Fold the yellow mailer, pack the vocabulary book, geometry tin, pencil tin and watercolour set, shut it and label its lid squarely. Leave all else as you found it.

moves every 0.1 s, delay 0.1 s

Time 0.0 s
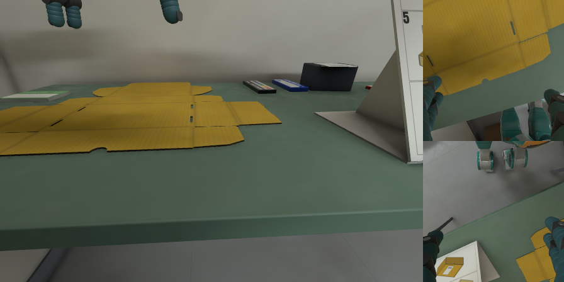C527 R532483272501600500405500532126t500425646i512574647m488574647e605438268 L472494313500600500595500467126t500575645i512426647m488426647e398447311

hold
R500497500 L500497500
R500491500e498499502 L500491500e501501502
R500484499501500500500e497495503 L500483500501500500500e503500504
R500478499e497487501 L500477500e503493502
R499473500501500500500e497481498 L500473499e503487500
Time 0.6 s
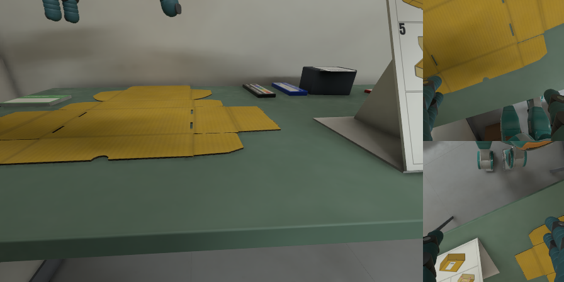C527 R532482271501600501405500532126t500425646i512574647m488574647e604441268 L472492313500600501594500467126t500575645i512426647m488426647e399451311

R500472500e497479496 L500472499501500500500e503484499
R500476499e498478494 L500475500e501483497
R500478499e498478493 L500478500e501482496
R500480500501500499500e498480492 L500480500500500500500e500483495
R500479500e498479491 L500479500e500482494
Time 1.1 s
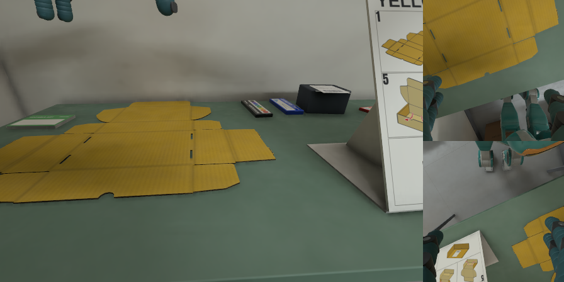C527 R531482269501600502405500532126t500425646i512574647m488574647e602444264 L471492311500600502595501467126t500575645i512426647m488426647e399457308

R499478500500500500500e499479488 L500478499e501481493
R499481500e499481487 L500481499e501483492
R500486501499500501500e499485486 L500487501e501486491
R501493501e500492487 L500495501498500501500e501492491
R501500502498500500500e500502494 L500502501e502501496
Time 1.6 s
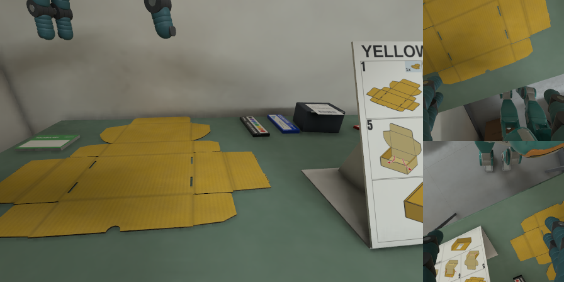C527 R530488268501600502405500532126t500425646i512574647m488574647e601449256 L471498309500600502595500467126t500575645i512426647m488426647e399463303

Le501505500
R500502501 L500502501
hold
hold
B499500501
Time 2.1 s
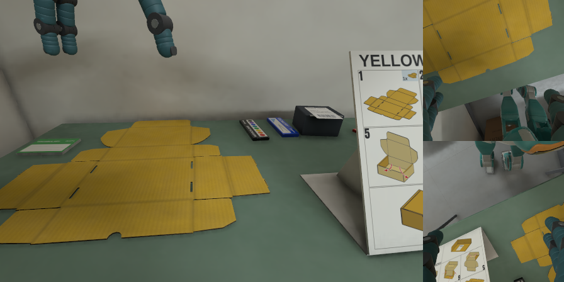C527 R530491268501600500405501532126t500425646i512574647m488574647e600452254 L471501310499600500595501467126t500575645i512426647m488426647e400466302

B497498510
B493496526
B488493542
B483490554
B481488562
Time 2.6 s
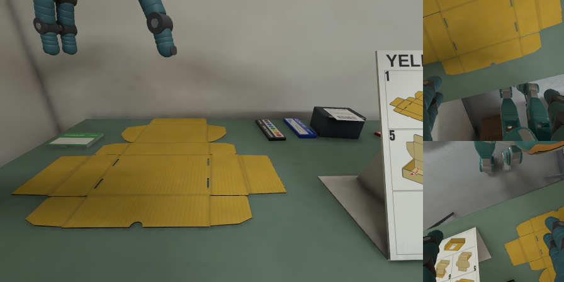C527 R530491268501600500405501532126t500425646i512574647m488574647e601452253 L471501310499600500595501467126t500575645i512426647m488426647e402466304

B480488566
B481489564
B483490557
B486492546
B491494532
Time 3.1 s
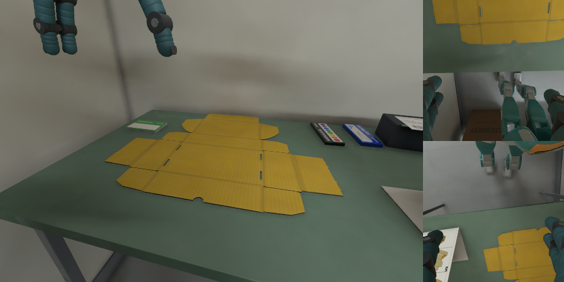C527 R530490268501600500405501532126t500425646i512574647m488574647e601452253 L471501310500600500595500467126t500575645i512426647m488426647e402466304

B496497516
hold
hold
hold
hold
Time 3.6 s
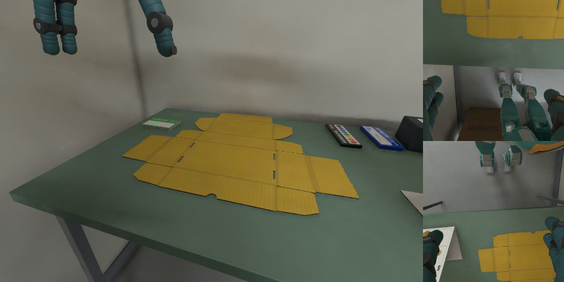C527 R530490268501600500405501532126t500425646i512574647m488574647e600452254 L471501310499600500595501467126t500575645i512426647m488426647e400466301

hold
L501500500
L502501500499500499500
L504502499498501497500
R500500500 L507503498496502496500e500501500
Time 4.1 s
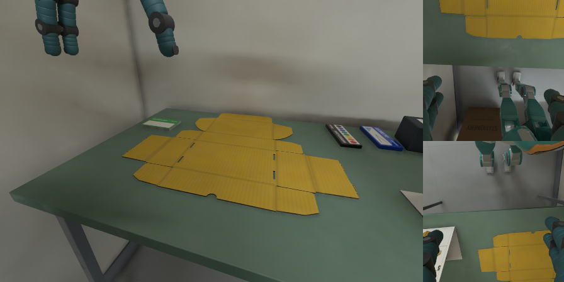C527 R530490268501600500405501532126t500425646i512574647m488574647e600452254 L471501309501600499594499467126t500575645i512426647m488426647e400466302

L510504497495502495500e499500500
L513504497494502492500e499501499
L516504497493503490500e498503499
L519503497493503489500e499503499
L522503497492502487500e499505500
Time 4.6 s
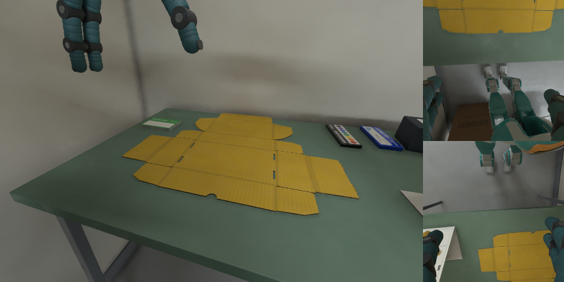C527 R531490268501600500405501532126t500425646i512574647m488574647e600452254 L479504308514598488591482464126t500575645i512426647m488426647e400467301

L524502499492501485500e497504499
L525502501491501483500e497506499
L527497504492500481500e497505498
L529497507492498480500e497506498
L530494511493496478500e497506498
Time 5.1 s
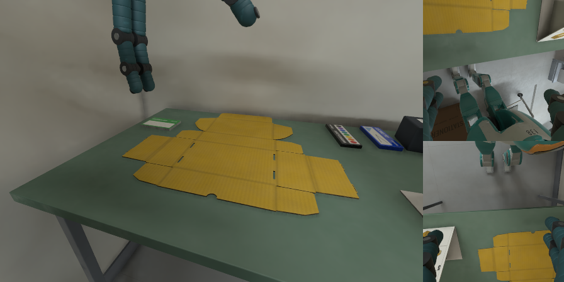C527 R530490268501600500405501532126t500425646i512574647m488574647e600452254 L494504308543586472580450468126t500575645i512426647m488426647e399470301

L529493518494494477500e496507498
L527491525495491477500e496507498
L525490533497488476500e496508498
L520490542499485476500e496508497
L514491550500482478500e496508497
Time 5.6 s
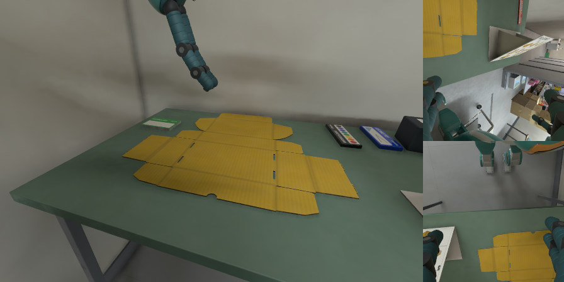C527 R530490268501600500405501532126t500425646i512574647m488574647e600452254 L510498321579556476554417485126t500575645i512426647m488426647e398473301

L507493558502478479500e496508497
L498499566503475481500e495509497
L487503573505472485500e495508497
L475508577506468488500e495508496
L462513579507466491500e495508496
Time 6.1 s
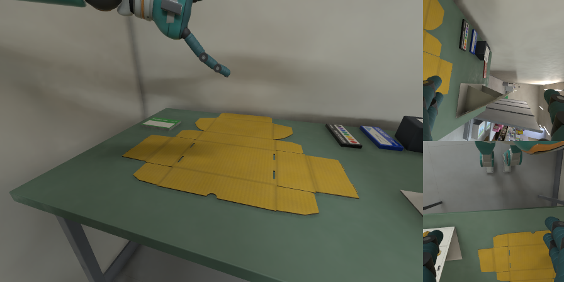C527 R530490268501600500405501532126t500425646i512574647m488574647e600452254 L510496358595525519526404497126t500575645i512426647m488426647e396478299

L451518576504464494500e496508496
L453518562494466492500e498507498
L470508540483474485500e501502501
L489503521477482479500e504499503
L497501512475485477500e505498503
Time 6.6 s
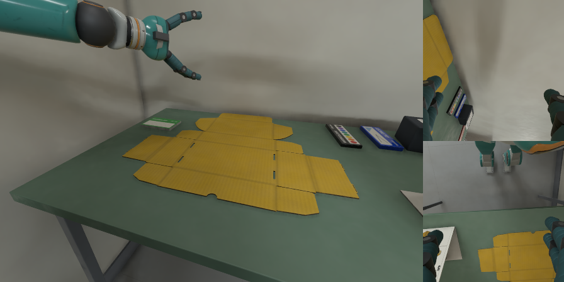C527 R530490268501600500405501532126t500425646i512574647m488574647e601452254 L489503391574516566503402520126t500575645i512426647m488426647e395481298

L498503510474486477500e505498503
L498507508473487479500e506499503
L498510506473488480500
L499509505474488480500
L500513503474488481500
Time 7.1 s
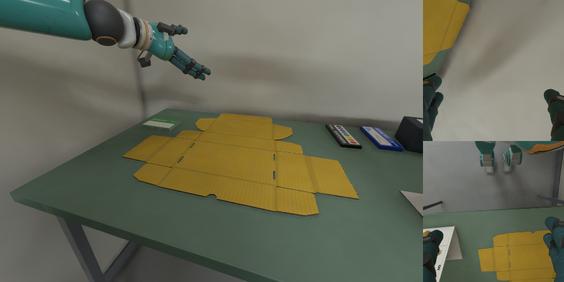C527 R530491268501600500405501532126t500425646i512574647m488574647e600452254 L488507396563523574457432559126t500575645i512426647m488426647e398481300

L501511501475489483500e505498503
L500512500476489485500
L496518499476489488500
L491524499477488492500e503498502
L488528497478488496500e503502502
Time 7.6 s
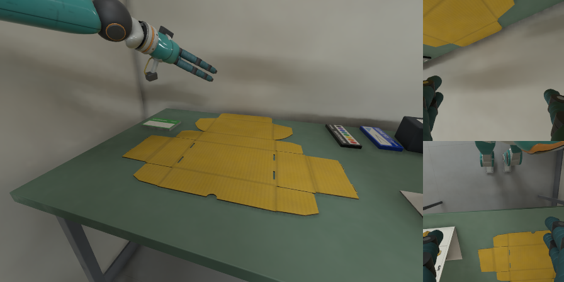C527 R530491268501600500405501532126t500425646i512574647m488574647e600452254 L486515397556541572429479567126t500575645i512426647m488426647e401479302

L487532494479490498500
L487529493481491499500
L489528490481492499500
L492524488482494499500
L493521488484495500500
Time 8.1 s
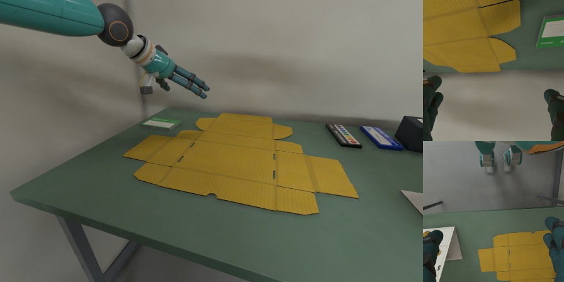C527 R530490268501600500405501532126t500425646i512574647m488574647e600452254 L479532392546565561417506556126t500575645i512426647m488426647e403479303

L494518488486495500500
L496515488487496499500e502498501
L497512489489497499500e502497501
L498509491491497499500e502499501
L499508492492498499500
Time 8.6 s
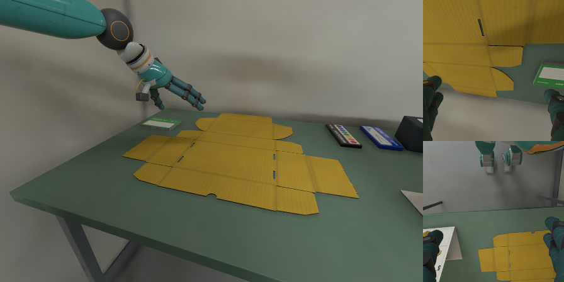C527 R530490268501600500405501532126t500425646i512574647m488574647e600452254 L477541386542578546413520546126t500575645i512426647m488426647e404479303

L499506494494499500500
L499503496497499500500
hold
hold
hold
R505511518503499501500t500502500i500499500m500499500e506498494 L500501501t500498501i500502501m500502501
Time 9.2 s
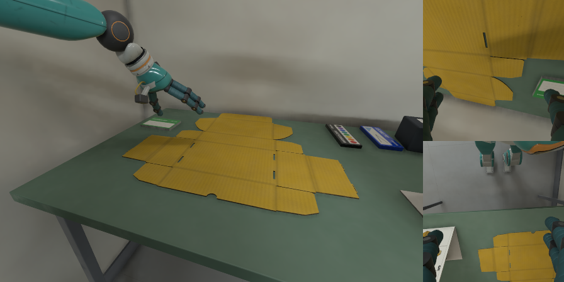C527 R530490268501600500405501532126t500425646i512574647m488574647e600452254 L476543383542581541413524542126t500575645i512426647m488426647e404479303

R510523536507499501500t500507503i500495502m500495502e510504493 Lt500493503i500505502m500505502
R512527542509499501500t500503501i500498501m500498501e509514496 L501502501t500497501i500502501m500502501
R512527543509498502500t500509503i500493502m500493502 L501502502t500491503i500507502m500507502
R512525543509498502500t500499498i500499499m500499499 L500501502t500501498i500500499m500500499
R512526542509499501500t500500498i500498499m500498499 L500502501t500500498i500502499m500502499
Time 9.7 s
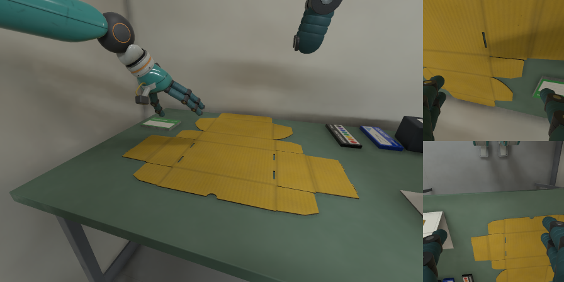C527 R535501286499599511405496530123t500430647i512570648m488570648e604457252 L476544384542581541413524542124t500570647i512430648m488429648e405480303

R511527542509499501500t500499497i500500498m500500498 L501502501t500501497i500500498m500500498
R512527542509498502500t500502499i500498499m500498499 Lt500498499i500502499m500502499
R512526543509498502500t500504499i500497499m500497499 L500502501499500500500t500496499i500503499m500503499
R512526543509499501500t500505502i500497501m500497501 L500502501t500496500i500504500m500504500
R511527542509499501500t500515503i500489503m500489503 L500502501t500496500i500504500m500504500
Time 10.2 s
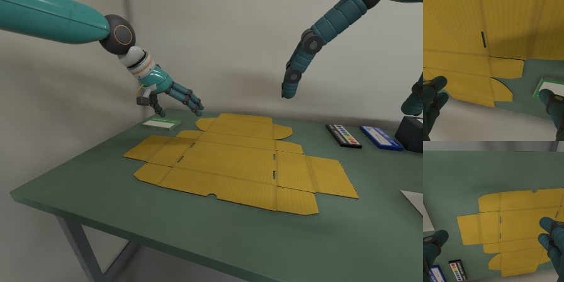C527 R542516309496596526404489526116t500433645i512566647m488566647e606468252 L477545384542581541413524542117t500567646i512433647m488433647e406481304

R511527542510498502500t500503500i500495500m500495500e498517501 L500502501t500497500i500505500m500505500
R512527543510498502500i500498499m500498499 L501501501t500497500
R512526543509499502500t500496498i500501498m500501498 L501501501i500505500m500505500
R512528542509499501500t500500499i500499499m500499499 L500502502t500497500
R511527542509498501500t500503500i500496500m500496500 L500502502i500504500m500504500
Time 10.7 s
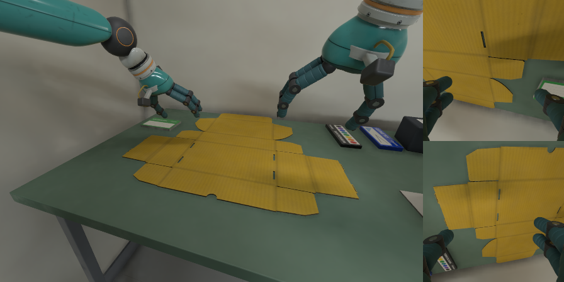C527 R549530333492591541404482521104t500438646i512560647m488560647e603478254 L477546385542581541413524542105t500562645i512440647m488440647e406481304

R511527543509499502500t500504500i500498500m500498500 L500502501t500497500i500503500m500503500
R511527542509499502500t500511501i500492501m500492501 L500503501t500497500i500504500m500504500
R511528539509499501500t500502500i500497500m500497500 L501506503t500497500
R510529535508499501500t500502500i500496500m500496500 L502511506t500497500i500505500m500505500
R508532529t500499499i500497499m500497499 L503522510t500497500
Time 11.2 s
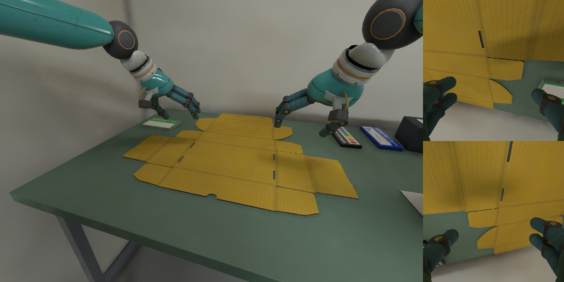C527 R555545356489584554404478515090t500446646i512554647m488554647e595489258 L477548386542581541413524542096t500558646i512445647m488445647e408483304

R506532521t500502499 L504528513t500496500
R502520511t500503500 L503519509
R500506504t500504500i500496500m500496500 L501505503t500499500i500502500m500502500
Rt500501500i500500501m500500501 Lt500494500i500506500m500506500
Ri500501500m500501500 Lt500499500i500501500m500501500
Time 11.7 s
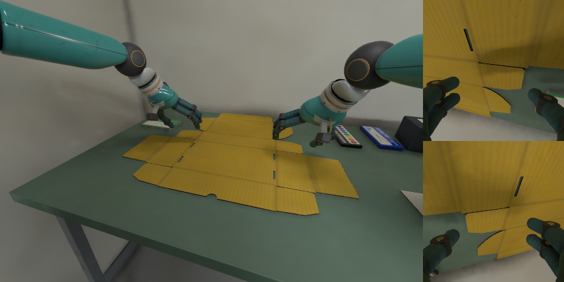C527 R558557365488581557404476513086t500448646i512550646m488550646e585495262 L479557390542581541413524542088t500554645i512449647m488449647e415489306

Lt500493500i500505500m500505500
Lt500501500i500497500m500497500
L500500501
R499501501
hold
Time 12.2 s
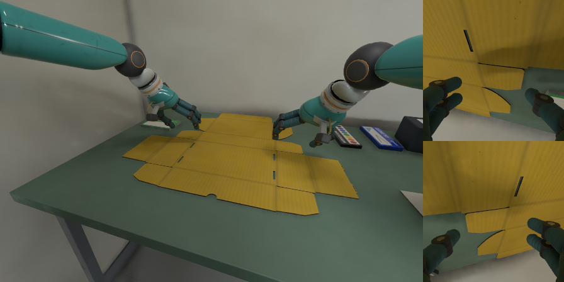C527 R558557365488581557404476514086t500448645i512551646m488551646e585496262 L478557390542581541413524542083t500551646i512451647m488451647e415490306

R500500501
hold
hold
R500510499 L499508497500501500500
R499520499 L499516493
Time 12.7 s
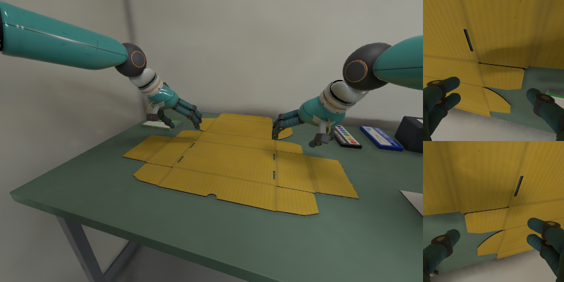C527 R558558366488581557404476514086t500448645i512551646m488551646e584496262 L479557390542581541413524542086t500552646i512449647m488449647e415490306

R499521499 L499517494
R500512500 L499511498
R500509499 L499507500
L501504501
R500508499
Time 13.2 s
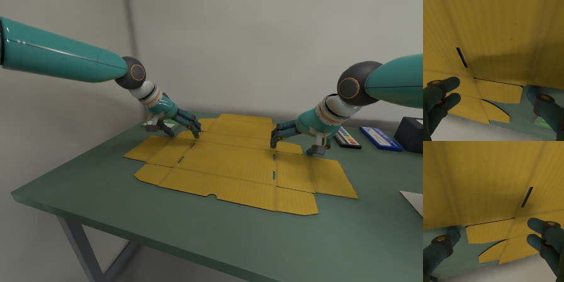C527 R557564366489581558403478513086t500448645i512551646m488551646e582499262 L478564389542581541413524543086t500552645i512449647m488449647e415493305

L501502501
Rt500499501 L501502500
R496504497e506500499 L503501497t500501500e497496501
R493502492e511499496 L504501492e493494500
R490501481e520501490 L500501482
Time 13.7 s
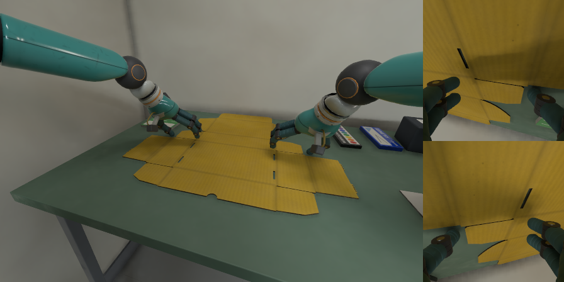C527 R557563365490581558403479513087t500447645i512551646m488551646e582498262 L479563388542581541413523543087t500553645i512449647m488449647e415492305

R490501471e527502484 L494501472
R490501467e527503482 L491501467
R490501466500501502500e524503482 L491501466
R490501464 L491501466t500499501
R490501463499501502500t500501500 L490501465
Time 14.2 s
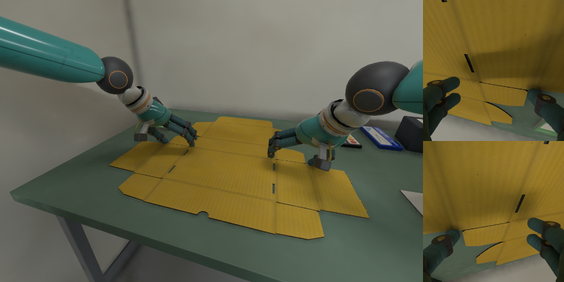C527 R551563350489581558404477514086t500448646i512551646m488551646e595499255 L475563372542581541413523543087t500553645i512449647m488449647e402487301

R490501462 L490501463499501500500
R490502462 L490501463
R490501462 L490501464
R490501462 L490501464t500500499
R490501463 L490502464
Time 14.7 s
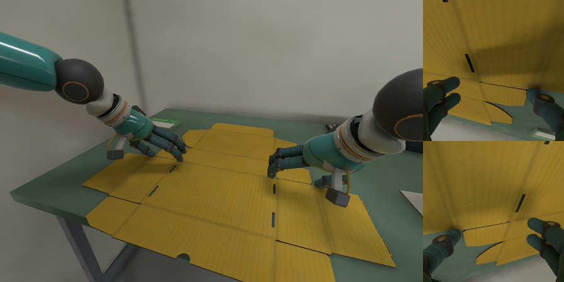C527 R546563329489581558404476514085t500449646i512551646m488551646e604502245 L470563352542581540413523544086t500552646i512449647m488449647e389484293

R490501463499501500500 L490501465500501499500
R490501465 L491501466
R491501468t500499499e507504490 L492501469
R493501475 L494501476499500500500t500501500
R496501483 L496501484
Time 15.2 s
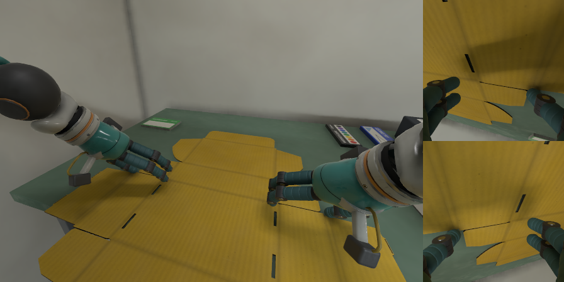C527 R541563311489581558404477515086t500448645i512551646m488551646e609505238 L465563334543581540414524545086t500552645i512449647m488449647e379482285

R498501491 L498501492
hold
hold
hold
R499500499t500500501 L499501497
R499500498 L498501494
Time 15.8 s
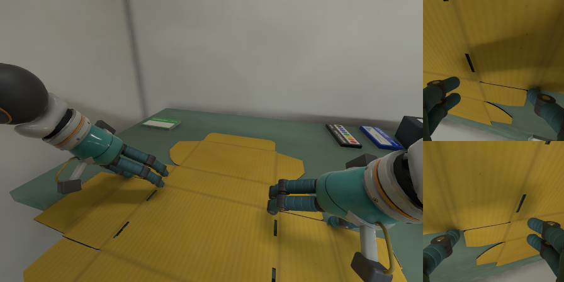C527 R540563307489581557404477515086t500448645i512551646m488551646e610506236 L464563331543581540414524545086t500552645i512449647m488449647e377481283

R499500498 L498501495t500501501
R500499499 L499500499
R503492502 L499492505
R506481505 L499481510
R505471505 L500470509
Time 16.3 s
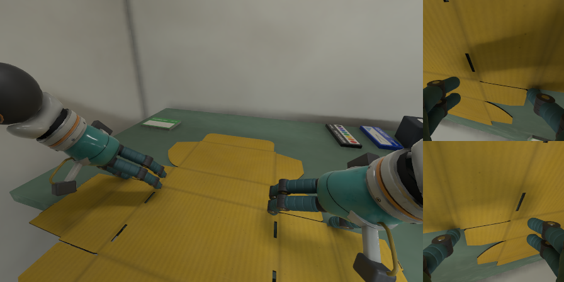C527 R540561307489581557404477515086t500448646i512551646m488551646e610505236 L463562330543581540414524545087t500553646i512449647m488449647e376480282

R503468503 L500468505t500499499
R501480500 L500479502
R500494500
hold
hold
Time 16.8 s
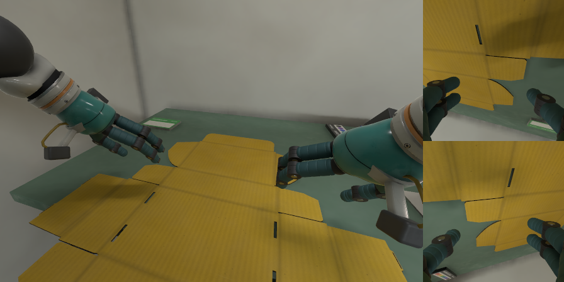C527 R541550308489581557404476515086t500448646i512551646m488551646e612498238 L463550333543581540414524545086t500552645i512449647m488449647e375472282

R500500500
B491500500
B475499500
B460499501
B452499501
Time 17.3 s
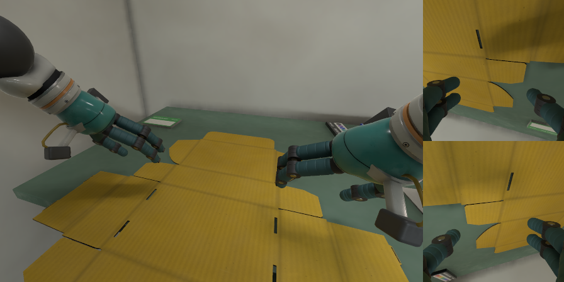C527 R541550308489582557404476515086t500448646i512551646m488551646e612498236 L463550333543581539414524544086t500552645i512449647m488449647e375471280

B451499501
B458499501
B472499501
B489499501
hold
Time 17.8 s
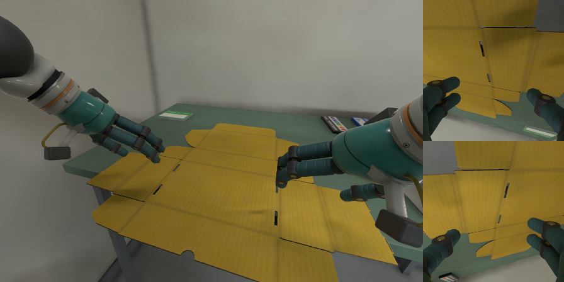C527 R541550308489581558404476515086t500448646i512551646m488551646e613498239 L463550333543581540414524545086t500552645i512449647m488449647e376472283

hold
hold
hold
hold
hold
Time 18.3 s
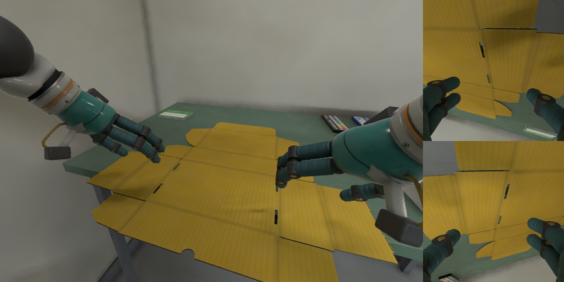C527 R541550308489581557404476515086t500448646i512551646m488551646e612498238 L463550333543581540414524545086t500552645i512449647m488449647e375472282

hold
hold
hold
R507499513501503507500i500499500m500499500 L507500495504506501500t500498500i500502500m500502500
R514498527501507513500 L513501491508513503500t500494500i500505500m500505500
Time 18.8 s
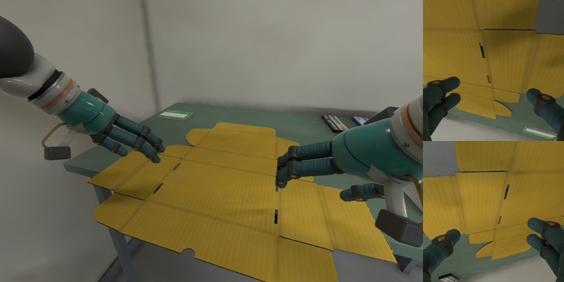C527 R541550308489581557404476515086t500448646i512551646m488551646e612498238 L463550333543581540414524545086t500552645i512449647m488449647e375472282

R517498531501508515500t500504500i500496500m500496500 L516501490509515504500t500497500i500502500m500502500
R517498531502508516500t500502499i500499500m500499500 L515501490509515503500t500493500i500506500m500506500
R517499531502508516500t500503500i500497501m500497501 L515501490509515503500t500501500i500502500m500502500
R517498531502508515500t500498500i500499500m500499500 L515501490509515503500t500496500i500505500m500505500
R516498531502508515500t500499500i500500501m500500501 L515501490509515503500t500502500i500501500m500501500
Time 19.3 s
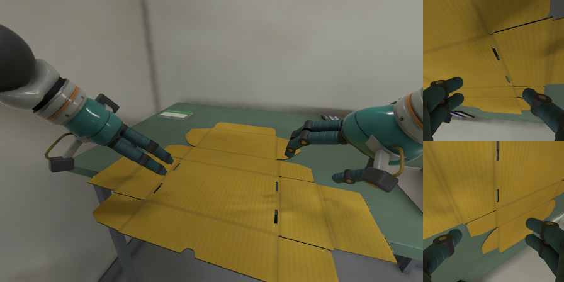C527 R550549324476575562417451527081t500450645i512549647m488549647e614500234 L471550328549577540428510569075t500546645i512454647m488454647e377475283

R516498531502509515500i500500499m500500499 L516501490509515504500t500499500
R517499531502509515500t500501500i500501500m500501500 L516501490509515504500
R517498531502508515500 L515501490508515503500
R516498530502508516500t500501500i500499500m500499500 L515501490508516503500t500496500i500503500m500503500
R515498530502508516500i500499500m500499500 L515501490509515503500t500499500i500501500m500501500
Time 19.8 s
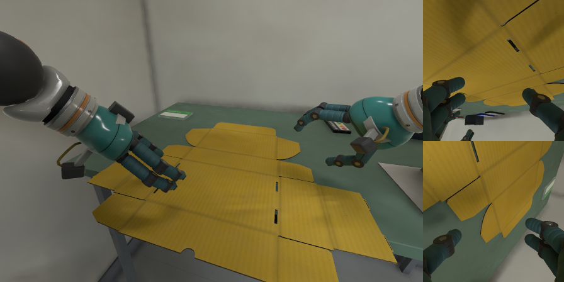C527 R558548342466564569440429537082t500450646i512549647m488549647e612503235 L480551322556574538451493587074t500546645i512456647m488456647e380478286

R516500530502508515500t500504500i500496500m500496500 L515501490509515503500t500496500i500503500m500503500
R514501530502508515500t500500499i500499500m500499500 L515503488509515503500t500498500
R508510525502508514500t500501500 L512511480509515503500t500495500i500503500m500503500
R501518519501508513500t500499500 L509519473508514503500t500499500i500501500m500501500
R498514510501505508500 L505514481505508502500
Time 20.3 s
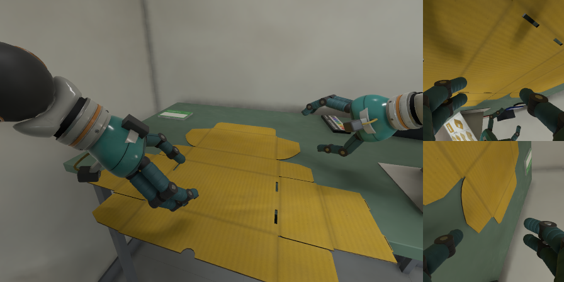C527 R565549358460551576470414541078t500452645i512547647m488547647e604508241 L488553314562571533479474594067t500542645i512458647m488458647e383482289

R500504503501502503500
R501500500 L500500499
hold
hold
hold
hold
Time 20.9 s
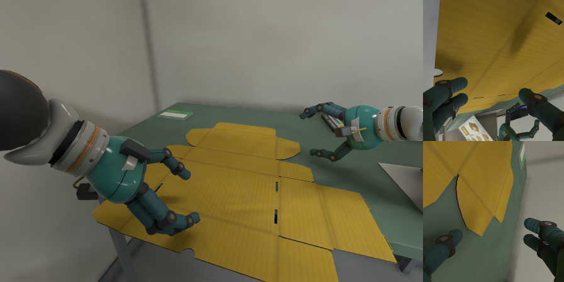C527 R565552361459547578479412542079t500451645i512547647m488547647e601512242 L489557309563571532486470594066t500541645i512459647m488459647e383486288

L499500500
hold
hold
hold
L500505500
R500500499 L500510500
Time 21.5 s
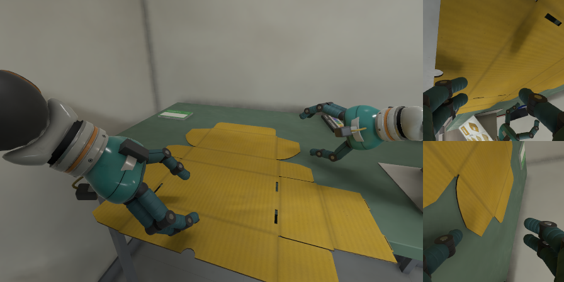C527 R565552361459547579479412542079t500451645i512547647m488547647e601512242 L489557309563571532486470594066t500541645i512459647m488459647e383486288

R499501499 L500511500
R497501500 L500511500
R495502501 L499511501
R494502501 L499511500
R494503500 L500512500
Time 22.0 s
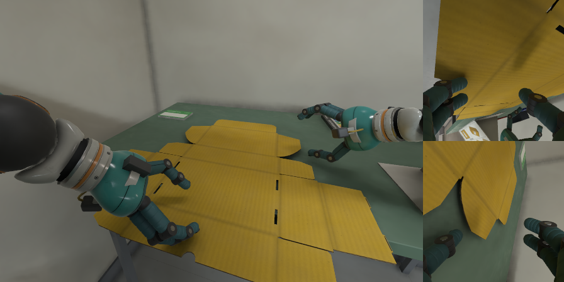C527 R563553361459547579479412542079t500451645i512547647m488547647e600512242 L489563309563570532486470594066t500541645i512459647m488459647e384490288

R494502500 L500511500
R496502500 L500507500
hold
hold
hold
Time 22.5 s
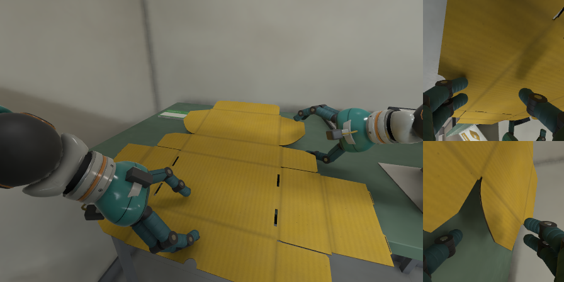C527 R561553361459547579479412542079t500451645i512547647m488547647e599513243 L489566309563571532486470594065t500541645i512460646m488459647e384493287

hold
R491500506
R482500512e488495514
R478499514
R479500514 Li500498500
R480501514
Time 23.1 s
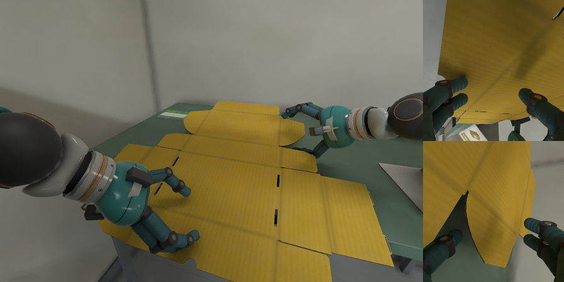C527 R554553365459547579479412542079t500451645i512547647m488547647e595512247 L489566309563571532486470594065t500541645i512459646m488459647e384493287

R481499513 L500499500
R488500508 L500493500
L500485501
R500500500 L502479504i500501500
L503476508
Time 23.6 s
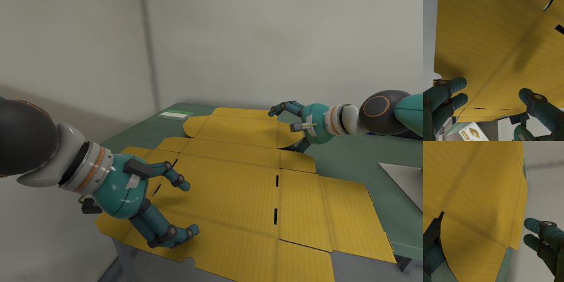C527 R547554370459547579479412542079t500451645i512547647m488547647e588511253 L489562310563571532486470594066t500542645i512458646m488459647e384491288

L504482513497496497500
L506489516495491494500
L506497516494488493500
L505503515493487492500
L505504514492486492500
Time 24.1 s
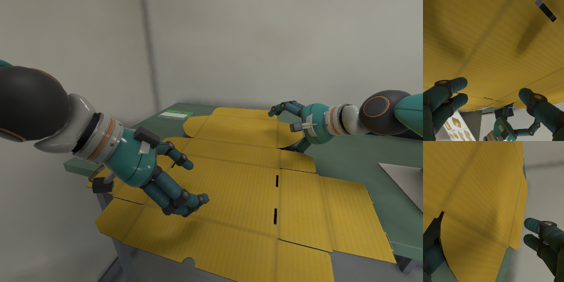C527 R547554370459547579479412542079t500451645i512547647m488547647e588511253 L492556317564568535471479593066t500542645i512459646m488459647e385487289

L505504514492486492500
L505504514493486491500
L505504514493486491500
L505504514493486492500
L505505514493487492500
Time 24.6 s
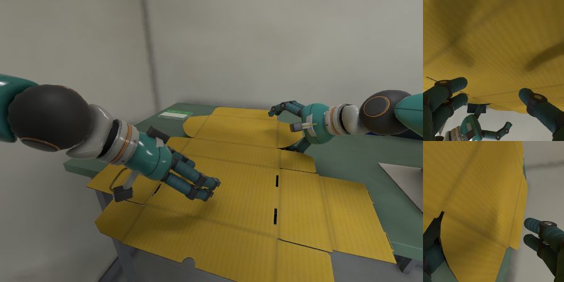C527 R547553370459547579479412542079t500451645i512547647m488547647e588511253 L494558325565563543445500584066t500542645i512459646m488459647e386497287

L504512510495490494500
L502517505497494497500
L501516502
L500514500
Rt500501500 L499515499
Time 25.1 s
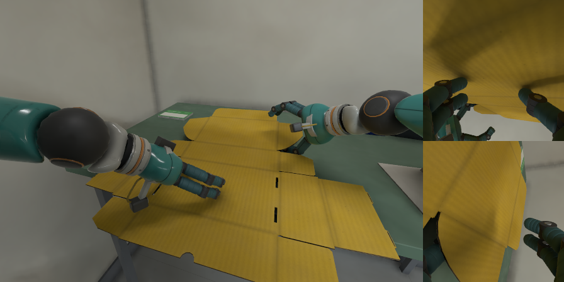C527 R547554370459547579479412541079t500450645i512547647m488547647e588511253 L496564330564561547435509576065t500541645i512459646m488459647e389506285

L499515499t500502501
Rt500503501 L499515499
hold
Li500500501
hold
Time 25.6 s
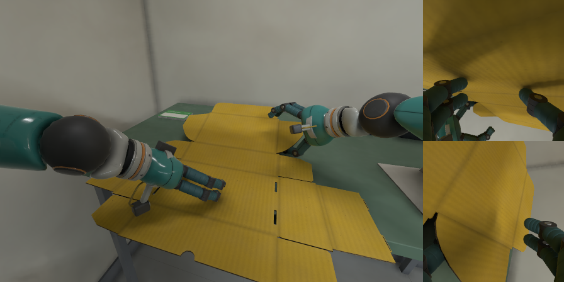C527 R547554370459546579479411541080t500450646i512547647m488547647e587512253 L496565330564560548435510575066t500542645i512459646m488459647e389509284

Rt500504500 Li500500502
hold
R500497501501499498500
R497494498505495493500t500504500 L498514499499500502500
R495490494508492489500 Lt500502501
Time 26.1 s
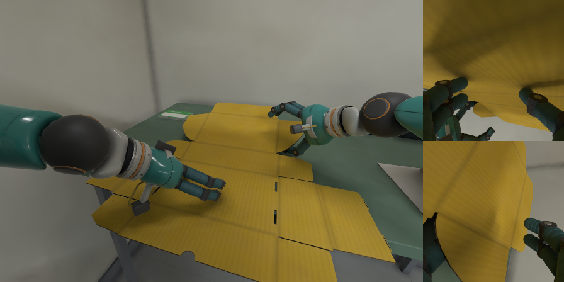C527 R547553369459546579476411539079t500451646i512547647m488547647e588512253 L496565330565560547435510576066t500542645i512459646m488459647e389508284

R494488492510491488500 Li500499502
R494485490510491488500
R492481487510491488500
R492479485510491488500
R492479483510491488500
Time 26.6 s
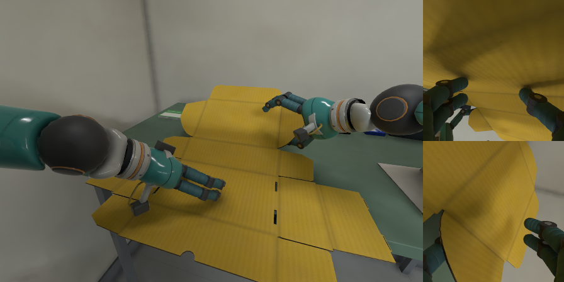C527 R543545363455540580451414515078t500451646i512547647m488547647e595511248 L496564330565560547435510576066t500542646i512460647m488459647e389508284

R491480481511491487500 Li500498501
R490482478511491487500
R490485476510491488500t500503499
R490488475510491488500 Lt500502500
R490492474510491488500 Li500497501
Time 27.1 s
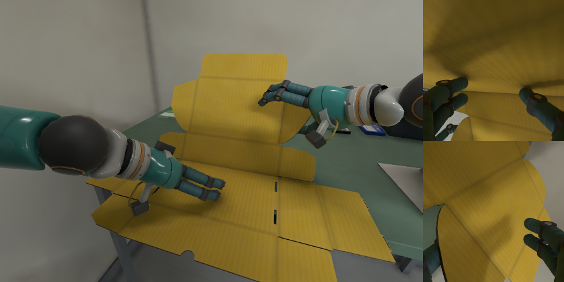C527 R538535351450534580431428488078t500452645i512547647m488547647e603511241 L496565330565560547435510576066t500542646i512460647m488459647e389508284

R490494473510491488500
R490496472510491488500
R490500471511491488500t500502501
R491504471511491488500
R491506471510491488500 Li500497501
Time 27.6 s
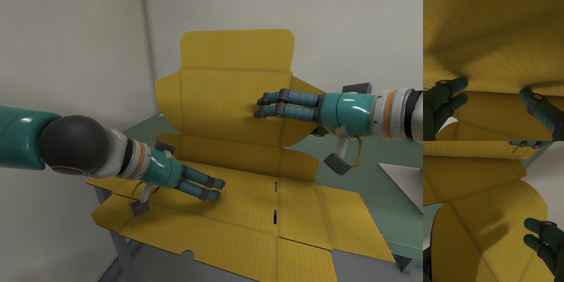C527 R532534335444530577421451463079t500451645i512547647m488547647e610512232 L496565330565560547435511576066t500542646i512460646m488459647e389508284

R491508471510491488500
R491512472510491488500t500504500 Li500496501
R491515471510491489500
R490521467508493490500
R491524468506495493500
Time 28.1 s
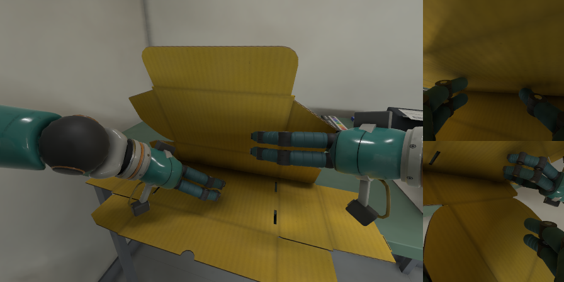C527 R528540318438529573421479442079t500451645i512547647m488547647e614513222 L496565330565560547435511576066t500542645i512459646m488459647e389508284

R495515482503497497500
Rt500504501
hold
hold
R502491515496502497500t500499500i500503500m500503500 Li500496502
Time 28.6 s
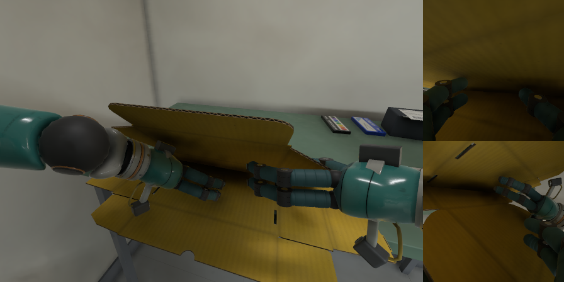C527 R526545311437529572423485438077t500453646i512547647m488547647e614518216 L496565330565560547435511576066t500542645i512459646m488459647e389508284

R506481530492504494500t500497500i500504500m500504500
R510481536490504493500t500493500i500506500m500506500 Li500495502
R514489535490505492500i500503500m500503500
R518495533491506492500t500491499i500505500m500505500e498469528
R521500530491505492500i500502500m500502500e497472523 Lt500503500
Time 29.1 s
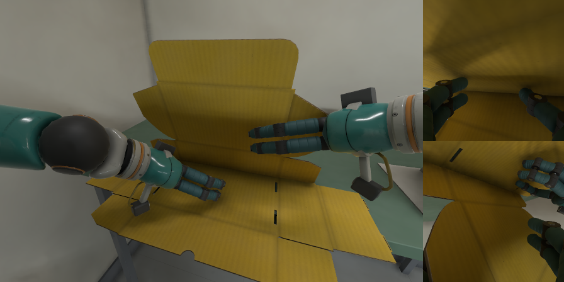C527 R531537326447546571416486447087t500447646i512552647m488552647e615503231 L496565330565560547436511576066t500542646i512460647m488459647e389508284

R525504526491505492500t500490499i500506500m500506500e497471520 Li500495501
R528506523490506492500t500496500i500503500m500503500
R530508519489507491500t500495500i500507500m500507500
R529509515489507491500t500501500i500503500m500503500
R520510510489506490500t500496500i500507500m500507500 Li500494501
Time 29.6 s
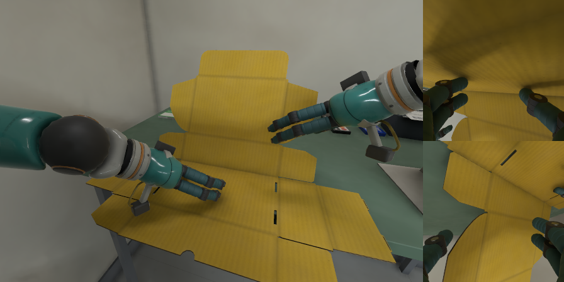C527 R546540338464566566409491459104t500438645i512559647m488559647e613488242 L496565330565560547436511576066t500542645i512459647m488459647e389508284

R510511506489505489500t500499500i500503500m500503500
R505511503488504489500t500494500i500507500m500507500
R503510503488504489500t500498500i500503500m500503500
R503511503488504489500t500494500i500507500m500507500
R502512503488504489500t500497500i500502500m500502500
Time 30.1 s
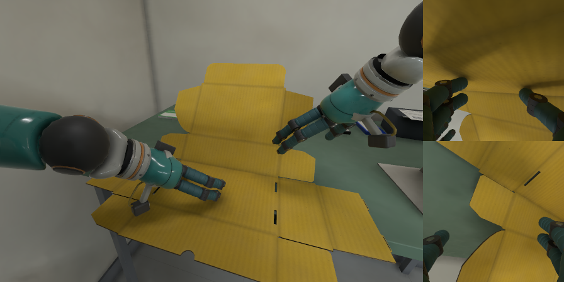C527 R552546340484584552405502468115t500433645i512566647m488566647e606481251 L496565330565560547435511576066t500542645i512459646m488459647e389508284

R500515504489504489500t500494500i500506500m500506500
R495518506489504489500t500497500i500502500m500502500
R485523509490504491500t500495500i500505500m500505500
R476525512493504493500
R473517511496503496500m500502500 Lt500504501
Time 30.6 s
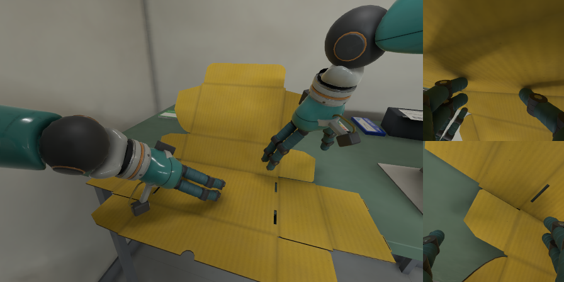C527 R548556342504594535404514474126t500426645i512573647m488573647e590481263 L496565330565560547435511576066t500542645i512459646m488459647e389508284

R475507507
R483502497500503500500 L499514499i500494502
R490502487500505499500
R494502483500506499500
R493503482499506500500t500502501
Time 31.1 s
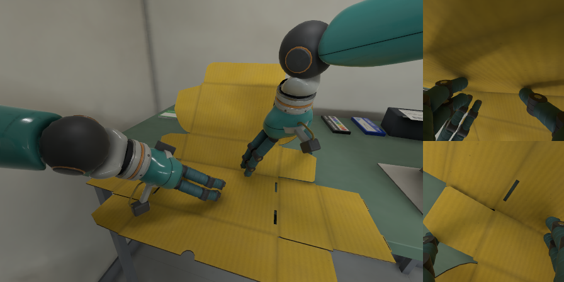C527 R538559341509594533403517480126t500422644i512574647m488574647e579484268 L496565330565560547435511576066t500542646i512460647m488459647e389508284

R493506485499505501500t500504502e503499500 Li500493501
R495508489499503501500t500506503
R497512493499502501500t500508504
R498515497t500510505 Lt500504500
R498513500t500509504 Li500492501
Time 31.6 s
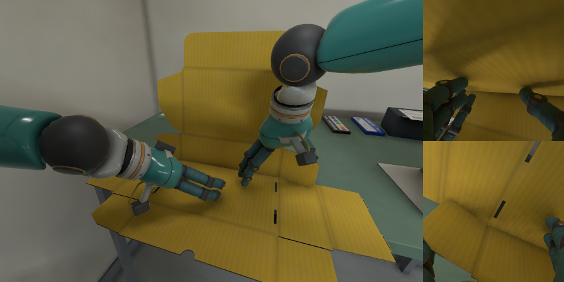C527 R536561335513594532403518487126t500422644i512574647m488574647e580483268 L496565330565560547435511576066t500542646i512460647m488459647e389508284

R500511501t500507503
R500511500t500504501i500499500
hold
Rt500501500
Rt500499500
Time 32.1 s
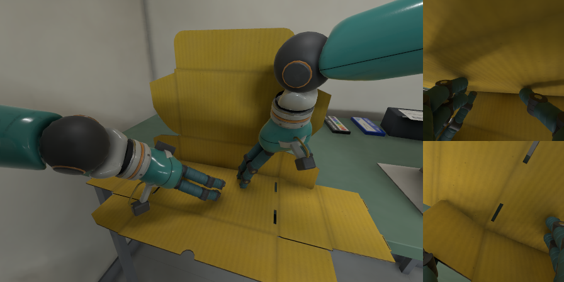C527 R536562335510594531402514486126t500429647i512574646m488574647e581485267 L496565330565560547435511576066t500542646i512460647m488459647e389508285

Rt500499499
R500512501t500498499
R500514501 Li500491501
R500514500t500498499 Lt500504500
hold
Rt500498500
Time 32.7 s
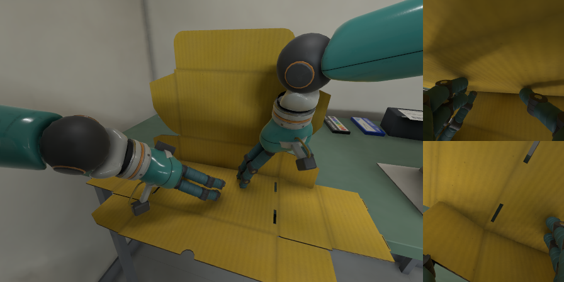C527 R536563335508595531402513486126t500426646i512574646m488574647e581486267 L496565330565560547435511576066t500542646i512460646m488459647e389508285

hold
Rt500499500i500499501 L499512500
L498503500i500490501
L497492499499499502500
Rt500502501i500498501 L493485493495498497500t500502500
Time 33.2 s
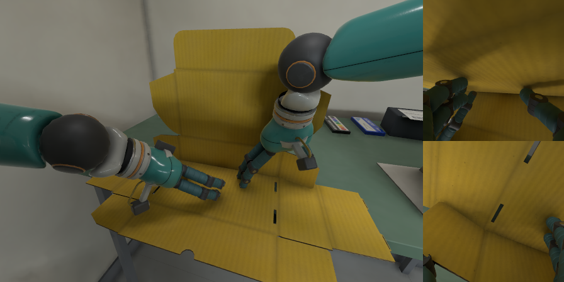C527 R536563335507595531402512486126t500423645i512575646m488574647e581486267 L496564330564561547435511575069t500544645i512457647m488459647e389507285

L487482489490496493500t500495500i500503500m500503500
L482486486487494491500t500485499i500514499m500510499
Ri500497502 L482487485486494490500t500476496i500522497m500517497
L481488484486494489500t500476494i500522496m500517497
L481489484486494489500t500509501i500497500m500492501
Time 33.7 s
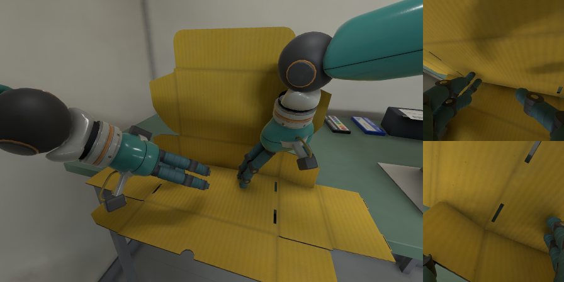C527 R536563335508595531402513486126t500424645i512575646m488574647e581486267 L489556323568561541432532566051t500533645i512462647m488467646e380499280

Rt500502500i500496501 L482491483486494489500t500518503
Ri500496501 L484493482486495489500
L486497479486495489500
L488500477486494490500
Ri500496502 L489502475486494490500
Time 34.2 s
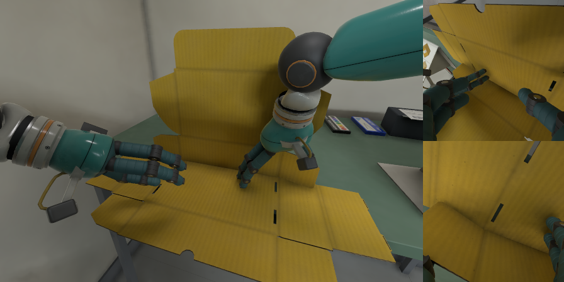C527 R536563335507595531402512485126t500426645i512575646m488574647e581486267 L480550312576555534435561545064t500541645i512460647m488460647e369491270

Rt500500501 L490503475486494489500
Rt500499500 L490503474486494489500
L490504475486494489500
L492509478486494489500
L495515483486494489500
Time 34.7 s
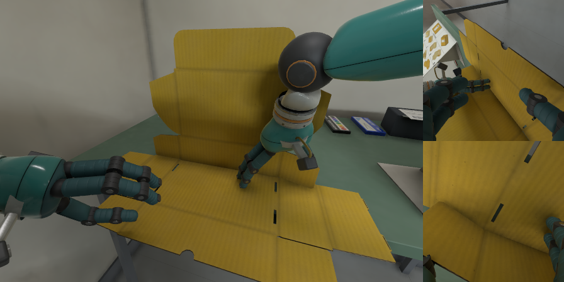C527 R536563335507595531402512485126t500425645i512575646m488574647e581486267 L474551298583548529446582519066t500542646i512460647m488459647e362491256

L499527491486494489500
L504536499486494490500
Ri500495502 L515530509489496493500
L523517517493498496500
Rt500501501 L524500519496498499500
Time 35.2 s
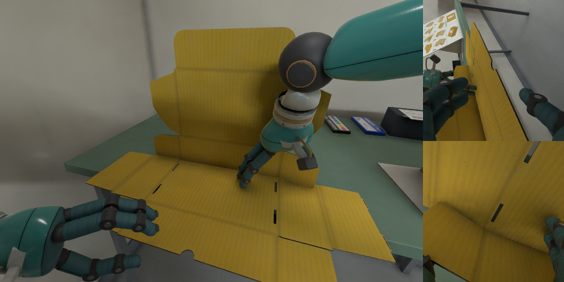C527 R536563335507595531402512486126t500425645i512574646m488574647e582486267 L476564294588538528462592492066t500542646i512460647m488459647e365503254

L521487516496498501500
L513483511493495504500
L506484508489492507500
L503486508487491509500
L504486509486490509500t500497500
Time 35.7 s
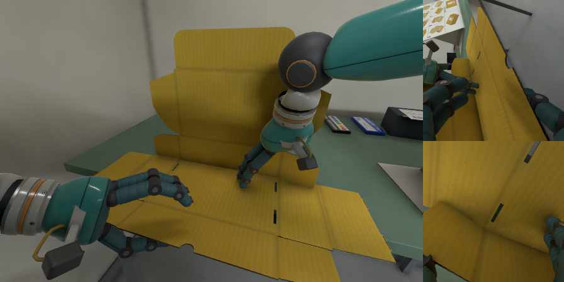C527 R536563335507595531402512486126t500424645i512574646m488574647e582486267 L485559301584546529460589477068t500544645i512460647m488459647e370509259

L504486510486490508500
L504487511486490508500t500495500
L505489513486490509500t500494500
L505490515486490509500
Rt500502501 L505492517487490509500t500493500
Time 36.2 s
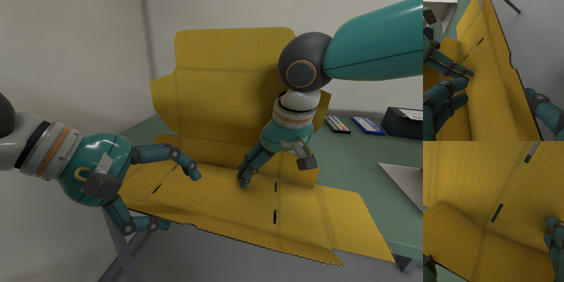C527 R536563335507595531402512486126t500424646i512574646m488574647e581486267 L487553307569566529454571448069t500545646i512460647m488459647e375511266

Ri500494503 L504494519487490509500
L505495520486490509500t500492500
R499513499t500502500 L505497520486490508500
L505499520487490508500t500491499
Ri500494502 L505501521487490509500
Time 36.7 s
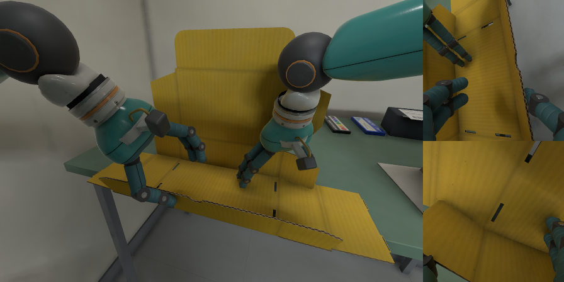C527 R536563335507595531402512486126t500425646i512574647m488574647e581486267 L489550315553583521456547424068t500544646i512460647m488459647e387511281

L505504522486490509500
L505506522486490508500t500492499
Rt500499500 L504509523487490508500
L504512524488490508500t500493500
L505514523492493506500
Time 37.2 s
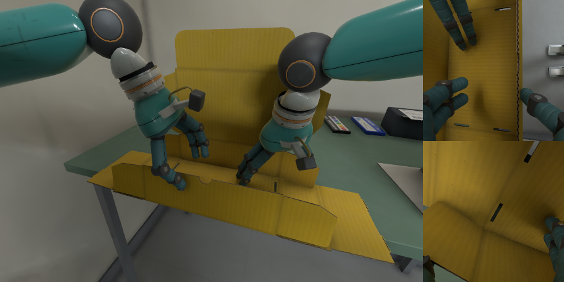C527 R536563335507595531402512486126t500426646i512574647m488574647e581486267 L491552325536593505466518408065t500542645i512460647m488459647e402510293

L504515520497497503500
L502511513499499501500t500495500
hold
Lt500496500
Lt500496500
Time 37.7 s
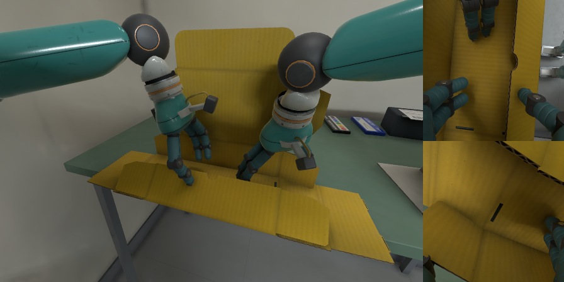C527 R536563335507595531402512486126t500425645i512574647m488574647e581486267 L492556331530595499471508405064t500540645i512460647m488459647e410510296

L497502502t500497500
L487496494499500496500
L475492486496501493500t500498500
Ri500494502 L464495485494502491500
L460501488494501490500t500499500
L458507493494501491500e461494474
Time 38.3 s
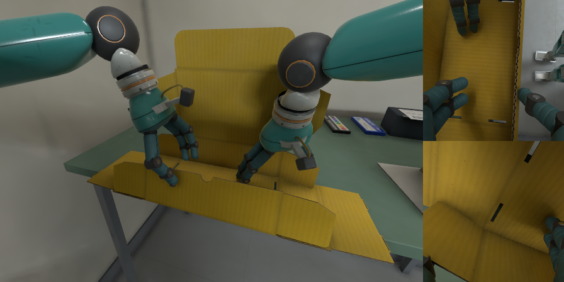C527 R536563335507595531402512486126t500425645i512574647m488574647e581486267 L483553326539592494471506405063t500540646i512460647m488459647e398509290

L458510498494502492500t500501500
L457513503495501492500
L459515508495501493500t500502500
Rt500502501 L471509518496502495500t500502500
L487502527498502497500t500502500
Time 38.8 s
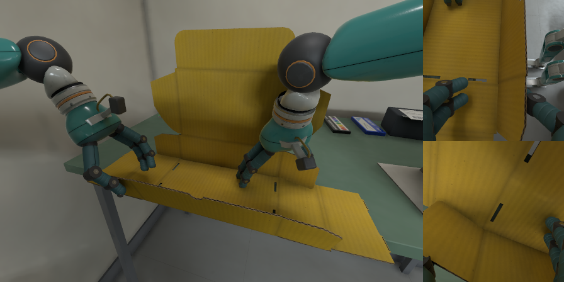C527 R536563335507595531402512486126t500424645i512574646m488574647e581486267 L461558325552584484469501405064t500540646i512460647m488459647e382507278

L505496531
L519493529500501501500
L530492521501500504500
L537493510502499507500
L538496496503500509500t500498500
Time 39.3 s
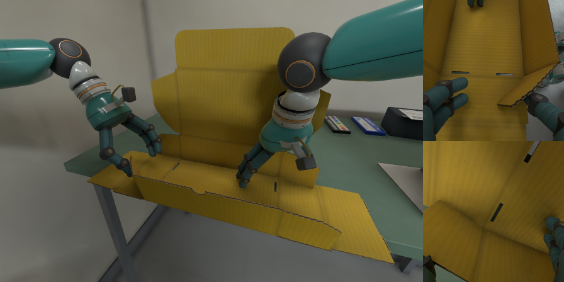C527 R536563335507595531402512486126t500425646i512574646m488574647e581486267 L465556338552583482467500406067t500544646i512460647m488459647e392508287

L536499485503500509500
L528503478503499508500t500498500
L518506476502500506500
Rt500501500i500494503 L509505485501500503500
Rt500500501
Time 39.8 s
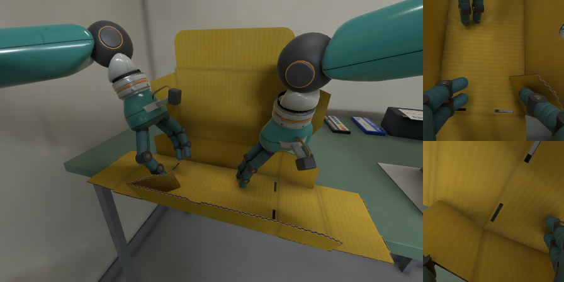C527 R536563335507595531402512486126t500425646i512574646m488574647e581486267 L481555330539591487467501406065t500541646i512460647m488459647e400508292

Rt500500501
Rt500500501 L499501501
Rt500502500 Lt500501500
hold
L497500504
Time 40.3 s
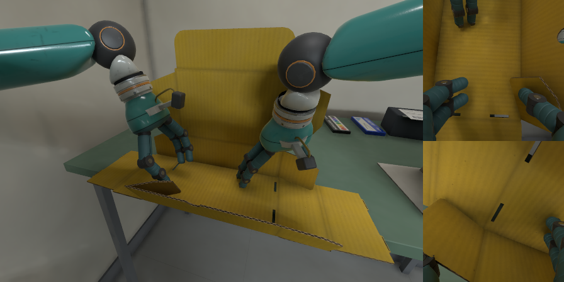C527 R536563335507595531402512486126t500424646i512575647m488574647e581486267 L482556329539591487467501405064t500541646i512460647m488459647e400508292

L484497518498500497500
L471495530497500494500t500502500
L460499530497500491500
Rt500499500 L455505524497500490500t500501500
L454509523498500493500
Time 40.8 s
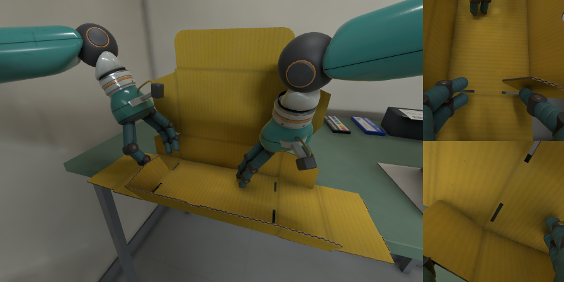C527 R536563335507595531402512486126t500426646i512574647m488574647e581486266 L471554339546587484467500406066t500542646i512460647m488459647e396507291

L458510525498500495500
L468508530499500497500
Rt500501500 L482506533500500498500
L502505530
L519504521
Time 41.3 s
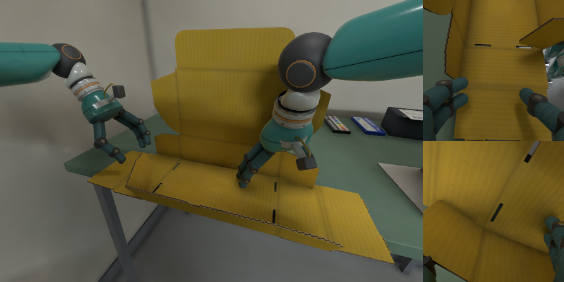C527 R536563335507595531402512486126t500424645i512574647m488574647e581486267 L452558353555582482467501406066t500543646i512460647m488459647e398505293

L526503501500500501500
L523503482
Ri500494502 L511503469e474509482
L504502463500500501500e468506478
L511502463501500504500e475503482
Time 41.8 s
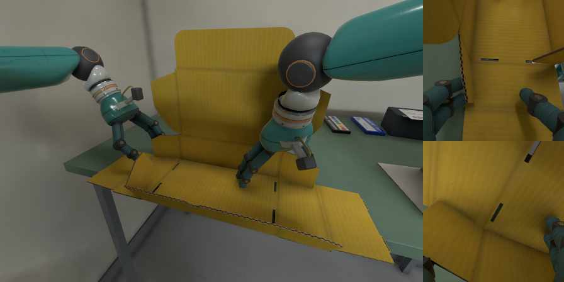C527 R535563335507595531402512486126t500425645i512574647m488574647e581486266 L462559351554582482467500406067t500543646i512458647m488459647e400507293

L522501468502500508500
L532499478503500511500i500503500
L538499489504500512500i500504500
L537498502503501510500
L530499510502501507500
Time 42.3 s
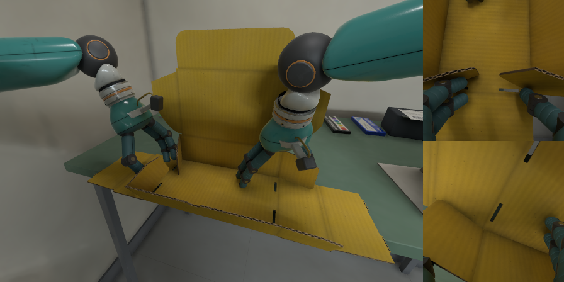C527 R536563335507595531402512486126t500425645i512574647m488574647e581486267 L474559336540591487468500405066t500543645i512459647m488459647e398508291

Ri500495502 L516500508501500504500t500499500
Li500499500
L500501501
Rt500501501 Li500498500
hold
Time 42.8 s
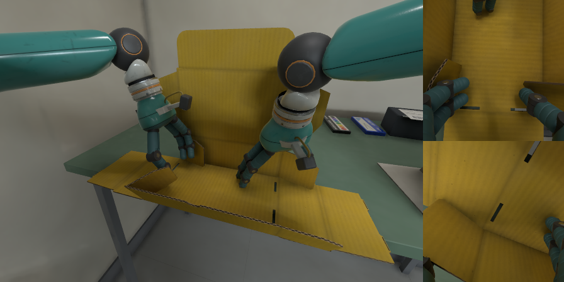C527 R536563335507595531402512486126t500425645i512574646m488574647e581486267 L482559338534593488467500405064t500542645i512461647m488459647e406507296

hold
Rt500502501 L500501502i500497500
hold
L500501502t500501500
hold
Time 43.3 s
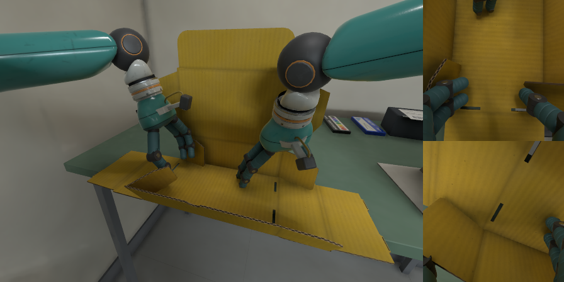C527 R536563335507595531402512486126t500425646i512574646m488574647e581486267 L482559338534593488467500406065t500542645i512460647m488459647e406507296

Ri500494503
Rt500501500 Li500498500
L487501499500499499500
L466499496501498497500i500497500
L454499498501496493500i500498500
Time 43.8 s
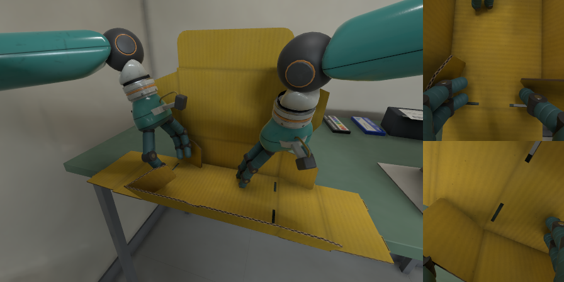C527 R535563335507595531402512486126t500426646i512575647m488574647e581486267 L478559338535593489468501405066t500542645i512459647m488459647e404507295

L454500505502492488500i500499500
L459502506502490486500i500501500
Ri500494502 L463504500503490485500
L465506495503490485500i500502500
L466507491503490485500
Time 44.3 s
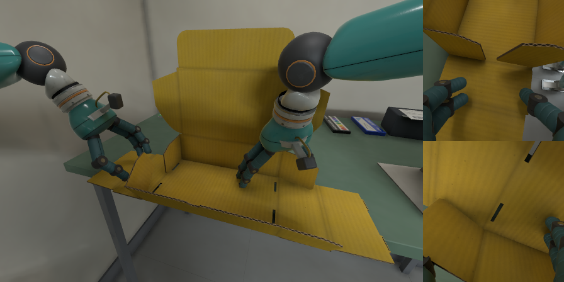C527 R536563335507595531402512486126t500426646i512574647m488574647e581486266 L455559338557582501485511402067t500542645i512458647m488459647e382507278

L467507489503489484500i500501500
Rt500501501i500494502 L468507489503489484500
L468507489503490485500
L468508488503490485500
L468509488503490485500
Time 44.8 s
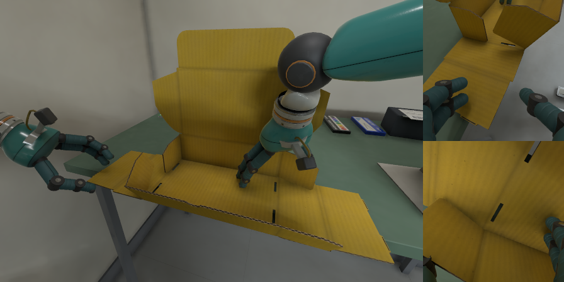C527 R536563335507595531402512486126t500425646i512574646m488574647e581486267 L438561332576562519510518402066t500542645i512459647m488459647e369511254

L470510489503490485500
L477520490503489485500
L489536491502490485500
Rt500501500 L506538493502492488500
L524529495502495493500
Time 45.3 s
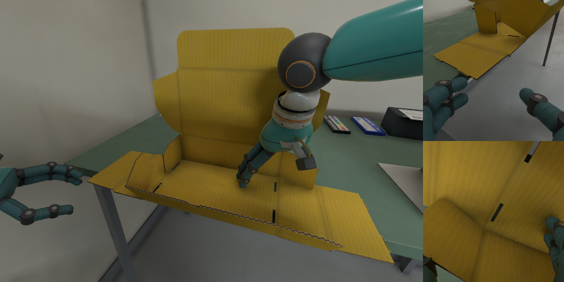C527 R536563335507595531402512486126t500425646i512574646m488574647e581486267 L426572326585537538534517407066t500542645i512459647m488459647e374526234

L529507498501497497500
L525483500e496496496
L515470503501504501500e487486506
Ri500493503 L507467506503512503500e486484519
L504471507505516504500e490485527
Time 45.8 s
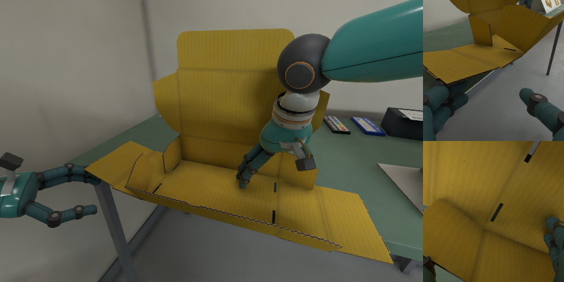C527 R536563335507595531402512486126t500426646i512574646m488574647e581486267 L438568326586533538533519408066t500542645i512459647m488459647e377530232

L503477508506517504500i500499500m500499500
L503482507505516503500t500501500i500498500m500498500
L503486504504514503500m500499500
L502488502504512503500t500504500i500494500m500496500
L501490500504510503500t500501500i500496500m500499500
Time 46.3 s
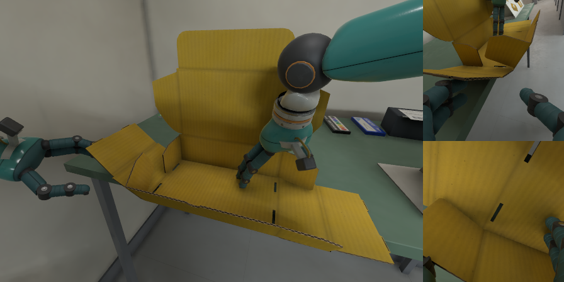C527 R536563335507595531402512486126t500426646i512574647m488574647e581486266 L440556328592537515504530405068t500543645i512459647m488458647e374524246

L501490499503509502500t500506500i500490500m500494500
L501490500502508502500t500501500i500495500m500499500
L501491500502508502500t500507500i500489499m500493500
L502491499503508502500i500491499
L502494499502506501500i500492499
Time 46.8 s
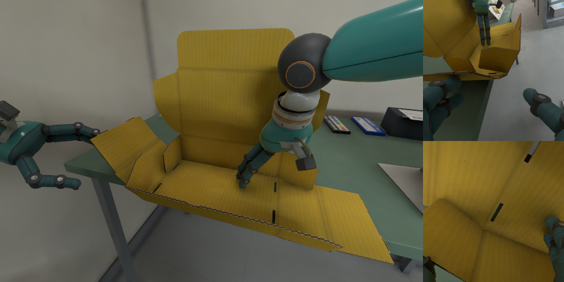C527 R536563335507595531402512486126t500426646i512574647m488574647e581486266 L440551327591540502487535407081t500549646i512449646m488453647e374520252

Rt500501501
Li500498500
Li500499500
Li500501500
L502501500501499500500t500503500i500499500m500497500
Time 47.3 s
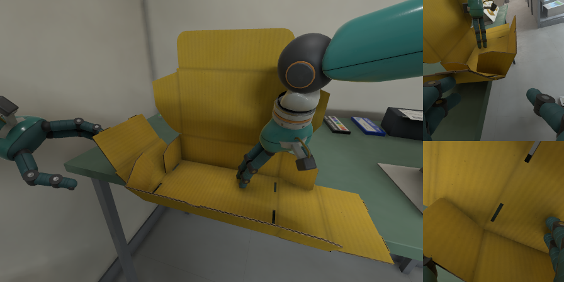C527 R536563335507595531402512486126t500425646i512574647m488574647e581486266 L441550326591541499483536408088t500552646i512444646m488450647e374519254

Rt500501500 L506499498504498498500
L510498496505498496500t500505500i500497501m500494500
L512498496506498495500i500497501m500496500
L512498496506498495500t500505500i500496501m500494500
Rt500499500 L512498496506497495500t500504500i500496500
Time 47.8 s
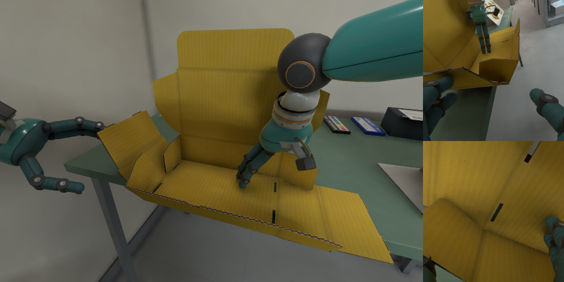C527 R536563335507595531402512486126t500426646i512574647m488574647e581486266 L445548325593535506489544411097t500557646i512441647m488444647e374522249

L512498496506497496500t500505500i500495500m500495500
L512498495506497496500t500504500i500495500m500496500
L512499495506497495500t500505500i500494500m500495500
Rt500501500 L512499495507498495500t500504500i500495500m500496500
L514498495507498496500t500505500i500495499m500495500e505509488
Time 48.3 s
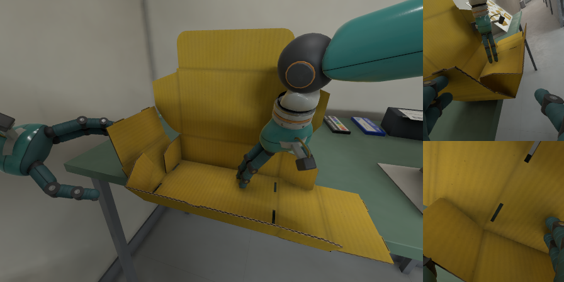C527 R536563335507595531402512486126t500424645i512574647m488574647e581486266 L452547322595526515498555416111t500564646i512433647m488438647e377528242

L520498494507497498500t500504500i500496500m500496500
L525499493507497500500t500504500i500496500m500496500
L526498496507499501500i500498500
L523498502506501501500t500498500i500502500m500499500
L518498512503504502500t500493501i500505502m500504501
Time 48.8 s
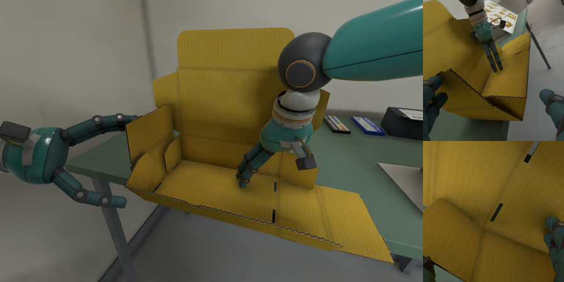C527 R535563335507595531402512486126t500425645i512574647m488574647e581486267 L464545319595521522502566425123t500569646i512428646m488432647e380533237

Ri500493502 L513499519501506504500t500486502i500510503m500509502
L511498520501507504500t500477502i500518504m500518503
Rt500501500 L509499517501506503500t500466501i500526504m500525503
L505500509t500473500
Rt500501501 L501500503500501501500t500485499i500512501m500511500
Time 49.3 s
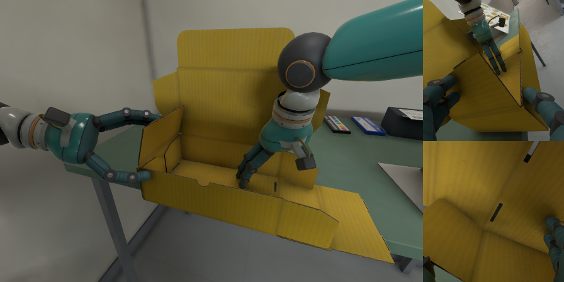C527 R535563335507595531402512486126t500425645i512574646m488574647e581486267 L470544327596526512491568427078t500545648i512447650m488452650e384532250

Rt500501501 Lt500495499i500504499m500501499
Rt500502501 Lt500501498i500499498m500495498
Lt500503498i500498497m500494497
Ri500493503 Lt500504498i500497497
L504501501501502504500t500505499i500496498m500496498
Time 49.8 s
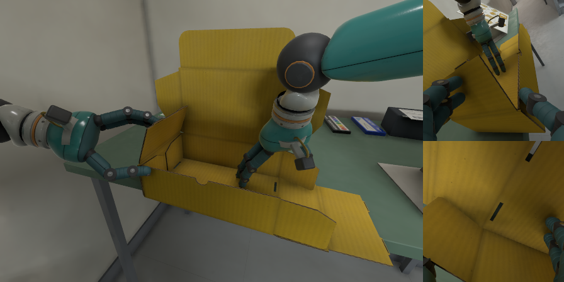C527 R535563335507595531402512487126t500426646i512574646m488574647e581486267 L470544327596526512490568427073t500543646i512451649m488454648e384532252

L509501500502506510500t500507500i500499499m500498499
L511502499502509515500t500511500i500495499m500492499
L511503499500509517500t500511500i500499500m500495500
Ri500493504 L509504499499508517500t500507500i500496500m500493500
L508505500498507517500t500501500i500501500m500501500
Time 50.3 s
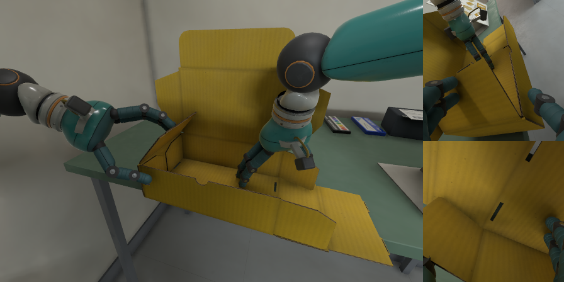C527 R535563335507595531402512487126t500427646i512574646m488574647e581486267 L475545326588547501466564431092t500555646i512446647m488447647e383525261

L508506500496506517500i500499500m500499500
L507507500495505517500t500497500m500501500
L505508501495504518500t500496500i500501500m500502500
Ri500494502 L504509501495502518500t500492500i500505500m500505501
Rt500501501 L503509501495501517500t500487500i500509501m500510501
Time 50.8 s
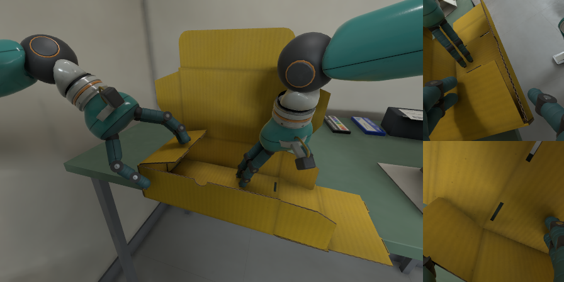C527 R535563336507595531402512487126t500427646i512574648m488574647e581486267 L478549325568573489442544432090t500553646i512446647m488446646e386515277

L502508501496501516500t500483499i500512500m500514501
Ri500494502 L500507501498502513500t500489499i500508500m500512500
Ri500493502 L497504501500504509500t500499500i500501500m500505500
Rt500501500 L496502502500505507500t500515500i500489500m500492500
Ri500493502 L496501502500506506500i500493500m500496500
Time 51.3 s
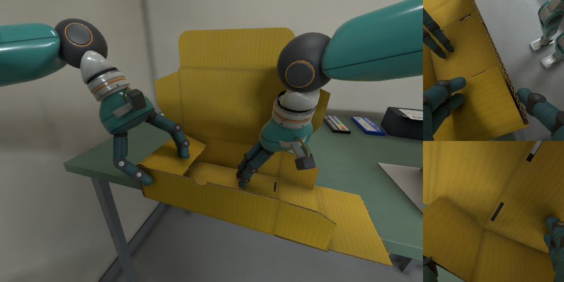C527 R536563336507595531402512487126t500426646i512574647m488574647e581486267 L477552325548586484431527433069t500541646i512456647m488454647e392510286

Rt500500499i500493502 L497502503501507506500t500510499i500494499m500495499
L496502504502510506500t500509499i500492499m500492499
Rt500499500 L496502505504512506500t500506500m500491500
L496502507505513506500t500503500i500499500m500497500
Rt500500501 L498503507504512504500t500499500i500501500m500499500
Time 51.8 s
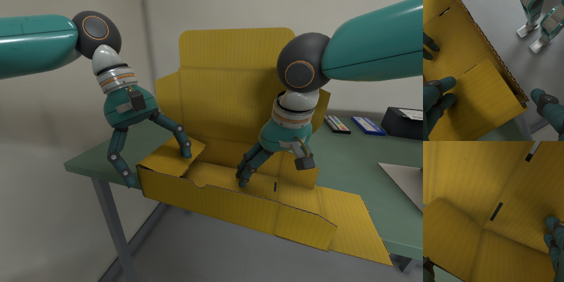C527 R535563335507595531402512487126t500426646i512574646m488574647e581486267 L475553327535592482417521448099t500558645i512444647m488441646e396507290

Rt500502501 L500503506504508502500t500496500i500501500m500499500
L501503505504506501500t500496500i500501500m500501500
L502502504503506500500t500492501i500504501m500506501
L502502504503505500500t500485501i500511501m500513502
Ri500493503 L502502504503505500500t500475498i500519500m500521501
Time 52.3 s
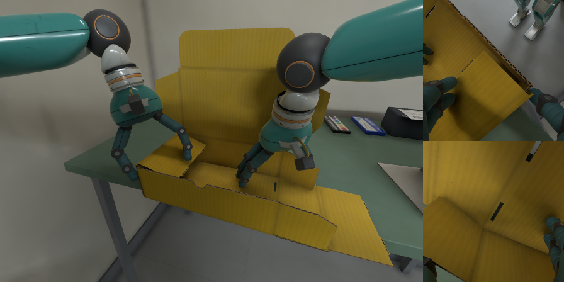C527 R535563335507595531402512487126t500426646i512574646m488574647e581486267 L475553329530594484410522463090t500552646i512447647m488443646e399505293

L501502504503506500500t500477497i500518499m500521500
Rt500500499 L502502505503505500500t500475495i500518498m500522499
L504502505504505500500t500480496i500511499m500516499
Ri500493503 L505502505504506500500t500475493i500516496m500522496
Rt500500501 L505502505504508499500t500490498i500504499m500507499
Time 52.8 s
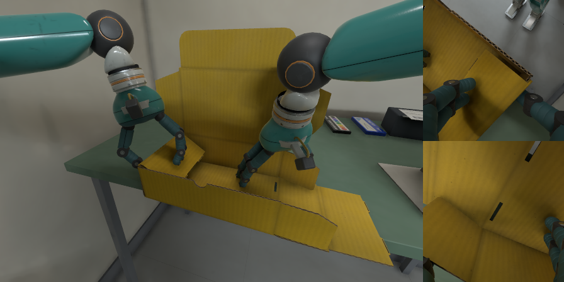C527 R536563336507595531402512487126t500426645i512573647m488574647e581486267 L475554331528595488406524475051t500534644i512471646m488462647e399505294

L506502505504509498500t500500501i500497501m500499500
Rt500501501i500494503 L507502505504509498500t500503501i500492502m500494501
Rt500502501 L506504505504509499500t500499501i500496502m500497501
Ri500494503 L504504505504509499500t500498500i500498501m500498501
L502503505503509499500t500499500i500496501m500500499
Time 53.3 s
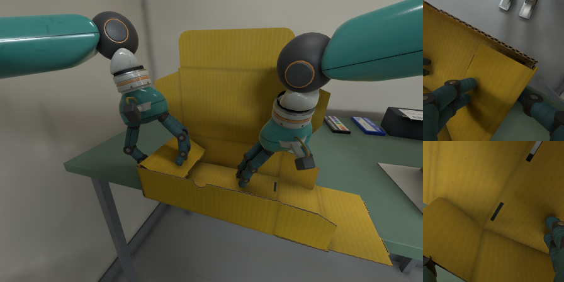C527 R535563336507595531402512487126t500426646i512574647m488574647e581486267 L476555334527596490404527494053t500536645i512470646m488462647e401505294

L502503505503509499500t500497500i500502500m500503500
L503503505504509499500t500495499i500505499m500505499
Ri500493502 L502502504503507500500
Lt500494499
Rt500500499 Li500505499
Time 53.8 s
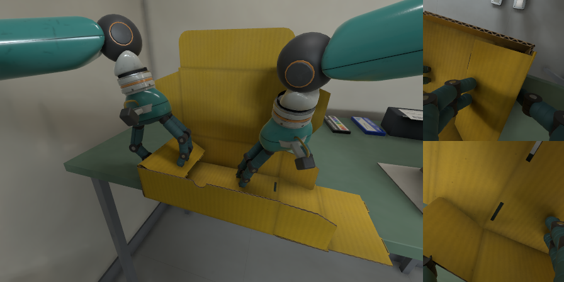C527 R536563336507595531402512487126t500426646i512574647m488574647e581486267 L477556335527596492404528510050t500535645i512470646m488465646e402505295

L500501502500500500500
Lt500496500i500503500m500501500
Ri500494502 Lt500498500i500502500m500499500
Rt500500501 Li500501500m500500501
Rt500501501 L501503502501504501500t500495499i500503499m500502500
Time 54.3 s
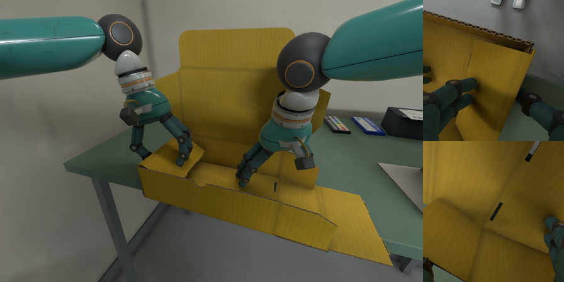C527 R535563335507595531402512487126t500426645i512573647m488574647e581486267 L477556336527596492404528510049t500534645i512471646m488465646e402505295

L502506505503510504500t500494499
Rt500502501 L503508507505514506500t500494499i500504499m500503499
Rt500502501 L503508508505515507500t500495500i500504500m500503500
L502508506504512507500i500504500
L500507504503506506500t500496499i500505500m500502500
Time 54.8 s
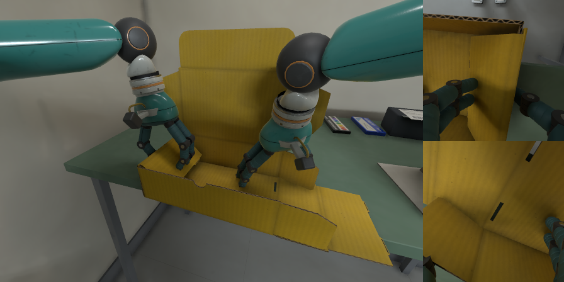C527 R535563336507595531402512487126t500427646i512574646m488574647e581486267 L478558338517598494407518532043t500531645i512473646m488468646e407504298

L499507503502501505500t500495499i500505500m500503500
L498507502502500505500
L498506502502500504500t500496500i500504500
L498505501501500504500t500496500i500505500m500503500
L497504501501499504500t500495499i500506499m500504499
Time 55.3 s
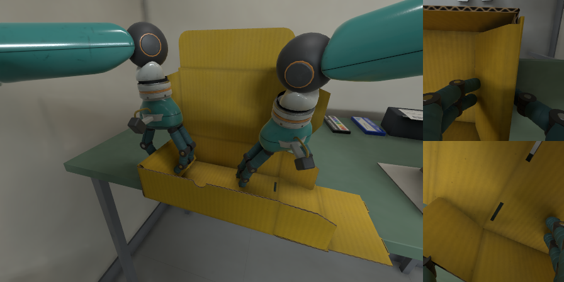C527 R535563336507595531402512487126t500427646i512574646m488574647e581486267 L477561339508600498407508535036t500526644i512476646m488471646e410503300

L497503502501499503500t500494499i500507499m500505499
L497503502501500503500t500493499i500508499m500505499
L497503501501500503500t500494499i500508499m500505500
L498503501501500503500t500494498i500509498m500505499
L498502501t500493498i500510498m500506499
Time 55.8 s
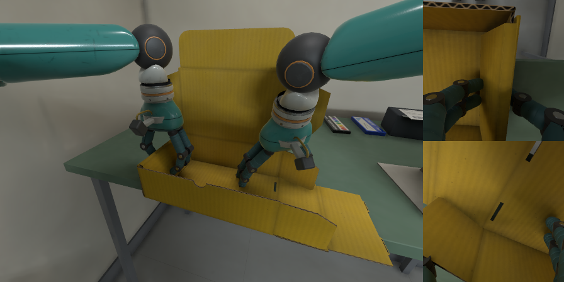C527 R535563335507595531402512487126t500427646i512574646m488574647e581486267 L476562340502600500406502535024t500520644i512480646m488478645e411503300

Ri500493503 L498502501500500502500t500492498i500512497m500505499
Lt500492498i500513497m500506499
L498503501t500491497i500514496m500506498
L497503502t500489497i500515496m500507498
Rt500500501 Lt500489496m500507498
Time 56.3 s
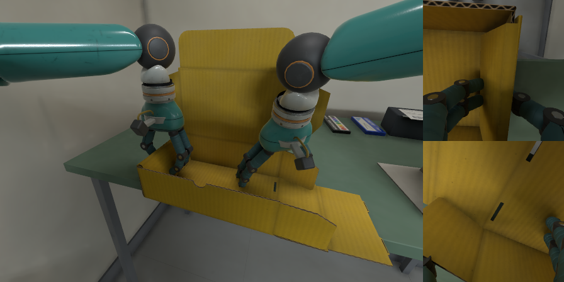C527 R535563336507595531402512487126t500427646i512574646m488574647e581486267 L476562340500600500406500535021t500519644i512481646m488481645e412503301

Rt500500501i500493503 L497503501500500499500t500488496i500515495m500508498
Rt500501500 L496503502498500494500i500517495
Rt500501500 L496502502495500489500t500487495i500517494m500509497
L496502502495500487500
Rt500499499i500492503 L496502502495500487500t500485494i500521492m500512496
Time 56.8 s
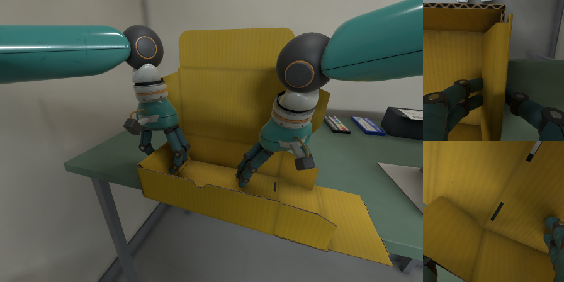C527 R535563336507595531402512487126t500427646i512574647m488574647e581486267 L475562340511599496407512535019t500517643i512481647m488481645e409503299

L497501501497500492500
Rt500499499 Lt500486495i500523491m500514495
L499501501t500485495i500523491m500515495
Rt500499500 Lt500484494i500523491m500514495
Lt500483493m500514494
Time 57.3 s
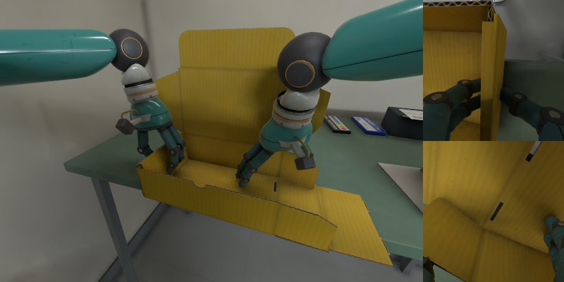C527 R535563335507595531402511487126t500425645i512574647m488574647e581486267 L475562340520598493409522534012t500514643i512485646m488485645e405505297

Rt500501501 Lt500482492i500521490m500514494
Lt500481492i500520491
Lt500482491
Ri500493503 Lt500481491i500518492m500511496
L502501500500500502500t500480490i500519491
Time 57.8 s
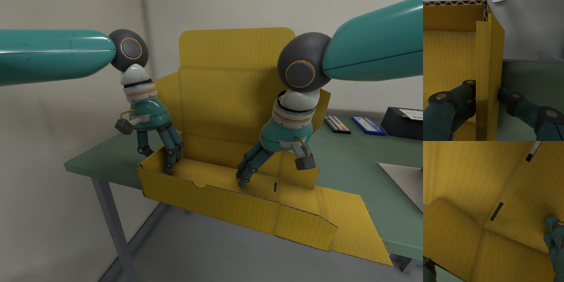C527 R536563335507595531402512487126t500425646i512574647m488574647e581486267 L474562340520598493408522534004t500511643i512491645m488490643e405504297

L503502499502500508500t500479489i500520490m500512495
Ri500493502 L504503499505500513500i500521489m500513494
Rt500501500 L505504499506500515500
L505505499505501515500
L504506499505501515500
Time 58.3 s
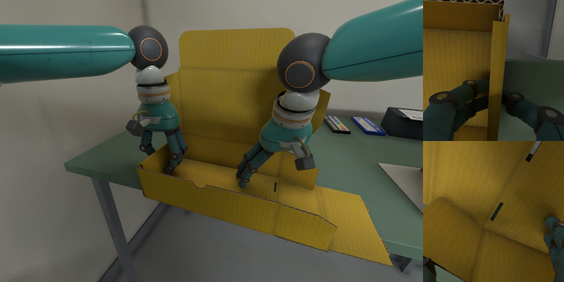C527 R535563336507595531402512487126t500426646i512574647m488574647e581486267 L474562340501600500406501534003t500512643i512492645m488491642e410503300

L504508499505500515500t500477488i500519491m500511496
L504510499505500516500
L504513499505500515500m500509497
L503515499505500513500t500475486m500510496
L502516499504501510500
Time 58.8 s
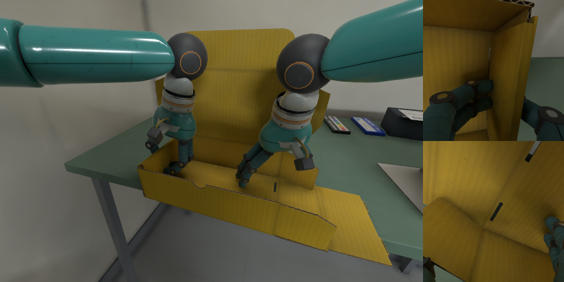C527 R535563336507595532402512487126t500426646i512574646m488574647e581486267 L475563340473596511410471533004t500514644i512494643m488494641e422502304

Rt500501501 L501516500501501506500
Ri500494503
hold
Li500514494m500507498
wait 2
R501504499t500502501i500496502m500498501 L498510501499500497500
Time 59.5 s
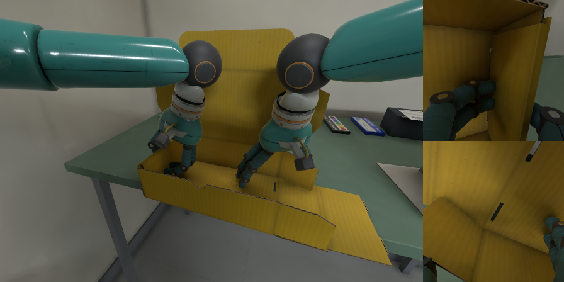C527 R536563336507595532401512488126t500426646i512574647m488574647e581486267 L476564340467593513412464532004t500517645i512496642m488496640e426503305

R502495500t500506502i500494502m500495502 L498506501498500495500t500473487i500513496m500505499
R508488499i500495502 L498503501497500494500t500476489i500511497m500504500
R515484497 L499500501497501494500t500483493i500508498m500503500
R522488492t500503500i500498500m500497500 L501499500498501496500t500495498i500504498m500502499
R526493489499501500500t500503500i500498500m500497500 L502499500499500497500t500501500i500502498m500502498
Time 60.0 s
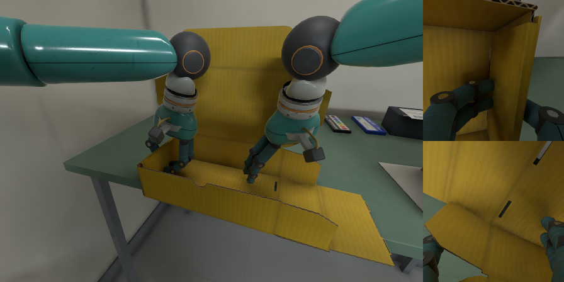C527 R539558334511594531402516487121t500431648i512569649m488570649e584482266 L476562340475596510410473534004t500515645i512494644m488494642e422502304

R519496488497507503500t500503501i500497501m500497501 L502500500t500502499i500501498m500501498
R509498488496513506500t500497498i500503498m500502498 L502501500t500499500i500502499m500502499
R504498488495515508500t500499498i500496498m500500498e507498496 L502501500499500500500t500500499i500500499m500500499
R503498490495516508500i500494498m500497498 L503501500t500503500i500497500m500496500
R501497490495516508500t500503499i500498499m500498499 L503501499t500509500i500484502m500486503
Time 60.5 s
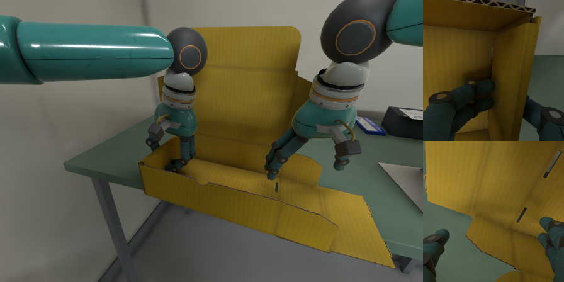C527 R547554328508596526400508502118t500432647i512567648m488567648e593480261 L477561340478597509409476534008t500518645i512494643m488494641e422502304

R501498489494516508500t500504499i500498499m500497499 L502502499t500506500i500484503m500488504
R502497490495516508500i500498499m500496499 L502501500t500509500i500483503m500484504
R502498490495515508500t500503500m500496500 L502501500t500503500i500491502m500490503
R502497489495515508500t500503500i500497500m500496500 L502501500t500505500i500491501m500489502
R501497489495516508500t500503500i500496500m500496500 L503501500i500494501
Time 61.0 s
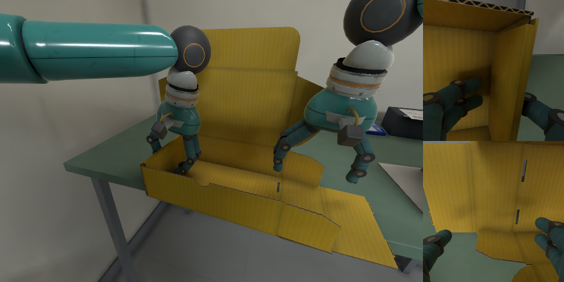C527 R548551322500599516405494532107t500437646i512561647m488561646e597480258 L478561340478597509409476534035t500528645i512476646m488477645e423502304

R501497490495516508500t500503500i500497500 L503501500t500506501i500493501m500492501
R502498490495516508500t500503500i500496500m500496500 L502501500500500499500t500504500
R502499489495516508500t500503500 L502501500t500506500i500494500m500493500
R501499489495515508500t500503500i500497500m500497500 L502501500t500503500i500496500m500496500
R501500490495515508500t500503500 L503501500t500506500i500494500m500494500
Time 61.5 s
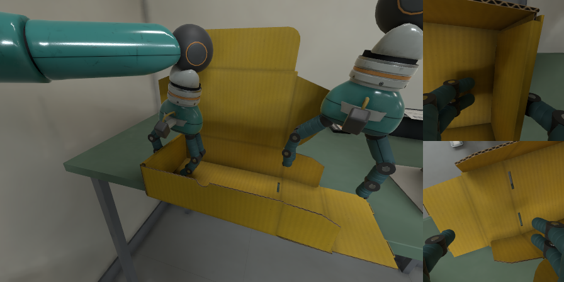C527 R549549316488599509422485560098t500441646i512556647m488556646e603482254 L479561340479597509409477534050t500534645i512468647m488467647e424501304

R502500490495516508500t500503500i500496500m500496500e510501491 L503501500t500504500m500496500
R501501489495516508500t500512501i500489501m500489501 L502502500t500506500i500494500m500495500e502497502
R501502489495516508500t500503500i500497500m500496500 L501503500m500496500
R500503490495515508500m500499500 L501507500
R501504490495515508500t500501500i500497500m500497500 L501511500t500501500
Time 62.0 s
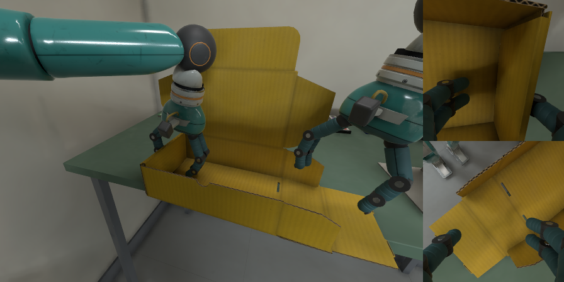C527 R549549310476597506446481582081t500450646i512549647m488549647e609483248 L481561340478597509409477534064t500541645i512460647m488461647e425501305

R501505489496516508500t500499499i500499500m500500499 L500513500
R500506489496516508500t500502500i500497500m500496500 L499512500
R500507490495516508500t500510500i500491500m500491500 L498512500
R500507491495516508500t500503500i500499500m500498500 Li500496501m500496501
R500506491495515508500t500508500i500495500m500494500 Lm500495501
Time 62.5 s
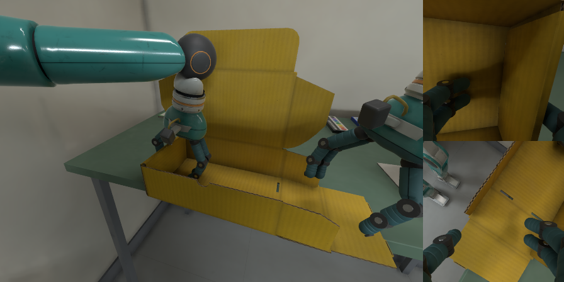C527 R549551304463593508477483596078t500451646i512546647m488546646e614488241 L482564341480598509409478534063t500542645i512463645m488463646e425502305

R500506491495515508500t500497500i500500499m500501500 Li500494501m500494501
R500506491496516508500t500501500i500496500m500497500 Li500493502m500493502
R499506492496516508500i500499500m500501500 Li500493502m500492502
R496506494495515508500i500498500m500498500 Li500492502
R491506497495515508500t500506500i500495500m500494500e503505492 L497511500i500492502m500491502
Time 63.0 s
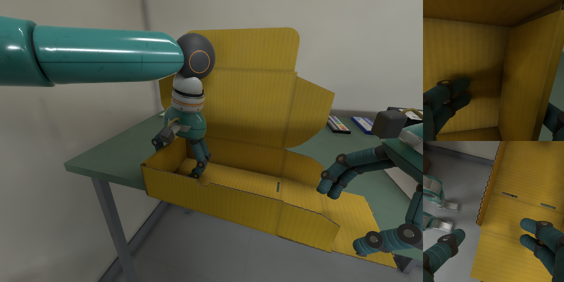C527 R548555299453587513509490599070t500455646i512542647m488542647e619492232 L482564341481598508408479534063t500542645i512462646m488462646e425502305

R487507499496516508500t500501500i500499500m500499500 Li500491502
R486507501496515507500t500506499i500495500m500495500 Lm500490502
R491505501497509504500t500500499i500502500m500502500 Li500490502
R497501502 Lm500490502
Rt500498500 Li500490502m500489501
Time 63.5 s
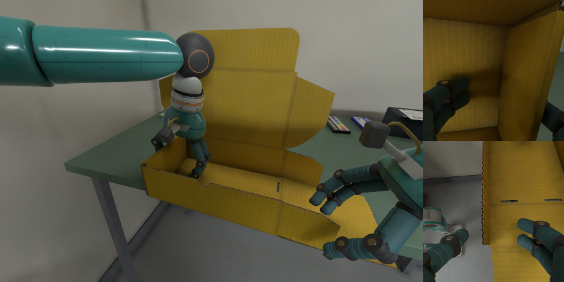C527 R542558298446582520535500594061t500460645i512538647m488538647e619495229 L481563341481598508408479534064t500542645i512461646m488461646e425502305

Li500489502
Lm500489501
Li500489502m500488501
R501501503 Li500488502
hold
Lm500488501
Li500488502
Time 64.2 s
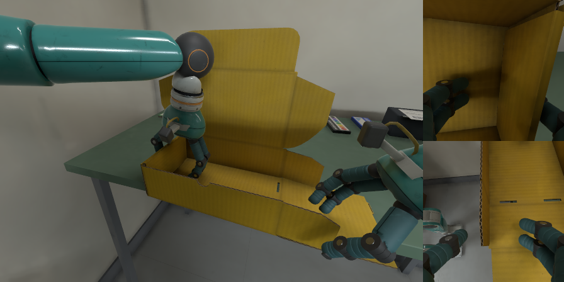C527 R542558298446582520535500594066t500458645i512541647m488541647e619496230 L481563341481598508408479534065t500542645i512460647m488460647e425502305

Li500487501m500487501
hold
R501501510
R503501524500502500500
R502501535 Li500487501
R500500539 Lm500487500
R493499538499500498500
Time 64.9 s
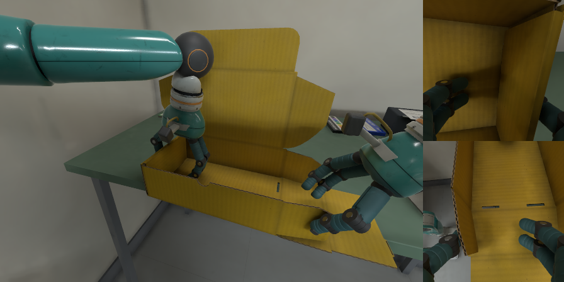C527 R543558309447582521536500593067t500457645i512541647m488541647e616497235 L481563341481598508408479534065t500542645i512460647m488460647e425502305

R483499534498500495500
R473500527497501492500t500502500 Li500487501m500487500
R466500518497501490500e469488534
R465500507497500491500t500503500e472488528 Li500487501m500487500
R468500497497500493500
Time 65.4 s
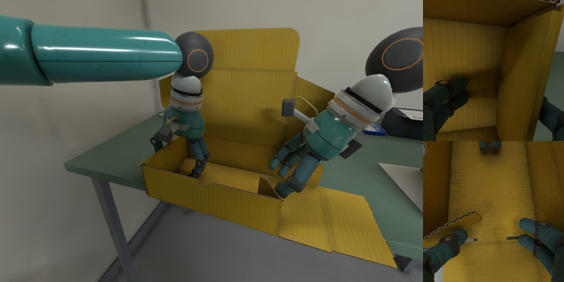C527 R530558322457589517536500593065t500458645i512541647m488541647e601495252 L481563341481598508408479534066t500542645i512459647m488459647e425502305

R488502496 Li500487501
R521501503501501503500
R544502502503501507500t500499500
R550502492504500509500
R549503484503500509500t500498500
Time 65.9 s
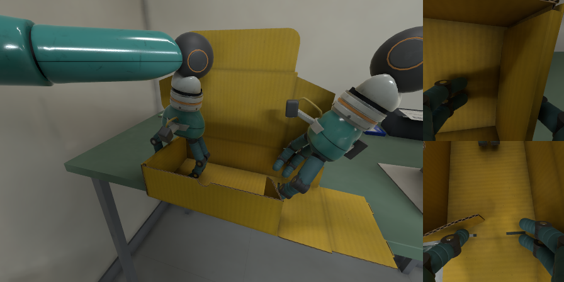C527 R537558321455588518537500593064t500459645i512541647m488541647e602495252 L481563341481598508408479534066t500542645i512459646m488459646e425502304

R549504482502500507500e532502463
R545503490502500505500
R540503503
R527502517500500501500 Lm500488501
R509503528
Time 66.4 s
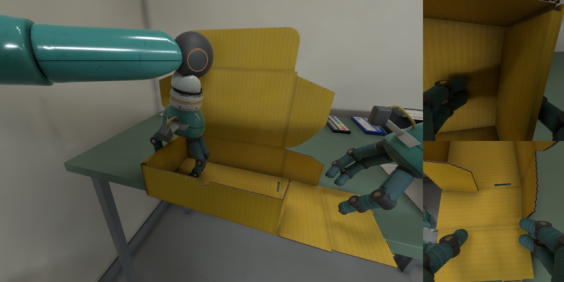C527 R560559316447582521537500593065t500458645i512541647m488541647e616496235 L481563341481598508408479534066t500542645i512459646m488459646e425502305

R490502526
R475503512500500500500
R470503494
R471502479e507497492
R471500475499500498500
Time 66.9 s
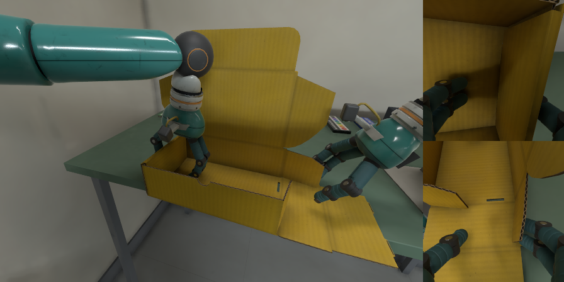C527 R551559321447582521537500593066t500458645i512542647m488541647e610498242 L481563341481598508408479534066t500542645i512459646m488459647e425502305

R465499482497500495500
R460499496496500491500i500497500
R460499510495499488500i500496500
R467499521495499488500
R477500528496500491500
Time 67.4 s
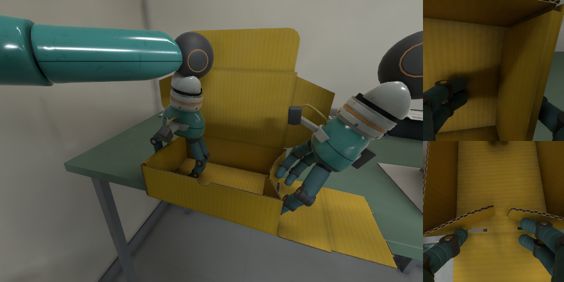C527 R532559318460590516536500593066t500458645i512541647m488541647e604494250 L481563341481598508408479534066t500542645i512459647m488459647e425502305

R487500523497500494500i500499500
R495500512
Ri500501500
hold
Ri500502500 Lm500489500
hold
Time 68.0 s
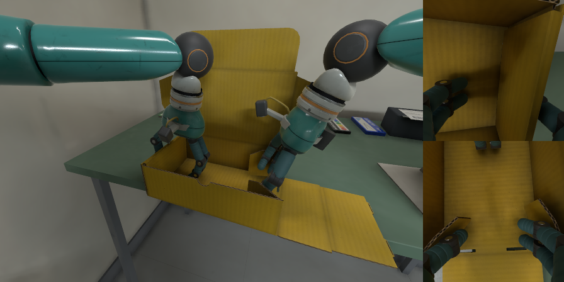C527 R527559325467593513536500593064t500458645i512539647m488541647e592492260 L481563341481598508408479534066t500542645i512459647m488459647e425502305

Ri500503500
R501502502 Lm500489501
Ri500503500
R501502501i500503500
hold
hold
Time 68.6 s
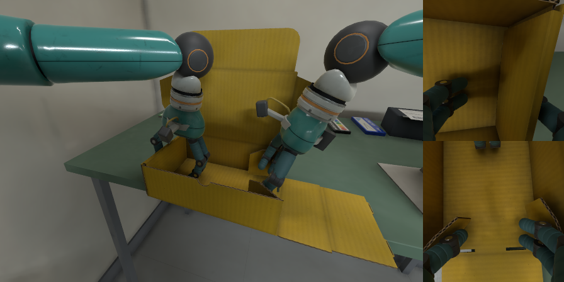C527 R527559325467593513536500593065t500458645i512541647m488541647e592492260 L481563341481598508408479534066t500542645i512459647m488459647e425502305

R512499486t500500501
R524495472e534492479
R533486477e534487477
R535477490i500499500e527484481
R527466499t500500499e518480488
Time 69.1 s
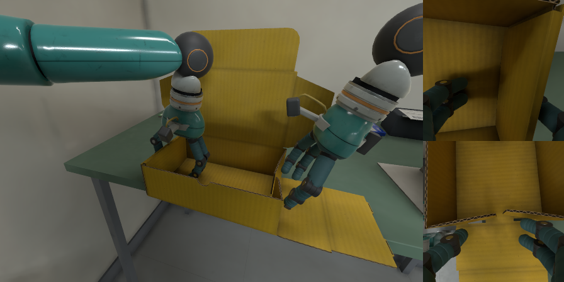C527 R538554316467593514537499593066t500458646i512542647m488541647e603489253 L481563341481598508408479534066t500542645i512459647m488459647e424502305

R518461504e511478495
R513460510
R512467516 Lm500490500
R512477527
R512488533
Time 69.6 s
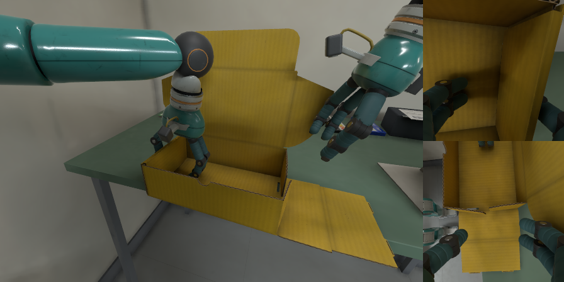C527 R548534321467593513537500593065t500458645i512541647m488541647e608478250 L481563341481598508408479534066t500542645i512459647m488459647e425502305

R507496523
Li500486501
Ri500502500 Lm500490501
hold
R502503498i500503500
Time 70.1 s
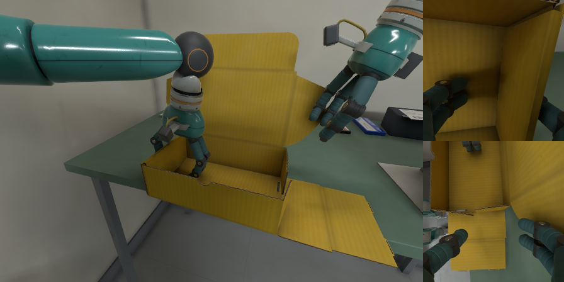C527 R550532328466593513536500593065t500458645i512539647m488541647e604477254 L481563341481598508408479534066t500542645i512459647m488459647e425502305

R506509482
R510517464
R512520458503501503500e532506462
R511520462505503506500i500499500e532507457
R511521467508505510500i500499500
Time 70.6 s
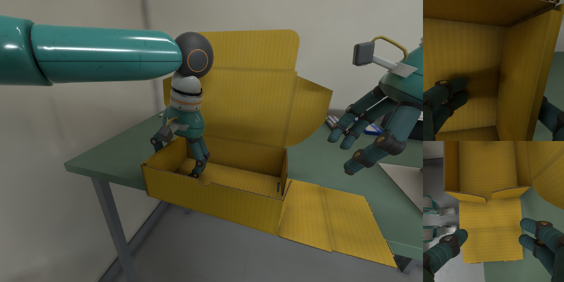C527 R554539312465592517538498593066t500458645i512542647m488541647e614480243 L481563341481598508408479534066t500542645i512459647m488458647e425502304

R511523471510505512500
R511521473511506513500
R510521474511506513500 Lm500491501
R510522473512506513500
R510521473512506513500
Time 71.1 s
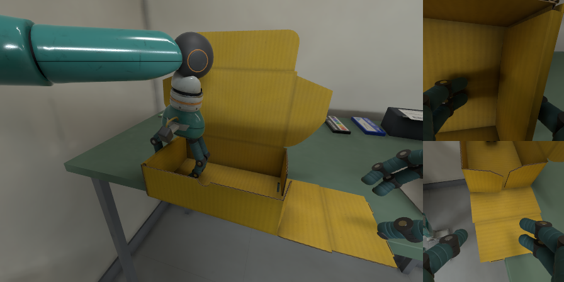C527 R559550296449576539549489587066t500458645i512541647m488541647e627487216 L481563341481598508408479534066t500542645i512459647m488458647e425502305

R510521473511506513500
R510522474511506513500
R509521478511506511500e496524456
R509519481509506509500e489534455
R507521484509505509500e480547452
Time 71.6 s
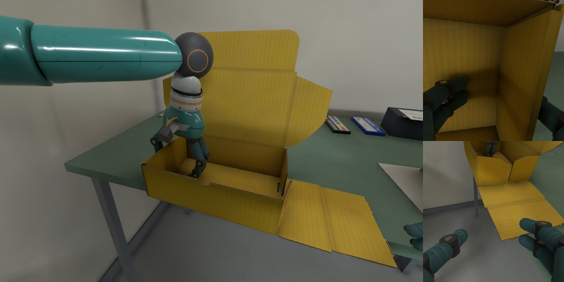C527 R564561282439553559561484578066t500458645i512541647m488541647e629495190 L481563341481598508408479534066t500542645i512459647m488459647e425502304

R503534487509505509500
R497541492509505509500 Lm500492500
R486535503507504507500
R478521513504502504500
R478498517502501502500 L500513499500500503500
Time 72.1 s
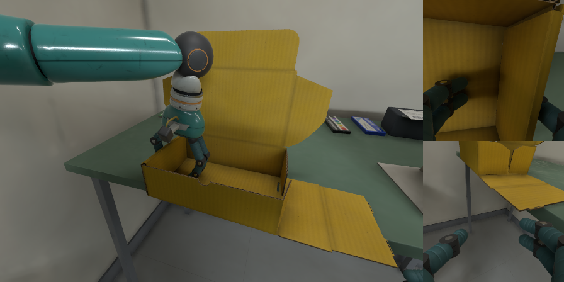C527 R561576279437533570570484570066t500458645i512541647m488541647e611525171 L481563341481598508408479534066t500542645i512459647m488459647e425502305

R484479516501499499500
R493471512504495495500
R500472510507491493500e515484513 Lm500492501
R502479511509489492500e509491513
R502484512511488491500
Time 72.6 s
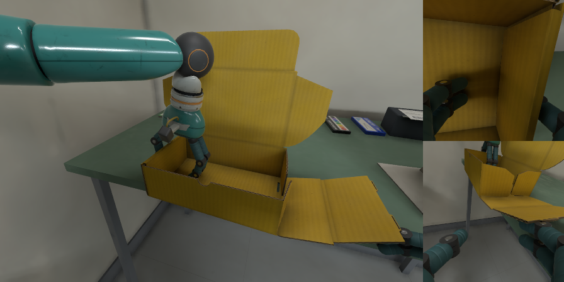C527 R556565286433532567562473574065t500458645i512541647m488541647e615523178 L481563341481598508408479534066t500542645i512459647m488459646e425502305

R502488512511488490500
R502488513510489490500
R500488514510489490500i500502500
R498488514510488490500 Li500485500
R497487514510488491500
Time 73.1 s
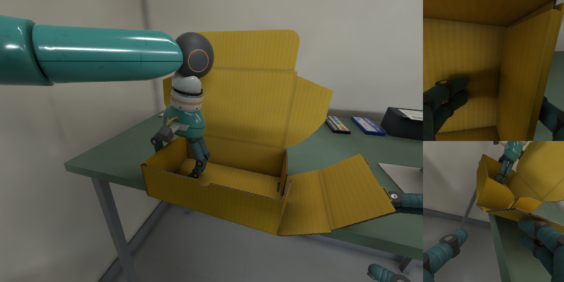C527 R556558292425532558537448577065t500458645i512540647m488541647e616522186 L481563341481598508408479534066t500542645i512459647m488459646e425502305

R497487515510489491500i500503500
R497489515510489490500
R496490515510488490500i500503500
R496492515510488490500i500503500
R496493516510489491500 Lm500492501
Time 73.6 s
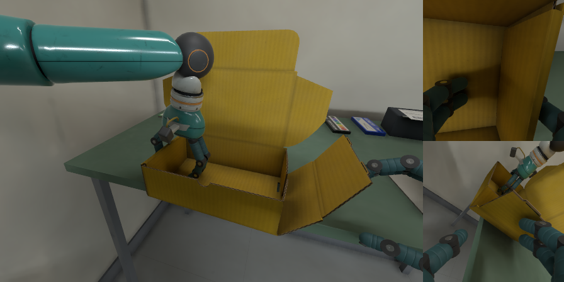C527 R554551299420536547509429569065t500458645i512540646m488541647e616521198 L481563341481598508408479534066t500542645i512459646m488459646e425502305

R496494516510489491500i500503500
R495494516510489490500e499494525
R491493516511489490500e498493525
R488493517511489490500
R486493517510489490500
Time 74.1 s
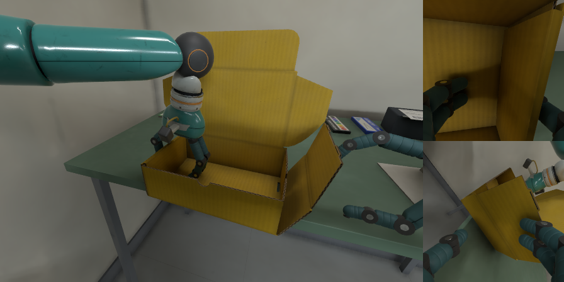C527 R550547307417542537481417552066t500458645i512541646m488541647e615519211 L481563341481598508408479534066t500542645i512459646m488459646e425502305

R488495515508490492500
R494497509504494495500
hold
Ri500501501
hold
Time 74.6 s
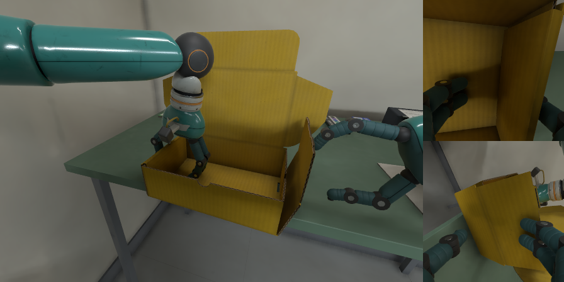C527 R546545311418547532467415541066t500458645i512542646m488541647e613517221 L481563341481598508408479535066t500542645i512459646m488459646e425502305

R497501503502500501500t500497500i500503500m500503500 Li500484501
R489502508507499503500i500504500
R481503512511498503500t500496500i500505500m500504500
R479503513511497501500t500498500i500505500 Lm500493501
R482503512509496497500t500501500i500502500m500499500
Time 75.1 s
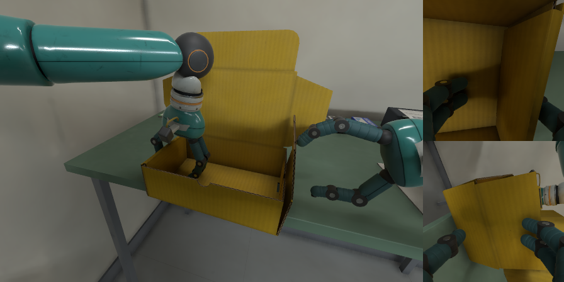C527 R540545315415540535469410529072t500455645i512545647m488544647e609521222 L481563341481598508408479534066t500542645i512459646m488459646e425502305

R486504511504496490500m500499500
R487505509499496484500t500503500i500496500m500497500
R488505508498496482500t500504500i500496500m500497500
R489507507497496482500t500510500i500491500m500493500e500476526
R491508505495498483500t500516498i500487499m500487499
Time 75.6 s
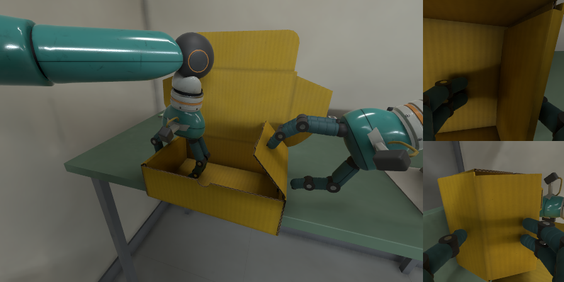C527 R533548319424558530446419522068t500458645i512544647m488542646e606516232 L481563341481598508408479535066t500542645i512459646m488459646e425502305

R494508504493499483500t500513498m500488499
R495509503492500483500t500494500i500499500m500501500
R494509504493500483500t500492502i500501501m500502501
R494510503493500484500t500491502i500503501m500503501
R496511502493500484500t500501500i500499500m500499500
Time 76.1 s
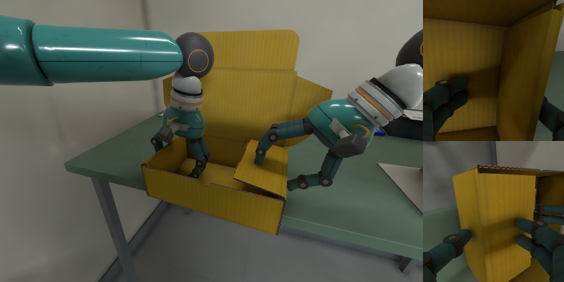C527 R531552320447582521424443530059t500462645i512537647m488538647e603505245 L481563341481598508408479534066t500542645i512459646m488459646e425502305

R498511502494500484500t500509499i500494500m500494500
R498509502495500486500 Li500483501m500493502
R499506502
R500503502499500498500t500497500i500501500m500501500
R501502501m500501500 Lm500493501
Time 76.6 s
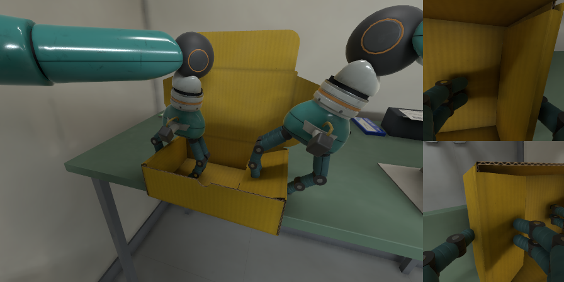C527 R530556321465593514414463534048t500468645i512533647m488533647e596500254 L481563341481598508408479534066t500542645i512459647m488459647e425502305

Rt500495501m500501500 Li500483500
Rt500498501
R500503501499500499500t500501500i500499500
R500506502497500494500t500507499i500495500m500495500
R500508502495500489500
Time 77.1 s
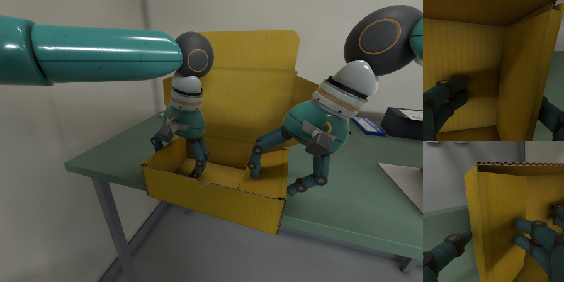C527 R530556321468594513413465534053t500464646i512535647m488535647e596499254 L481563341481598508408479535066t500542645i512459647m488459647e425502305

R499509501495500488500t500506499m500495499
R500510501495500489500t500505499i500495499m500495499
R501510501496500491500i500495499m500495499 Li500483499
R502508501497499493500t500503500m500496500 Lm500493500
R502507500497499494500t500503500i500496500m500496500
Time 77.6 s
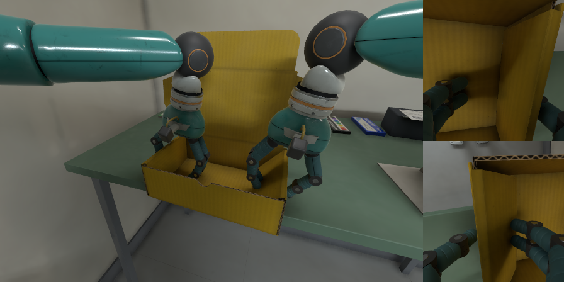C527 R531560321486599506408485536039t500472644i512529646m488529646e588496261 L481563341481598508408479535066t500542645i512459647m488459647e425502305

R502506500498500495500t500503500
R503506500498500496500i500497500m500496500 Lm500494501
R503505500498500496500t500502500i500497500
R503503500499500496500t500502500i500496500m500496500
R503503501499500497500t500503500i500496500m500496500
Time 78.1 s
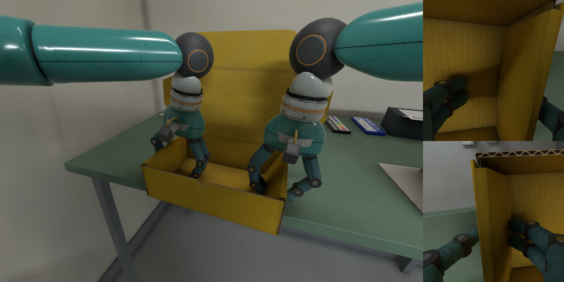C527 R532562320494600502407494536033t500476644i512526646m488526646e584495263 L481563341481598508408479534067t500542645i512458646m488458646e425502305

R503503501498500497500t500504500i500495500m500495500
R503503500498500497500t500505499i500494499m500494499 Li500484500
R502503500499500498500t500505499i500494499m500493499 Li500484501
R503503500499500498500t500506499i500492499m500492499 Lm500495502
Rt500505498i500492498m500492498 Li500485501
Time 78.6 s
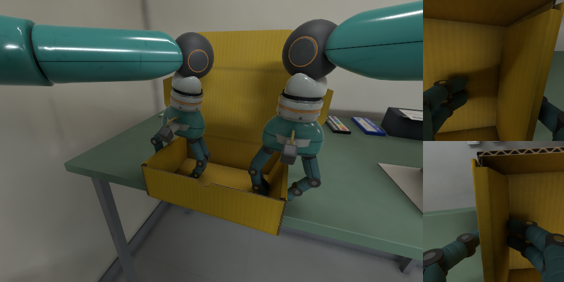C527 R533562320499600501407499536024t500482644i512523646m488523646e582495264 L481563341481598508408479535067t500542645i512458646m488458646e425502304

Rt500505498i500491498m500491498
Rt500505498i500490498m500490498
Rt500506498m500490498
Rt500507498i500490498m500490498
R504503500t500508497i500490497m500489497 Lm500495501
Ri500489497
R504503500501501504500t500509496i500488496m500488496
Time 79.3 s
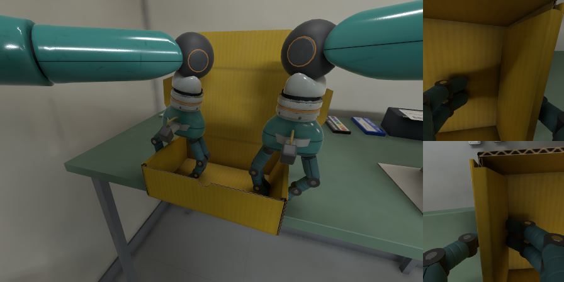C527 R533562320499600500407499536021t500484643i512522646m488522646e582495264 L481563341481598508408480535066t500542645i512459646m488459647e425502305

R505503499503501509500m500487496
R506502499505500513500t500510496i500487496
R506501500505500514500t500510496i500486495m500486495e525507483
R504500500503500509500i500485495m500484495
R502500500501500504500t500511496i500482494m500482494 Li500485501
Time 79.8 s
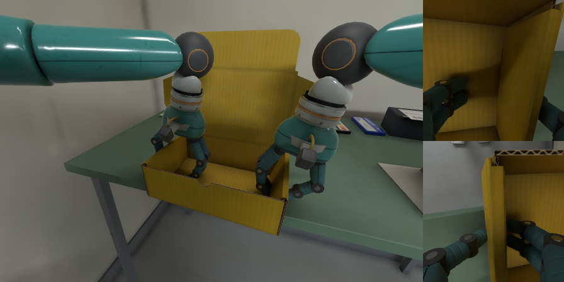C527 R533563319482598507409481536019t500486642i512522646m488522646e591498258 L481563341481598508408480535067t500542645i512458646m488458647e425502305

Rt500512496m500481494
Rt500513495i500481493m500481493
Rt500515494m500481493 Li500486501
Rt500516493i500482493m500482493 Lm500497501
hold
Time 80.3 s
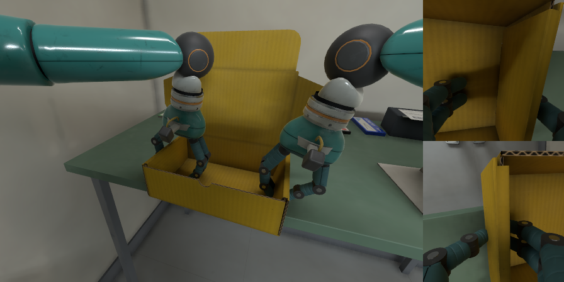C527 R534563319480598508409478536013t500487642i512517646m488518646e592498257 L481563341481598508408480535067t500542645i512458647m488458647e425502304

Rt500517493i500484494m500483494
Rt500518492i500484494m500484494 Li500486501m500497501
Rt500518491m500485494
Rt500519490i500486494m500486494 Li500486501m500497501
R498500502501500502500t500520490i500485494m500485494
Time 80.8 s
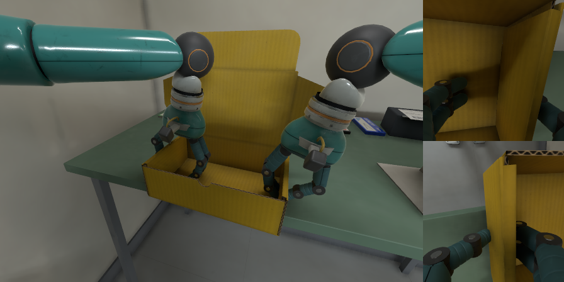C527 R534563319479598508409478536004t500490642i512511644m488511644e592498257 L481563341481598508408480535067t500542645i512458647m488458647e425502305

R499499502502500504500t500521489m500484493 Li500487501
hold
hold
Ri500484492m500483492 Lm500497501
hold
hold
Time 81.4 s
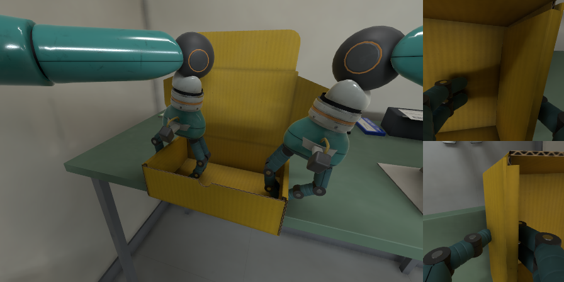C527 R534563319477597509410475535003t500490642i512511645m488511645e594499256 L481563341481598508408480535066t500542645i512459647m488459647e425502305

R497501502497500494500
R496502503495500487500 Lm500498500
R495504503494500485500
R495505503494500484500
R495507503493500484500
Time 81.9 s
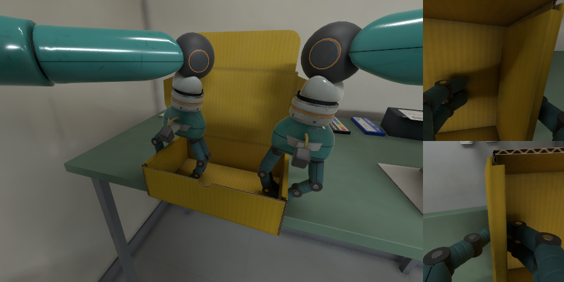C527 R534563319495600502407494537003t500490643i512510644m488510644e587496261 L481563341481598508408480534066t500542645i512459647m488459647e425502305

R496508503493500484500i500486494m500485493
R496511502493500483500
R496514502494500483500i500488496m500487495 Li500487500
R497516502494499485500t500523487i500486494m500486494
R498518502495499488500
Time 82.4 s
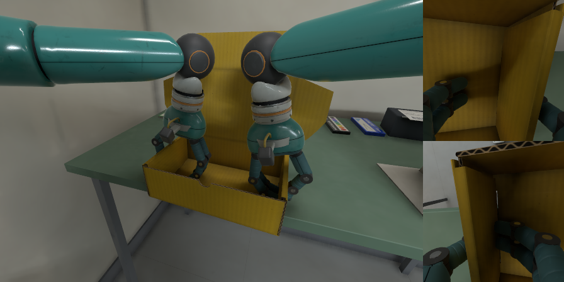C527 R533564320525596491410527536003t500487644i512507642m488507642e567492270 L482564341481598508408480534066t500542645i512459646m488459646e425502305

R499517501497500493500 Li500487501m500498501
hold
hold
hold
R502509500502500506500
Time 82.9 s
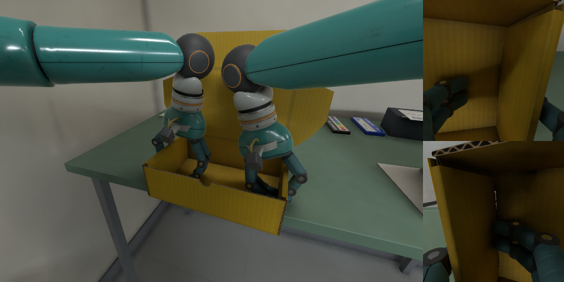C527 R533565320533594488413535534004t500485644i512506641m488506641e558493271 L482564341481598508408480534066t500542645i512459646m488459646e425502305

R503506499504500512500 Lm500498502
R503504499505500515500
R503502500505500515500 Li500486502
R503500500505500515500e535503488 L497512499m500497502
R502499500505500515500t500524487i500486494m500486494 L497509499
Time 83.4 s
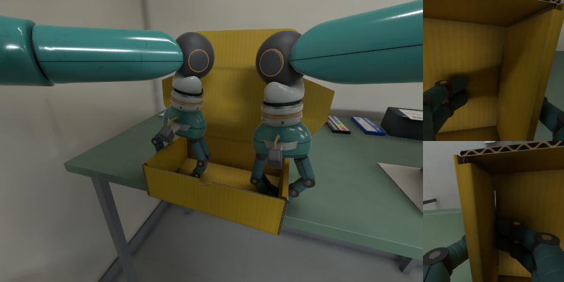C527 R533564320511599496407512536003t500487643i512508643m488508643e573494268 L482563341481598508408480534066t500542645i512459646m488459647e425502305

R501499500503500509500 L498491499
R500499501501500503500t500522488i500484492m500484492 L498469499
L500451500i500501499m500501499e499471508
R500501501 L499451500500499501500t500499500i500496499m500499499e497461510
R500503510 L493466503500495500500t500489499i500505500m500506499e493465507
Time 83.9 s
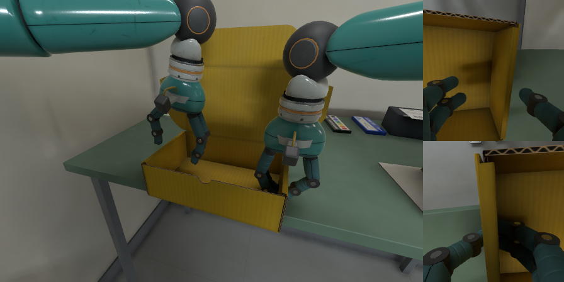C527 R534563320500600501407500536003t500488643i512509644m488509644e582494264 L481547340479597509409478534072t500542645i512449648m488457648e424495307

R499504521499499500500 L486482506500489499500t500503500i500502499m500499499e489476502
R498502531500498500500 L480492509500485498500t500502500i500501499m500502499e486487499
R498503535500497500500 L477499511501483498500t500510500i500505499m500496499
R499503533t500521489i500483491m500482491 L476503511501482498500m500497500
R499501527500498500500 L476501512501482497500t500506500i500503500m500495500
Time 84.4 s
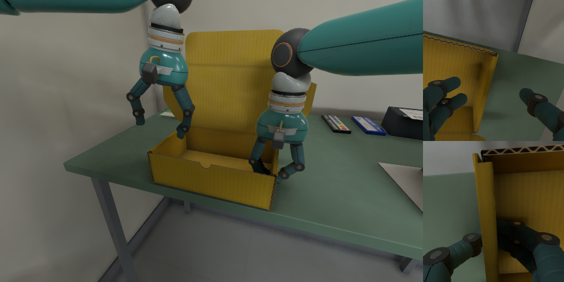C527 R533564334500600500406500533003t500488643i512509644m488509644e570493268 L472539345480598505403480510072t500544645i512451647m488457646e417483308

R499502514 L477501511501483497500
Rt500519491i500484492m500484492 L476502511501483498500t500503500i500498500m500496500
Rt500516493i500486493m500486493 L477501511501482498500
R501502500t500511496i500490496m500490496 L477502511501482498500t500503500i500497500m500497500
Rt500504499i500497499m500497499 L476501512502482498500
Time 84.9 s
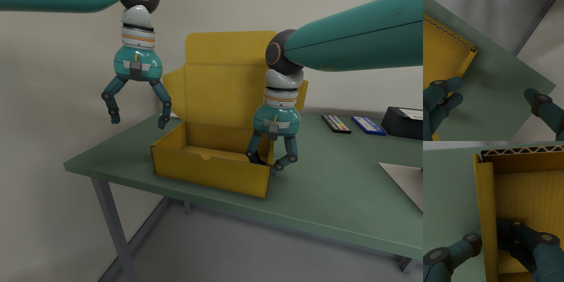C527 R533563339500600500405500532004t500488644i512508644m488509644e558491271 L459539351484599501404485476080t500549645i512452647m488452647e409483305

Rt500500499i500501500m500501500 L476501511502483498500t500503500i500497500m500497500
Rt500499499i500502500m500502500 L476501511501483497500
R500499499t500501499i500499499m500499499 L477501511501482497500t500503500i500497500m500497500
R502488499501500501500t500500499i500500499m500500499 L476501511501482498500t500503500m500497500
R504474499501500502500t500497500i500503500m500503500 L477501511501483498500t500503500i500497500m500497500
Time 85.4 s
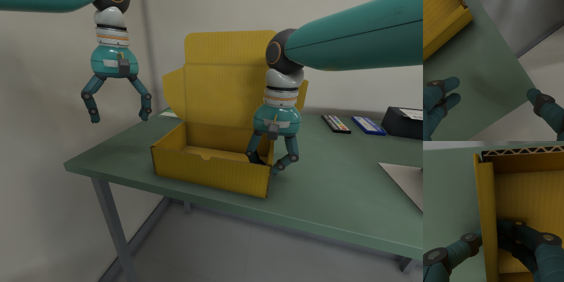C527 R533562339500600500405500532007t500486644i512510644m488511644e559491271 L446539358489599499417491445087t500553645i512448647m488449647e403483302

R505466499t500491501i500510502m500510502 L477500511502483498500t500503500i500497500m500497500
R503463498m500511502 L477500511502482498500t500503500i500497500m500497500
R501465494499502499500t500492501i500511502m500511502e513480501 L476501511501482498500i500497500m500497500
R501470488499505498500 L476501511501483498500t500503500i500497500m500497500
R503480477499509499500t500494501i500508501m500507501 L477500511502483497500i500497500m500497500
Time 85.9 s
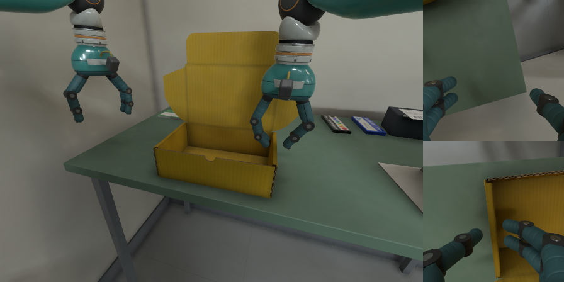C527 R534543337499600501406499534028t500476645i512521646m488522646e569483271 L433539364494600499440495420095t500556645i512445647m488445647e399482300

R504489466499513500500 L477500511502482497500t500503500i500497500m500497500
R505493461499515501500t500494500i500506500m500506500 L477500510502482498500t500503500i500497500m500497500
R505494461499515501500t500496500i500504500 L477499511502482498500t500503500i500497500m500497500e497495499
R505494462499515500500t500494500i500506500m500506500 L476500511501483498500t500503500i500497500m500497500
R504494462499515500500t500496500m500504500 L478500510501484498500
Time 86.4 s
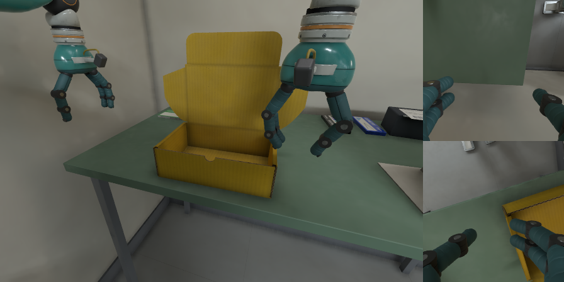C527 R537537319500600501417499556043t500469645i512529646m488529647e586482265 L420538370499600501471500404103t500561645i512441647m488441647e396481299

R504495462499515501500t500494500i500506500m500506500 L487501506501490499500
R505494462499514501500t500496500m500504500e522499486 L496500502
R505494462499514500500t500494500i500506500m500506500e520497486
R504493462499515500500t500496500i500504500m500504500 L500500500
R504493462499515500500t500494500i500506500m500506500
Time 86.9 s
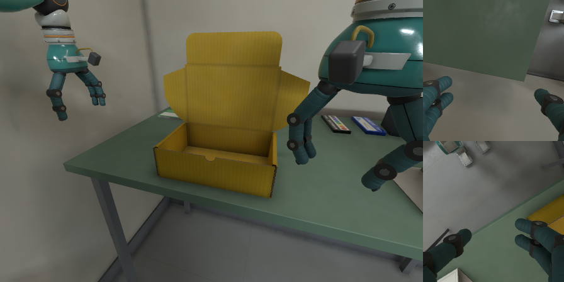C527 R539533298500600502436499577057t500462645i512536647m488536647e600482256 L415538372500600501483501402106t500562645i512439647m488439647e396481299

R505494462498515500500t500497500i500504500m500504500
R504494463499515501500t500494500i500506500m500506500
R504494465499514500500t500496500
R503497478499508500500
hold
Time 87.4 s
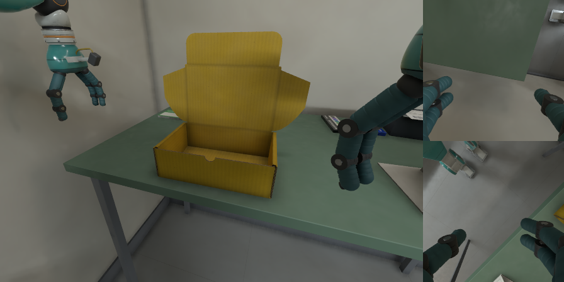C527 R542530278501600501459499591070t500455645i512543647m488543647e609481248 L415538372500600501482501402106t500562645i512439647m488439647e396481299

R500500500
hold
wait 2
R499500500
R499500499 L500499499
hold
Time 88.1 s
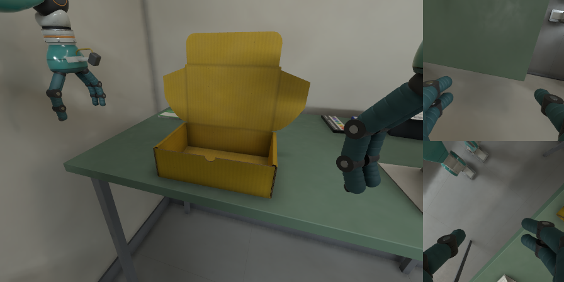C527 R542530277500600501460499591072t500455645i512544646m488544647e609481248 L415538372500600501482501402106t500562645i512439647m488439647e396481299

hold
R500500500
hold
B503500499
B511502496
B523504491
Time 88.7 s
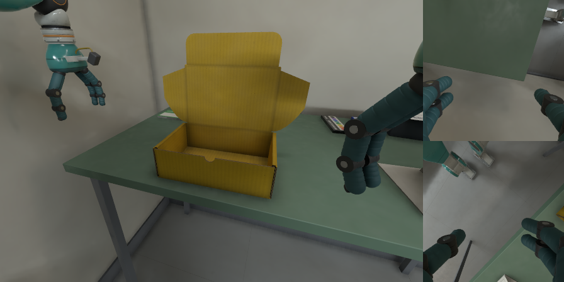C527 R541530277500600501460499591072t500455645i512544646m488544647e609481248 L415538372500600502482502402106t500562645i512439647m488439647e396481299

B535505486
B545506482
B553507480
B559508478
B562508476
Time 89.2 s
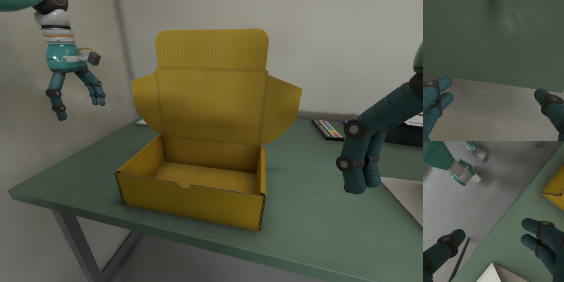C527 R541530277500600501460499591072t500455645i512544646m488544647e609481246 L415538372500600502482502402106t500562645i512439647m488439647e395481295

B562508476
B559508477
B553507479
B545506482
B536505486
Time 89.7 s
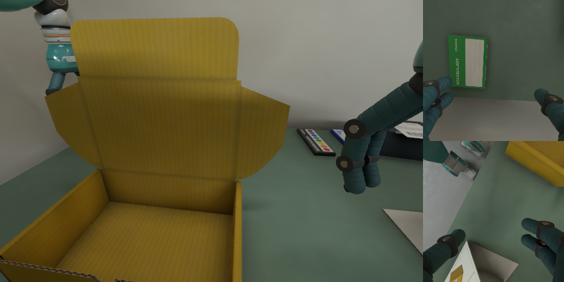C527 R541530277500600501460499591072t500455645i512544646m488544647e609481245 L415538372500600501482501402106t500562645i512439647m488439647e395480295

B525503490
B512502495
hold
hold
hold
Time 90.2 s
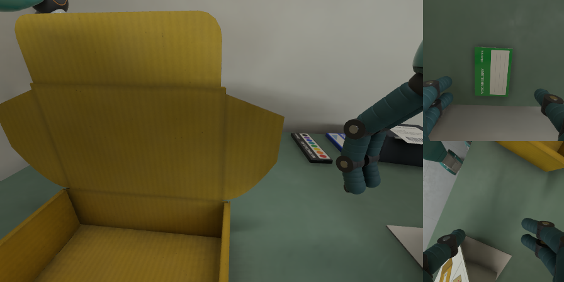C527 R541530277500600501460499591072t500455645i512544646m488544647e609481248 L415538372500600501482501402106t500562645i512439647m488439647e396480299

hold
hold
hold
hold
L498519502
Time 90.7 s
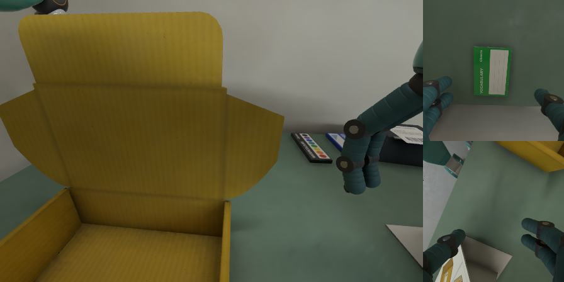C527 R541530277500600501460499591072t500455645i512544646m488544647e609481248 L415538372500600501482501402106t500562645i512439647m488439647e396480299

L496539505
L496546505
L496542505t500498500i500502500m500502500
L497538503t500494500
L499532501t500497500i500502500m500503500
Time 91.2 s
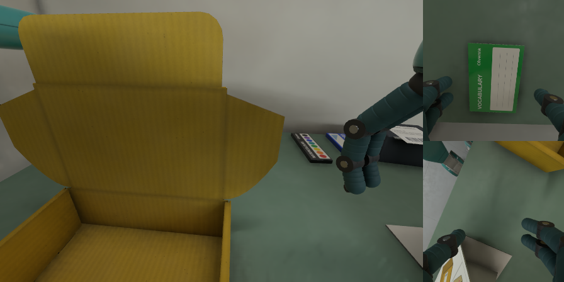C527 R541530277500600501460499591072t500455645i512544646m488544647e609481248 L413558374500600501482501402104t500561645i512440647m488440647e401489300

L500523501t500496500i500502500
L500515500t500491501i500507501m500507501
L500506500t500501500i500502500m500501500
Lt500497501i500503500m500504500
Lt500503500i500498499m500498499
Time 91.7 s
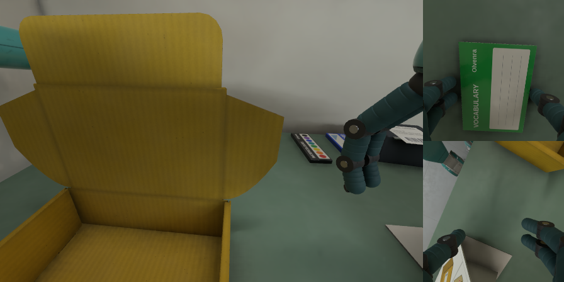C527 R541530277500600501460499591072t500455645i512544646m488544647e609481248 L413566375500600501482501402095t500556646i512444647m488444647e405494301

Lt500503500
Lt500502500i500499500m500499500
Lt500497500i500503500m500504500
Lt500494501i500506501m500507501
Lt500491501i500508501m500508501
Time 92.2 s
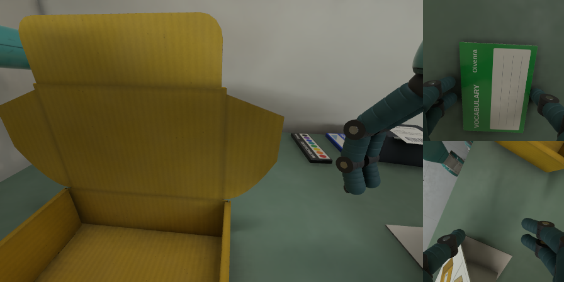C527 R541530277500600501460499591072t500455645i512544646m488544647e609481248 L413566375500600501482501402095t500556646i512444647m488445647e406494301

Lt500490501i500508501m500507501
Lt500491500m500506500
Lt500492500i500505500m500505500
Lt500492500i500505500m500506500
Lt500491500i500506500m500506500
Lm500507500
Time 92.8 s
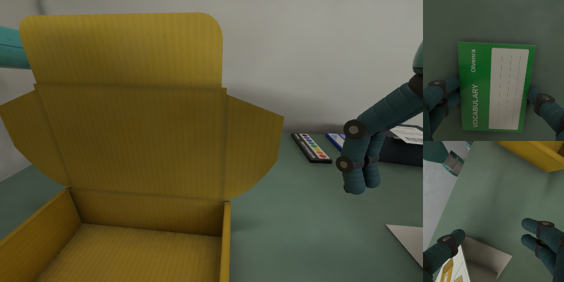C527 R541530277500600501460499591072t500455645i512544646m488544647e609481248 L413566375500600501482501402085t500552646i512450647m488451647e405494301

Lt500490500i500507500
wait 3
L500499500m500508500
L500493500
L500486500500502500500
L500480500500507500500
L500478500500512500500
L500477500500515499500
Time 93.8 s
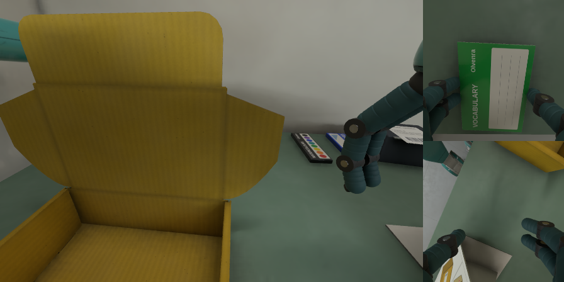C527 R541530277500600501460499591072t500455645i512544646m488544647e609481248 L413561375500600501478501403084t500551646i512450647m488451647e403491300

L500476500500516499500
L500476500500517500500
L500476500500517500500
L500477500500517500500
L500477500500517500500e497485501
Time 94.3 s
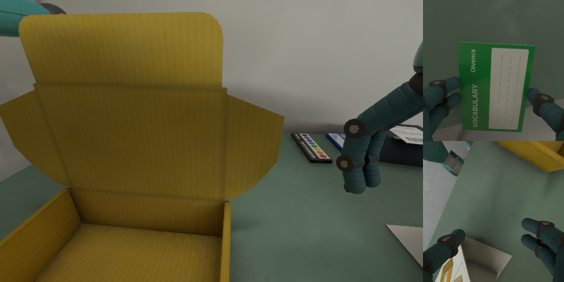C527 R541530277500600501460499591072t500455645i512544646m488544647e609481248 L413548375501600502449502414084t500551646i512450647m488451647e399485300

L500476500499517500500
L500481499499513500500
hold
hold
hold
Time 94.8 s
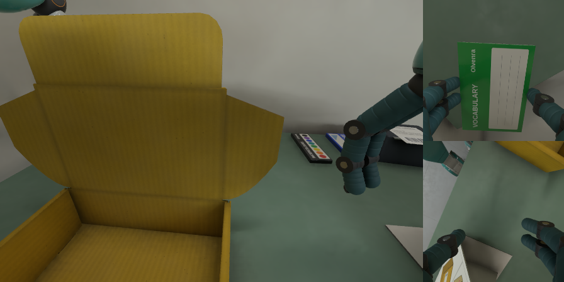C527 R541530277500600501460499591072t500455645i512544646m488544647e609481248 L413538374501600501429502429084t500551646i512450647m488451647e398480300

hold
hold
Re502485501
Re503470501
Re502465501
R500500499e500465500 L500499500
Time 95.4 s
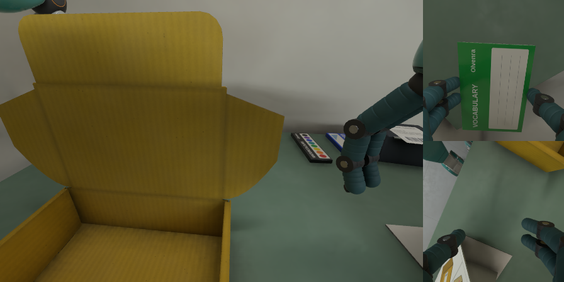C527 R541530277500600501459499591072t500455645i512544646m488544647e610474248 L413538374501600501429501429084t500551646i512450647m488451647e398480300

Re498467500 L500500500
Re496466500
Re494468500
Re492468500
Re492471499
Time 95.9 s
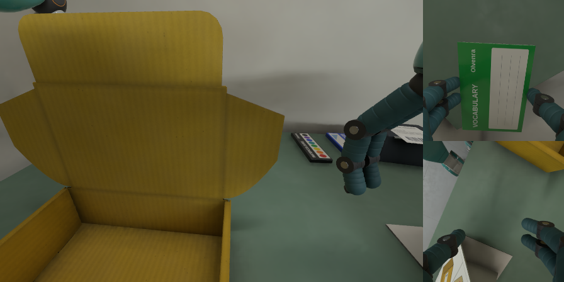C527 R541530277500600501460499591072t500455645i512544646m488544647e608456248 L413538374501600501429501429084t500551646i512450647m488451647e398480300

hold
hold
hold
hold
R500500500
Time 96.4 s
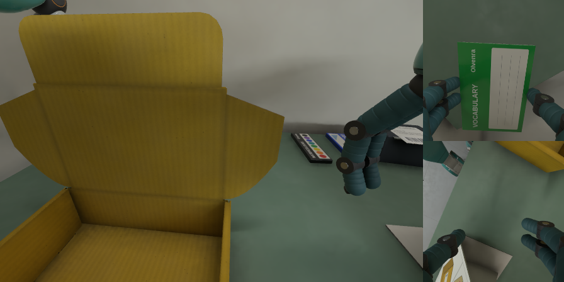C527 R541530277500600501460499591072t500455645i512544646m488544647e606449248 L413538374501600501429501429084t500551646i512450647m488451647e399480300

B499499501
B499497505
B499493512
B498489519
B496484525
B496480531
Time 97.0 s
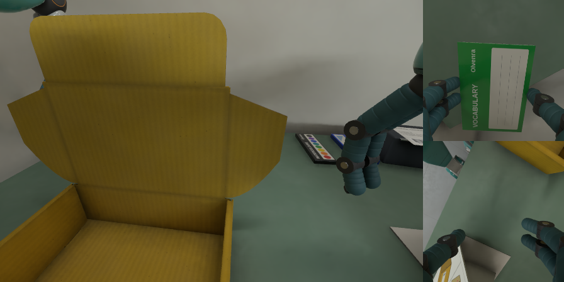C527 R541530277500600501460499591072t500455645i512544646m488544647e607449248 L413538374501600501429501429084t500551646i512450647m488451647e399480300

B495477538
B495474543
B495471548
B494469552
B493467555
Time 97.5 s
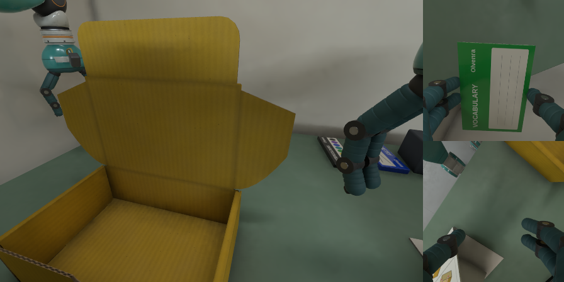C527 R541530277500600501460499591072t500455645i512544646m488544647e607449248 L413538374502600501429502429084t500551646i512450647m488451647e399480300

B493465558
B494463560
B494462562
B493462562
B493463562
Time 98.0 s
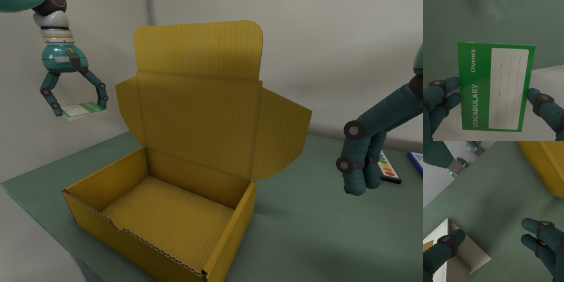C527 R541530277500600501460499591072t500455645i512544646m488544647e606449248 L413538374502600501429502429084t500551646i512450647m488451647e398480300

B494463561
B494464559
B494466556
B494468553
B494470549
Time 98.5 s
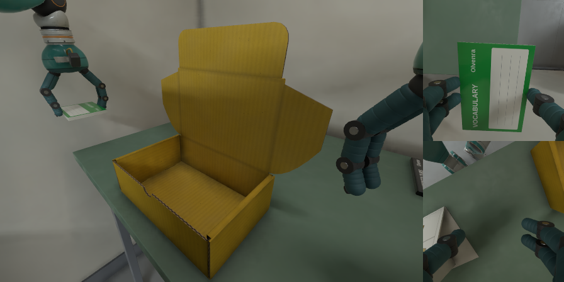C527 R541530277500600501460499591072t500455645i512544646m488544647e606449248 L413538374501600501429502429084t500551646i512450647m488451647e398480300

B494473545
B495477539
B496480534
B497483528
B497487521
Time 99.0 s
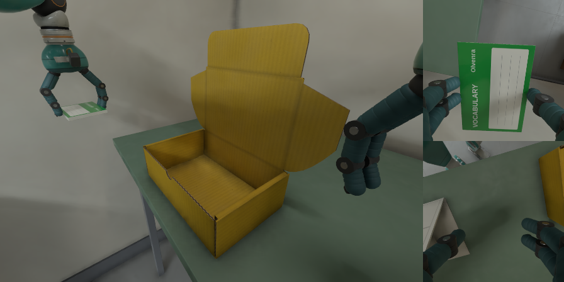C527 R541530277500600501460499591072t500455645i512544646m488544647e606449248 L413538374502600501429502429084t500551646i512450647m488451647e398480300

B498491514
B499496507
hold
hold
hold
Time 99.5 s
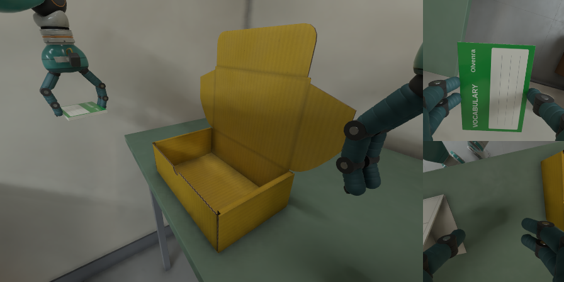C527 R541530277500600501460499591072t500455645i512544646m488544647e606449248 L413538374501600501429502429084t500551646i512450647m488451647e398480300

hold
hold
hold
hold
R519510506500501500500t500498500i500503500m500503500 L513500493500508500500
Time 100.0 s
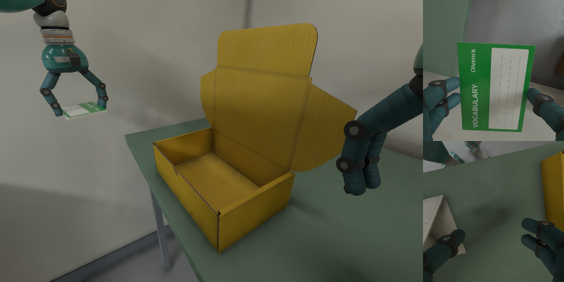C527 R541530277500600501460499591072t500455645i512544646m488544647e607449248 L413538374501600501429501429084t500551646i512450647m488451647e399480300

R538519512500502500500t500496500i500504500m500504500 L526500486500516500500
R546519515500502500500 L530500483500519500500
R547515516 L529499483500519500500
R547510517500497499500 L529500483500519500500
R547504519501494500500e511501483 L529500484500519500500
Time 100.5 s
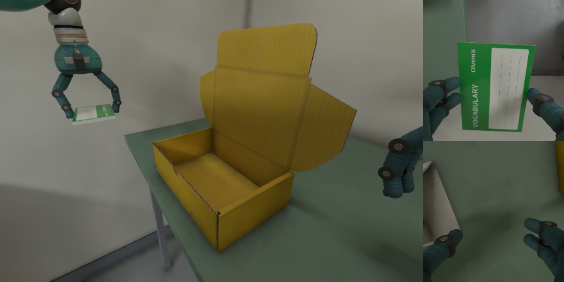C527 R563538284500600501461499592079t500451645i512547647m488547647e615454239 L427538367501600501411501454084t500551646i512450647m488451647e395481298

R547501520501494500500 L530499484499519500500
R548500520500493500500 L530500484499519500500
R548501519500493499500 L530501484500519499500
R548500518501494499500 L529500483500519499500
R548500512501495500500 L529500483499518500500
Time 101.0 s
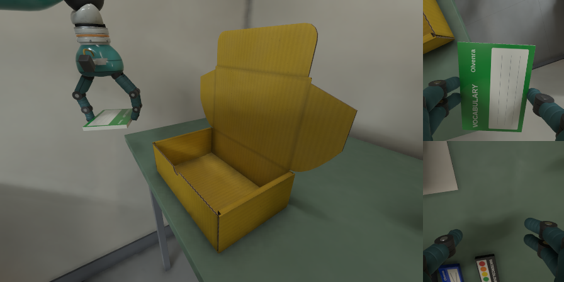C527 R589539294500600501450499586079t500451645i512547646m488547647e620456231 L443538357502600500401502489084t500551646i512450647m488451647e396482298

R550500507 L530500484499518500500e508500505
R551500502500499499500e505501490 L530500484500519500500
R552500499e505501489 L529499484500519500500
R551499497e505502490 L529499484500519500500
R551501496e504504493 L530501483499519500500
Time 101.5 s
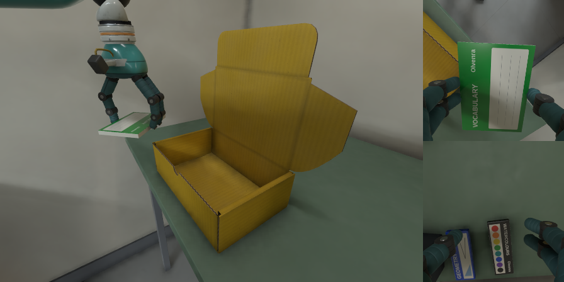C527 R617538296500600501447499585079t500451645i512547646m488547647e624458226 L460538348501600500403501525084t500551646i512450647m488451647e400483301

R552500497e502505496 L531500483499519499500
R552500497 L532499484500519499500
R551501497 L535500484500518500500
R548501497 L538501484500518500500
R530500498 L541500485500519500500
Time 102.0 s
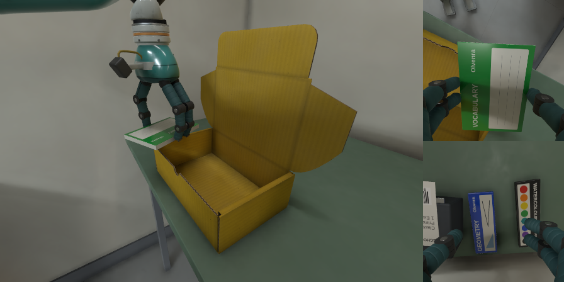C527 R646539294499600501447499585079t500451645i512547646m488547647e625462224 L478539339501600499418501558084t500551646i512450647m488451647e410486305

L544500485500519500500
L545500484500519500500
L542500486500517500500
L526499491500510499500
hold
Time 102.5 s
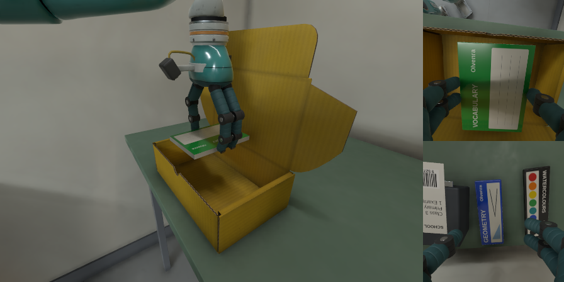C527 R651539294500600501447499585079t500451645i512547646m488547647e624464226 L501539331501600499443501582084t500551646i512450647m488451647e428487309

L500500500
L499500501500500500500
hold
R501501501t500497500i500503500m500503500 L500503500
R501505503 L500518500
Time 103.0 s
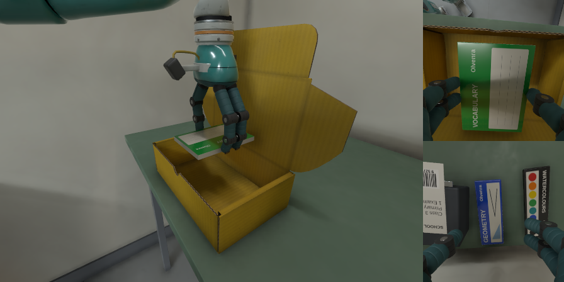C527 R651539294500600501447499585079t500451645i512547646m488548647e624464226 L501539331501600499443501582084t500551646i512450647m488451647e430488309

R501510505t500497500i500503500m500503500 L499535500
R502513506t500497500i500504500m500504500 L499542500
R503514506 L500542499
R501524504t500498500 L500536499
R500535501e496517508 L499529500
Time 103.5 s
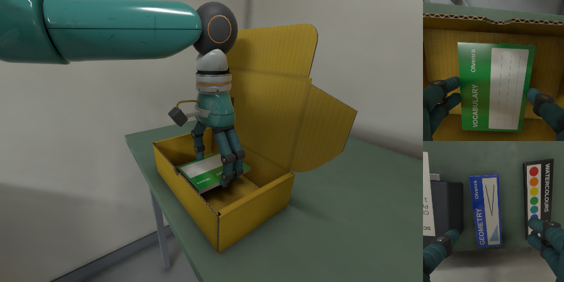C527 R652545297500600501447499585088t500447645i512552647m488552647e623468230 L501558330501600498443502582084t500551646i512450647m488451647e430496307

R500540500e496519508 L499520500
R500538500e495521508 L500512500
R500529500 L500506500
R502520498
R502517496
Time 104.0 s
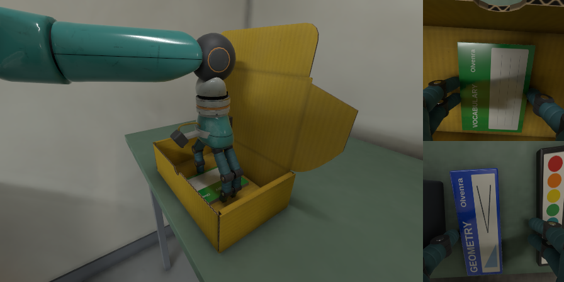C527 R651562298500600501446500584089t500446645i512553647m488553647e620478235 L501565331501600499443502582084t500551646i512450647m488451647e431501305

R503516496
R504510496
Rt500499500
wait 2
L501500500500500500500
hold
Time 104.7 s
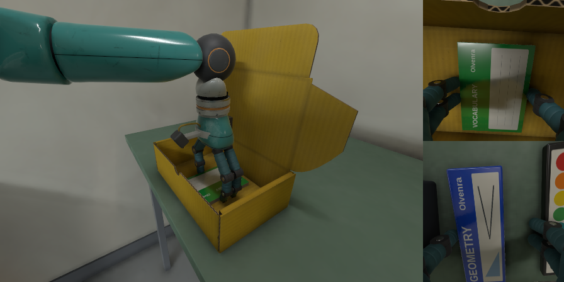C527 R651566298500600500446500584089t500446646i512553646m488553646e619481236 L502565331501600499443502582084t500551646i512450647m488451647e431501305

hold
Ri500500501
hold
Rt500498500
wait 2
R503507496t500499500i500499501m500499501
R503507497t500502500i500498500m500497500 Lt500496500i500503500m500504500
R502506498t500506500i500495500m500495500 Lt500501500i500499500m500499500
R501504499t500510500i500492500m500492500 Lt500502500i500498500m500498500
R500503500t500511500 Lt500500501i500499500m500499500
Rt500510500i500492500m500493500 Lt500501500i500498500m500498500
Rt500509500i500493500m500494500 Lt500503500i500496500m500496500
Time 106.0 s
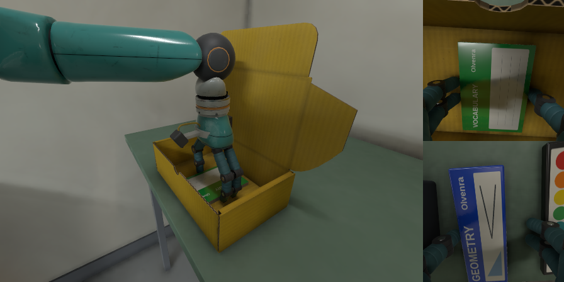C527 R651566298500600500447500585081t500451645i512549646m488548646e619480236 L501565331501600499443502582087t500554646i512449647m488449647e430501306

Rt500508500i500494500m500494500 Li500497500m500497500
Rt500508500i500494500m500494500 Lt500503500
Rt500506500i500496500m500496500 Lt500501500i500499500m500499500
Rt500503500i500498500m500498500 L501500500t500503500i500496500m500496500
Rt500502500m500501500 L500492500
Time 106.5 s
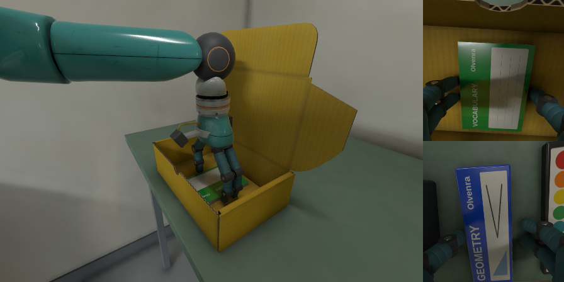C527 R651566298500600501447500585067t500457645i512542646m488541646e619480236 L501565331501600499443502582093t500556646i512446647m488446647e430501306

Rt500501500m500499500 L500481500
L500466500
Rt500504500i500497500m500497500 L499454501t500499500
L495451504499500498500
Rt500507500i500495500m500495500 L487457508498500495500t500497500i500503500m500503500
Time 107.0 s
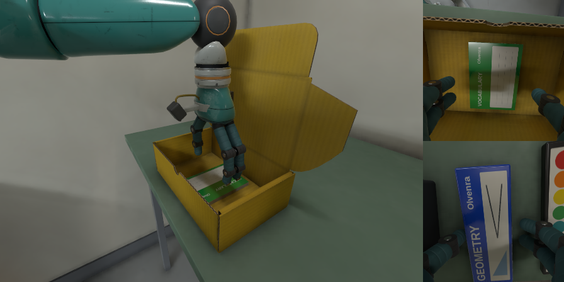C527 R651566298500600501447500585067t500457645i512541646m488541646e619480236 L501551331502600499443501582099t500559646i512443647m488443647e429494308

Rt500510499i500493500m500494500 L475467514496499489500t500497500i500501500m500501500
L465475521495499485500t500494500i500503500m500503500
Rt500511499i500493500m500493500 L460479524495499483500t500497500i500504500m500504500
Rt500509499i500493499m500492499 L459479524496498482500t500498500
Rt500509499i500493499 L459479523496498482500t500499500i500504500m500504500
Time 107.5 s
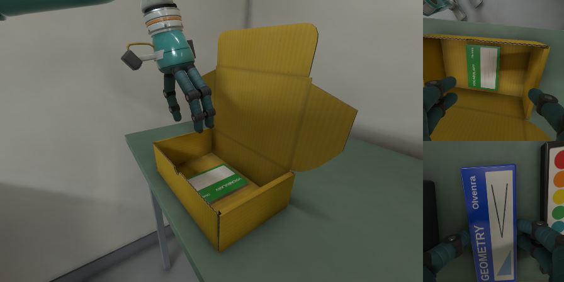C527 R651566298500600501447499585055t500463645i512536646m488536646e619480236 L487532339523597493445519581091t500553646i512445647m488446647e410488305

L460480523495498483500t500498500i500504500m500504500
Rt500509499 L460480524495498482500i500504500m500504500
L460480524495498482500t500494500i500504500m500504500
L460480523496498483500t500497500i500504500m500504500
L464481521496498484500t500497500i500504500m500504500e495495497
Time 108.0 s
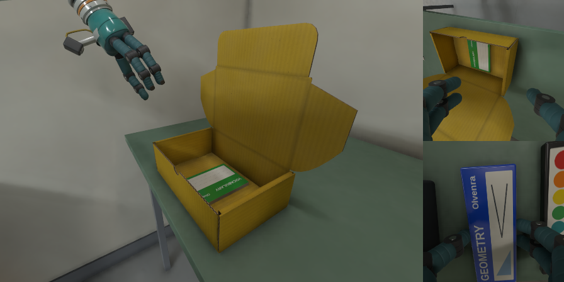C527 R651566298500600501447499585054t500464645i512535646m488535646e619481236 L465520352555582487452544576083t500551646i512451647m488451647e395487297

L478489513497499490500t500498500i500504500m500504500
L493497505i500504500m500504500
L501501500t500497500
Lt500497500
Lt500500499
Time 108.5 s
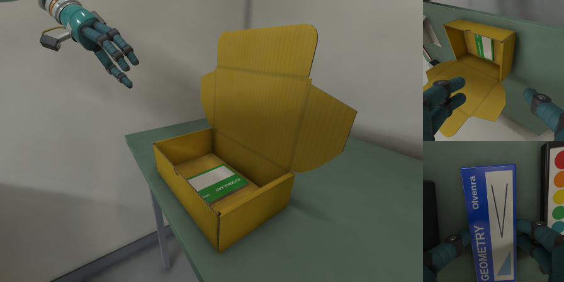C527 R651566298500600501447499585054t500464645i512535646m488535646e619481236 L455515358568572485459554573074t500547646i512456647m488457647e394486296

R500498500 Lt500500499
R500490500 Lt500499500i500502500m500502500
R500474500 Lt500495500i500505499m500504499
R500459500 Lt500498501i500500499m500500499
R496454500 Li500499500m500499500
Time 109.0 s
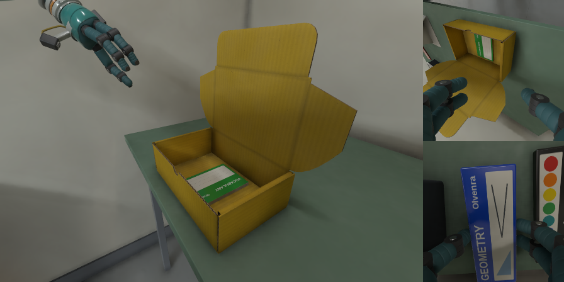C527 R651558298500600501447499585053t500464645i512535646m488535646e620477234 L455514358567572485459554573067t500544645i512460646m488459646e393486296

R490457500 Lt500501500
R476470500e506474488
R461484499e505478489 Li500499500m500499500
R451493499e503485491
R448494500e500487495
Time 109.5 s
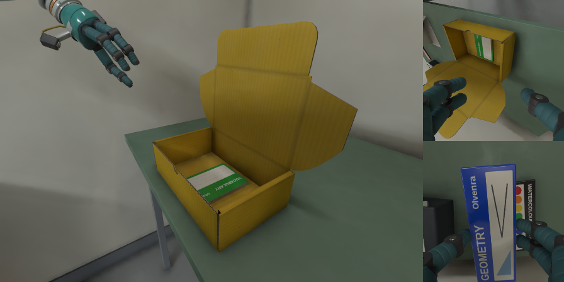C527 R638541298500600501447499585053t500464645i512535646m488535646e624463228 L455514358567572485459554573070t500544646i512457647m488457647e393486297

R447497499
R447497499
R447498499
R447496499
R448496495500501501500
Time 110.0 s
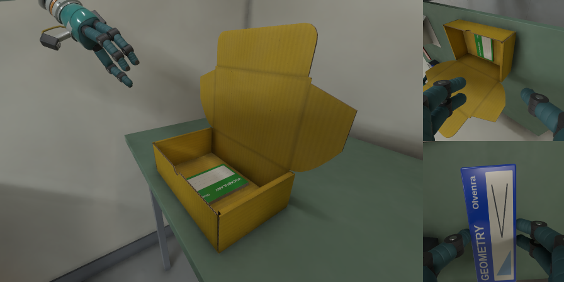C527 R608539298501600501447499585053t500464645i512535646m488535646e623458227 L455515358567572485459554573070t500544646i512457647m488457647e394486296

R449498491500502501500e494493509
R450499487499504501500
R451499482499506501500
R451500480500507500500
R451500480500507500500
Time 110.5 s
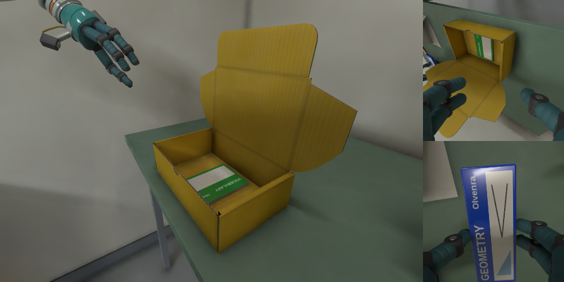C527 R580539291500600501453499588053t500464645i512535646m488535646e620455232 L455515358567572485459554573070t500544646i512457647m488457647e394486296

R453500481499507501500e489496516
R455500483499508501500
R460500486500512500500
R465500490500516500500
R469500494500518501500
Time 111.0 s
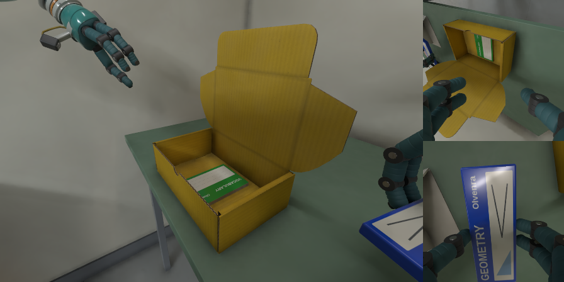C527 R556539282501600501470499595053t500464645i512535646m488535646e614454241 L455515358567572485459554573070t500544646i512457647m488457647e394486296

R471500496500519501500
R471500497499519501500
R471499497499519500500e481498519
R472499496500519500500e480497518
R472500496500518500500
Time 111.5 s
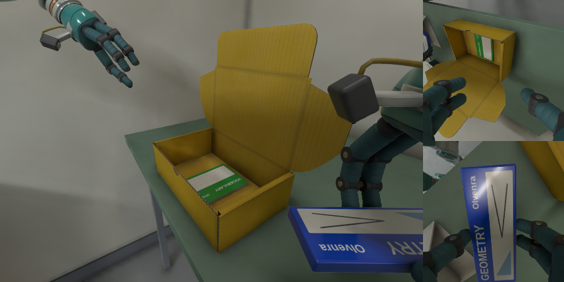C527 R539539280501600501506499600053t500464645i512535646m488535646e604455252 L455515358567572485459554573070t500544646i512457647m488457647e394486296

R472500499500518500500 L500500500
R472500504500519500500
R473500516500518500500
R475500528500517500500
R477500538500516501500
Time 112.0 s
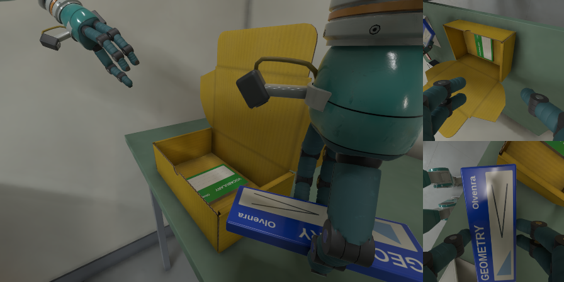C527 R524539284502600501540499592053t500464645i512535646m488535646e592456261 L455515358567572485459554573070t500544646i512457647m488457647e394486296

R478500545501516501500
R478500548501516500500e465506516
R478500549500516500500e461506515
R478500548500516500500
R478500548501516500500
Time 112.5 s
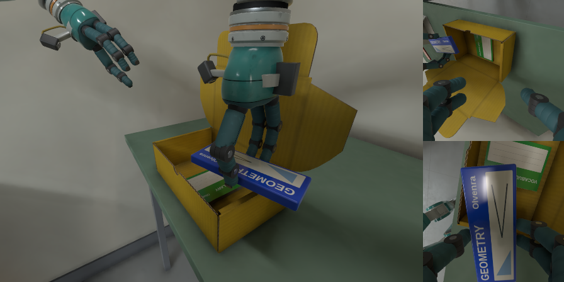C527 R512539309501600500566499575053t500464645i512535646m488535646e574460270 L455515358567572485459554573070t500544646i512457647m488457647e394486296

R479500545501515500500
R481500542501513500500
R486500533502511500500
R493500517
hold
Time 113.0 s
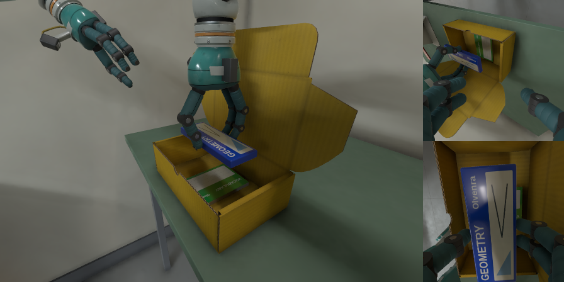C527 R502539330501600500583499556053t500464645i512535646m488535646e550467274 L455515358567572485459554573070t500544646i512457647m488457647e394486296

hold
hold
R500523500
R500545500
R500551500
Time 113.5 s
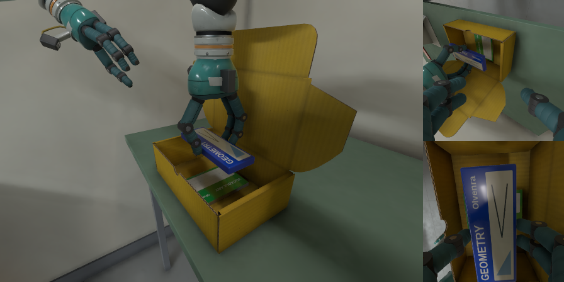C527 R502546331501600501583499556053t500464645i512535646m488535646e548470274 L455515358567572485459554573070t500544646i512457647m488457647e394486296

R501544501e488525497
R501532500e490517497
R500517500e494511498
R500507500e498505499
Re499501500
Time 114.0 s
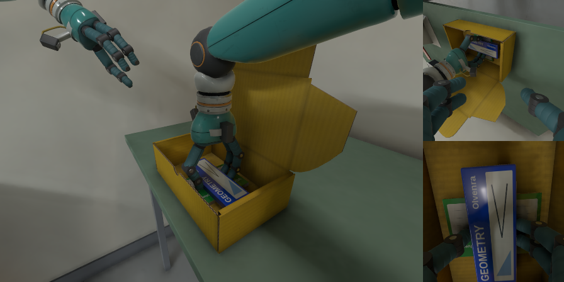C527 R502563331501600501583498556053t500464645i512535646m488535646e543483272 L455515358567572485459554573070t500544646i512457647m488457647e394486296

hold
hold
R500500500
hold
hold
hold
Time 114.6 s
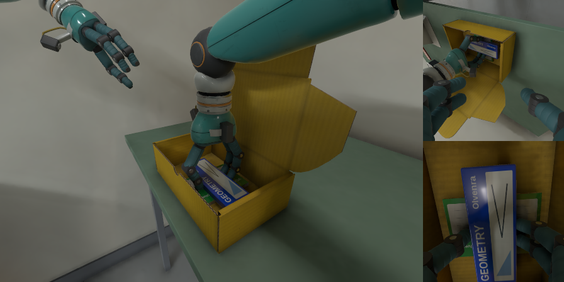C527 R502563331501600501582498557053t500464645i512535646m488535646e543483272 L455515358567572485459554573070t500544646i512457647m488457647e394486296

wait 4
Ri500494500
Rt500504500i500497500m500497500
Rt500499500i500500499m500501500
Rt500498500i500502500m500502500
hold
hold
hold
Rt500497500i500503500m500503500
Rm500504500
Rt500497500i500502500
Rt500499500m500501500
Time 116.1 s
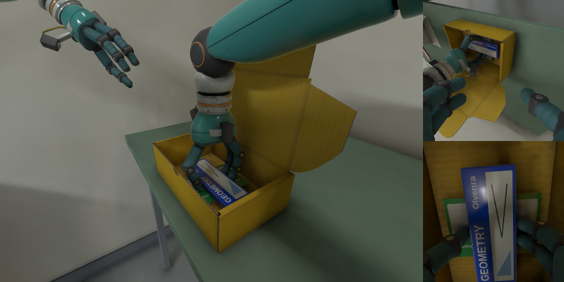C527 R502563331501600501582498557062t500460645i512539646m488539646e543483272 L455515358567572485459554573070t500544646i512457647m488457647e394486296

R500495500t500497500i500503500m500503500
R500488500
R500488500i500503500
hold
hold
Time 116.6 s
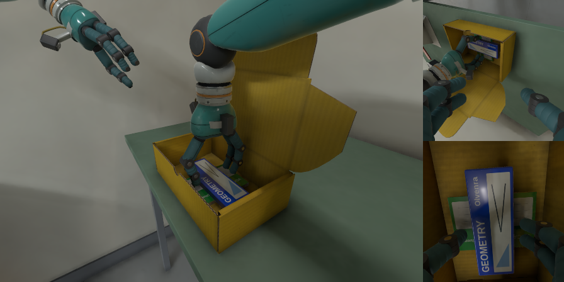C527 R502559331501600501582498557067t500457645i512541646m488542646e544480273 L455515358567572485459554573070t500544646i512457647m488457647e394486296

R500496500
R500477500i500501500
R501459498
R506461488500496500500
R511473476499491500500t500499500m500501500e534472500
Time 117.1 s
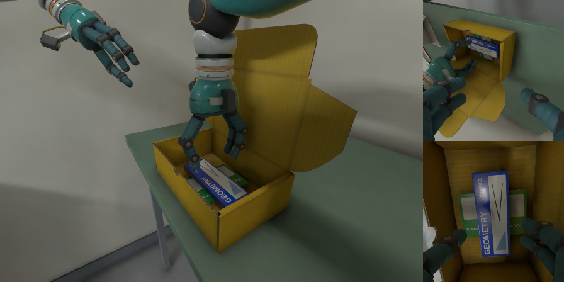C527 R503547330501600502582498557068t500457645i512542646m488542646e548474274 L455515358567572485459554573070t500544646i512457647m488457647e394486296

R517485465499486500500
R520492456499483500500
R522496452499482500500
R522497452499482500500t500499500i500501500
R522497452499482500500
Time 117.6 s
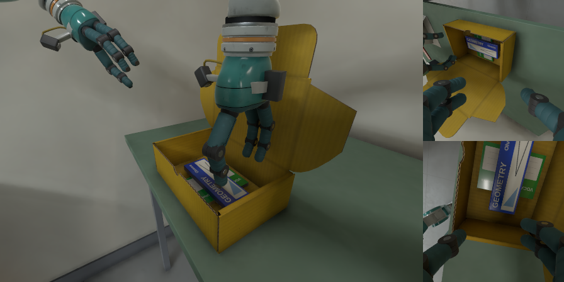C527 R513541308501600502562498578069t500456645i512542646m488543646e571462271 L455515358567572485459554573070t500544646i512457647m488457647e394486296

R522497452499481500500e533487485
R522498453499481500500
R522498457499482500500i500501500m500501500
R524499466499482500500
R527498478499482500500
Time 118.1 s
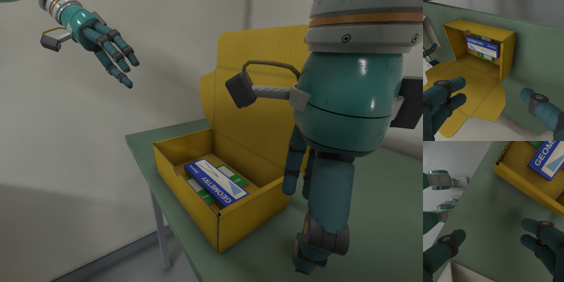C527 R525539283500600502531498595070t500455645i512543646m488543646e590456262 L455515358567572485459554573070t500544646i512457647m488457647e394486296

R529499490499482499500
R531500499500481499500
R532501504500481500500
R532501504499482500500e520496481
R531500504499482500500
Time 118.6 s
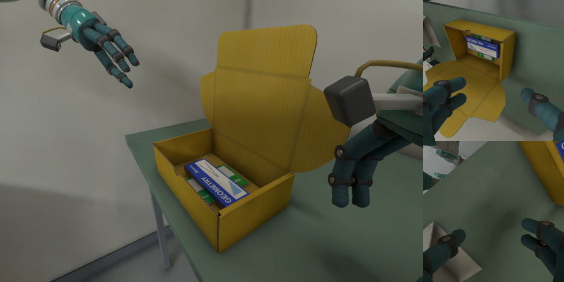C527 R542539280500600502496498600071t500455645i512544646m488543646e604455252 L455515358567572485459554573070t500544646i512457647m488457647e394486296

R531499505500482500500
R533500506500482500500
R535500507500482500500
R539500510501486499500
R543501513501491499500
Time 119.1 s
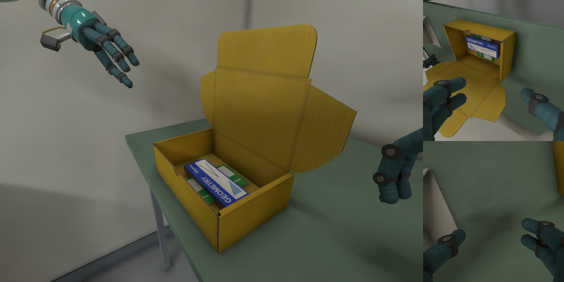C527 R560539283499600501463499593071t500455645i512544646m488543646e614454241 L455515358567572485459554573070t500544646i512457647m488457647e394486296

R546501516500493500500
R548500517500494500500e509500485
R548500516500494499500e507499487
R547500514500494499500e507501488
R545499506500494500500e508501485
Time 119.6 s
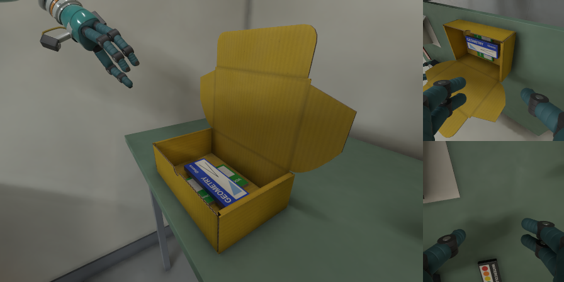C527 R586539292500600501451499587071t500455645i512544646m488543646e620455231 L455515358567572485459554573070t500544646i512457647m488457647e394486296

R542500496500494500500
R540498487501494499500
R536499477501495499500
R533498468500495500500
R531498462500495500500
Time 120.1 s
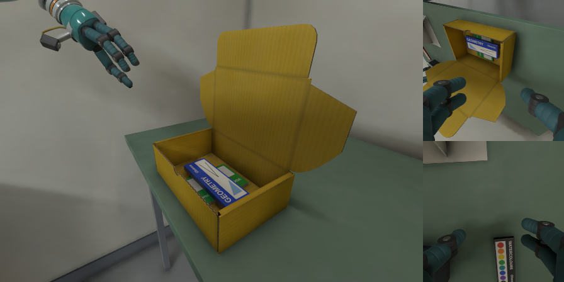C527 R608538285500600501442499582071t500455645i512544646m488543646e626455218 L455515358567572485459554573070t500544646i512457647m488457647e394486296

R531498458500495500500
R530498458500495500500
R530498458499495500500
R530498459499495499500
R531498459500495499500
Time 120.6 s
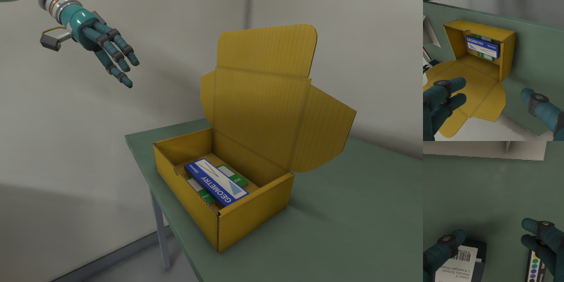C527 R625537262499600501435499576071t500455645i512544646m488543646e630452194 L455515358567572485459554573070t500544646i512457647m488457647e394486296

R531499458500495500500
R531500458499496500500
R532500460500497500500
R533501461
R534503460
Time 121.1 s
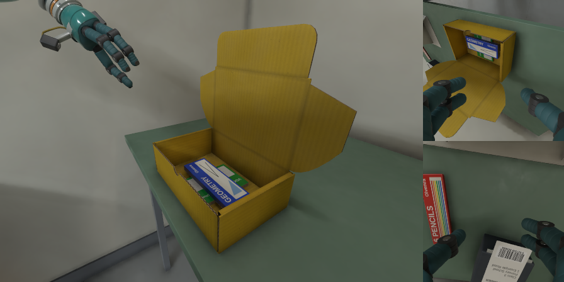C527 R643537239499600501429499570071t500455645i512544646m488543646e626448174 L455515358567572485459554573070t500544646i512457647m488457647e394486296

R534503461
R534503461e494500483
R535503461
R532503464
R519503477499500499500
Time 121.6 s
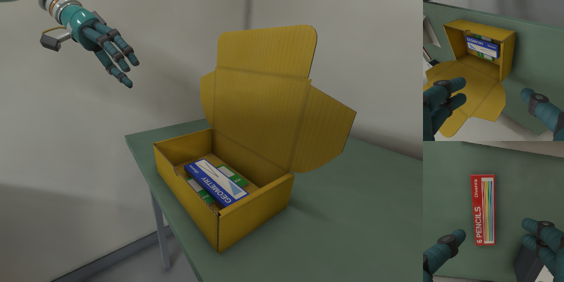C527 R662539217499600502429498570071t500455645i512544646m488543646e622447163 L455515358567572485459554573070t500544646i512457647m488457647e394486296

hold
hold
hold
R500519503500501500500
R499537505500503500500
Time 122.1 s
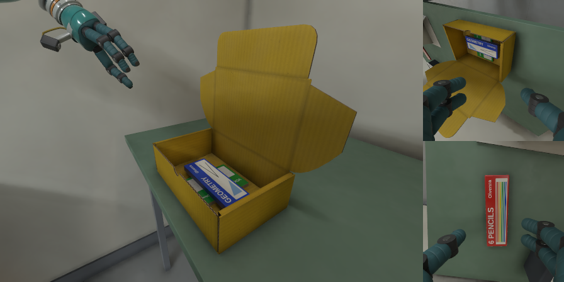C527 R665540213500600501429499571071t500455645i512544646m488544646e622447162 L455515358567572485459554573070t500544646i512457647m488457647e394486296

R499544507500503500500
R499542506500502500500t500501500i500499500m500499500
R499538503t500505500i500496500m500496500
R499532501500501500500t500503500i500497500m500497500
R499522500t500504500i500497500m500497500
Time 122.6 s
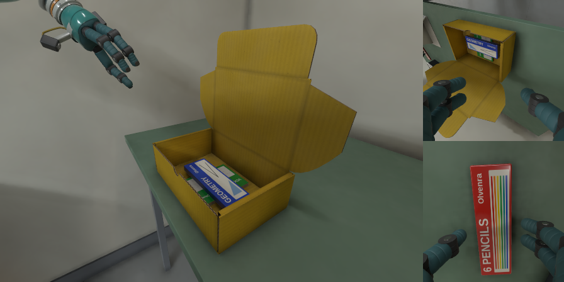C527 R664563216499600501432499573067t500458645i512542646m488542646e628452175 L455515358567572485459554573070t500544646i512457647m488457647e394486296

R500513499t500500501i500499500m500499500
R500506500
Rt500499501
Ri500500501m500500501
hold
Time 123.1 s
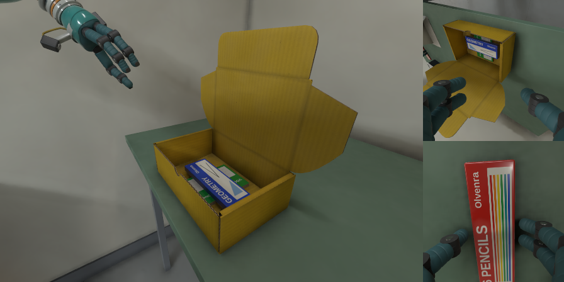C527 R665566216500600500432500574064t500459645i512541646m488540646e629455178 L455515358567572485459554573070t500544646i512457647m488457647e394486296

Rt500500501i500499501m500499501
R500504500t500504500i500497500m500497500
R500502500t500508500i500494500m500494500
R500501500t500510498i500493499m500493499
Rt500510498i500493499m500493499
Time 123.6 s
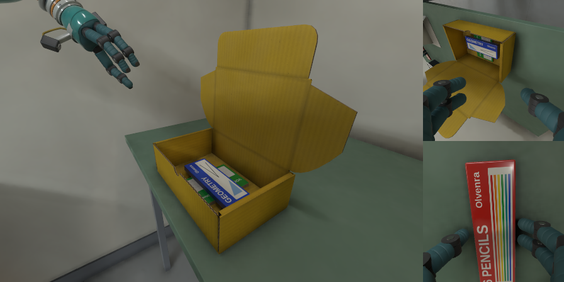C527 R665566216500600500432500574059t500461646i512538646m488538647e629454178 L455515358567572485459554573070t500544646i512457647m488457647e394486296

Rt500509498i500493499m500492499
Rt500508500i500493500m500492500
Rt500507500m500493500
hold
Rt500508499i500493499m500493499
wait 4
R500495500
R500486500
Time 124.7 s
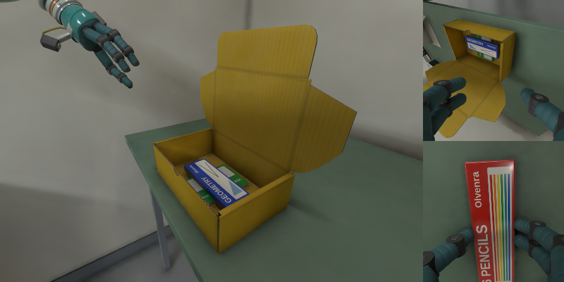C527 R664566216500600501432499573050t500467645i512534646m488534647e629455178 L455515358567572485459554573070t500544646i512457647m488457647e394486296

R500470501
R499457501
R496454504
R494460506
R496476505
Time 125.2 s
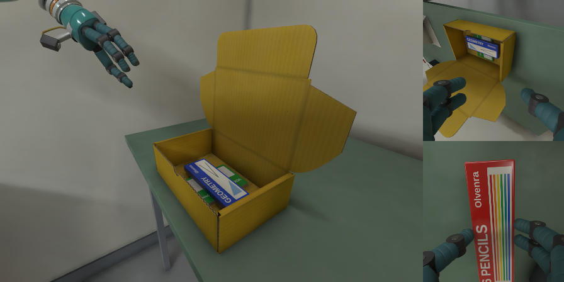C527 R663549217500600501432499574050t500467645i512534646m488534647e625449168 L455515358567572485459554573070t500544646i512457647m488457647e394486296

hold
hold
hold
R486495516
R471490531
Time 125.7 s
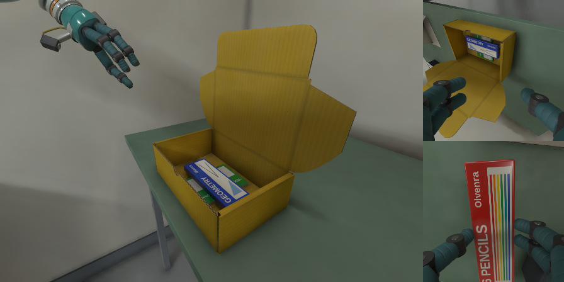C527 R662543218500600501432499574050t500467645i512534646m488534647e624447166 L455515358567572485459554573070t500544646i512457647m488457647e394486296

R464490538
R464491538
R464492538
R465493538
R466496540500501501500
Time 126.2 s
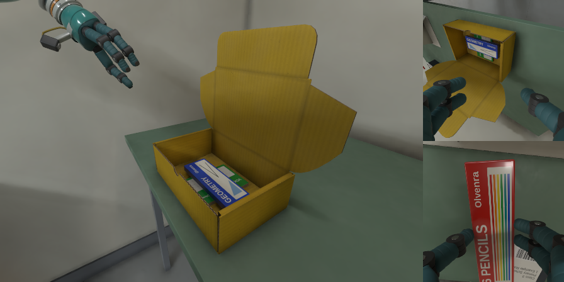C527 R644538238500600501432500574050t500467645i512533646m488534647e626448172 L455515358567572485459554573070t500544646i512457647m488457647e394486296

R467499541500503501500
R468500542500504500500e506503538 Le499500500
R469501543500504500500
R469501544501504500500
R469502542501504501500
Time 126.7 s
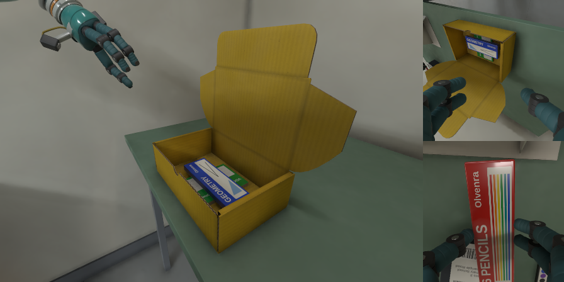C527 R626537261500600501436500577050t500467645i512533646m488534647e629451192 L455515358567572485459554573070t500544646i512457647m488457647e394485296

R469502542500504501500
R468502542500504500500
R468502540501504500500e490504544
R467502536501504500500e488502541
R465501527500504500500
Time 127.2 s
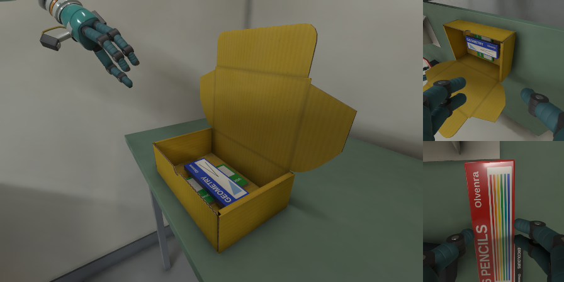C527 R609538284499600501443499582050t500467645i512533646m488534647e627454216 L455515358567572485459554573070t500544646i512457647m488457647e394485296

R462502517500503500500
R458499507501502500500
R455501497
R453500489500501500500
R451499484e491495514
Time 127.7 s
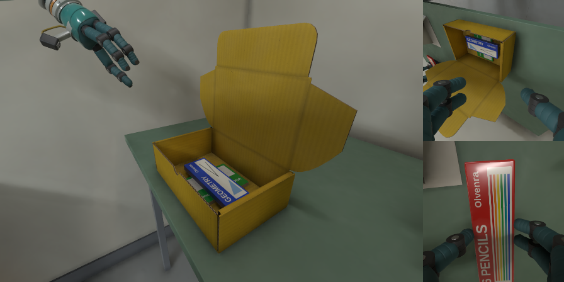C527 R587539292500600501447499585050t500467645i512533646m488534647e621455230 L455515358567572485459554573070t500544646i512457647m488457647e393485296

R451499482e489494516
R453500483500502501500e487497518
R458501486499506501500
R463500489499510501500
R468500492500514500500
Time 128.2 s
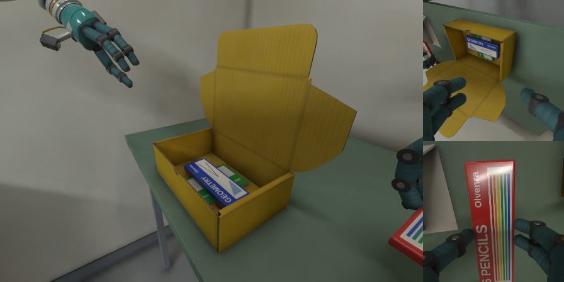C527 R561539283500600501451499587050t500467645i512533646m488534647e615453239 L455515358567572485459554573070t500544646i512457647m488457647e394485296

R472499495500518500500
R474499497500519501500
R475500497500519501500
R475500497499519500500
R474500496499518500500e481498517
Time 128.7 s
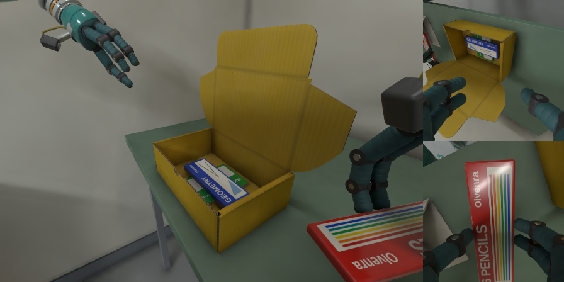C527 R545539281500600502482498598050t500467645i512533646m488534647e607454249 L455515358567572485459554573070t500544646i512457647m488457647e394485296

R474500497500518500500
R474500497500519500500
R475500500500519500500
R475499506500519500500
R476499518500518500500
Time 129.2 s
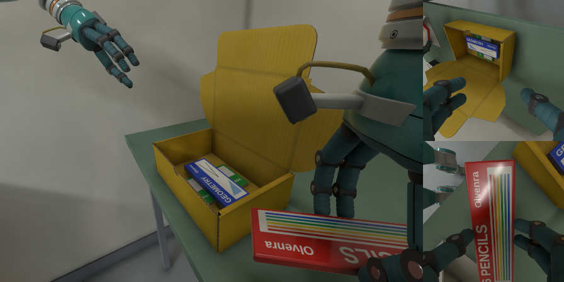C527 R530539279501600501517499599050t500467645i512533646m488534647e596454258 L455515358567572485459554573070t500544646i512457647m488457647e394486296

R477500530500518500500
R478500540500518500500
R478500546500518500500
R478500548501518500500e465506515
R478500548501518500500e463507514
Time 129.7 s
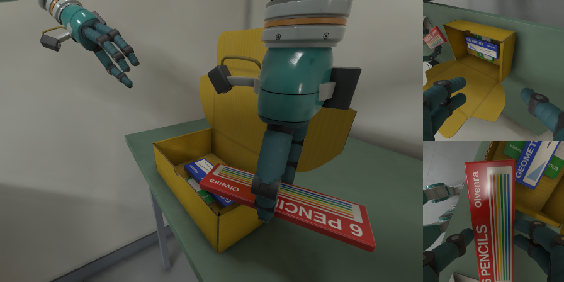C527 R518539297501600500550499586050t500467645i512533646m488534647e581458267 L455515358567572485459554573070t500544646i512457647m488457647e394486296

R478500549501518500500e460510513
R479501548501518500500e457513511
R480500545501517500500e456513508
R481500541501515500500e454514505
R487500530501511500500e463512502
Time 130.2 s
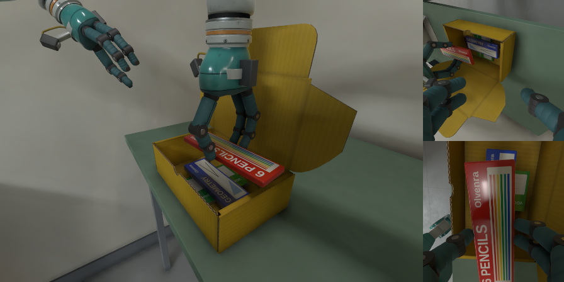C527 R506539323501600500577499564050t500467645i512533646m488534647e558464273 L455515358567572485459554573070t500544646i512457647m488457647e394485296

R495499514
hold
hold
R500500500
R499511500
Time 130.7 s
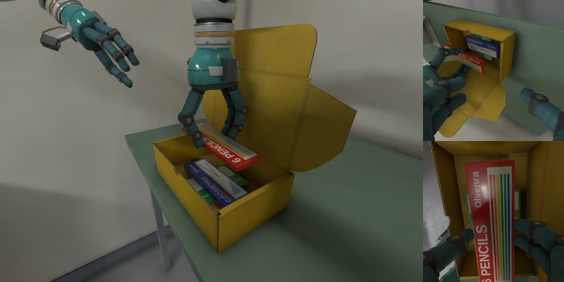C527 R502539331501600500583499556050t500467645i512533646m488534647e548467274 L455515358567572485459554573070t500544646i512457647m488457647e393485296

R500530500
R500542500
R500540501
R500530501
R500520500
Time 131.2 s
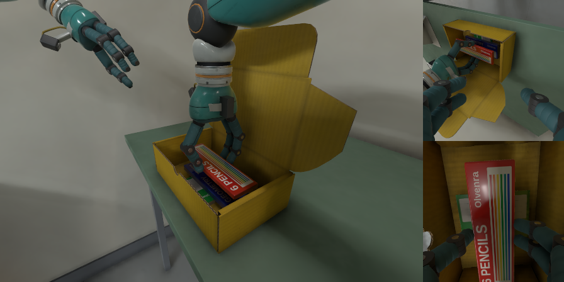C527 R502554331502600500583499556050t500467645i512533646m488534647e545477273 L455515358567572485459554573070t500544646i512457647m488457647e394485296

R500511500
hold
hold
hold
hold
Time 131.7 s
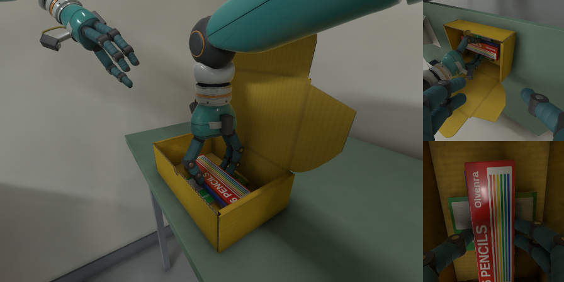C527 R502560331502600501582498557049t500467645i512533646m488533646e543481273 L455515358567572485459554573070t500544646i512457647m488457647e394486296

R500500500
hold
hold
hold
R500500500
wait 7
Rt500507499i500495500m500495500
Rt500503500i500498500m500498500
Rt500499500i500501500m500501500
Rt500498500i500502500m500502500
hold
Rt500499500
Rt500497500i500503500m500503500
Ri500502500m500502500
Rt500497500m500502500
Ri500501500
R500499500t500497500i500503500m500503500
R500492500t500497500m500503500
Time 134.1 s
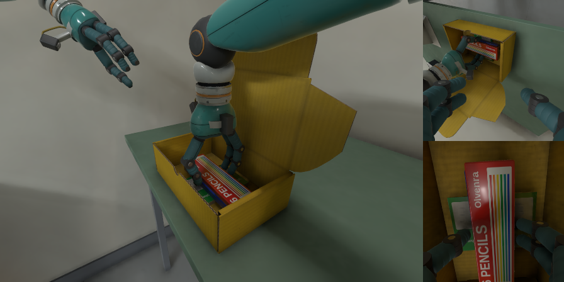C527 R502560331502600501582498557058t500462645i512537647m488537647e544481273 L455515358567572485459554573070t500544646i512457647m488457647e394485296

R500483500t500497500i500503500m500503500
R501469499
R502459496t500498500i500502500m500502500
R507466484500495500500
R514483469500489500500i500502500e542476498
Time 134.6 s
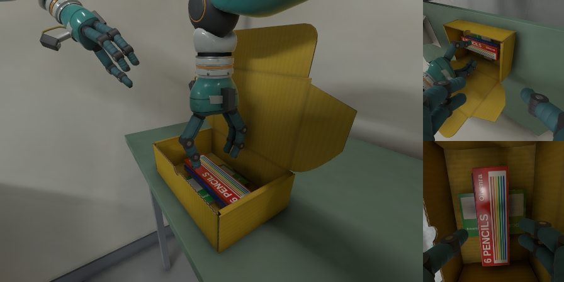C527 R503547330502600501582498556065t500458645i512540647m488540647e548472274 L455515358567572485459554573070t500544646i512457647m488457647e394485296

R519492459499485500500t500499500m500502500e547480495
R521495454499484500500t500499500i500502500e547483492
R522498452499483500500t500498500m500502500e544487489
R522497451499483500500e540488486
R522496451499483500500t500498500i500502500m500502500e537489485
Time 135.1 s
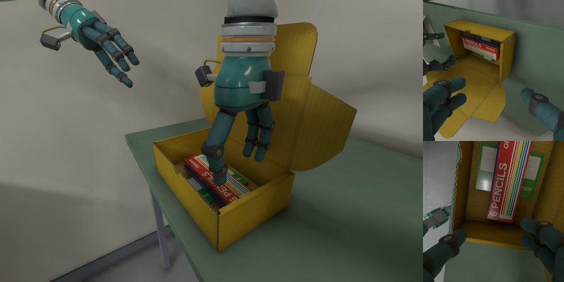C527 R512541309501600502564498577068t500457645i512542647m488542647e573461271 L455515358567572485459554573070t500544646i512457647m488457647e393485296

R522498452499483500500e534491484
R523498455499483500500t500498500i500502500m500502500e532492484
R523497460499483500500e529492483
R524499471498483500500e526496484
R526499486499482500500e524496483
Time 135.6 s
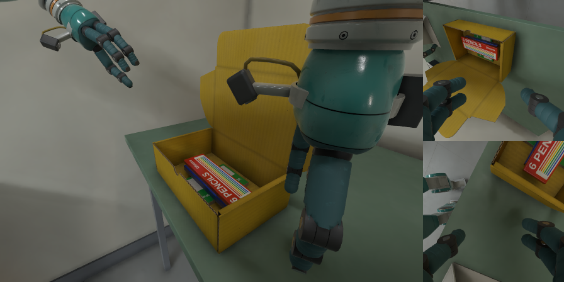C527 R525539283501600502536498593073t500454645i512544647m488544647e592456262 L455515358567572485459554573070t500544646i512457647m488457647e394486296

R527501495499481500500
R527500501500481500500
R528500503500482500500
R528500504500482499500
R528500504500481499500
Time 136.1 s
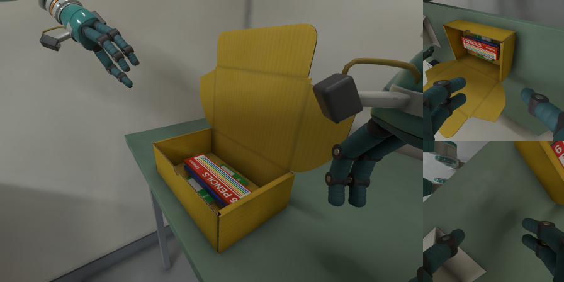C527 R540539280500600502502498600073t500454645i512545647m488545647e604455252 L455515358567572485459554573070t500544646i512457647m488457647e394485296

R528500504500481500500
R528500504500482500500
R529500505500482500500
R534500509500484500500
R538500513500489499500e513498482
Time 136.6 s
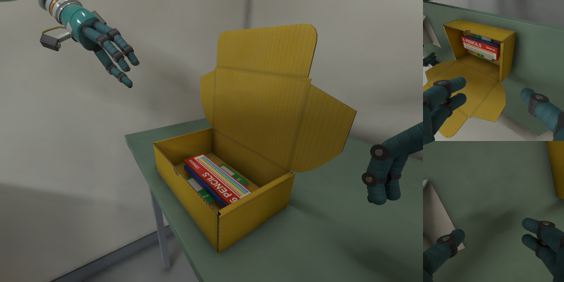C527 R556539282500600501467499594073t500454645i512545646m488545647e614455242 L455515358567572485459554573070t500544646i512457647m488457647e394485296

R543501516500493499500e511498483
R546500519500495500500e510500484
R548500520500496500500e509502486
R549501521500496499500e506503491
R549500521501496499500
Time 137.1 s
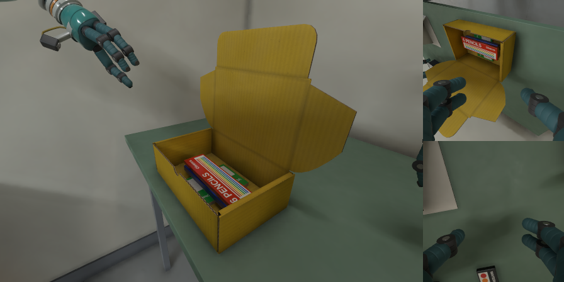C527 R580539291499600501454499589073t500454645i512545646m488545647e620455233 L455515358567572485459554573070t500544646i512457647m488457647e394486296

R549500520501496500500
R549501520500496500500
R549500521500496499500
R548500521501496499500
R548500520501496499500
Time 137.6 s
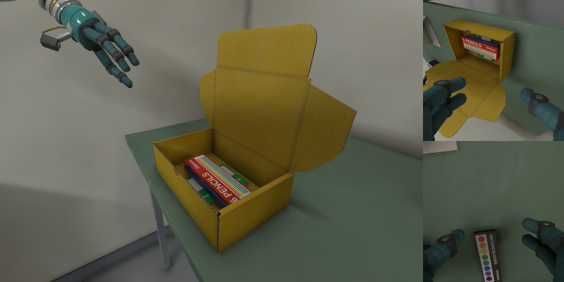C527 R607539302499600501447499585073t500454645i512545646m488545647e621459232 L455515358567572485459554573070t500544646i512457647m488457647e394485296

R549500520500496499500e491509517
R548501521500496499500
R534500515
R514500505
hold
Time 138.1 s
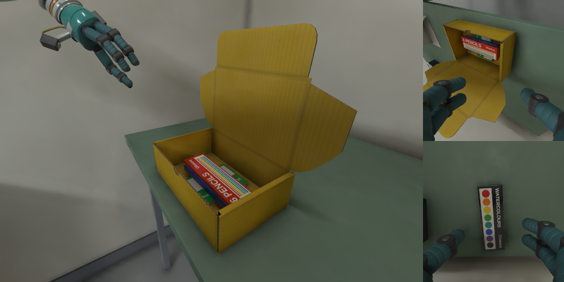C527 R631539312499600501442499581073t500454645i512545646m488545647e616466241 L455515358567572485459554573070t500544646i512457647m488457647e393485296

R500500500
hold
R501513501500499500500
R502531501
R503541501
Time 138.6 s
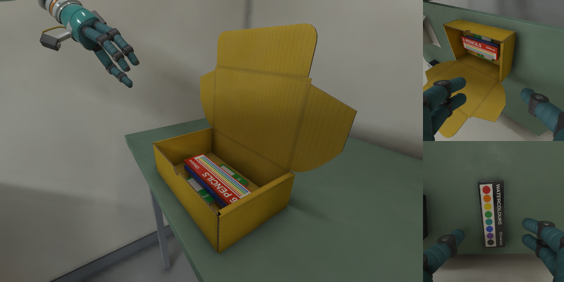C527 R632541313500600501441499581073t500454645i512545646m488545647e616467241 L455515358567572485459554573070t500544646i512457647m488457647e394485296

R503541501t500502500i500498500m500498500
R502538500t500503500i500497500
R501535500t500501500i500499500m500499500
R501526501t500502500i500498500m500498500
R500516500t500501500i500499500m500499500e495507504
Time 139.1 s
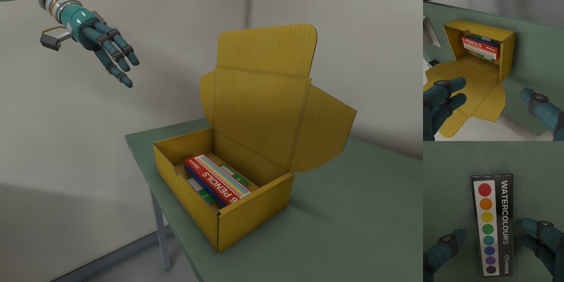C527 R634562313499600501441499581070t500456645i512543647m488544647e612481245 L455515358567572485459554573070t500544646i512457647m488457647e394485296

R500507500t500502500i500498500m500498500
Rt500506500i500495500m500495500
Rt500508500i500495500
Ri500495500
Rt500506500m500497500
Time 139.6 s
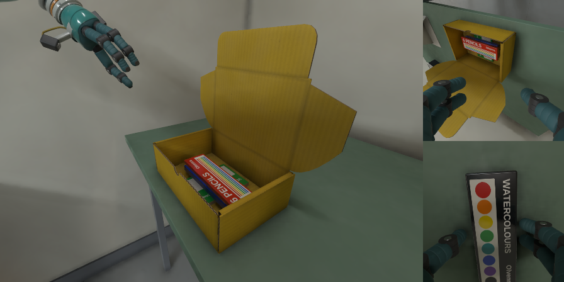C527 R634566313500600501441499581066t500457645i512540646m488541647e610483247 L455515358567572485459554573070t500544646i512457647m488457647e394486297

Rt500507500i500495500m500495500
hold
Rt500510499i500493499m500493499
Rt500511499i500493499m500494499
Ri500493499m500494499
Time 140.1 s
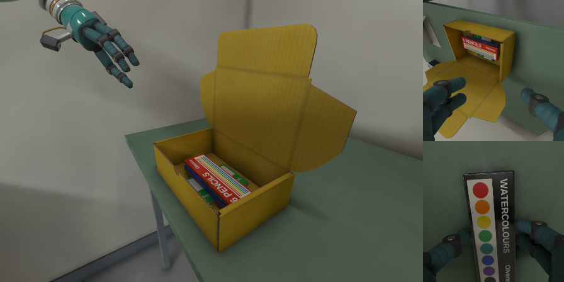C527 R634566313500600501441500581055t500463645i512534646m488535646e610482247 L455515358567572485459554573070t500544646i512457647m488457647e394486297

Rt500510499m500495500
Rt500510499i500494500m500494500
R499503501
Rt500511499
R499503500
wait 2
R499496501
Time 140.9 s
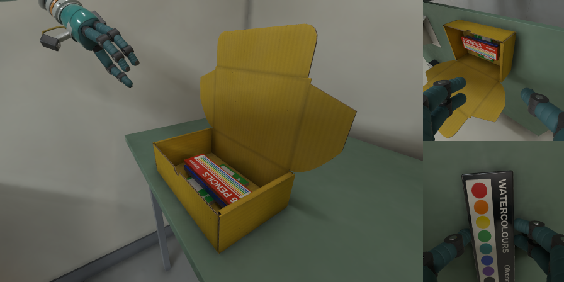C527 R634566313500600501441500581052t500464645i512533646m488533647e610482247 L455515358567572485459554573070t500544646i512457647m488457647e394485296

R499487501
R500471500
R499458499
R495455498t500509498i500493498m500493498
R489459497e509471489
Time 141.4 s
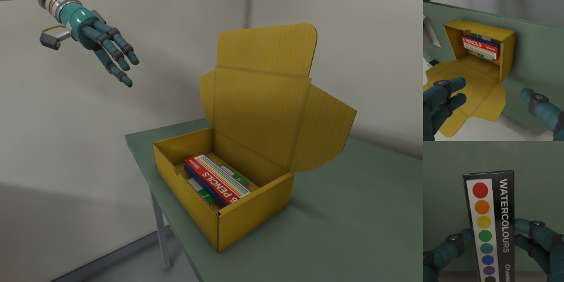C527 R633552313500600501441499581051t500465646i512533647m488534647e614475244 L455514358567572485459554574070t500544646i512457647m488457647e393485296

R474472492e510473486
R459485487e510479484
R451492485e508484486
R449495484e505487490
R449496483e502489494
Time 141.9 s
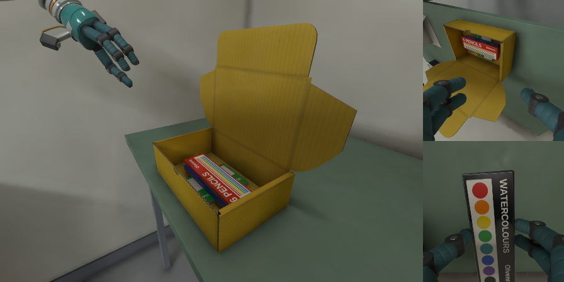C527 R614540307500600502441499581051t500465645i512533646m488534646e619462236 L455515358567572485459554573070t500544646i512457647m488457647e393485296

R449495484e500490497
R449497482500502501500e499492499
R451499478499504501500e499494500
R452498477499506501500e498493502
R453499476499507501500
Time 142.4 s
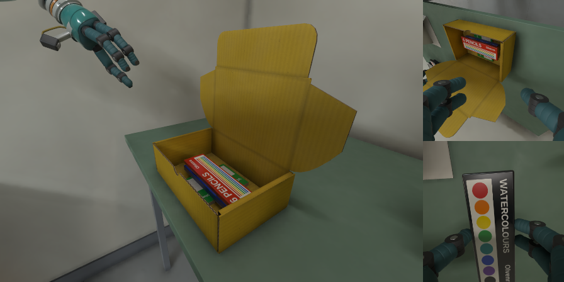C527 R586539297500600502444499583051t500465645i512533646m488534646e619456234 L455515358567572485459554573070t500544646i512457647m488457647e394485296

R453500474500508501500
R453499475500508501500
R456500478499509500500
R460500483499511500500
R465500489500514501500e486498517
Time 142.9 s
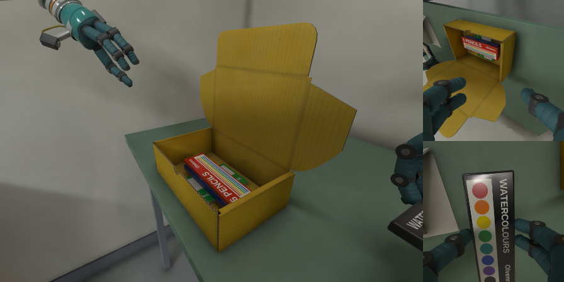C527 R561538284501600502458499591051t500465645i512533646m488534646e616454239 L455514358567572485459554573070t500544646i512457647m488457647e393485297

R469500493500517501500e485498517
R471500495499519501500e484499518
R472501496499519500500
R472500496500519500500
R472499496500519500500
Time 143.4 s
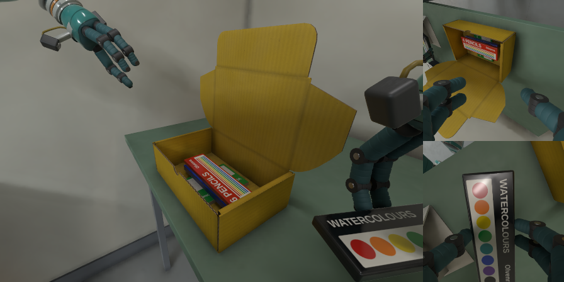C527 R544539281501600501491499600051t500465645i512533646m488534646e607454249 L455515358567572485459554573070t500544646i512457647m488457647e394485296

R472499496500519500500
R472500498500519501500
R473500502500519501500
R474500508500519500500
R475500521500518500500
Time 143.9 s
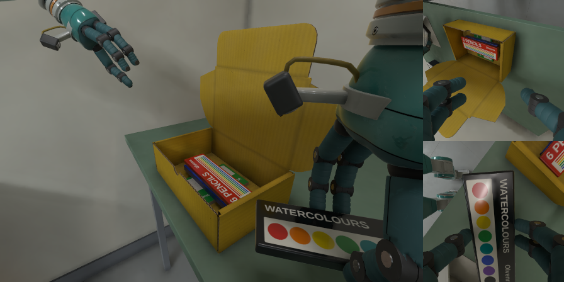C527 R529539280500600502527498596051t500465645i512533646m488534646e597455258 L455515358567572485459554573070t500544646i512457647m488457647e393485296

R476500534500517500500
R477500542500516500500e468504517
R478500547500516500500e466505516
R478500549500516500500e464508515
R477500548501516500500
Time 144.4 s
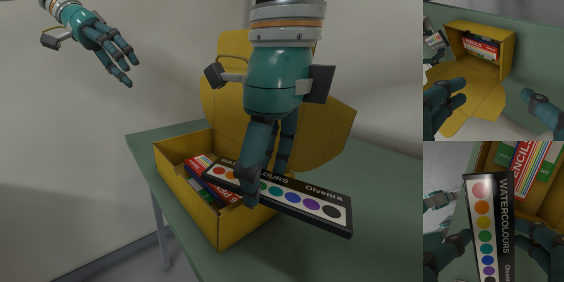C527 R516539301501600500557499582051t500465645i512533646m488534646e580458268 L455515358567572485459554573070t500544646i512457647m488457647e394485296

R477500549501517500500
R478500549501516500500
R481500543501514500500
R483500538501513500500
R486500531501510500500
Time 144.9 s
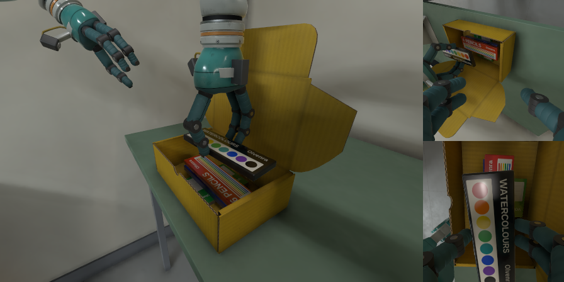C527 R504539327501600500578499562051t500465645i512533646m488534646e556465274 L455515358567572485459554573070t500544646i512457647m488457647e394485296

R493500517501505500500
hold
R501500501
hold
R500500500501500500500
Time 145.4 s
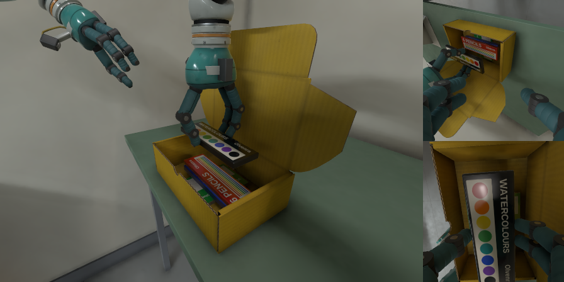C527 R501539333501600500583499556051t500465645i512533646m488534646e544469274 L455515358567572485459554573070t500544646i512457647m488457647e393485296

hold
hold
R500518500
R499536500
R499539500
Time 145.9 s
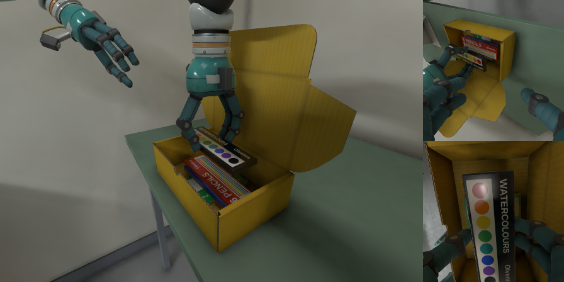C527 R501545333501600501583499556051t500465645i512533646m488534646e545471274 L455515358567572485459554573070t500544646i512457647m488457647e394485296

R500530501
R499521500
R499513500e494505499
R500507500
hold
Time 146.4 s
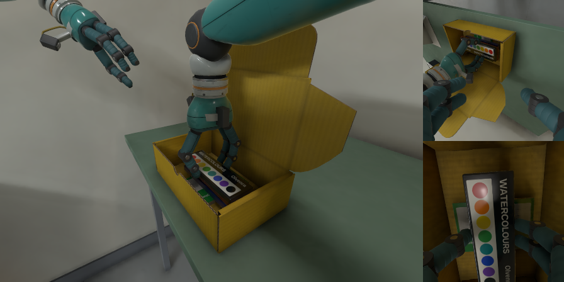C527 R501557333501600501583498556051t500465645i512533646m488533646e540480273 L455515358567572485459554573070t500544646i512457647m488457647e394485296

hold
R500500500
hold
hold
hold
R500500500
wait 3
Ri500494500m500494500
Rt500504500i500497500m500497500
Rt500499500i500500499m500500499
Rt500498500i500501500m500501500
Ri500502500m500502500
Rt500499500
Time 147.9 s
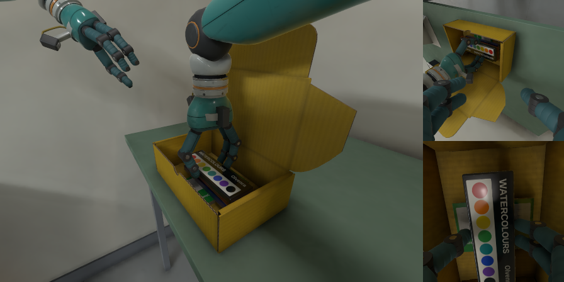C527 R501557333501600501583498556055t500462645i512535646m488535646e540480273 L455515358567572485459554573070t500544646i512457647m488457647e394485296

hold
Rt500497500i500503500m500503500
hold
Rt500498500i500503500
hold
R500495500t500497500i500504500m500504500
R500487500t500499500i500501500m500501500
R501474499t500497500i500503500m500503500
R502463498500499499500
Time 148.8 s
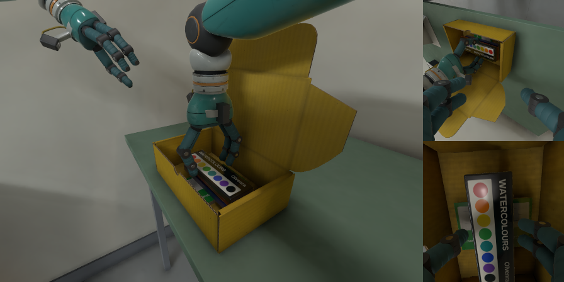C527 R501554333501600501583498556064t500459645i512540646m488540646e541478273 L455515358567572485459554573070t500544646i512457647m488457647e394485296

R505465493501494498500
R508479487502487497500
R511489483502483496500e524480500
R512491482502482496500
R511491482502482496500
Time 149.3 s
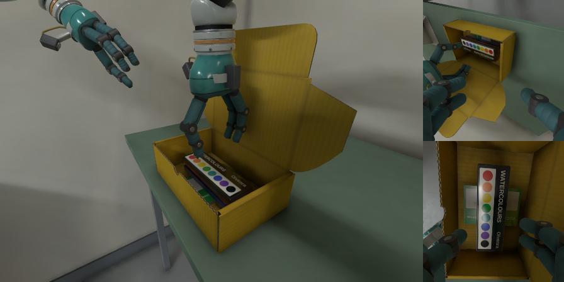C527 R504540328505600505572493569067t500457645i512541646m488541646e552466274 L455515358567572485459554573070t500544646i512457647m488457647e394485296

R511492482502483495500i500501500m500501500
R512491482502483495500
R512491481502482496500
R511491481503482496500
R511491482503483496500
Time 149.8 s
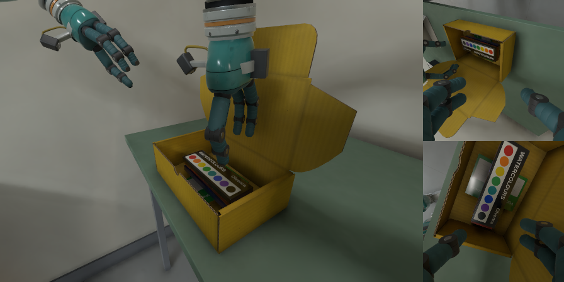C527 R511535318511599513543484589068t500457645i512542646m488542646e565457272 L455515358567572485459554573070t500544646i512457647m488457647e394485296

R512491482502483495500e515484493
R512492482502483495500e515484493
R511492482502483496500e515485492
R512492482502482496500
R512489483503482496500i500501500
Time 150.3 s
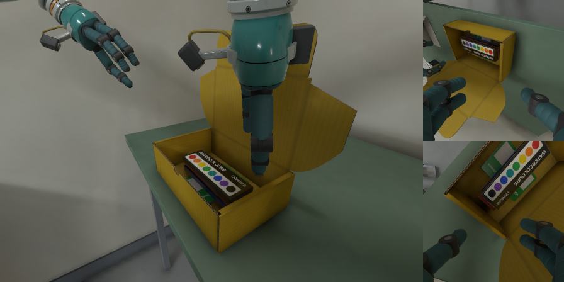C527 R517531308513597522510477597068t500457645i512542646m488542646e574449268 L455515358567572485459554573070t500544646i512457647m488457647e394486296

R512492482502483495500
R512492482502483495500
R512491482503483496500
R512492482503483496500
R512492482502483495500
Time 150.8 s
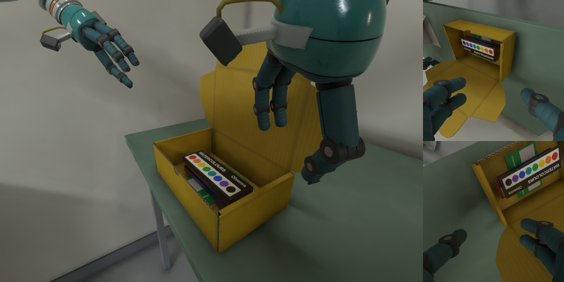C527 R524525298512594532475472593068t500457645i512542646m488542646e583442262 L455515358567572485459554573070t500544646i512457647m488457647e394486296

R509494487501487496500
R504497494
R500500499500499500500
hold
R500500500
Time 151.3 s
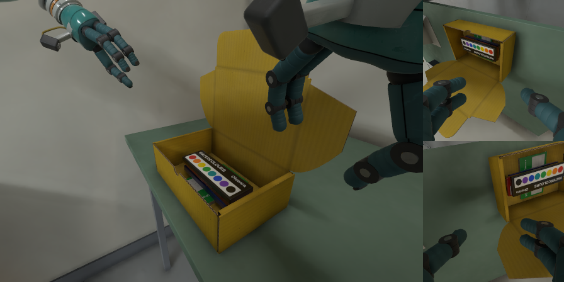C527 R527523293510593536457471586068t500457645i512542646m488542646e588439258 L455515358567572485459554573070t500544646i512457647m488457647e394486296

B500501499
B500504496
B499507493
B498511489
B498514485
B498517482
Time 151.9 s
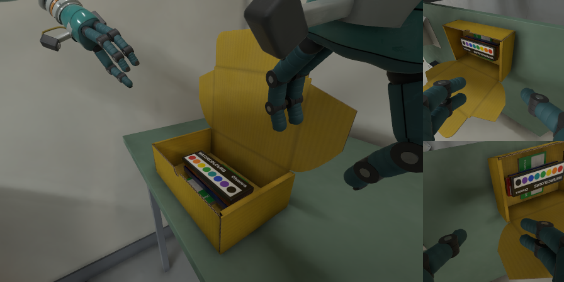C527 R527523293510593536457471586068t500457645i512542646m488542646e588439258 L455515358567572485459554573070t500544646i512457647m488457647e393485296

B498521479
B498524476
B497526473
B497529471
B497531468
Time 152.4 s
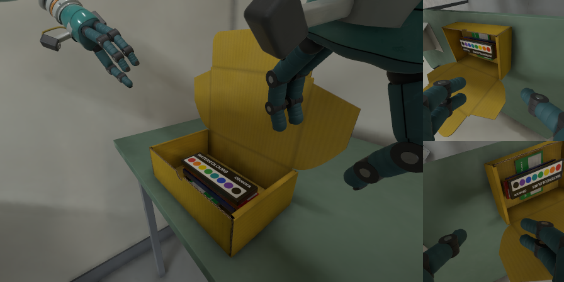C527 R527523293510593536457471586068t500457645i512542646m488542646e588439258 L455515358567572485459554573070t500544646i512457647m488457647e394485296

B497533466
B497534465
B497536463
B496537462
B496538461
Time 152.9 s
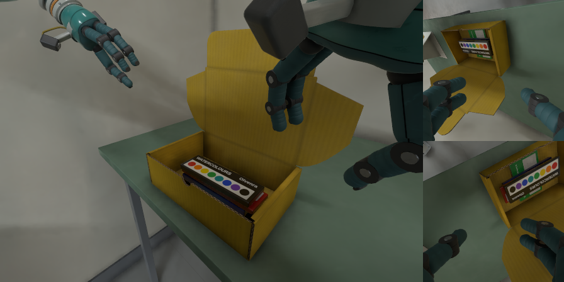C527 R527523293510593536457471586068t500457645i512542646m488542646e588439258 L455515358567572485459554573070t500544646i512457647m488457647e394485296

B496538461
B497538461
B497538462
B497537462
B496536463
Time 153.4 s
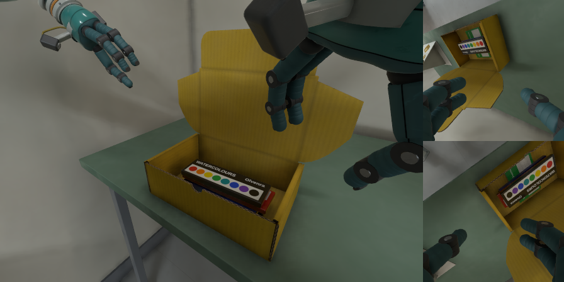C527 R527523293510593536457471586068t500457645i512542646m488542646e588439258 L455515358567572485459554573070t500544646i512457647m488457647e394485296

B496535464
B497533466
B497531468
B497529470
B497527472
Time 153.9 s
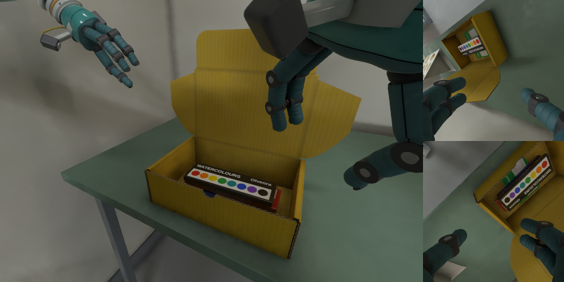C527 R527523293510593536457471586068t500457645i512542646m488542646e588439258 L455515358567572485459554573070t500544646i512457647m488457647e394485296

B498524475
B498521478
B498518482
B498515485
B498512488
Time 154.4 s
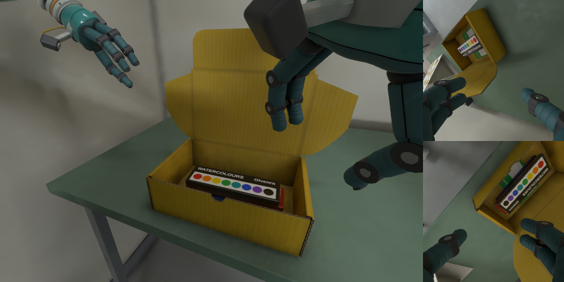C527 R527523293510593536457471586068t500457645i512542646m488542646e588439258 L455515358567572485459554573070t500544646i512457647m488457647e394485296

B499508491
B500504495
hold
hold
hold
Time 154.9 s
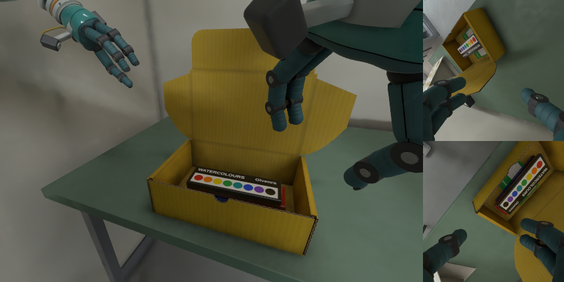C527 R527523293510593536457471586068t500457645i512542646m488542646e588439258 L455515358567572485459554573070t500544646i512457647m488457647e394485296

hold
hold
hold
R510499505502492501500 L502500504
R520497510504485502500 L504499507
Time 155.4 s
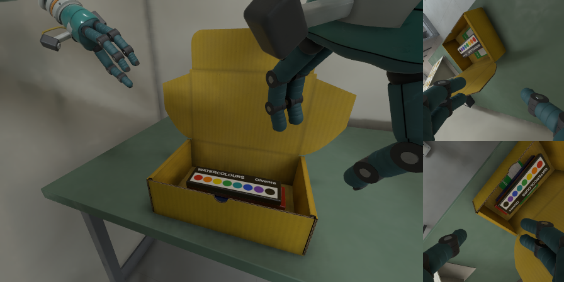C527 R527523293510593536457471586068t500457645i512542646m488542646e588439258 L455515358567572485459554573070t500544646i512457647m488457647e394485296

R524496511505483503500 L504499505
R524496511505482503500
R523497512505482502500
R523497512505482502500
R523496512505482503500
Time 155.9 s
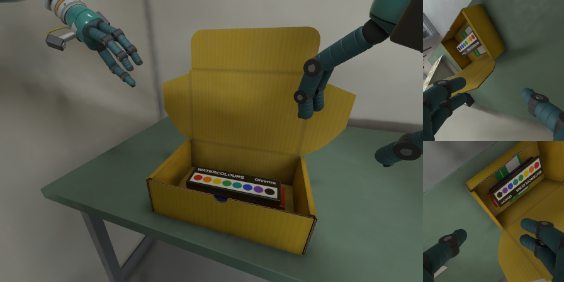C527 R539521299494589544434463565068t500457645i512542646m488542646e606442245 L456515360567572485459554573070t500544646i512457647m488457647e396485298

R524496512505482503500e521502472
R524497512505482502500
R523497513505482502500
R523497513505482503500
R523496513505482502500
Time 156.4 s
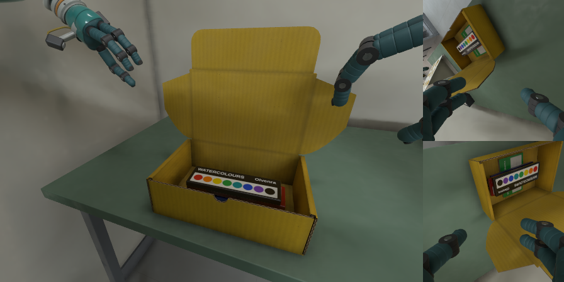C527 R551519306474585546418455536068t500457645i512542646m488542646e618444231 L456515360567572485459554573070t500544646i512457647m488457647e396485298

R524496513506483502500
R524496513506482502500
R524497513505482502500
R523497513505482502500
R522498513505482502500
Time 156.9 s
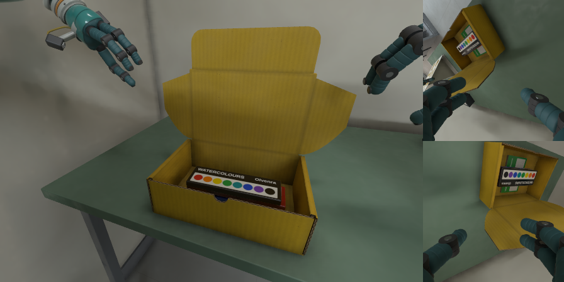C527 R564517313455579542414449503068t500457645i512542646m488542646e623452224 L456515360567572485459554573070t500544646i512457647m488457647e396485298

R522498513505482502500
R523497513505482502500
R521497512505483502500e495514514
R513498507504489501500
hold
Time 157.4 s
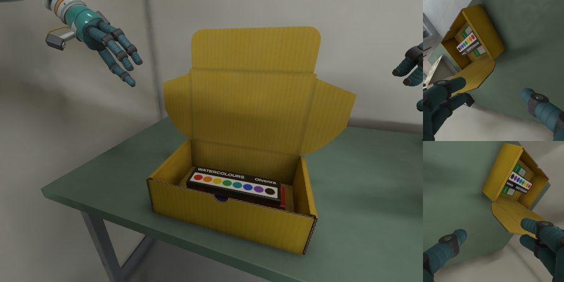C527 R576515319439573530421446470068t500457645i512542646m488542646e623463228 L456515360567572485459554573070t500544646i512457647m488457647e396485298

R500500500500500500500
R500500500
R496500501 L504500499
R478501507 L522500494
R460500514 L540500488
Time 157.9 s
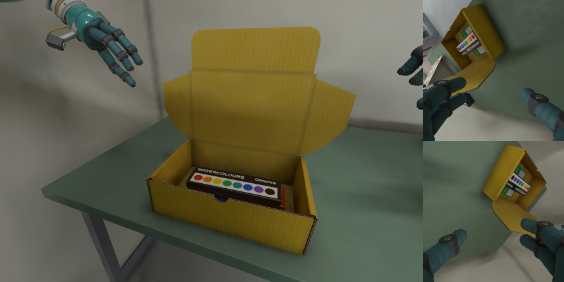C527 R577515320437572529422446467068t500457645i512542646m488542646e623463229 L456515360567572485459554573070t500544646i512457647m488457647e396485298

R455500516499503499500e486493522 L545501486500497501500
R459501514498507497500e486487520 L541501486500493503500
R462500511498509496500e486485518 L537501487500491504500
R467502509496511497500e485485517 L532501488499489505500
R479499506494513500500e489485511 L521499491496487504500
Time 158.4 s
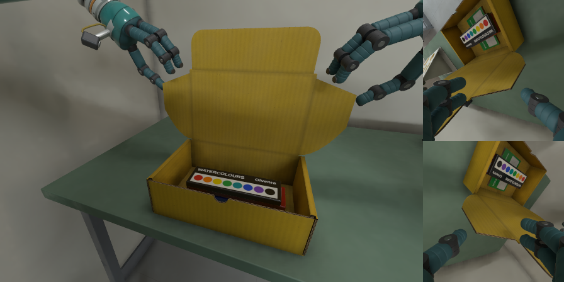C527 R555516327443575532418448475068t500457645i512542646m488542646e616459240 L478515353565575490450552569070t500544646i512457647m488457647e398488299

R489499500492514503500e494488505 L509499494492486502500
R494500497490514505500e497491501 L502500495489486501500
R496497496491515506500 L501497495490485501500
R496499495494516506500 L501498494491484499500
R495499494496516506500 L500498493493483497500
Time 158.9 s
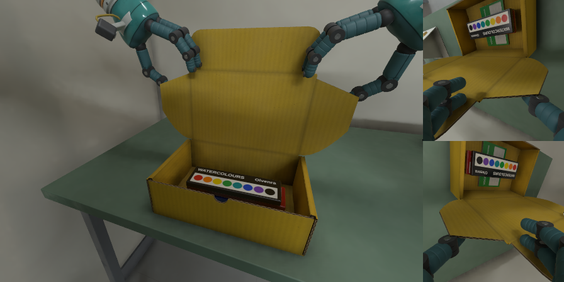C527 R548515328448578536418442506069t500456645i512542646m488542646e612453243 L484515349563578496432557546071t500545645i512457647m488457647e397487298

R495498494498517507500m500501500 L500498493494483495500e482498489
R495498494498517508500 L500498493494483494500
R495498495499515511500 L501498493493485492500t500498500
R496498496500513513500m500501501 L501498494492486490500
R496498496500513514500e503493492 L501498495492487489500
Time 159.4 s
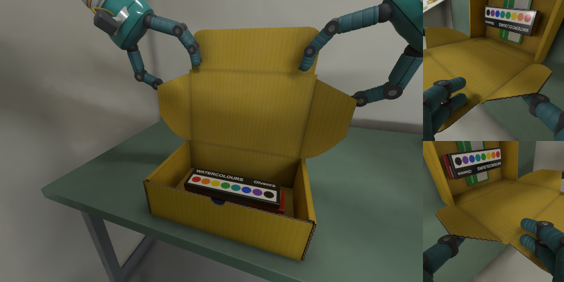C527 R546514325450572548433432531070t500455645i512542646m488542646e613446239 L484514346569572507428568516071t500545645i512457647m488457647e389487293

R496498496500512515500m500501501e501491494 L501498495492488488500
R496498498501510516500e505502494 L501499496491490486500t500498500
R497499498502508517500m500501500 L501499496491492485500t500497500
R498498499502507518500 L502499497491493485500
R498498499502507517500 L502499497491494486500
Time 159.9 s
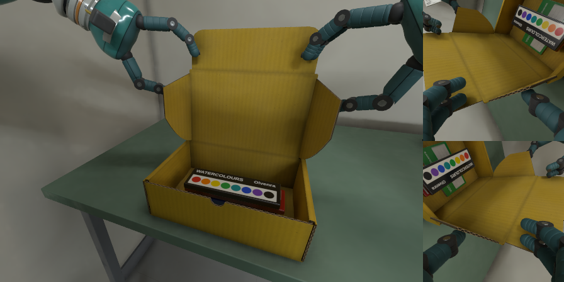C527 R544513324442555560463417541070t500455645i512542646m488543647e616447235 L485512343583555513446584490071t500545645i512457647m488457647e382491286

R498499499502504510500t500503501 L501499498495496491500
R498499500 L501500499t500497500
L501500500500500499500
hold
Rt500504500m500499500
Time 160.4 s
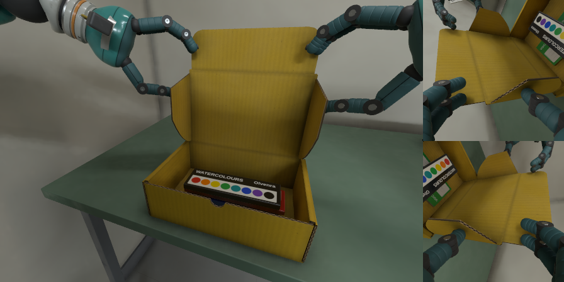C527 R543512324438545565479411541071t500455646i512542646m488543647e620454232 L486512342588545514458589481071t500544645i512457647m488457647e381496283

R500500500501501504500 L499500500498500496500
R501500499502501508500t500504499 L498501501497499492500
R503501498503501511500t500503499 L497502501496499491500t500497500
R504501498503501511500 L497501501495500490500
R504501498503502511500 L497501501495500489500
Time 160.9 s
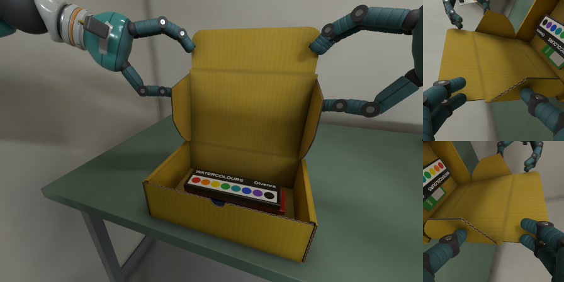C527 R543512323435537566488409539068t500457646i512542646m488543647e624467228 L485512343592537513467591477070t500543645i512457647m488457647e381501280

R502500498503502511500 L497501501496499489500
R502500498503501511500t500501500 L497501500496499490500
R503500498503501511500 L498501500495500490500t500499500
R503500499503501511500 L498502501495500490500
R503500499504501511500t500501500 L497501501496499489500
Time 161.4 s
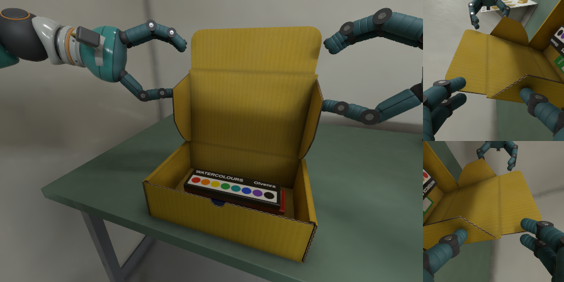C527 R545512322431520569507406535068t500457645i512542646m488543647e625492218 L483512343597520511485594468069t500543645i512457647m488457647e383511276

R503501498504502512500t500499500 L497501501496499489500e506516492
R502501499503502512500 L498502501495500490500
R502501500499500511500 L499502501492501492500
R502503502494498511500e493513500 L500503503488502495500
R501503504490497511500 L501503504485503498500t500500501
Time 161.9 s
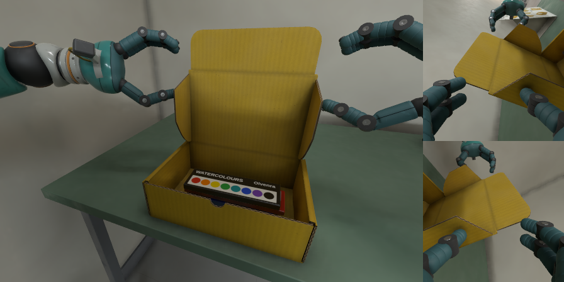C527 R547512321430503571527409531069t500456645i512542646m488543647e618514211 L481512344599503510501591459069t500543645i512457647m488457647e387519273

R501504505487496512500 L502504505483504500500
R501504506486495512500 L502504506482505500500t500501500
R501505506485495511500 L502504505481505500500
R501505506485495511500 L503504505481504500500
R502504506486495511500t500500501 L502504505482504501500
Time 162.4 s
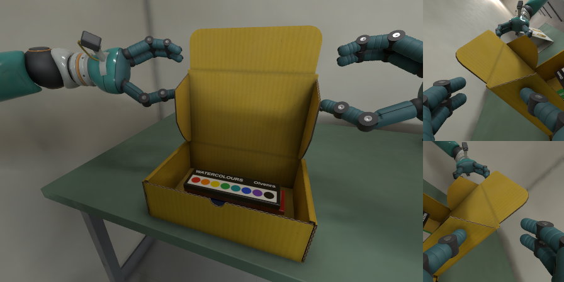C527 R548514324424504564542427554069t500456645i512542646m488543647e617513215 L482514347600504501498573432070t500543646i512457647m488457647e390516279

R501503506487494508500e494500512 L503504505485506502500
R499502505488493504500e496494515 L504502504488507504500
R496501505490491499500e500484520 L506501502493509508500
R494501505492488493500 L507500501499512511500
R494500505493486489500t500499500 L508499500501514512500t500501500
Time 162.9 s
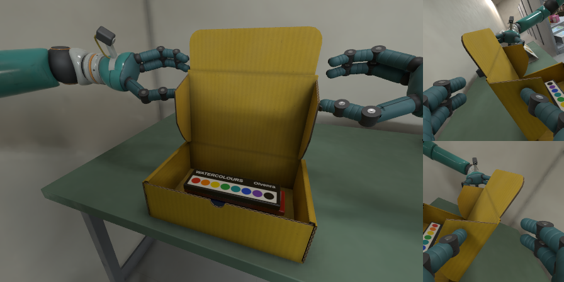C527 R548516326415510552540447575069t500457646i512542646m488543647e615510223 L483516349599510487483553417070t500544645i512457647m488457647e396511288

R494499505494486488500 L508499500502514513500
R493499505494486489500 L508499499502513513500
R492500505494486489500 L508499499502513513500
R492500502497489489500t500500499 L507499497505512510500
R492499498502492488500 L505499494509509507500
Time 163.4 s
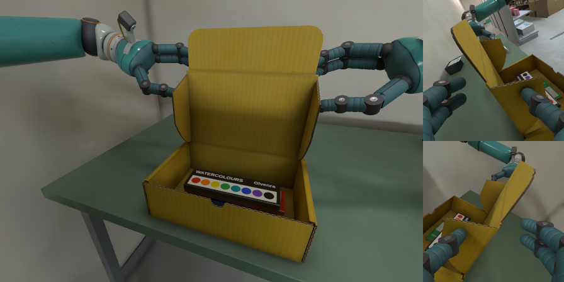C527 R544516328409533525507452588070t500456646i512542646m488543647e611497240 L487516348587533462450547427071t500545645i512457647m488457647e408499300

R492499493508495488500 L502499489513505504500t500499500e487492497
R492499489512498489500 L499499486517502501500
R492500487515500489500 L498500485519500500500
R492500486515500489500 L498500485519500499500t500499500
R494499490511500493500e510492489 L499500489513500499500
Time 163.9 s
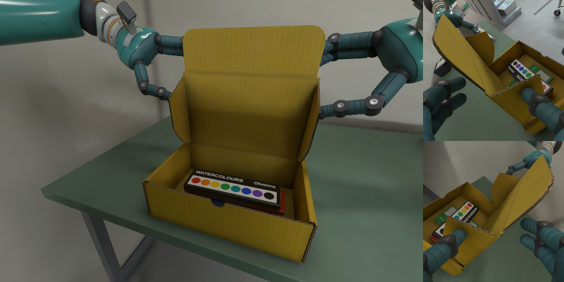C527 R541517324416549524488440579069t500456645i512542646m488543647e614491239 L488516342580549466441560447071t500545645i512457647m488457647e402495298

R497500496 L500500496505500499500
R499500500501500500500t500501501 Lt500499501
hold
hold
hold
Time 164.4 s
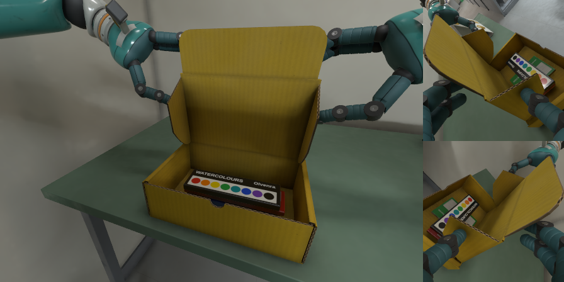C527 R539517322420552529483433573069t500456645i512542646m488543647e616489236 L487516339581552472441567454070t500544646i512457647m488457647e397496296

R496504492507501496500 L498504491508500498500
R492508482514501492500 L495508482516499497500
R490509478516501490500 L493510479518499498500
R490509479514500490500t500499500 L495510480517500499500
R489513483506497488500i500499501 L498513482513504505500t500501499
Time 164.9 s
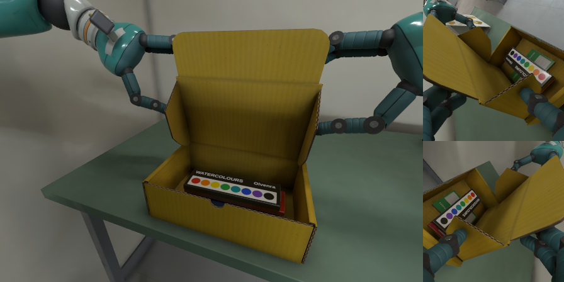C527 R537520316426555539477424561069t500457646i512543646m488543647e620488231 L485519334582555483443575467069t500543646i512457647m488457647e388497289

R488518488498494485500 L501517484508507512500
R488520491495492484500 L503519486506508515500
R488522491494492484500 L503522486505507516500
R489528491492493487500i500498500e486496523 L502528487502506515500e510495511
R491532492490494490500e486502521 L501532489499506513500
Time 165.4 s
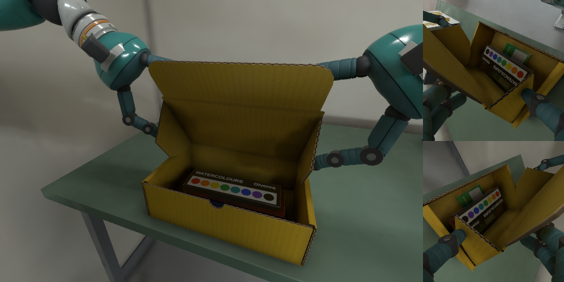C527 R531529308439573531451434557071t500455646i512544647m488543647e618482236 L485529325567573485426566488071t500545645i512457647m488457647e386494289

R495522495493496494500t500501500i500497500e490504513 L501521494498504508500
R498507499 L501506498
Rt500503500i500498500m500498500
Rt500507500i500496500m500496500 Lt500498501
R500501500 L500500500
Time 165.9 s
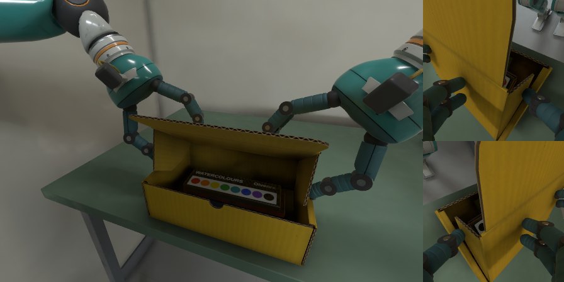C527 R529538306445581521442444559071t500455646i512544647m488542647e614483242 L485538322556580480417556492072t500545645i512457647m488457647e390494292

R501498499499500500500i500495500m500496500 L500500501501501501500t500499501i500499500m500498500
R506488496497498499500t500505499i500493499m500497499 L501498503505506504500
R510477494494495497500t500505499i500492499m500497499 L501497506508511506500t500502500i500497500m500497500
R511473493493494497500t500506499m500496499 L501498507509513507500i500497500
R509473493492494497500t500507500i500494500m500495500 L501498507509514507500t500503499i500496500m500497500
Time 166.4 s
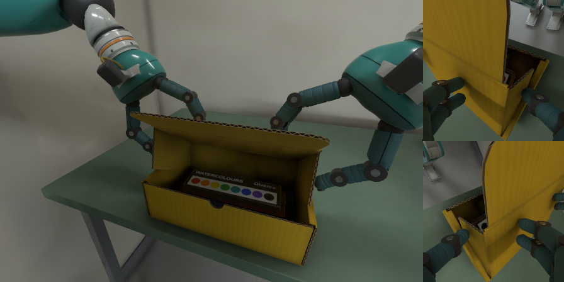C527 R531533304445582515438448560059t500461645i512539646m488537646e615480242 L485537323550584481414552503073t500545646i512455646m488455647e393493294

R503472493490493496500t500507500i500494500m500494500 L501498506509514506500
R499477495492493496500t500498501i500500501m500501501 L501499505507511503500t500502500
R498490498
hold
R500501500499500500500t500498500m500502500 Li500502501
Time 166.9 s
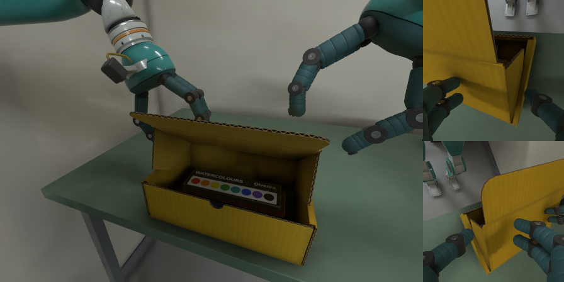C527 R533521301449586499430460559052t500465646i512535647m488534647e612473246 L486537326540590483414543527081t500549646i512449646m488453647e398491298

Li500503501
R500500500 Li500503501
R500499500 L500500500i500504500
R499496499499499500500 L501501501502502501500
R498490498497497499500t500502500i500499500m500499500 L501501502504506500500t500501500m500499500
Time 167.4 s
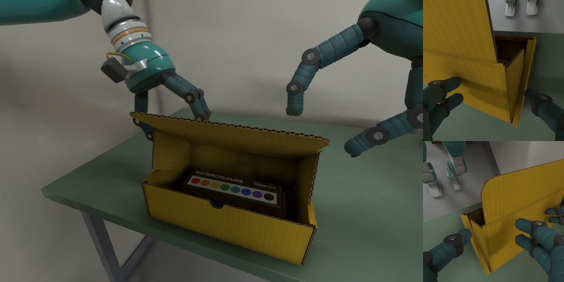C527 R533521301449586497430461559056t500463646i512536647m488536647e612473246 L486536326540590484414543527081t500549646i512450647m488453647e398491298

R497481496493494497500t500506499i500496499m500496499 L502501504505511499500
R493475494490491495500t500501500i500499500m500499500 L503500506507515498500i500503501m500498500
R488478492489490495500t500508499i500494499m500494499 L503500507508517497500
R482485491490491495500t500501500i500499500m500499500 L503500507507517497500t500501500i500502501m500498500
R476491489490492496500t500504500i500497500m500497500 L503500507507516498500
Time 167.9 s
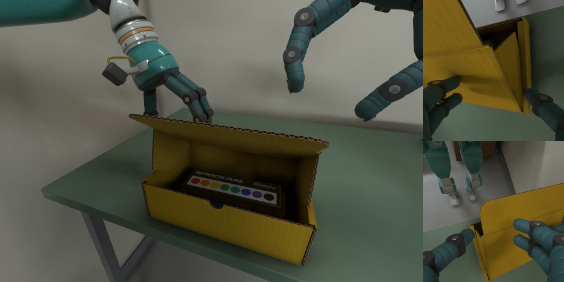C527 R529511297457587477420474553047t500468645i512532646m488532646e604467253 L487536329540590484425542552083t500550646i512449647m488451647e400491299

R473495488490492496500t500510498i500492499m500491499 L503500507508516498500t500502500i500503500m500498500
R472497488490492496500t500502500i500496500m500496500 L503500507508517497500
R471497488490492496500t500506499i500495499m500495499 L504500507507516496500t500503500i500502500m500497500
R472499489491492496500t500498501i500500501m500500501e467496517 L504501506505514495500t500503500i500501500
R472502490492493496500t500501500i500499500m500499500 L504503505503512494500t500505500i500498500m500495500
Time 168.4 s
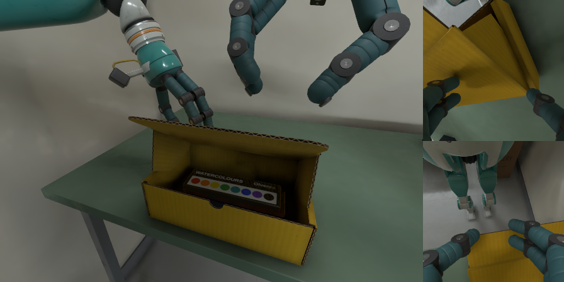C527 R514508290469584455411490544035t500474644i512526646m488526646e588466264 L490536333541590483448538577087t500552646i512449647m488449647e404492301

R472507492494495497500t500499501i500500501m500500501 L504504505501511493500i500497500
R473512494495496498500t500502500i500498500m500499500 L505504505500511492500t500505500i500495500m500494500
R473514494495496498500t500500501i500499500 L505504505499511492500i500495500m500496500
R477512495496497499500t500503500i500498500m500497500 L505504505499511492500t500505500i500494500m500496500
R488506497t500499500m500499500 L505503505500510492500i500494500m500496500
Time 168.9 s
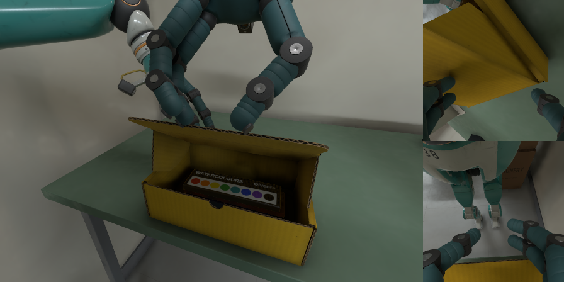C527 R499513285478579443406500535034t500475645i512526646m488526646e571468271 L492538335549583474472544585099t500558646i512442647m488442647e407496301

Rm500499500 L506503504500510492500t500505500i500493500m500495500
R500500500500500500500t500499500 L506504503498510492500t500504500i500493500
L505505502496507491500t500504500m500497500
L504506500493502489500
R500500500 L503508499489498487500i500498500m500498500
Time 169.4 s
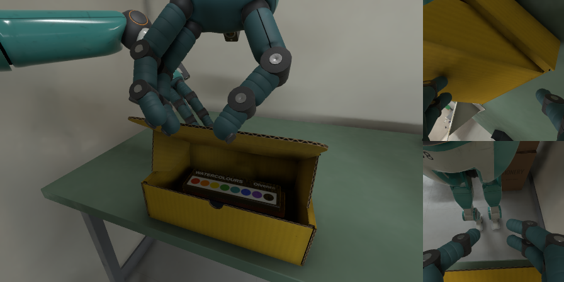C527 R498514285479579442406500535033t500474645i512524646m488525646e568469272 L495539337557572461494551586113t500565646i512433647m488437647e414500302

L503509497488497487500
L504508497488497487500t500501500m500498500
L504508497488497487500
L504508497489497489500i500501500
Li500502500
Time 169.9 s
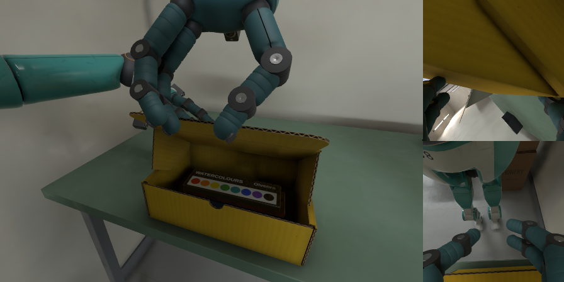C527 R498514285479579442406500535033t500474645i512524646m488525646e568469272 L497543335574546451505570572117t500566646i512431646m488434647e418509299

Li500503500
Li500504500
L500501500
Li500503500
hold
L499501500
Li500503501
hold
L500501500
Li500504502
R500501500
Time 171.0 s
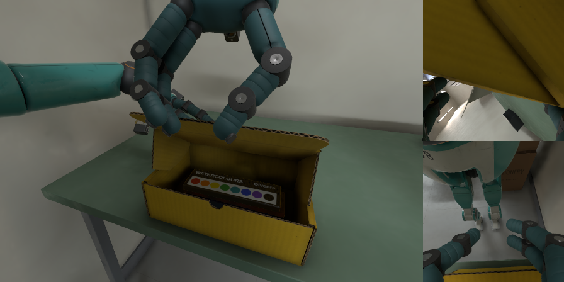C527 R498514285479579442406500535033t500474645i512524646m488525646e568469272 L498544335576542450505572569116t500567646i512433646m488434647e419511298

R501511503 Li500505502
R502524505
R500531501502500499500e500512500 Li500505501
R498531495504500499500e503509499
R499529495508500498500
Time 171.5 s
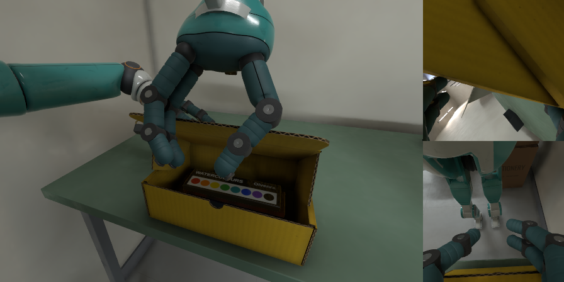C527 R498525285479580444406500534033t500474645i512524646m488525646e567473272 L498544335576542450505572569115t500567646i512435647m488434647e419511298

R501528500512500496500 Li500502500
R502526504514501494500 Li500498500
R503523507515501493500
R504519510516502493500 Lt500494501i500497499
R505517512517503494500 Lt500492502
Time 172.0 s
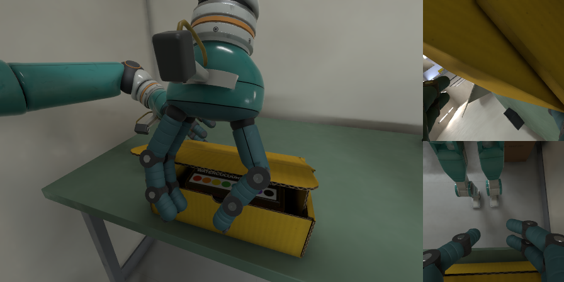C527 R498538285488593465405500532032t500474645i512524646m488524646e570475271 L498544336576543451506570571121t500573644i512436647m488434647e419511298

R506514514516503494500 Lt500489503
R507512516516503493500 Lt500487504
R507508519516504493500e496486502 Lt500485504
R507502521514504494500m500501501 Lt500483504
R508494523513503494500 Lt500483504
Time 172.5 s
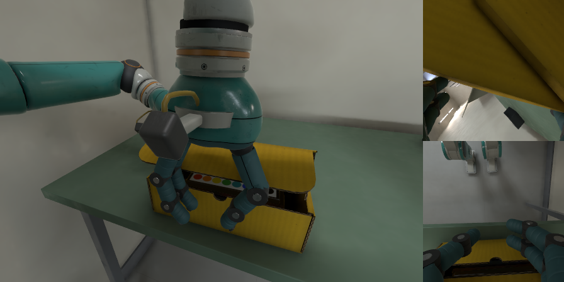C527 R500544291498600497405499532032t500474645i512524646m488524646e570469271 L498543337576543452506570571122t500573643i512434646m488434647e419511298

R511485528514503494500m500502501 Lt500482504i500501501
R510485526510504496500 Lt500482504
R508491520504506499500m500502500 Lt500483503
Lt500484503
R506494516 Lt500484503
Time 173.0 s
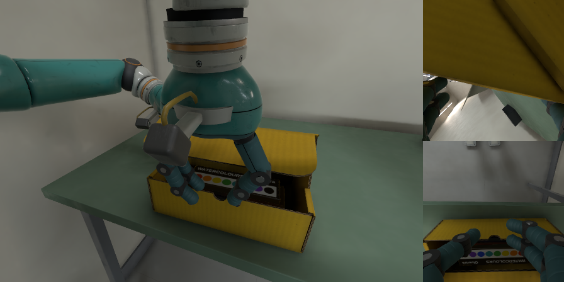C527 R502542296505599514404501528033t500474645i512524646m488525647e568463272 L498541338578540451504574568117t500568645i512433646m488434647e421510300

Rm500501499 Li500503502
hold
Li500504502
hold
R503493509498508502500 Li500505502
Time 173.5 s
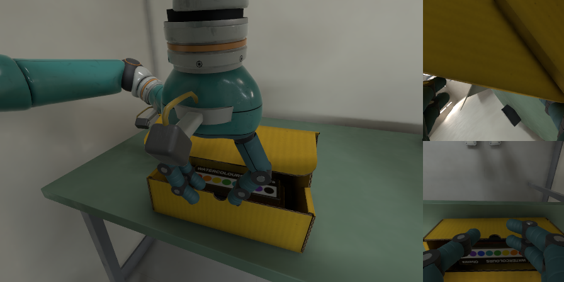C527 R502542296505599514404501528032t500474645i512524646m488524646e568462272 L498541338578540451504574567116t500567645i512432646m488434647e421510300

R499491499495510504500 L498511488505504500500
R496490490492512505500m500502500 Li500507503
R494491485490511505500 Li500509503
R494491484488508505500 Li500512503
R494489486485505506500e506504499 Lt500492502i500513503
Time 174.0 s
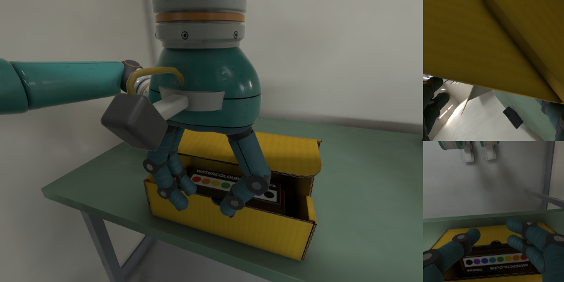C527 R499538289501600504407499538033t500474645i512524646m488525646e569463272 L498543336577541451505572569111t500560647i512429646m488434647e420511299

R495487489483503507500e507506498 Lt500497501i500512502
R496486491482501508500m500500501e507509498 Lt500500501
R497485493483501508500 Lt500503500
R498484496483501507500m500499500 Lt500505499i500505501
R499483498483500507500 Lt500506499i500504501
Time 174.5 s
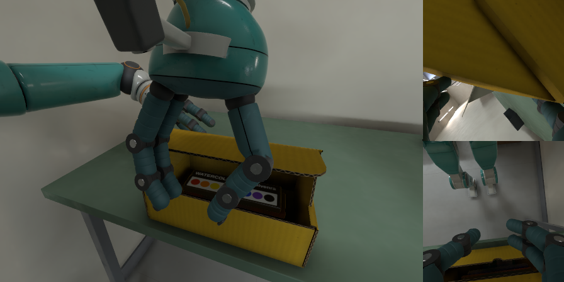C527 R496531283487596474409499541033t500474645i512524646m488526647e572467271 L498544336576542450506572570105t500558648i512438647m488434647e419511298

R499484499484499508500 Lt500506498i500503500
R500487500487500506500 Lt500505498i500502500
R500493500493500503500 Lt500504499i500501500
Li500501500
R500501500 Li500500501
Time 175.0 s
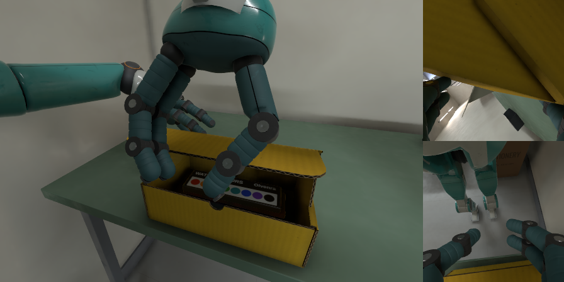C527 R496524282478586454409499540033t500474645i512524646m488525646e572471271 L498544335576542450506572569113t500566646i512438647m488434647e419511298

hold
Li500499500
R501501501 Li500499500
R504505508499497499500
R508511515498493499500 Li500498500
R507520513503494498500 Li500498499
R504526506510498496500e501500500 Li500498499
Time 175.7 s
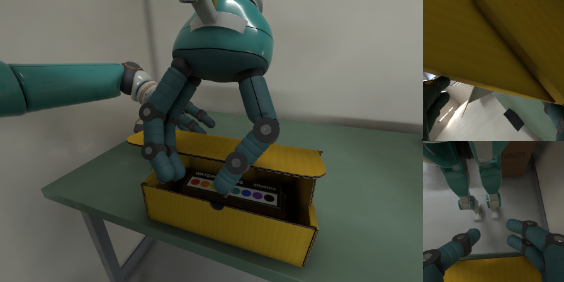C527 R498528286482586451406500535033t500474645i512524646m488525646e570473271 L498544335576542450506572569114t500567646i512436647m488434647e419511298

R502524504515500494500 Li500498499
R502520506518501494500
R503517507518501494500
R503515507517501494500 Lt500499500
R502509506511501496500 Li500499500
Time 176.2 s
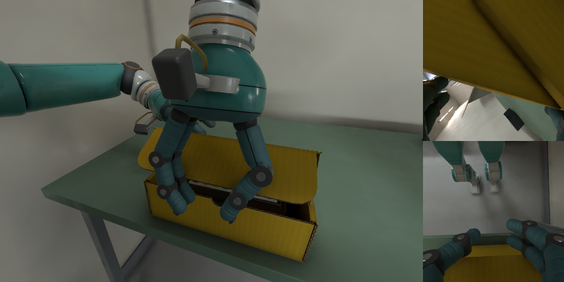C527 R500540289492597478406500533033t500474645i512524646m488525646e571471271 L498544335576542450506571570116t500567646i512435646m488434647e419511298

hold
Lt500498500
R501500502501501500500
hold
Lt500498500
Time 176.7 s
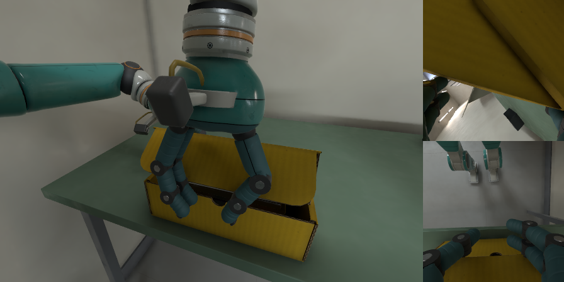C527 R500541290495599485406500533033t500474645i512524646m488525646e571470271 L498544335576542450506571570116t500567645i512434646m488434647e419511298

R501501502
R503506506504501498500m500500501
R505511510509501496500
R506506514512501496500
R507498516513501496500 Lt500497501
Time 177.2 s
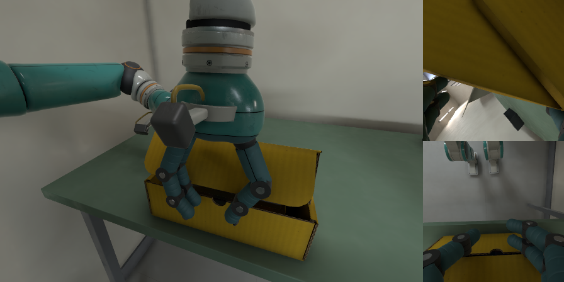C527 R501544293498600494405500533033t500474645i512524646m488526647e570470271 L498544336576542450506571570116t500567645i512434646m488434647e419511298

R508490519513502496500m500498499
R508487521513502496500e498481499
R505490515509501497500 Li500501500
R502495506
R501499502
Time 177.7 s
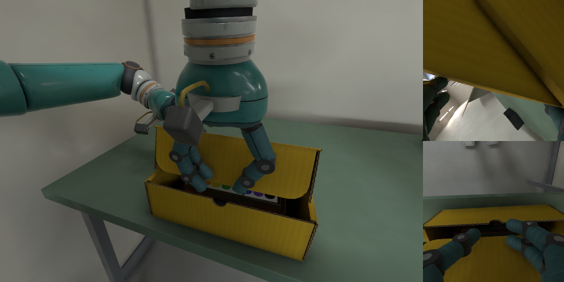C527 R504541301505599513406501533032t500474645i512524646m488524647e569463271 L498544336576542451506572570115t500566645i512434646m488434647e420511298

hold
hold
R500505500502501500500 L499504497507503502500t500499501
R499512498504500499500 L499506495514505503500i500502501e488496500
R497514493 L498506494516506503500
R497510489 L498506494516506503500
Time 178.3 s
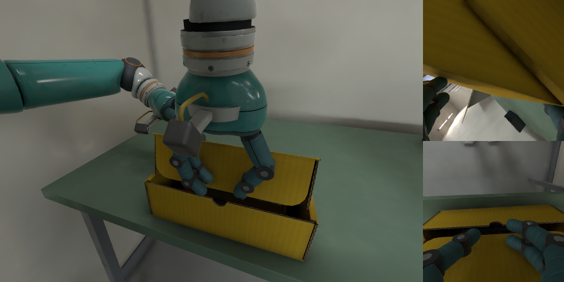C527 R504543300506599515406501533032t500474645i512524646m488524647e569464271 L498545335573549452507564576115t500566646i512434646m488434647e417510298

R504499484 L498507495517506504500
R514489478m500501500 L498507495517506504500t500500499
R526481477 L499506495517505503500t500501500
R537477477 L499507495516504503500
R544480479e543480479 L499506496513502502500t500501500
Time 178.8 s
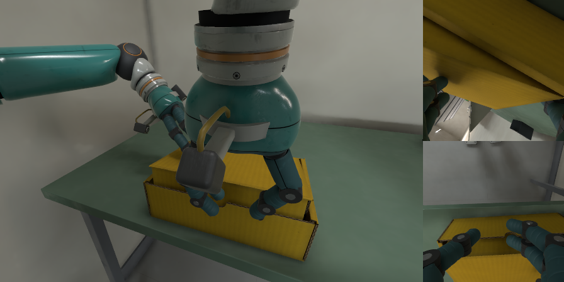C527 R510541291506598517406500533032t500475645i512524646m488524647e576461269 L497548332565566463512539591114t500565646i512434647m488434647e411509297

R547486481 L500504498509501500500
R548491482t500503499i500498499m500497499 L500503499506501500500i500502500
R550493482t500501500i500499500m500499500 L499503499505501500500i500501500
R550494482t500502500i500498500m500498500 L499503499504500499500
R550494483t500505499i500496499m500496499e540490456 L500502499504500499500
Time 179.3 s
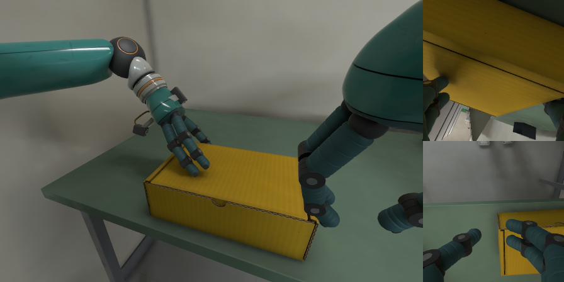C527 R536533280506598517406500533030t500476645i512523646m488523646e602454254 L496550331563573473514524596115t500566646i512435647m488434647e406509295

R550494483t500499500i500500501m500500501 L500503499504500500500
R548494484 L500504499504500500500
R531497489t500497501i500502501m500502501 L500505498503501500500
Rm500501500
R500499501 L499506499502500500500
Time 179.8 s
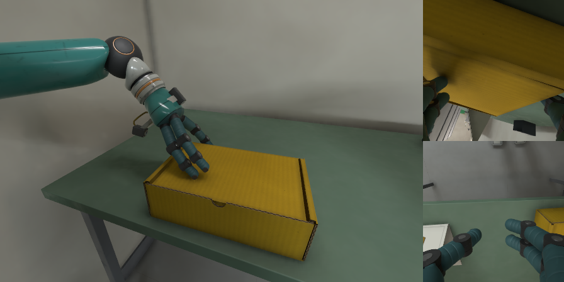C527 R560530271505598516406500533030t500476645i512523647m488523647e620450230 L496550331564573476515519597115t500566646i512434646m488434647e405509294

hold
hold
Li500503502
L499500500
L500489502
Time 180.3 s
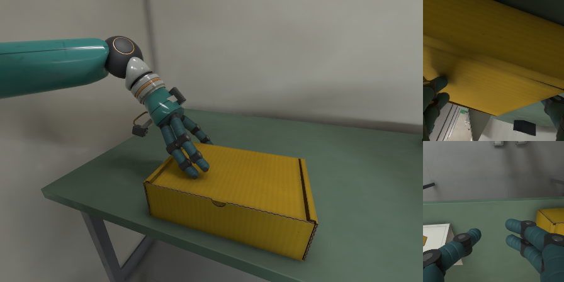C527 R560530271506599516406500533031t500475645i512523647m488524647e620450230 L496550331564573476514519597115t500566646i512434646m488434647e405509294

L499475505m500501500
L496461505501499499500i500500499
L495465504497497497500t500499500i500498499e492484504
R500501500 L499481505493493495500t500495501i500501500m500503501
L504494507491490493500t500495500i500504500m500504500
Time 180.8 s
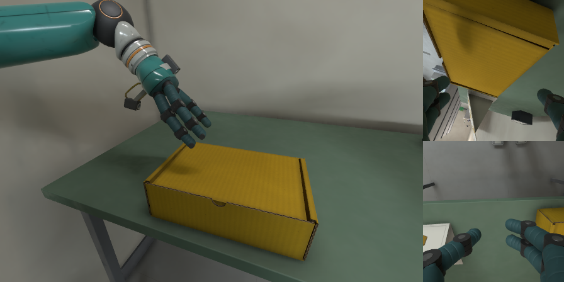C527 R560530271506599516406500533031t500475645i512523647m488524647e620450230 L495535333566571477511520597113t500566646i512436647m488435647e402503296

L506497507490489493500
L506499507490488493500t500498499m500503499
L506499506490489492500t500499499i500503499m500503499
L506500506490489492500t500498500i500503500m500504500
L505499507490489493500t500497500i500504500m500505500
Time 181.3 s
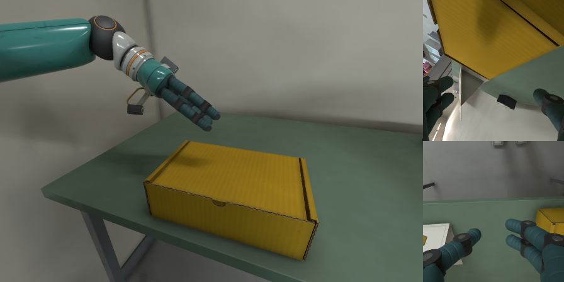C527 R560530271506598516406500533031t500475645i512523647m488524647e620450230 L498534337580557480495538592103t500561645i512441647m488441646e402507294

L505499507490489493500t500497500i500505500m500506500
L506499507490489493500t500497500
L506500506490488493500t500491500i500504500m500505500
L506499506490488493500t500497500i500505500m500505500
L506499506490489493500t500491500m500506500
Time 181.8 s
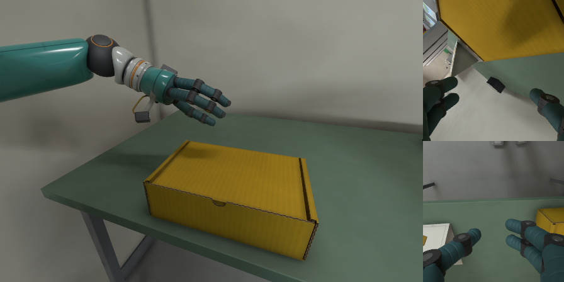C527 R560530271506599516406500533031t500475645i512523647m488524647e620450229 L502532341590543489482557580089t500554646i512447647m488448646e402513290

L506499506490489493500t500499500i500505500m500505500
L506499506490489492500t500492500i500505500m500505500
L506499506490489492500t500499500i500505500m500505500
L506500506490489493500t500492500i500505500m500505500
L506499506490489493500t500499500i500505500m500505500e499506494
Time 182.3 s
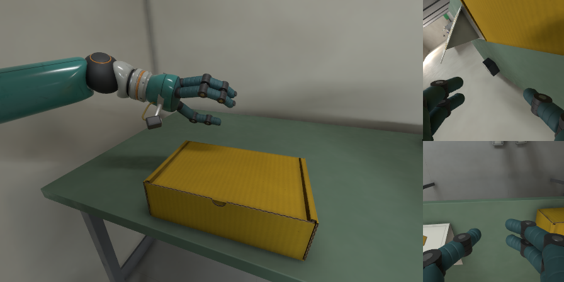C527 R560530271506599516406500533031t500475645i512523647m488524647e620450230 L505531345596529502477574563076t500548646i512454647m488455646e402519286

L507499506490488493500t500492500i500505500m500505500
L506499506490488493500t500499500i500505500m500505500
L506499506490489493500t500496500i500505500m500505500
L506498506490489493500t500495500i500505500m500505500
L507499505490489493500t500495500i500505500m500505500
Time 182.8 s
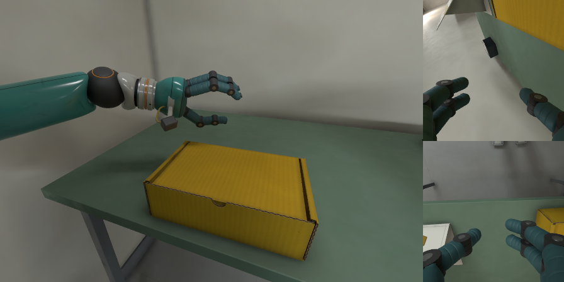C527 R560530271506599516406500533031t500475645i512523647m488524647e620450230 L509530349597518518476588542064t500542646i512461647m488462646e402523283

L507499506490489493500t500495500i500505500m500505500
L507498506490489493500t500495500i500505500m500505500
L506499506490488493500t500495500i500505500m500505500
L506499506490488493500t500495500i500505500m500505500
L507498506491489493500t500495500i500505500m500505500e495483512
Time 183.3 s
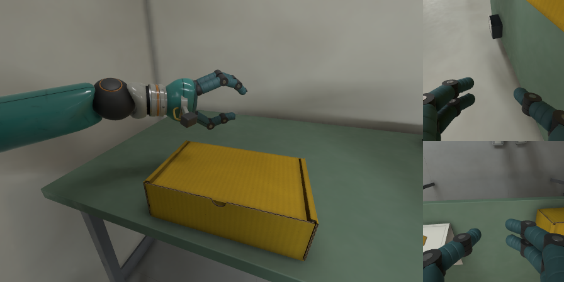C527 R560530271506599516406500533031t500475645i512523647m488524647e620450230 L512529353593510536482597518049t500534646i512468647m488469646e403524281

L509497505491490493500t500494500i500505500m500505500
L507497506491490493500t500494500i500505500m500505500
L505498506491490493500t500494500i500505500m500505500
L504498507491489494500t500494500i500505500m500505500
L504499507491489495500t500498500i500501500m500501500
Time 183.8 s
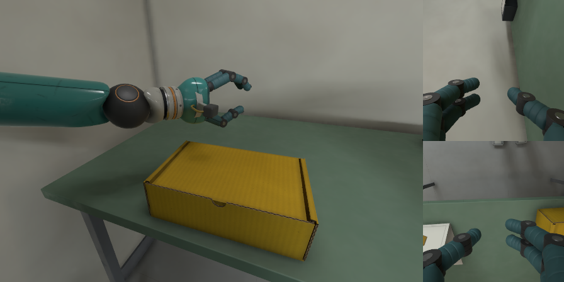C527 R560530271506599516406500533031t500475645i512523647m488524647e620450229 L516528356585506552494600498034t500526646i512475647m488476646e401509292

L503499504494494497500t500495498i500504499m500503499
L501500501498498499500t500499500i500501500m500499500
Lt500496499i500503499m500502500
Lt500494499i500504499m500504499
Lt500492497i500506498m500506498
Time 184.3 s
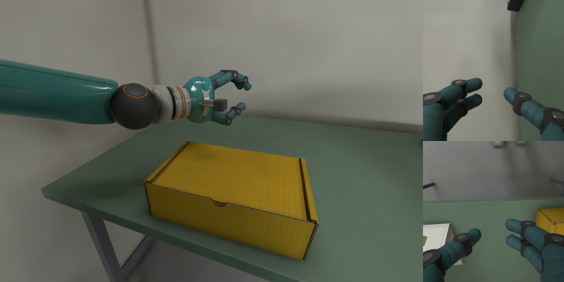C527 R560530271506599516406500533031t500475645i512523647m488524647e620450230 L517528358581507559498600491026t500521645i512478646m488478646e403503296

Lt500502501i500500501m500500501
Li500498501
hold
hold
Lm500499500
B503497497
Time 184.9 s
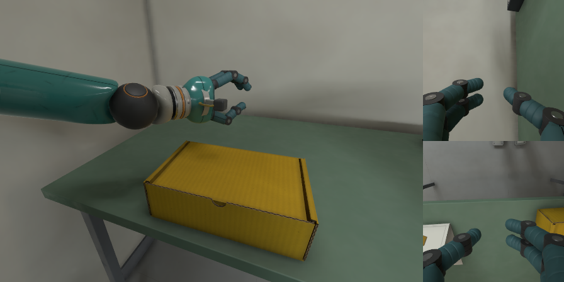C527 R560530271506599516406500533031t500475645i512523647m488524647e620450230 L517528358581507559498600491026t500522646i512479646m488479647e403503296

B507491492
L502500500 B511485487
B514480483
B518476479
B521472476
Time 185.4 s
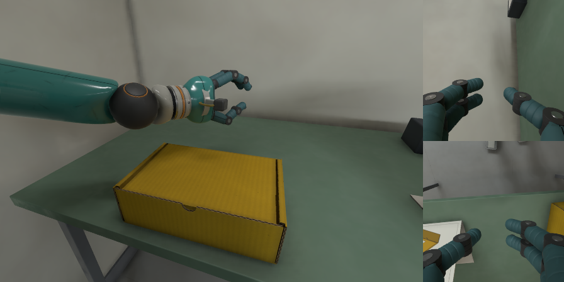C527 R560530271506598516406500533031t500475645i512523647m488524647e618450230 L517528357581506559498600491026t500522646i512479646m488479647e401503295

B523468473
B525465471
B526464470
B526464469
B525465469
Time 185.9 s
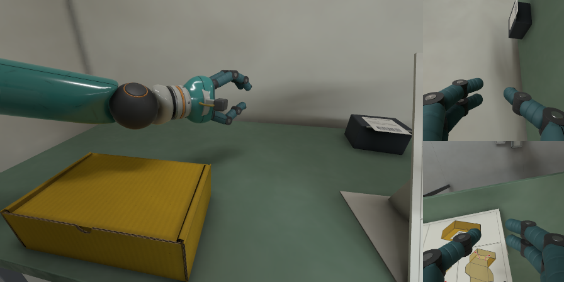C527 R560530271506599516406500533031t500475645i512523647m488524647e617450230 L517528357581507559498600491026t500522646i512479646m488479647e399503294

B525467471
B523469473
B521472476
B518475479
B514480483
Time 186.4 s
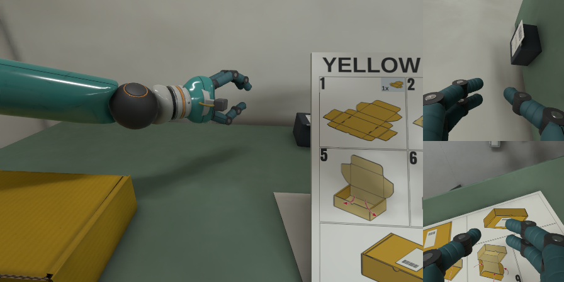C527 R560530271506599516406500533031t500475645i512523647m488524647e618450230 L517528357581507559498600491026t500522646i512479646m488479647e400503295

B511486487
B507491492
hold
hold
hold
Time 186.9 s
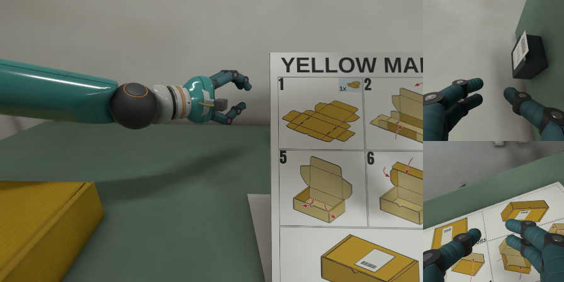C527 R560530271506599516406500533031t500475645i512523647m488524647e620450229 L517528357581507559498600491026t500522646i512479646m488479647e403503296

L516509501
L534519502
L540522502
L538521502
L537521501500499500500
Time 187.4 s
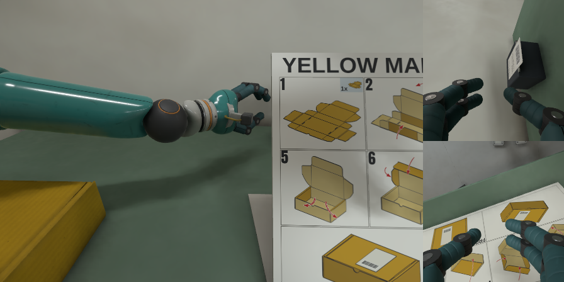C527 R560530271506599516406500533031t500475645i512523647m488524647e620450229 L531535358581506558498600491026t500522646i512479646m488479647e414509298

L537521501
L538521501
L539521500
L538520499
L535518498
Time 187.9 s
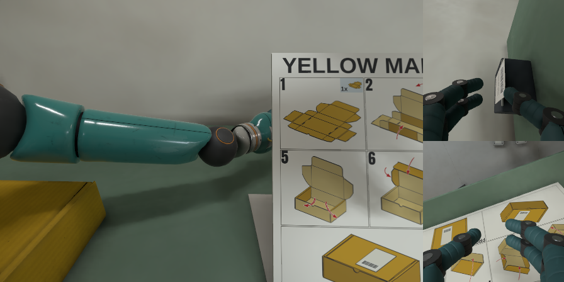C527 R560530271506599516406500533031t500475645i512523647m488524647e620450230 L552547359581506559499600492026t500522646i512479646m488479647e437519295

L522511499
hold
hold
hold
L502502508t500499500m500501500
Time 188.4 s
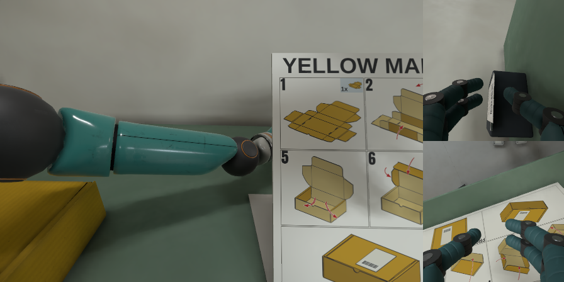C527 R560530271506599516406500533031t500475645i512523647m488524647e620450230 L560550358580506559499600491026t500522646i512479646m488479647e449522293

L505503515500500501500t500495499i500503500m500504499
L505501515t500496500m500504500
L502501513t500495498i500504499m500504498
L502500512t500487495i500510497m500511497
L502500511t500499500i500501500m500501500
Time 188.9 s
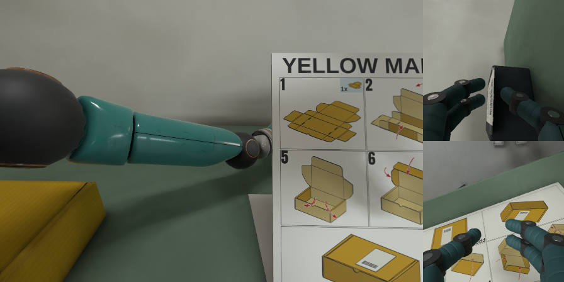C527 R560530271506599516406500533031t500475645i512523647m488524647e620450229 L561551365580507559498600492017t500517645i512482646m488483646e455519294

L501500507t500493498i500506499m500506499
Lt500505503i500499502m500498502
L500500500t500498500i500502500m500503500
Lt500502502i500500501m500500501
Lt500499500i500501500m500501500
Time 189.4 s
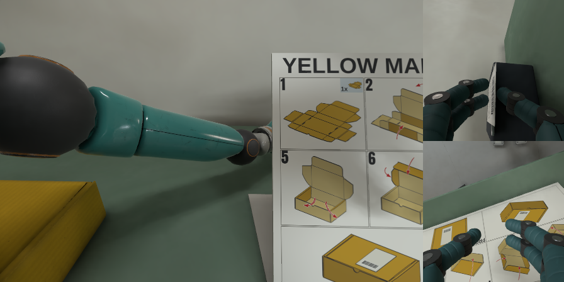C527 R560530271506599516406500533031t500475645i512523647m488524647e620450230 L562551367580507559498600492009t500513644i512486646m488487646e458516294

Lt500494498i500505498m500505498
Lt500499500i500501500m500501500
Lt500496499i500503499m500503499
Lt500503501i500498501m500498501
Lt500496498i500504499m500503499
Lt500502501i500500501m500500501
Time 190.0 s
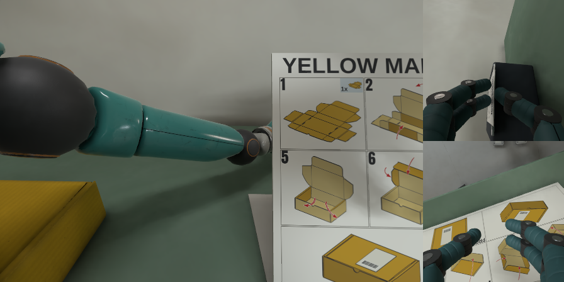C527 R560530271506599516406500533031t500475645i512523647m488524647e620450230 L562551367580507559498600491003t500509644i512489645m488490645e458516294

Lt500498500i500501500m500501500
Lt500494498i500504498m500505498
Lt500500502i500501501m500501501
Lt500499502i500502501m500499501
Lt500502501i500498501
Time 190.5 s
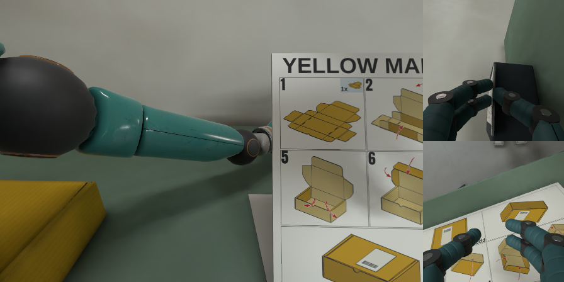C527 R560530271506599516406500533031t500475645i512523647m488524647e620450229 L562551367580507559498600491000t500507643i512491645m488491645e458516294

Lt500492496i500506497m500508497
Lt500483489i500514492m500515492
Lt500477485i500519490m500520490
Lm500518490
Lt500478486i500519491m500519491
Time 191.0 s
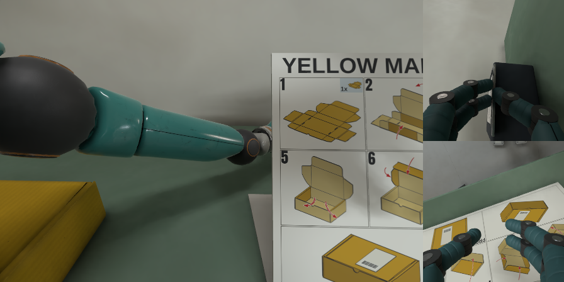C527 R560530271506599516406500533031t500475645i512523647m488524647e620450229 L562551367580507559498600491000t500506643i512492645m488493645e458516294

Li500518491
hold
hold
L499492494t500482490i500514493m500515493
L498481490t500485492i500512495m500512494
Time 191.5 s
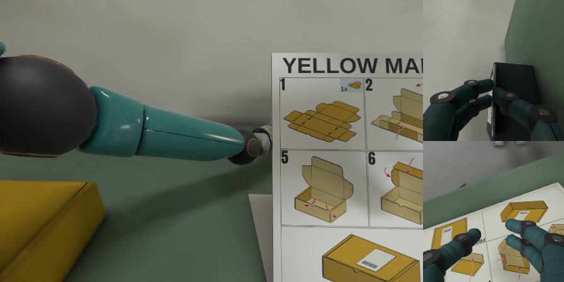C527 R560530271506599516406500533031t500475645i512523647m488524647e620450229 L562551367580507559498600492000t500505643i512493645m488494645e459516294

L497470489t500488494i500510496m500511495e476505503
L498462494501500499500t500489494i500509496m500509495e480485514
L495463496t500491495i500508496m500508496e480471522
L481471498t500491496i500508497
L467478499t500492496i500507497m500507497
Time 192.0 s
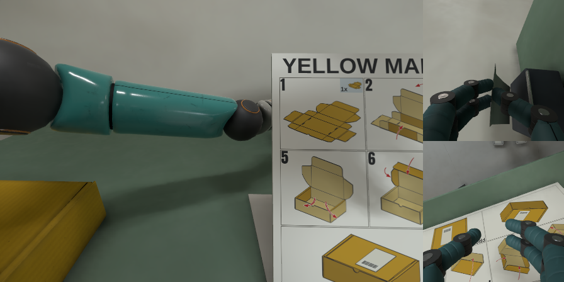C527 R560530271506599516406500533031t500475645i512523647m488524647e620450229 L559534363580506559498600492000t500505643i512493645m488493645e447512299

L457482500
L452487499t500492496
L450493496
L450496493
L450498492500500500500
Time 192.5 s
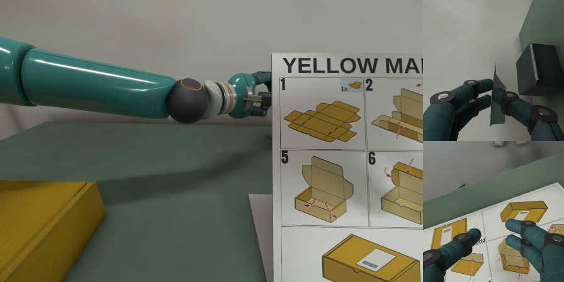C527 R560530271506599516406500533031t500475645i512523647m488524647e620450229 L534527362580507559498600492000t500505643i512492645m488493645e422503303

L457499493t500493497
L476499496m500506497
hold
hold
hold
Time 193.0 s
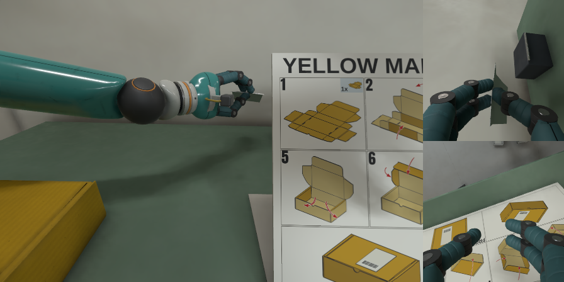C527 R560530271506599516406500533031t500475645i512523647m488524647e620450229 L519526359580507559498600492000t500506643i512492645m488493645e405501298

hold
hold
B497502503
B491507510
B482513519
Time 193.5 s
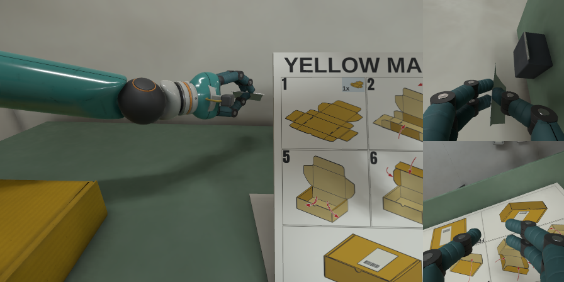C527 R560530271506599516406500533031t500475645i512523647m488524647e620450229 L520526359580507559498600491000t500505643i512492645m488493645e406502298

B472520528
B465525535
B460528541
B456530545
B455531546
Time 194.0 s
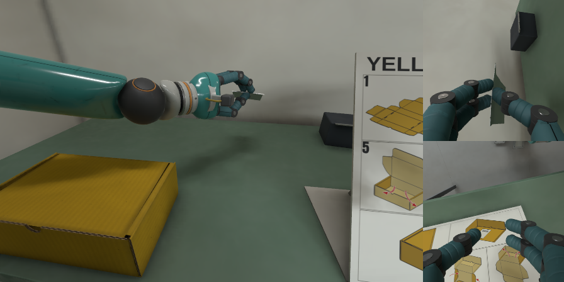C527 R560530271506599516406500533031t500475645i512523647m488524647e623450229 L520526359580507559498600492000t500505643i512492645m488493645e410502301

B455531545
B457530543
B462527540
B468523534
B475518526
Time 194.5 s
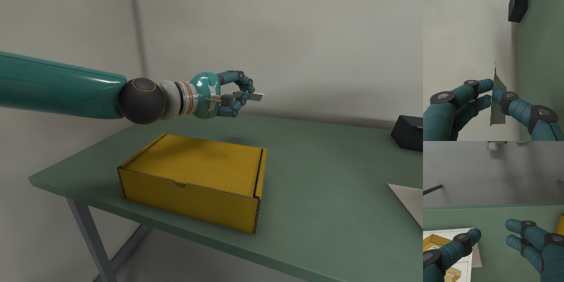C527 R560530271506598516406501533031t500475645i512523647m488524647e623450229 L520526359580506559498600492000t500505643i512492645m488493645e409502301

B483512517
B492505508
hold
hold
hold
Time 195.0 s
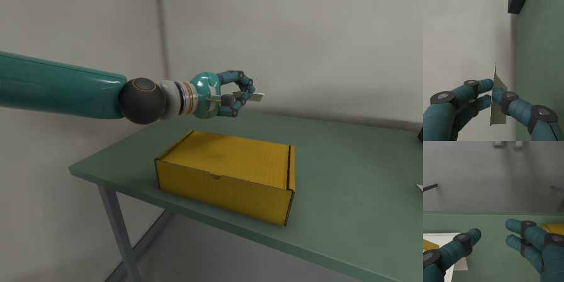C527 R560530271506598516406500533031t500475645i512523647m488524647e620450230 L520526359580507559498600492000t500505643i512492645m488493645e405502298

hold
hold
hold
hold
R494500522 L497502490498502500500
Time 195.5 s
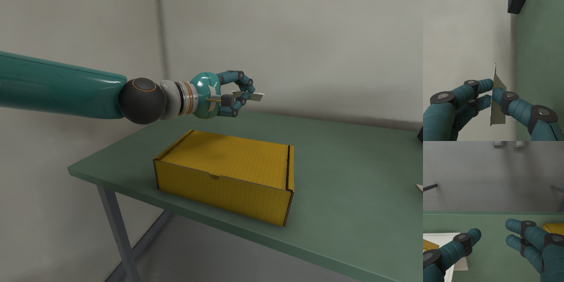C527 R560530271506599516406500533031t500475645i512523647m488524647e620450229 L520526359580507559498600492000t500505643i512492645m488493645e406502298

R487499543499501500500 L493503479495504500500
R484499551 L491505477494504501500
R485500551500501500500 L491504477494504501500
R486500551500501501500 L492504476494505500500
R485499550500501501500e473504530 L492504476494505500500
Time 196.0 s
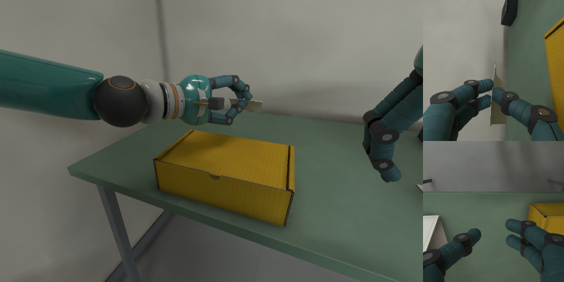C527 R554530295506599514406501535031t500475645i512523647m488524647e611453244 L516528348584512553496598483000t500505643i512492645m488493645e399498296

R485500550e470504529 L492504476494504500500
R485500550500501500500 L492504476494504501500
R486499551 L492504476495505501500
R485500550500501500500 L493505477495505500500
R481502547 L493506479495504500500
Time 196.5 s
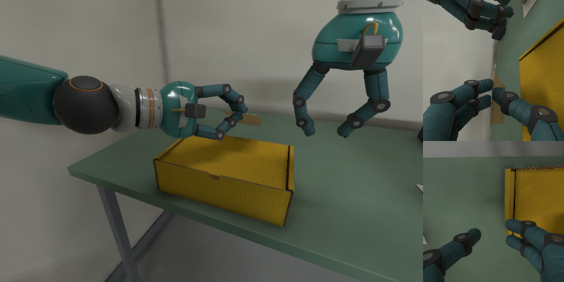C527 R545530323505599513407500536031t500475645i512523647m488524647e594457260 L511531334588519544493596472000t500505643i512492645m488493645e392495293

R476503543 L494508481496503500500
R468506536 L494511485498502500500
R460509529e446512516 L495514488499501500500
R458510525e443512512 L497515490
R462508521e443514507 L497515493
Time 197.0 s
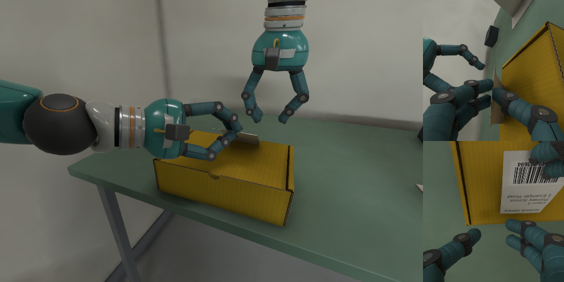C527 R528533343505599512407500536031t500475645i512523647m488524647e567464272 L508536325589521540492594468000t500505643i512492645m488493645e387497288

R478505512501501500500e464510502 L498510497
Re489502500
R501501501
hold
hold
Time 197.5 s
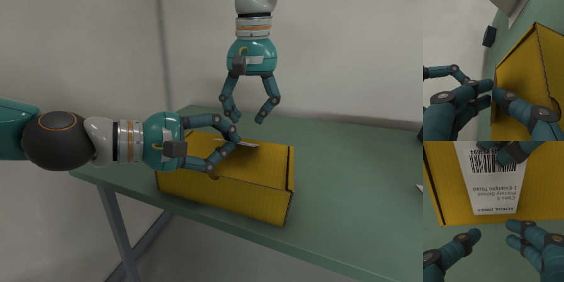C527 R520535347505599513407500537031t500475645i512523647m488524647e550469274 L508540324589521540492594468000t500505643i512492645m488493645e387501286

R494512487493500503500 L500500500500499500500
R490524476487500505500 L501500500500498500500
R492528481490500504500 L503501504500498500500
R496524491 L504500508
R499518496 L503500508
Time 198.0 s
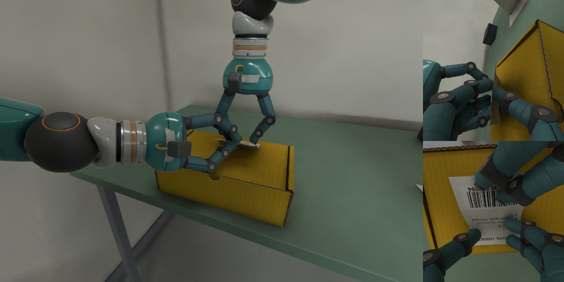C527 R517544340500600500407500537031t500475645i512523647m488524647e549474274 L509540325589521542493594468000t500506643i512492645m488493645e388501287

R499514497 L501501506
R498513496
R499508498 L500501502
hold
hold
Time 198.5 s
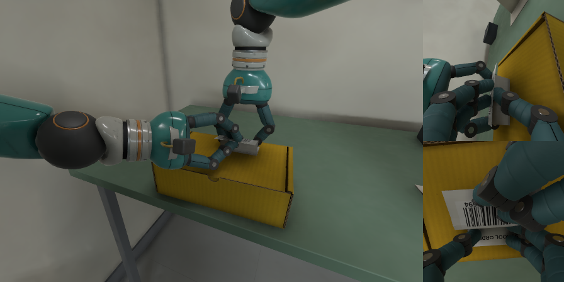C527 R517547340500600501407500538030t500476645i512523646m488523646e549477273 L509541327589521542493594468000t500506644i512493645m488492645e389502288

L500499501t500494497i500505498m500507498
Rt500499501 L500498500t500498499i500501499m500502499
L499497500t500501500i500499500m500499500
L499497500
Ri500501501m500501501 L500497500t500502500i500498500m500498500
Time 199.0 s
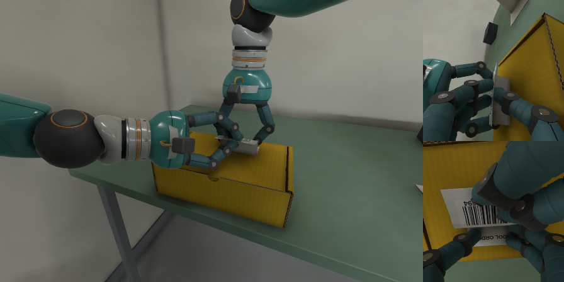C527 R517547340500600501407500538030t500476645i512523646m488523646e549477274 L509540327588521542493594468000t500507644i512492645m488491645e389501288

L500497500t500503500i500497500m500497500
L499497498t500507500i500494500m500495500
Rt500499501 L498497496t500509501i500494501m500496501
L498497495t500509501m500496501
L498498494t500508501i500497501
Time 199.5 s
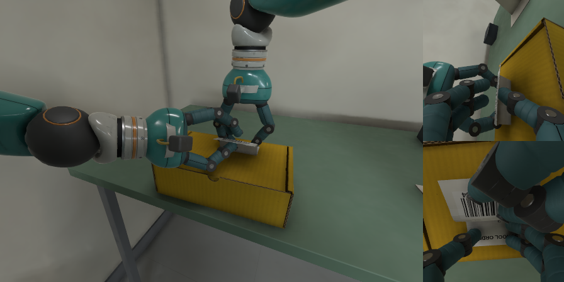C527 R517547340500600501407500538030t500476645i512523646m488523646e549477274 L509539325588521542493594468011t500515644i512487645m488486646e388500288

Rt500499501 L498499494t500506501i500498501
Rm500502501 L498499494
Ri500502501 L498498495t500501501
L498498494
Rt500499501 L498497493t500496500
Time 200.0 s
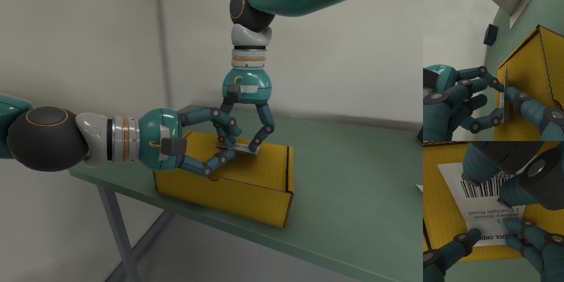C527 R517547340500600501407500537030t500475645i512523647m488523646e549476273 L507538322588521542493594468022t500524647i512485646m488485646e387499287

L499497492t500493499
L499498493t500491498
Lt500490497
Rm500502502 Lt500489496
Rt500498501 Lt500489496
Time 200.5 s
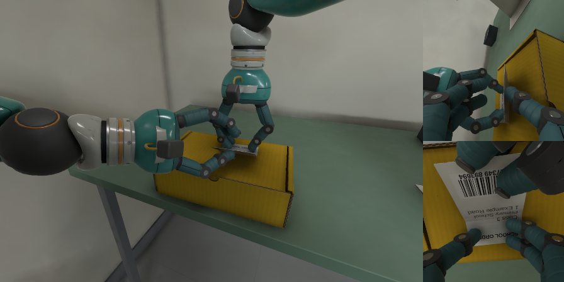C527 R517547339500600500407500537030t500476645i512523647m488523646e549476273 L507538321588521542493595468021t500523647i512485646m488485646e386498287

Rm500503502 Lt500489496
Ri500501500 Lt500489496
hold
Lt500490496
L499498497
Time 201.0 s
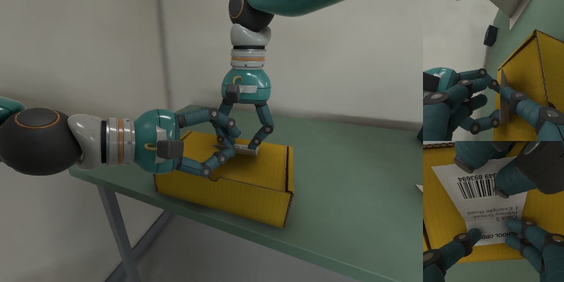C527 R516547339500600500407500537030t500476646i512524647m488523647e549476273 L507538320588521542493595468016t500517646i512485646m488485646e386498287

Ri500499499m500504501 L498497495
L498496493t500492496
Rt500498501 L498496493
hold
L499498495
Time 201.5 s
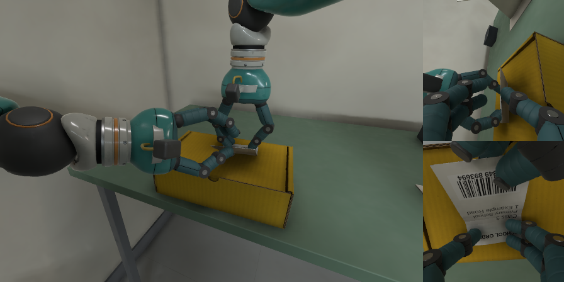C527 R516547339501600500407501537030t500476645i512523646m488524647e549476273 L506537319588521542493595468016t500518646i512485646m488485646e385497286

hold
Rt500497501
Lt500494497
Lt500504502
Lt500506503
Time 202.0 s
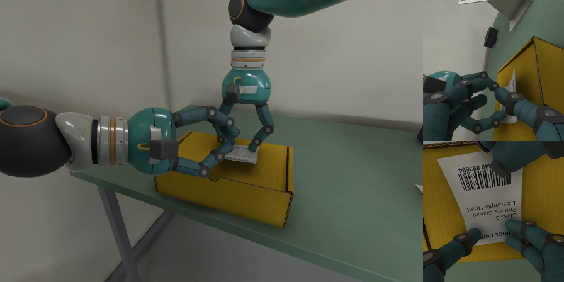C527 R517547340500600501407500537031t500475645i512523646m488523646e549477274 L506536318588520542493594468009t500510642i512485646m488485646e385497286

L500501502t500506502
L498500502t500506501i500497500m500497500
R501507501 L489497501e490497492
R501505501 L480495501t500505500i500495500m500495500e482493486
R501504500m500504502 L476494502t500504500i500496500m500496500e480490484
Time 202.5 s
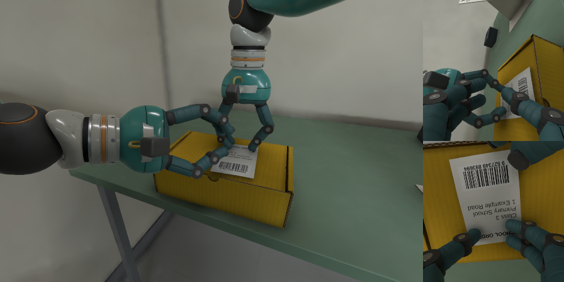C527 R516547340500600500407500537031t500475645i512523646m488523646e549476274 L502535318588521542493594468020t500519645i512482646m488482646e383496285

R501503500 L476493503t500505500i500495500m500495500e481490482
R500503497 L476493504i500496500m500496500e482491481
R498503493t500498501 L476493505t500505500i500495500m500495500e483494480
R497503491t500499501 L477494506i500496500m500496500e484498478
R497503490 L478494506t500505500i500495500m500495500e485503476
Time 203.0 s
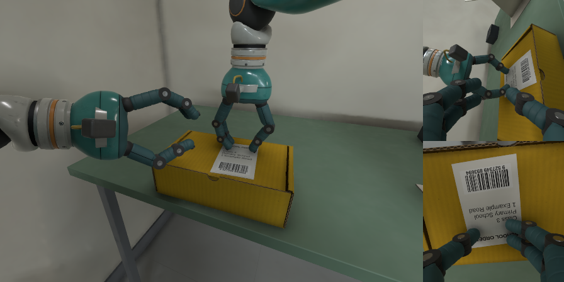C527 R516546338500600501407500537033t500474646i512523646m488525647e552475274 L489531320589521542493594468033t500526645i512476647m488476646e372491275

R497503490t500500501 L481494506t500504500i500496500m500496500e487512474
R497503491t500501499m500501500 L483496506
R497503491 L483495507500500500500t500504500i500496500m500495500
R497503491t500501499m500499500 L482496508m500496500
R498503493m500499500 L487497506i500497500
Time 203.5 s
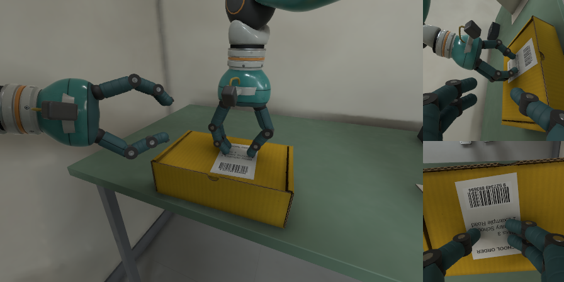C527 R514547333500600501407500537032t500474646i512523646m488526647e557474273 L478528323588521542493594468044t500531645i512470647m488470647e366501258

L495498502
R500502499m500499500
hold
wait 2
R500503496m500498500
R498504488
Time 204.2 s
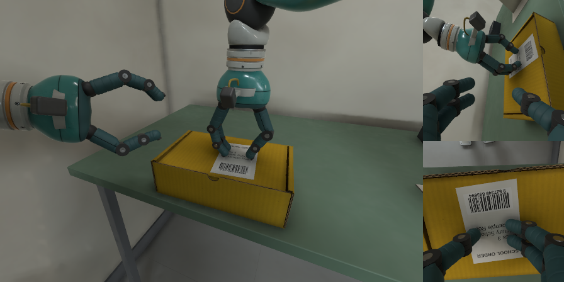C527 R514547332500600501407500537032t500475646i512523646m488525647e558474273 L476527324588521542493594468047t500533645i512468647m488468646e366507253

R497505481m500498500
R496504479m500499500
R495504480
R495504481m500501500
R497503487
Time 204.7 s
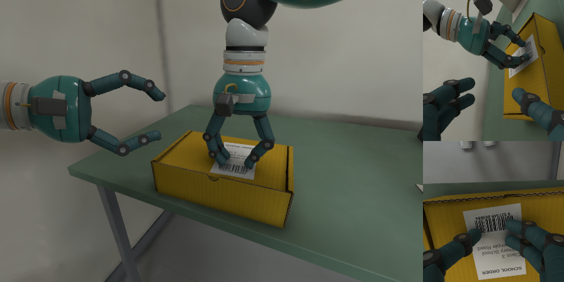C527 R512547324500600501407500537029t500476645i512523646m488522646e564473273 L476527324589521542493594468047t500533645i512468647m488468646e366507253

R502503504m500502500
R506503518
R508503524
R508504525
R508503525m500502501
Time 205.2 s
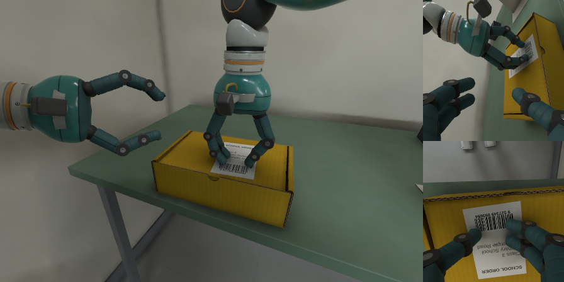C527 R513547327500600500407500537029t500476645i512523646m488522646e562474273 L476527324588521542493594468047t500533645i512468647m488468646e366507253

R508503524t500498501m500503501
R508504524
R507504521
R504504512m500503502
Rt500498501
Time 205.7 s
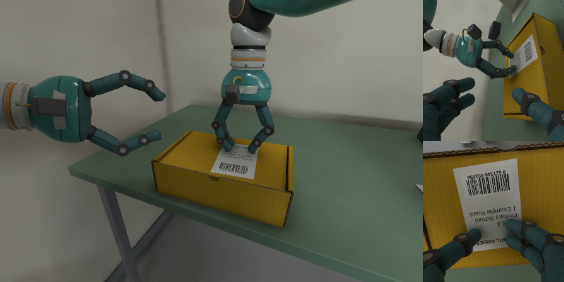C527 R516547338500600499407500537030t500476645i512523646m488523646e551477274 L476527324588521542493594468047t500533645i512468647m488468646e366507253

hold
hold
R503492501t500496501i500502500m500505501 L498495502t500503500i500497500m500498500
R504479499t500493501i500505500m500508501 L496490502t500505500i500496500m500496500
R508475491t500496500m500505500 L497490502i500496500m500496500
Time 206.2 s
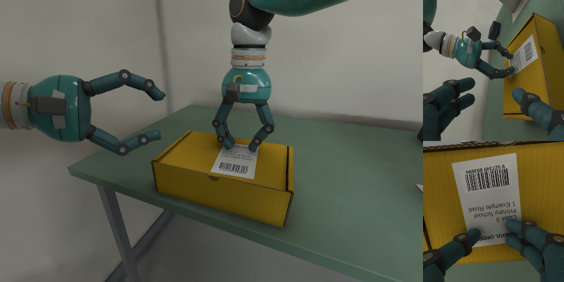C527 R517546339500600500407500537032t500474646i512523646m488524647e551476274 L476527324588521542493594468048t500533645i512468647m488468646e366506253

R512480481 L498494500t500504500i500496500m500496500
R516484477500499500500t500498499i500504500m500502499e540484494 L498495501t500503500i500496500m500496500
R517486476t500497499i500504500m500503499e538484492 L498496501t500504500i500496500m500496500
R517487475t500496500i500505501m500504500e535487491 L498497501i500496500m500496500
R517488475t500496500i500504500e532489490 L499497500t500504500i500496500m500496500
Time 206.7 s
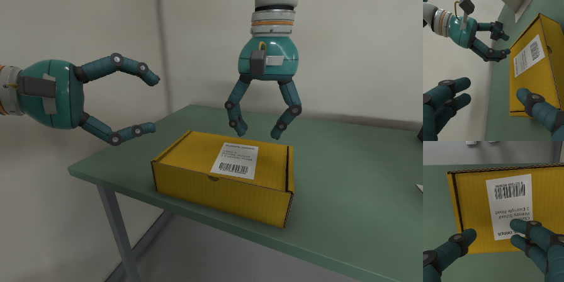C527 R523535329500600501407500536044t500469645i512530646m488530647e570467271 L474523325588521542493595468060t500539645i512462647m488462646e365504253

R517486476t500496500i500505500m500504500 L499496500m500496500
R517487476t500496500 L498496501t500504500i500496500m500496500
R517487476t500495500i500505500m500505500 L498496501
R517487475499499500500 L498496501t500504500i500496500m500497500
R517487475t500495500i500505500m500506500 L498496501t500504500i500496500m500497500
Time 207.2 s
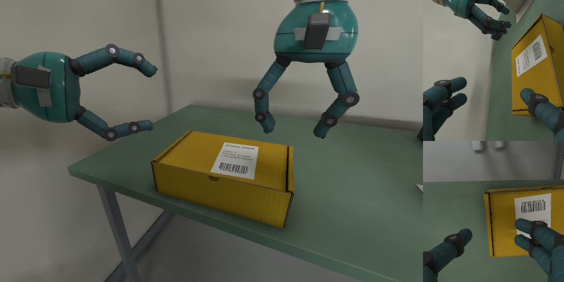C527 R533527316500600501407500536055t500463645i512536646m488535647e587461265 L473520325589521542493594468070t500544645i512457647m488457646e364502253

R516488477i500504500 L499497501t500503500i500497500m500497500
R509493486 L499498500
hold
hold
hold
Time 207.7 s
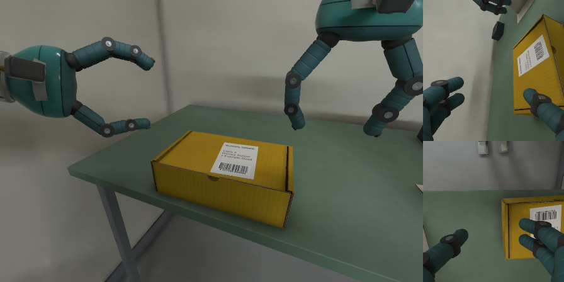C527 R539522306500600501407500536065t500458645i512540646m488541647e596458259 L472519325588521542493594468076t500547645i512454647m488454646e364501253

hold
hold
hold
hold
hold
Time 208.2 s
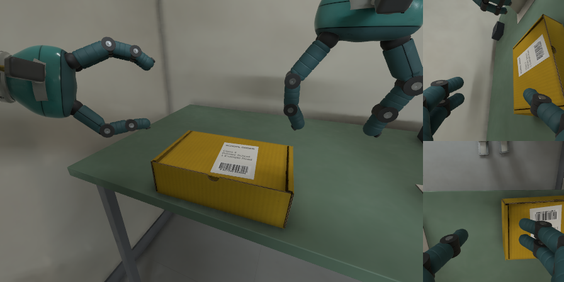C527 R539522307500600500407500536065t500458645i512541646m488541647e596458259 L472519325588521542493594468076t500547645i512454647m488454646e364501253

hold
hold
hold
hold
hold
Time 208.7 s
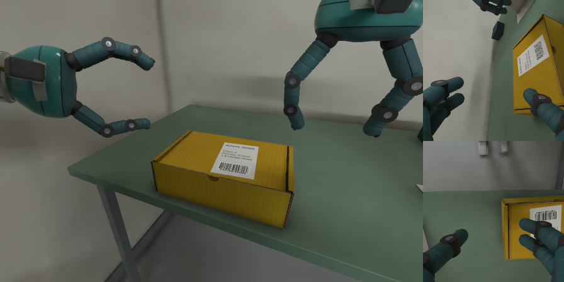C527 R539522307500600500407500536065t500458645i512541646m488541647e596458259 L472519325588521542493594468076t500547645i512454647m488454646e364501253

done
